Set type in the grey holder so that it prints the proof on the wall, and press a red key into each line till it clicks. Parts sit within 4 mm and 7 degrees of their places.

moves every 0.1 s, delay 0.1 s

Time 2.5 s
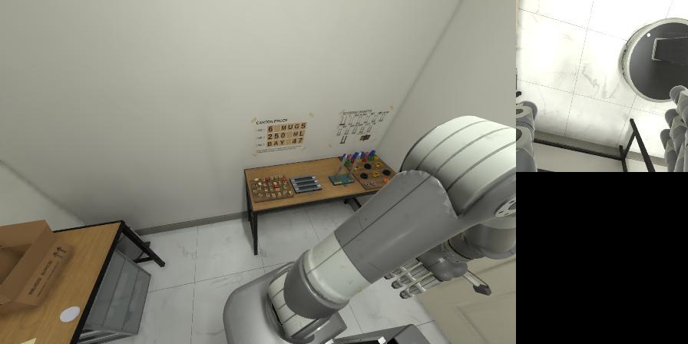C543 R636667297500600500408500461152t500408676i530590678m500590678r470590678e562533287

hold
B503500497
B512500490
B525500480
R499500502 B536499471
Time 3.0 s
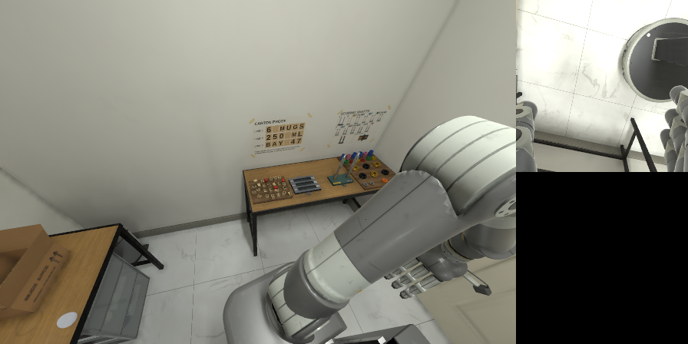C543 R636667297500600500408500461152t500408676i530590678m500590678r470590678e562533288

B545498462
B553498457
R500500500 B559498454
B562497450
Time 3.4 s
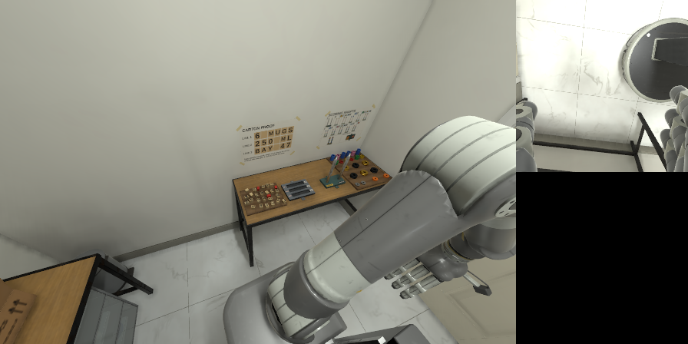C543 R636667297500600500408500461152t500408676i530590678m500590678r470590678e563533285

B562497448
B560497452
B556497455
B550498460
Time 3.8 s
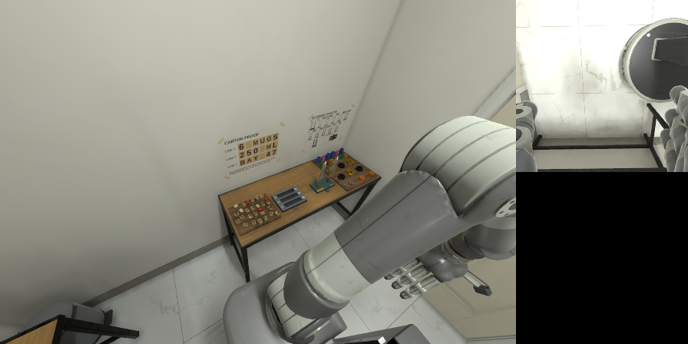C543 R636667297500600500408500461152t500408676i530590678m500590678r470590678e562533287

B541499468
B531499476
B520499484
R500500500
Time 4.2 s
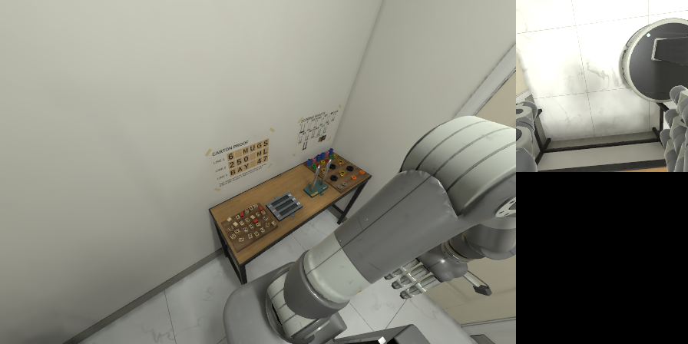C543 R636667297500600500408500461152t500408676i530590678m500590678r470590678e562533286

hold
hold
hold
hold
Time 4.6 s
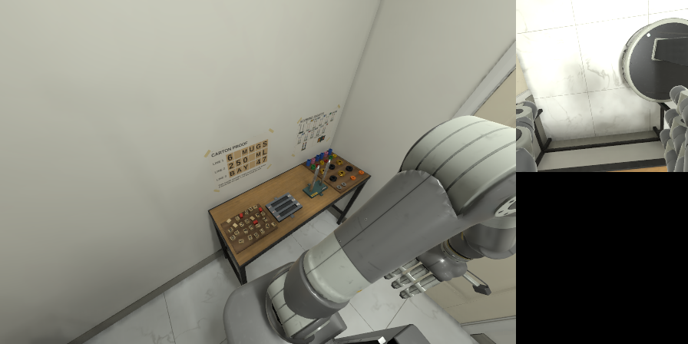C543 R636667297500600500408500461152t500408676i530590678m500590678r470590678e562533287

hold
hold
Ri500502499r500502499
Ri500511495r500511495
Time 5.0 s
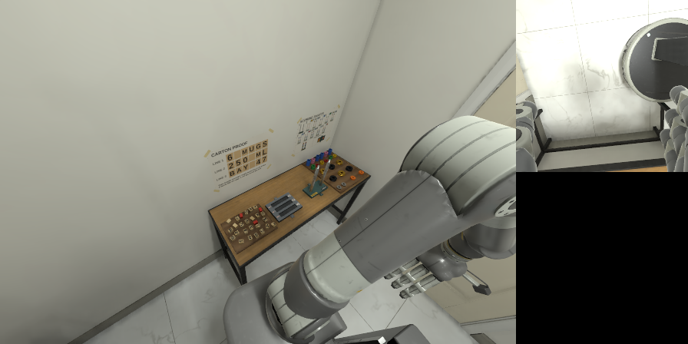C543 R636667297500600500408500461152t500408676i530590678m500590678r470590678e562533287

Ri500517491r500517491
Ri500523487r500523487
Ri500521487r500521487
Ri500519487r500519487
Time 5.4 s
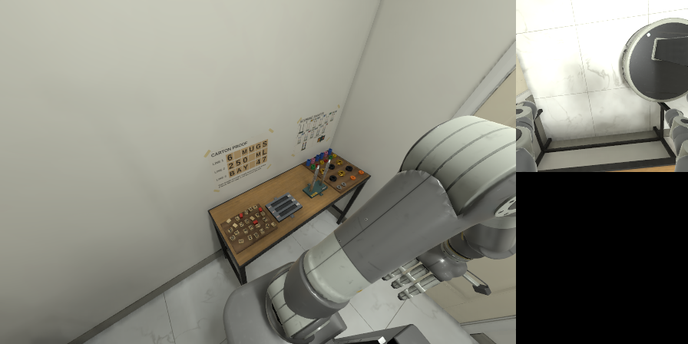C543 R636667297500600500408500461152t500407676i530613666m500590678r470613666e562533287

Ri500512491r500512491
hold
hold
R499500503500498500500t500509500m500492500
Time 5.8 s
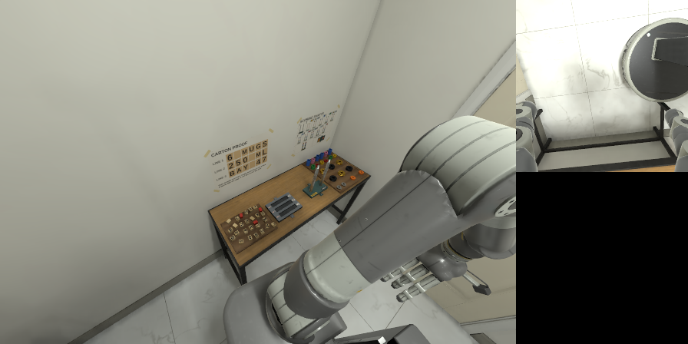C543 R636667297500600500408500461152t500407676i530624658m500590678r470624658e562533287

R498500509500494500500t500512500m500488500
R493500523500484500500t500511500m500489500
R488500538500474500500t500505500m500501500
R482500551500464500500t500504501i500499500m500491502r500499500
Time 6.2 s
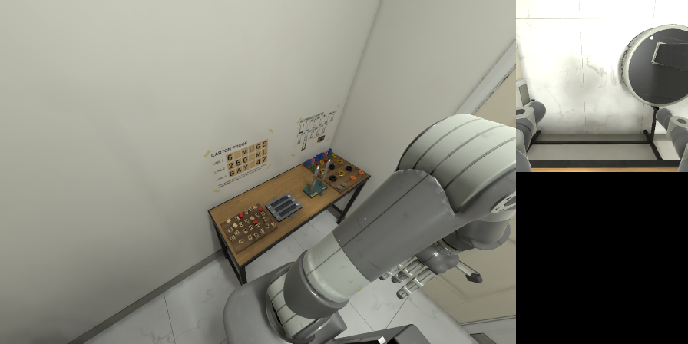C543 R634667305500600500417500444136t500419676i530624658m500578679r470624658e561533288

R476500559500457499500t500499499i500501499m500497499r500501499
R470501561499454499500t500501499m500498499e493499509
R466501560499454499500t500502499m500501499
R463502557500455499500t500508502i500502498m500489502r500502498
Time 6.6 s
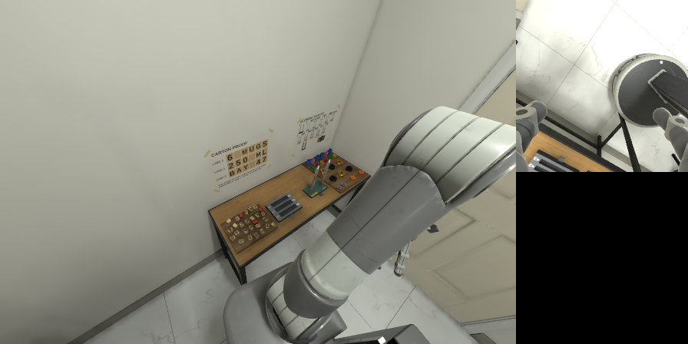C543 R620667334502600499479499402133t500420676i530622659m500577678r470622659e557533294

R459502555501455499500t500502500i500503497m500499500r500503497
R454503551501455499500t500506501i500501499m500490501r500501499
R451503548501455499500t500498499i500505496m500505499r500505496e493500507
R449504545502454499500t500498499e494500506
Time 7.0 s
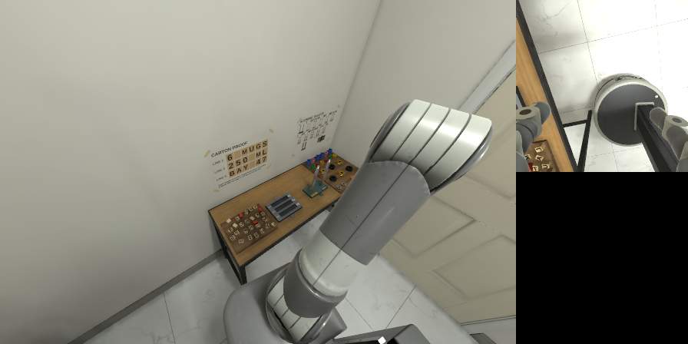C543 R600668358504600501548499412121t500425677i530621660m500569679r470621660e554533299

R447504541503454499500i500503497m500506499r500503497e494500507
R443505538503455499500m500503499e495500508
R442506534503456499500e496501508
R440507531504455500500e498503508
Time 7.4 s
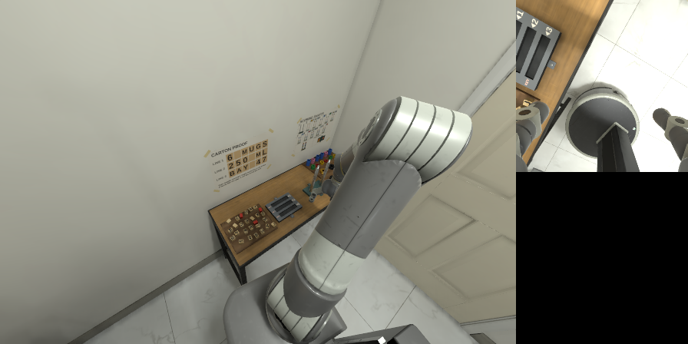C543 R575671375503600507594499466129t500423676i530624657m500575678r470624657e551533303

R438507526504454500500e500504508
R436508521504454501500
R435509518504455502500
R435510514505455503500
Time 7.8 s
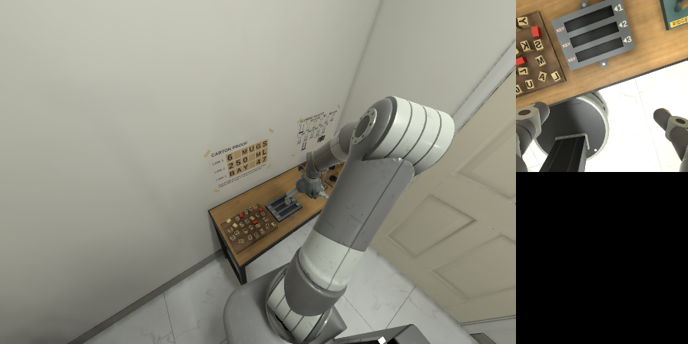C543 R550674385497599512596499529129t500422676i530624657m500575678r470624657e551534307

R434512510504455504500e514513517
R433512505503455505500e518518521
R434513502503455505500e517521525
R434514497503455506500e516526530
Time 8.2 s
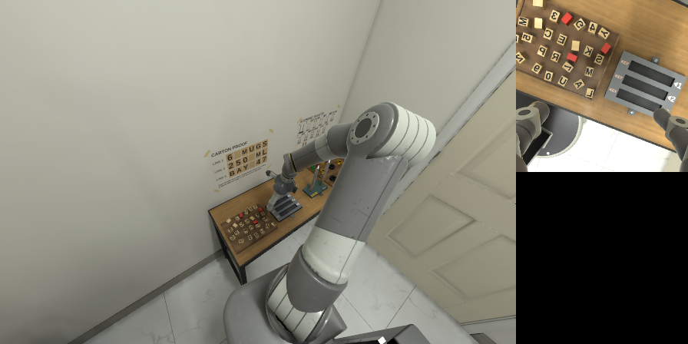C543 R520679389484598510553500585129t500422676i530624657m500575678r470624657e555540315

R434515493501455507500e513531534
R434516489500455507500e508536539
R436517486499456507500e501538541
R445515484499462506500e495535537
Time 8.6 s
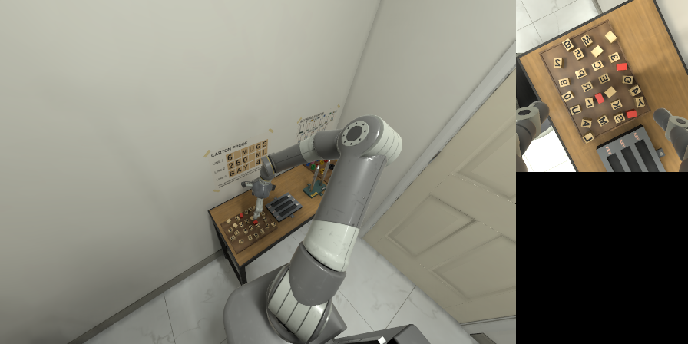C543 R490686385472596495484500599129t500422676i530624657m500575678r470624657e560553330

R457512485499470504500e491529530
R474507490499482503500e492519519
R488504496499492502500
R497501499
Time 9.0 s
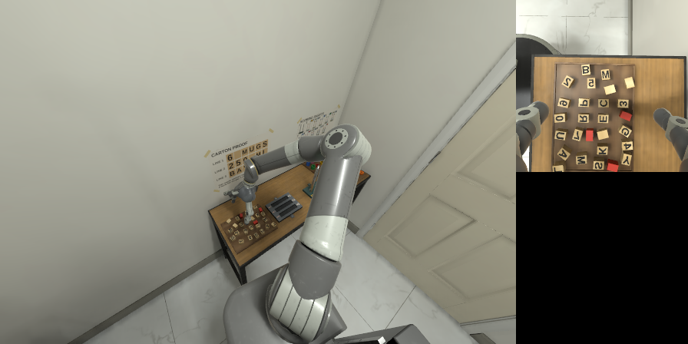C543 R473691379472594482447500585129t500422676i530624657m500575678r470624657e556566344

hold
hold
R500502500500500500500
R500508500e500508500
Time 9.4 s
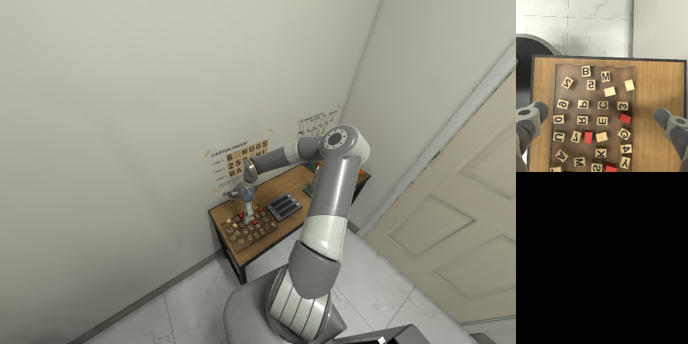C543 R473691379471594481446500584129t500422676i530624657m500575678r470624657e556567345

R500516500e500516499
R500522500e500522500
R500525500e500523502
R500523500e500521502
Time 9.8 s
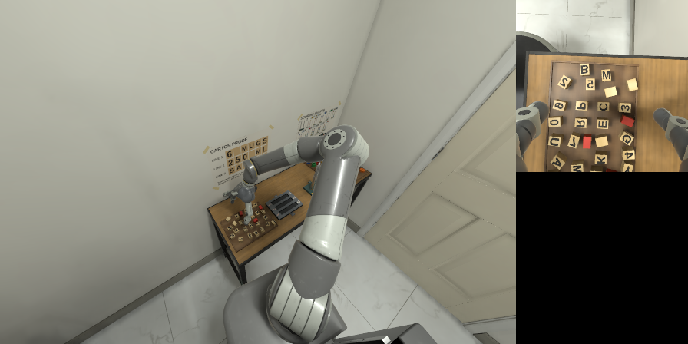C543 R473692379471594481446500584129t500422676i530624657m500575678r470624657e556567345

R500519500e500518500
R500517500e500518499
R500517500e500518498
R500513500e501516497
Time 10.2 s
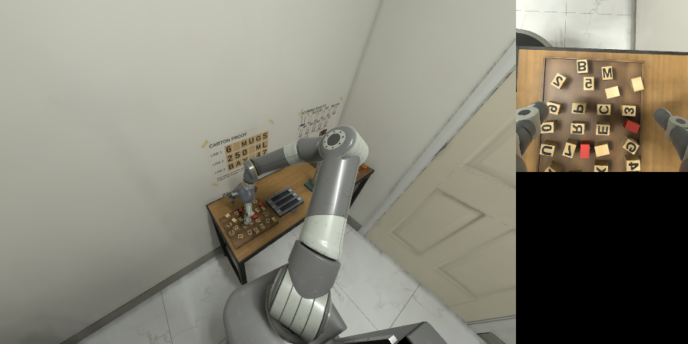C543 R473692379471594481446500584129t500422676i530624657m500575678r470624657e556566345

hold
hold
hold
hold
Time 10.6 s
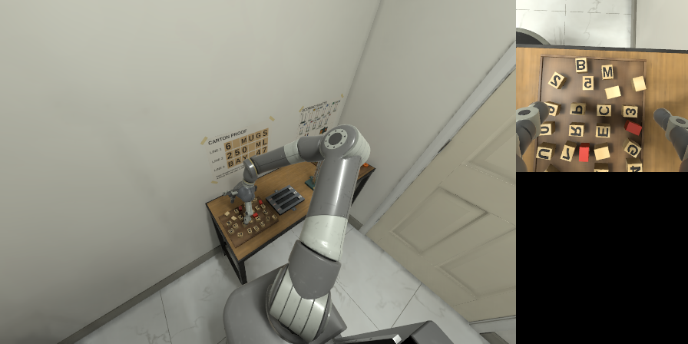C543 R473690379471594481446500584129t500422676i530624657m500575678r470624657e556566344

R500501500
R500500500t500506500m500496500
R500496499500501500500t500513500m500488500
R500492498501504500500
R501495495501510499500m500488500
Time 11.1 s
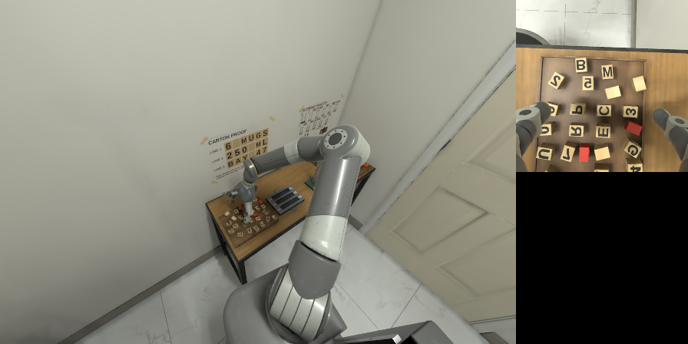C543 R473690379471594481446500584121t500427676i530624657m500571678r470624657e556566344

R501500493501516497500t500505500m500488500
R501502491502522497500t500504500m500488500
R501503488503525496500t500506500m500488500
R501503487502527496500t500508500m500488500
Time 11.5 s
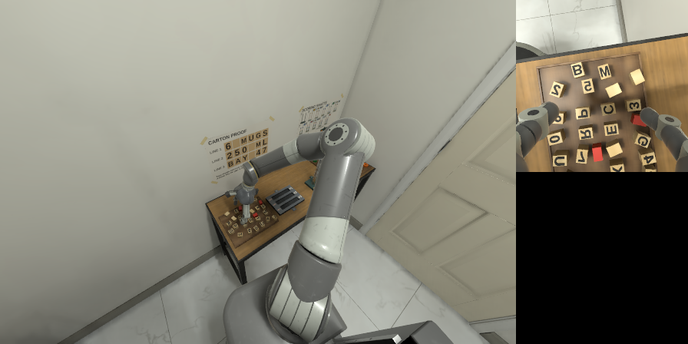C543 R473689376471595490468500595097t500435676i530624657m500556678r470624657e553558339

R500503488501528496500t500509500m500488500
R500503488501528495500t500509500m500488500
R500503488501527495500t500509500m500488500
R500503488500527495500t500509500m500488500e458482483
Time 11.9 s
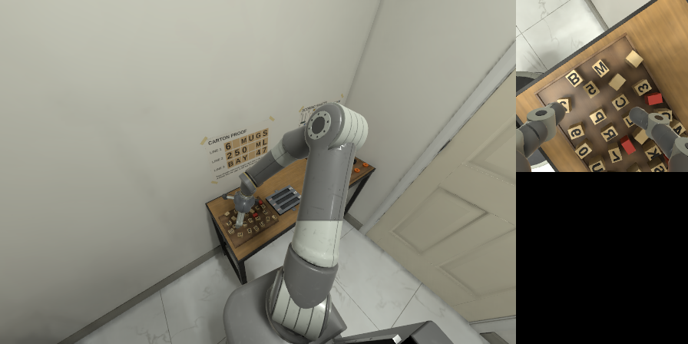C543 R473691371477597504511499599075t500444676i530624657m500543678r470624657e537545331

R501503489500527495500t500511500m500488500
R500502489499527495500t500512500m500495500
R499502488498527495500t500512500m500495500
R500503489498527495500t500512500m500498500
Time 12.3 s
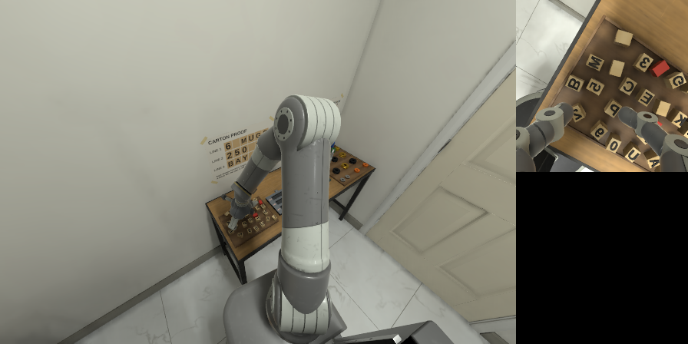C543 R474692366487599511551497586052t500455676i530624657m500530678r470624657e518538324

R501504489498527495500t500512500
R501503489497527496500t500505499i500499501m500491498r500499501
R500503489497527496500t500503500i500501500m500499500r500501500
R501504490496527496500t500505499i500500501m500495499r500500501e485503499
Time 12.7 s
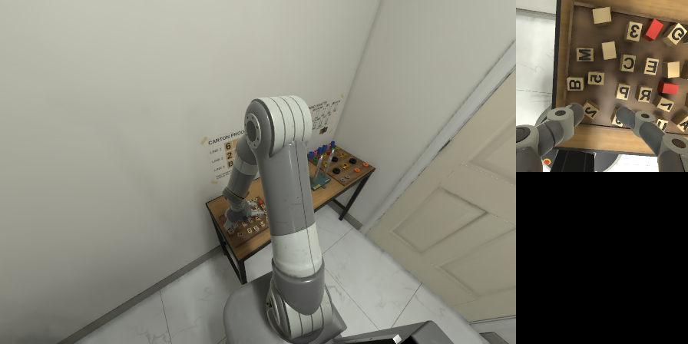C543 R474694361498599510582496557036t500467676i530624657m500527678r470624657e505537319

R500504490496527497500t500503500i500500499m500504501r500500499
R501505492496524498500
R500507493497519499500t500501500i500501499r500501499
R500507495498512499500
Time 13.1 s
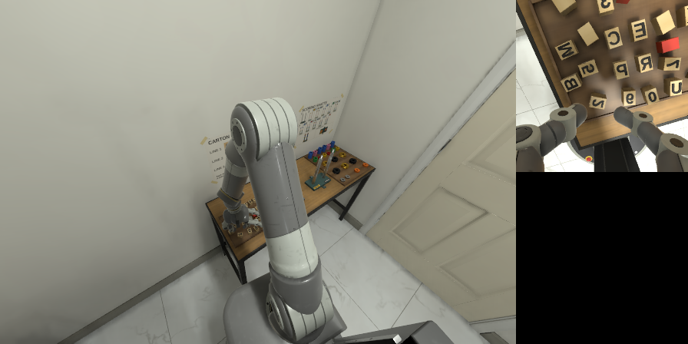C543 R475695357505600503598494520032t500470676i530624657m500526678r470624657e499538319

R500506497499505499500
R500504499
R500501500500500500500
hold
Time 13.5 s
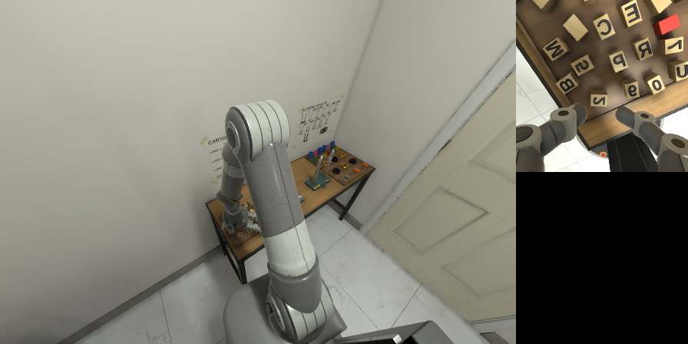C543 R475698355507600501599493508034t500470676i530625657m500527678r470625657e497540321

hold
R500503500
R500507500500501501500
R500512499
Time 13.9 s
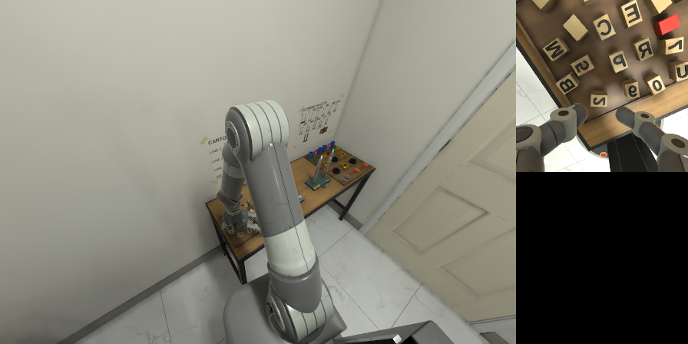C543 R475699355506600501599494508034t500470676i530625657m500527678r470625657e496541322

R500515499500501500500
R499517500
R500517500
R501512500
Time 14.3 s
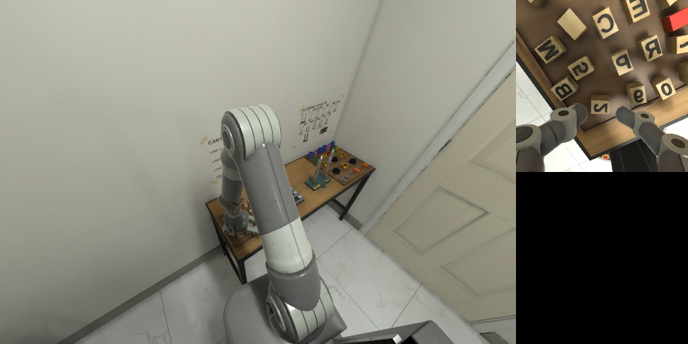C543 R475706355506600500600494507034t500470676i530625657m500527678r470625657e492546327

R500507500
hold
R500501500
hold
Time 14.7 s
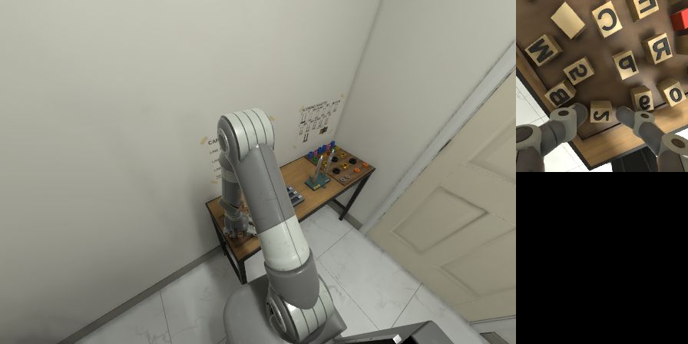C543 R475709355506600501600494507034t500470676i530625657m500527678r470625657e491547328

hold
Rt500504500m500496500
Rt500505500m500495500
Rm500495500
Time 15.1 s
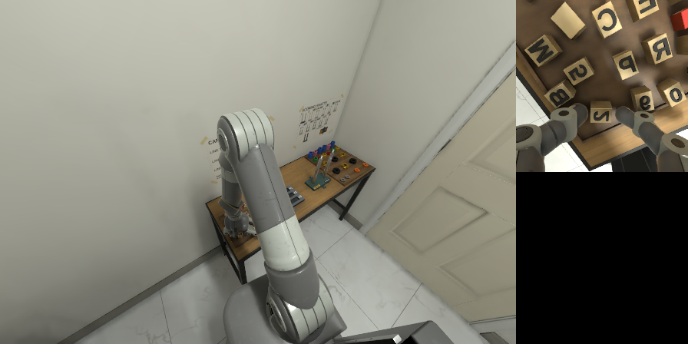C543 R475709355506600501600494507029t500472676i530625657m500525678r470625657e491547328

Rt500505500m500495500
Rt500505500m500495500
Rm500495500
Rt500501499i500499501m500496498r500499501
Rt500503498i500494505m500494497r500494505
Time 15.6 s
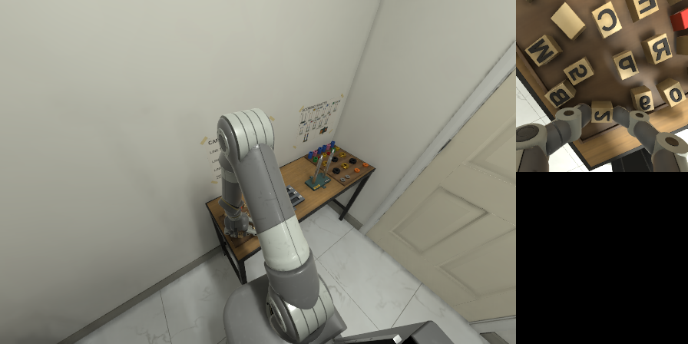C543 R475709355506600501600494507022t500476676i530625657m500521679r470625657e491547328

R500499500i500493506r500493506
R500494500t500505499i500492506m500493498r500492506
R501488500i500492506r500492506
R503485501500501500500i500492506r500492506
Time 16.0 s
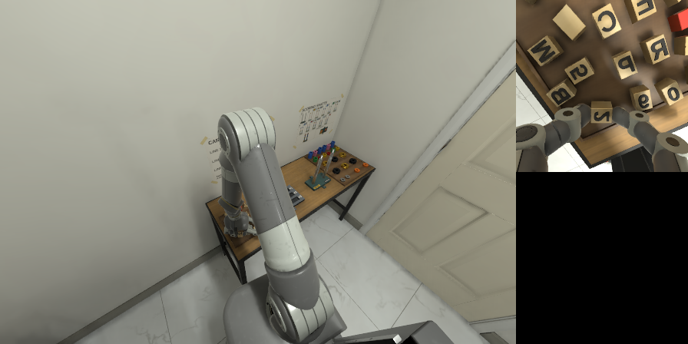C543 R475706355506600501600494507021t500476676i530616664m500520678r470616664e492545326

R505484505500502500500i500493505r500493505
R515486514499506500500i500493505r500493505e521493500
R527489524499511501500e527496507
R537494533500515501500i500496503r500496503e529500512
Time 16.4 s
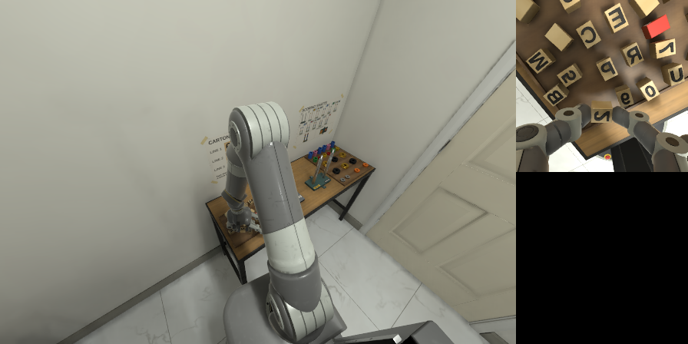C543 R482700361505600500600495497021t500476676i530608669m500521678r470608669e501542325

R543497538500517501500e529504515
R546498540500517501500e528507515
R547499541500518501500e527508515
R546499541501518501500e526510515
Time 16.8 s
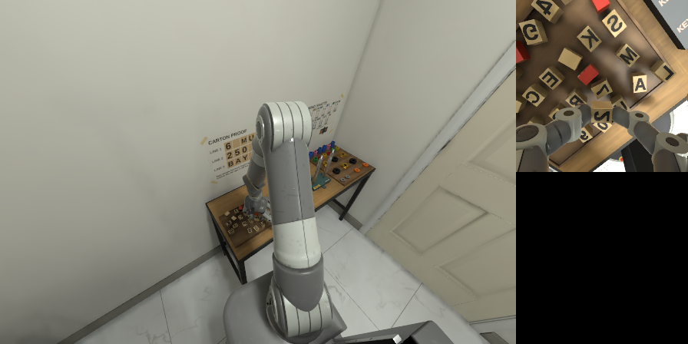C543 R499699376504600499596496474021t500476676i530606671m500521678r470606671e510543330

R546500540501518501500
R546500540501518501500
R546501540501518501500
R545501541502517500500
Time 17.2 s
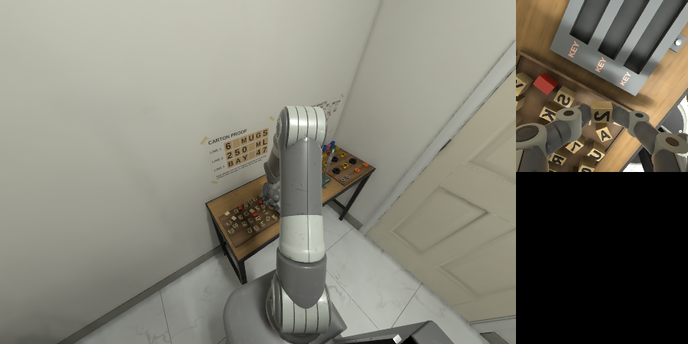C543 R522699397501600498583498445021t500476676i530606671m500521678r470606671e524550339

R546500541502517500500i500501499r500501499e521518516
R546500540501518501500e523520516
R545501539501518501500e520522516
R538501534502515500500i500499500r500499500
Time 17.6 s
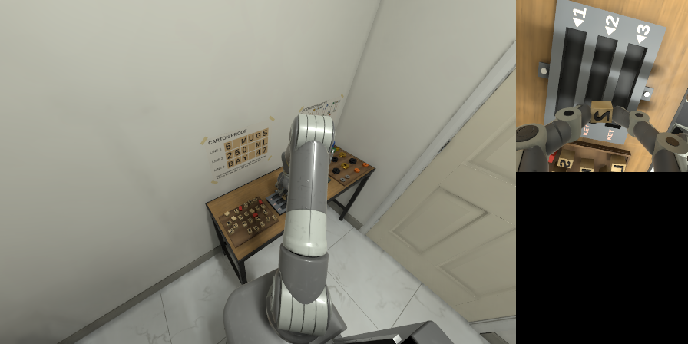C543 R540699412500600499567499426021t500476676i530606671m500521678r470606671e531557345

R530500527502512500500
R518500516502507500500
R509502507501503500500
R502502502
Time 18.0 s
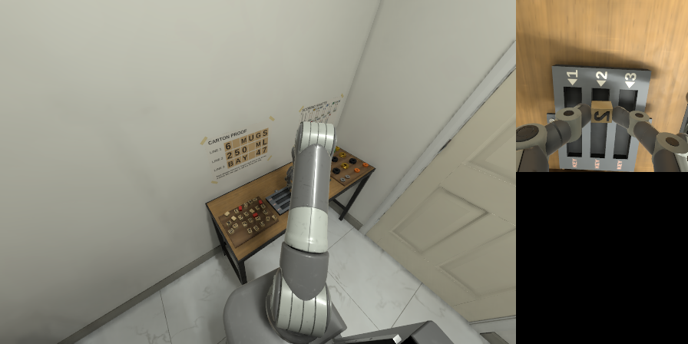C543 R552700422499600501555501417021t500476676i530605671m500521678r470605671e536565349

R500501501501500499500
hold
hold
hold
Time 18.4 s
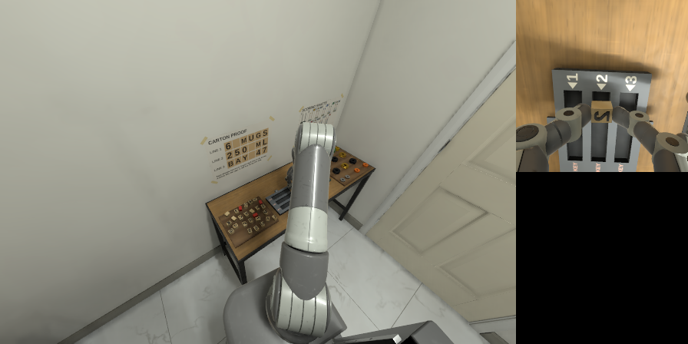C543 R552700423500600501555501416021t500476676i530605671m500521678r470605671e537565350

hold
hold
R499499500
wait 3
R501505501500501500500
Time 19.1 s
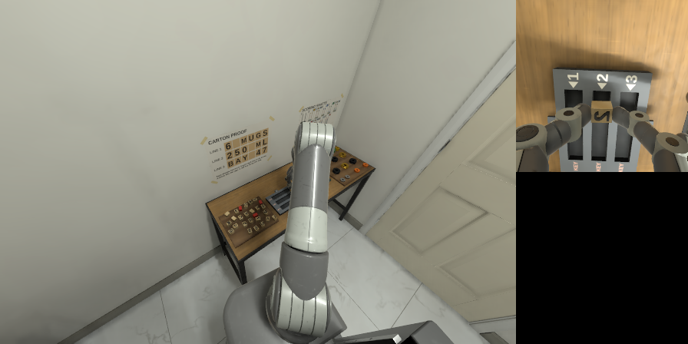C543 R552700423500600501555501416021t500476676i530605671m500521678r470605671e536565350

R501510501500502501500
R500511501
R500509500501500500500
R500507499
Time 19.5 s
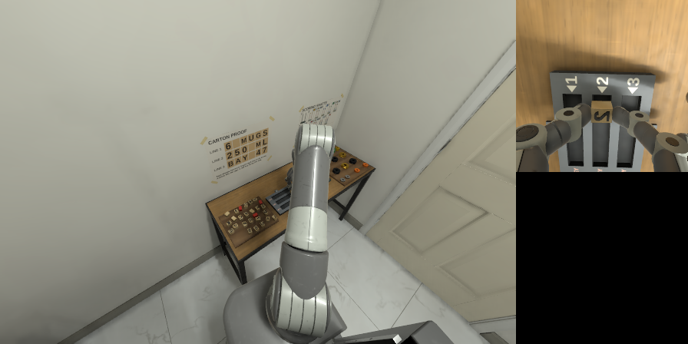C543 R552704423499600501553502415021t500476676i530605671m500521678r470605671e537568351

R500506500
R500505500
R500504499
R500503499
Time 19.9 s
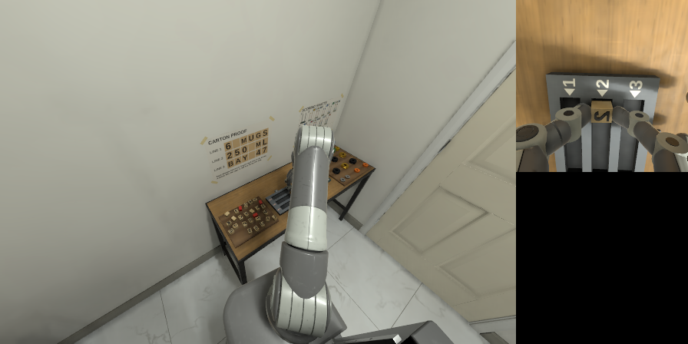C543 R552707423499600502553502416021t500476676i530605671m500521678r470605671e537569352

R500503500
R500503500
R500502500
hold
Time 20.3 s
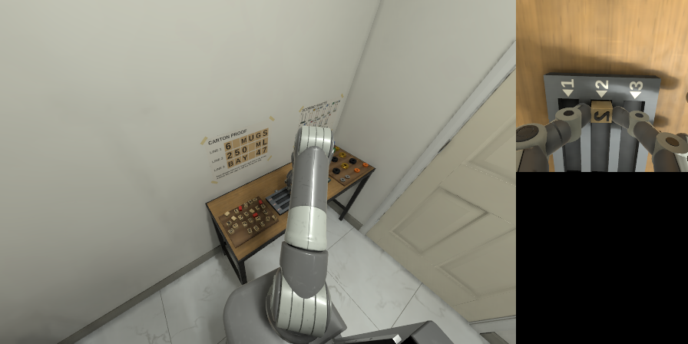C543 R552707423500600502553502416021t500476676i530605671m500520678r470605671e537569353

hold
R500500500
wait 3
Rt500503499m500496499
Rt500501500m500499500
Rt500499500m500501500
Rt500497500m500503500
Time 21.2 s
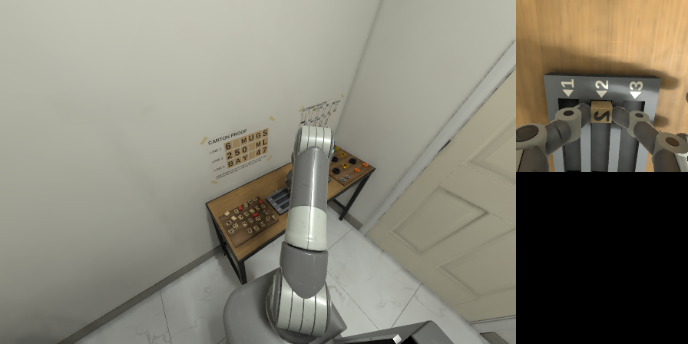C543 R552707423499600502554502416021t500476676i530605671m500521678r470605671e537569352

Rt500496500m500504500
hold
Rt500499500
hold
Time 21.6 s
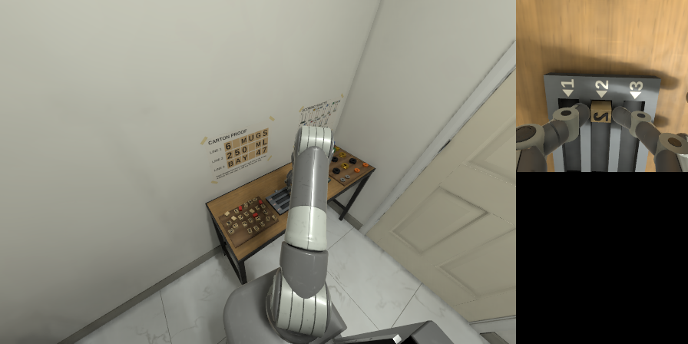C543 R552707423499600502554502416028t500472676i530605671m500523678r470605671e537569352

R500499500m500502501
R499495500
R498490500i500505497m500502500r500505497
R496487499500498500500i500512492m500501500r500512492
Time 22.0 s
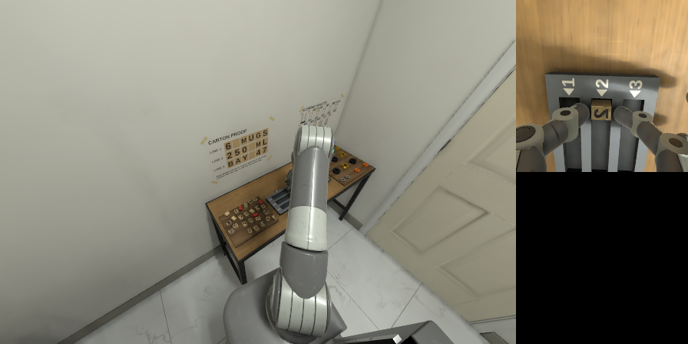C543 R552705423499600502554502416030t500472676i530606670m500525678r470606670e537568352

R490487496499494500500i500515490r500515490
R476489491499487500500i500512491r500512491
R462491486499480499500i500509493r500509493
R450493482499474499500
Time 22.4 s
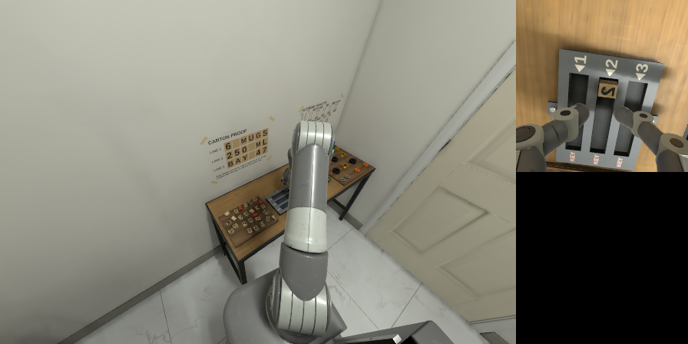C543 R544701420499600502566502425030t500472676i530620661m500526678r470620661e534564349

R443495480499469499500i500504497r500504497e482485490
R441497478499468499500e482487491
R442498478499469499500e479489492
R441499478499469499500e477492493
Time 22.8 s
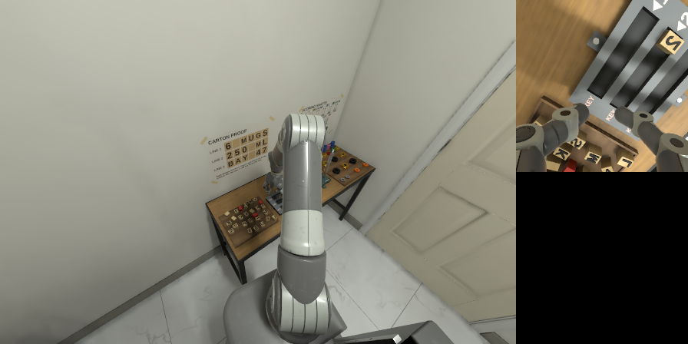C543 R516699410501600501595499469030t500472676i530625657m500526678r470625657e523556344

R441499478499469499500e477494494
R442500478499469499500e477495495
R442501478500469499500e477497496
R441501478500468499500e476499496
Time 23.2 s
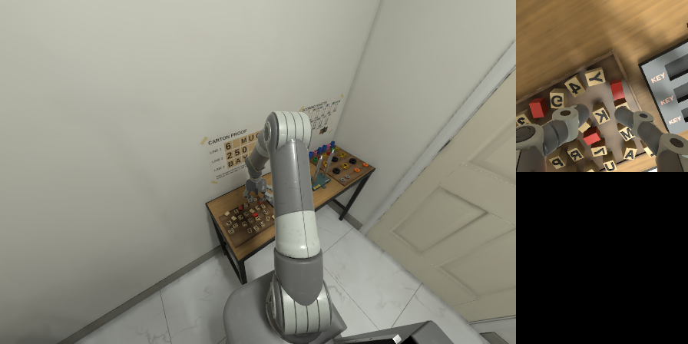C543 R493699401503600501599497511030t500472676i530625657m500526678r470625657e515554342

R442501479500469499500e475501496
R442502478500469499500e474502496
R445502478500471499500e476503497
R453503482501475499500e480504498
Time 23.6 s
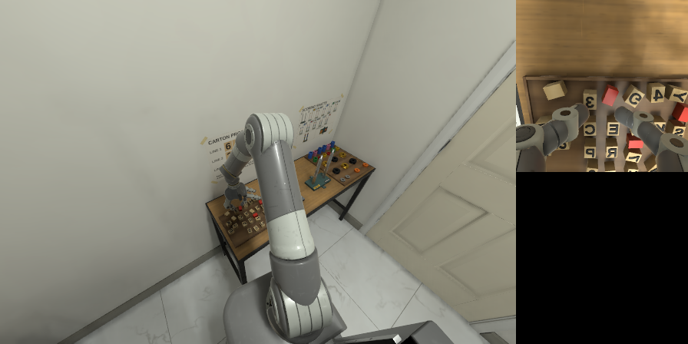C543 R464699391504600503579495561030t500472676i530625657m500526678r470625657e501554340

R465504487501481500500
R480504493500490500500
R492503497500496500500
hold
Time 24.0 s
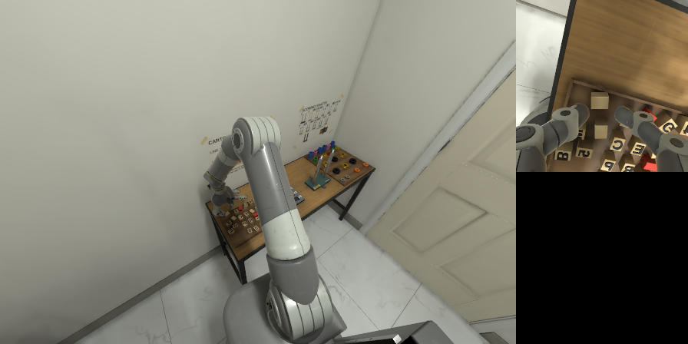C543 R453701387504600505565494575030t500472676i530625657m500526678r470625657e496556340

hold
hold
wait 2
R501500500
hold
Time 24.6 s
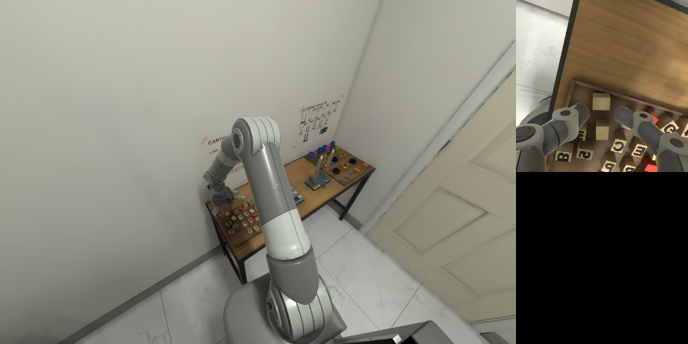C543 R453701387504600505565494575030t500472676i530625657m500526678r470625657e496556340

hold
hold
R501506501
R501512501
R501515500
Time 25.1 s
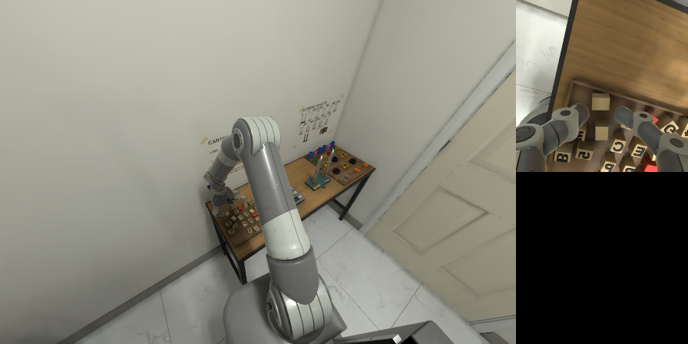C543 R454703387504600505565494575030t500472676i530625657m500526678r470625657e495558341

R501514500
R500511500
R500507500
R500503500
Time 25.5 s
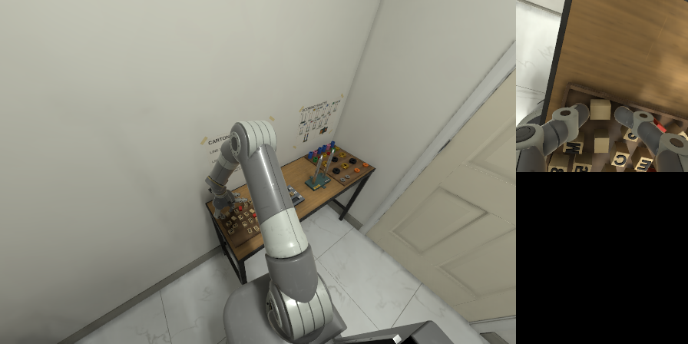C543 R454708387504600504565494575030t500472676i530625657m500526678r470625657e494560343

hold
hold
Rt500505500m500495500
Rt500506500m500494500
Rt500506500
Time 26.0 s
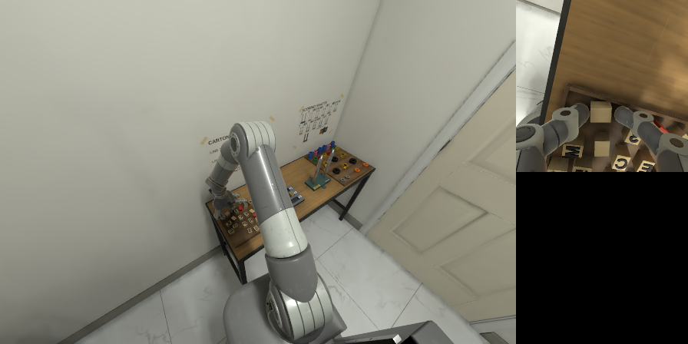C543 R454709387504600505565494575029t500473676i530625657m500525678r470625657e494561343

Rt500506500m500494500
Rt500503499i500499501m500495498r500499501
Rt500504498i500496504m500493497r500496504
R500499500i500493506r500493506
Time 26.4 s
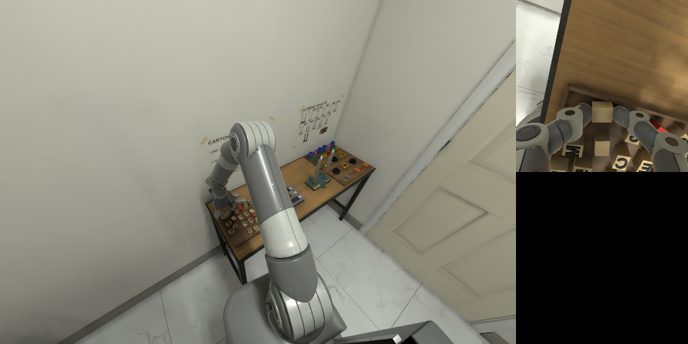C543 R454709387504600505565494575021t500477677i530624658m500521678r470624658e494561343

R500494500i500492506r500492506
R501489500i500494505r500494505
R503485501500498500500i500494505r500494505
R507484502499496500500i500493505r500493505
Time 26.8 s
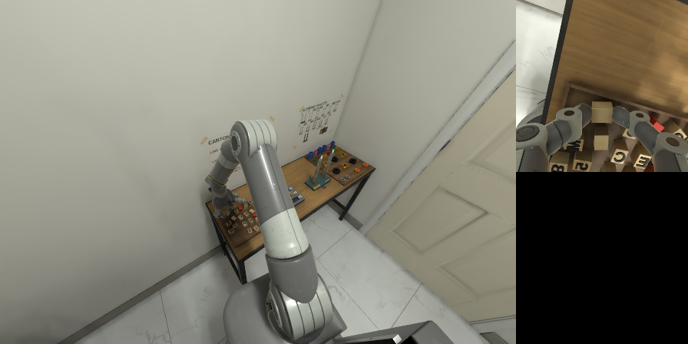C543 R454706387504600505565494576021t500477676i530617664m500521678r470617664e494559342

R519485507499492500500i500498502r500498502
R534489511499486501500
R547493515499480501500i500499500r500499500
R555496518499476501500i500499500r500499500e548499507
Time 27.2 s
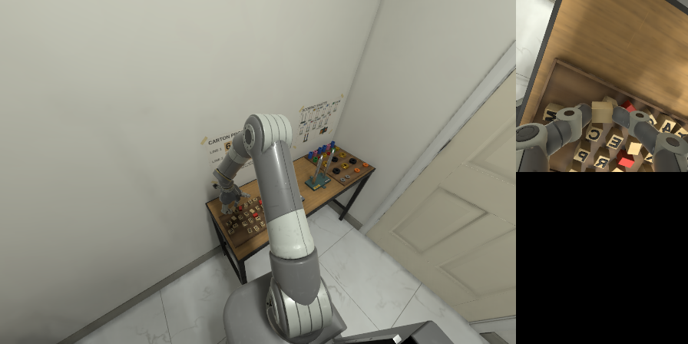C543 R468700392502600505547495588021t500476676i530613667m500521678r470613667e508554341

R557499519498475501500e551503508
R558500519498475500500i500496502r500496502e548505506
R557500519498475500500i500494503r500494503
R557500519499475500500
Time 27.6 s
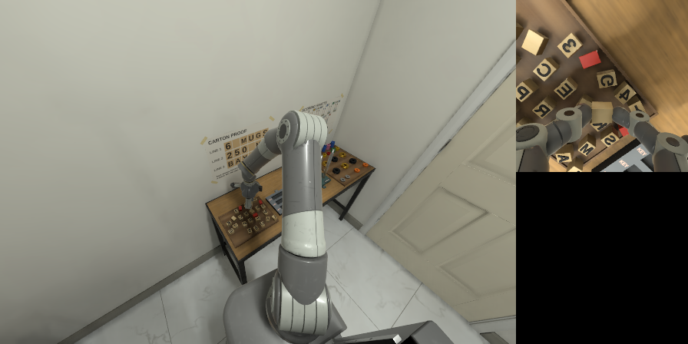C543 R494699400500600502509498600021t500476676i530608669m500521678r470608669e530556344

R558500519499475500500
R557501519498475499500
R557501519498475499500e540515500
R555502518499476500500
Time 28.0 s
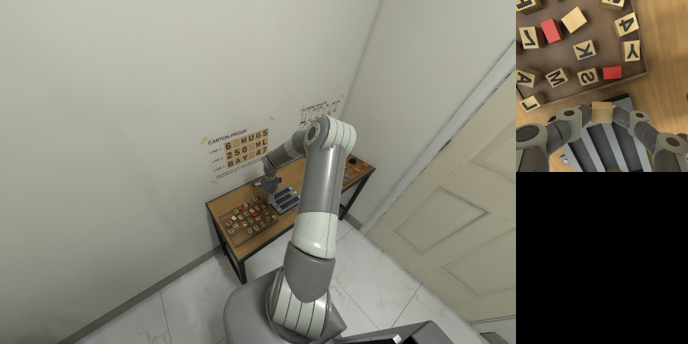C543 R516699407500600500475500597021t500476676i530605670m500521678r470605670e543559344

R549505516499479500500
R538507513499483499500
R523507508500490499500
R511505504501496499500
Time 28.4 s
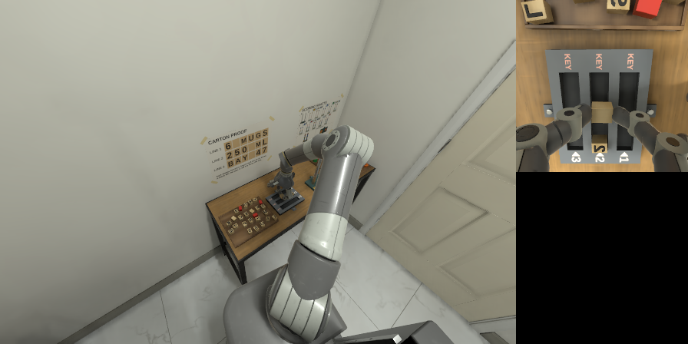C543 R537702414500600499447501585021t500476676i530605670m500521678r470605670e558567344

hold
R499500500500499499500
hold
R500500500500500500500
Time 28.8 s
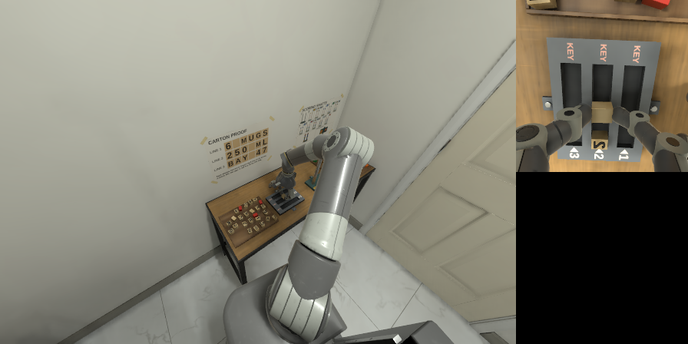C543 R538703414501600499445501584021t500477676i530605670m500521678r470605670e558568344

hold
R500502499
R499503498500501500500
R499504499
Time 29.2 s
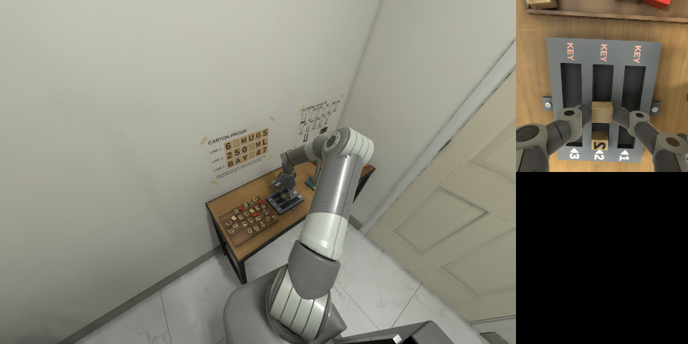C543 R538703414501600499446501584021t500476676i530605670m500521678r470605670e558568344

R499505500
R500507500
R500507500
R500505500
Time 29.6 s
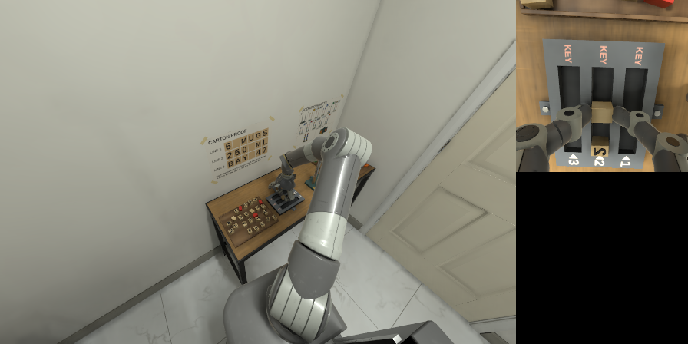C543 R537706414501600499446501584021t500477676i530605670m500521678r470605670e558569345

R500503500
R500503500
R500503500
hold
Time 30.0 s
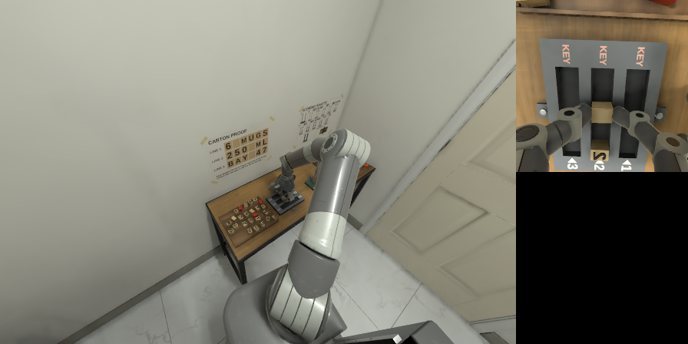C543 R537707414501600499446501584021t500476676i530605670m500521678r470605670e558570346

hold
R500500500
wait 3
Rt500502499m500497499
Rt500501500m500499500
Rt500499500m500501500
Rt500497500m500503500
Rt500496500m500503500
Rt500497500
Rm500502500
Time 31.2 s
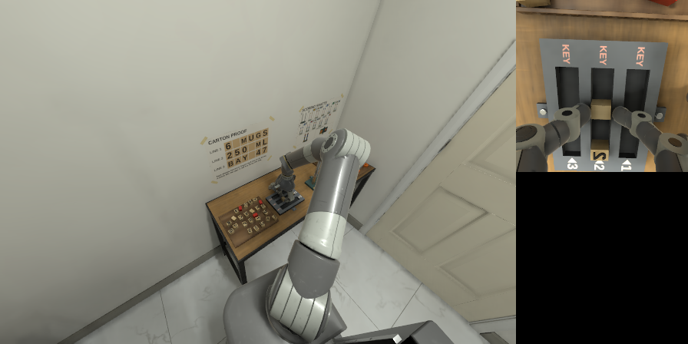C543 R537707414501600499446501584026t500474676i530605670m500524678r470605670e558570346

Rt500498500m500502500
R500499500t500499500
R500495500
R499490500500499500500i500506496r500506496
R497487498500498500500i500511493r500511493
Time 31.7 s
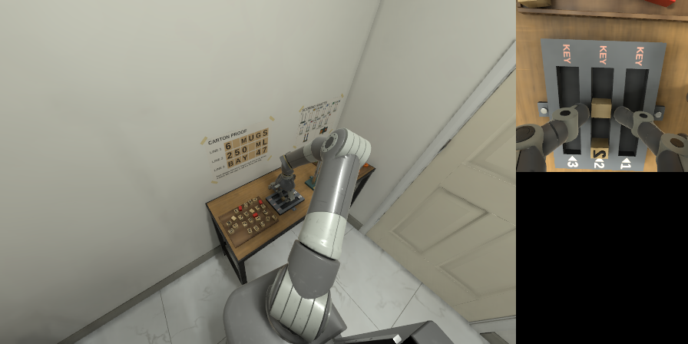C543 R537706414501600499446501584030t500472676i530605670m500525678r470605670e558569346

R491487494500495501500i500512492r500512492
R480489487500488501500i500510493r500510493
R469491480500481500500i500508494r500508494
R459493473500476500500i500506495r500506495
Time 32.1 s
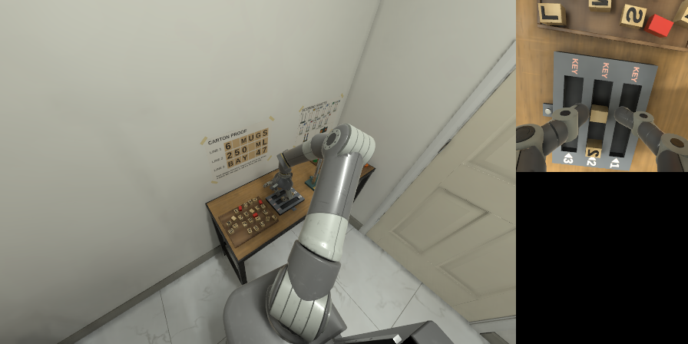C543 R529700408500600500431500573030t500472676i530619661m500526678r470619661e555563342

R453495469501473501500i500505496r500505496e490487494
R452497468501471502500i500504497r500504497
R452498468500471502500
R451499469500471501500
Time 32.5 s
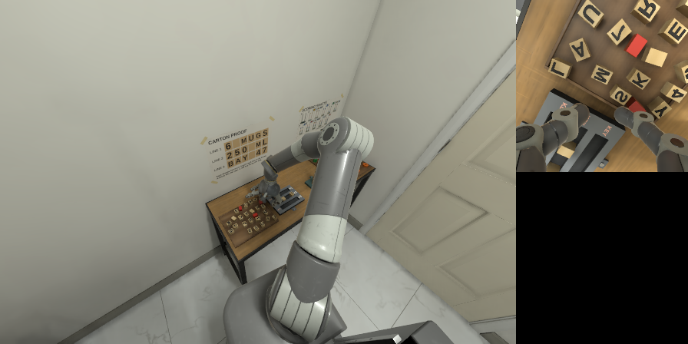C543 R507698395498600501407498536030t500472676i530625657m500526678r470625657e550557340

R451500468500471501500
R452501469500472502500e487500504
R452501469499471502500
R452502469499471502500
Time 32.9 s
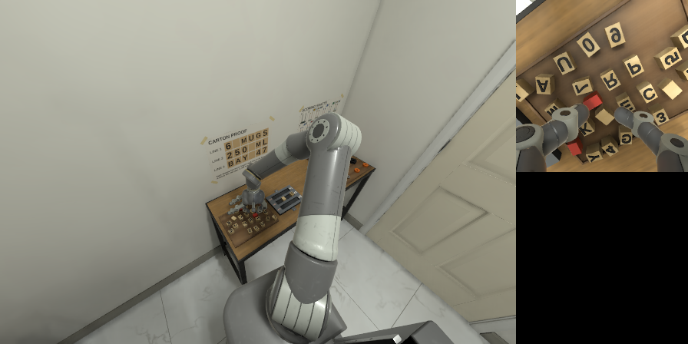C543 R488699382496600500400496497030t500472676i530625657m500526678r470625657e544556341

R454503470499473502500
R462503475500477501500
R472503481500483501500
R484503489499491501500
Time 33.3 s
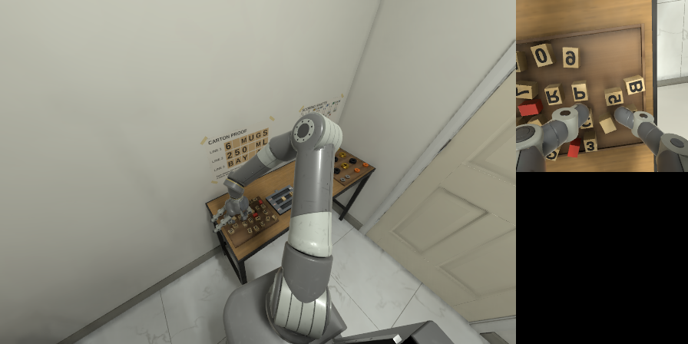C543 R468700369495600498410495456030t500472676i530625657m500526678r470625657e533558345

R493503496499497501500
R498502500500499501500
hold
hold
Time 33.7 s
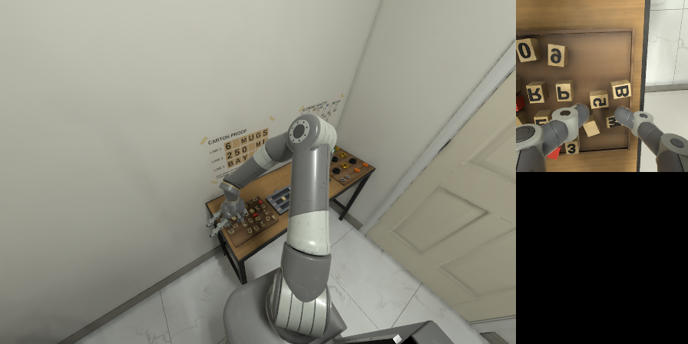C543 R466701368494600497412494453030t500472676i530625657m500526678r470625657e532559346

R500505500e501506505
R499511499500499500500
R500514500
R500513500
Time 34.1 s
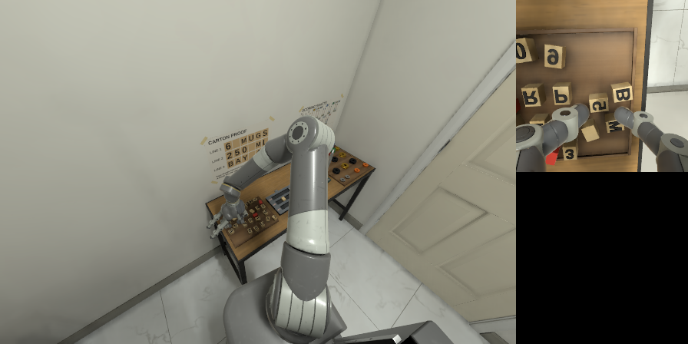C543 R466704368495600497412494453030t500472676i530625657m500526678r470625657e532561348

R499510500
R500507500
hold
hold
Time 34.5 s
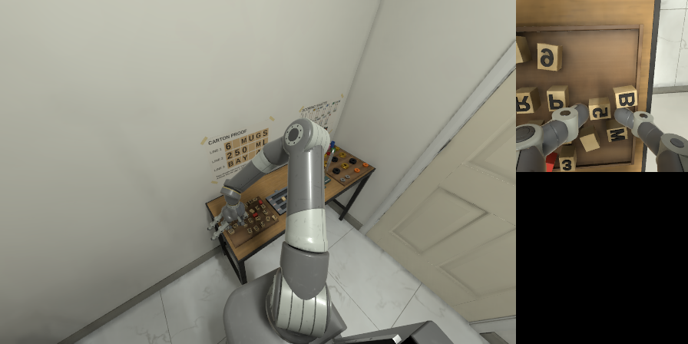C543 R466708368495600497412494453030t500472676i530625657m500526678r470625657e531564350

R500500500
hold
Rt500505500m500496500
hold
R500501500t500505500m500495500
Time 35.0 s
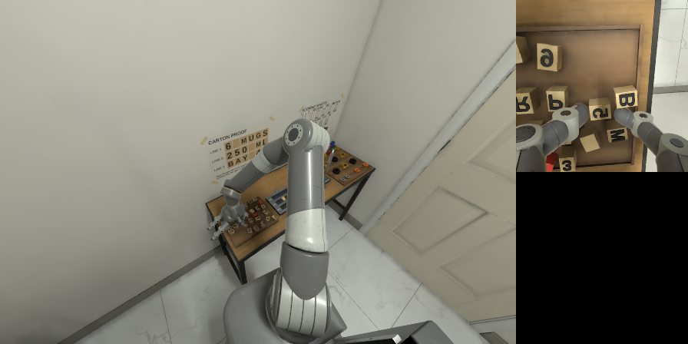C543 R466709368494600497412494453025t500475676i530625657m500523678r470625657e530564350

Rt500505500m500495500
Rt500502499i500499501m500497499r500499501
Rt500503499i500493506m500494498r500494505
Rr500493506
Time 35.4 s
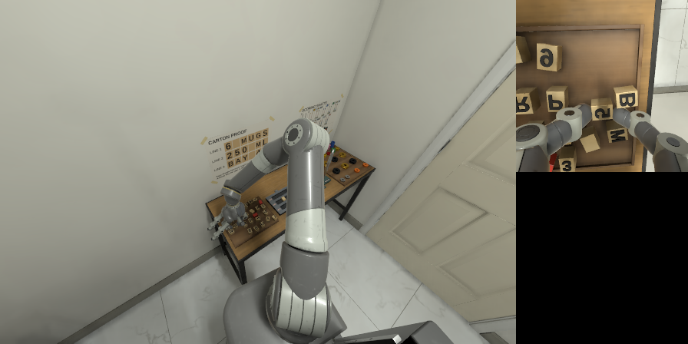C543 R466709368494600497412494453022t500476676i530624658m500522678r470624658e530564350

Rt500505499i500493506m500493498r500493506
Ri500492506r500492506
Ri500492506r500492506
hold
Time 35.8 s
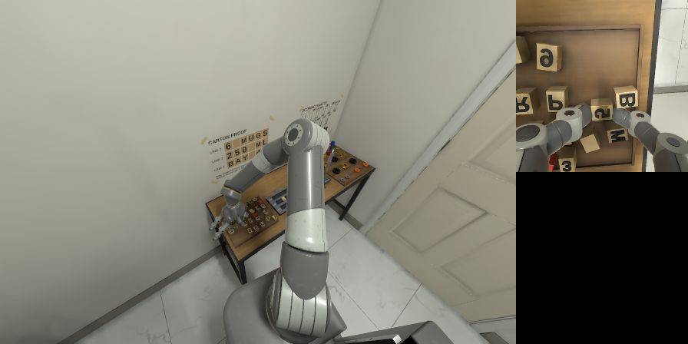C543 R466709368494600497412494453021t500477676i530615665m500522678r470615664e530564350

Ri500494504r500493504
R500499500
R500494500
R501489500i500497501r500497502
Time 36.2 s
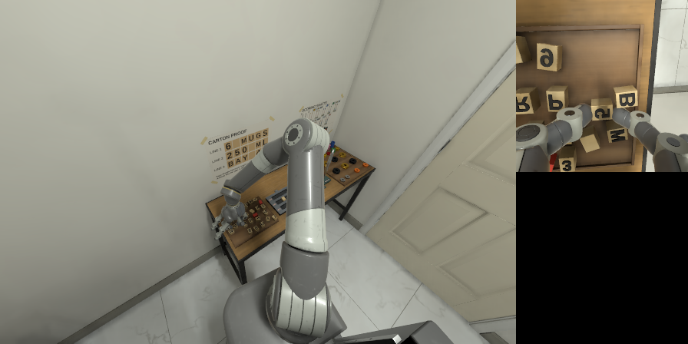C543 R466708368494600497412494453021t500477676i530608669m500522678r470607670e531563349

R502485501500501500500
R506483503500504500500
R516485511500510499500i500499501
R528489519500516499500
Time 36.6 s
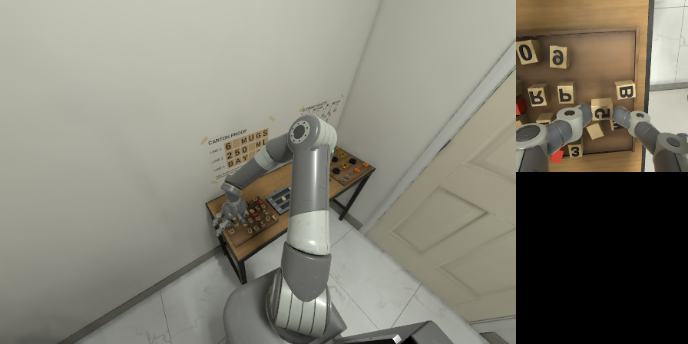C543 R468702369495600498410494457021t500477676i530606670m500522678r470605671e533560347

R538494525500521499500
R545497529500526499500e525498492
R547499531500527499500
R548499532500527499500
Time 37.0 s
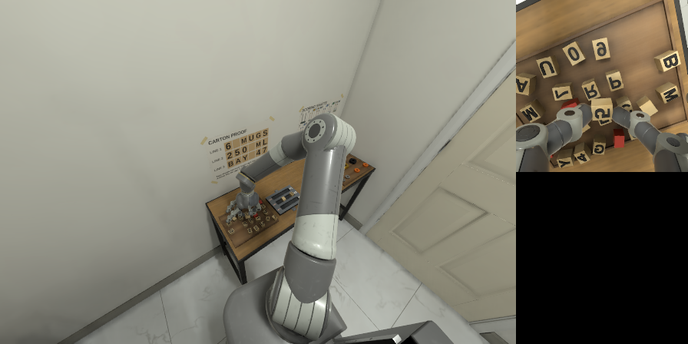C543 R486699381496600500401496491021t500477676i530605671m500522678r470605671e542557342

R547499531500528499500
R548500530500528498500
R548500531500527498500
R547500532500527498500e515508501
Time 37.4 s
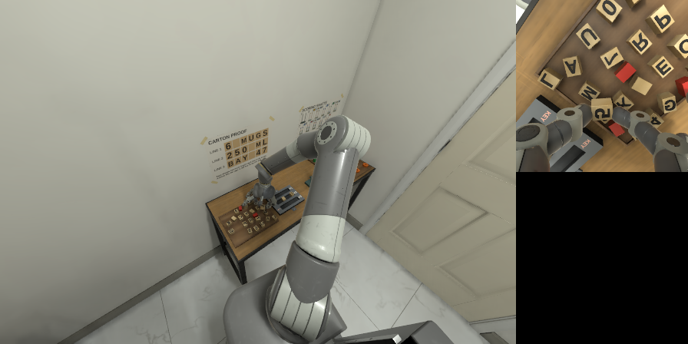C543 R508699395498600501406497534021t500477676i530605671m500522678r470605671e549558340

R547501531500527498500
R548501531500527498500
R546501531500527499500
R546501531500526499500
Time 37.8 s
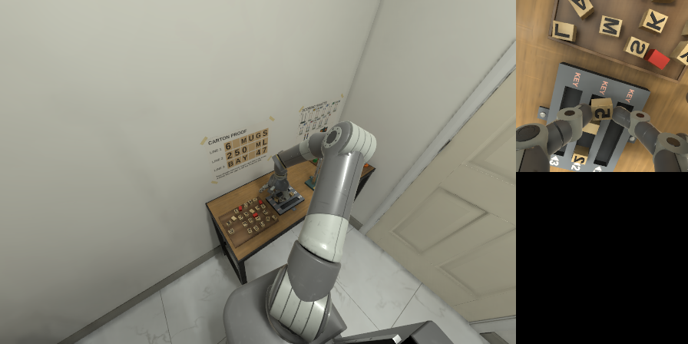C543 R529699409500600500429500570021t500477676i530605671m500522678r470605671e555562341

R541504526500523499500
R532506521500518499500e507517508
R519506513500511499500e505513506
R509505506500505499500
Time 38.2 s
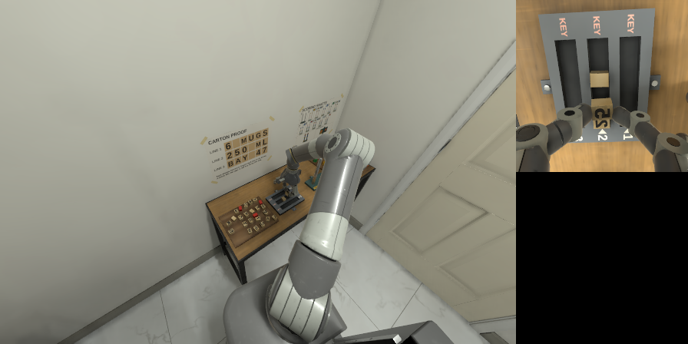C543 R546701420501600499456501590021t500477676i530605671m500522678r470605671e560570345

hold
hold
hold
hold
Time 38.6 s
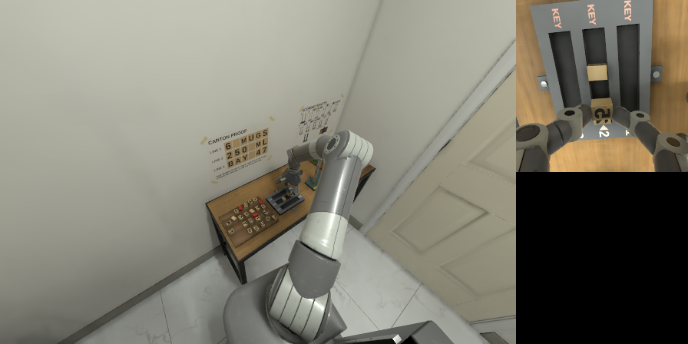C543 R547702421501600499457501590021t500477676i530605671m500522678r470605671e560571345

R501504500499498500500
R502509500498496500500
R503510501
R503507502
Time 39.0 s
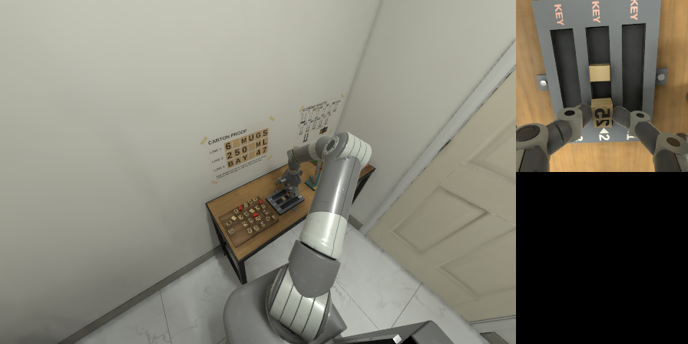C543 R547705421501600497454503589021t500477676i530605671m500522678r470605671e560573346

R502504501
R500503500
R500504500
R500504500
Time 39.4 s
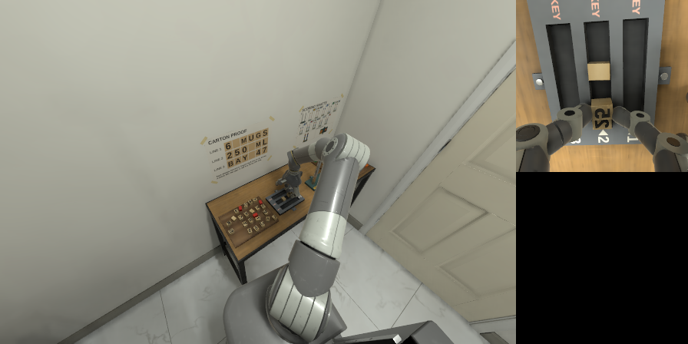C543 R548707421501600497454503589021t500477676i530605671m500522678r470605671e560575348

R500502500
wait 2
Rt500502499m500497499
Rt500501500m500499500
Rt500498500m500502500
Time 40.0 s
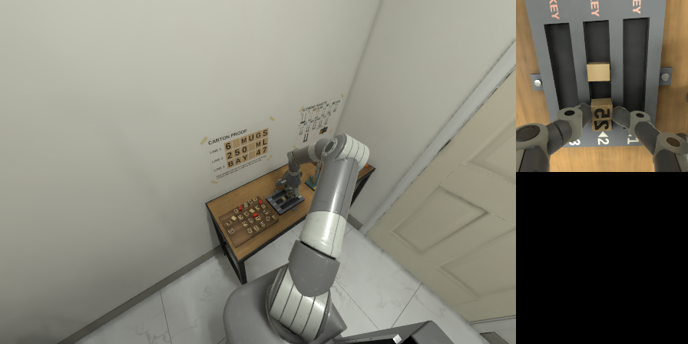C543 R548707421501600498454503589021t500476676i530605671m500521678r470605671e560575348

Rt500497500m500503500
Rt500496500m500504500
hold
Rm500504501
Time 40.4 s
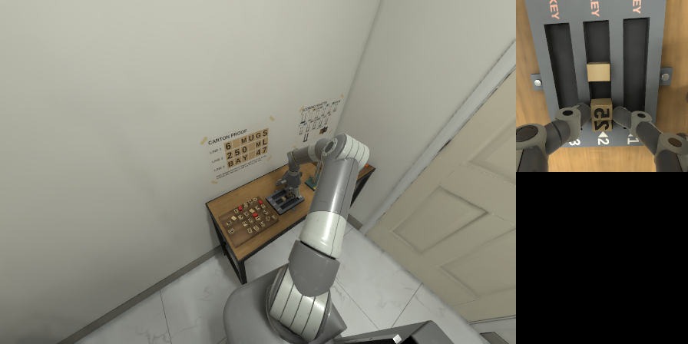C543 R548707421501600498454503589026t500474676i530605671m500523677r470605671e560575348

Rt500498500
R500498500
R500494500m500504501
R499489499i500505497m500501500r500505497
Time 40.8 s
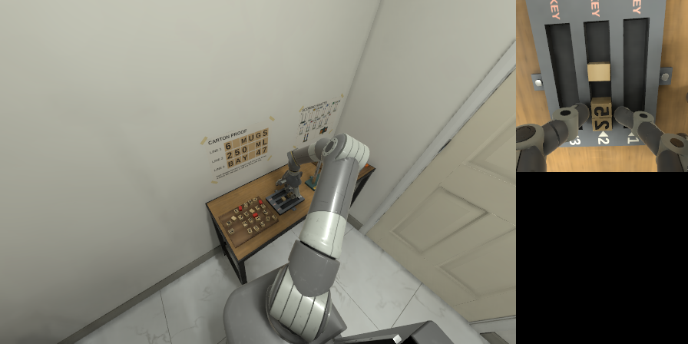C543 R548706421501600497454503589031t500472676i530605671m500526678r470605671e560574347

R497486497i500512492m500499500r500512492
R490487489500499500500i500515490r500515490
R481489479501498500500t500501500i500513490r500513490
R471491468501497501500i500508493r500509493
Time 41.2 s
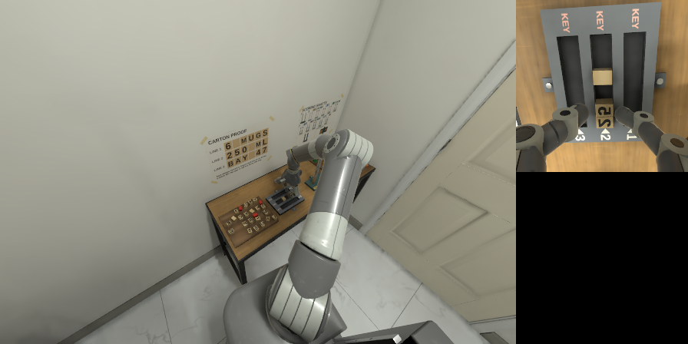C543 R543701416502600498452502588031t500472676i530619662m500526678r470620661e558567344

R462492459501496501500i500505495r500504496e492473483
R458495454501495501500r500505496
R458497453502495501500i500502498r500504496
R458499454501495502500
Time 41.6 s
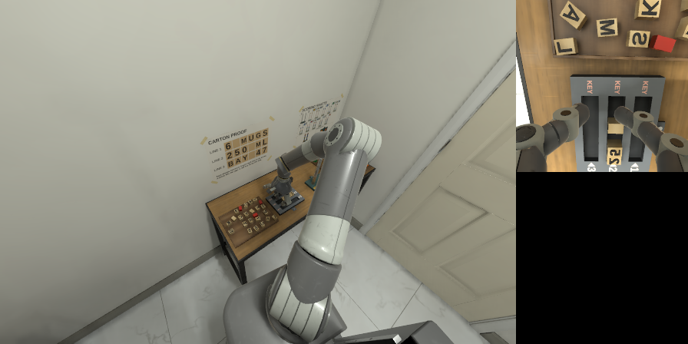C543 R525698397500600502446499584030t500472676i530624657m500526678r470623659e552555336

R458500454501496502500r500502498
R458502454501496502500i500501500
R458502453501495502500e476485492
R462503457501495501500e476488493
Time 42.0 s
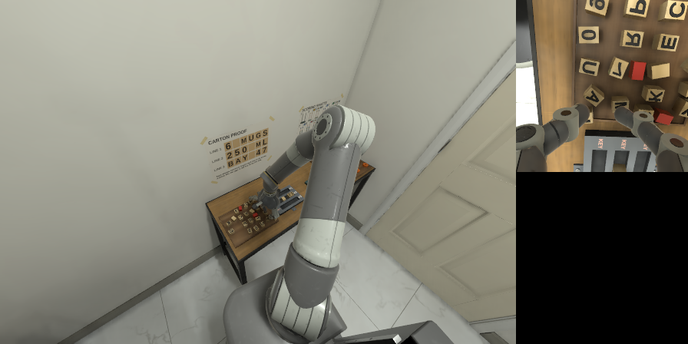C543 R506699376498600504440495580030t500472676i530626656m500526678r470625656e541546331

R468503464500496501500e476492495
R477504475
R488504487500499501500
R495504494
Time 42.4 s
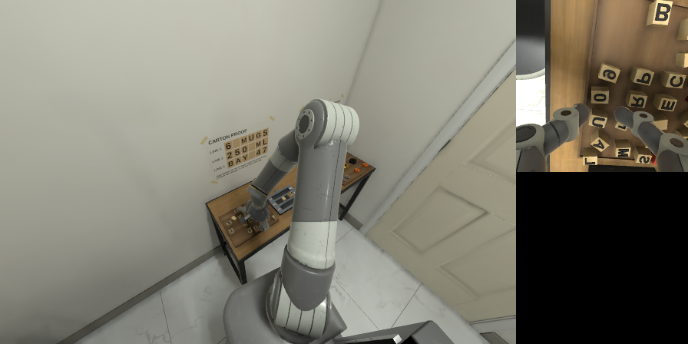C543 R496700365497600505438494578030t500472676i530625657m500526678r470625656e533543330

hold
hold
hold
R500506501
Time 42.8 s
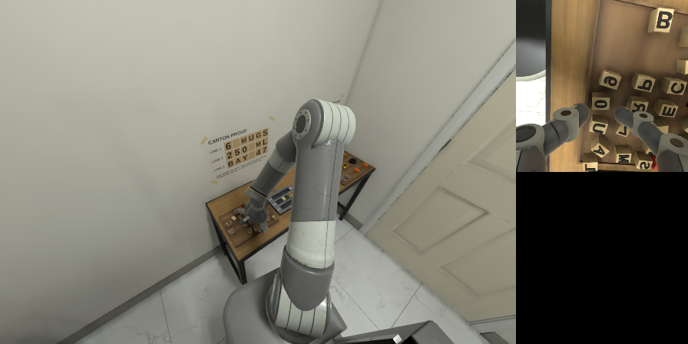C543 R495701364496600505437494578030t500472676i530625657m500526678r470625656e531543330

R500512501
R500514501
R500513500
R500510500
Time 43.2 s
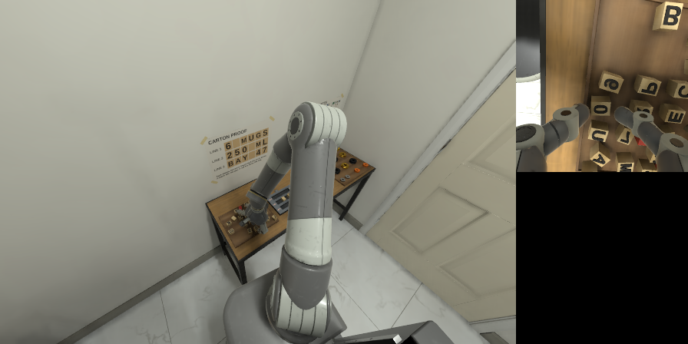C543 R495707364496600505437494578030t500472676i530625657m500526678r470625656e528547335

R500507500
hold
hold
R500500500
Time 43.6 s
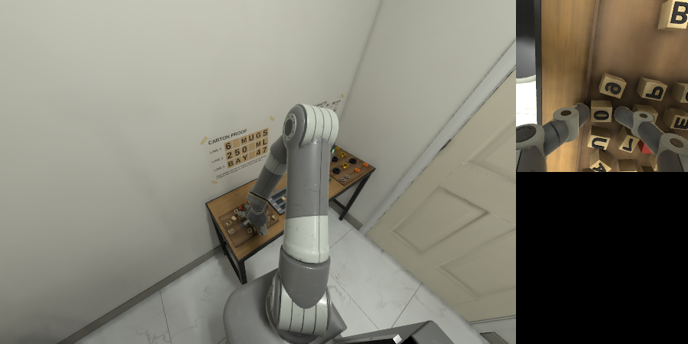C543 R495708364496600505437494578030t500472676i530625657m500526678r470625656e526548336

hold
Rt500505500m500496500
Rt500506500m500495500
Rt500506500m500495500
Rt500506500m500495500
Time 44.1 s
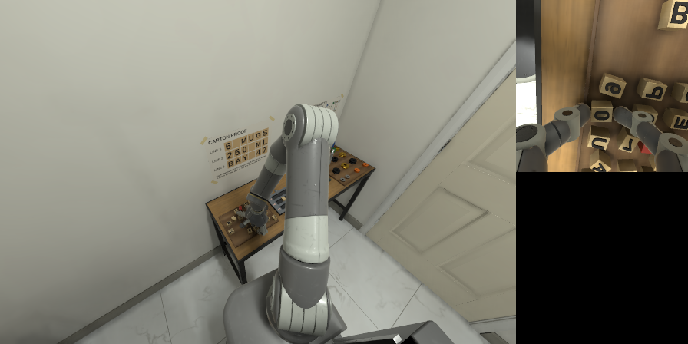C543 R495708364496600505437494578023t500476676i530625657m500523678r470625656e526548336

Rt500503498i500499501m500496498r500498502
Rt500504498i500495504m500493498r500493506
R500499501i500493506m500494497
R500494500t500505498i500493506r500493506
R500488500i500492506m500495498r500492506
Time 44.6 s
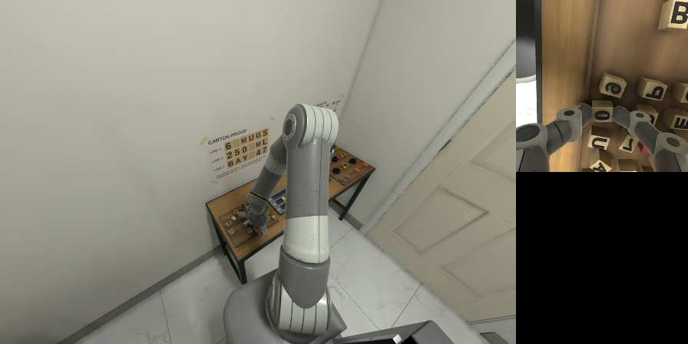C543 R495708364496600505437494578022t500476676i530621661m500521678r470620661e527548336

R502485502r500492506
R505484506
R513486515499501500500t500504499i500496503r500495503
R522489525499502499500i500495503
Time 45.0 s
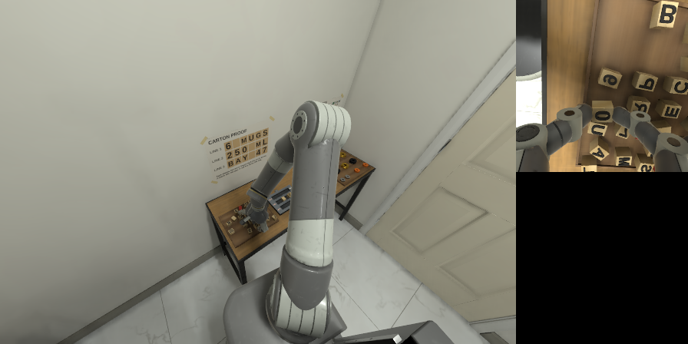C543 R496702365496600505437494578021t500477676i530613667m500522678r470612667e531545332

R530494535499502499500
R535497541498502499500i500498501r500496502e533515508
R538498543498502499500i500497501e532518509
R539499544499503499500e526518510
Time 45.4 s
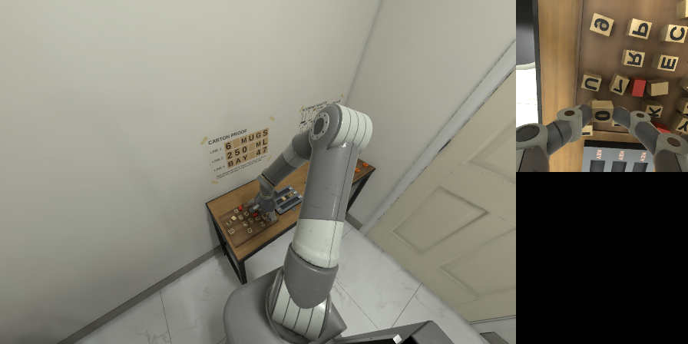C543 R509699380498600503439496580021t500477676i530608670m500522678r470608669e544548333

R537500543499503499500
R537501543499502499500
R538502544500502499500
R537502543500502499500
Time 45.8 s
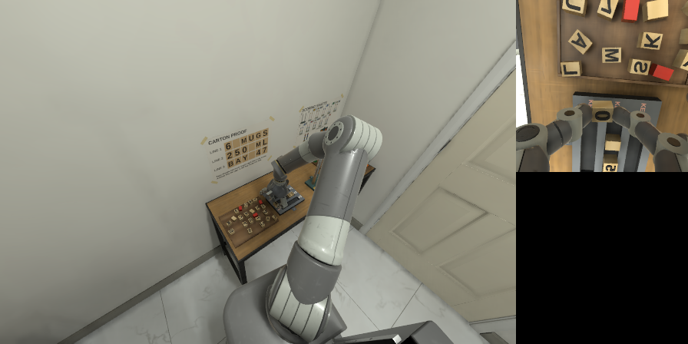C543 R528699402499600500443499582021t500477676i530605671m500522678r470605671e556560339

R532504537499502498500
R525507528
R515506517501501499500
R507504508
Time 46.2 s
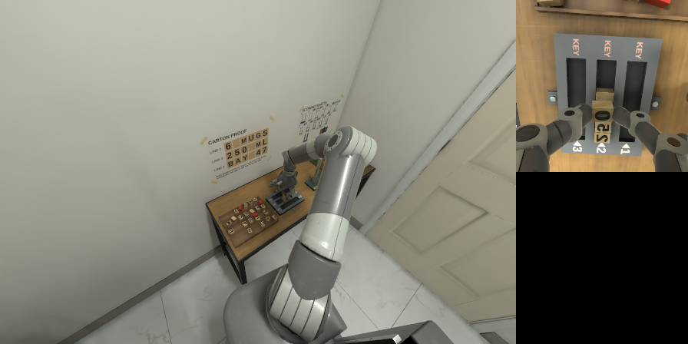C543 R542701416500600498445501583021t500477676i530605671m500522678r470605671e559569344

R502502503
hold
hold
hold
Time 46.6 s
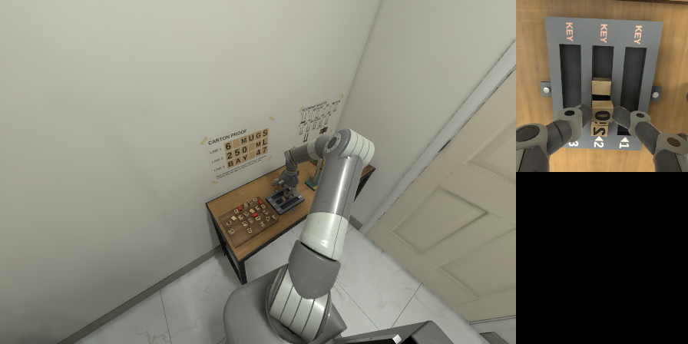C543 R543702418501600499445501584021t500477676i530605671m500522678r470605671e559569344

R500504499500499500500
R500508498
R500509498501499501500e506506501
R500507499
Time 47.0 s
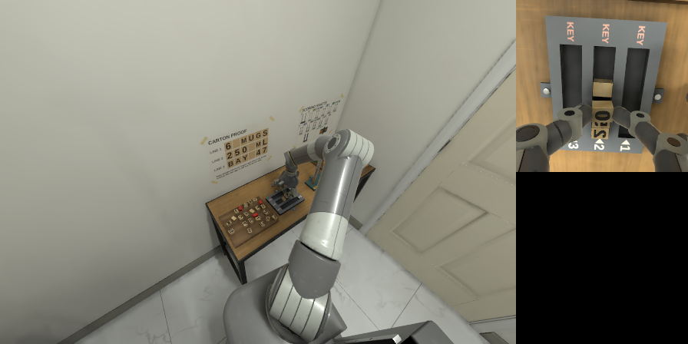C543 R543704417500600500444501583021t500477676i530605671m500522678r470605671e560571345

R500505500500500500500
R499504501
R499504500
R501504500
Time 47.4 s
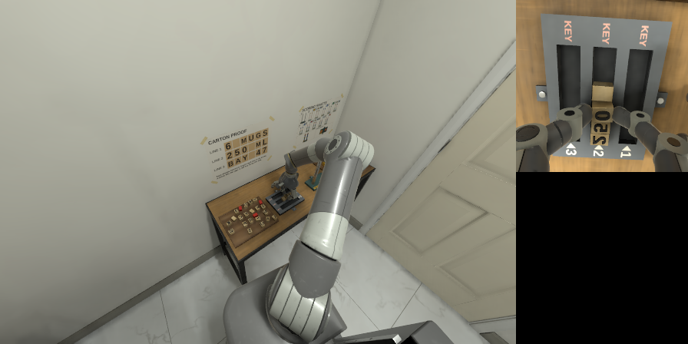C543 R542706417500600500444500583021t500477676i530605671m500522678r470605671e561572346

hold
R500501500
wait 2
Rt500502499m500497499
Rt500499500m500499500
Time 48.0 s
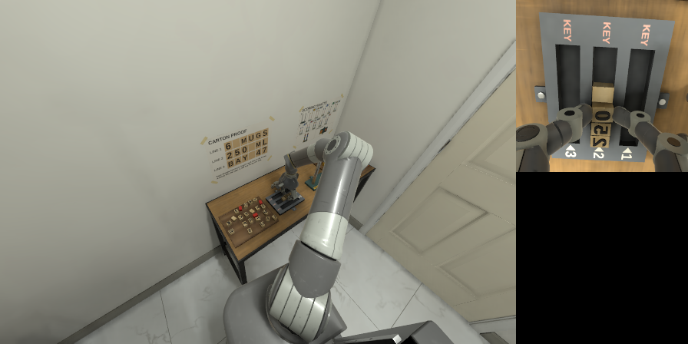C543 R543707417500600500444500583021t500477676i530605671m500522678r470605671e560572346

Rt500498500m500501500
Rt500497500m500503500
Rt500497500
Rt500497500
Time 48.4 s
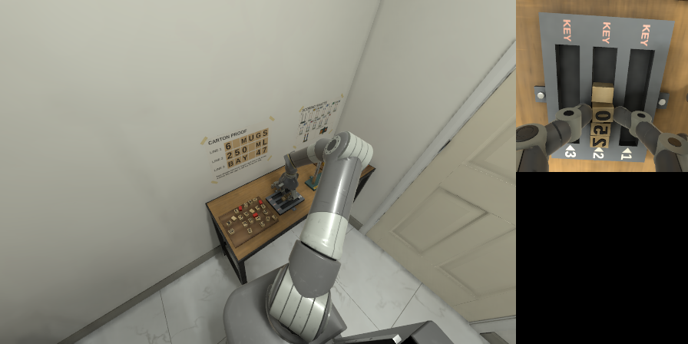C543 R542707417500600500444500583024t500476676i530605671m500523678r470605671e560572346

Rm500502500
Rt500497501
R500498500t500497501
R500493500
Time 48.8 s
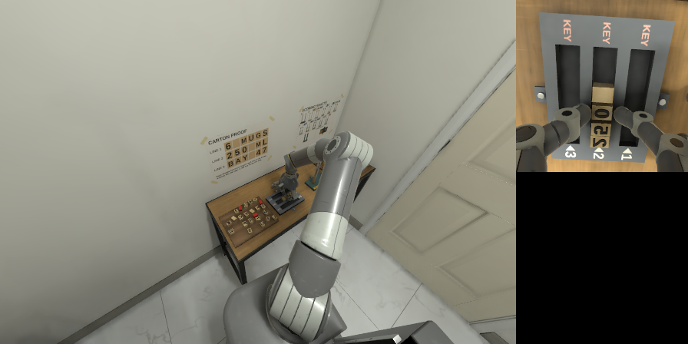C543 R542707417500600500444500583028t500474676i530605671m500525678r470605671e560572346

R499489499i500506496m500499500r500506496
R497486498i500511493m500499500r500512492
R490487492500498500500i500515490r500513491
R480489484501496501500i500513491r500511492
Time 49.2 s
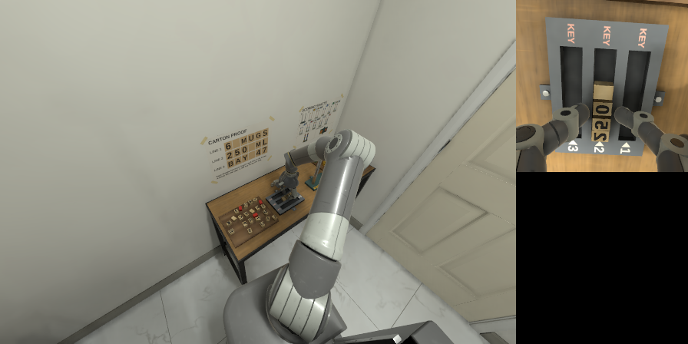C543 R541702416500600500443500582029t500472676i530612666m500525678r470613666e559568343

R470491475501494501500r500509494
R463492469501493501500i500505496r500506495e491479488
R458495465501492502500r500504497e490481489
R458499464501491502500i500502498e486483491
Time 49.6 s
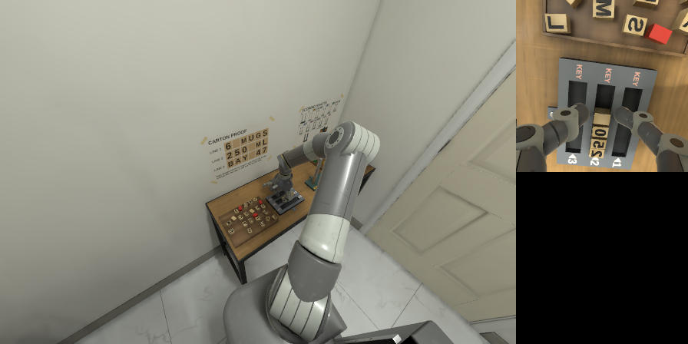C543 R527699405498600502436497577029t500472676i530623658m500525678r470623658e555559338

R461502467501492501500r500501499e485487495
R467504473501494501500e487491497
R477505481501496502500e491496500
R488505490500497501500e495499501
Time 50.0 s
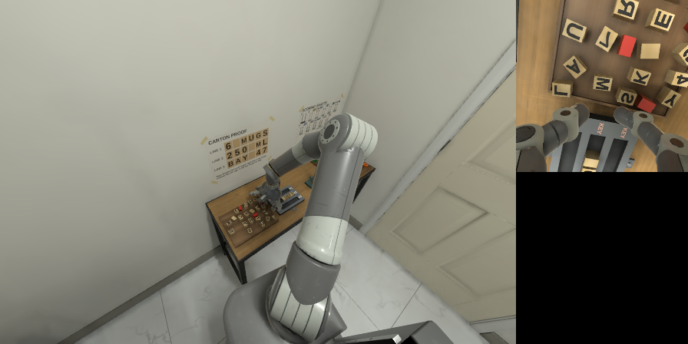C543 R512699392497600504428495570029t500472676i530624657m500525678r470624657e550554337

R495503496
hold
hold
R501500500
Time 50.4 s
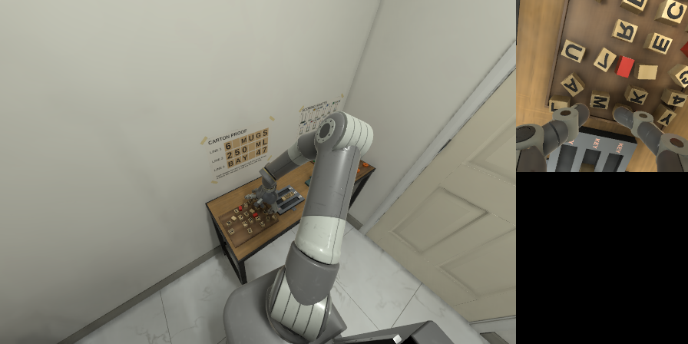C543 R509701389496600504426494568029t500472676i530624657m500525678r470624657e548554337

hold
R500503499
R499509499
R499514499
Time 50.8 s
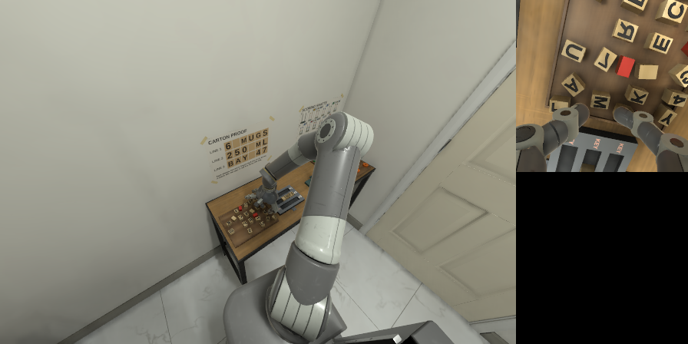C543 R509701389496600504427494568029t500472676i530624657m500525678r470624657e548554338

R500515500
R500512500
R500508500
R500505500
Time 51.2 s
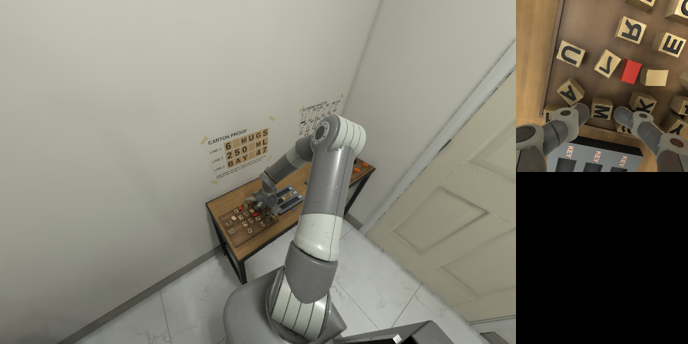C543 R509707389496600504427494568029t500472676i530624657m500525678r470624657e547558341

hold
hold
hold
Rt500506500m500496501
hold
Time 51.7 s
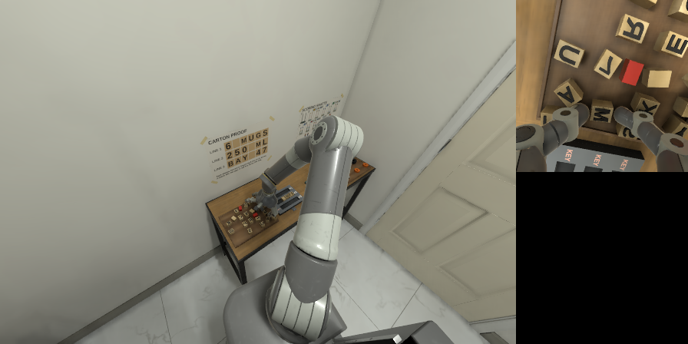C543 R509709389496600504427494568029t500472676i530624657m500525678r470624657e546558342

Rm500495500
Rm500498500
Rt500503499i500498502m500494498r500499502
Rt500504498i500494505m500492497r500494505
R500497500t500505498i500493506m500491497r500493506
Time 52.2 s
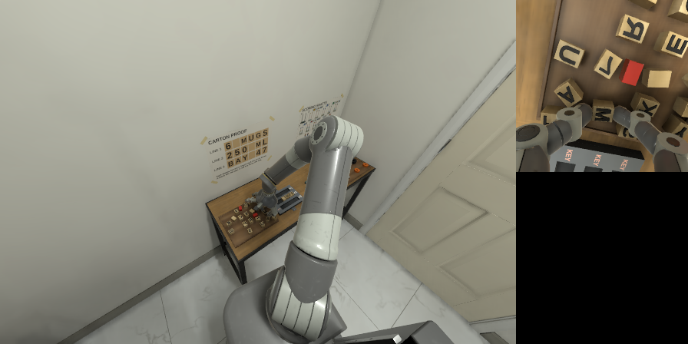C543 R509708389496600504427494568023t500476677i530624657m500522679r470624657e546558342

R500491500i500492506r500492506
R502486501i500492506m500493498r500492506
R505484504i500492506r500492506
R516485515499502499500i500492505r500493505
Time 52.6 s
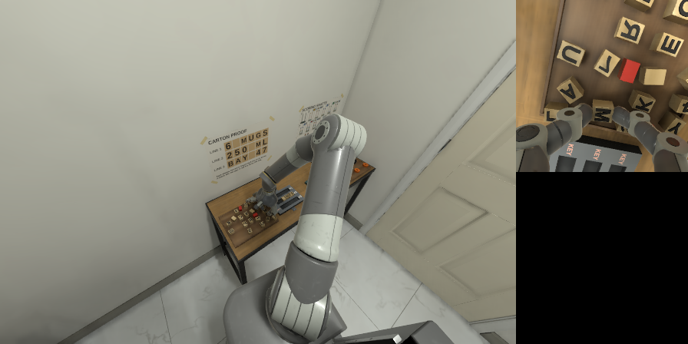C543 R509704390496600504427494568021t500477676i530614665m500521678r470615665e548555339

R531487531497504498500i500493505r500493505
R543494541496505498500
R546502542497506498500e521525512
R536506533498505498500
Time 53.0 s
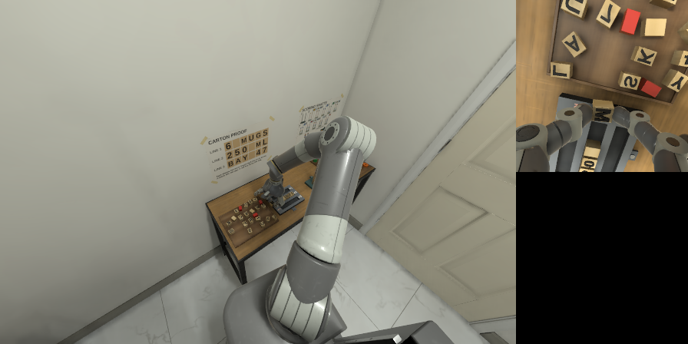C543 R524700403499600500431499572021t500477676i530607670m500521678r470607670e556562341

R520506519
R508504508500501499500
R502501502500500499500
hold
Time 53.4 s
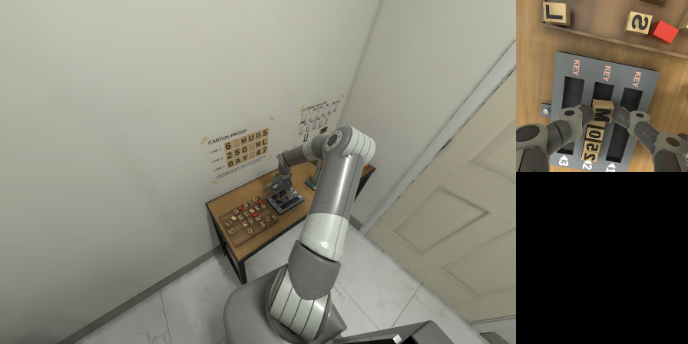C543 R533702411500600498433501575021t500477676i530606671m500521678r470606671e558566344

hold
hold
R501505499501502500500
R501509499501504500500
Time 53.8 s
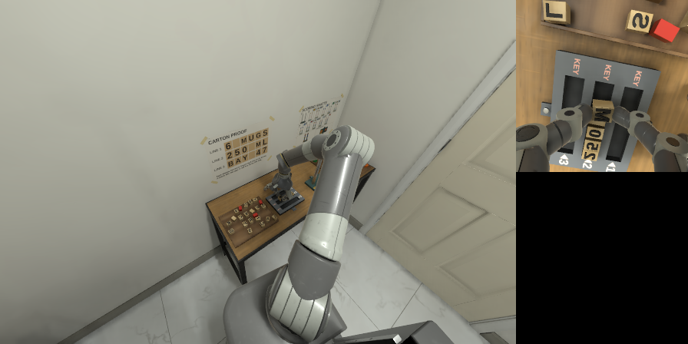C543 R532702411500600499434501575021t500477676i530606671m500521678r470606671e557566344

R502509500501503501500
R503507501
R502505501500501500500
R500503501
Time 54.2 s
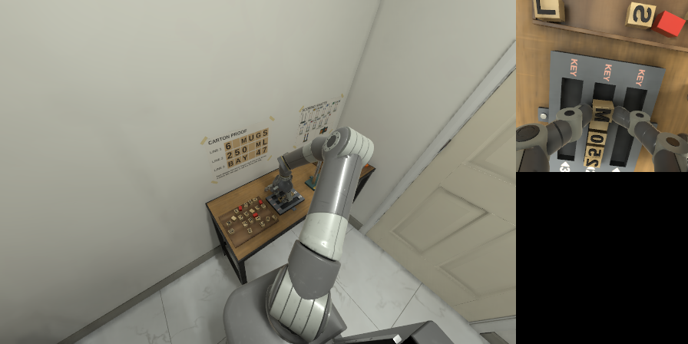C543 R533706411499600500436500577021t500477676i530606671m500521678r470606671e558568345

R499503500
R500504500
hold
R500501500
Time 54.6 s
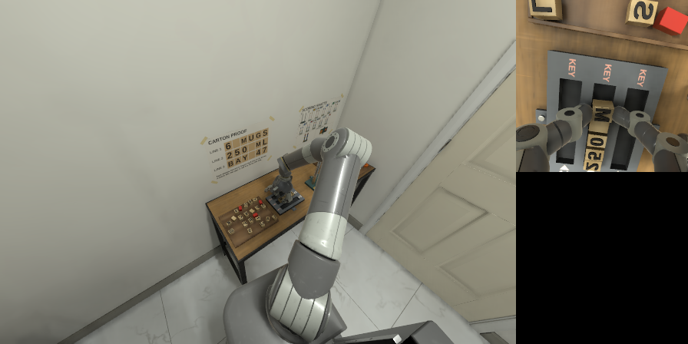C543 R533707411500600499437500578021t500477676i530606671m500521678r470606671e558569345

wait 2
Rt500502499m500496499
Rt500499500m500499500
Rt500498500m500502500
Rt500497500m500503500
Rt500497500m500504500
Rt500497500
Rt500497500m500503500
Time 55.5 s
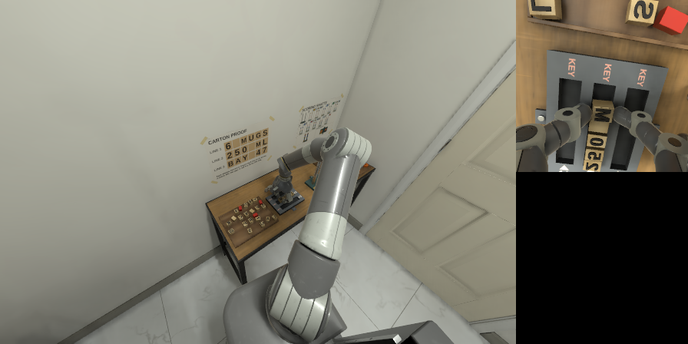C543 R533707411500600499437500577026t500475676i530606671m500524678r470606671e558569345

Rt500497500m500503500
R500498500
R500494500t500497501
R499489498t500499500i500506496m500500501r500506496
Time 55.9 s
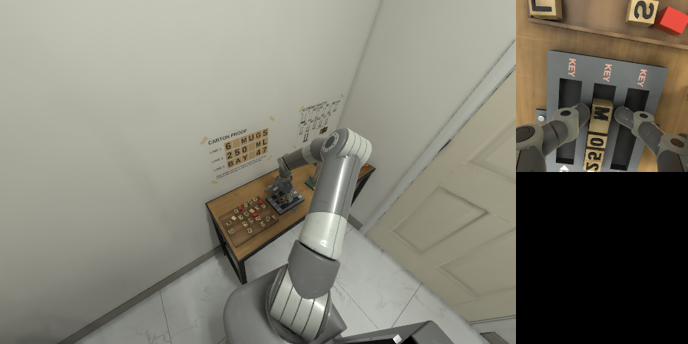C543 R533707411500600499437500577030t500472675i530606671m500526678r470606671e558569345

R497486494i500512492m500499500r500512492
R492486480501499501500t500501500i500514490r500514490
R484489458502499502500i500512491r500511491
R479493444503499502500i500507494r500506494
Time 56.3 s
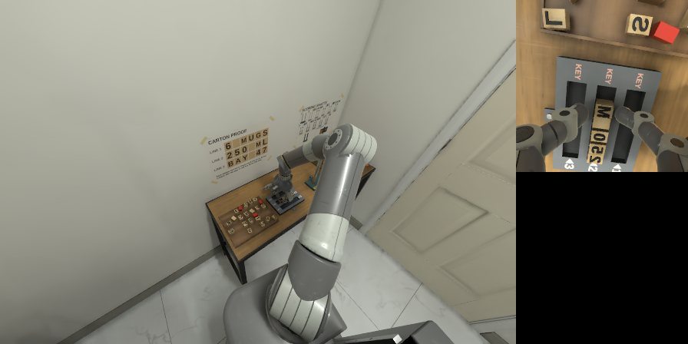C543 R530701404499600501436499577031t500472676i530618663m500526678r470619662e557559338

R477497441503499502500i500505496r500505496
R481501453r500506495e491480483
R490503473500499501500
R496503490i500501498r500505496
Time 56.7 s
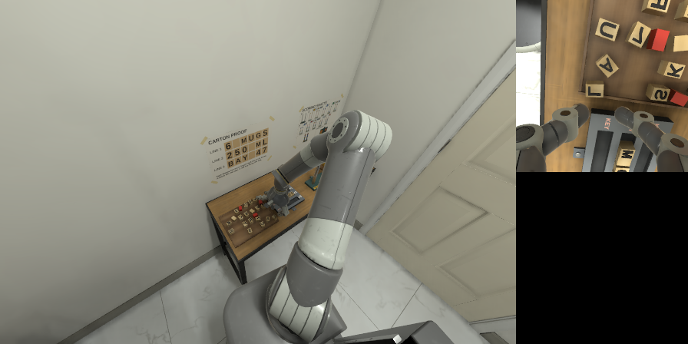C543 R522700384497600505435494576030t500472676i530624658m500526678r470620661e553550331

Rr500502498
R500501500i500503497
hold
Rr500503497
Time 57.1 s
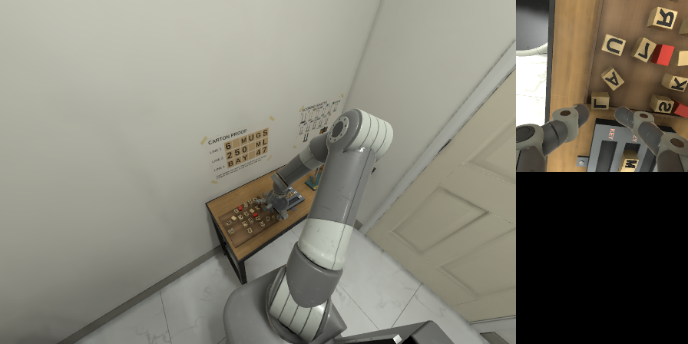C543 R521701381496600505435494576030t500472676i530620661m500526678r470623659e552549330

R499503500
R499509500i500505496
R500513500
R500514500i500503497
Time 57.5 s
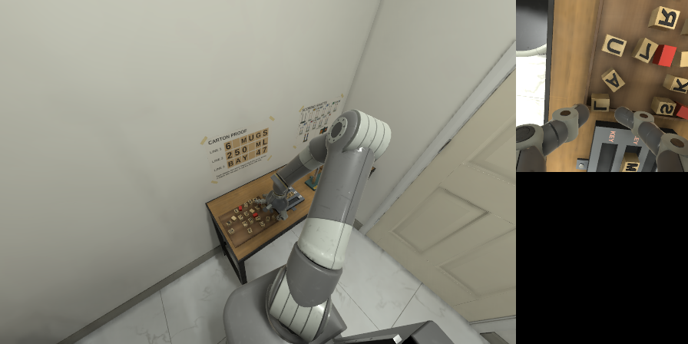C543 R521703381496600504435494576030t500472676i530624658m500526678r470622659e552552333

R500512500
R500509500i500499500
R500505500
R500502500
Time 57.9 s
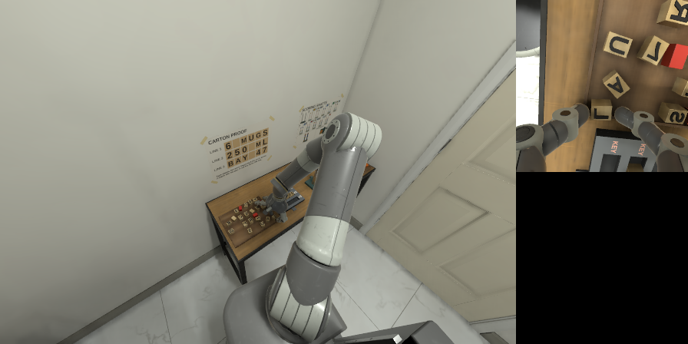C543 R521708381496600504435494576030t500472676i530625657m500526678r470622659e551554336

Ri500501500
Ri500500501
Ri500500501
Rt500505500i500499501m500495500r500502498
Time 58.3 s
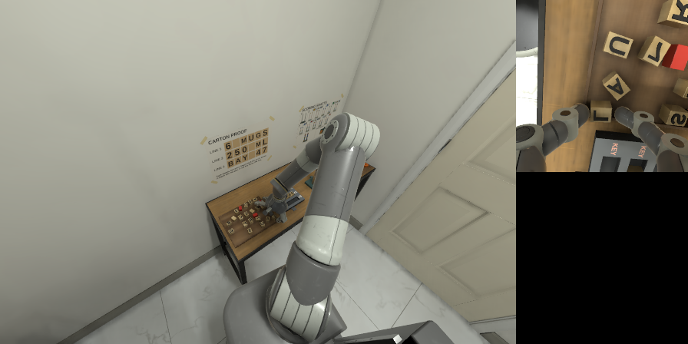C543 R521708381496600504435494576030t500472676i530626656m500526678r470622659e551554336

hold
Rt500505500
Rt500505500m500495500
Rt500502499m500497499
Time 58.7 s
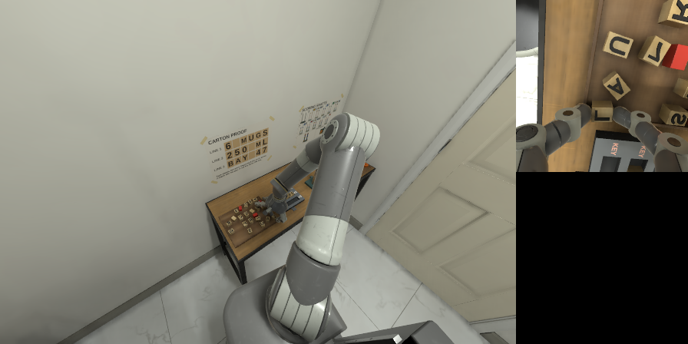C543 R521708381496600504435494576022t500476676i530624658m500522678r470621660e551554336

Rt500504499i500497503m500494498r500499501
R500497500t500504498i500494505r500496503
R500491500t500506498i500493506m500493498r500495504
R500486502500501500500i500494505m500494498r500495504
R501484505i500494504r500494504
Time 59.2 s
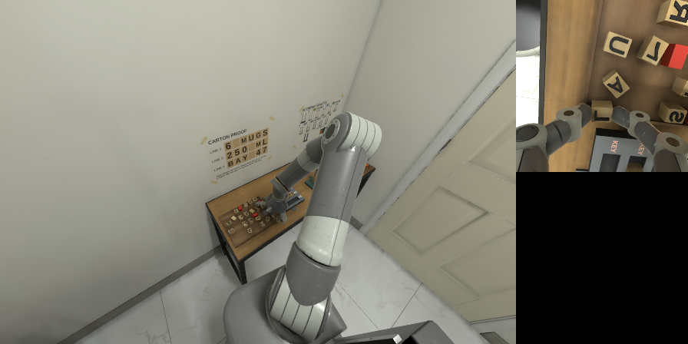C543 R521707381496600504435494576021t500476676i530619662m500521678r470618663e551553335

R505485518499502499500i500497503
R509487537498504498500
R511494550497506498500i500495503r500495503
R511502553496506498500r500494503e506529526
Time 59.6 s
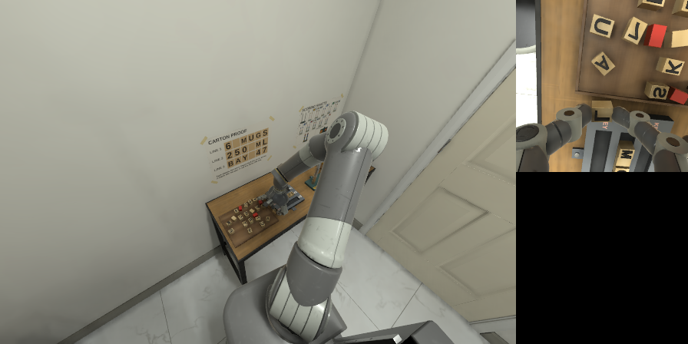C543 R524700390498600503438496578021t500477676i530614666m500521678r470612667e553553334

R510506542497505498500
R506506523i500495503r500497502
R502503509
hold
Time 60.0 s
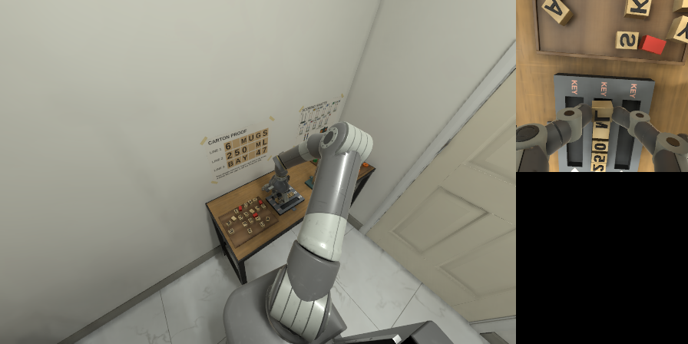C543 R527702407500600498444501583021t500477676i530608669m500521678r470606670e554564343

hold
R500500500
hold
R500503500500501500500
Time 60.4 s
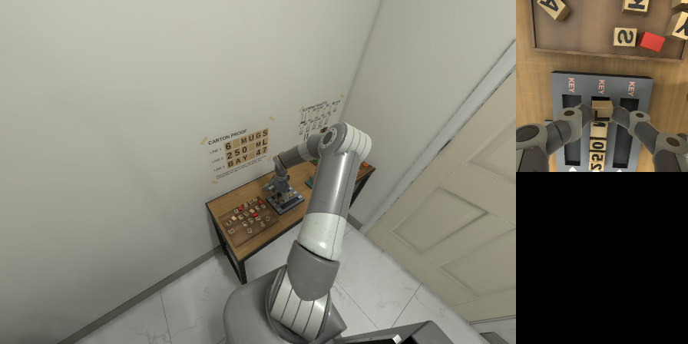C543 R528702408500600499444501583021t500477676i530606671m500521678r470606671e554564343

R501507499500502500500
R502508499500502500500
R503508501
R502506502
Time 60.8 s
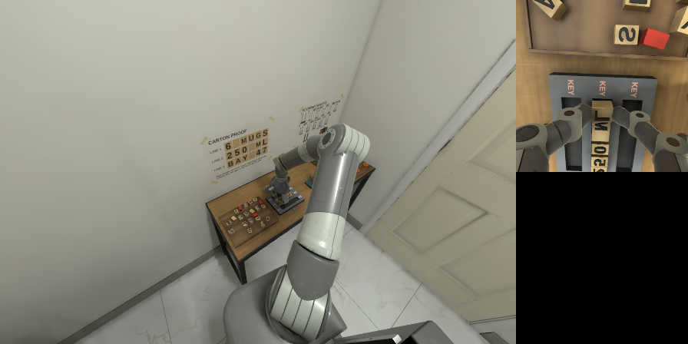C543 R529705408500600499446501584021t500477676i530606671m500521678r470606671e554566345

R500504501
R500503500
R500504500
R500503500
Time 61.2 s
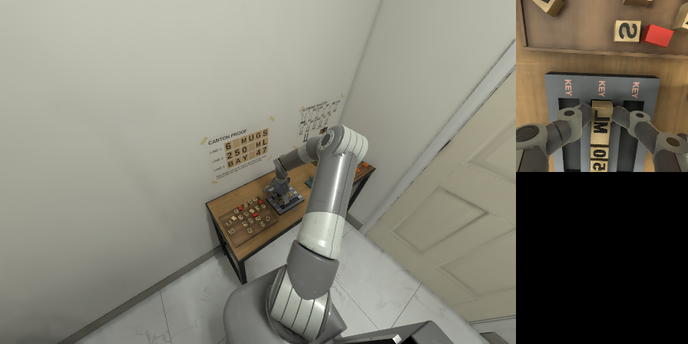C543 R529707408500600499446501584021t500477676i530606671m500521678r470606671e554567345

R500501500
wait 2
Rt500502499m500497499
Rt500500501m500499500
Rt500498500m500502500
Rt500497500m500503500
Rt500497500m500503500
Rt500497500
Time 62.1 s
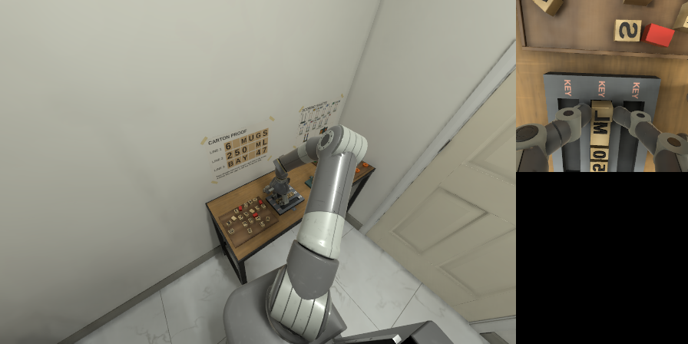C543 R529707408500600499446501584024t500476676i530606671m500523678r470606671e554567346

Rm500502500
Rt500497500m500502500
R500499500m500502500
R500494500m500502500
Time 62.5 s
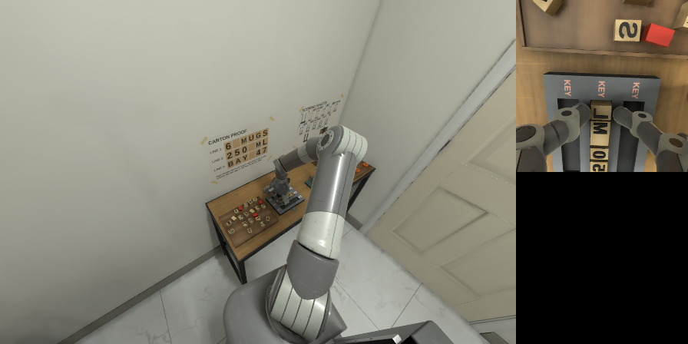C543 R529707408500600499446501584027t500474675i530606671m500524678r470606671e554567346

R499489499500499500500i500505497r500505497
R498486498500497500500i500512492r500512492
R492487495500491500500t500501500i500515490r500515490
R484489490500482501500i500513490r500513490
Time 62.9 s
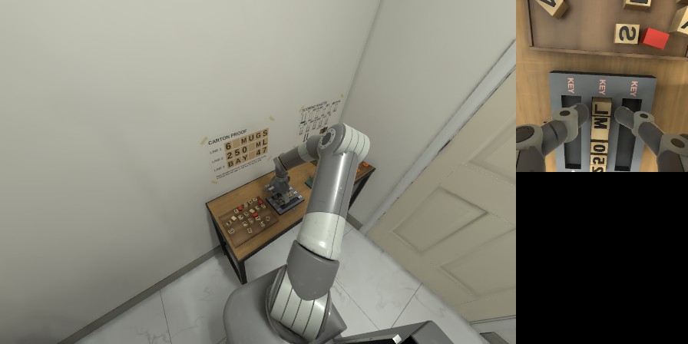C543 R528703408500600499444501583030t500472676i530610668m500526678r470610668e554564344

R476491484501472501500i500508493r500508493
R470493480501464501500i500505496r500505496e500492493
R466495478501461501500e501495495
R465498478501460502500
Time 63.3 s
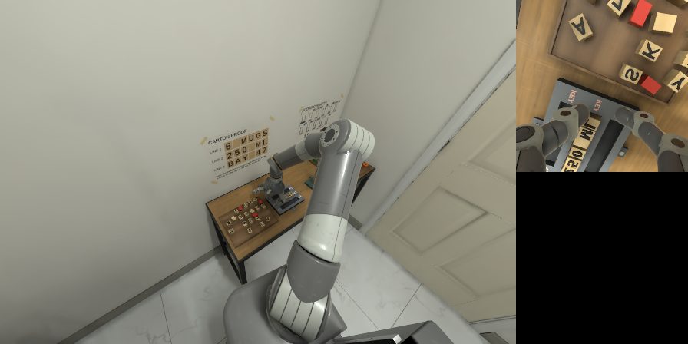C543 R518699402499600501415499553030t500473676i530623658m500526678r470623658e553560340

R466500478500460502500
R466502478500460502500
R468503480499463502500
R474504483499469502500
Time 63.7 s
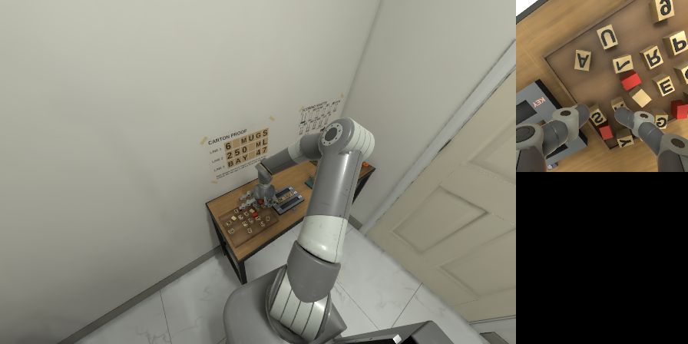C543 R502699391496600500400496492030t500473676i530624657m500526678r470624657e552559340

R481504488499478502500
R490504493500489501500
R496503497500496501500
hold
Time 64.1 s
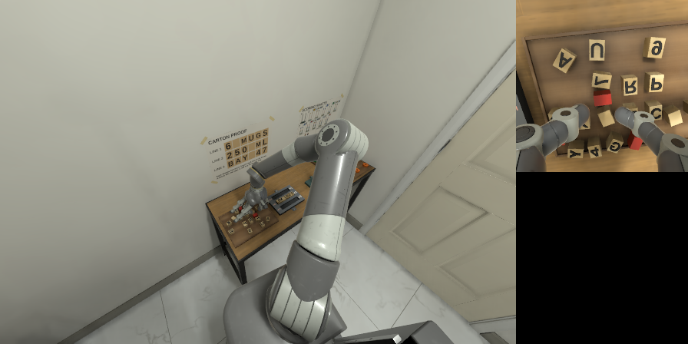C543 R494700386495600498409494458030t500473676i530624657m500526678r470624657e551561343

hold
hold
hold
R499506500
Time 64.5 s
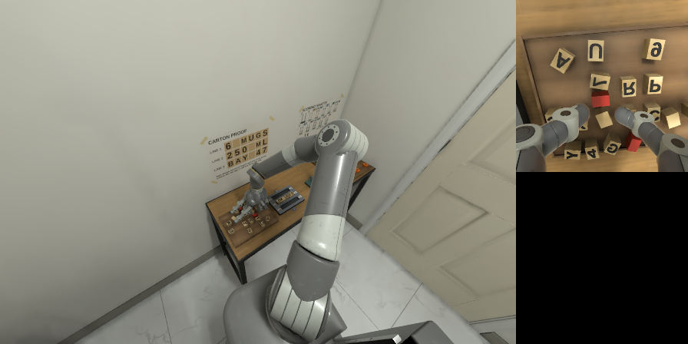C543 R494701386494600498410494457030t500473676i530624657m500526678r470624657e551562343

R499512500e499509507
R499515500e499510508
R500514500e498509507
R500511499e498507505
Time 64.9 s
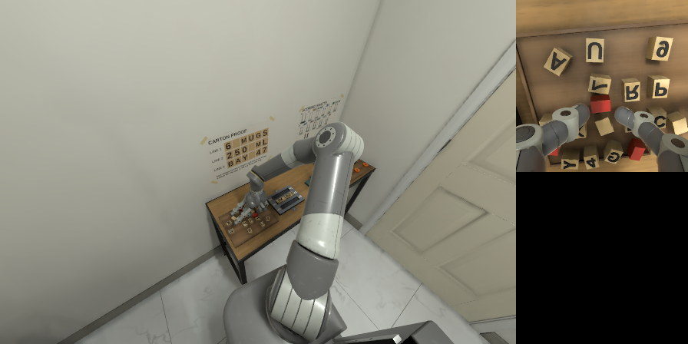C543 R493707386494600497410493458030t500473676i530624657m500526678r470624657e551566346

R500506500e499504503
R500503500e499502502
Re499500501
hold
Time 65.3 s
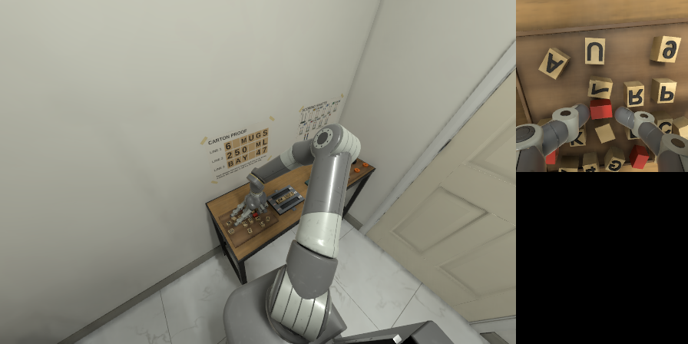C543 R493709386494600498410494458030t500473676i530624657m500526678r470624657e551567347

hold
Rt500504500m500497500
Rm500496500
Rt500504500
Rt500504500m500496500
Rt500501500m500499500
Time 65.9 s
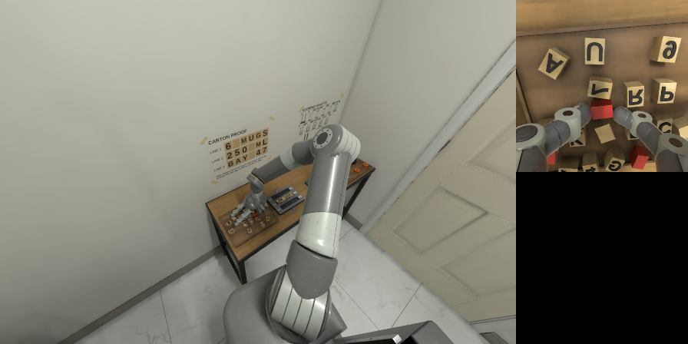C543 R493709386494600498410494458024t500476676i530624657m500523678r470624657e550567347

Rt500503499i500498501m500495498r500498501
R500499500i500495505r500495504
R500494500t500504499i500493506m500494498r500493506
R501488500500501499500i500492506r500492506
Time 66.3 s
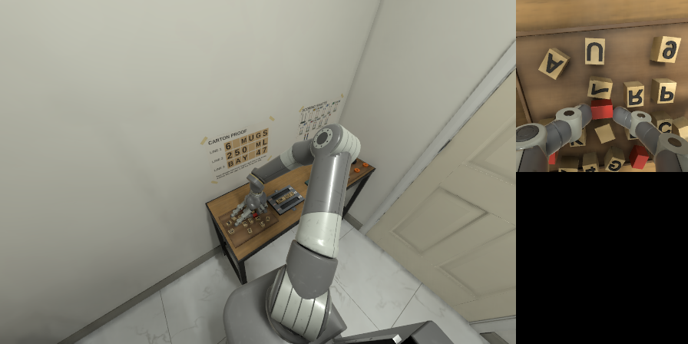C543 R493709386494600498410494458022t500477676i530622659m500522677r470622659e551567347

R502484501500502499500i500492506m500495499r500492506
R503483502500506500500i500493505r500493505
R510486506500515500500i500492505r500492505
R518489512500525499500e505492491
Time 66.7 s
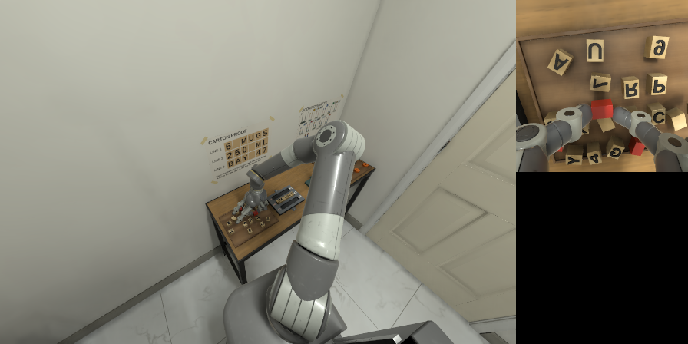C543 R495702386495600498406494465022t500477676i530612667m500522678r470612667e551561342

R525493516500535499500i500495503r500494503e504494493
R530496519500542498500e501494494
R530498520500544498500e498496497
R530500520500544498500e497497499
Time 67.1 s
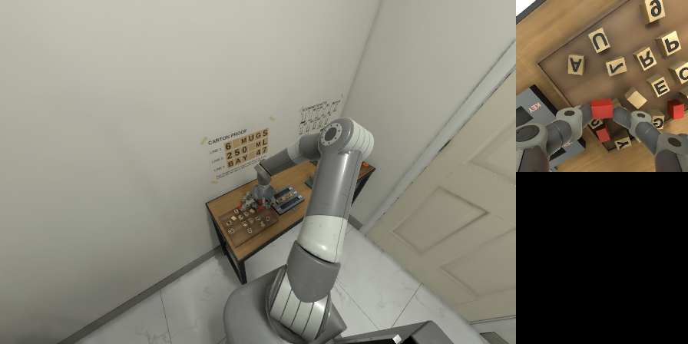C543 R506699394497600501402497521022t500477676i530607670m500522678r470605670e552559340

R531501520500543498500e496499501
R530502519499542498500e497502503
R526504516499537498500e498505506
R520507513499530498500
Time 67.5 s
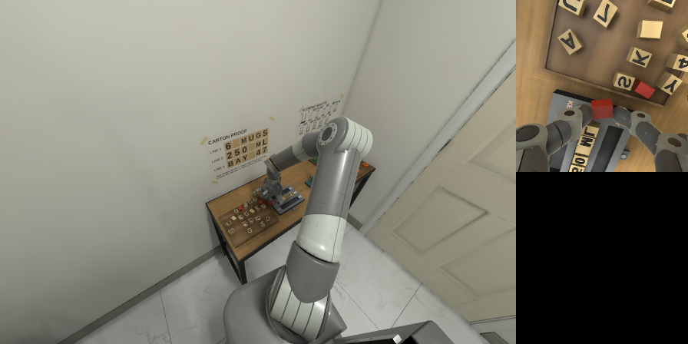C543 R518699402500600501431499572022t500477676i530606670m500522678r470605670e551559341

R512507509500518499500
R506505504500508500500
hold
R501501500
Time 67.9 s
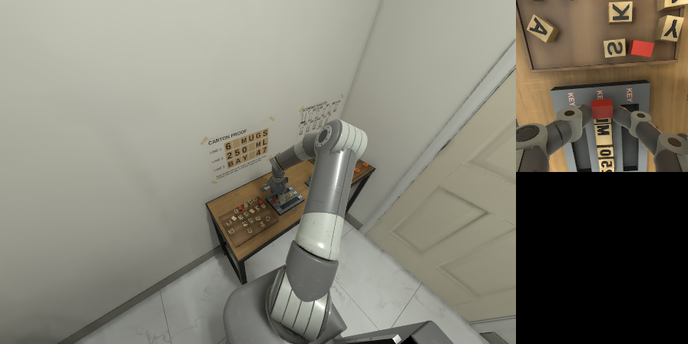C543 R525702406501600499457501590022t500477676i530606670m500522678r470605670e551562343

hold
R500500500
R500500500
R501504500
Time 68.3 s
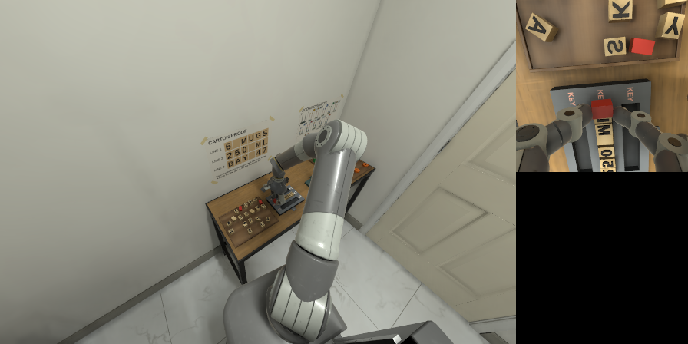C543 R525703406501600500457501590022t500477676i530606670m500522678r470605670e551562343

R501508499
R501508500
R501505501
R503502502500501500500
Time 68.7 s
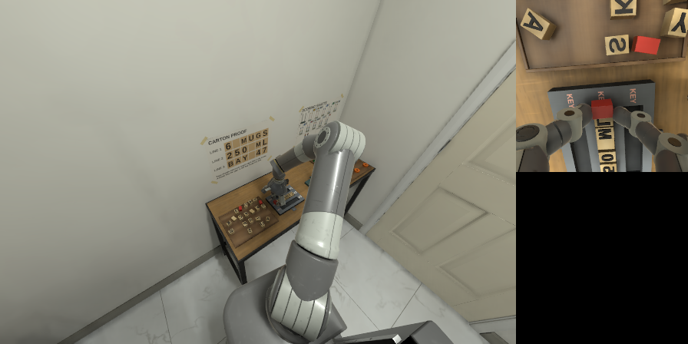C543 R526706406501600500457501590022t500477676i530606670m500522678r470605670e551564345

R506501503
R507500504
R506500504
R505500504
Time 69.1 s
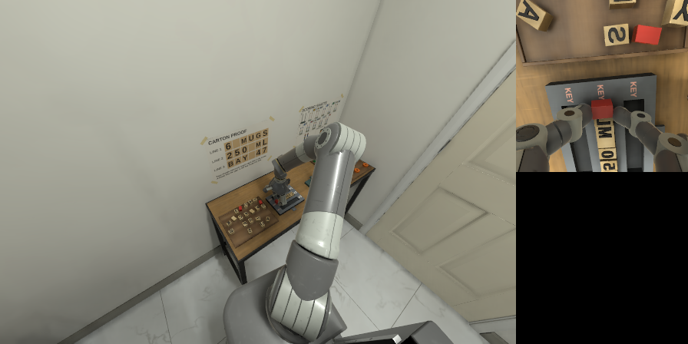C543 R528706407501600499458501591022t500477676i530606670m500522678r470605670e552565345

R504500503
hold
R501500500
hold
hold
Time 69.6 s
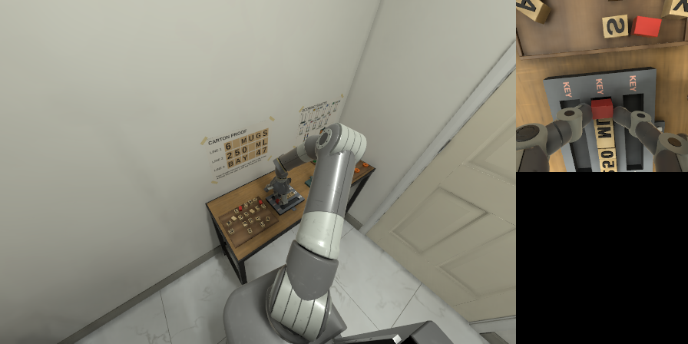C543 R529706408501600500458501591022t500477676i530606670m500522678r470605670e553565345

hold
hold
hold
R499501499499501500500
R499502500
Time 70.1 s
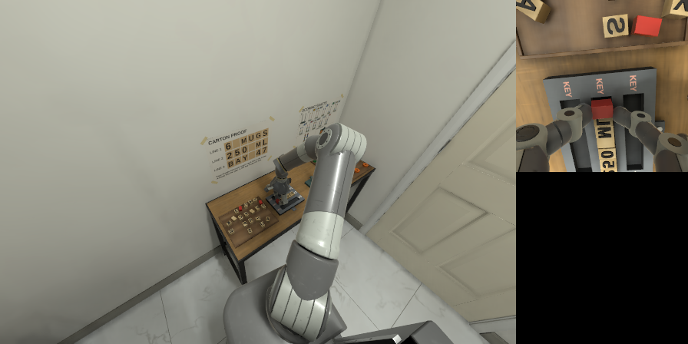C543 R529706408501600500458501591022t500477676i530606670m500522678r470605670e553565345

R499503501499501500500
R500503500
R500503500
R500502500
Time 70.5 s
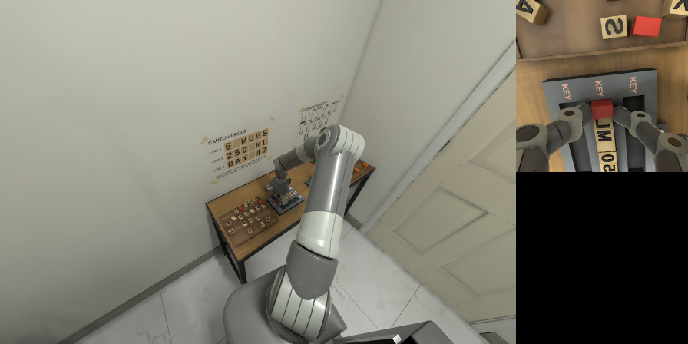C543 R529707408501600498459502591022t500477676i530606670m500522678r470605670e552567346

hold
hold
Rt500502499m500497499
Rt500499500m500499500
Rt500498500m500502500
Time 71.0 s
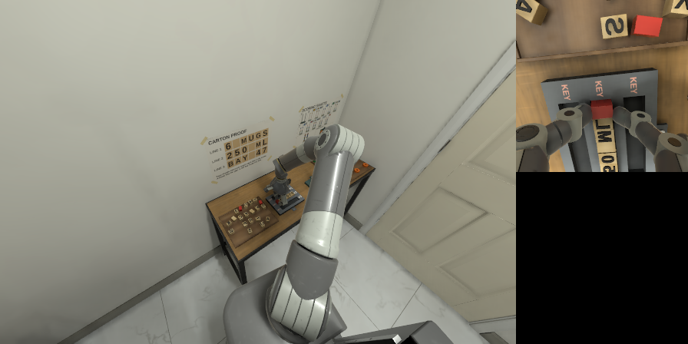C543 R529708408501600498459502591022t500477676i530606670m500522677r470605670e552567346

Rt500497500m500503500
hold
hold
R500498500
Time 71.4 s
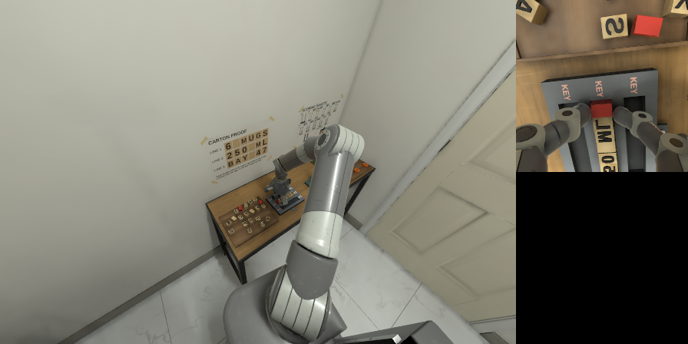C543 R529708408501600498459502591026t500474676i530606670m500524677r470605670e552567346

R500494500m500502500
R499489501t500498500i500506496m500501500r500506496
R498486503i500512492r500511493
R495489506504495503500i500514490m500500501r500512492
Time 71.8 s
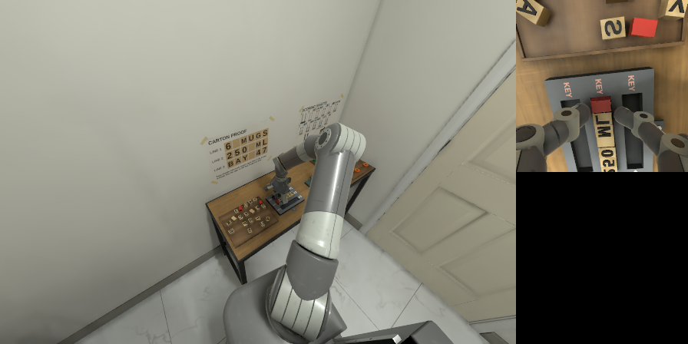C543 R529704409501600498459502591029t500473676i530609669m500525677r470608669e552565345

R491496509512486507500i500512491r500510493
R491500508512485507500i500508494r500508494
R494502505506493504500r500506495
R497505503i500502498r500505496
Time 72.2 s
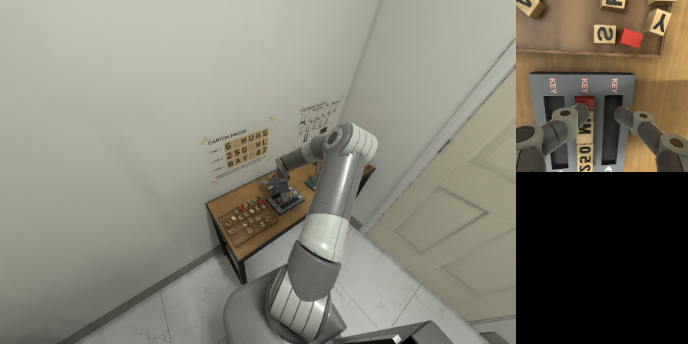C543 R525702412493599511445487583030t500472676i530624658m500525678r470620660e556563342

R498506501
R500506500i500502498r500502498
R500508500i500504496e503506502
R499509501
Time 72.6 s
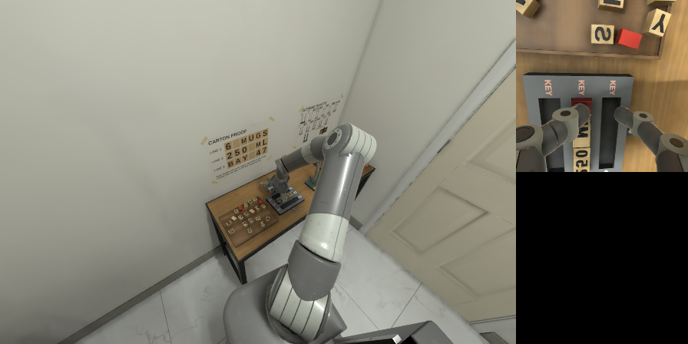C543 R525704413493599511445487583028t500473675i530622660m500525678r470624657e557564343

Rr500501500
Rt500498502
R499507501
hold
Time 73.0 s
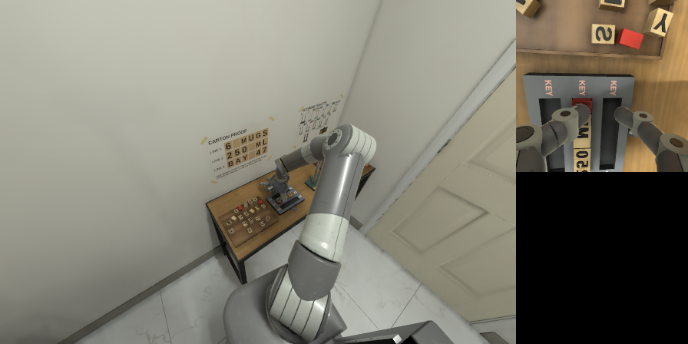C543 R525704413493599510445488583029t500473675i530622660m500525678r470626656e557565343

hold
R499501501t500497503
R499496501
R497491500
R494487499501499500500t500499500
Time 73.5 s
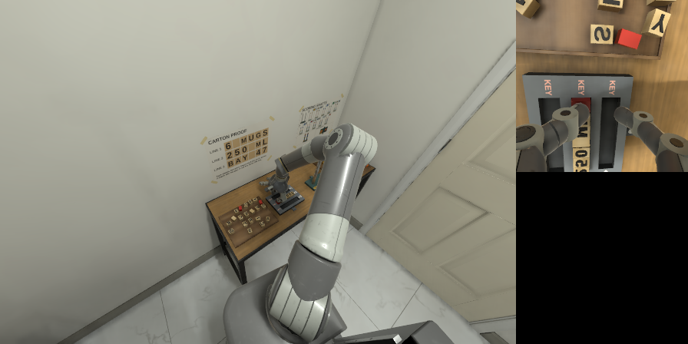C543 R525703413493599510445487583030t500471677i530622660m500525678r470625657e557564341

R484489498t500501499
R471493496499498499500t500502498
R460494495498498499500
R454494494497498498500
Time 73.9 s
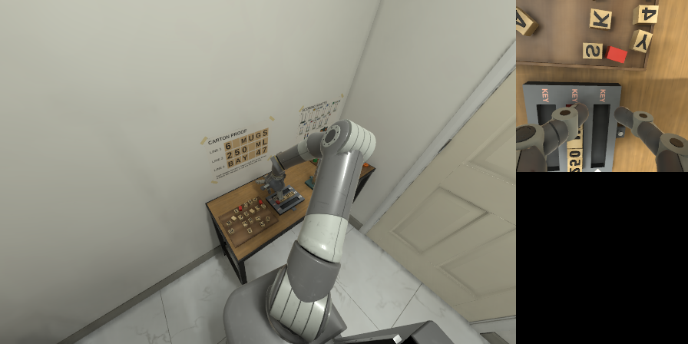C543 R515698411493599510443488581030t500472676i530622660m500525678r470625657e550560342

R451497493497497498500e473501510
R452501494498497498500e474504511
R459506495498497499500
R467509496
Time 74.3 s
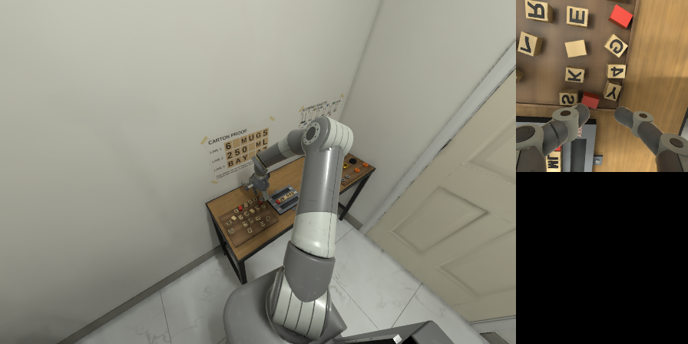C543 R494698409496600506440492579029t500473676i530622660m500525678r470625657e538561347

R480508497499499499500
R491505498
hold
hold
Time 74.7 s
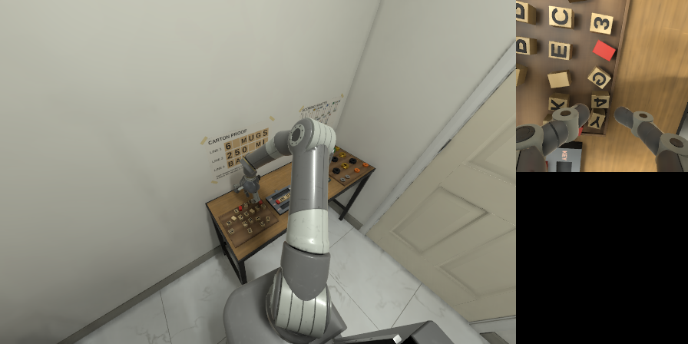C543 R486701408497600505438494579029t500473676i530622660m500525678r470625657e534563349

hold
R499500500
hold
R500500500
R500503500
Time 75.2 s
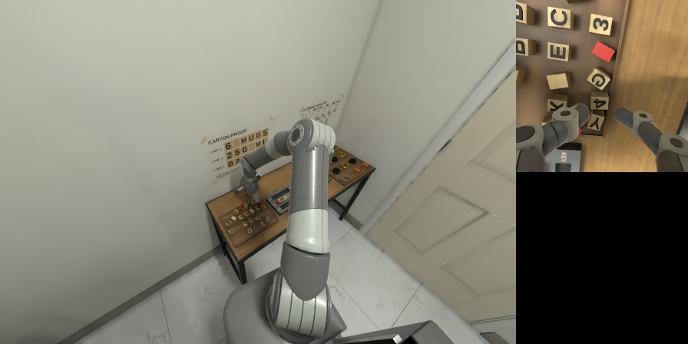C543 R486701408497600505438494579029t500473676i530622660m500525678r470625657e534563349

R500509499
R500513499
R500514500
R500512501
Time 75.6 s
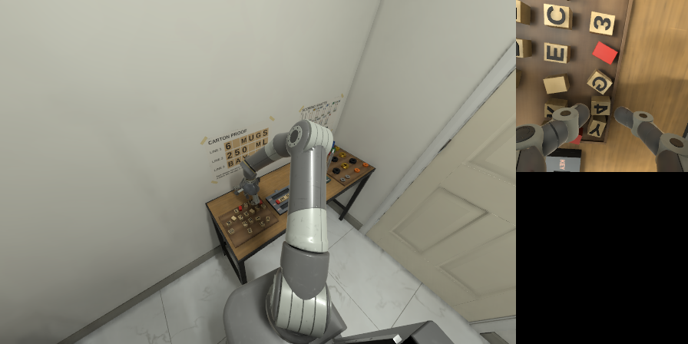C543 R486705407497600505438494579029t500473676i530622660m500525678r470625657e533565350

R500509500
R500505500
hold
hold
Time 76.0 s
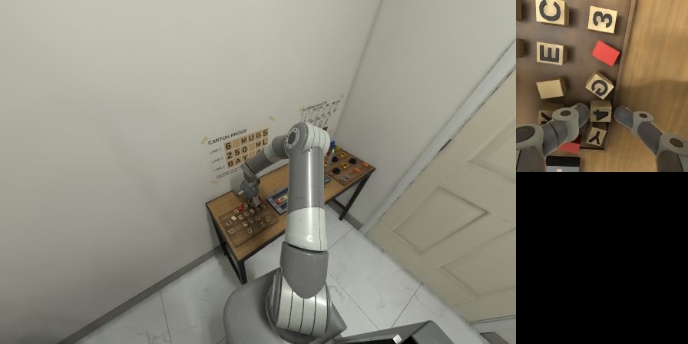C543 R486708408497600505439494579029t500473676i530622660m500525678r470625657e532568352

hold
Rt500504500i500503497m500495500
hold
Rt500504500m500495500
Rt500504500m500495500
Rt500502500i500503497m500496499
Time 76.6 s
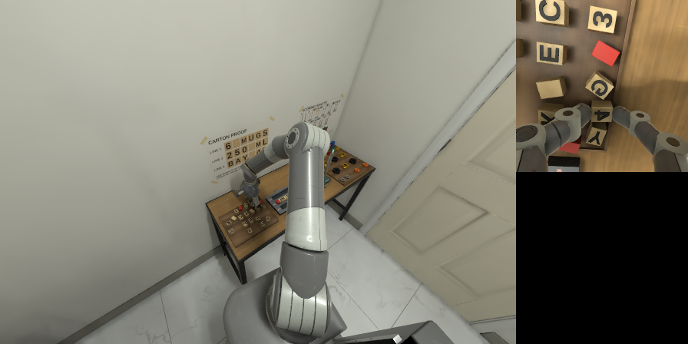C543 R486708408497600505438494579022t500476676i530621661m500521679r470625657e532568352

Rt500503499i500499500m500494498r500496504
R500497500i500497502m500494497r500493506
R500491500t500505498i500497503m500492497r500492507
R501486499i500499501m500493498r500493505
R504484499r500495504
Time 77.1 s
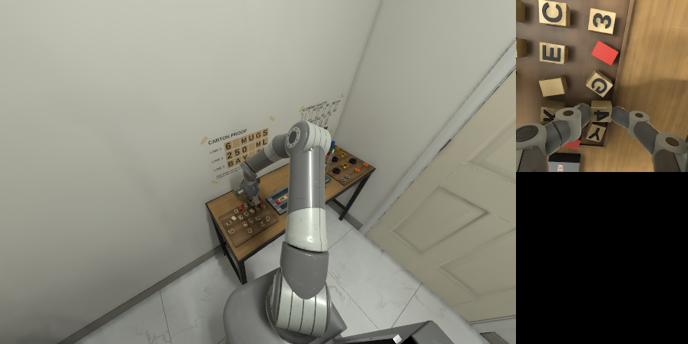C543 R486706407497600505438494579021t500476676i530614666m500520678r470618663e532567351

R513485499500501501500i500499500
R525487498501501501500i500499501r500495504
R537491496501501501500r500497502e526490487
R546494495501502501500i500496503r500499500e531491485
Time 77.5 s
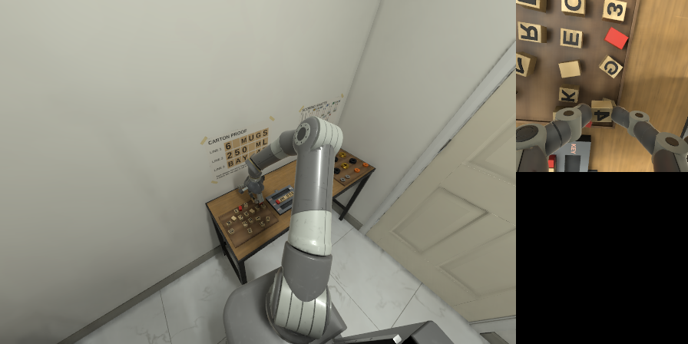C543 R497699406496600506440492579021t500476676i530615665m500521678r470613667e540560345

R552498495501502501500i500498501r500501499e531493484
R553499494501502501500e531494484
R553500494501502501500i500499500e531496484
R553501495501502501500i500497502e530498483
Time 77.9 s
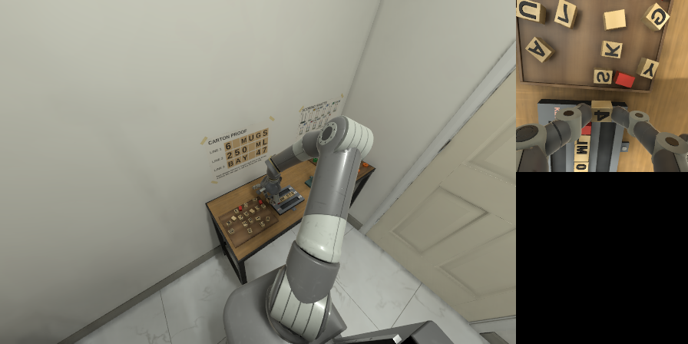C543 R520699404494599509442489581021t500476676i530612667m500521678r470609669e554557338

R548504495501502501500t500504499i500495503e527501485
R541506496e523503489
R529507497501501500500e516504494
R515507498i500497501
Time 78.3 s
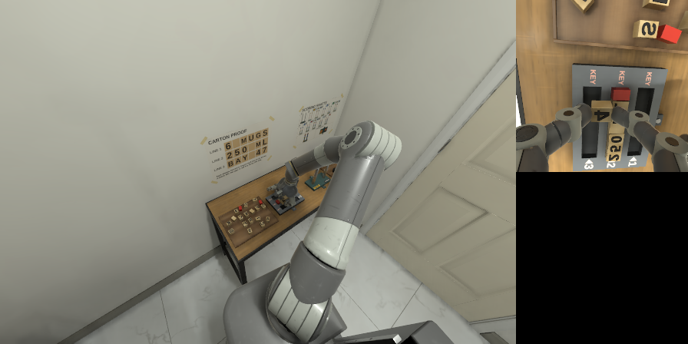C543 R538701402493599510444487582021t500476676i530607670m500521678r470609669e565559332

R505504499
R501501500
hold
hold
hold
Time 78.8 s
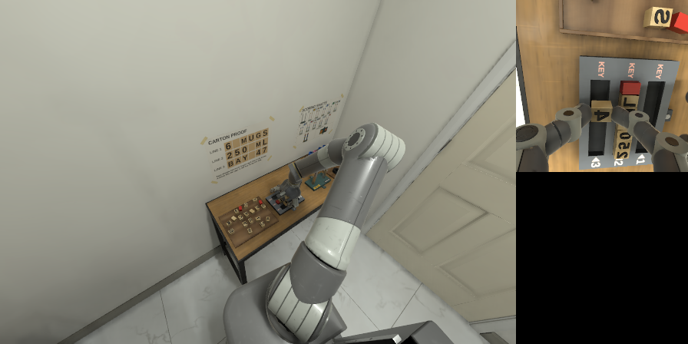C543 R539702402493599511444487582021t500476676i530605671m500521678r470609669e565559333

R500504500
R500508500500501501500
R500509500
R501508500
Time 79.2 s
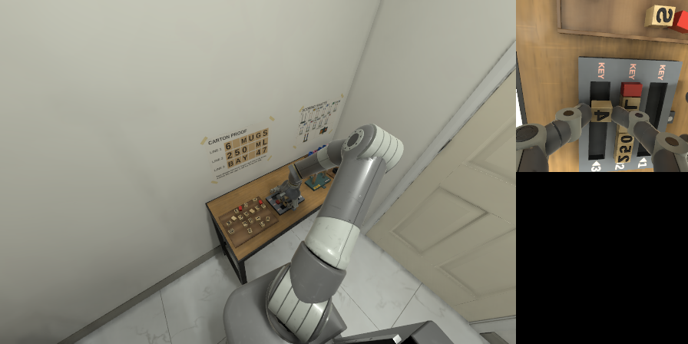C543 R540705402492599511445487582021t500476676i530605671m500521678r470609669e566561334

R500505500499500499500
R500503500
R500502500499500499500
hold
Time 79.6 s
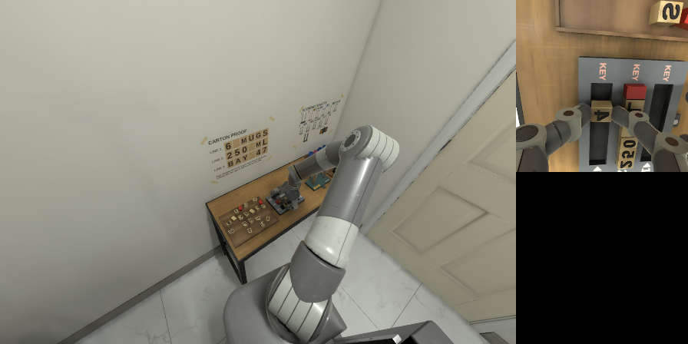C543 R540707402493599509445489583021t500476676i530605671m500521678r470609669e565562336

hold
Rt500503499m500495498r500503498
Rt500501500m500498500r500501499
Rt500499500m500501500r500501500
Rt500498500m500502500
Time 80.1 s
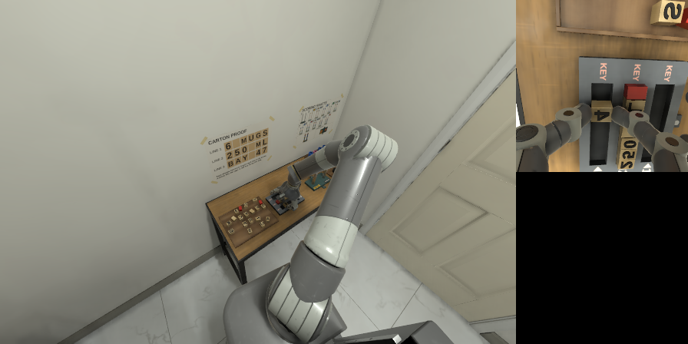C543 R540707402494599509445489583022t500476676i530605671m500521679r470610669e565562336

Rt500496500m500503500r500499501
Rr500499501
Rt500496500m500502500
Rm500502500
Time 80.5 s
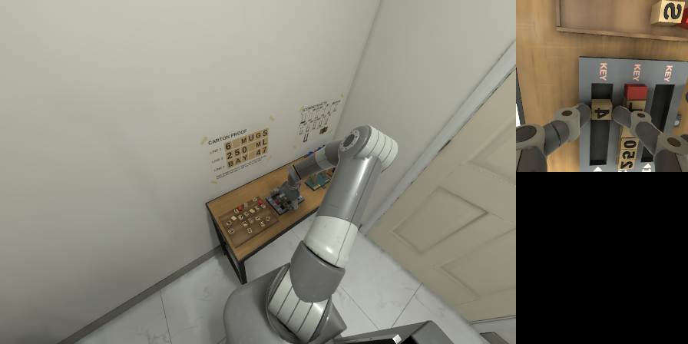C543 R540707402494599509445489583026t500474676i530605671m500523679r470610669e565562336

Rt500497500
R500496500t500501500m500503500
R499490500
R497487499500501500500i500507496r500506496
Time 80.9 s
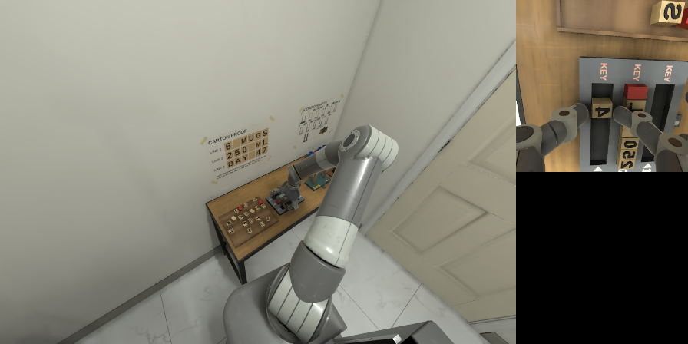C543 R540705402494599509445489583030t500471676i530605671m500525678r470608670e565561334

R493487496500503500500i500511493r500507495
R482488490500510500500i500513492m500499500
R469490484499517500500i500511492r500511491
R457492478499523500500i500509493r500509492
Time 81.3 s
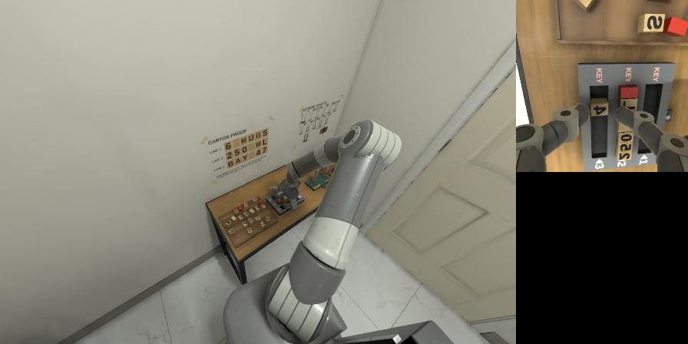C543 R533700398495599510455489588030t500473676i530616664m500526678r470614666e557554333

R450494474499527499500i500506495r500509492e452479499
R449496472499528499500i500505496r500508493e449482499
R449498472499528500500r500507494
R449499472499528500500t500499501
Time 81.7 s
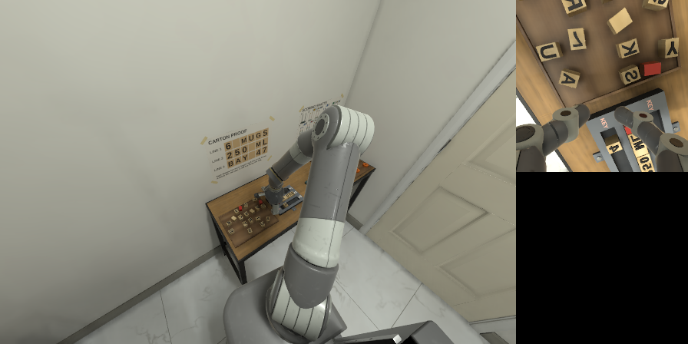C543 R512698387499600510494490599029t500473676i530624657m500525678r470621660e534545332

R450500472499528500500
R450501473499528501500
R450501473498528501500
R449502473498528500500
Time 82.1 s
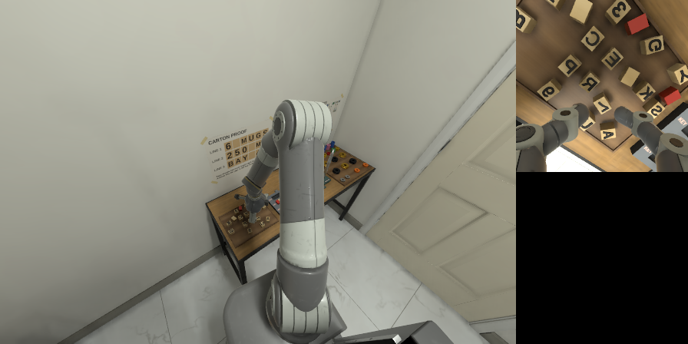C543 R492698376502600508532491594030t500472676i530625657m500525678r470625657e517543330

R448503472499528500500e460502491
R452504474500526501500e466503492
R462505479499521501500e471504494
R475505486499514501500e479504497
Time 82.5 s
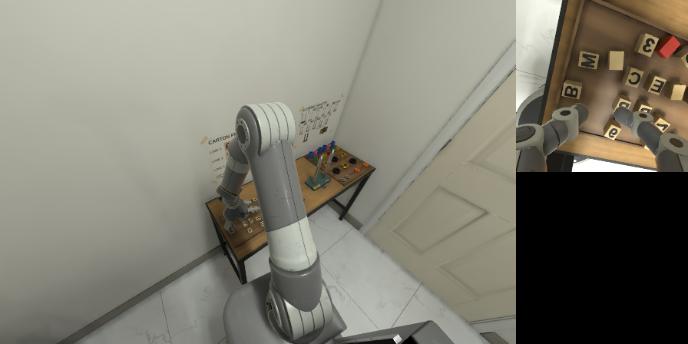C543 R468699363505600505572493569030t500472676i530625657m500525678r470625657e496543326

R487505493500507500500e489504500
R495503498e496502502
R499501500500500501500e500501501
hold
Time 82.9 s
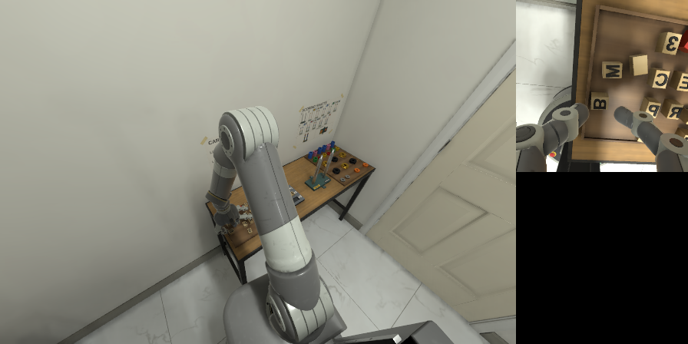C543 R462701360506600504578493562030t500472676i530625657m500525678r470625657e492545325

hold
R501506500500501500500
R501512499
R501514499
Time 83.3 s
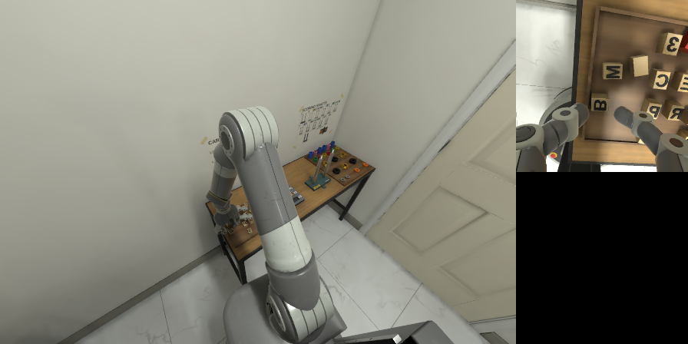C543 R463703360505600504579494561030t500472676i530625657m500525678r470625657e491546327

R500513500500500500500
R500510500
R500507500
hold
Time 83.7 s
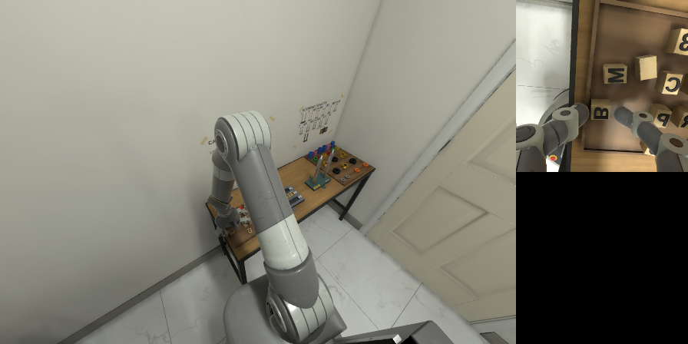C543 R463708360505600504579494561030t500472676i530625657m500525678r470625657e489549329

hold
R500500500
hold
Rt500506500m500495500
Rm500494500
Rt500506500
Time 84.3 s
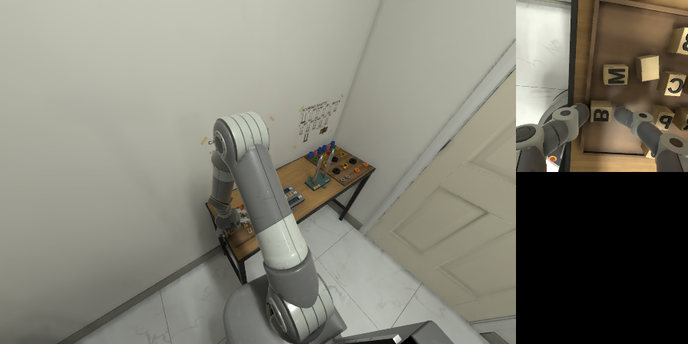C543 R463709360505600504579494561026t500474676i530625657m500523678r470625657e488549329

Rm500498500
Rt500504498i500498501m500495498r500499501
Rt500505498i500495504m500492497r500495504
R501499500t500506498i500493506m500491497r500493506
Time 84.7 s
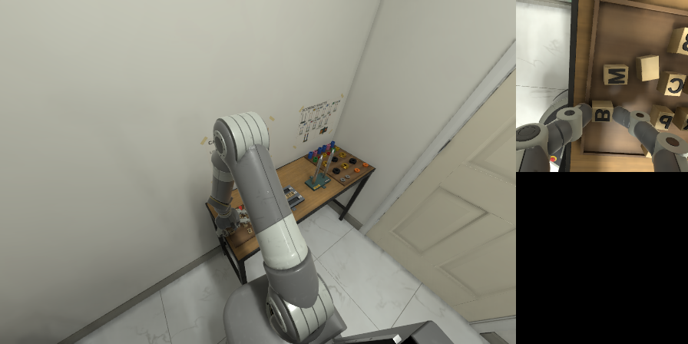C543 R463708360505600504579494561022t500477676i530623658m500522679r470625657e488549329

R501494500i500492506r500492506
R500488500i500492506r500492506
R502485501500499500500i500492506r500492506
R507484504500497500500i500492505r500492505
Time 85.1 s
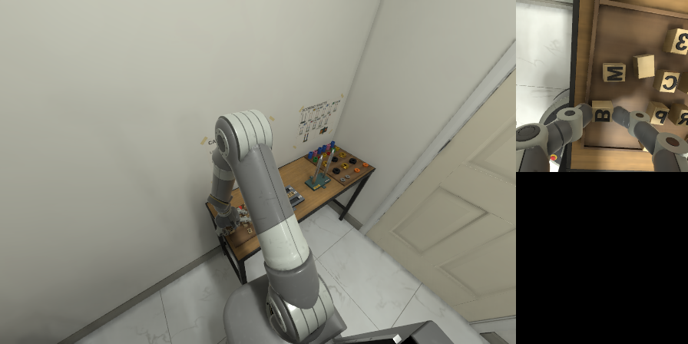C543 R463704360505600504579494561021t500477676i530614666m500521678r470614666e491546327

R517486510500493500500i500492505r500494504
R529489516500487499500
R540494523500482499500r500497502
R547497527500480500500
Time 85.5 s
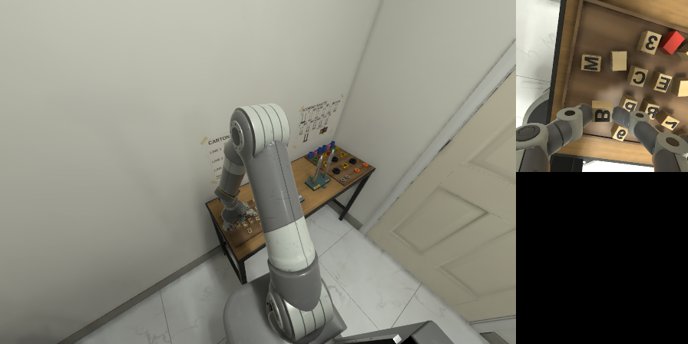C543 R475699367505600506566493575021t500477676i530606670m500521678r470608670e502543327

R551498528501479500500e542501511
R551499528501478499500e542502510
R550499528501478499500
R550500529501478499500
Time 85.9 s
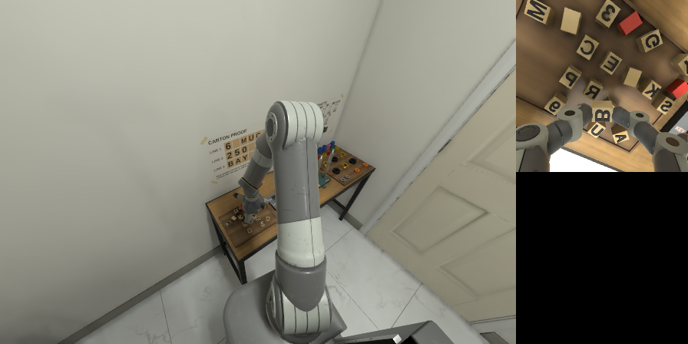C543 R495699378503600508541492591021t500477676i530606670m500521678r470606671e516543331

R550500528501478500500
R550500528502478500500
R551500529502478500500
R550500528501478500500e551515501
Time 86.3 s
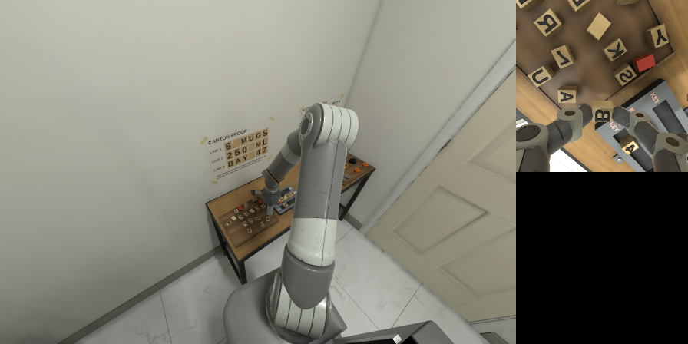C543 R517699391500599510507490599021t500477676i530606670m500521678r470606671e535547333

R550500528501478500500e551518499
R551501528502478500500e548521498
R550501528502478500500
R549502528501478500500
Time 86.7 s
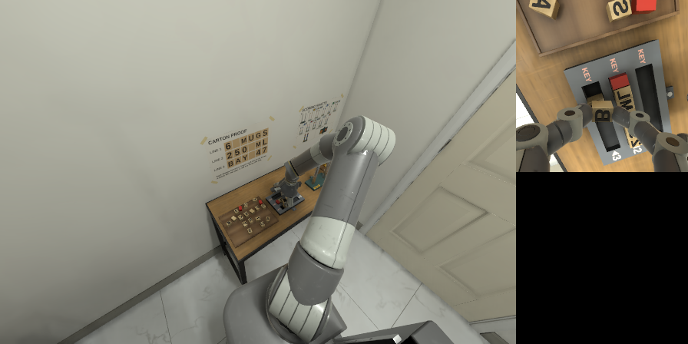C543 R540699403496599511473488595021t500477676i530606670m500521678r470606671e558555333

R543504524501481500500
R534507519502485500500
R520506512501491500500
R508504506501496500500
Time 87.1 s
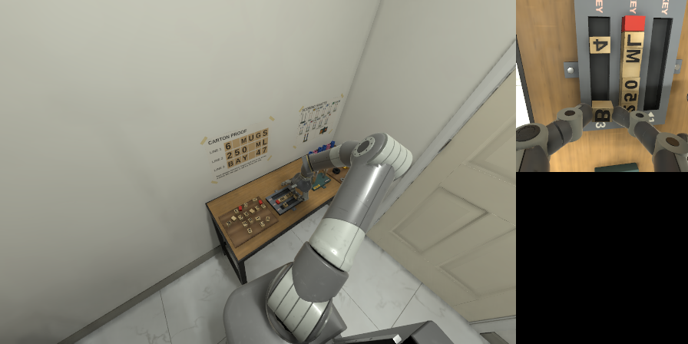C543 R557701413493599511448487585021t500477676i530606670m500521678r470606671e573566332

R503502502
R501501500
R500500500500500500500
R499500500
hold
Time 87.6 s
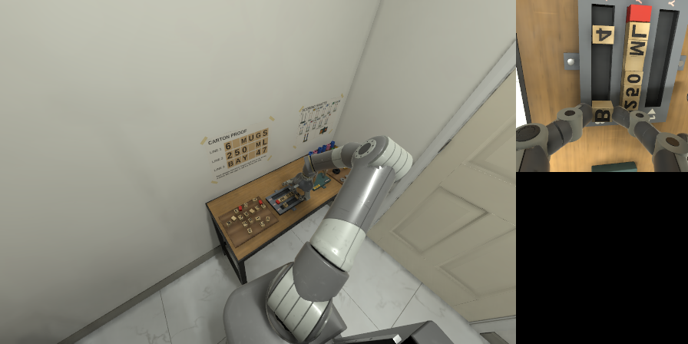C543 R559702414492599511447486583021t500477676i530606670m500521678r470606671e575568333

hold
hold
R500504500
R500508500500501500500
R499509500
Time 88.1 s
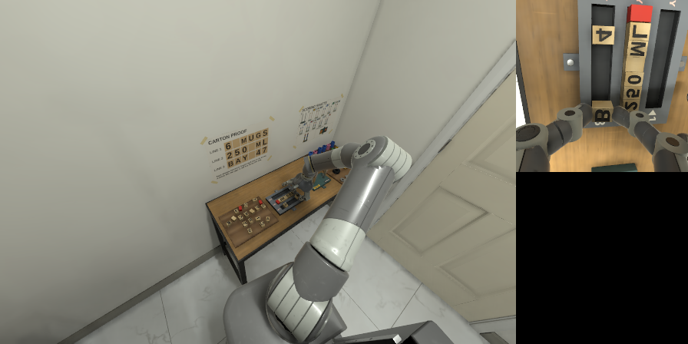C543 R559704414493599511447486584021t500477676i530606670m500521678r470606671e575569334

R499507500
R500505500499500499500
R501503500
R500502500499500499500
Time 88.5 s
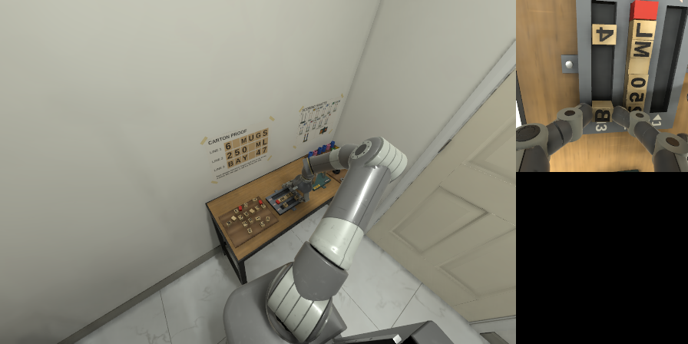C543 R559706414493599511447487584021t500477676i530606670m500521678r470606671e575570335

hold
R500501500
R500501500
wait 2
Rt500502499m500496499
Rt500501500m500499500
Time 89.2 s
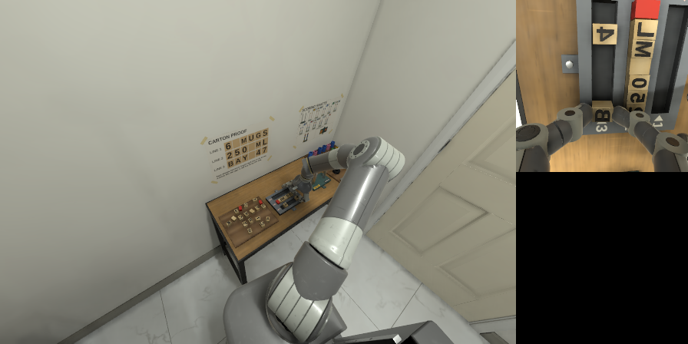C543 R559706414494599510447489584021t500477676i530606670m500521678r470606671e574570336

Rt500498500m500501500
Rt500497500m500503500
Rt500495500m500503499
Rm500503499
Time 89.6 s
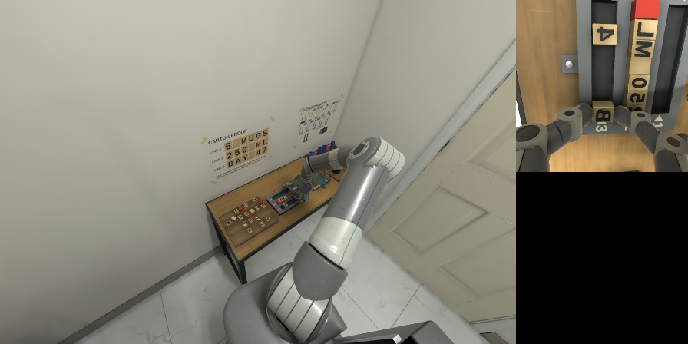C543 R559706414494599510447489584023t500477676i530606670m500524679r470606671e574570336

Rt500495501
Rt500495500
R500498500t500495501
R500494500m500501501
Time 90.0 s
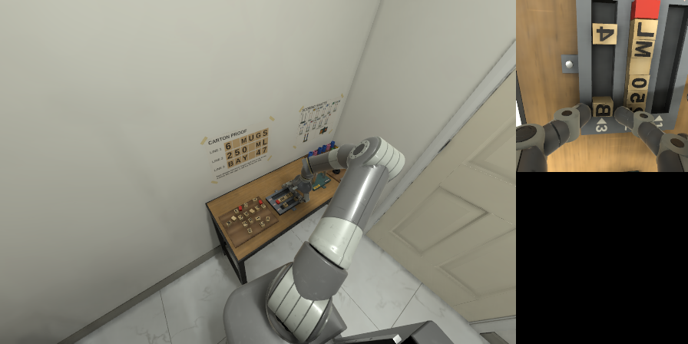C543 R559706414494599510447488584028t500474676i530606670m500526678r470606671e574570336

R498489499t500499500i500507496m500500501r500507496
R497486497500501500500t500501500i500512492m500499500r500512491
R490486492500504500500i500514490r500514490e496487493
R478489484499509500500t500502500i500512491r500511491
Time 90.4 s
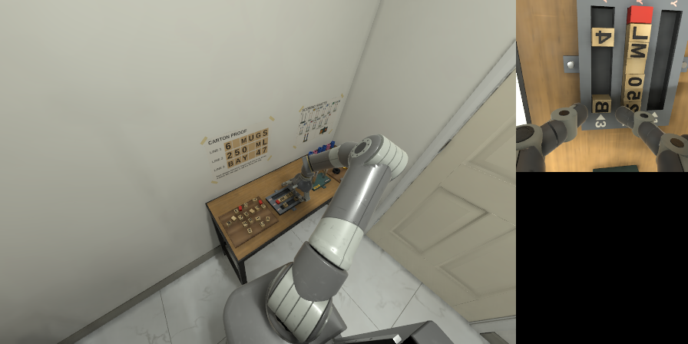C543 R558702413494599510448488584032t500471676i530611667m500527679r470612667e573567334

R467491476499513500500i500508494r500508494
R458492469499517499500i500505496r500503497
R455495464498519499500r500505496
R453498464498519500500
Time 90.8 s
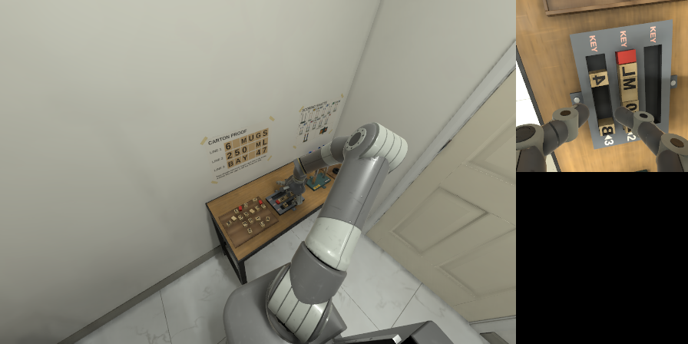C543 R544698403496599510466489593030t500472676i530624658m500526678r470621660e563556331

R453500465498519500500e463482498
R454502465497518500500r500501499e462485499
R458504467498517500500e463488501
R464506472498515500500e468492502
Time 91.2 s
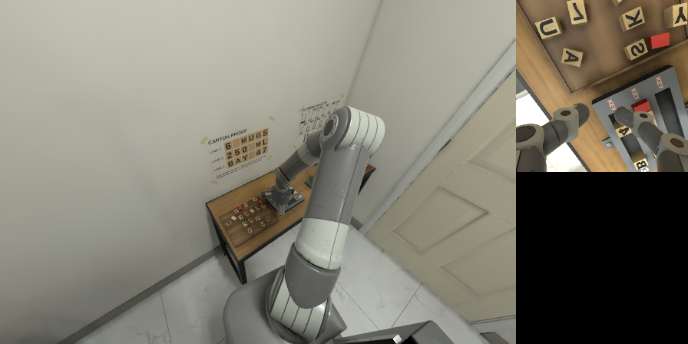C543 R524698387500600508494492600030t500472676i530624657m500526678r470625656e545547331

R475506481498510500500
R486505490499505500500
R495504496500502501500
hold
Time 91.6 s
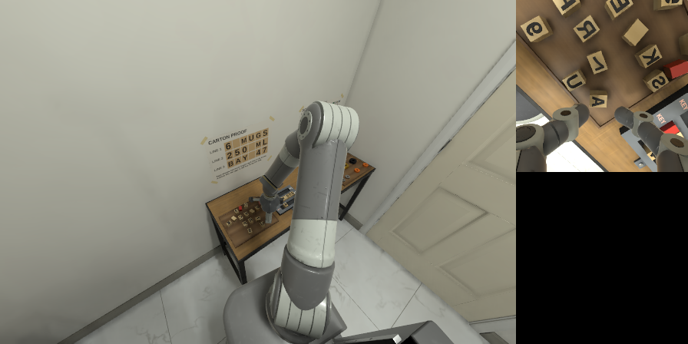C543 R512701378501600506511494599030t500472676i530624657m500526678r470625657e534545332

R500500500
hold
hold
R501506500
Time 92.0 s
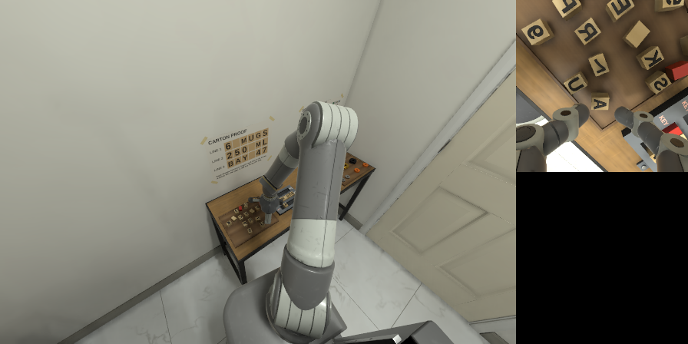C543 R512701378500600506511494599030t500472676i530624657m500526678r470625657e534545332

R501512500
R500514500
R500514500500501499500
R500511500
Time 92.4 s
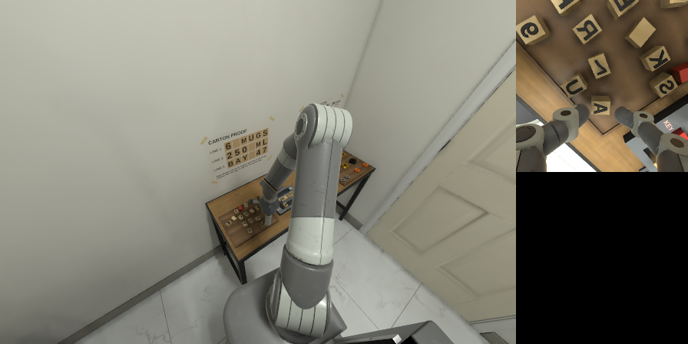C543 R512705378500600506511494599030t500472676i530624657m500526678r470625657e533548335

R500507500500500500500
hold
hold
hold
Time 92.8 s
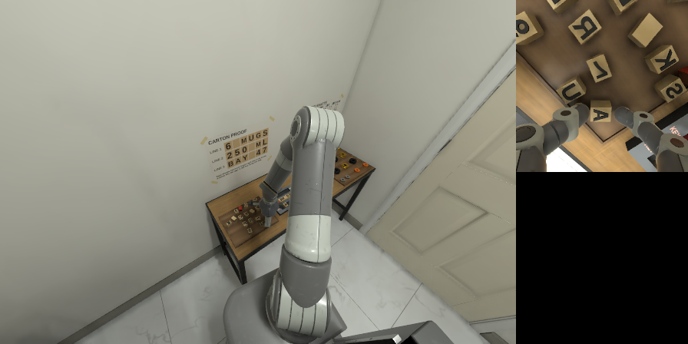C543 R512708378501600506512494599030t500472676i530624657m500526678r470625657e531550338

Rt500505500m500496500
Rt500506500m500495500
Rm500495500
Rt500506500m500495500
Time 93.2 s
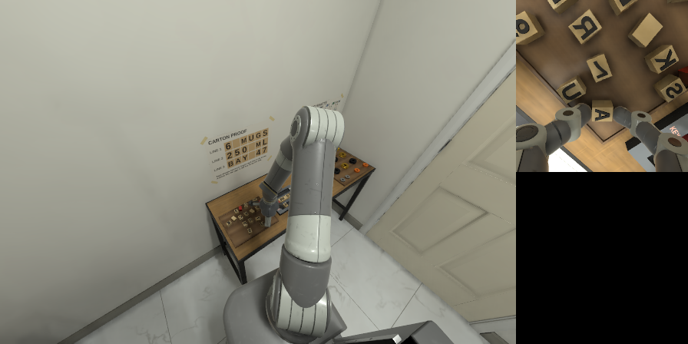C543 R512708378501600506512494599022t500477677i530624657m500522679r470625657e531550337

Rt500503499m500496499r500499501
Rt500504498i500496503m500494497r500494505
Ri500493505m500493497r500493506
R500495500t500506498i500493506m500492497r500493506
R500488500i500492506m500492498r500492506
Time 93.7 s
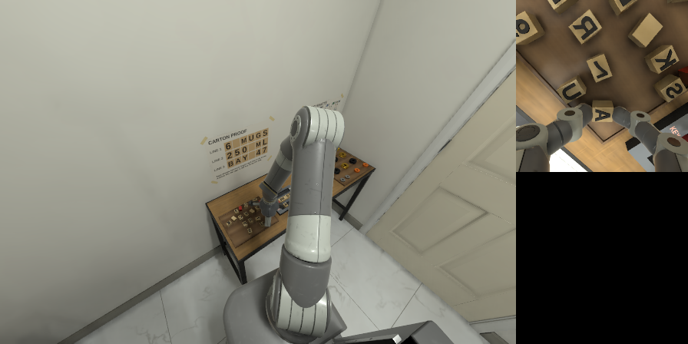C543 R512708378501600506512494599021t500477676i530619661m500522678r470620661e531550337

R502484501500499500500i500492506r500493505
R505484504500498500500
R514486511501493500500t500505499i500494504r500494504
R524489519501488500500i500495503r500494504
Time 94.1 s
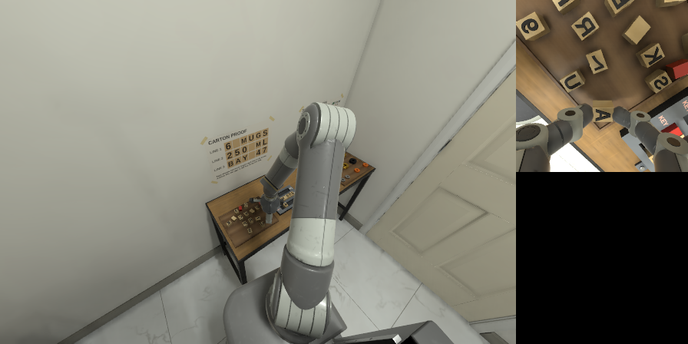C543 R515701380501600507506493600021t500478676i530611668m500522678r470612667e536546332

R533493526501484500500
R539497531502481500500i500496502r500496502e543513499
R541498532502481501500e545517500
R542499532502481501500e541519500
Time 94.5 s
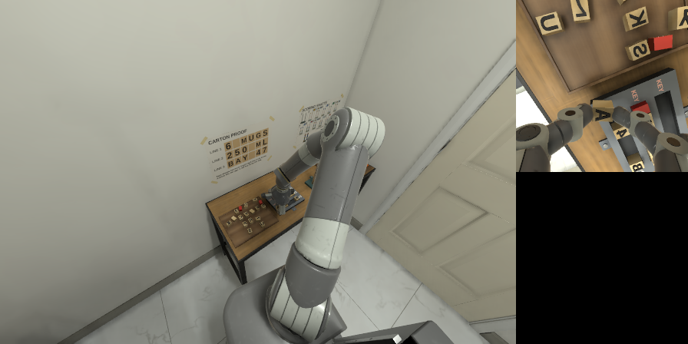C543 R531699393498600509479491597021t500478676i530606671m500522678r470606671e553551331

R541501533502480501500e539522500
R540502532502480500500e537525500
R536505527502483500500e531524501
R528507521502487501500
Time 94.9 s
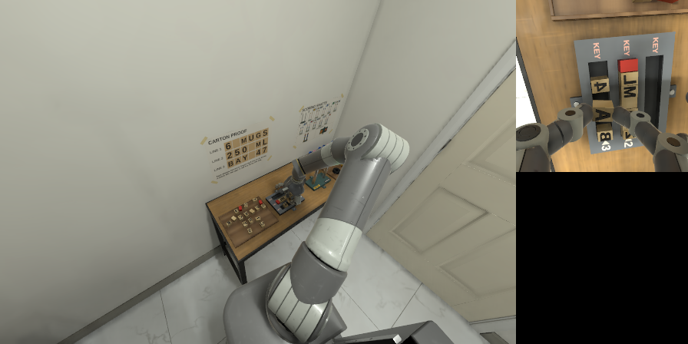C543 R549700407494599510451488587021t500478676i530605671m500522678r470605671e570562332

R516507514501492500500
R507505506501496500500
R502502502
hold
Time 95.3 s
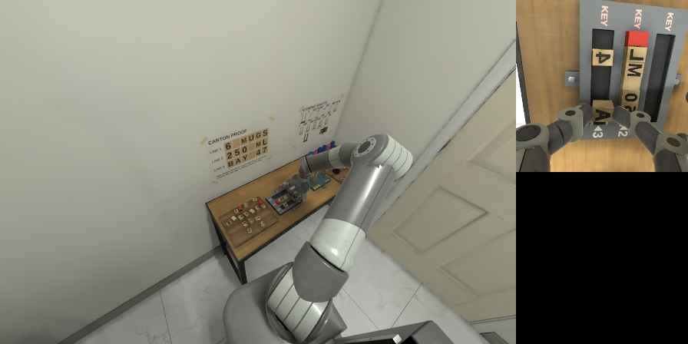C543 R554702411492599511444487582021t500478676i530605671m500522678r470605671e574566332

hold
hold
R500504500499501500500
R501509500499502500500
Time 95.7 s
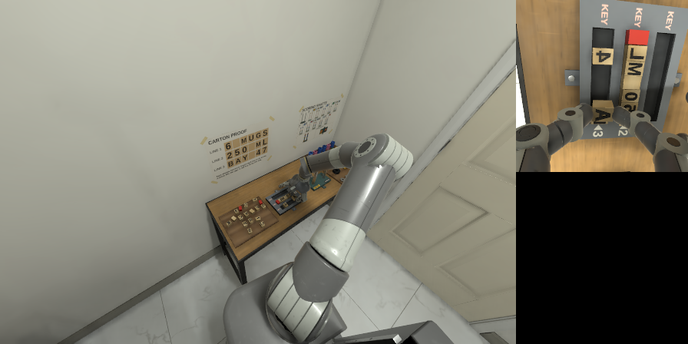C543 R554702411493599511445487582021t500478676i530605671m500522678r470605671e574566332

R501510501
R502507501
R501505500499500499500
R500503500498500499500
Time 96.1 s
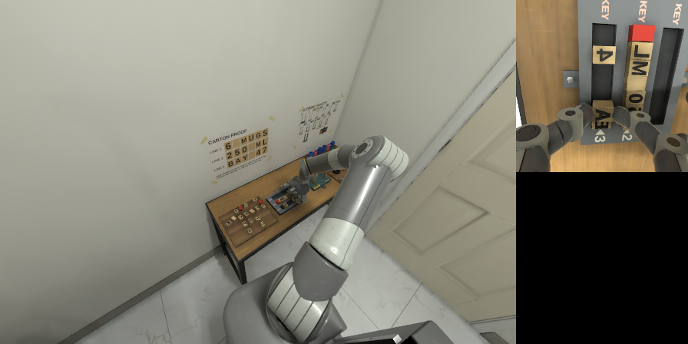C543 R554706411493599510446488583021t500478676i530605671m500522678r470605671e574569334

R500501501
R501501501
hold
hold
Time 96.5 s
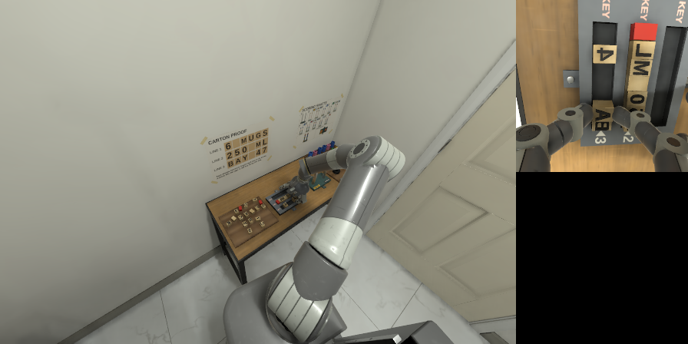C543 R554706411493599508446490583021t500478676i530605671m500522678r470605671e573570336

Rt500503499m500496499
Rt500501500m500499500
Rt500498500m500501500
Rt500497500m500503500
Rt500495500m500503500
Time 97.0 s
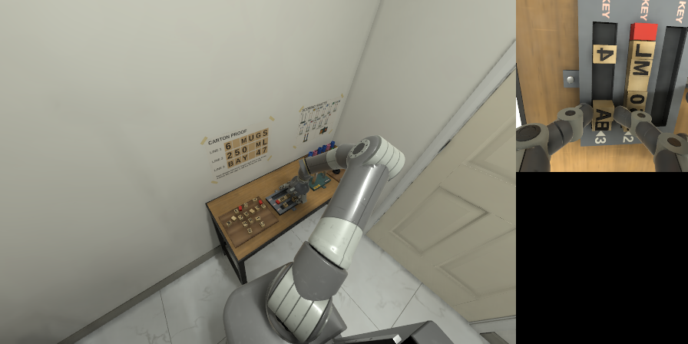C543 R554706411494599508446490583023t500477676i530605671m500524679r470605671e573569336

Rm500503500
Rt500496500m500503500
Rt500496501m500504500
hold
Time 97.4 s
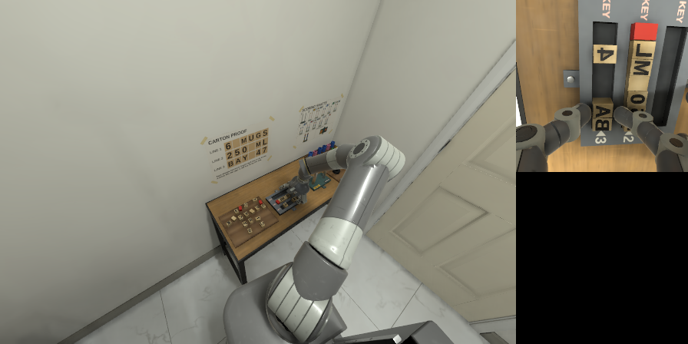C543 R554706411494599508446490583027t500474676i530605671m500525678r470605671e573569336

Rm500504500
R499497500t500499500
R499493500t500501500m500504501
R498489500500501500500
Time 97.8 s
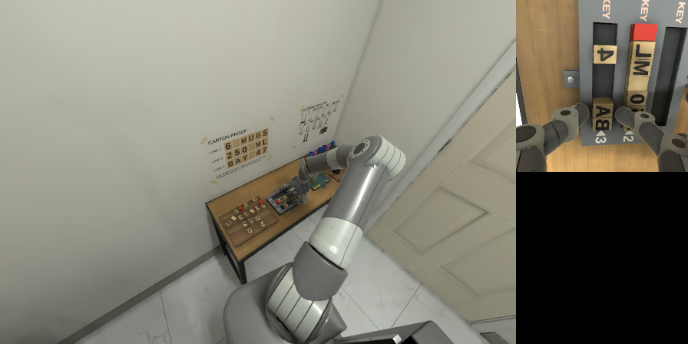C543 R554706411493599508446489583032t500472677i530605671m500527678r470605671e573569335

R497486500500503500500t500500499i500509494m500498500r500509494
R489487500500509500500i500513491m500497500r500513491
R477489500499518500500i500514491r500514491
R466492500499527499500i500510493m500498500r500510492
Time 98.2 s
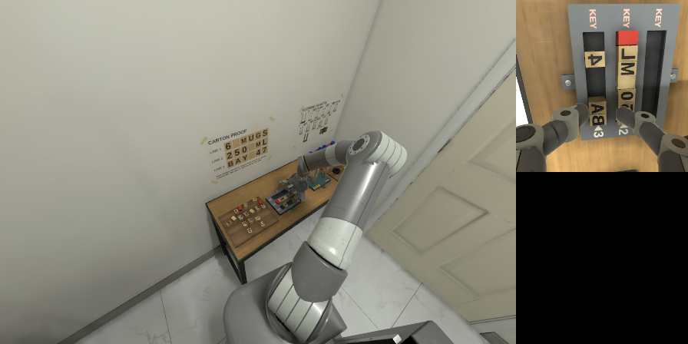C543 R549700411495599509460490591031t500472676i530616663m500526678r470617663e568563335

R460494500499533499500i500507494r500507494
R457495500499535500500i500504496e459487511
R455496500499537500500i500505496r500503497e458491511
R455498500499537500500i500503497r500503497e456494511
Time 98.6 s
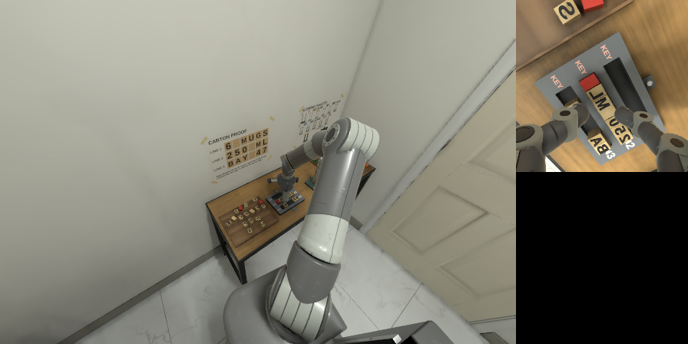C543 R533698411499600509505491599030t500472676i530619662m500526678r470619662e554558339

R452500500499539500500i500505496r500503497e454496511
R451501500499541500500r500503497e453499511
R450502501499541500500r500504497e454502509
R452503501499539500500e458505508
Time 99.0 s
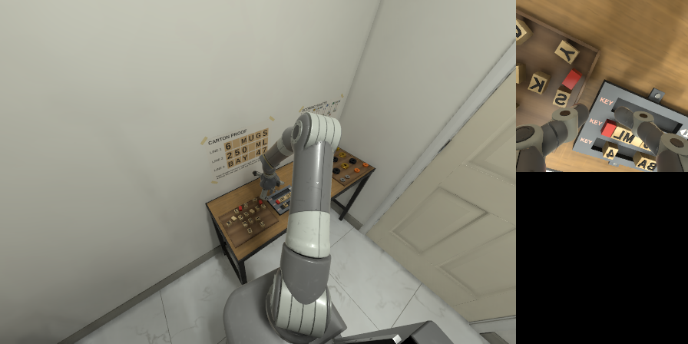C543 R509698412505600505569493572030t500472676i530624657m500526678r470616664e528557344

R458504500500535500500
R467505500500528500500r500505496
R480505500500517501500r500505496
R491505500500507501500r500504496
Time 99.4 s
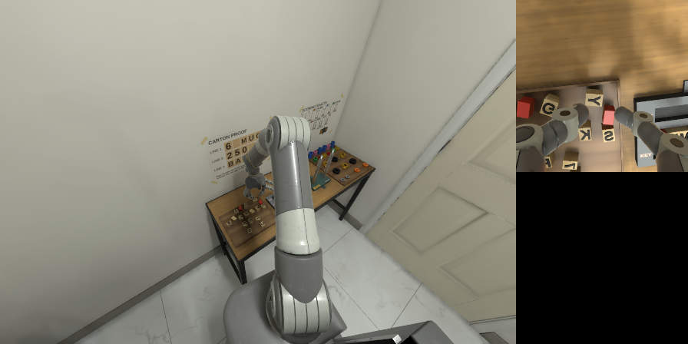C543 R494700412506600502592494539030t500472676i530625657m500526678r470621660e517559347

R498503500500502500500
Rr500503497
Rr500503497
hold
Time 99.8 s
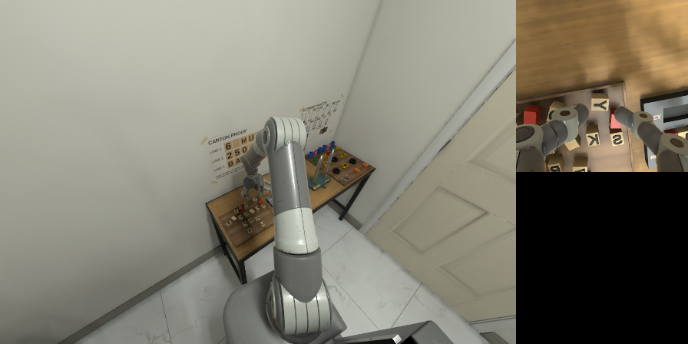C543 R493701412506600502593494535030t500472676i530625657m500526678r470621660e515560347

R500501500
R500506499
R501511498r500503497
R501514499
R500514500
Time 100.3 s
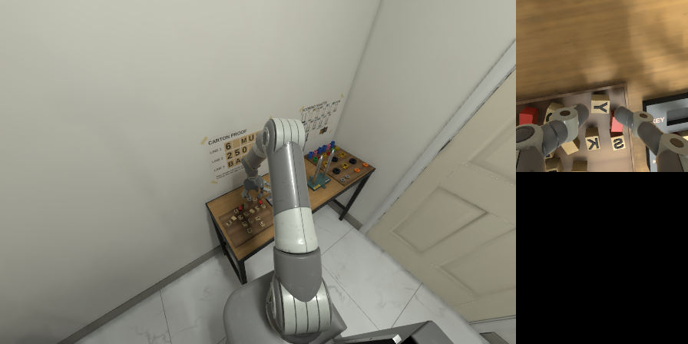C543 R493704411506600502593494536030t500472676i530625657m500526678r470620661e514561348

R500510500r500503497
R500506500
R500503500r500503497
Rr500503497
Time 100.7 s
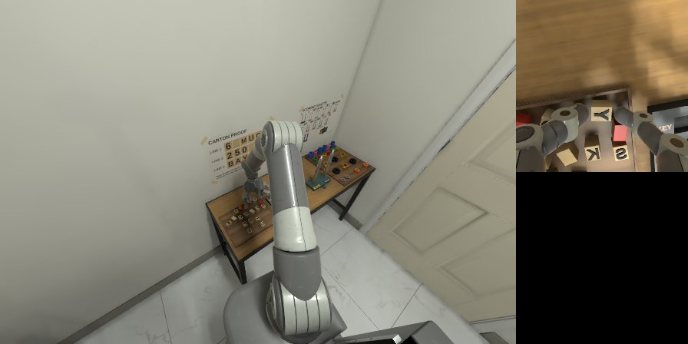C543 R493708411506600502593494536030t500472676i530625657m500526678r470618662e514564350

Rr500506494
hold
Rt500504500m500496500
Rt500505500m500495500
Rm500495500
Rt500505500m500495500
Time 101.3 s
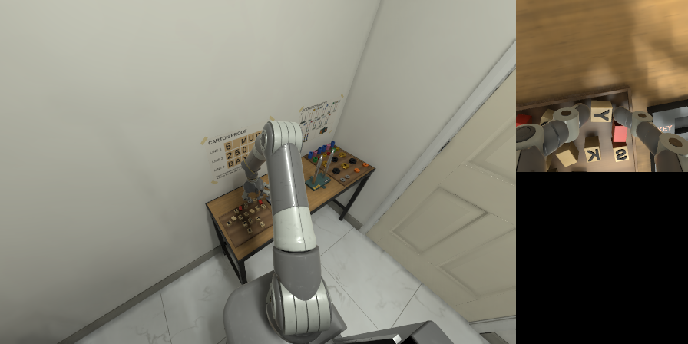C543 R493708411506600502593494536025t500474676i530625657m500523678r470619662e514564350

Rt500501500m500498499
Rt500503499i500496503m500494498r500503497
Ri500493506r500499500
R501495500t500505499i500493506m500493498r500498501
R501488500i500492506r500499501
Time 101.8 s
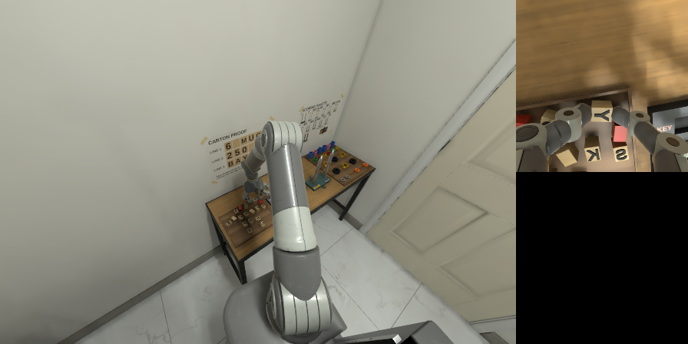C543 R493708411506600502593494536022t500476676i530620661m500521678r470615665e514564350

R502484499500498500500i500492506r500501499
R505483499500495500500i500493505
R515486499500486500500i500493505r500501499
R526489499500476499500r500497502e526491493
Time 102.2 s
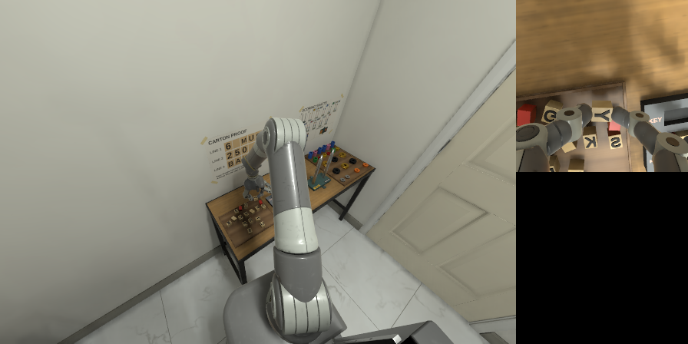C543 R495701411506600503591494542021t500476676i530612667m500521678r470614666e517559346

R537493497501467499500r500495503
R543496497501461499500
R545498497501459499500r500496502
R545500497501460499500t500504498r500496502
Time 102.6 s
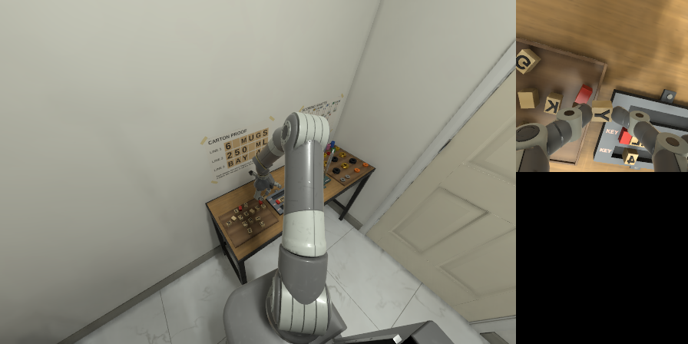C543 R510698410505600507563491578021t500476676i530608670m500521678r470610668e529556344

R544500497501460500500
R543500497501461500500e550504488
R543501497501462500500
R541501497501464500500
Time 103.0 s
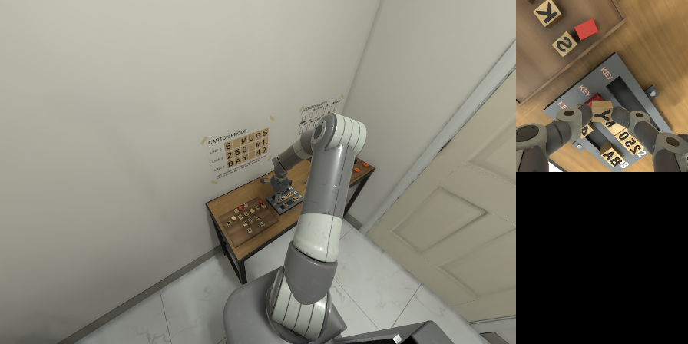C543 R532699409500599511498489599021t500476676i530608670m500521678r470606670e554557337

R537503498501467500500
R532506498501471501500
R523508498501479501500
R512506499501489500500
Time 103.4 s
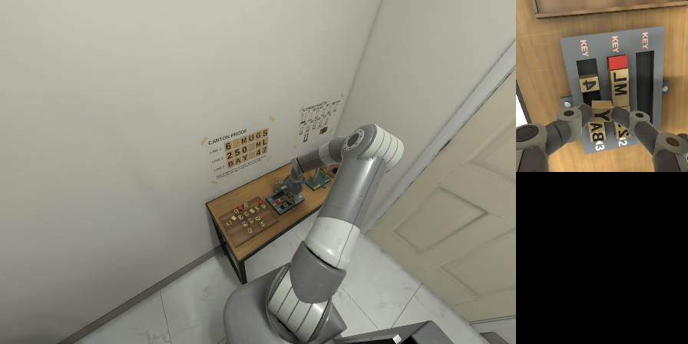C543 R546700408494599511455487588021t500476676i530608670m500521678r470606670e568561333

R504503500500496500500
hold
hold
hold
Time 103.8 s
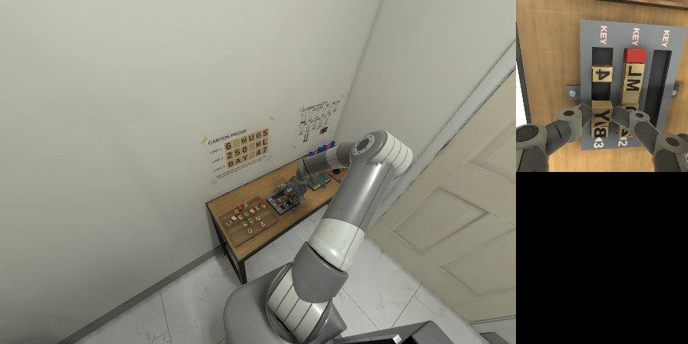C543 R549702407492599511446487583021t500476676i530608670m500521678r470606670e572563332

R499501500
R500505501500499500500
R500508502
R501508503
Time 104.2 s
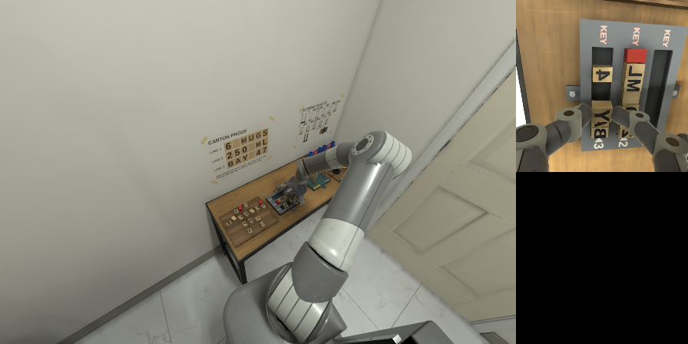C543 R549703408492599511445487583021t500476676i530608670m500521678r470606670e572564333

R502507502
R501505501499499499500
R500503500
R500502500499500499500
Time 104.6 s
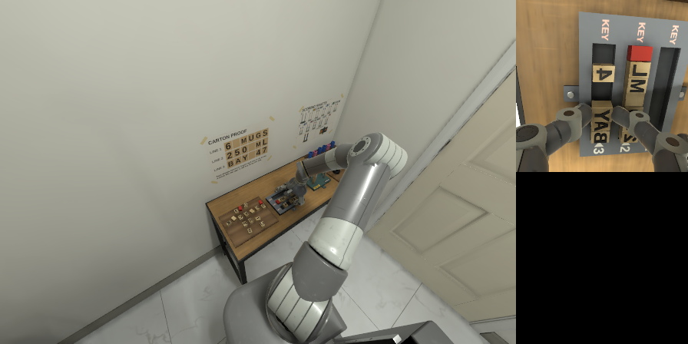C543 R549706408493599510444488582021t500476676i530608670m500521678r470606670e571567335

hold
hold
hold
Rt500502499m500497499
Rt500499500m500499500
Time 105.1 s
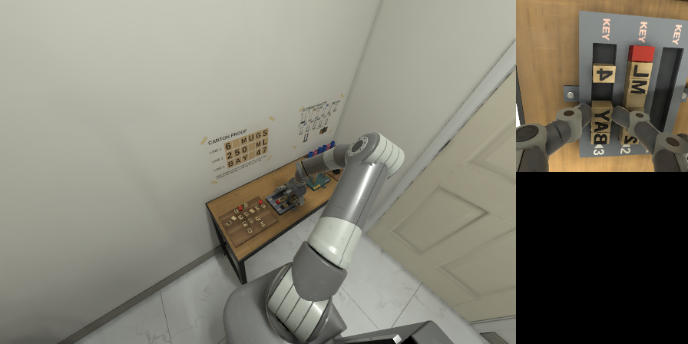C543 R550707408494599509444489582023t500475676i530608670m500522678r470606670e571567335

Rt500498500m500502500
Rt500497500m500503500
R500501500t500497500m500503500
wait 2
Rt500498500m500502500
R500498500
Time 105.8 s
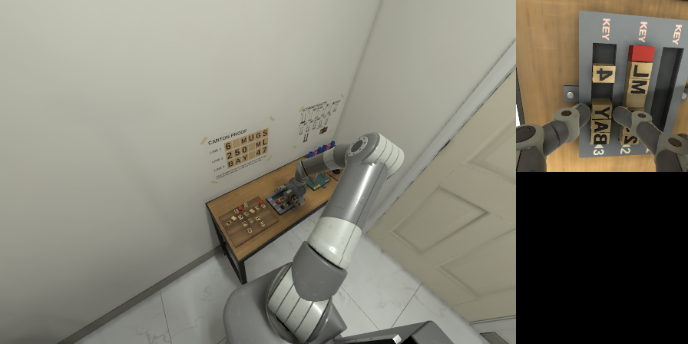C543 R550707408494599509444489582026t500474675i530608670m500524678r470606670e571567335

R500493500t500497500
R498488500t500499500i500502499r500502499
R496486499500499500500i500509493r500510494e501493493
R486487496500497500500i500512491r500513491
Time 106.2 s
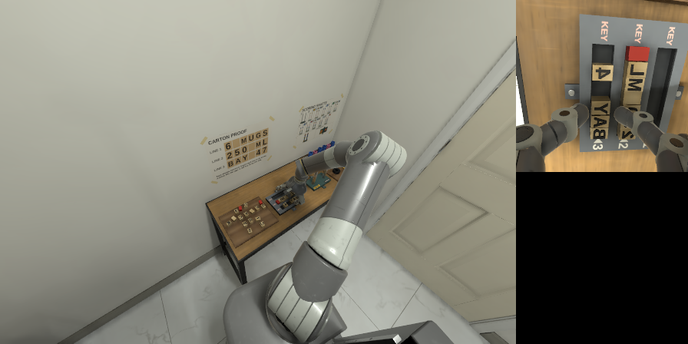C543 R549702408494599509444489582030t500472675i530610669m500525678r470609669e571564333

R473489492499495500500i500512491r500514490
R458491489499493499500i500509493r500510492
R447493485499490499500i500506495
R441495483499489499500r500502498e475491508
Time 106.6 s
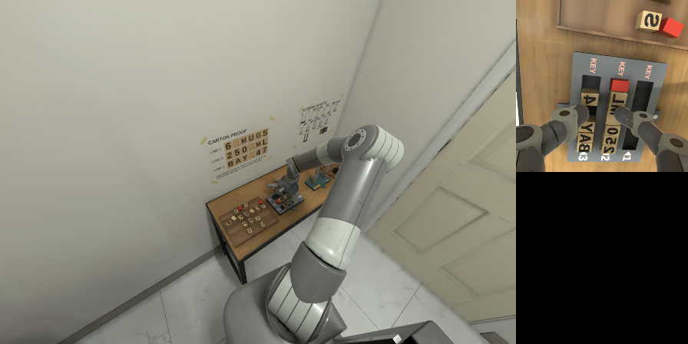C543 R535698404494599508437490577030t500472675i530622659m500525678r470623659e566560333

R440498483499489499500i500503497r500503497
R440501484499489499500
R440502483498489499500
R445503484499490499500i500503497r500504496
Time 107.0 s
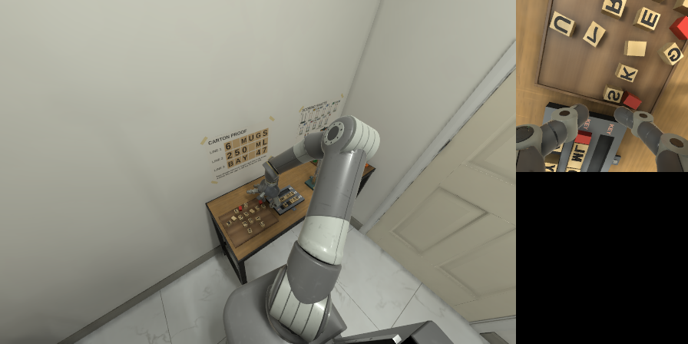C543 R508698397494600505424492565030t500472675i530622659m500525678r470622660e553557338

R454506487499491499500
R468507491499494500500e485506510
R483505496500497501500r500503497e494505506
R494503498e498503503
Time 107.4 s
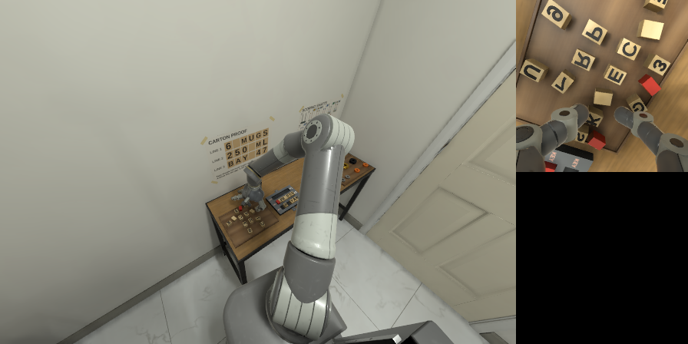C543 R490701392495600503417494556030t500472675i530622659m500525678r470622660e541558343

Re500502501
R499501500500500500500
R500500500
Rr500503497
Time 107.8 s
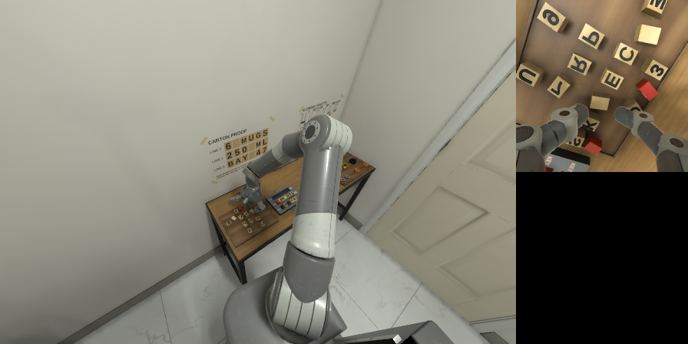C543 R489701391495600503417494555030t500472675i530622659m500525678r470621660e540558344

R500503500
R500508500
R500513500r500503497
R501514500
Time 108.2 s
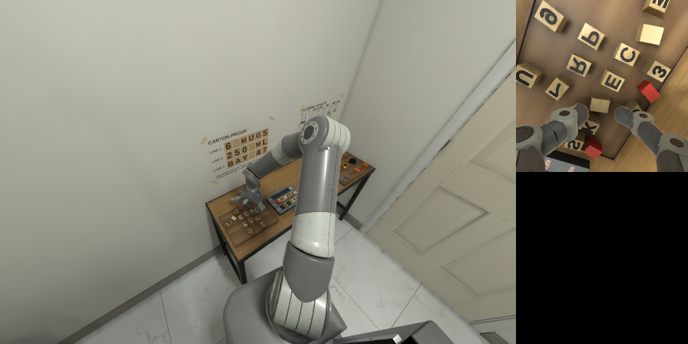C543 R489703391495600503417494555030t500472675i530622659m500525678r470620661e540559345

R500512500
R499509500r500503497
R500505499
Rr500503497
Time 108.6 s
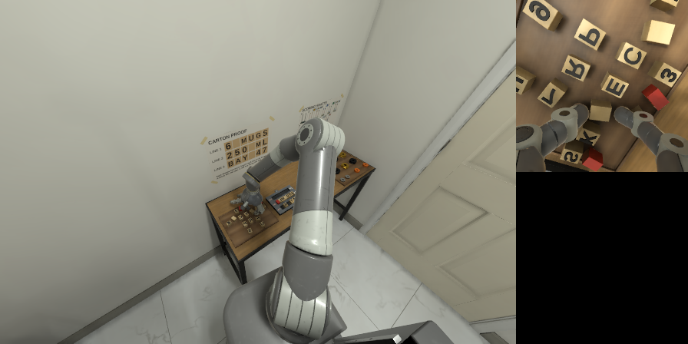C543 R489708391495600503417494555030t500472675i530622659m500525678r470618662e539562347

Rr500503497
R500500500r500503497
hold
Rt500504501i500503498m500495500r500509493
hold
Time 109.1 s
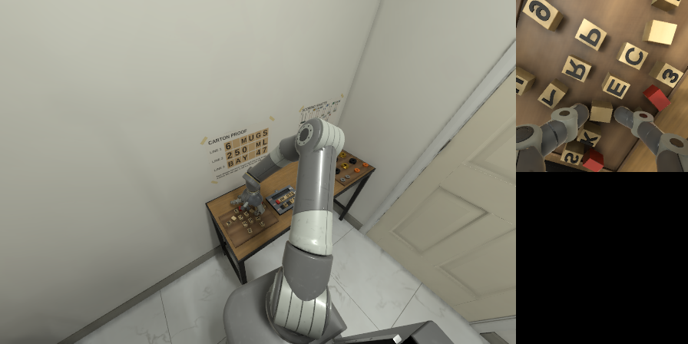C543 R489709391495600503417494555030t500472675i530622659m500525678r470615665e539563347

Rt500504500m500495500
Rt500505500m500495500
Rt500502499m500497499
Rt500504499i500495504m500494498r500499501
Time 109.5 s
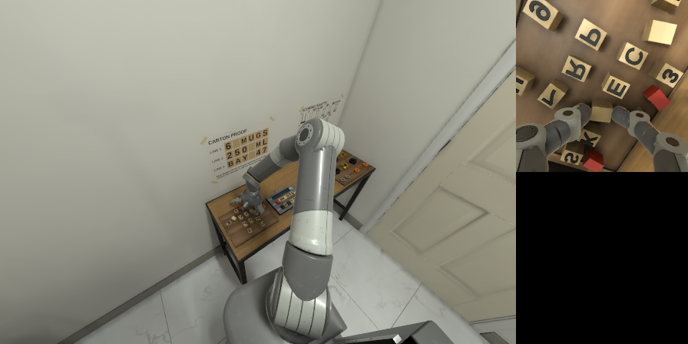C543 R489709391495600503417494555022t500475676i530624657m500521679r470623658e539563347

R500497500i500493506r500495504
R500491500t500505499i500493506m500493498r500494505
R502486500i500492506r500494505
R504484501i500492506r500494505
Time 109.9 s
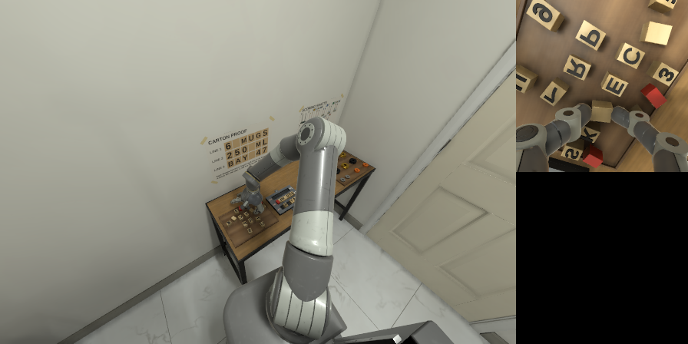C543 R489705391495600504417494555021t500476676i530617663m500521678r470618663e540560346

R512485503500501500500i500492506
R525487507500503501500i500492505r500497502e521494489
R539491510501505501500e528496488
R549495512501507501500e530498487
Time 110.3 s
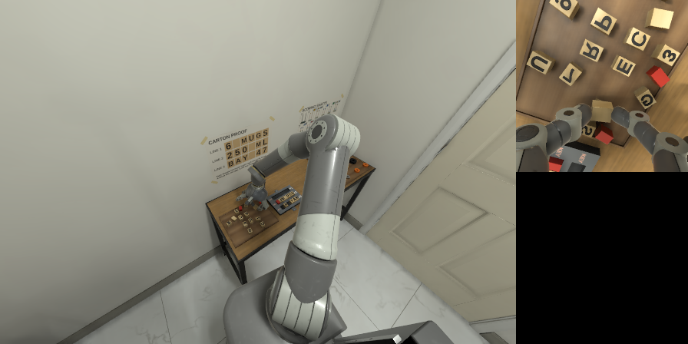C543 R497700394494600504419493558021t500476676i530608669m500521678r470613667e544558342

R553497513501507501500e531501487
R555499514501507501500
R555501513501507501500i500499501
R555501513502507501500
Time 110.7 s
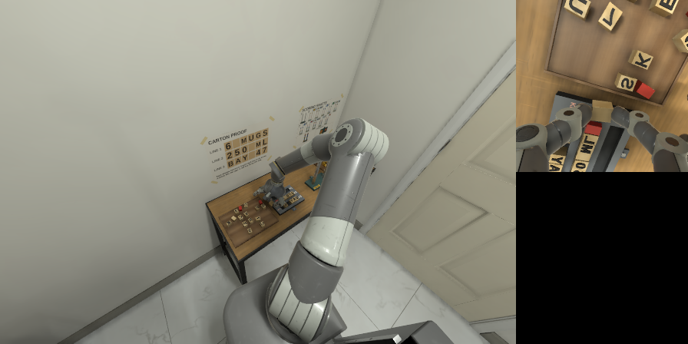C543 R521699399493600507426490566021t500476676i530606670m500521678r470609669e558558336

R550503512502507501500
R542506510501506501500
R530507508501504500500
R516506504
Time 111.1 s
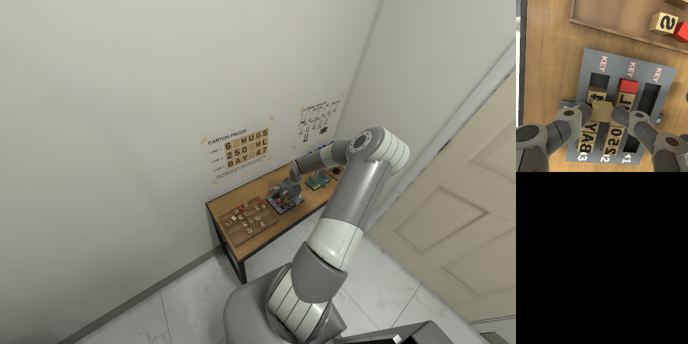C543 R542701404492599509433488573021t500476676i530605671m500521678r470609669e569561332

R506503501
hold
hold
R499500500
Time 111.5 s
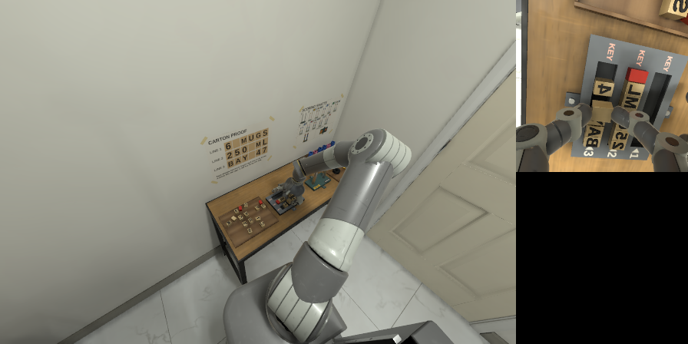C543 R545702405493599510433488573021t500476676i530605671m500521678r470609669e570563332

hold
hold
R500504500501501502500
R500509500502501503500e510508499
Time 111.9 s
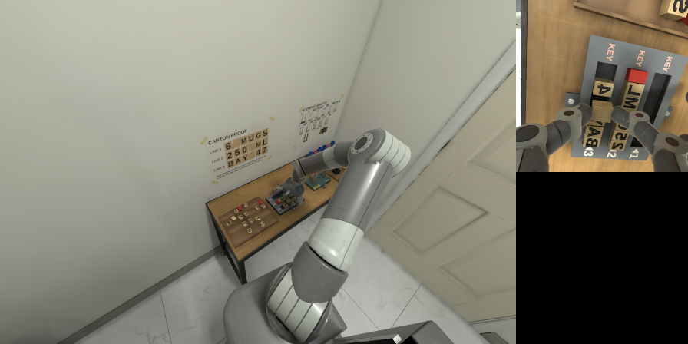C543 R544702405492599510433487573021t500476676i530605671m500521678r470609669e570563332

R501509500e508508501
R501507500
R500505500499500499500
R499503500497500498500
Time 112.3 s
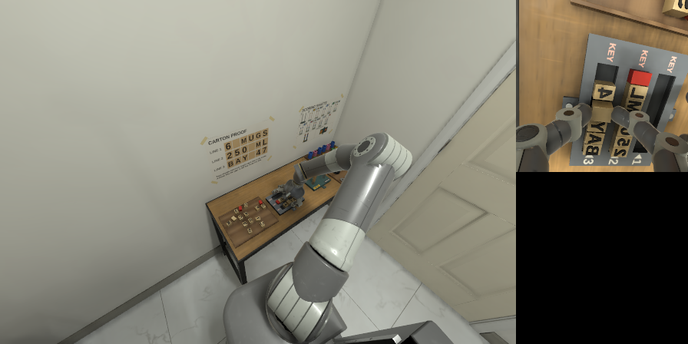C543 R545706405491599511434486574021t500476676i530605671m500521678r470609669e573566333

R499502500
hold
hold
R500501500
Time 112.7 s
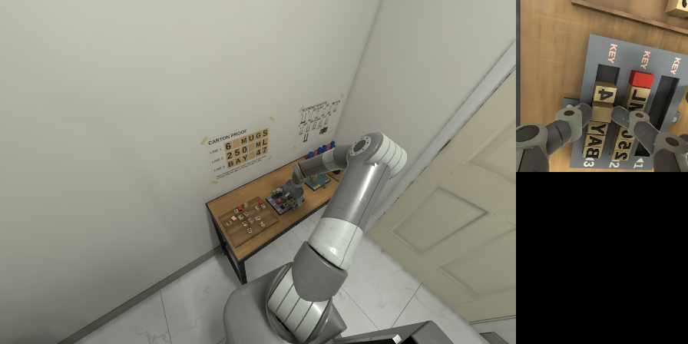C543 R544707405492599509434488574021t500476676i530605671m500521678r470609669e572566334

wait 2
Rt500502499m500496499r500502498
Rt500499500m500499500r500501500
Rt500498500m500502500
Rt500497500m500503500r500502499
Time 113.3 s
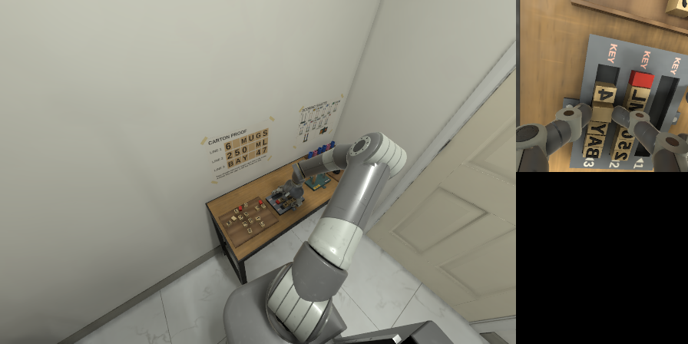C543 R544707405492599509434488574022t500476676i530605671m500522679r470608670e572566334

Rt500495500m500504499
Rm500503500
Rm500503500
Rt500496501m500503501
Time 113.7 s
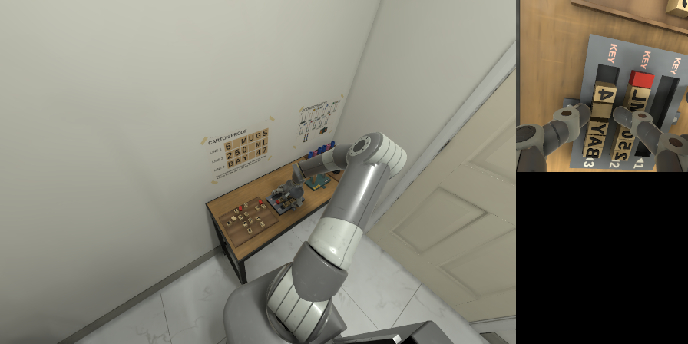C543 R544707405492599509434488574027t500473675i530605671m500524678r470610669e572566334

R500498500t500496501
R500493500m500504501
R499489500500501500500t500499500
R498487499500503500500t500501500i500507495m500501500r500506496
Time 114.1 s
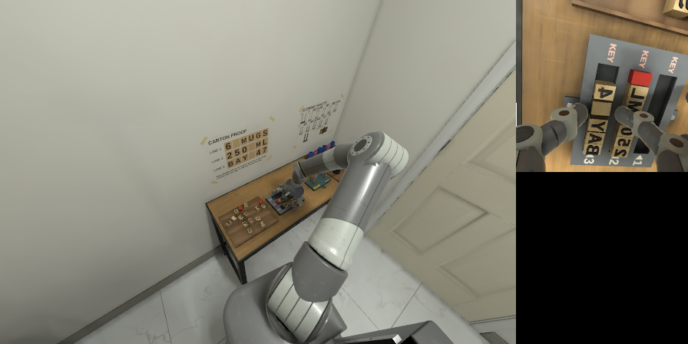C543 R544705405492599509434488574033t500470676i530605671m500527679r470609669e572565334

R493487496500509500500t500502500i500513491m500499500r500510492
R485489492499519499500i500515489
R478492488499528499500i500512491r500509492
R474494486499533500500i500508494r500507494
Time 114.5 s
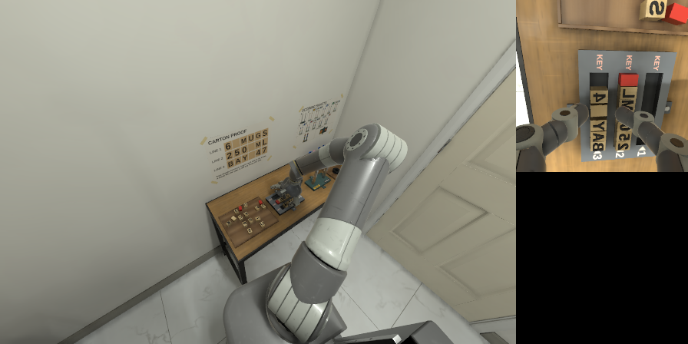C543 R540699403495599510452489587031t500472676i530618662m500527679r470618663e566559332

R473495485499535500500i500505496e464482501
R472496485499537500500r500503497
R471498484499538500500
R470499483498539500500i500503498r500501499
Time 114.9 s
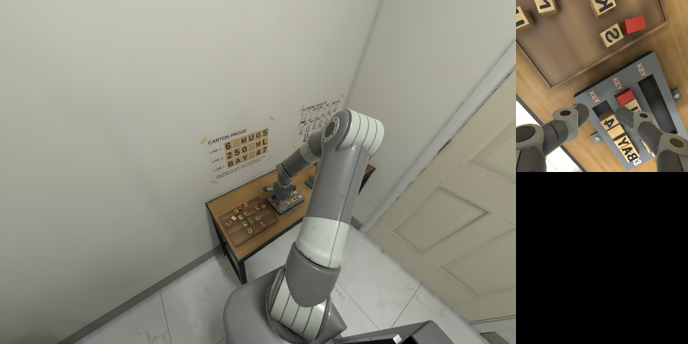C543 R526697395501599510513490599031t500472676i530622660m500526679r470623658e545549333

R469500483498541500500
R468501483499541500500i500503497
R468501483499541501500i500501499e465495500
R469501483499541501500e469497499
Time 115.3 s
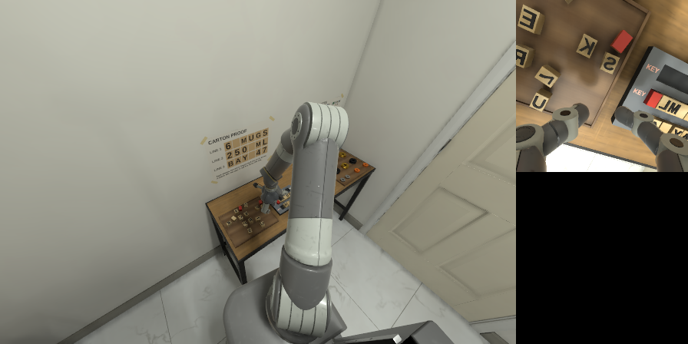C543 R514698388505600506564492576031t500472676i530625657m500526679r470625657e530546333

R470503483499540501500e470499499
R473504486499535501500e474500499
R479505489500528500500e479501500
R487505493500517500500e487502502
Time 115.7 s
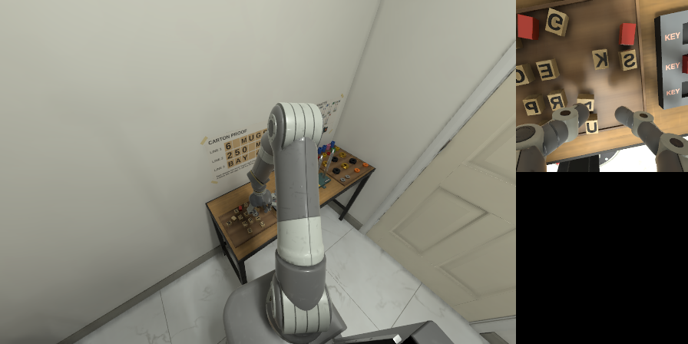C543 R501699381506600502596494529031t500472676i530625657m500526679r470624657e517545333

R494505497500507501500e494502502
R498503499500502501500e498502501
Re500501501
hold
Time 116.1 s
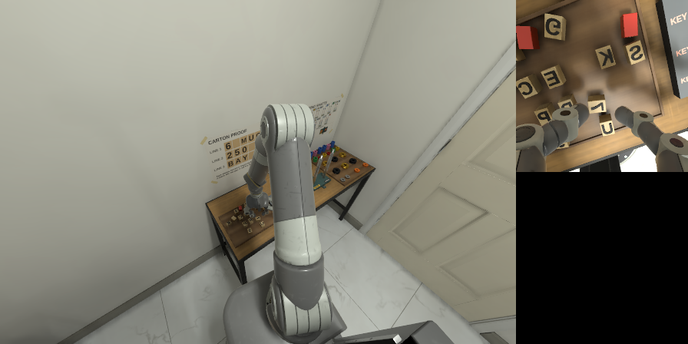C543 R499701380506600501598494517031t500472676i530625657m500526679r470624657e513546333

hold
R501506499500501500500
R501511498
R501512499
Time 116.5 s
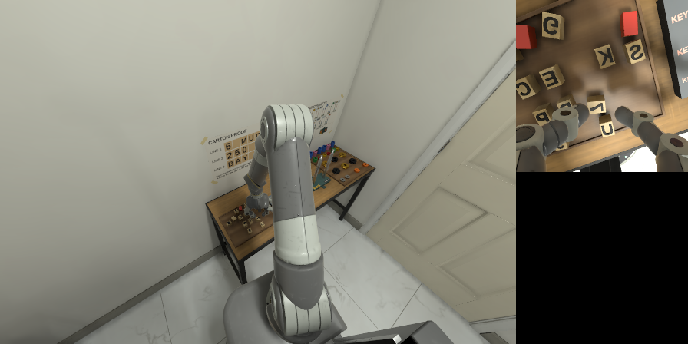C543 R499703379506600501598494516031t500472676i530625657m500526679r470624657e512547335

R500510500
R500508500
R500507500
R500505500
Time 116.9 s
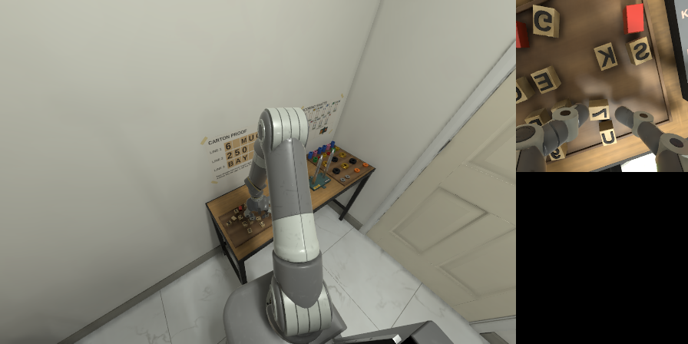C543 R499707379506600501598494517031t500472676i530625657m500526679r470624657e511550338

R500504500
hold
R500501500
hold
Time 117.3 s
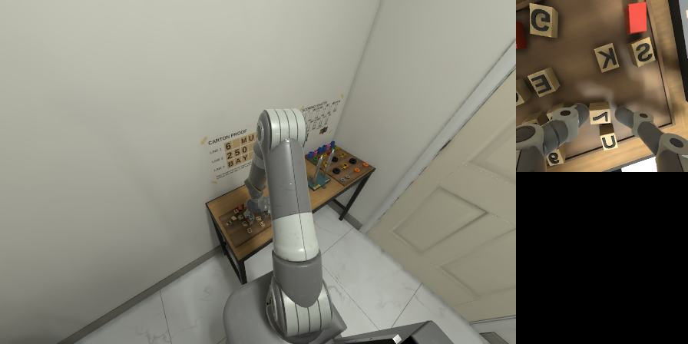C543 R499709379506600501598494517031t500472676i530625657m500526679r470624657e511551338

hold
Rt500505500m500494500
Rt500506500
Rm500493499
Rt500506499m500493499
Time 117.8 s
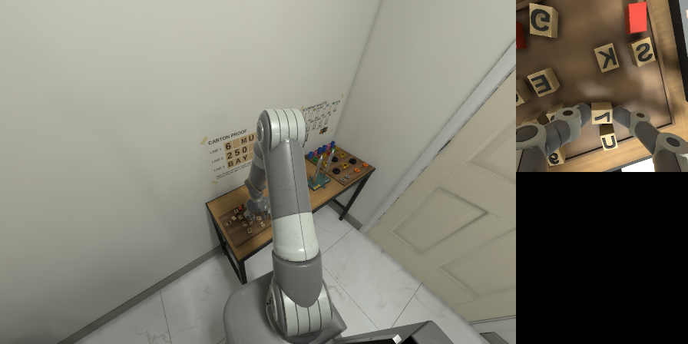C543 R499709379506600501598494517022t500476676i530625657m500522679r470624657e511551338

Rt500503499i500499501m500494498r500499501
Rt500504498i500493506m500492497r500494505
R500499500r500493506
R500494500i500492506r500492506
R500488500i500492506m500494498r500492506
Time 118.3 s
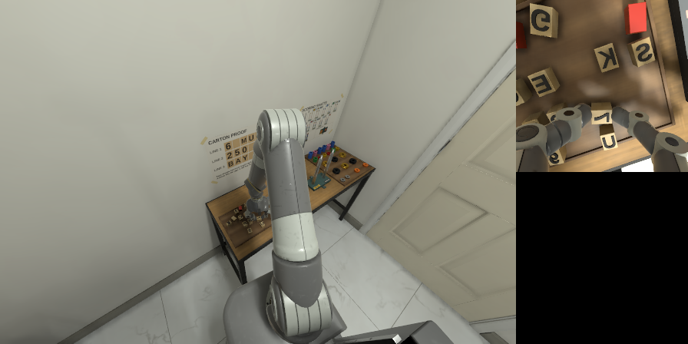C543 R499708379506600501598494517021t500476676i530619662m500521678r470619661e511550338

R502485500500498500500i500492506r500492506
R504484502500495500500i500492505r500493505
R509486505500485499500i500493504r500493505
R516489509500475499500
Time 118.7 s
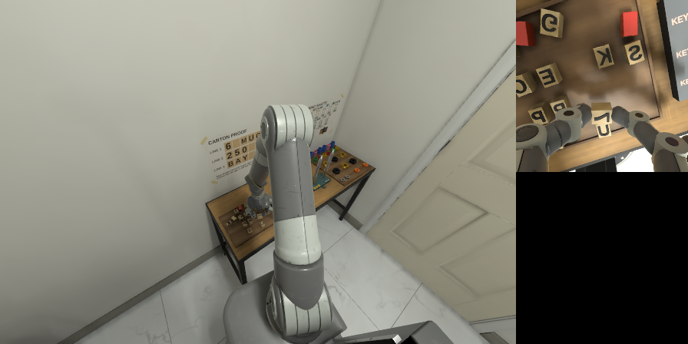C543 R500701380506600502597494523021t500476676i530609668m500521678r470610668e513546334

R523493511500466499500i500497502r500496503e528498499
R527496514501459499500e533500500
R528498515501457499500e534502501
R528499514501457499500e536504500
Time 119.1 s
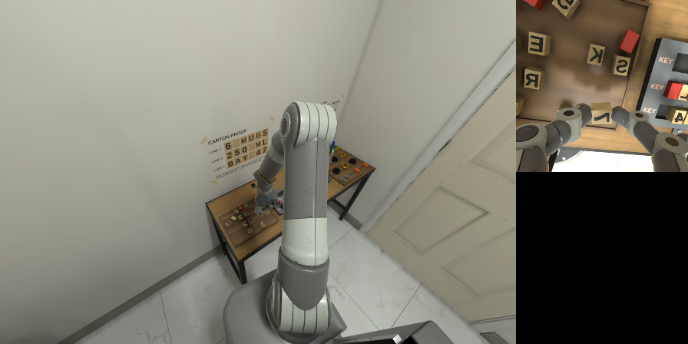C543 R511699386506600506569492572021t500476676i530606671m500521678r470606671e524545333

R528500514502458500500
R528501514502458500500r500501499
R526501514501460500500
R525501513501462500500
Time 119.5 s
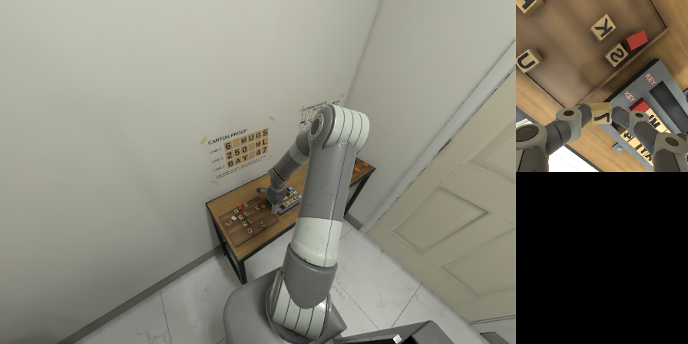C543 R524698393500599511503489599021t500476676i530605671m500521678r470606671e546549333

R524503512502465500500r500499500
R520506510501469501500
R514507508501477501500
R508506505501488500500e517511501
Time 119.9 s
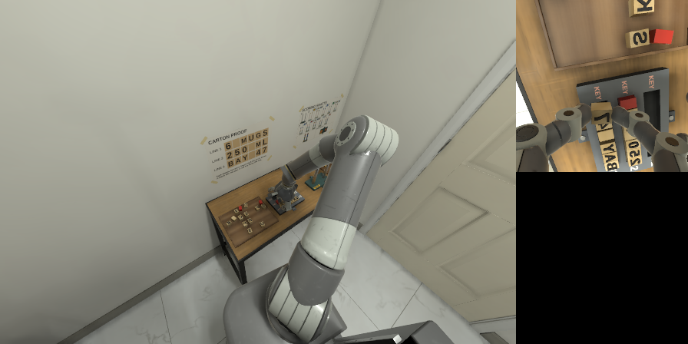C543 R533700397494599511461488591021t500476676i530605671m500521678r470605671e558554332

R503504501500496500500e508506501
hold
hold
hold
R500504501501498500500
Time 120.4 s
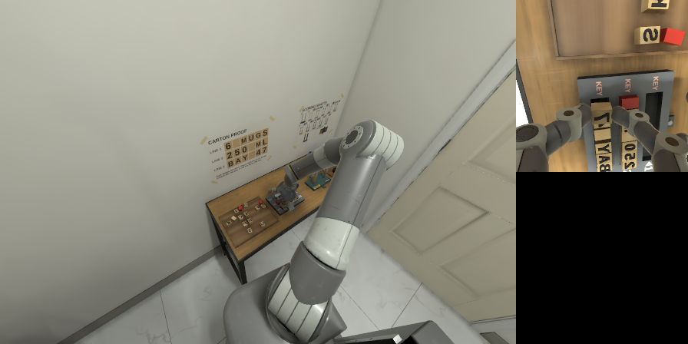C543 R534702398493599511454487588021t500476676i530605671m500521678r470605671e563557332

R500508501501495500500
R501509501
R502507502
R502505501499500499500
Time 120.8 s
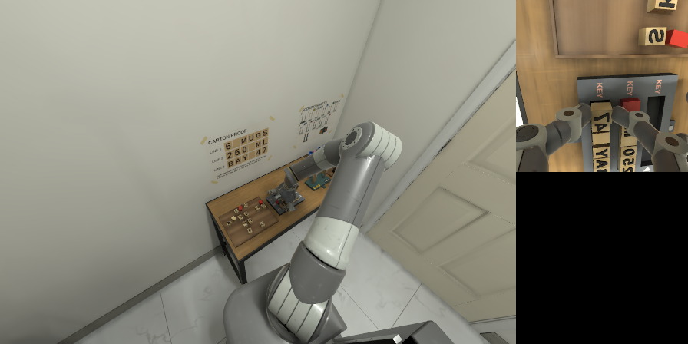C543 R534705398492599511451487586021t500476676i530605671m500521678r470605671e564559334

R501503500
R500502500
R500501500
hold
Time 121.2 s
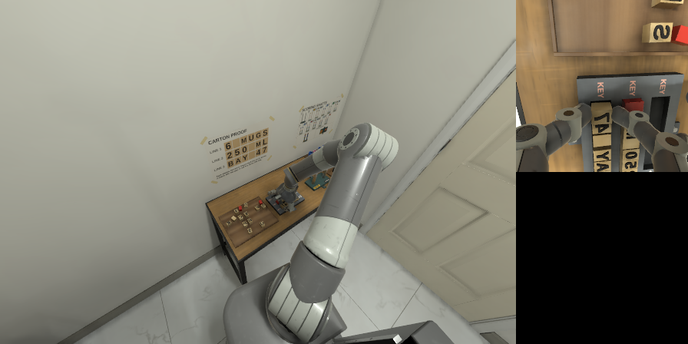C543 R535706398493599510450488586021t500476676i530605671m500521678r470605671e564560335

hold
Rt500502499m500497499
Rt500501500m500499500
Rt500498500m500501500
Rt500497500m500503500
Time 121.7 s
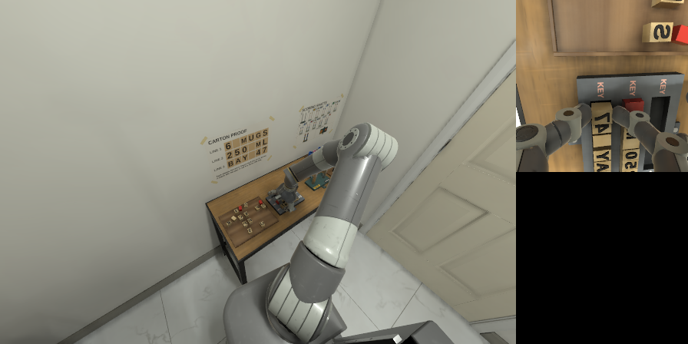C543 R535706398493599510450488586022t500476676i530605671m500522679r470605671e563560335

Rt500496500m500503500
hold
Rt500497500m500502500
Rt500497500
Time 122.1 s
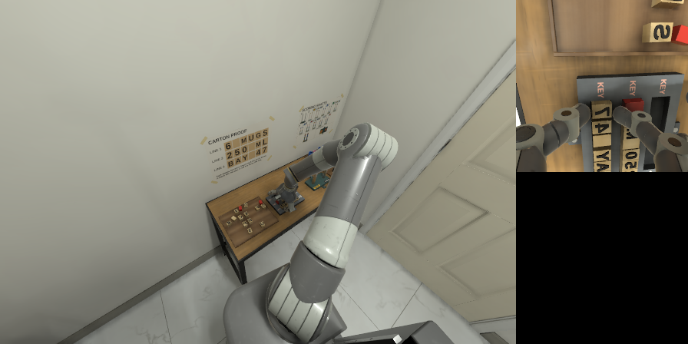C543 R535706398493599510450488586027t500473675i530605671m500524678r470605671e563560335

R499498500m500502500
R499493500t500497501m500502500
R499489500499498500500t500500501i500504497m500502500r500505497
R498487500499497500500t500501500i500512492m500501500r500512492
R493487503500491499500i500514491r500515490
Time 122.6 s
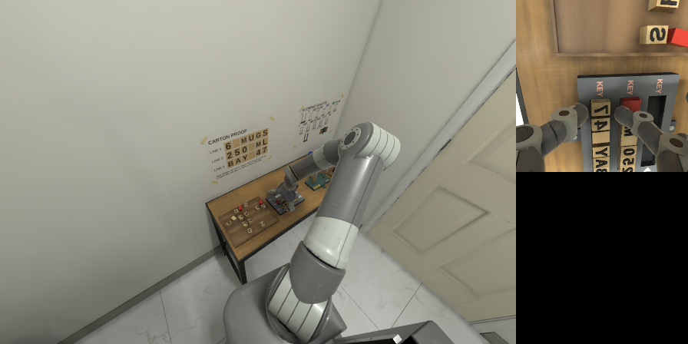C543 R534703398493599510449488585032t500470676i530606671m500526678r470606670e564559334

R485489505500482499500i500514490m500499500r500512491
R478492506499473499500i500508493r500509493
R472493508499465499500i500504496
R469495510499462499500i500505496r500504497e501515513
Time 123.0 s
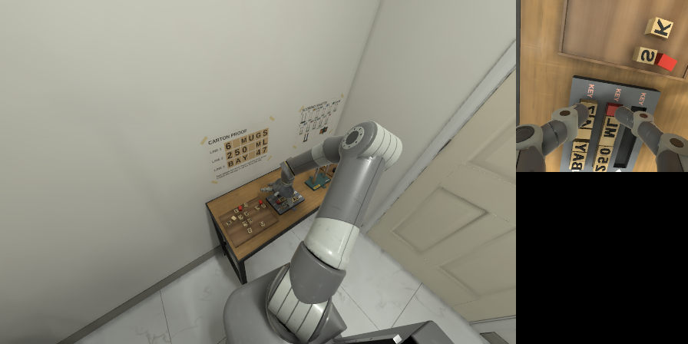C543 R528699400492599507428489569030t500472676i530621661m500526678r470621660e564559334

R467498510499461498500i500503497e498517517
R468501509500461498500i500503497
R468502509500461499500i500505496
R470504508500464499500i500503497
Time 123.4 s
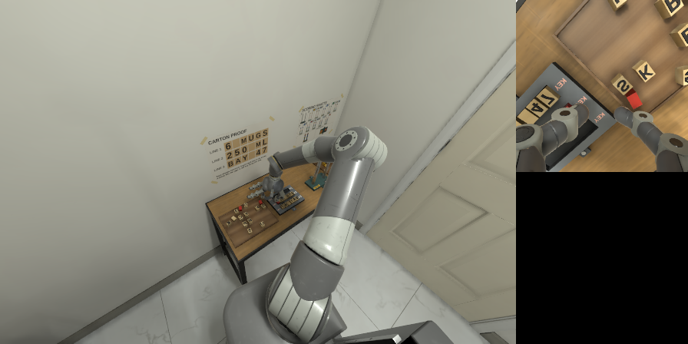C543 R514698404492600501401492515030t500472676i530619662m500525678r470625657e562566340

R474507507500469499500
R482507505501478499500i500505496
R491505503501489499500i500503497
R497503501500496500500i500503497
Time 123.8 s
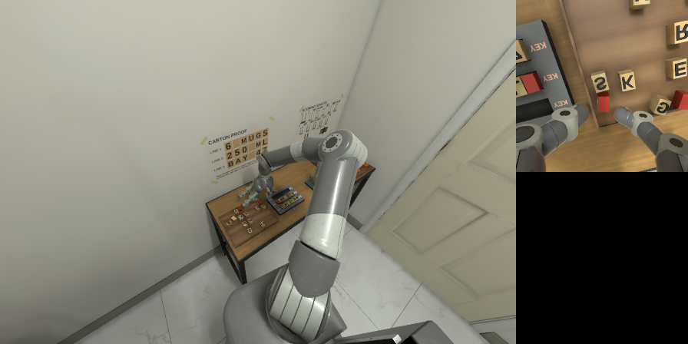C543 R503700407494600498405494469030t500472676i530619662m500525678r470625657e557572347

Ri500505496
Ri500503497
Ri500503497
Ri500505496
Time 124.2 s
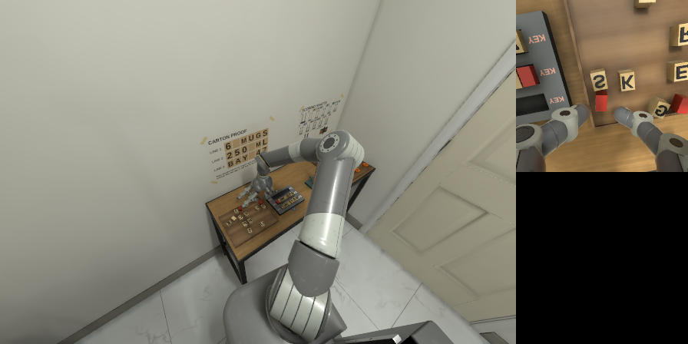C543 R502701408494600497406494465030t500472676i530620661m500525678r470625657e556573348

R499503500m500498499
R499509499t500503499i500505496m500493498r500498502
R499513499t500503500i500504496m500496500r500500499
R500514500t500502500m500498500r500499500e501510505
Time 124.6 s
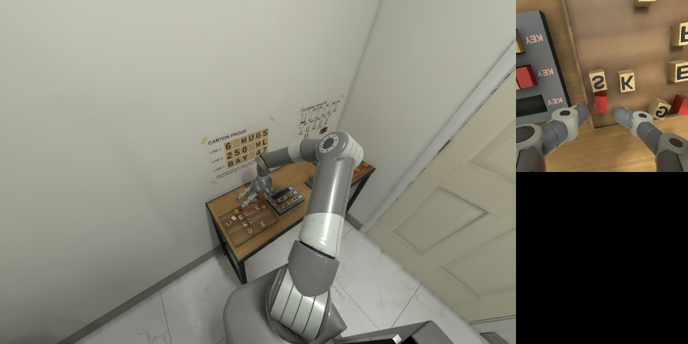C543 R502703407494600497406494465028t500472676i530622660m500523678r470624657e556574349

R500512500t500503499i500499501m500496499r500498502e502509504
R500509500t500500501i500503497m500499500r500503497e501506503
R500505500t500503500i500502498m500495499r500503497
Rt500502501i500505496m500502501r500505496
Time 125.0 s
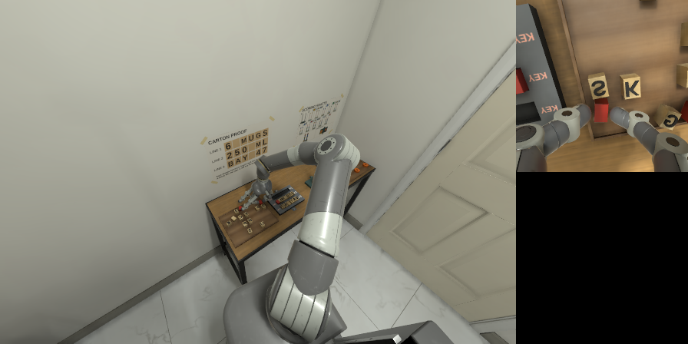C543 R502709407494600497406494465021t500475675i530621661m500519677r470620661e556578351

R500500500t500502500i500504497m500498500r500504497
Ri500505496m500503501r500505496
Rr500504496
Rm500496501r500502498
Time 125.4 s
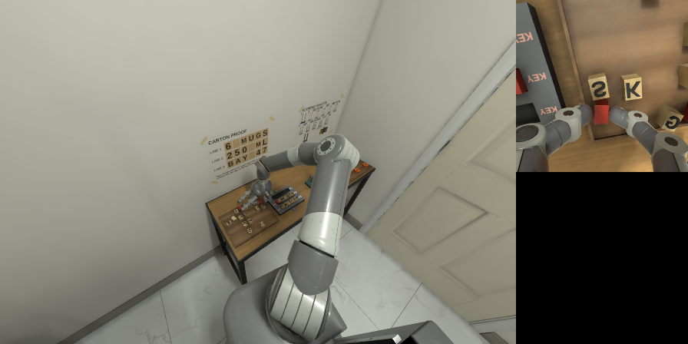C543 R502709407494600498406494465019t500476676i530624658m500519677r470623659e556578351

Rm500496500
Rm500495500
Rm500494500
hold
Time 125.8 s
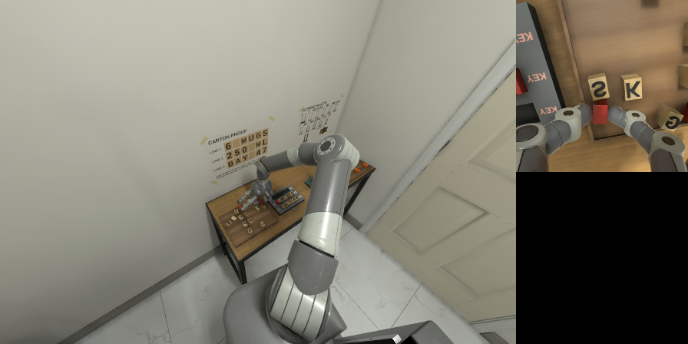C543 R502709407494600498406494465017t500476676i530625657m500516678r470622659e556578351

Rm500495500
Rt500503499i500499501m500497498r500502498
Rt500505498i500495504m500495497r500499501
Ri500493506r500496503
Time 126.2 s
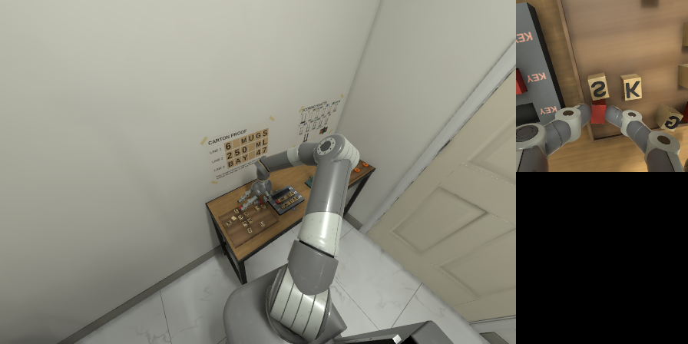C543 R502709407494600498406494465014t500475676i530625657m500513679r470622659e556578351

Rt500506498i500493506m500495498r500495504
Rt500505499i500492506r500495504
R499498500i500493505r500493505
R498497501
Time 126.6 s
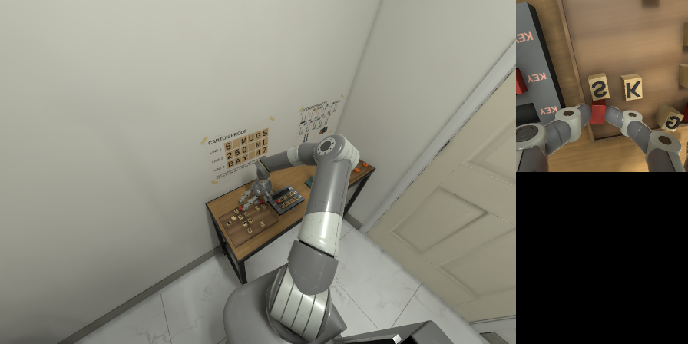C543 R502709407494600498406494465013t500476676i530617664m500512678r470617663e556578351

R496497503i500494504
R495498505i500494504r500496503
R493500507r500495503
R493500507
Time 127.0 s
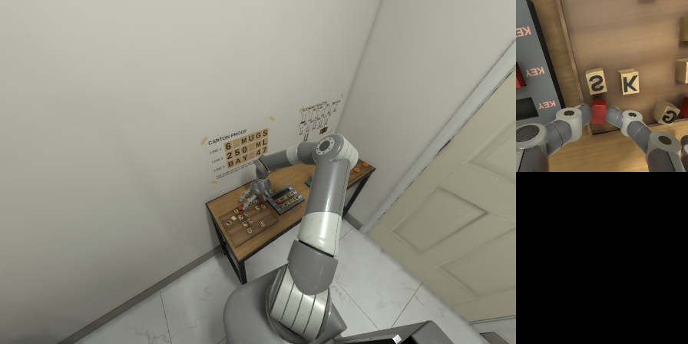C543 R500708409494600498406494465013t500477676i530609669m500513678r470611668e554578352

R495501506i500498501r500498501
R498502503r500498501
R500502501501500500500
R500501501
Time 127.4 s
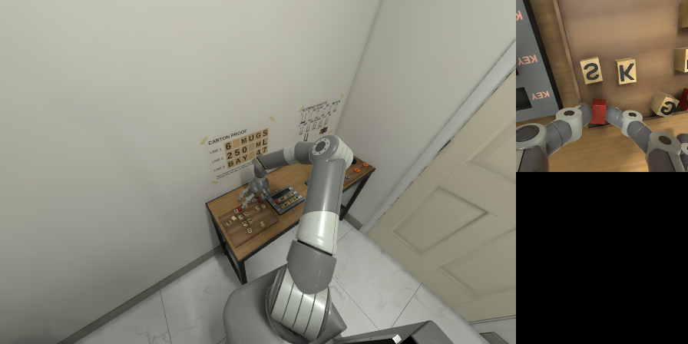C543 R498708411494600498406494465013t500477676i530606671m500513678r470607670e553579353

hold
R500501500
hold
hold
Rt500502499m500497499
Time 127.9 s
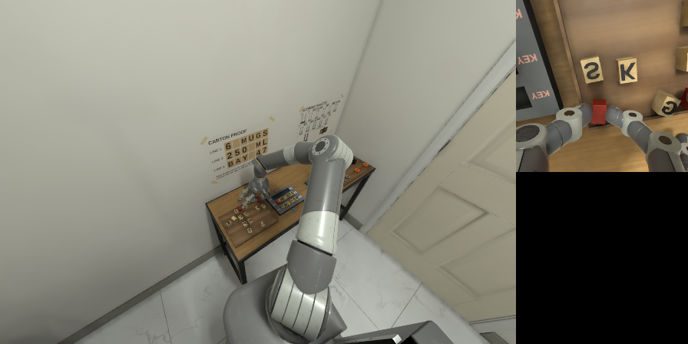C543 R498708411494600498406494465012t500477676i530606671m500513678r470606671e553579353

Rt500499500m500499500
Rt500498500m500501500
Rt500497500m500503500
Rt500495500m500504499
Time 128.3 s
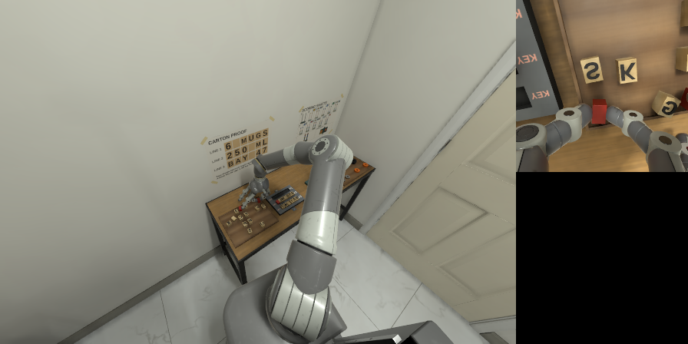C543 R498708411494600498406494465015t500476676i530606671m500514678r470606671e553579353

Rt500492500i500505497m500511499r500505497
Rt500491501i500512492m500510500r500512492
Rt500491501i500514490r500515490
Rt500494501i500513490r500513490
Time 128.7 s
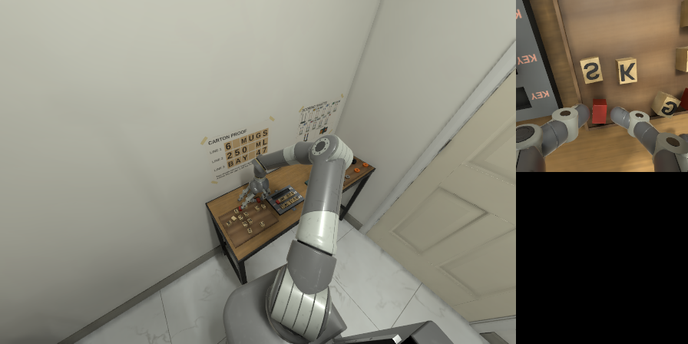C543 R498709411494600498406494465027t500472675i530610668m500522677r470610668e553579353

Rt500501500
R500497500t500505500i500505496r500505496
R500493500i500503497
R500488500500501500500t500504500
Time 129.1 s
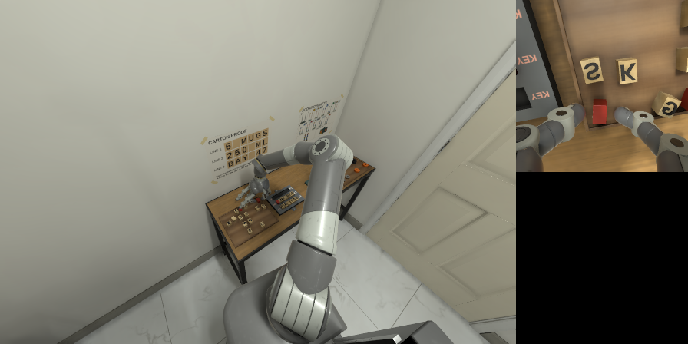C543 R498708411494600498406494465033t500469676i530623658m500525678r470624658e553579353

R500486500500503500500
R499487500500510500500
R500489500500520500500
R500491500500531500500e498490495
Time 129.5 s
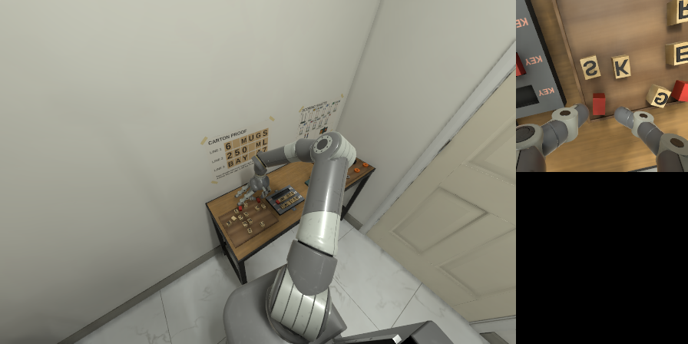C543 R498702411494600499403494477030t500472676i530624657m500526678r470624657e552574350

R500493499500539500500
R500495500500543500500
R499498499500544500500
R499500499500545501500
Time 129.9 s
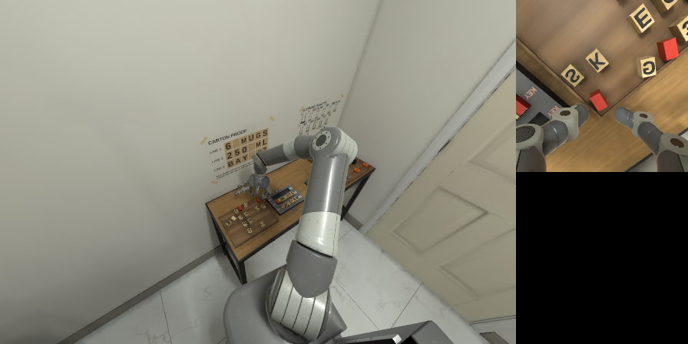C543 R498699411495600503407494537030t500472676i530624657m500526678r470624657e548568349

R500502500500545501500e487492498
R500502500500541500500
R500500500500534500500
R500500499500524500500
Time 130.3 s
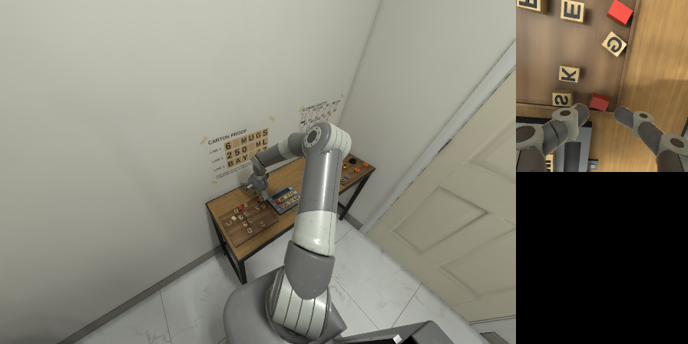C543 R498700411497600505444494583030t500472676i530624657m500526678r470624657e543565348

R500502499500512500500
R499503500500504500500
R500502500500501500500
hold
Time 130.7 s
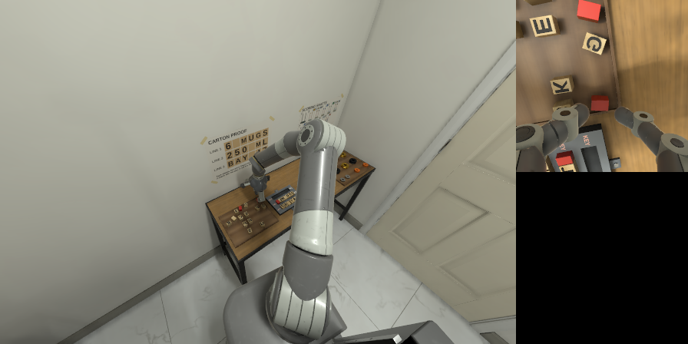C543 R498701411498600506466494594030t500472676i530624657m500526678r470624657e540564348

hold
hold
R502505501
R503512502
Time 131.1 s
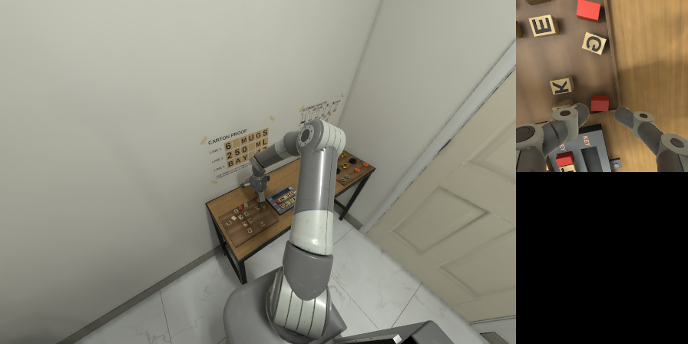C543 R498702411498600506466494594030t500472676i530624657m500526678r470624657e540564348

R502515501
R501514500
R500510500
R500506500
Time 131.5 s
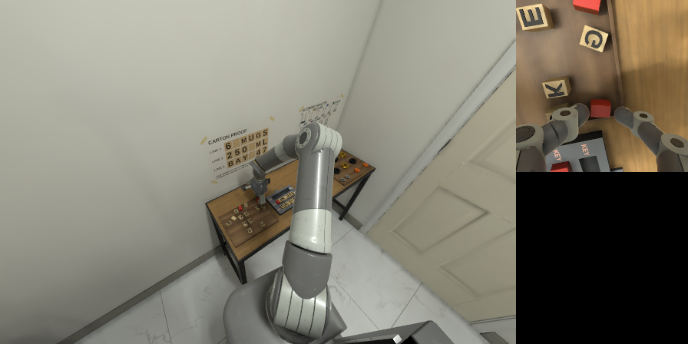C543 R499707412498600506466494594030t500472676i530624657m500526678r470624657e540567351

R500503500
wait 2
Rt500504500m500496500
Rt500505500m500495500
Rt500505500
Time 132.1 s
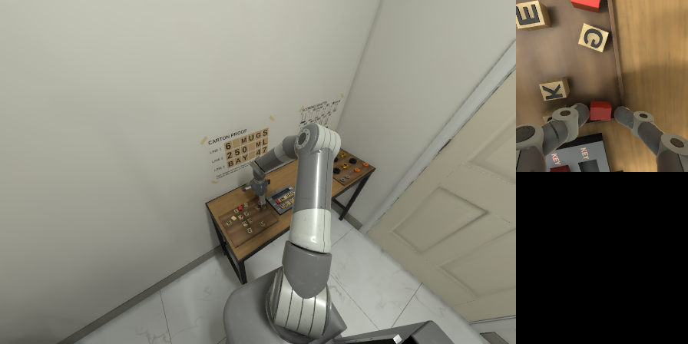C543 R499708412498600506466494594029t500473676i530624657m500525678r470624657e539568351

Rt500505500m500495500
Rt500501499m500498499
Rt500503499i500496503m500494498r500497502
Ri500494505r500494505
R500495499t500505499i500493505m500493498r500493506e504498498
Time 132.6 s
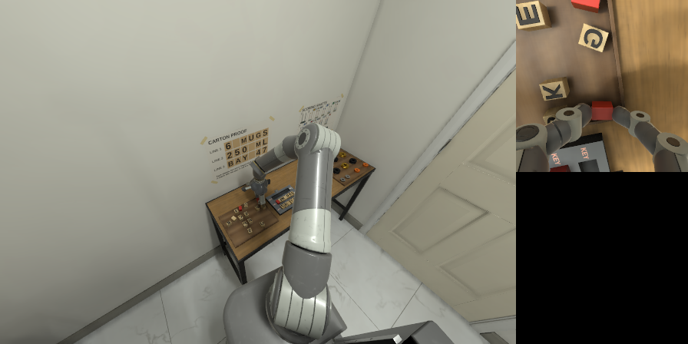C543 R499708412498600506466494594022t500476676i530624657m500522678r470624658e539568351

R500488499i500494505r500492506
R503484499i500494504r500492506
R507483497500499500500i500495504r500493505
R520486491501496500500i500495504r500493505
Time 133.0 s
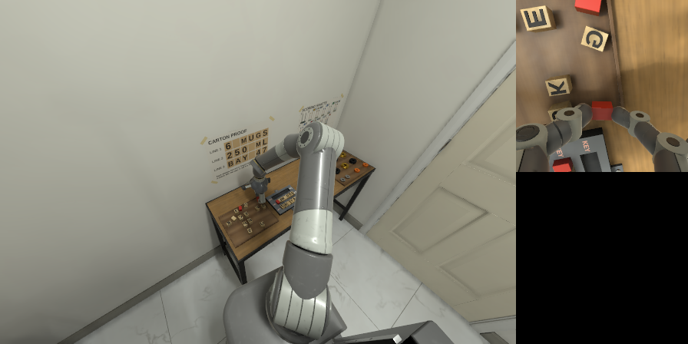C543 R499704411498600506466494594021t500477676i530616663m500521678r470614665e541566349

R534489484502493501500
R547493477502490502500i500495504
R553497475502489502500i500494504
R548503477502490501500e536494476
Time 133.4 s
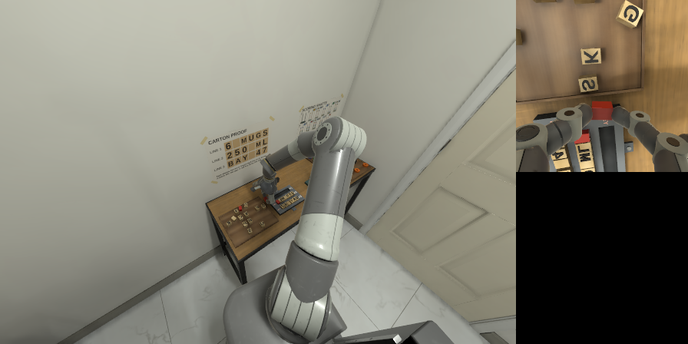C543 R516699403495599509454490588021t500477676i530610668m500521678r470608670e555557337

R538508481502492501500
R523508488501495501500
R511505495
R504502499
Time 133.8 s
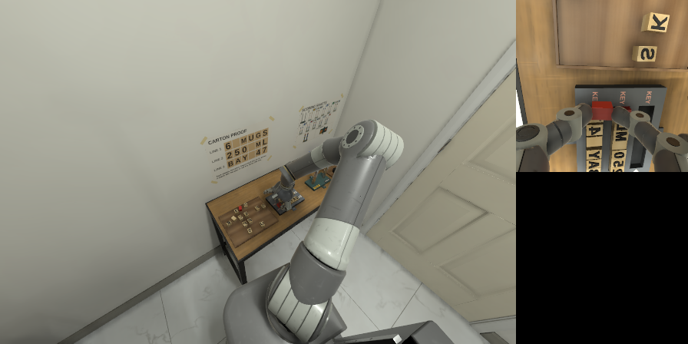C543 R530701396492599511445486583021t500477676i530607670m500521678r470607670e564557332

hold
R500500500
hold
R500501500
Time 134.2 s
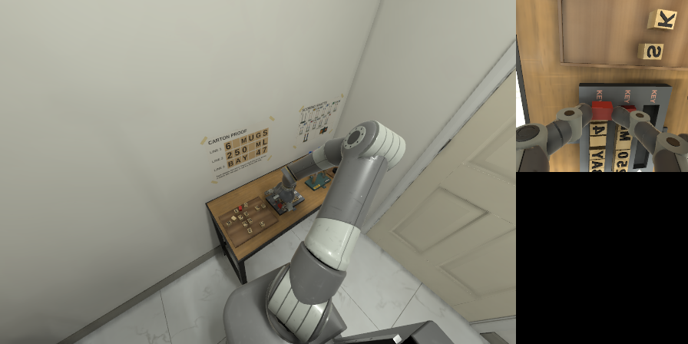C543 R531702396493599511445487583021t500477676i530607670m500521678r470607670e564557332

R500505499500501500500
R501508499500501501500
R501508500
R502505501
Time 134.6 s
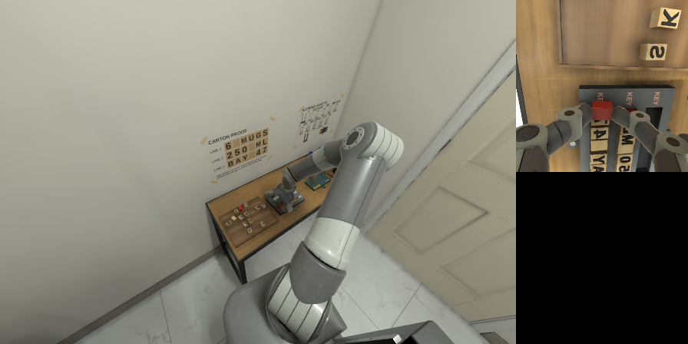C543 R531704396492599511446487583021t500477676i530607670m500521678r470607670e564558333

R503502502
R506501504
R507500504
R506500503
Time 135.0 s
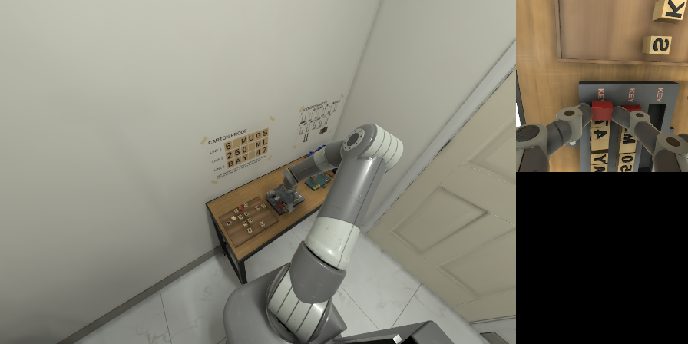C543 R533705397492599511446486583021t500477676i530607670m500521678r470607670e566560333

R504500503
R503500503
hold
hold
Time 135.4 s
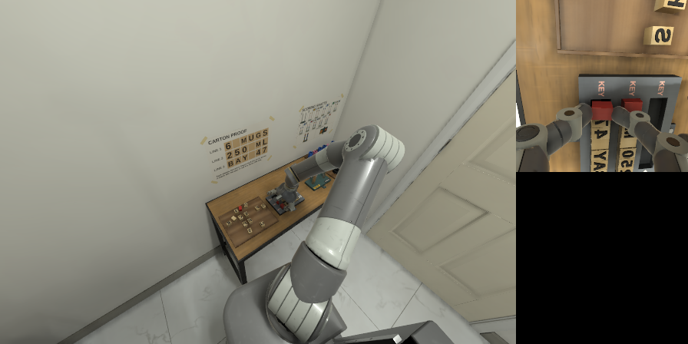C543 R535705398492599511446487583021t500477676i530607670m500521678r470607670e566561333

hold
R500501500499501500500
hold
R499502500498500499500
R499502499498500499500
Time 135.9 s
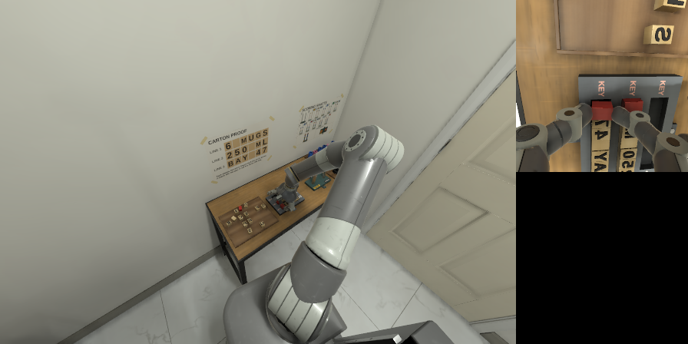C543 R535706398492599510447488584021t500477676i530607670m500521678r470607670e566561334

R500502500
hold
R500501500
hold
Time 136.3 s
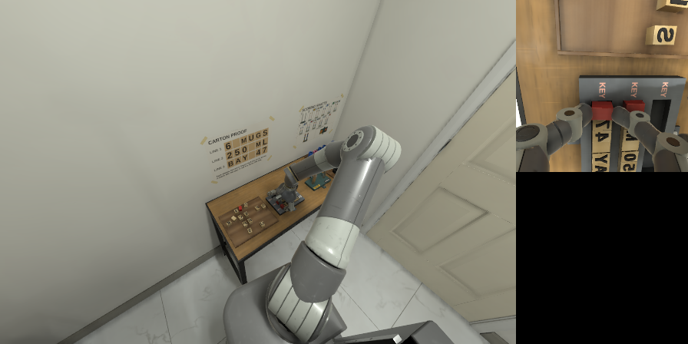C543 R535706398493599508447489584021t500477676i530607670m500521678r470607670e566562335

hold
Rt500502499m500497499
Rt500499500m500499500
Rt500498500m500502500
Rt500497500m500503500
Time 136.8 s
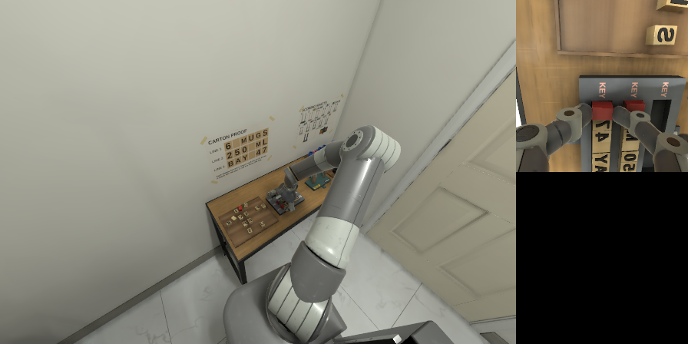C543 R535706398493599508447489584022t500476676i530607670m500522678r470607670e566562335

Rt500496500m500503499
Rm500502500
Rt500496501m500502500
Rt500496501
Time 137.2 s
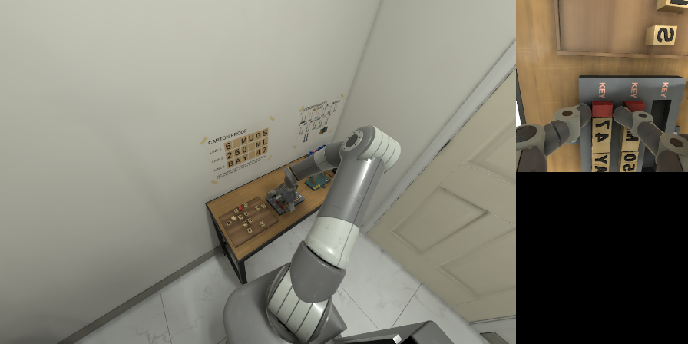C543 R535706398493599508447489584026t500475675i530607670m500524678r470607670e566562335

R500498500t500496501
R500494500t500496501
R499491501i500505497r500505497
R498489503t500500499i500511492r500511492
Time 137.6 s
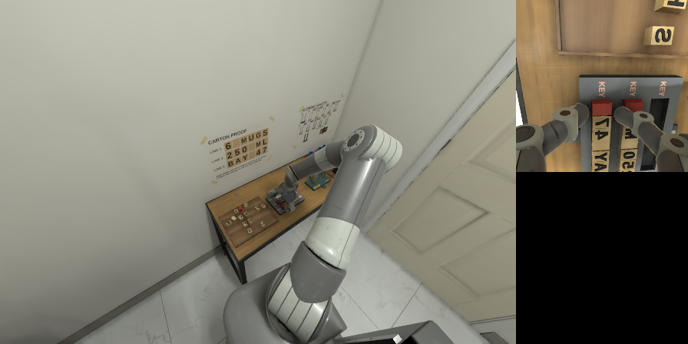C543 R535705398493599508447489584031t500471676i530607670m500525678r470608670e566561334

R495491508501499500500i500514490r500512491
R490496513503498500500i500512491r500510492
R490501512503498501500t500501500i500508494r500508494
R494503507i500505496
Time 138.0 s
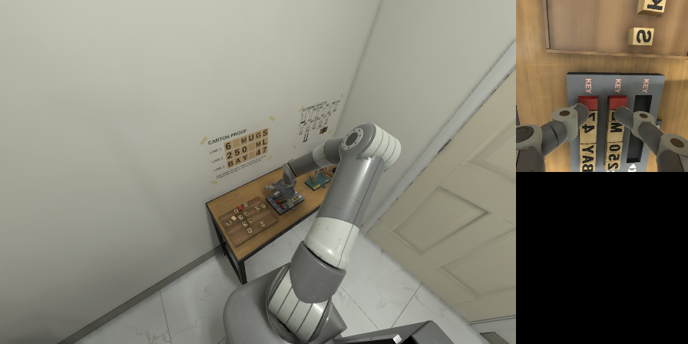C543 R532702402493599511445487583030t500472675i530621660m500526678r470620661e564560334

R498504504r500503497
R499505502
R499506500r500503498
R500508500r500505496
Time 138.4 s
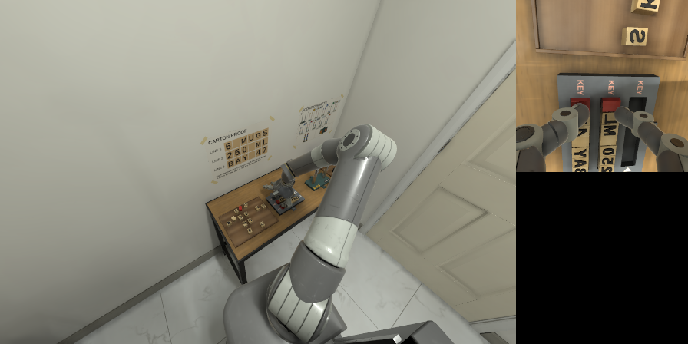C543 R531703404492599511445486582029t500473675i530624657m500526678r470622660e564562336

R499509500t500499501r500504497
Rr500501499
Rt500498502
hold
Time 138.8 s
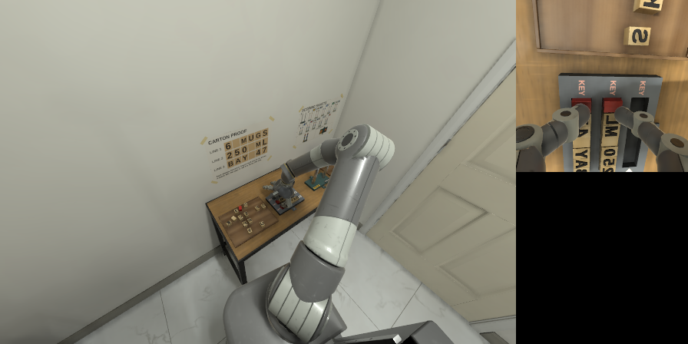C543 R531704404493599511445487583028t500474675i530624657m500526678r470625657e563562337

hold
R499501501t500497502e505501498
R499496500e505498495
R498491498e501493493
R494487494501501500500t500500501e497489492
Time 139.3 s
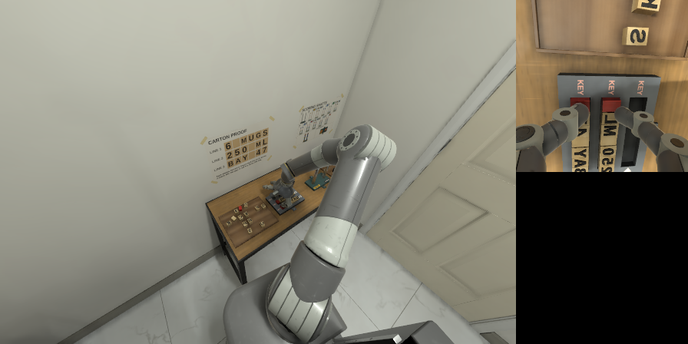C543 R531703404493599511445487582031t500471676i530624657m500526678r470625657e564562335

R486489485500503499500t500501499
R476493475499506499500
R465494466498508499500
R460494460498508499500
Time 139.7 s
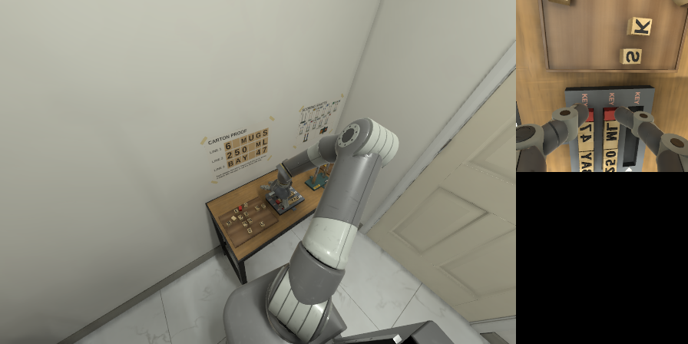C543 R522698395494599511451487586030t500472676i530624657m500526678r470625657e555552332

R458496457498509499500
R458499457498509499500e464483495
R457502457497509500500e465488497
R459503459497509500500e462490498
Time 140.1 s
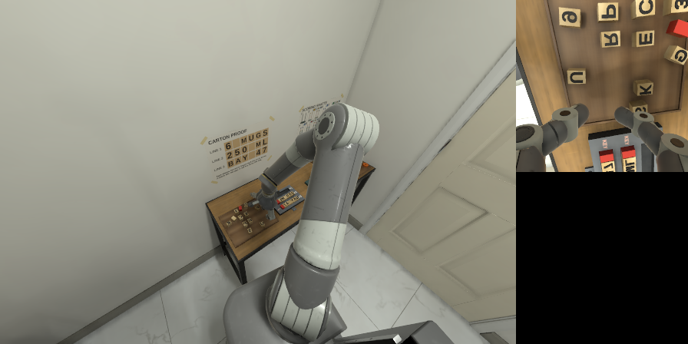C543 R506697379497599510461490592030t500472676i530624657m500526678r470625657e542545330

R464506464498508499500e465494500
R471508471498506500500e471499502
R483507482498504500500e482501503
R493505492
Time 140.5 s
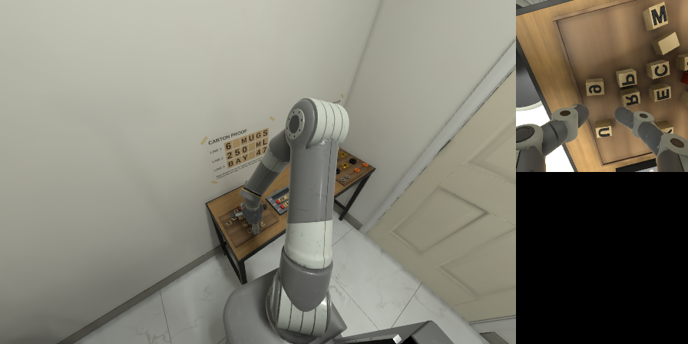C543 R489700362498600507473493596030t500472676i530624657m500526678r470625657e524542330

R498503497
hold
hold
R500506500500501500500
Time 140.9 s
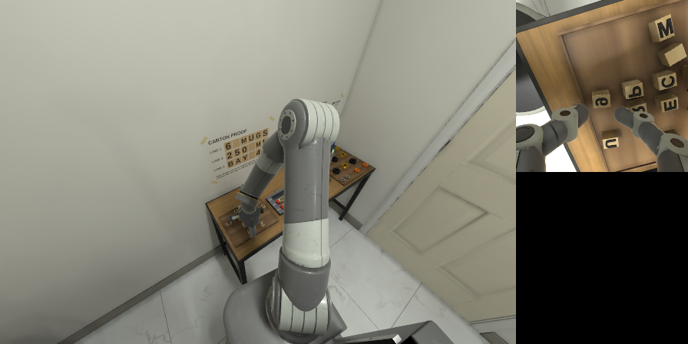C543 R488701360499600506474494596030t500472676i530624657m500526678r470625657e523543330

R500512500
R499515501
R500514501
R500510500
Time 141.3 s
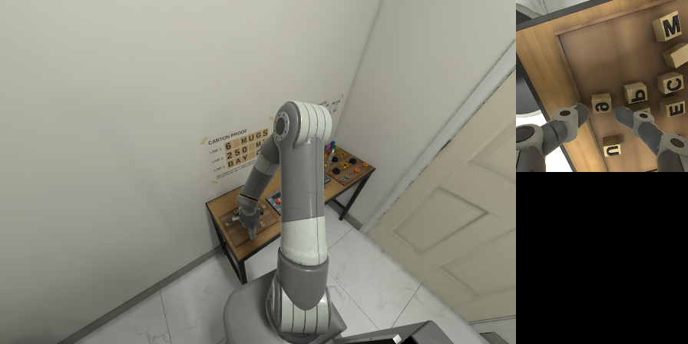C543 R488705361499600506475494597030t500472676i530624657m500526678r470625657e520545334

R500506500
R500503500
hold
hold
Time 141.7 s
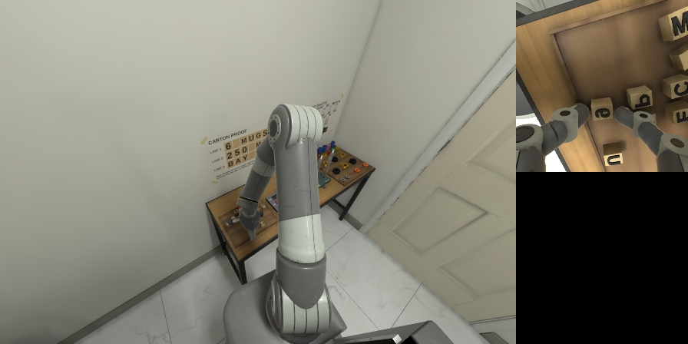C543 R488708361499600506475494597030t500472675i530624657m500526678r470625657e517547336

hold
Rt500504500m500496500
hold
Rm500496500
Rt500504500m500496500
Rm500499500
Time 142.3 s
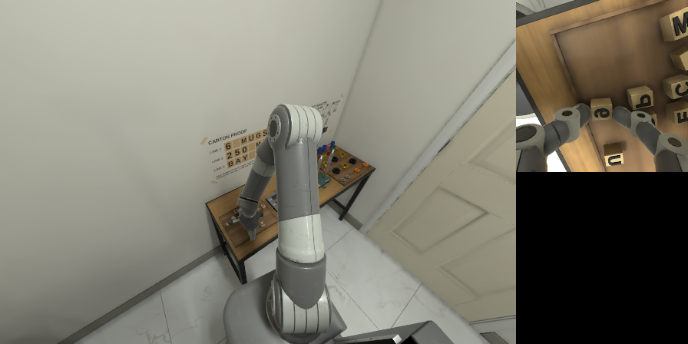C543 R488708360499600506475494597024t500475675i530624657m500523678r470625657e518547336

Rt500501500i500499501m500496499r500498501
Rt500502499i500494505m500494498r500494505
Ri500493506r500493506
R500497501t500504499i500492506m500494498r500492506
R500492501i500492506r500492506
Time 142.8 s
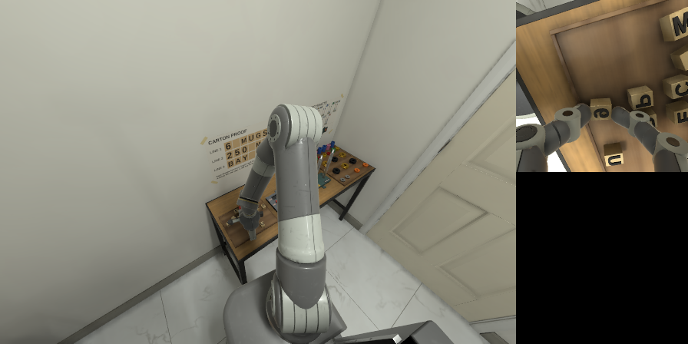C543 R488708360499600506475494597022t500475675i530619662m500521678r470619661e518547336

R501486501500502501500i500493505r500492506
R502483502500504501500i500492505r500493505
R507485508500510500500i500494504r500492505
R513488518500520500500i500495503r500495503
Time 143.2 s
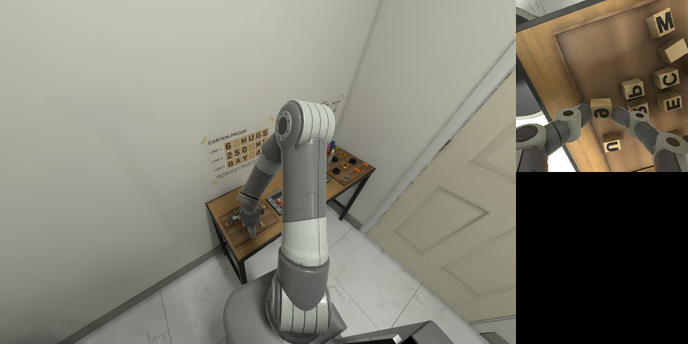C543 R489701363499600506483494598021t500476675i530609669m500521678r470609669e523543331

R520492527501530500500
R527495533501539500500e508502502
R529497537501543500500e508506507
R530499538501544500500e504508509
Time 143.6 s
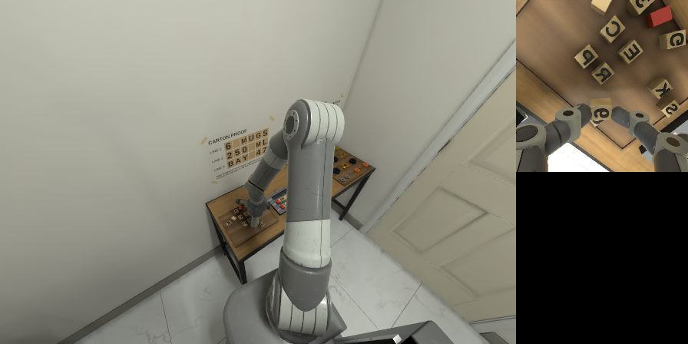C543 R500699377503600507539493592021t500476676i530607670m500521678r470606670e527544332

R530500538501544499500e501509510
R529499539501544499500e500510512
R529499538501544499500i500499501r500499501e499512513
R530500538501544498500e498514515
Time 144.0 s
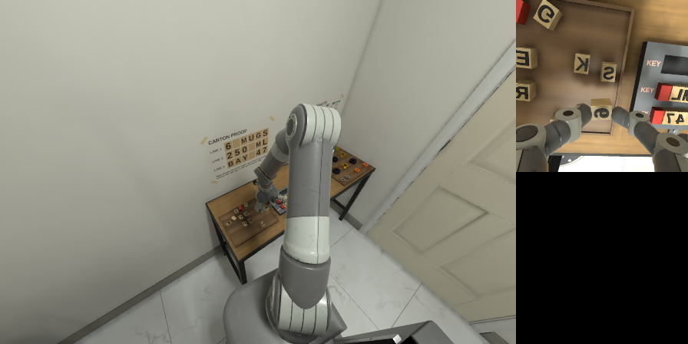C543 R512699391507600504585492552021t500476676i530607670m500521678r470606670e528548336

R530500538501543498500e499516516
R529500539501543499500
R529501538501544499500
R530501538500544498500
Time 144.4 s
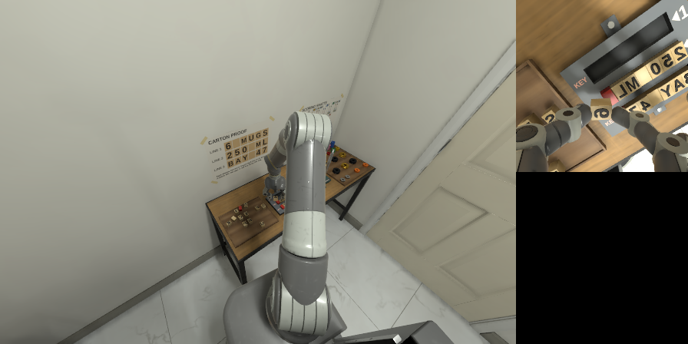C543 R527699411510600498597490477021t500476676i530606671m500521678r470605671e528557345

R530501539500543498500
R530501539500543499500e505531521
R528502535500540499500e508532520
R524506529500534499500
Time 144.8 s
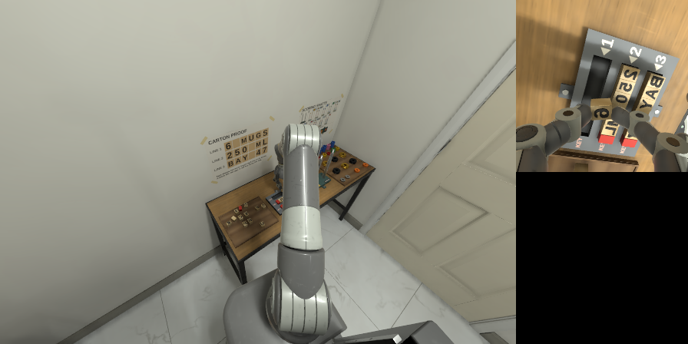C543 R539699425508599491567488427021t500476676i530606671m500521678r470605671e528568353

R516507521501523499500
R508506511501512499500
R504503504
R501501501501501500500
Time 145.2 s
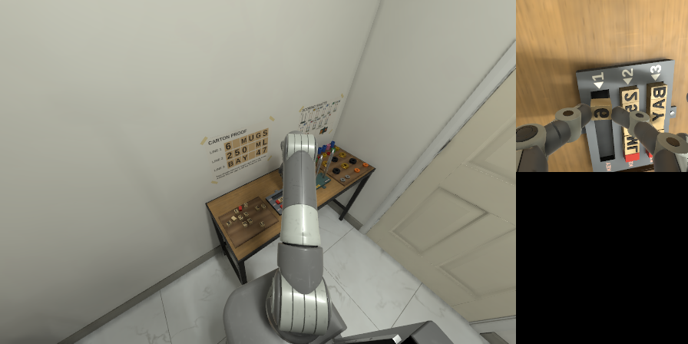C543 R545702433506599488541487410021t500476676i530606671m500521678r470605671e530580359

hold
R500500500
hold
R500502499501497500500
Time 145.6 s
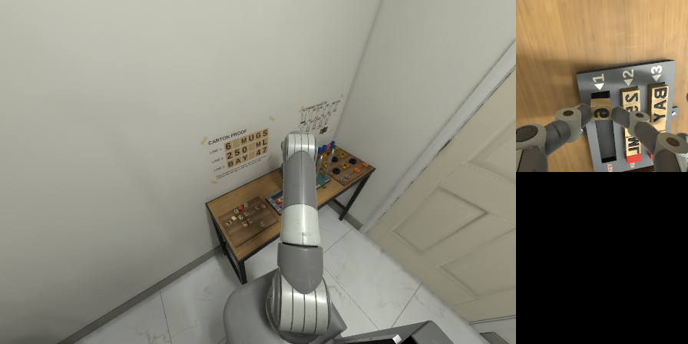C543 R545702433505599489541488409021t500476676i530606671m500521678r470605671e530579359

R501505497501494500500
R501507497501495500500
R500508499
R500506500
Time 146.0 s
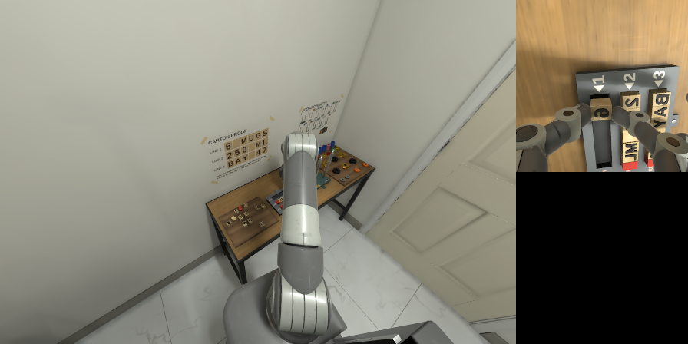C543 R545705432506599491546489412021t500476676i530606671m500521678r470605671e531579359

R500504501501500501500
R500503500
R500502499501500501500
hold
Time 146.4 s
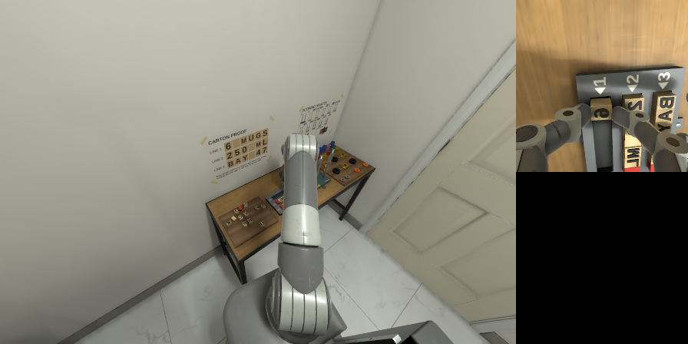C543 R545706432505600491546490412021t500476676i530606671m500521678r470605671e531580359

R500500500
hold
hold
Rt500503499m500496499
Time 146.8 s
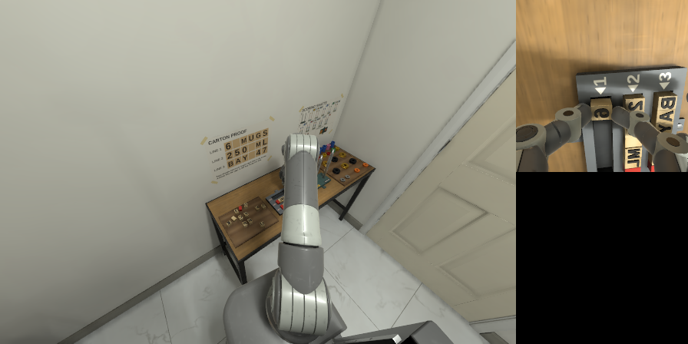C543 R545707432505600492546491412021t500476675i530606671m500521678r470605671e532580359

Rt500501500m500499500
Rt500499500m500501500
Rt500497500m500502500
Rm500502500
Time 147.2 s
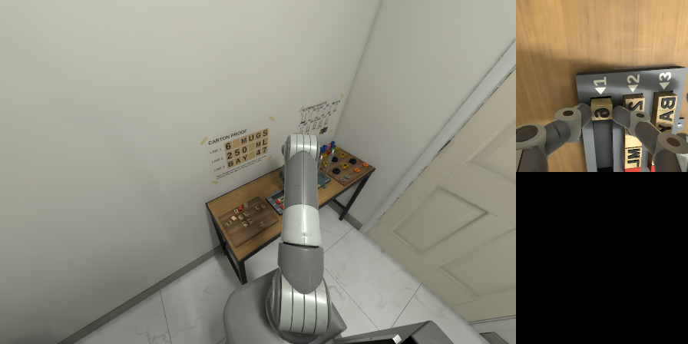C543 R545707432505600492546491412023t500475676i530606671m500522678r470605671e532580359

hold
R500499500i500501499m500502500r500501499
R500495500i500503498r500503498
R500491499i500509494r500509494
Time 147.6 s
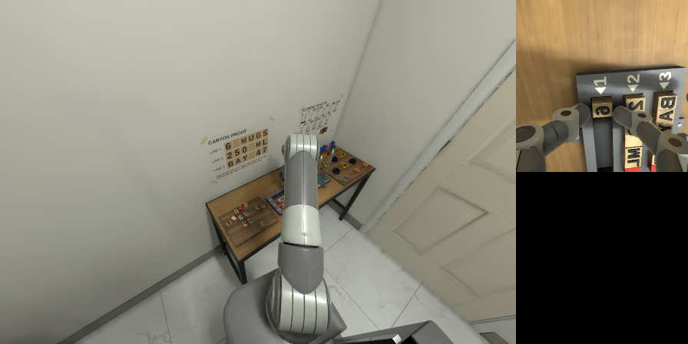C543 R545706432505600492546491412028t500473676i530606670m500524678r470606671e531579358

R498487498i500513491r500513491
R494486496500499500500i500513490r500514490
R483488489500497500500t500499500i500510492r500510492
R472490482500496500500i500507495r500506494e489478489
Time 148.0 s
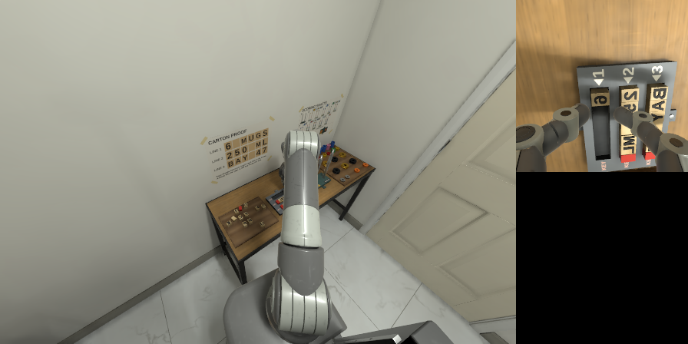C543 R543701431505600492547491412028t500473676i530619662m500525678r470620661e530575357

R461493475500495500500r500503497e485476486
R455495470500494500500i500502498m500501500r500505496e480475485
R451496468500493500500r500505496e478477484
R452497468500493500500r500505496
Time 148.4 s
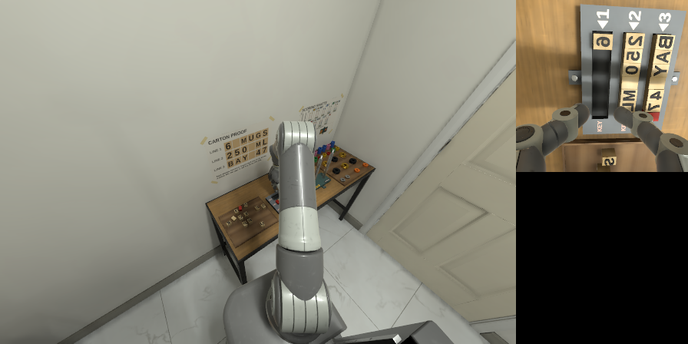C543 R525698419505600494555492417029t500472676i530623659m500525678r470622659e524565351

R452499468500494501500i500504496r500501499
R452499468500494501500
R452500468499493500500
R452500468499493500500e480490488
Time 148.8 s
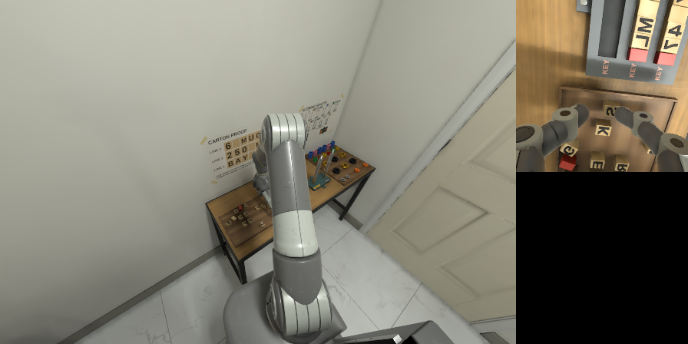C543 R503697405505600495563493423030t500472676i530622660m500526678r470624657e513556344

R452501468500494501500
R453501469500494501500
R451502468500493501500
R453503469500493501500
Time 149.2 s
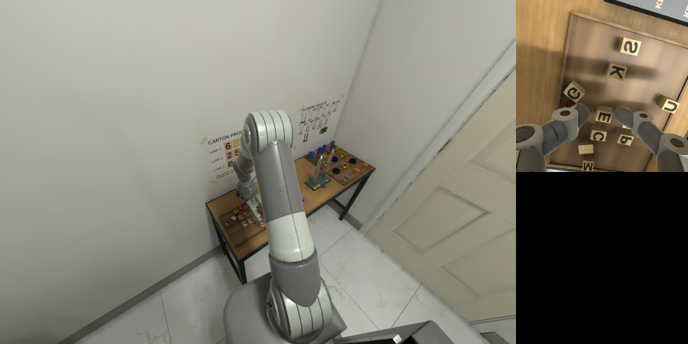C543 R479698389505600496572494431030t500472676i530622660m500526678r470624657e500551336

R460504473500495500500e481499493
R468506479500496500500
R481507487
R491505494499499501500
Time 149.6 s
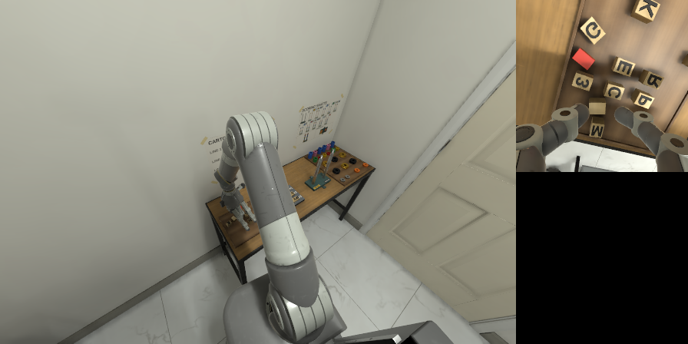C543 R465701379505600497576494435030t500472676i530622660m500526678r470624657e493551334

R497502498
hold
hold
R500505500
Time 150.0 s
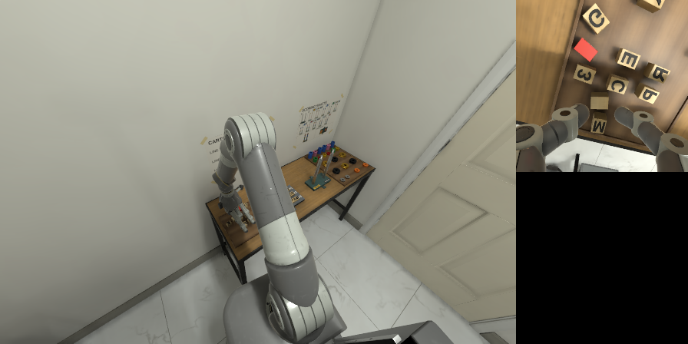C543 R464701379505600496576494436030t500472676i530622660m500526678r470624657e493552334

R500511501500501500500e491507502
R500514501e487508502
R500514500500501500500e491508504
R500511500e496506504
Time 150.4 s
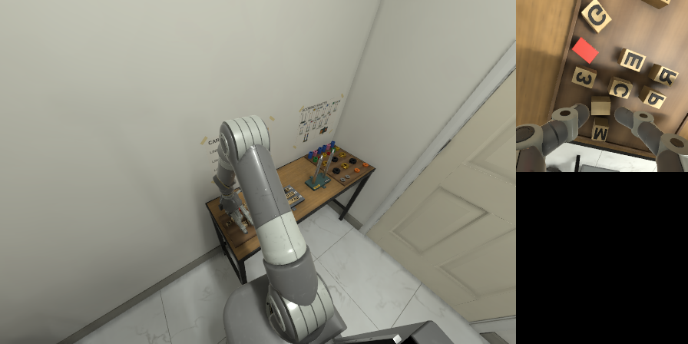C543 R464706379505600496576494435030t500472676i530622660m500526678r470624657e490554335

R500507500e498504503
R500503499e499501501
hold
R500500500
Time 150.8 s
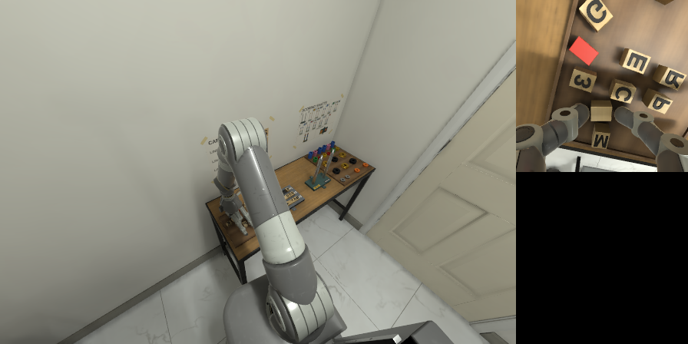C543 R464709379504600496575494435030t500472676i530622660m500526678r470624657e488556337

hold
Rt500504500i500503497m500496500
Rm500495500
Rt500504500m500495500
Rt500504500m500495500
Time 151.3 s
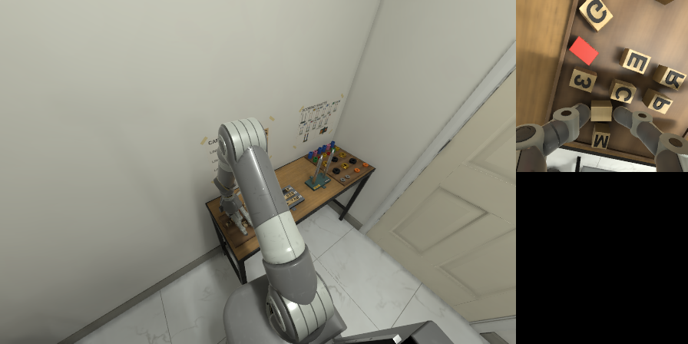C543 R464709379504600496575494435024t500475676i530621660m500523678r470624657e488556337

Rt500501500m500498499
Rt500503499i500502498m500494498r500498502
R500499500i500498501r500494505
R500494500t500504499i500496503m500493498r500493506
R501488500i500497503r500493506
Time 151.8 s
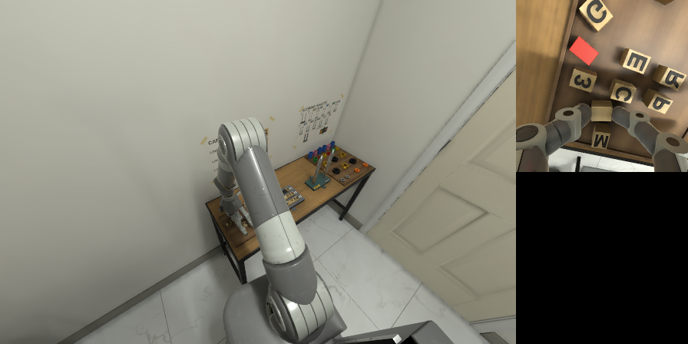C543 R464708379504600496575494435022t500476676i530617663m500521678r470621660e488555336

R503485501i500499501r500493505
R507484504500501500500m500494498
R518485512500502499500r500497502
R530489520499503499500r500495503
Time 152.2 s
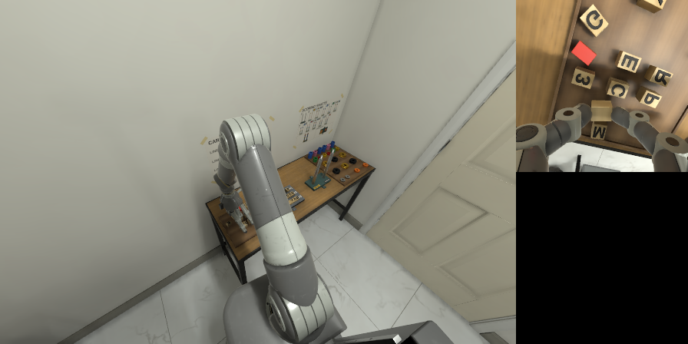C543 R465702380504600496575494434021t500476676i530615665m500521678r470613666e490552334

R542493529499504499500i500499501r500494504e525502512
R550497533499505499500
R552499534499505499500r500496503
R552499534499505499500
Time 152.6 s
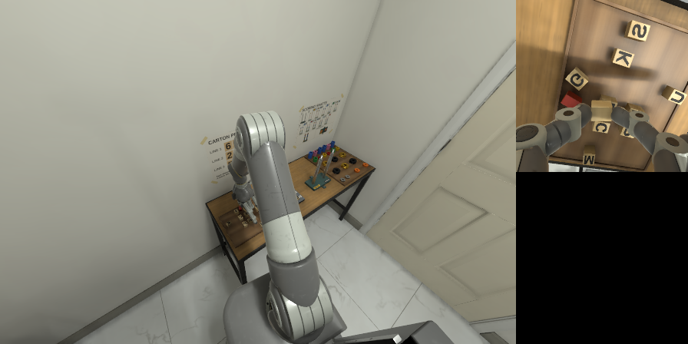C543 R483699391506600495571492430021t500476676i530614666m500521678r470608670e500552338

R552499535499506499500
R553500535499506499500r500501499e526514517
R553501535500505499500e527516518
R553501535500505499500e525518517
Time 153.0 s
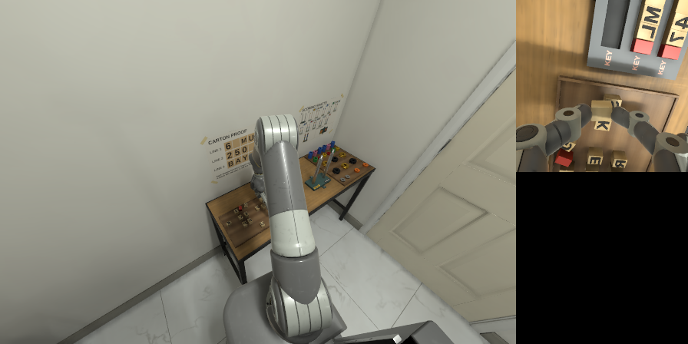C543 R506698407506599492564490424021t500476676i530614666m500521678r470606671e511558345

R552501534499505499500r500499500
R550502533499505499500
R544505529500504499500
R536507523500503499500
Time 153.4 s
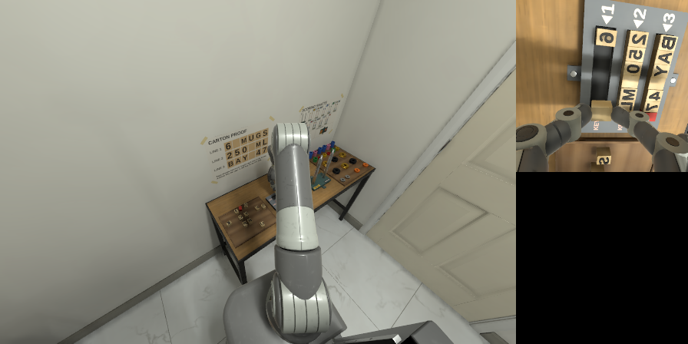C543 R532699424507599489557487419021t500476676i530614666m500521678r470606671e523571355

R521507514
R509505507501501500500
hold
R501500500
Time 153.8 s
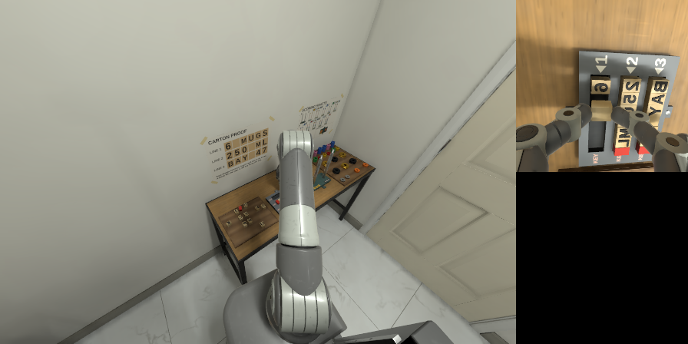C543 R541702429507599489555487418021t500476676i530614666m500521678r470606671e526576357

hold
hold
R499504500
R499508499501499500500
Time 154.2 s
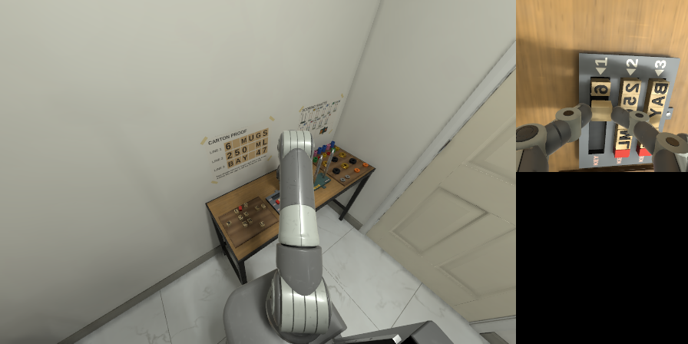C543 R541702429507599489556487418021t500476676i530614666m500521678r470606671e526575357

R500509500
R502506501
R501504501501500500500
R500503500502500501500
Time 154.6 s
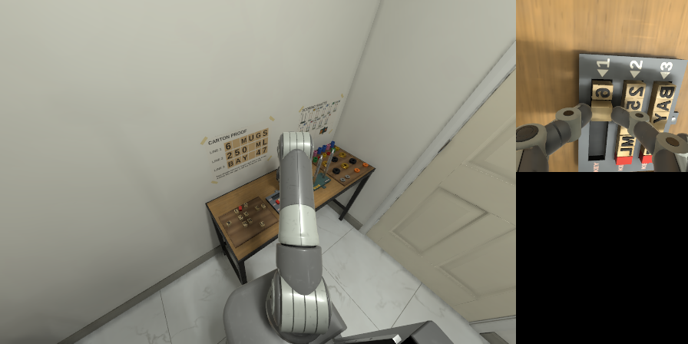C543 R541706429507599490556488418021t500476676i530614666m500521678r470606671e526577358

hold
R500501500
R500501500
hold
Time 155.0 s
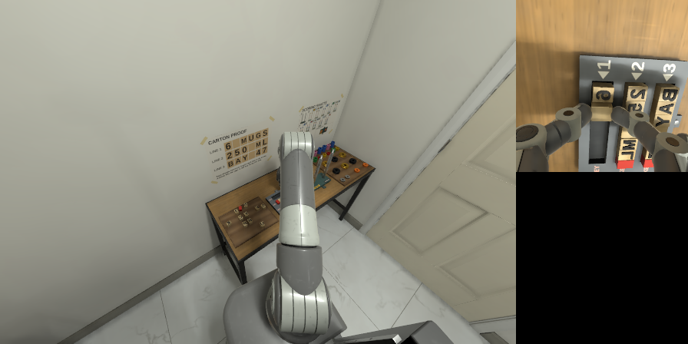C543 R541707429506599492556490418021t500476676i530614666m500521678r470606671e527577358

hold
Rt500502499m500497499
Rt500501500m500499500
Rt500498500m500502500
Rt500497500m500503500
Rt500496500m500503500
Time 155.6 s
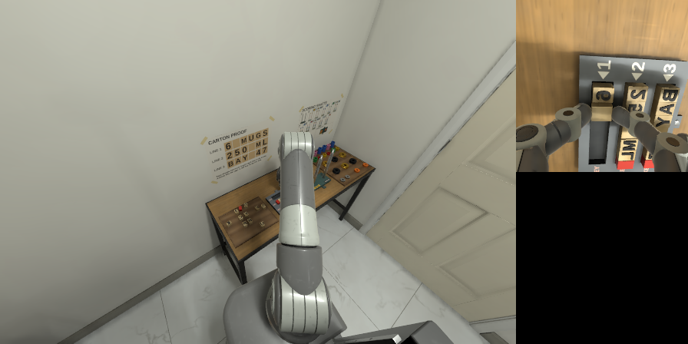C543 R541707429506599492556490418023t500475676i530614666m500522678r470606671e527577358

hold
hold
hold
R500497500
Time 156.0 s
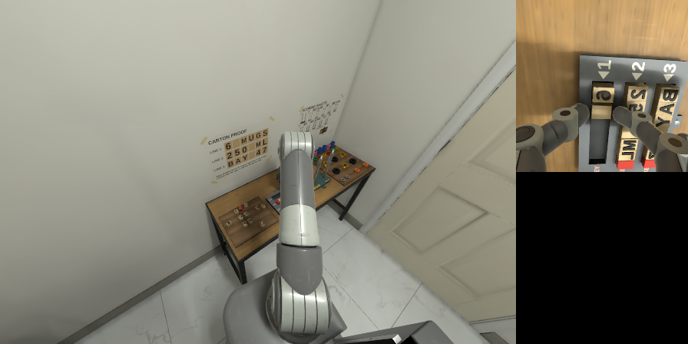C543 R541707429506599492556490418028t500472676i530614666m500524678r470606671e527577358

R500493500t500501500m500502500e503496498
R499489499i500503498r500505497e503493496
R497486497500498500500i500507494r500512492
R489486492500493500500r500513491
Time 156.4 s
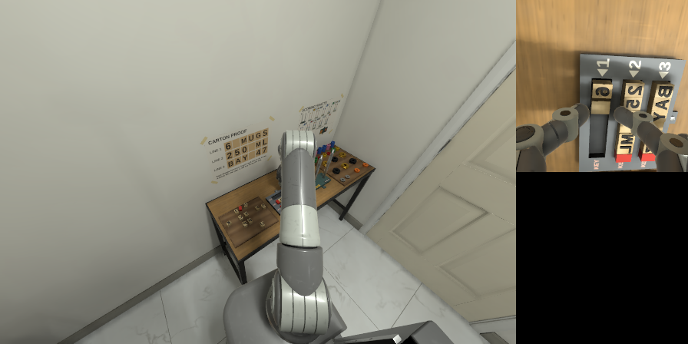C543 R540702429506599492557490419029t500473676i530616665m500525678r470610668e527573356

R477489484500487500500r500512491
R465492476500481500500i500505496r500509493
R456494470500475501500
R451495466500472501500i500505496e485475482
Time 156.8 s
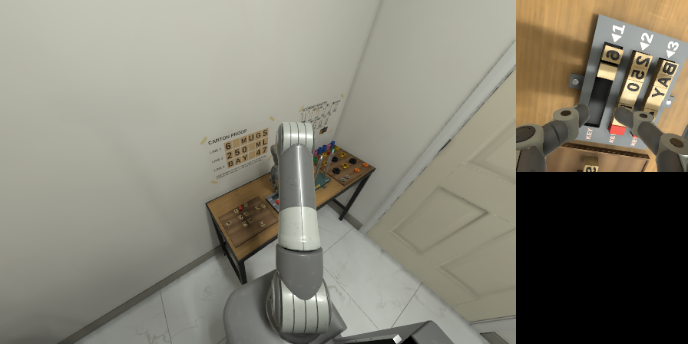C543 R529698421507600494575491434029t500473676i530618663m500526678r470622659e523566352

R451497465500472500500i500505496r500501499e485478482
R451498465500472500500i500504496r500501499e484481484
R450499465499472501500e484484485
R451500465499472501500i500504496e484487486
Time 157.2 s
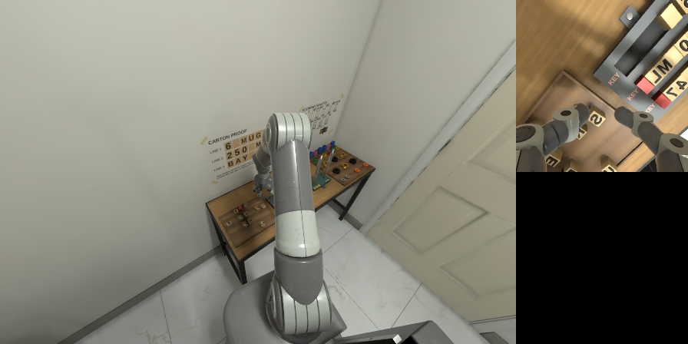C543 R503697403508600499597492479029t500473676i530621660m500526678r470624657e514554342

R452500465500472501500i500503497e484489487
R451500466500472501500e484490488
R450501466499472501500
R451502466499472501500i500503497
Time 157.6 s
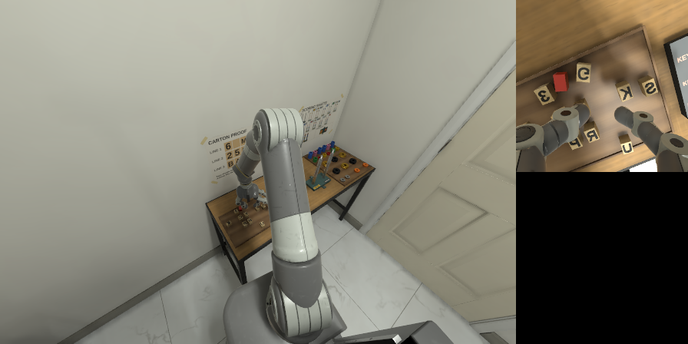C543 R484697390507600502598492517029t500473676i530620661m500526678r470625657e509550337

R451502465499472501500
R456503468499474501500i500503497
R463505473499478500500i500503497
R474506481500485500500i500503497e490504500
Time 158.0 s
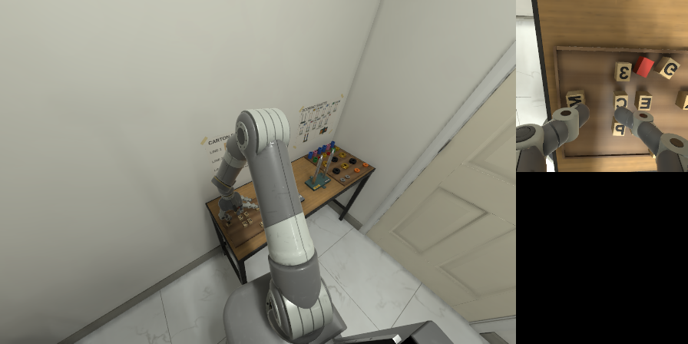C543 R464699376506600504583493556029t500473676i530619662m500526678r470625657e500548333

R485505490500492501500i500503497e496504502
R494503497i500503497
hold
Ri500505496
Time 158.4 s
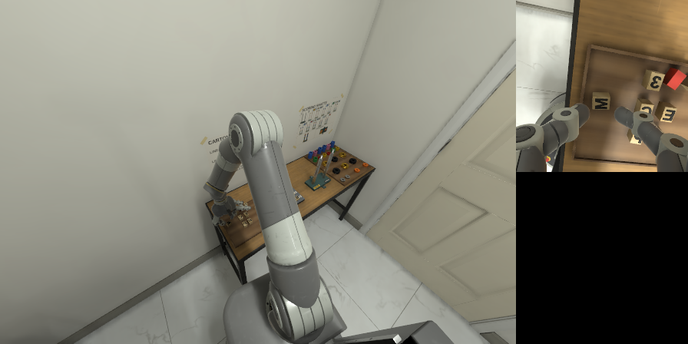C543 R457701371505600504576494565029t500473676i530616664m500526678r470625657e496549333

R501500500
hold
Ri500505496
R500501500i500505496
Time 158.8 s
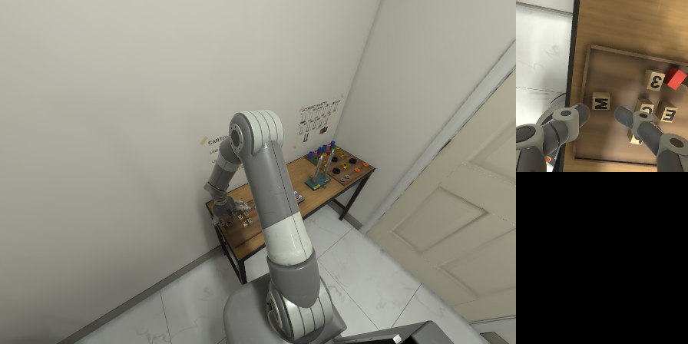C543 R458701371504600504576494565029t500473676i530620661m500526678r470625657e496549333

R501506500
R502511501
R501514501
R500514500
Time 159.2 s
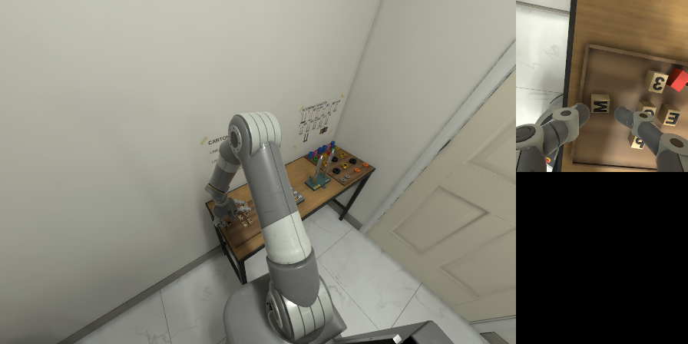C543 R458705372505600504576494565029t500473676i530624657m500526678r470625657e495552335

R500511500
R500507500
R500503500
Rt500499500
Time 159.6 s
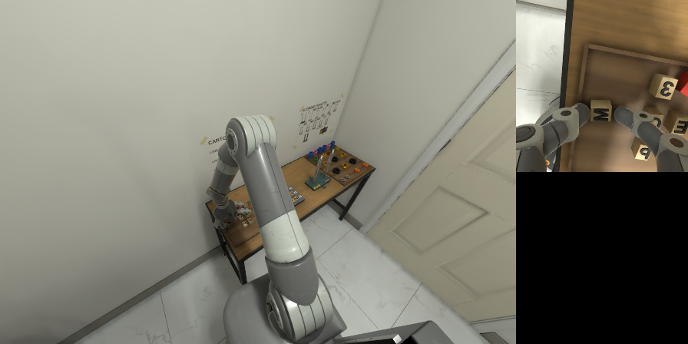C543 R458708372504600504576494565029t500473676i530625657m500526678r470625657e493554337

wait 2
Rt500504500m500495500
hold
Rm500495500
Rt500505500m500495500
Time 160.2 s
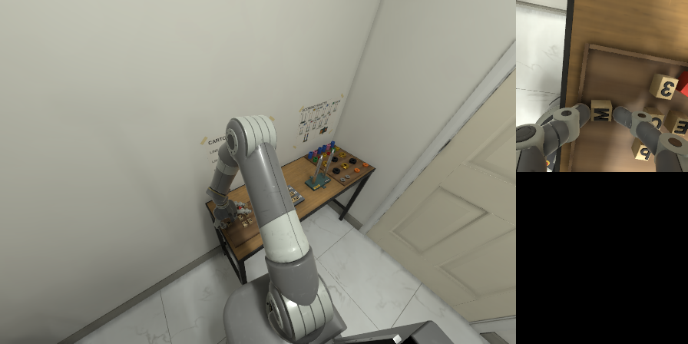C543 R458708372504600504576494565025t500474676i530625657m500523678r470625657e493554337

Rt500501500i500499501m500497499r500499501
Rt500503499i500495504m500494498r500494505
R500497500i500493506r500493506
R500491500t500505499i500493506m500492498r500492506
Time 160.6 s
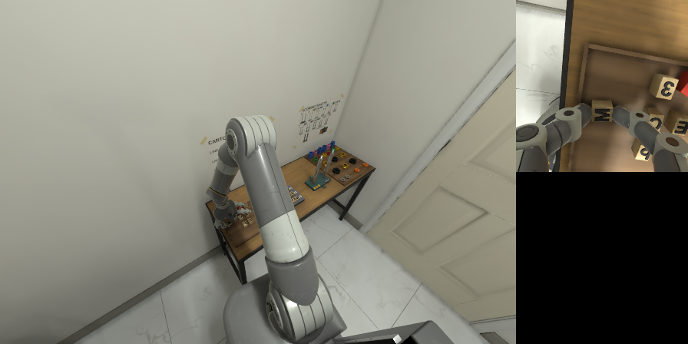C543 R458708372504600504576494565022t500476676i530624658m500521678r470623658e493554337

R501486500500501500500i500492506r500492506
R503483502500502500500i500492506m500493498r500492506
R511484508500506500500r500492505
R522487515500513499500i500494504r500492505
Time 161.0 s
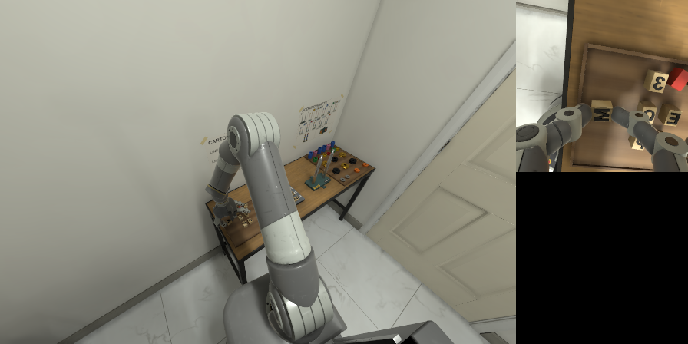C543 R459703372504600504577494564021t500476676i530614666m500521678r470614666e495550334

R532492523500520499500
R540496529500525499500e519501508
R545498532500527499500i500497501
R547499533500528499500
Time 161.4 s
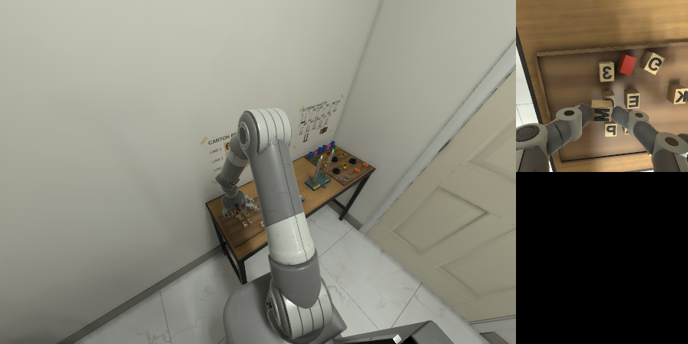C543 R472699382507600503592493539021t500476676i530609669m500521678r470606670e502549335

R545499533501528499500i500497501
R545499532501528498500
R546500533500528498500e516511513
R546500533500528499500
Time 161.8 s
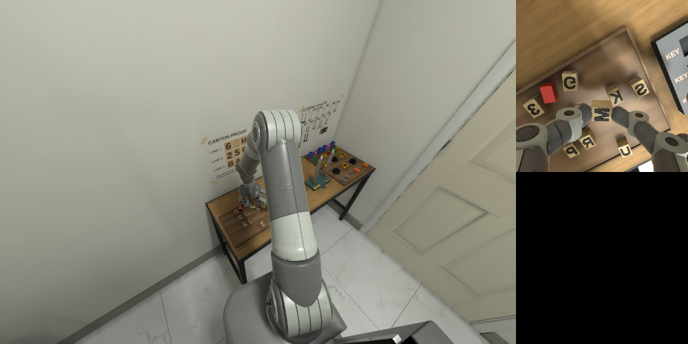C543 R495698398509600499599491490021t500476676i530605671m500521678r470606670e511553341

R547501533500528499500
R545500533500527498500
R545501533500528498500
R547501533500528499500e518522518
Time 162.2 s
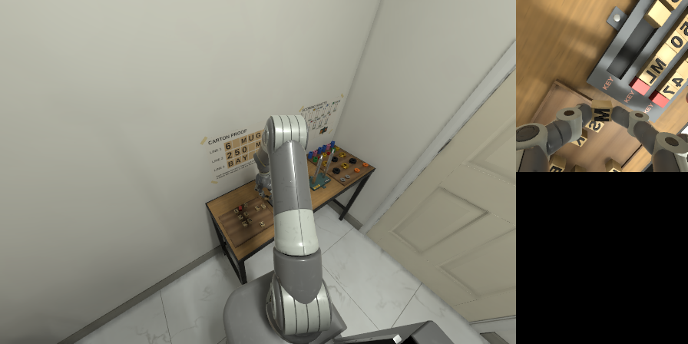C543 R516698413510599494585488449021t500476676i530605671m500521678r470606670e517561348

R543503530500525499500e518523517
R536505525500521499500
R524506517500515499500
R513506510501508499500
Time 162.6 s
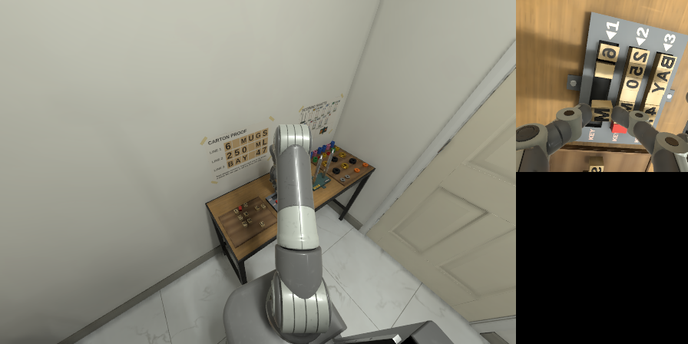C543 R534700425508599489560487421021t500476676i530605671m500521678r470606670e523571355

R506504504501503500500
hold
hold
hold
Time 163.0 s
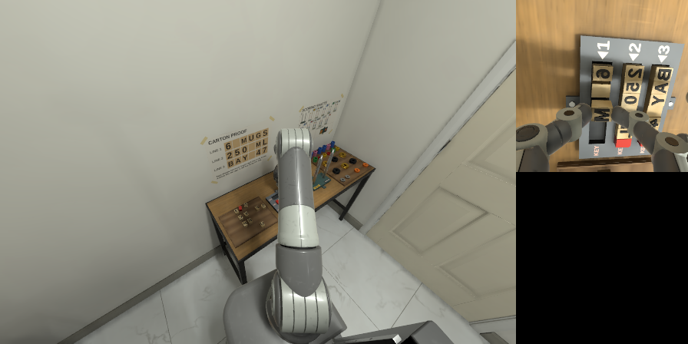C543 R536702426507599489556487418021t500476676i530605671m500521678r470606670e524573356

hold
R499501498501501500500
R498502497502501501500
R498504498502500501500
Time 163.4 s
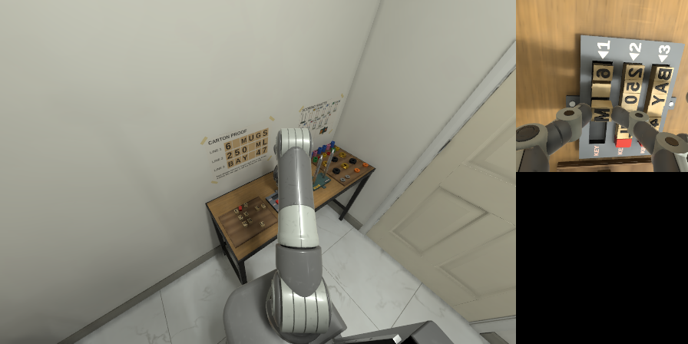C543 R536702426507599490556488418021t500476676i530605671m500521678r470606670e524572355

R500506499
R502507501
R502506502
R501505501
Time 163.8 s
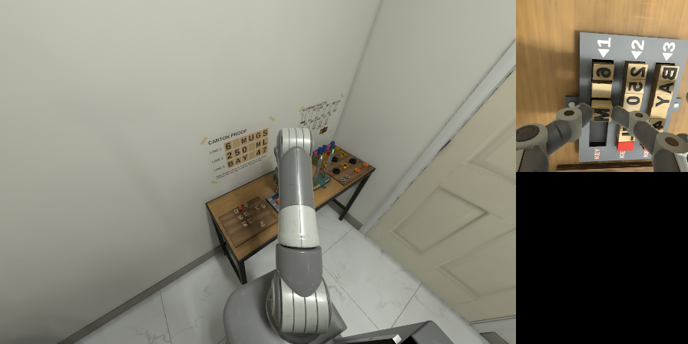C543 R536704426507599492556490418021t500476676i530605671m500521678r470606670e525572356

R500504501
hold
R500501500
R500501499
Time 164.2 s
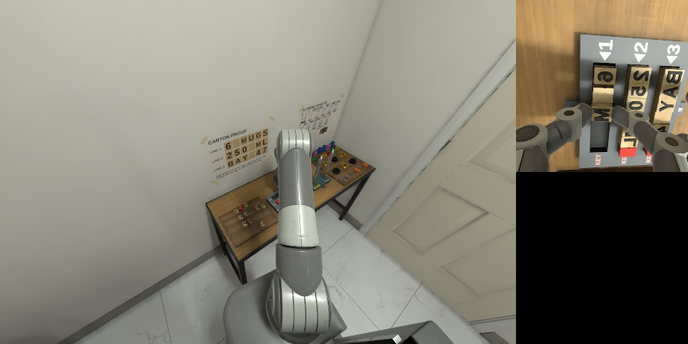C543 R536706426506599492556490418021t500476676i530605671m500521678r470606670e525574356

hold
R500500500
hold
Rt500503499m500495499
Rt500501500m500498500
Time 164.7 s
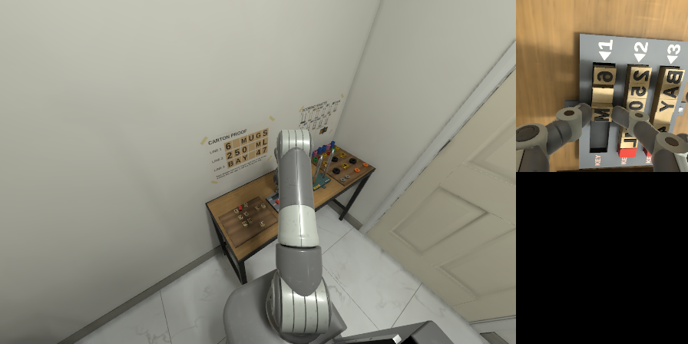C543 R536706426506599492556490418021t500476676i530605671m500521679r470606670e525574357

Rt500499500m500501500
Rt500497500m500502500
Rt500496500m500503499
Rt500495500m500503499
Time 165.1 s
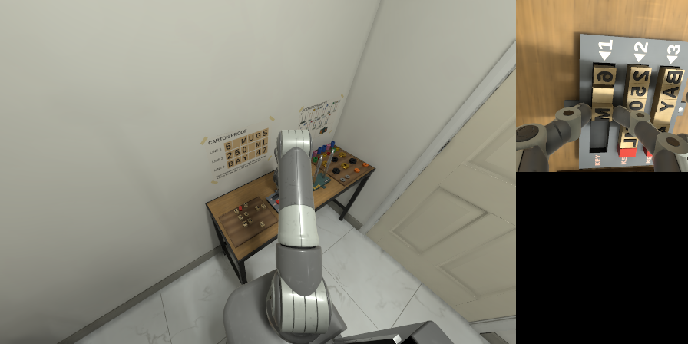C543 R536706426506599492556490418025t500474676i530605671m500523679r470606670e525574357

hold
Rt500496500m500502500
R500499500t500499500
R500495500m500502501
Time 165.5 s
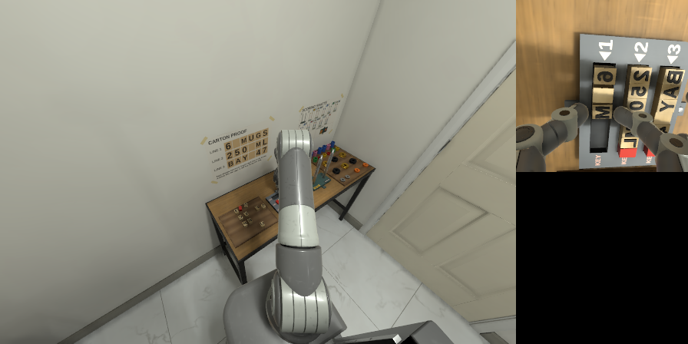C543 R536706426506599492556490418030t500471676i530605671m500524678r470606670e525574357

R500491499t500501500i500501499r500501499
R498487497i500510494m500501500r500510494
R496486493500501500500t500501500i500515491r500513491
R489488481500502500500t500501500i500515490r500513491
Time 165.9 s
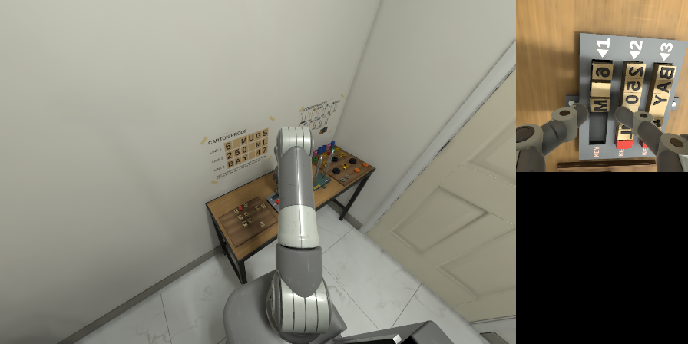C543 R535702425506599492556490418032t500471676i530610668m500526679r470611667e524571355

R482490468500502501500i500510492m500499500r500510492
R475492456501503501500i500505496e492468477
R470494447501504501500i500505496r500504496e489467473
R469496444500504501500e485470473
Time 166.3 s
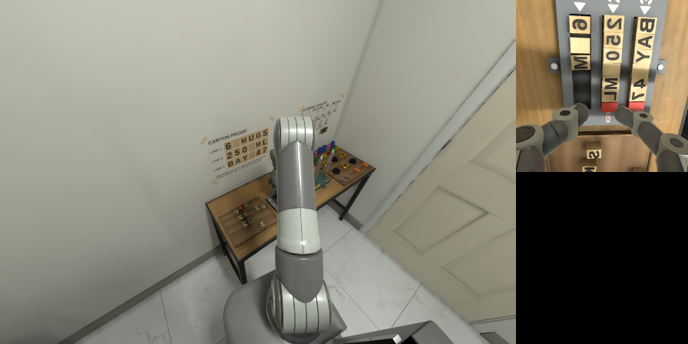C543 R526698409505600493552492415030t500472676i530620661m500525678r470623659e521560347

R468498444500504501500i500504496e484474475
R468501444500505500500r500501499e485478476
R469503446500505500500i500501499e485482478
R473505453500503501500r500501500e486487482
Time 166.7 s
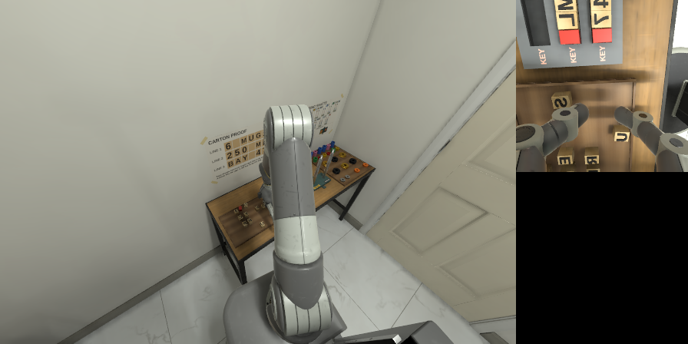C543 R510698381504600495545494411030t500472676i530624657m500525678r470624657e512545333

R479506462500502501500e485492487
R488506477499502501500e487497494
R494504490
R498503497499500500500
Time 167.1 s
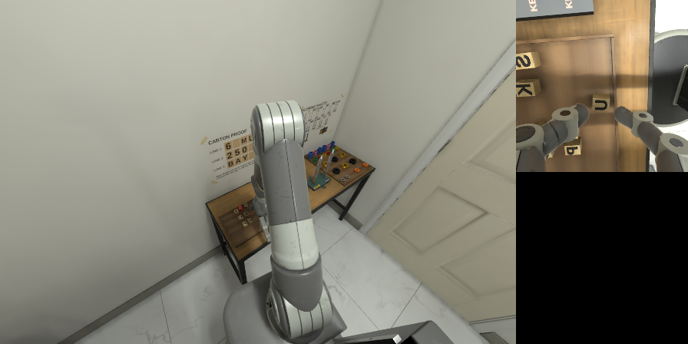C543 R504700370503600495543494410030t500472676i530625657m500525678r470625657e507543329

hold
hold
R500506500
R500512500500501500500e494508508
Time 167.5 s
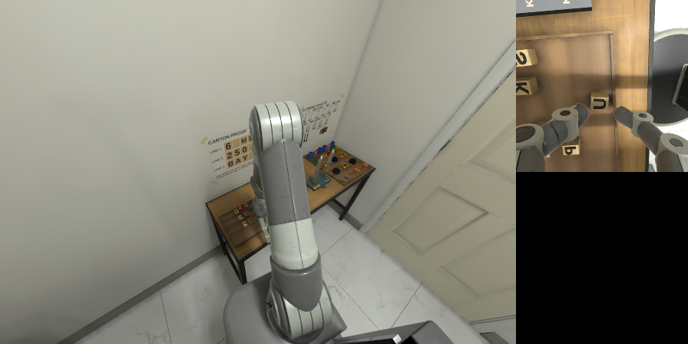C543 R503702370503600495543494410030t500472676i530625657m500525678r470625657e506544330

R500514501e491510509
R499513500e494509509
R500510500e497507508
R501507500
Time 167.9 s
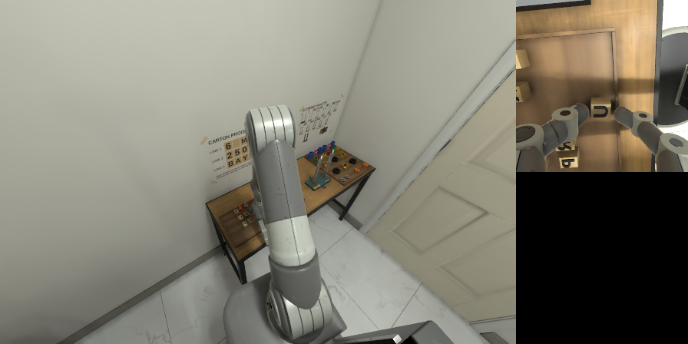C543 R503707370503600494542494410030t500472676i530625657m500525678r470625657e504548334

R500504500
hold
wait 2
Rt500506500m500494500
hold
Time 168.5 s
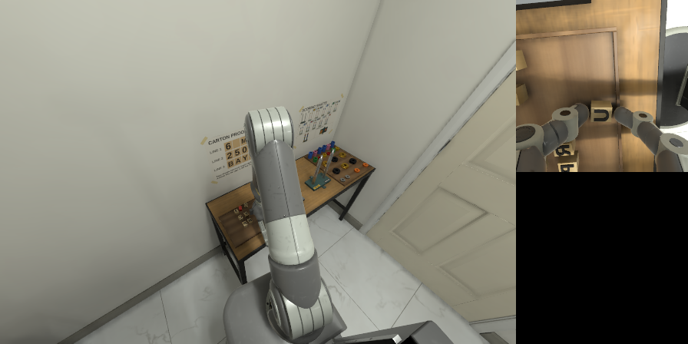C543 R503709370503600495542494410030t500472676i530625657m500525678r470625657e503549335

Rt500506500m500494500
Rt500501499m500498499
Rt500504498i500497503m500494497r500498502
Ri500493506m500493497r500494505
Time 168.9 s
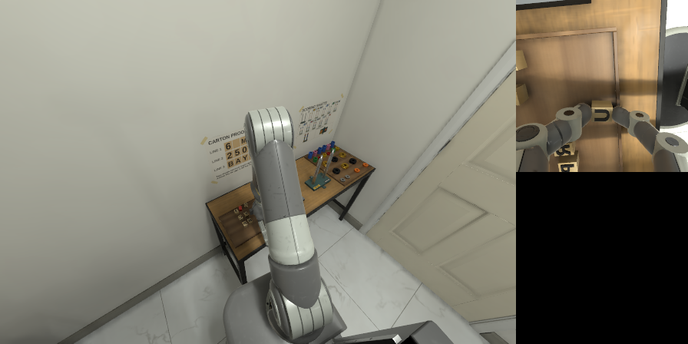C543 R503709370503600495542494410022t500476676i530625657m500522679r470625657e503549335

R500497500t500505499i500493506r500492506
R500491500i500493506r500493506
R501486501i500493505r500492506
R502483503r500492506
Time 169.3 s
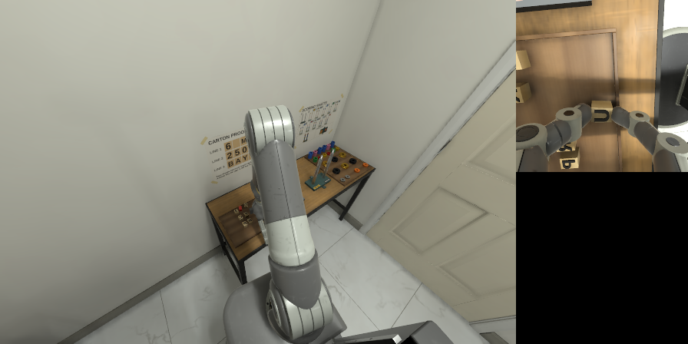C543 R504705370503600495542494410021t500476676i530616664m500521678r470617664e504546332

R506484512499499500500i500497502r500496503
R512488524499498500500i500496503r500497502
R519492537499498499500i500495503r500498501
R524495546498497499500
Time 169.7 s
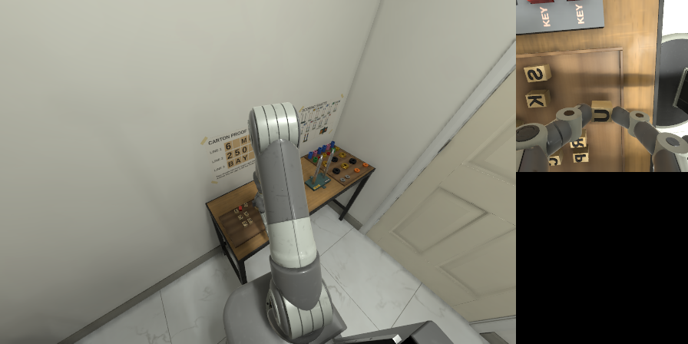C543 R509699380503600494545493411021t500476676i530611668m500521678r470610668e506546333

R526497551498497499500i500498501r500498501
R526499553499497499500i500497501r500497502e514523525
R526500553499496499500
R527501552499496499500
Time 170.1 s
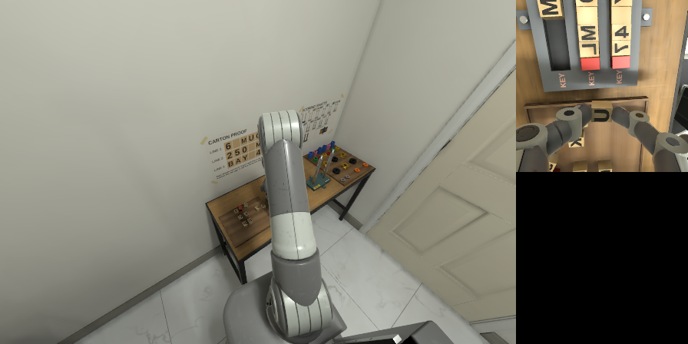C543 R519698401505599491548490413021t500476676i530606670m500521678r470608670e511553341

R525504548499497499500
R521507540500497499500
R514508528500498499500
R507506515
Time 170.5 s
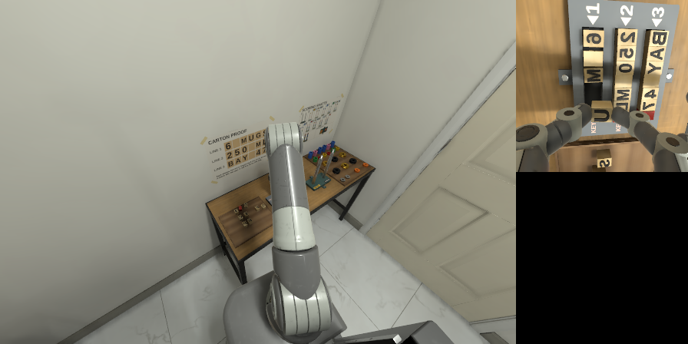C543 R529700420507599489552487416021t500476676i530605671m500521678r470607671e515567352

R503504506
R501501501
hold
hold
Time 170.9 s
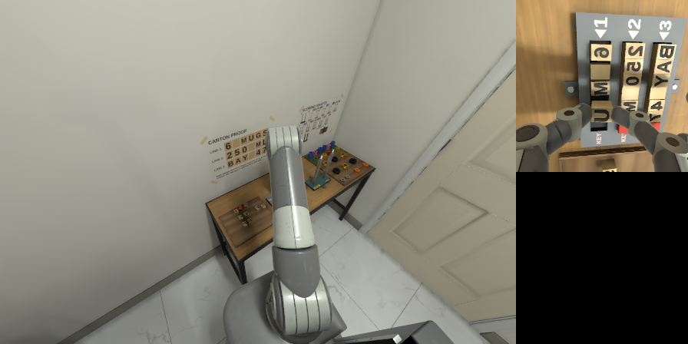C543 R531702423507599489553487416021t500476676i530605671m500521678r470607671e516571355

hold
R500504500501499500500
R501508500502499501500
R502509501
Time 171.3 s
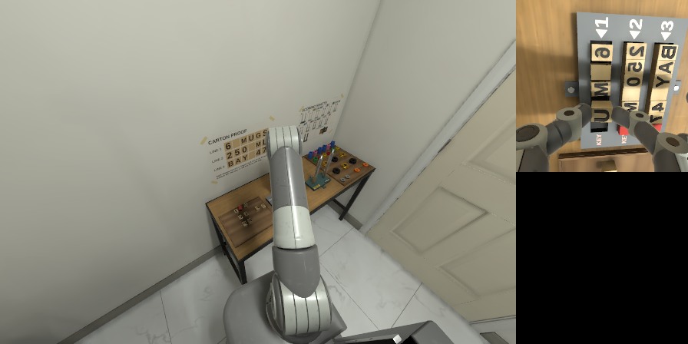C543 R531703423507599490553488416021t500476676i530605671m500521678r470607671e516571355

R503507501
R501505501
R499504501
hold
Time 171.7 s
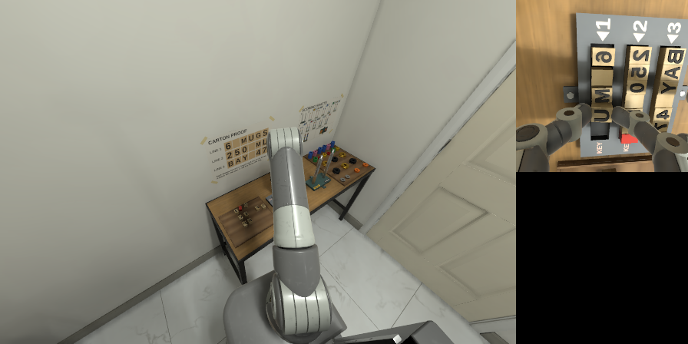C543 R531706423506599491553489416021t500476676i530605671m500521678r470607671e517573356

R500501500
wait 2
Rt500502499m500497499
Rt500501500m500499500
Rt500498500m500501500
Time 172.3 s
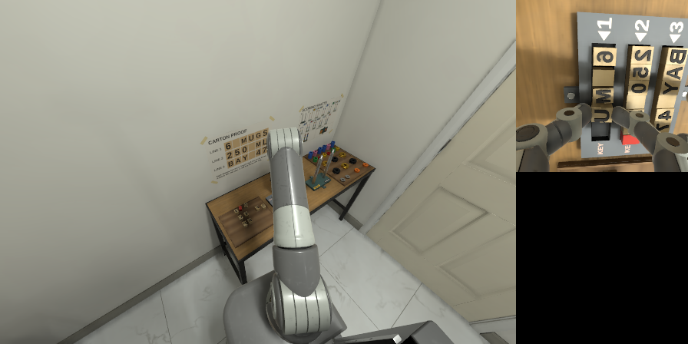C543 R531706423506599491553489416021t500476676i530605671m500521678r470607671e517573356

Rt500497500m500503500
Rt500496500m500503500
hold
Rt500496500
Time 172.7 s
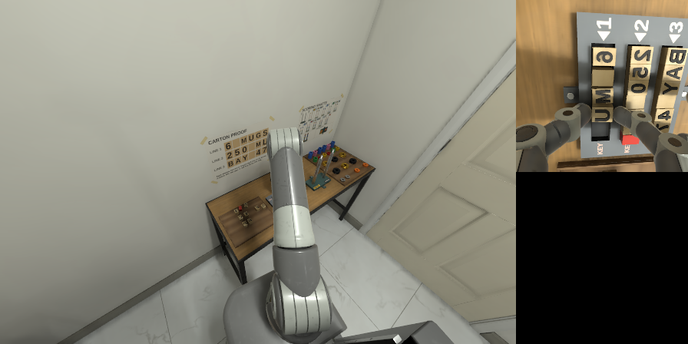C543 R531706423506599491553489416025t500475676i530605671m500524678r470607671e517573356

hold
R500498500
R500493500t500499500
R499488500500499500500i500505497r500504497
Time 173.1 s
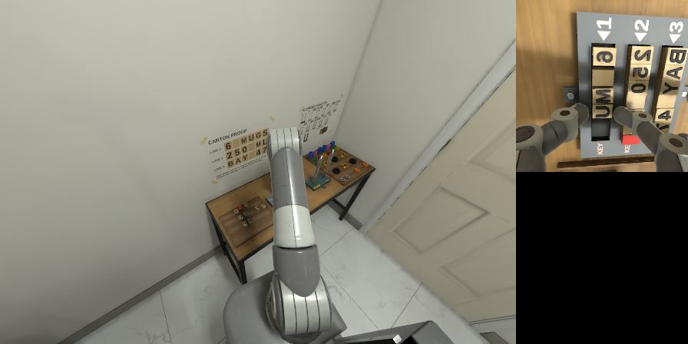C543 R531706423506599491553489416030t500471676i530605671m500525678r470607671e517572356

R498486499500497500500t500501500i500511493r500511492e503490495
R493487497500490500500i500515490r500514490
R486489493500479500500i500513491r500513491
R478492490500469500500i500509493r500508493
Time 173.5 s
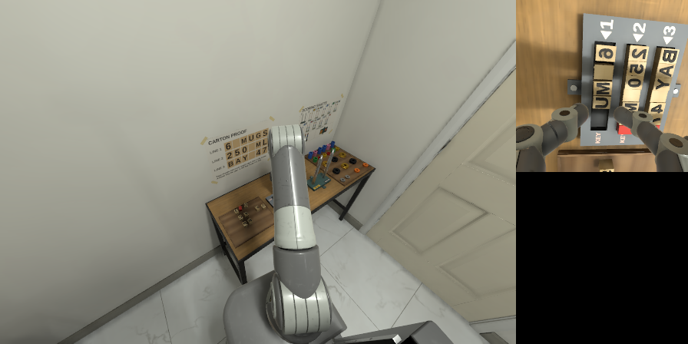C543 R529700422507599492563489423030t500472676i530617663m500525678r470618663e517567352

R472494488500461501500i500505496r500504496
R470496487500457501500i500503497r500503497
R470497486500456501500e501486488
R469498486500456501500i500501499r500505496e503488490
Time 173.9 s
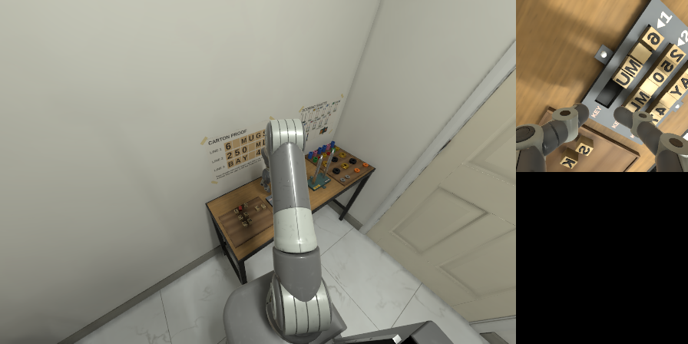C543 R518698418509600497594490466029t500472676i530623658m500525678r470620661e515561348

R470498486500455501500r500505496e503489491
R470499486500456501500e503491493
R469501486499456501500r500501499e504494495
R470501487499456501500r500501499e505496497
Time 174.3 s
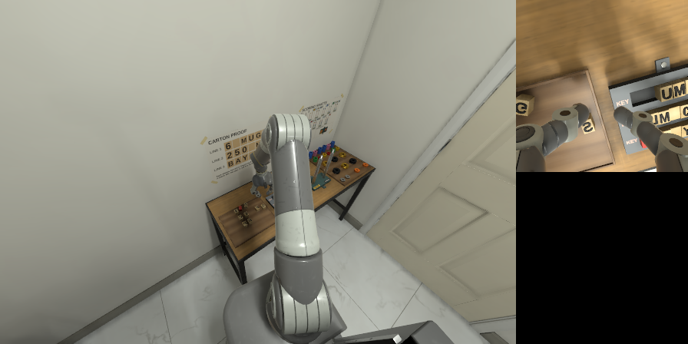C543 R505697412508600504593491535029t500472676i530625657m500525678r470624658e516556344

R470501487499456501500e505497498
R470501486499456501500r500502498e505499500
R470502486499456500500e506502502
R473504488499460500500e505504503
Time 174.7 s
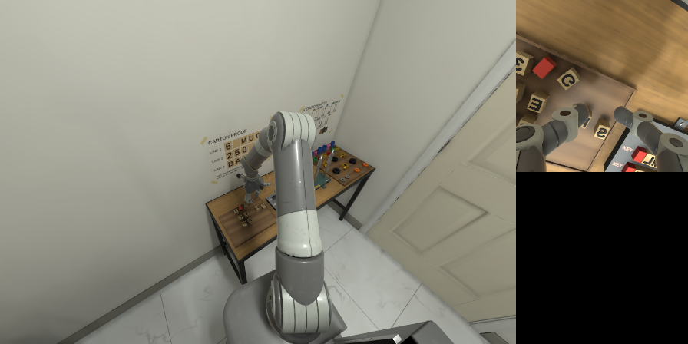C543 R489698405503600507541492591029t500472676i530624657m500525678r470623659e519555343

R477505490499466501500
R483505493499476501500r500503497
R491505496499488500500
R497504499500495500500
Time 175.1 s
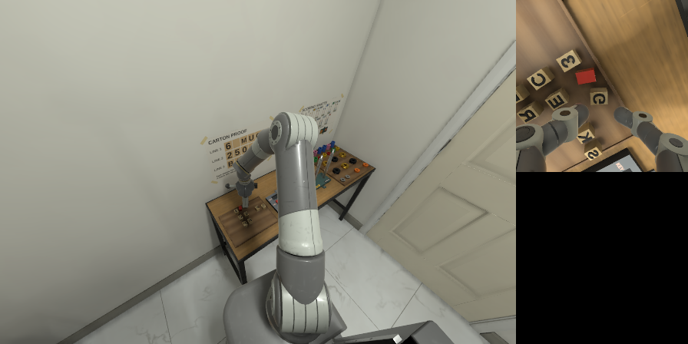C543 R480700401500600506496494600029t500472676i530624657m500525678r470623659e519557345

R500501500
hold
hold
hold
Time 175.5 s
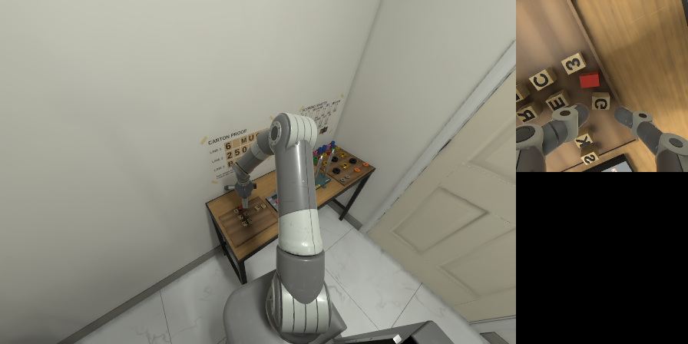C543 R480700401500600507493493600029t500472676i530624657m500525678r470622659e519557345

R500506501
R501513501
R501515501
R500514500
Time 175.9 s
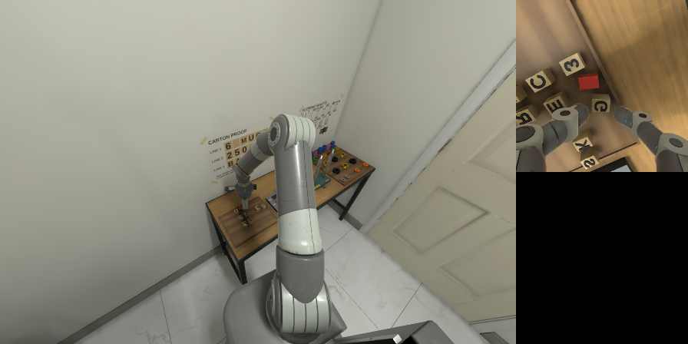C543 R480704401500600506493494600029t500472676i530624657m500525678r470622659e519560347

R499511500
R500507500500500500500
hold
R500501500
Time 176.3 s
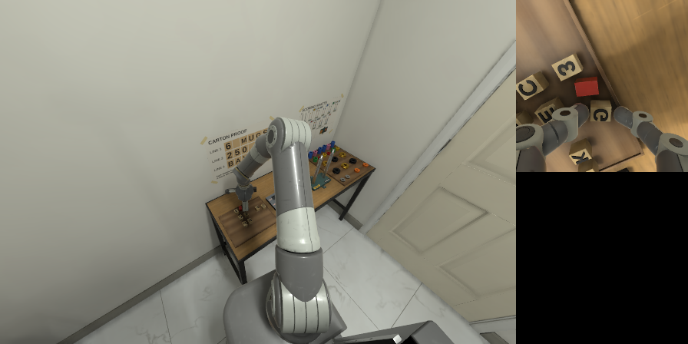C543 R480708401500600506493494600029t500472676i530624657m500525678r470622659e518562349

hold
R500500500
Rt500504500m500496500r500502498
Rt500505500m500495500
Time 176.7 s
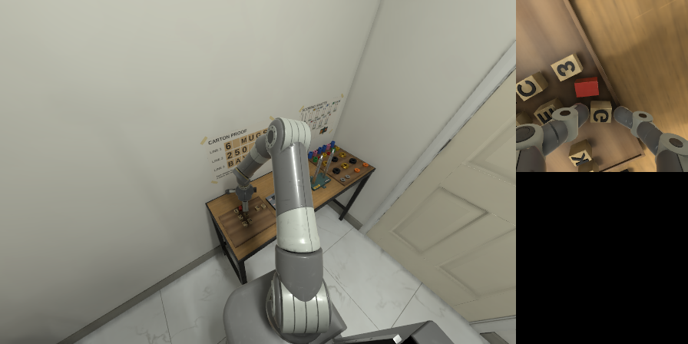C543 R480709402500600506493494600029t500472676i530624657m500525678r470622659e518562349

Rt500505500m500495500
Rt500505500m500495500r500503497
Rt500502499m500496499r500503497
Rt500504498i500494505m500493497r500499500
R500499500i500493506r500497502
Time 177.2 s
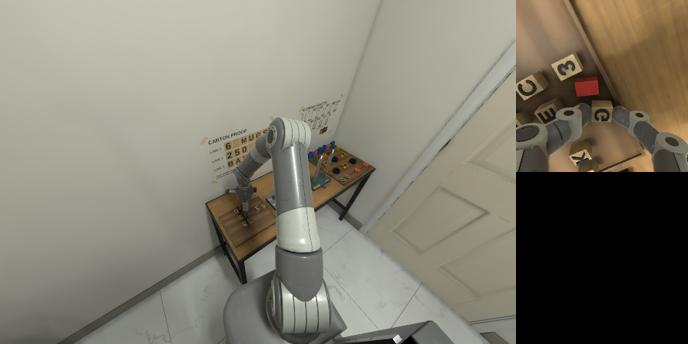C543 R480708402500600506493494600022t500476676i530624657m500521679r470621660e518562349

R500494500t500505499i500492506m500492498r500496503
R500488500i500492506m500493498r500498501
R501485500500502500500t500505499i500492506
R503484501500505500500
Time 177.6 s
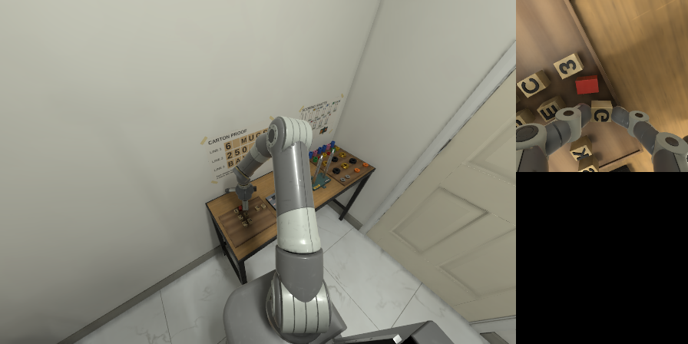C543 R480705401500600506494494600021t500476676i530615664m500520678r470611668e518559347

R509485504500515500500i500493505r500504497
R516489507500526500500i500494504
R522493509501535500500e499495496
R525497510501542499500
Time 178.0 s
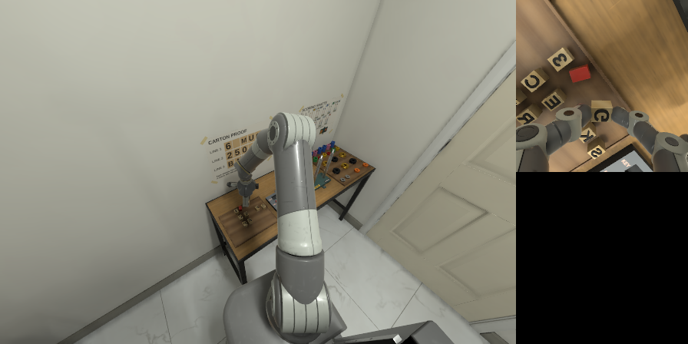C543 R485699404502600507524493597021t500476676i530607670m500520678r470610669e518555344

R527498511501544499500
R527499511501544499500
R527499512501544499500
R528500512501544499500
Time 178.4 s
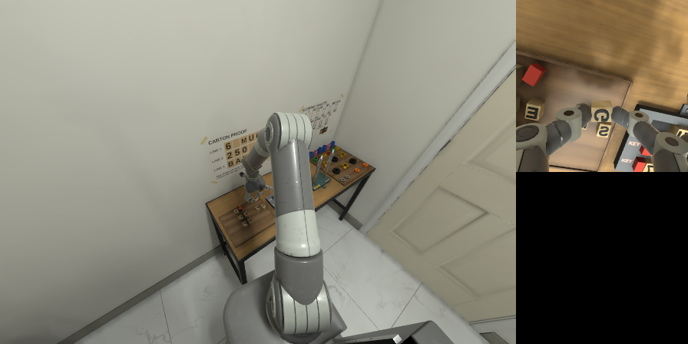C543 R497699408507600505580492559021t500476676i530606671m500520678r470611669e515556344

R527500511501544498500e496506505
R527500511501544498500
R527501512500544498500
R527501512500543499500
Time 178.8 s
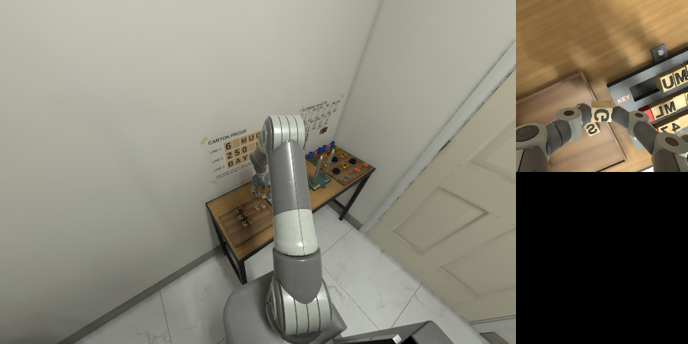C543 R508699413510599500599490502021t500476676i530606671m500520678r470611668e514558346

R528501512500544499500
R528501511500543498500
R523505510499537499500e504515511
R518507508500529499500e507514510
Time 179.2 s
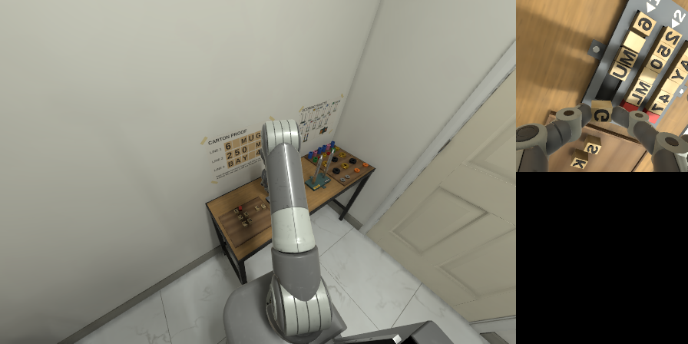C543 R521699418510599492578488438021t500476676i530606671m500520678r470611668e513564350

R512507505500517499500e504510506
R505505502500508500500e501506504
R502502500
hold
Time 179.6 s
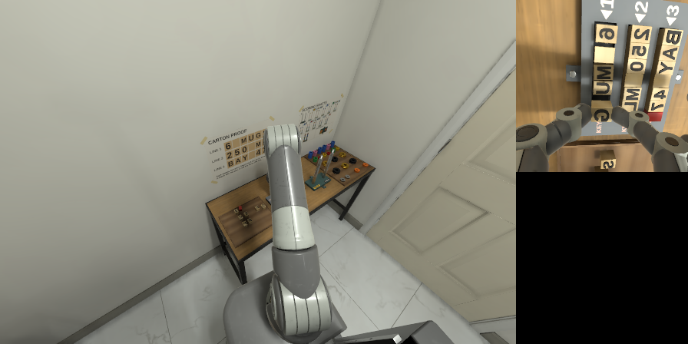C543 R526702420507599489555487418021t500476676i530606671m500520678r470611668e515569353

hold
hold
R499504499
R500508499
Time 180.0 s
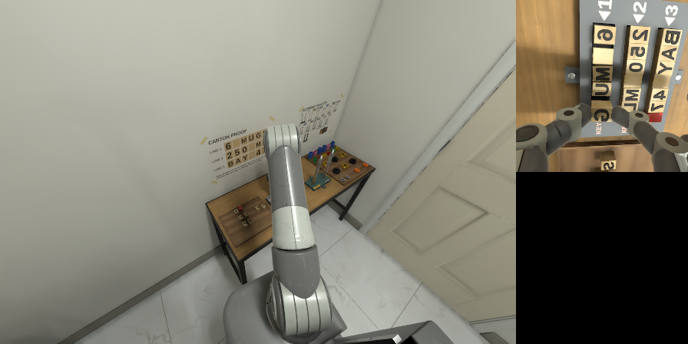C543 R526702420507599489555487418021t500476676i530606671m500520678r470611668e515569353

R501509500500499499500
R502507501
R501505501501500501500
hold
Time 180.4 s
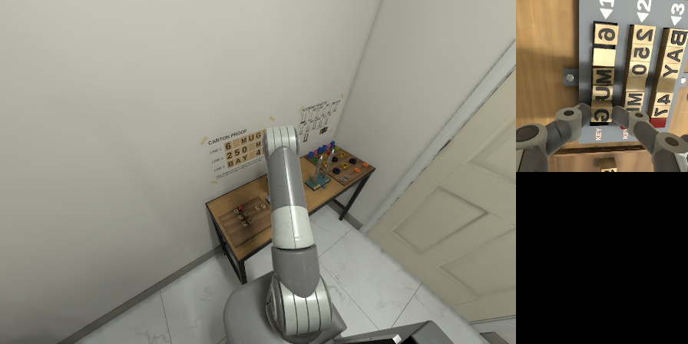C543 R527706420508599489556486418021t500476676i530606671m500520678r470611668e514571354

R501501500501500501500
hold
hold
Rt500504499i500499500m500495499r500502498
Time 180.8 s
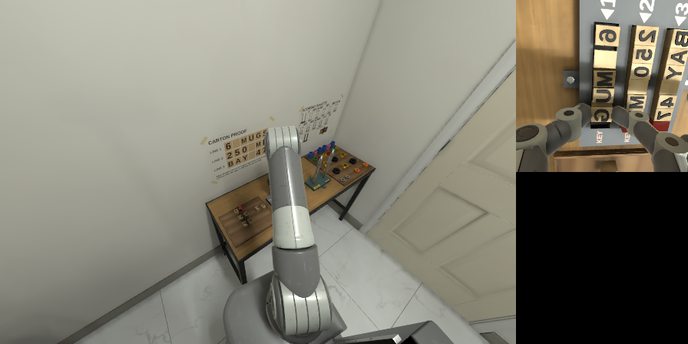C543 R527706420507599491556488418021t500476676i530606671m500520678r470611668e515571355

Rt500501500m500498500r500501499
Rt500499500i500501500m500501500r500501500
Rt500498500i500501500m500502500
Rt500496500m500503500
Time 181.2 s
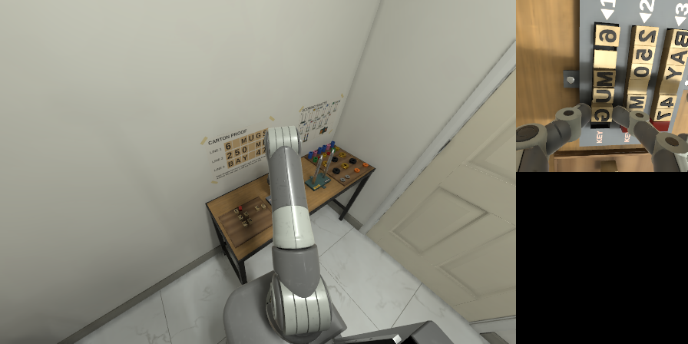C543 R527706420507599491556488418023t500475676i530607671m500522679r470609670e515571355

Rt500496500m500503500r500501499
Rr500501500
Rt500497500
Rt500499500i500501499m500502500r500501499
Rr500500501
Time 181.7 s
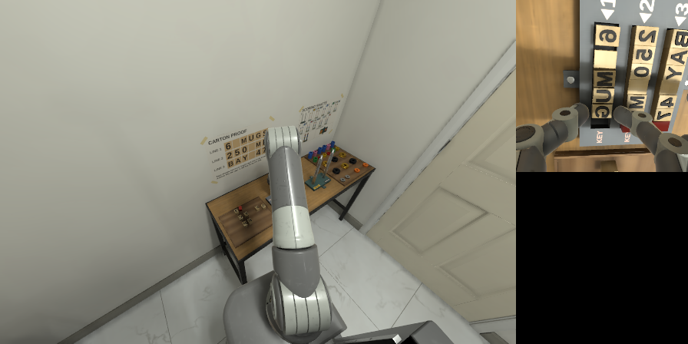C543 R527706420507599491556488418030t500471676i530606671m500525679r470611668e515571354

Rt500501500
R500496499m500502500r500499501
R500490499r500501500
R497487497i500506496m500501500r500505496
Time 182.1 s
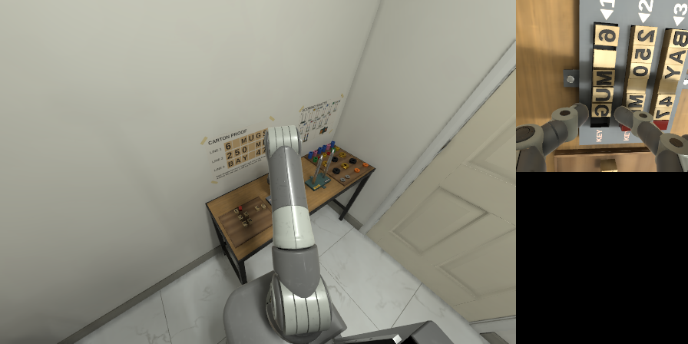C543 R527705420507599491556488418031t500472676i530607670m500526679r470611669e515570354

R492487492i500511492m500499500r500508494
R479488479501500501500i500514490r500506495
R466490466502500502500i500511491r500505496
R460496460503499502500i500508494r500506494
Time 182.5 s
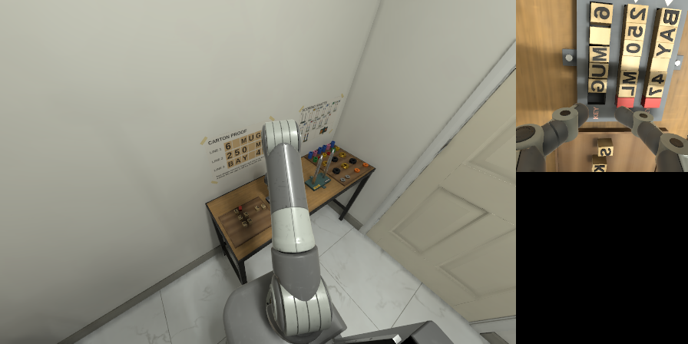C543 R520700413505600492556490418030t500472676i530619662m500526679r470616665e513563349

R462502462r500508493e486480480
R475504474501500501500r500507494
R489504488
hold
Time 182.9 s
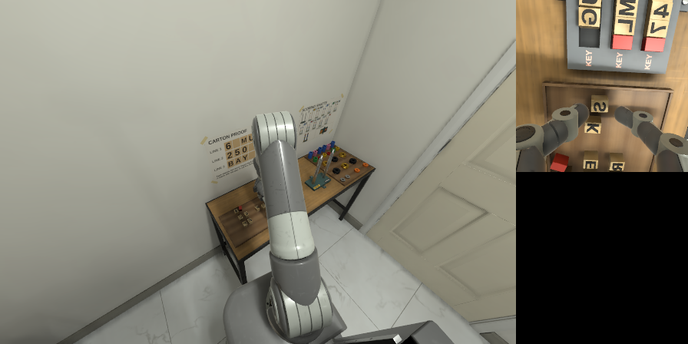C543 R507700400504600496556494418030t500472676i530624657m500525679r470624658e507554341

R499501500
Ri500500499
hold
R500501500i500501499
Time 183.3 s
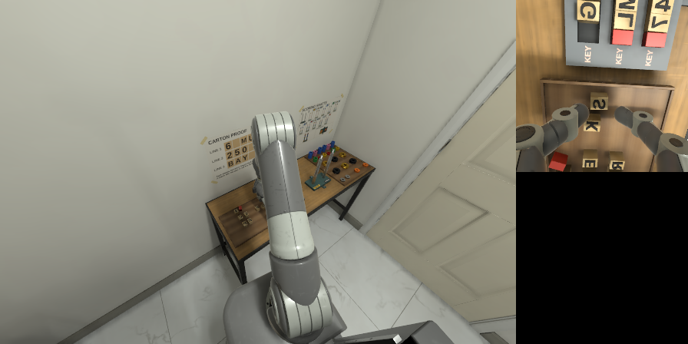C543 R506700399503600495557494418030t500472676i530623659m500525679r470624657e507554341

R500506500i500505496
R499511501500499500500i500505496
R499514501i500503497
R500514500
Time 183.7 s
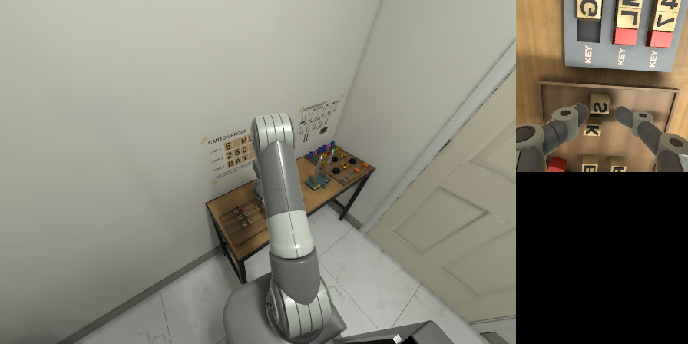C543 R506704400504600495557494418030t500472676i530625657m500525679r470624657e506556343

R500510499
R500507500i500503497
hold
hold
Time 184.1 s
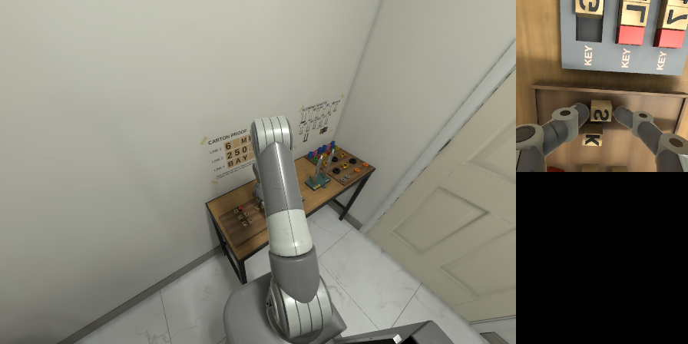C543 R506708400504600495557494418030t500472676i530622659m500525679r470624657e506559345

hold
Rt500505500i500502498m500495500
Rt500506500m500494500
Rt500506500m500494500
Rt500506499i500503497m500494499
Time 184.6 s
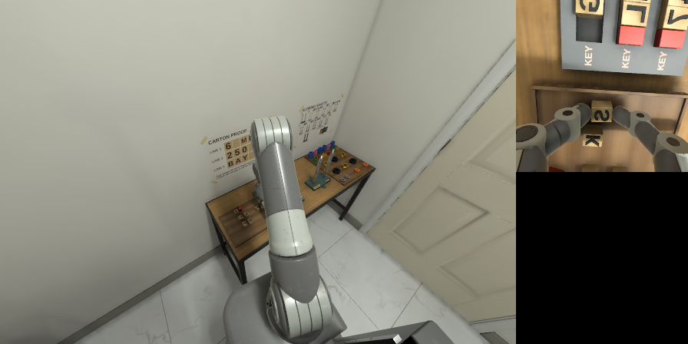C543 R506708400503600495557494418022t500476676i530621660m500522679r470624657e506559345

Rt500503499i500502498m500495498r500499501
Rt500504498i500499501m500492497r500493506
R500499499i500497503
R500494499i500496503r500492506
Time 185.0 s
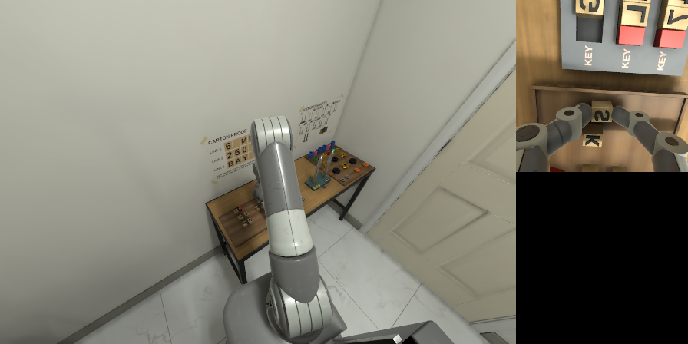C543 R506708400504600495557494418021t500476676i530620661m500521678r470621660e506559345

R500489500i500496503r500492506
R502485503i500496503r500492506
R506483507499500499500i500495504m500494498r500492505
R516485518498501499500
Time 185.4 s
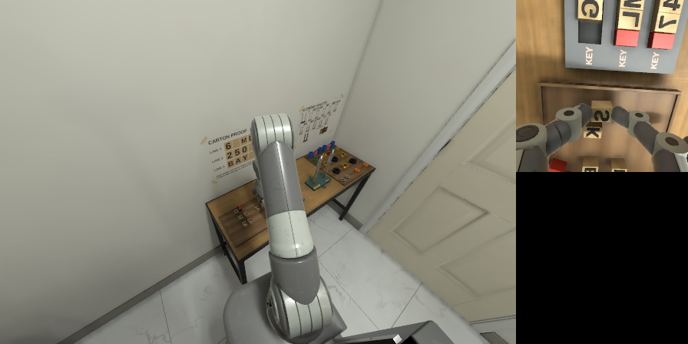C543 R507702401504600495557493418021t500476676i530615665m500521678r470611668e506556343

R526490529497501498500
R531498534497501498500i500501499r500497502
R529505532497501498500e513524521
R519506521
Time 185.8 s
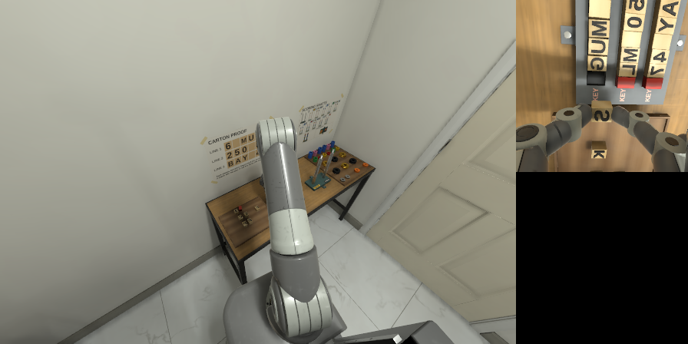C543 R519700414507599490555488418021t500476676i530611668m500521678r470606670e511564350

R510505510499501499500
hold
R500501501501500500500
R500500500
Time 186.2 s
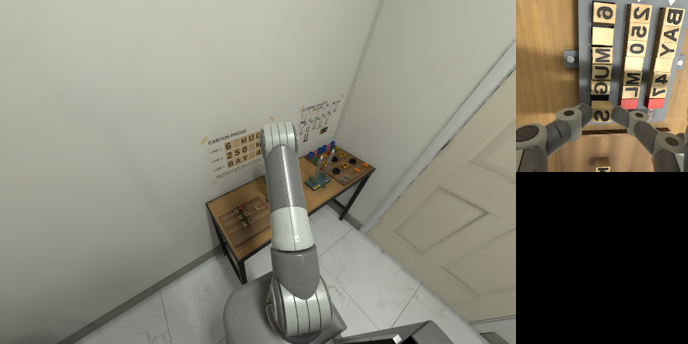C543 R522702417507599489555487417021t500476676i530610669m500521678r470605671e512567352

hold
hold
hold
R500505500500500499500
R501509500499501498500
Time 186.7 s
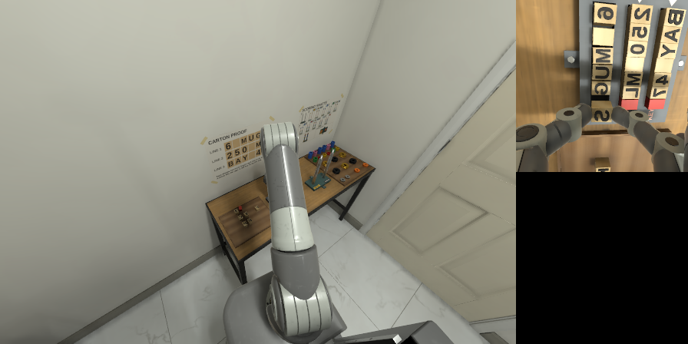C543 R522702417507599490555487417021t500476676i530610669m500521678r470605671e512567352

R501509501
R502507502
R502505501502500501500
R501503500503500502500
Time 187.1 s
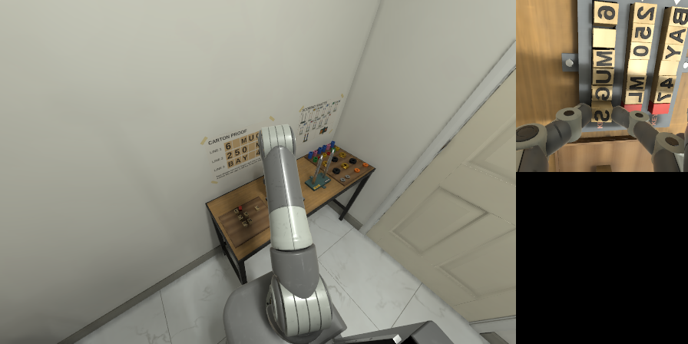C543 R522706417509599489554486417021t500476676i530610669m500521678r470605671e512569353

R500501499
R500501499
hold
hold
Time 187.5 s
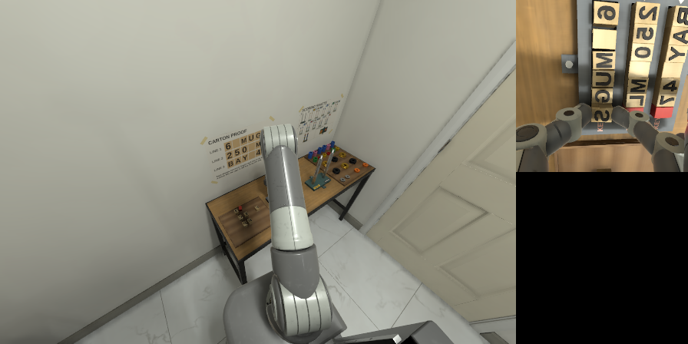C543 R523707417507599491554489417021t500476676i530610669m500521678r470605671e512568353

Rt500503499i500503498m500495498
Rt500501500i500501499m500498500
Rt500499500i500501500m500501500
Rt500498500m500502500
Rt500496500m500503500
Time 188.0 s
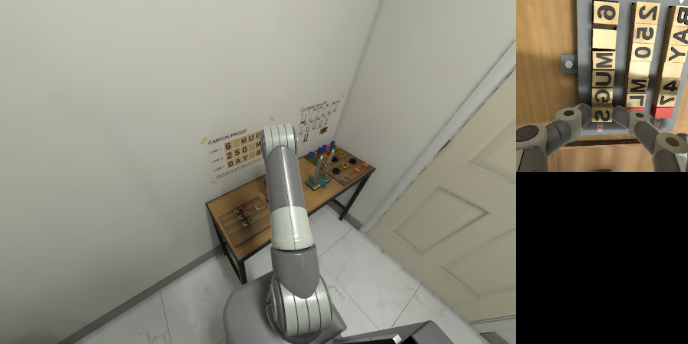C543 R523706417507599491554489417022t500476676i530611668m500522679r470605671e512568353

Rt500496500i500499501m500503500
Rt500496500m500503500
hold
R500500500t500497500m500503500
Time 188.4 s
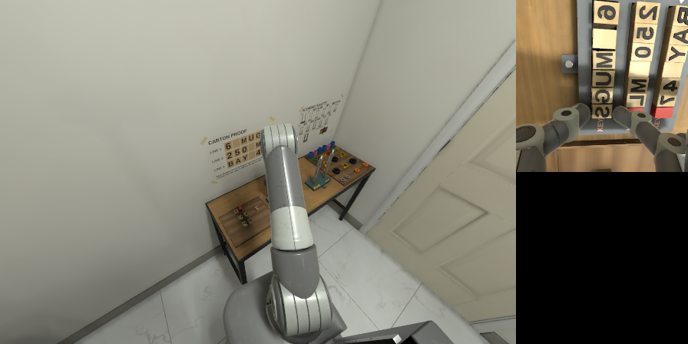C543 R523706417507599491554489417027t500473676i530610669m500524678r470605671e512568353

R500496500t500501500m500503500
R500491500t500501500m500503500
R498487499i500504497r500505497
R494486497500501500500i500509493m500499500r500512492
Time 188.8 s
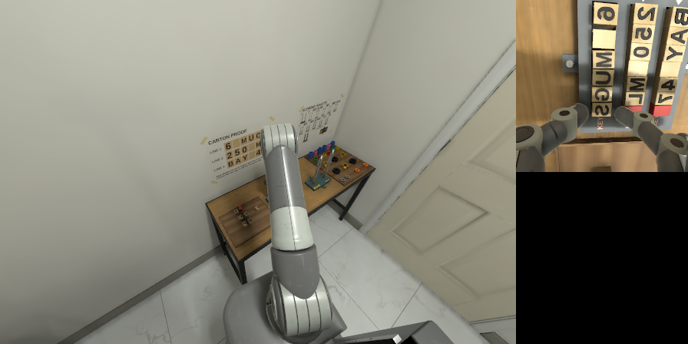C543 R523705417507599491554489417031t500472676i530611669m500526678r470605671e512567352

R483488493501504500500i500509493m500499500r500515490
R471490489501506501500i500509493r500513490
R460492483500508501500i500507494r500508493e483488487
R453493480501510501500r500505496e479488486
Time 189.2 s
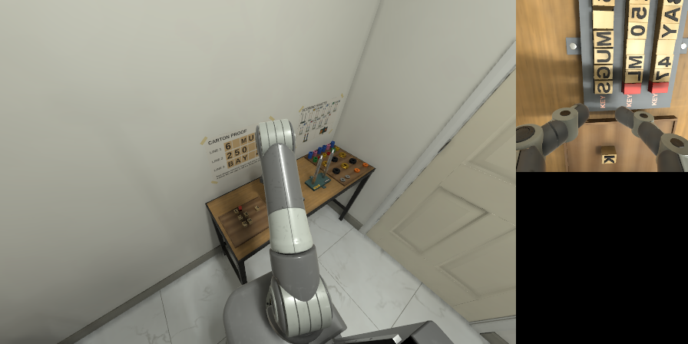C543 R515699414506600492550490414030t500472676i530620662m500526678r470619662e508562348

R450496479501511501500i500503497e475489486
R449499479501511501500r500502498e475493487
R450502480501510501500i500502498
R452503479501510501500i500504496e466498485
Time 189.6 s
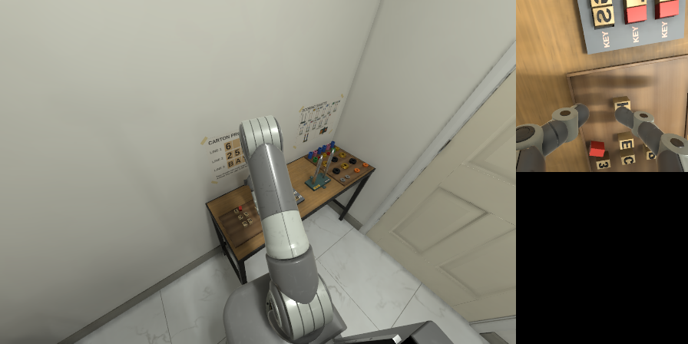C543 R493697405503600493535492407030t500472676i530622659m500526678r470624657e498557342

R458504482500509501500e462502484
R466506486500507500500i500504496e465505486
R480506492500504500500i500504496e477505491
R491504496e488503496
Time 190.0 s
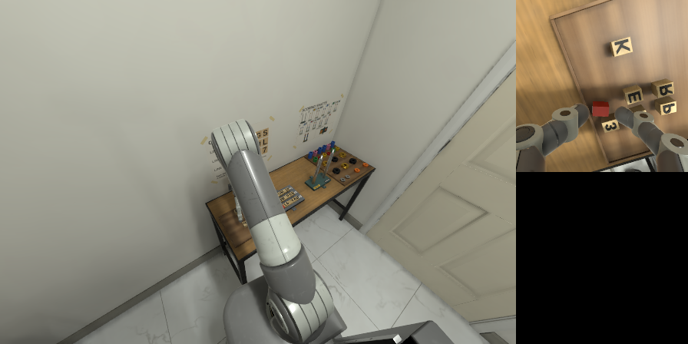C543 R474699397502600494521493403030t500472676i530622659m500526678r470624657e482558335

R498503499i500503497
R499501500
R500500500
hold
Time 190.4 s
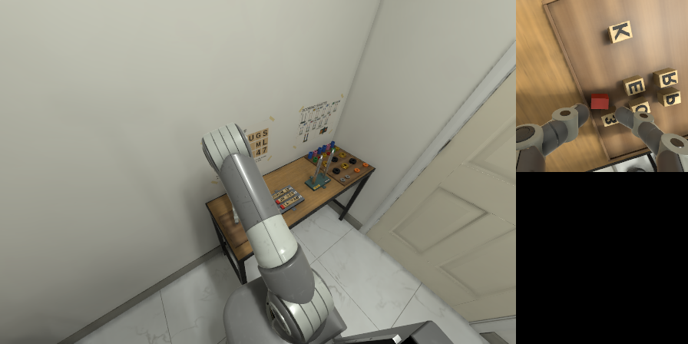C543 R472701396501600494520493402030t500472676i530621660m500526678r470624657e479559334

R500501500
R500506500i500503497
R500511500e493508502
R500514500e489510501
R499514500i500503497
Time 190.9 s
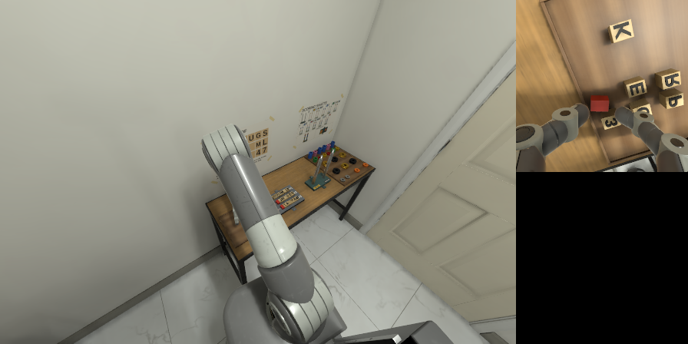C543 R472703396501600493521493402030t500472676i530620661m500526678r470624657e478561335

R500511500
R500507500
Ri500503497
hold
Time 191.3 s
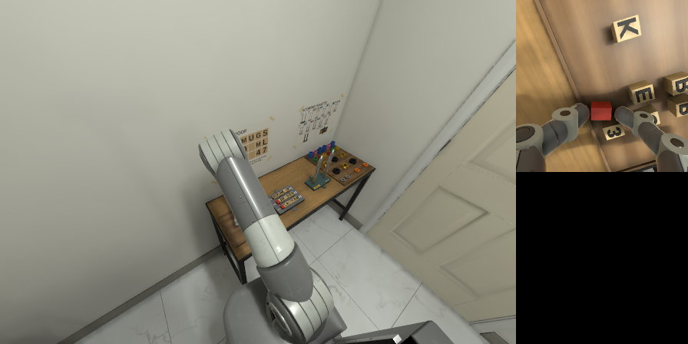C543 R472708396501600493521493402030t500472676i530619662m500526678r470624657e475564336

Ri500503497
Ri500503497
Rt500504500i500507494m500495500
Rt500505500
Rm500495500
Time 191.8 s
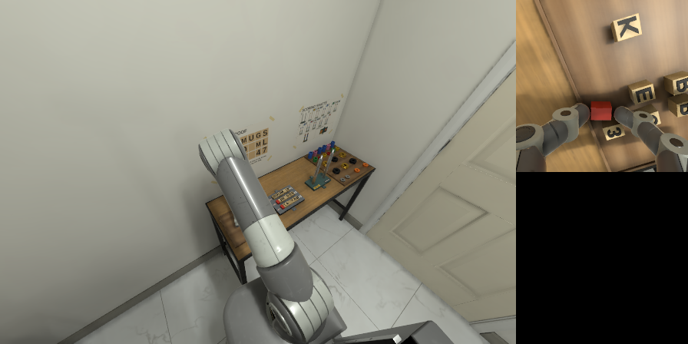C543 R471708396501600494521494402027t500474676i530619662m500524678r470624657e476564336

Rt500505500m500494500
Rt500501500m500497499r500500501
Rt500503499i500498501m500493498r500496504
Ri500495504m500494497r500493506
R500495500t500505498i500494505m500492497r500493506
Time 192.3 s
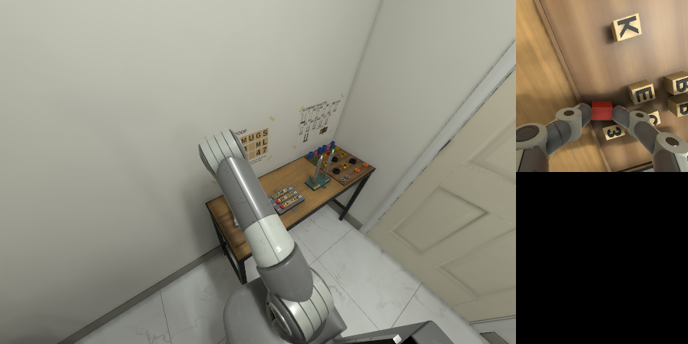C543 R471708396501600494521494402022t500476676i530621660m500521678r470623658e476564336

R501489500i500497503m500493498r500492506
R503484501500499500500i500499501r500492506
R507483503500498500500r500492506
R520485509499496500500r500493505
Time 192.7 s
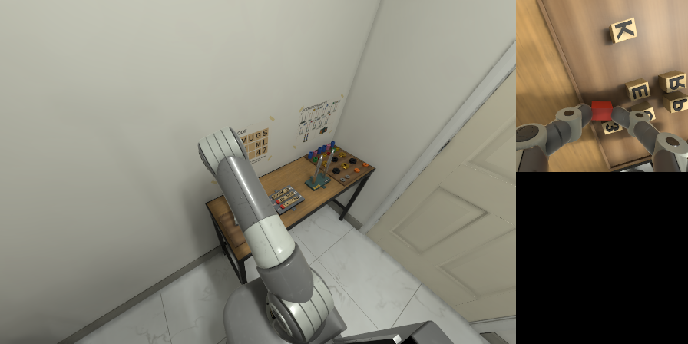C543 R472703397501600494522494403021t500476676i530615665m500521678r470614666e477561334

R535489514498493499500
R547493519498490499500
R555496522498487499500
R558499523498487499500
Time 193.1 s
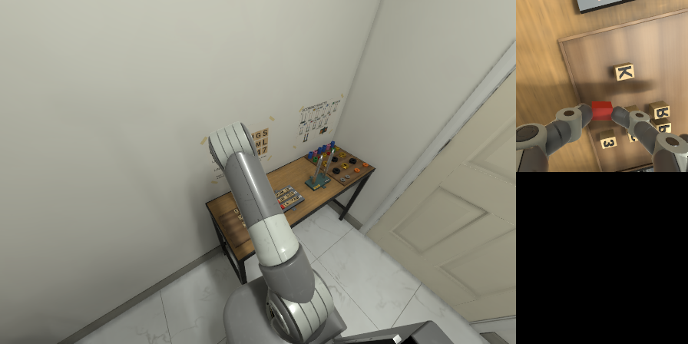C543 R486699402503600492532492405021t500477676i530615665m500521678r470608669e484560338

R557501522498488499500e531509521
R550505519498489499500e528511519
R540507516499491499500e520512516
R523507510499495499500e511509510
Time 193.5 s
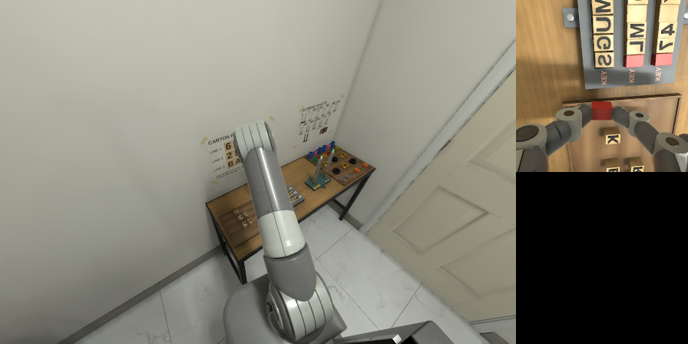C543 R511699412506599490549488414021t500477676i530615665m500521678r470608670e497564347

R510504504500498499500
R504502501
hold
hold
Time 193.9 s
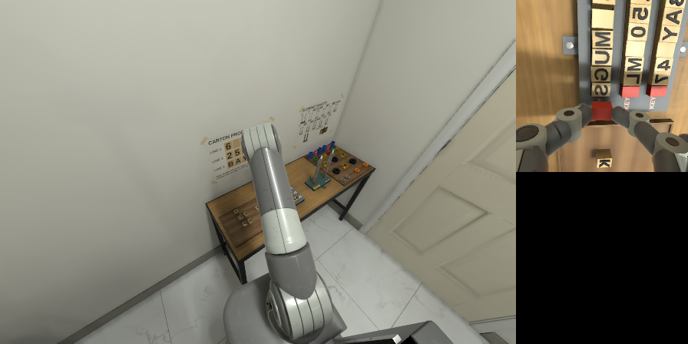C543 R518702414508599489553487417021t500477676i530615665m500521678r470608670e500567350

hold
R499504500500499499500
R499509500
R500509500
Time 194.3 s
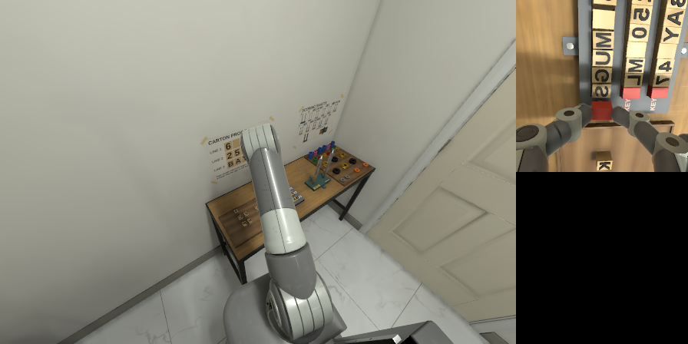C543 R518704414509599489554486417021t500477676i530615665m500521678r470608670e499568350

R502505501
R504502502
R506501504
R507500505
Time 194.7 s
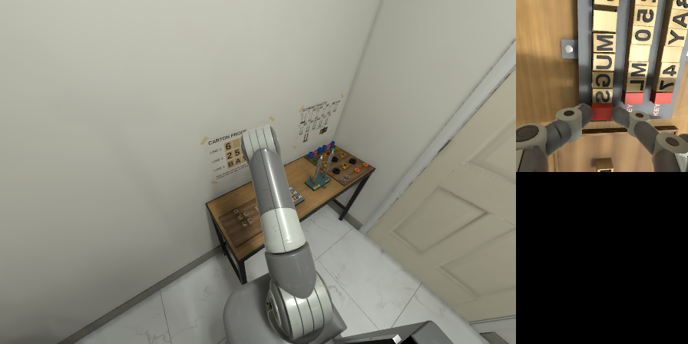C543 R519705415509599489554486417021t500477676i530615665m500521678r470608670e500569351

R506500504
R505500503
R504499502
R502499501
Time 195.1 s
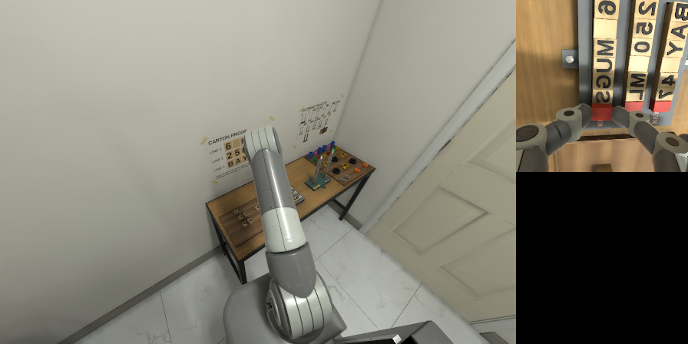C543 R522705417509599489554486417021t500477676i530615665m500521678r470608670e501571352

hold
hold
R500501500
R500502500
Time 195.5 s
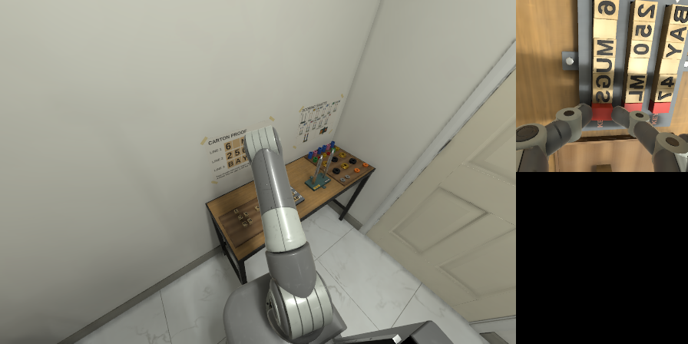C543 R522705417509599489554486417021t500477676i530615665m500521678r470608670e502571352

R500502500501500501500
R500502499503500502500
R500502499
R500502499
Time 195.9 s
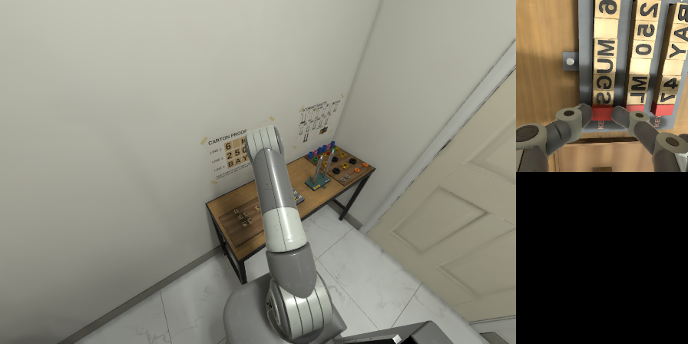C543 R522706417507599492554489417021t500477676i530615665m500521678r470608670e502570352

hold
hold
hold
Rt500502500m500496499
Rt500499500m500499500
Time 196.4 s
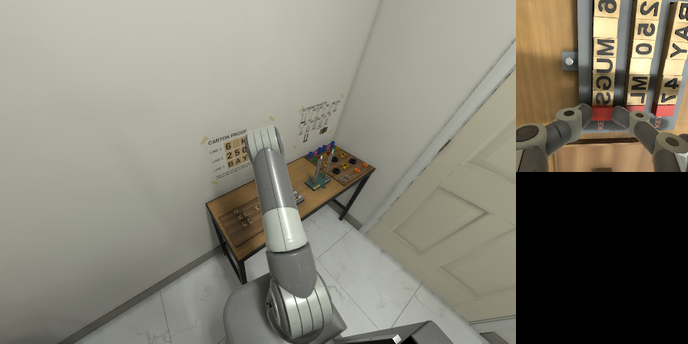C543 R522707417507599492554489417021t500477675i530615665m500521678r470608670e503570352

Rt500498500m500501500
Rt500497500m500503500
Rt500497500m500503500
hold
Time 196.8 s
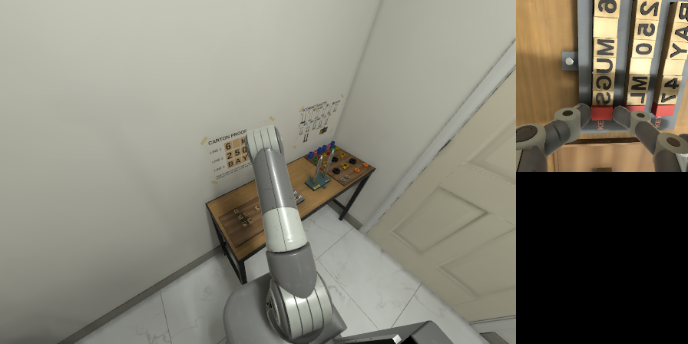C543 R522707417507599492554489417025t500475676i530615665m500523679r470608670e503570352

Rt500497500m500503500
hold
R500498500m500503500
R500494500t500501500
R501490499t500501500i500501499r500502499
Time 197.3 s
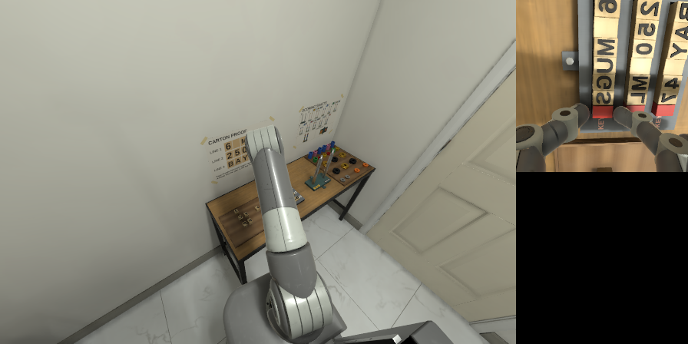C543 R522706417507599492554489417029t500472676i530615665m500525678r470608670e503570352

R502489497i500505496r500509494
R505491492499499500500i500506495m500499500r500512491
R509496487497499499500i500505496
R509500487497500499500i500505496r500505495
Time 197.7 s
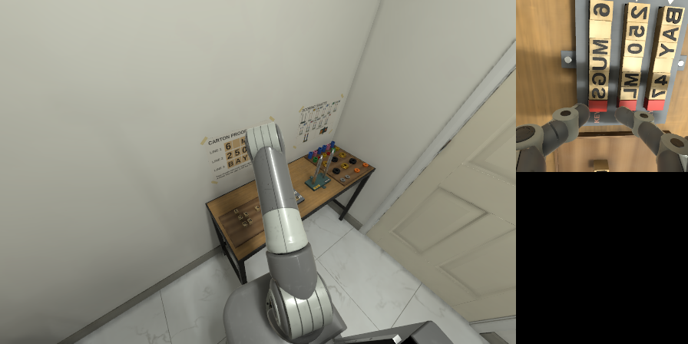C543 R523702415507599492555489417030t500473676i530617664m500526678r470616665e503566350

R505503492498500500500i500505496r500508493
R503504496t500499500i500505496r500509492
R501506499i500504496
R500506500r500505496
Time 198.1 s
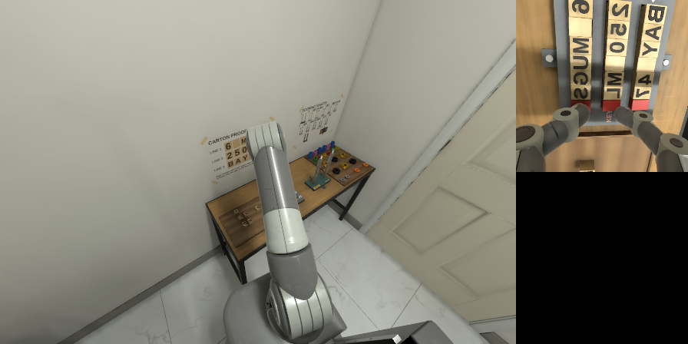C543 R526703411508599488555486418029t500473676i530622659m500525678r470621660e504566350

R500507500
R501508499t500498501
Rt500497502
Rt500496503
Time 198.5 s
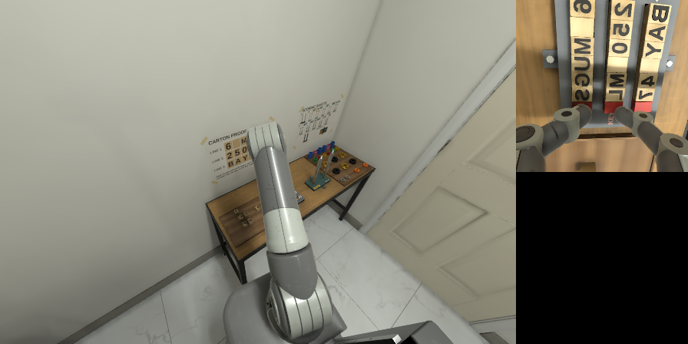C543 R525704412507599489555487418027t500475674i530624657m500525678r470625657e504567351

R501506498t500496503
Rt500495503
hold
Rt500494503
R501504498t500485502m500508500
R501498498t500474501m500516500
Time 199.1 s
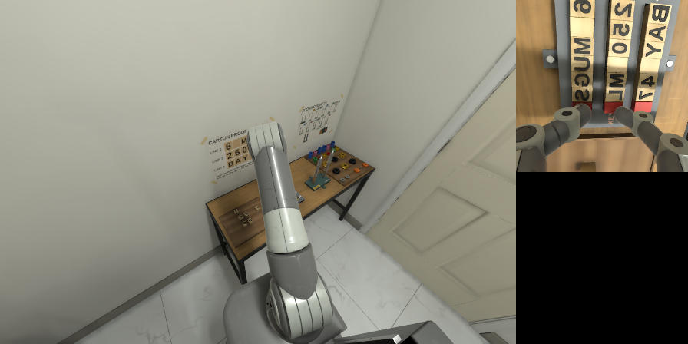C543 R525704412507599490555488417027t500474676i530624657m500525678r470625657e504566350

R502493500t500466500m500523500
R503489502t500458497m500527500
R512488505502500501500t500477498m500522499
R526491510505500503500t500491499m500514499
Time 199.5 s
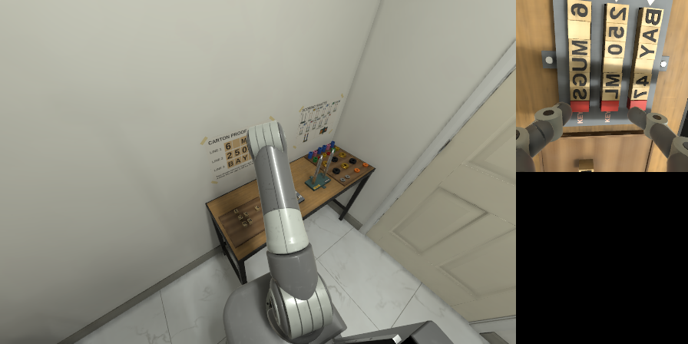C543 R527700412507599489555487418088t500439676i530624657m500551679r470625657e505564349

R536478513506500504500t500502500e532486494
R538452514506500504500
R529447510505500504500
R516470505503500502500
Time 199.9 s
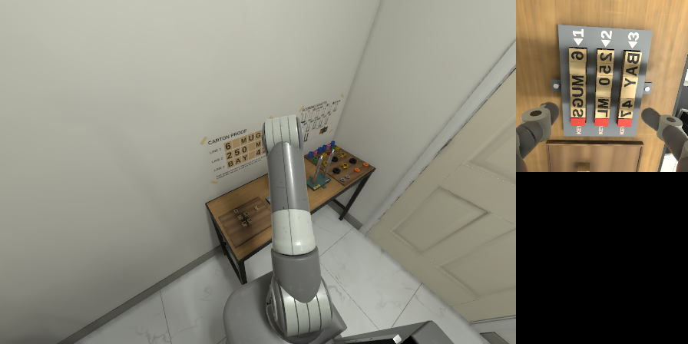C543 R542685417502600499556498417100t500436675i530624657m500560678r470625657e517555343

R506492503501500501500
R501499501
hold
hold
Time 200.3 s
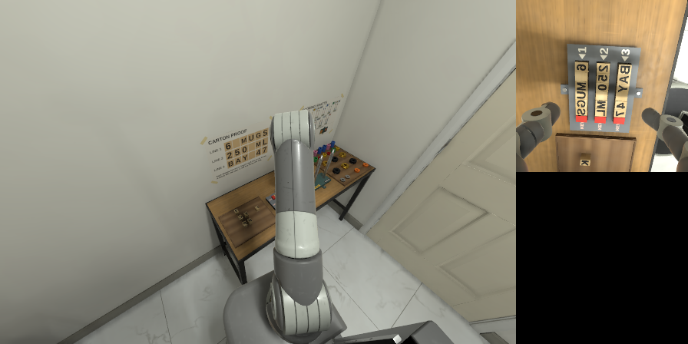C543 R545681418500600500556500417100t500437675i530624657m500560678r470625657e519554342

hold
R500501500
hold
R500501500
hold
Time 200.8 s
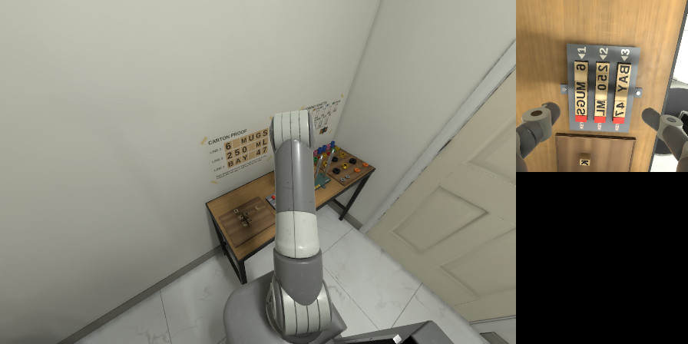C543 R545681418500600500556500417100t500437675i530624657m500560678r470625657e519554342

hold
hold
hold
hold
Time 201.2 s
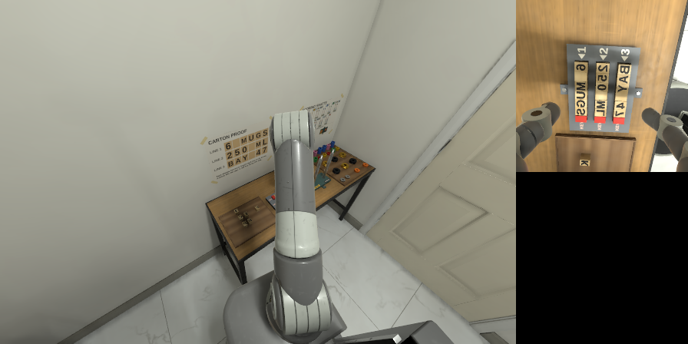C543 R545681418500600500556500417100t500437675i530624657m500560678r470625657e519554342

hold
hold
hold
hold
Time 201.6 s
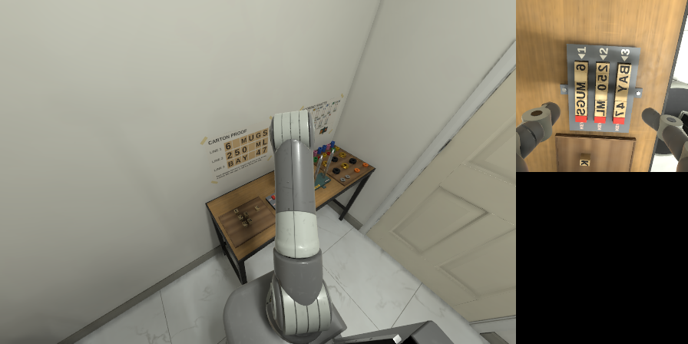C543 R545681418500600500556500417100t500437675i530624657m500560678r470625657e519554342

done
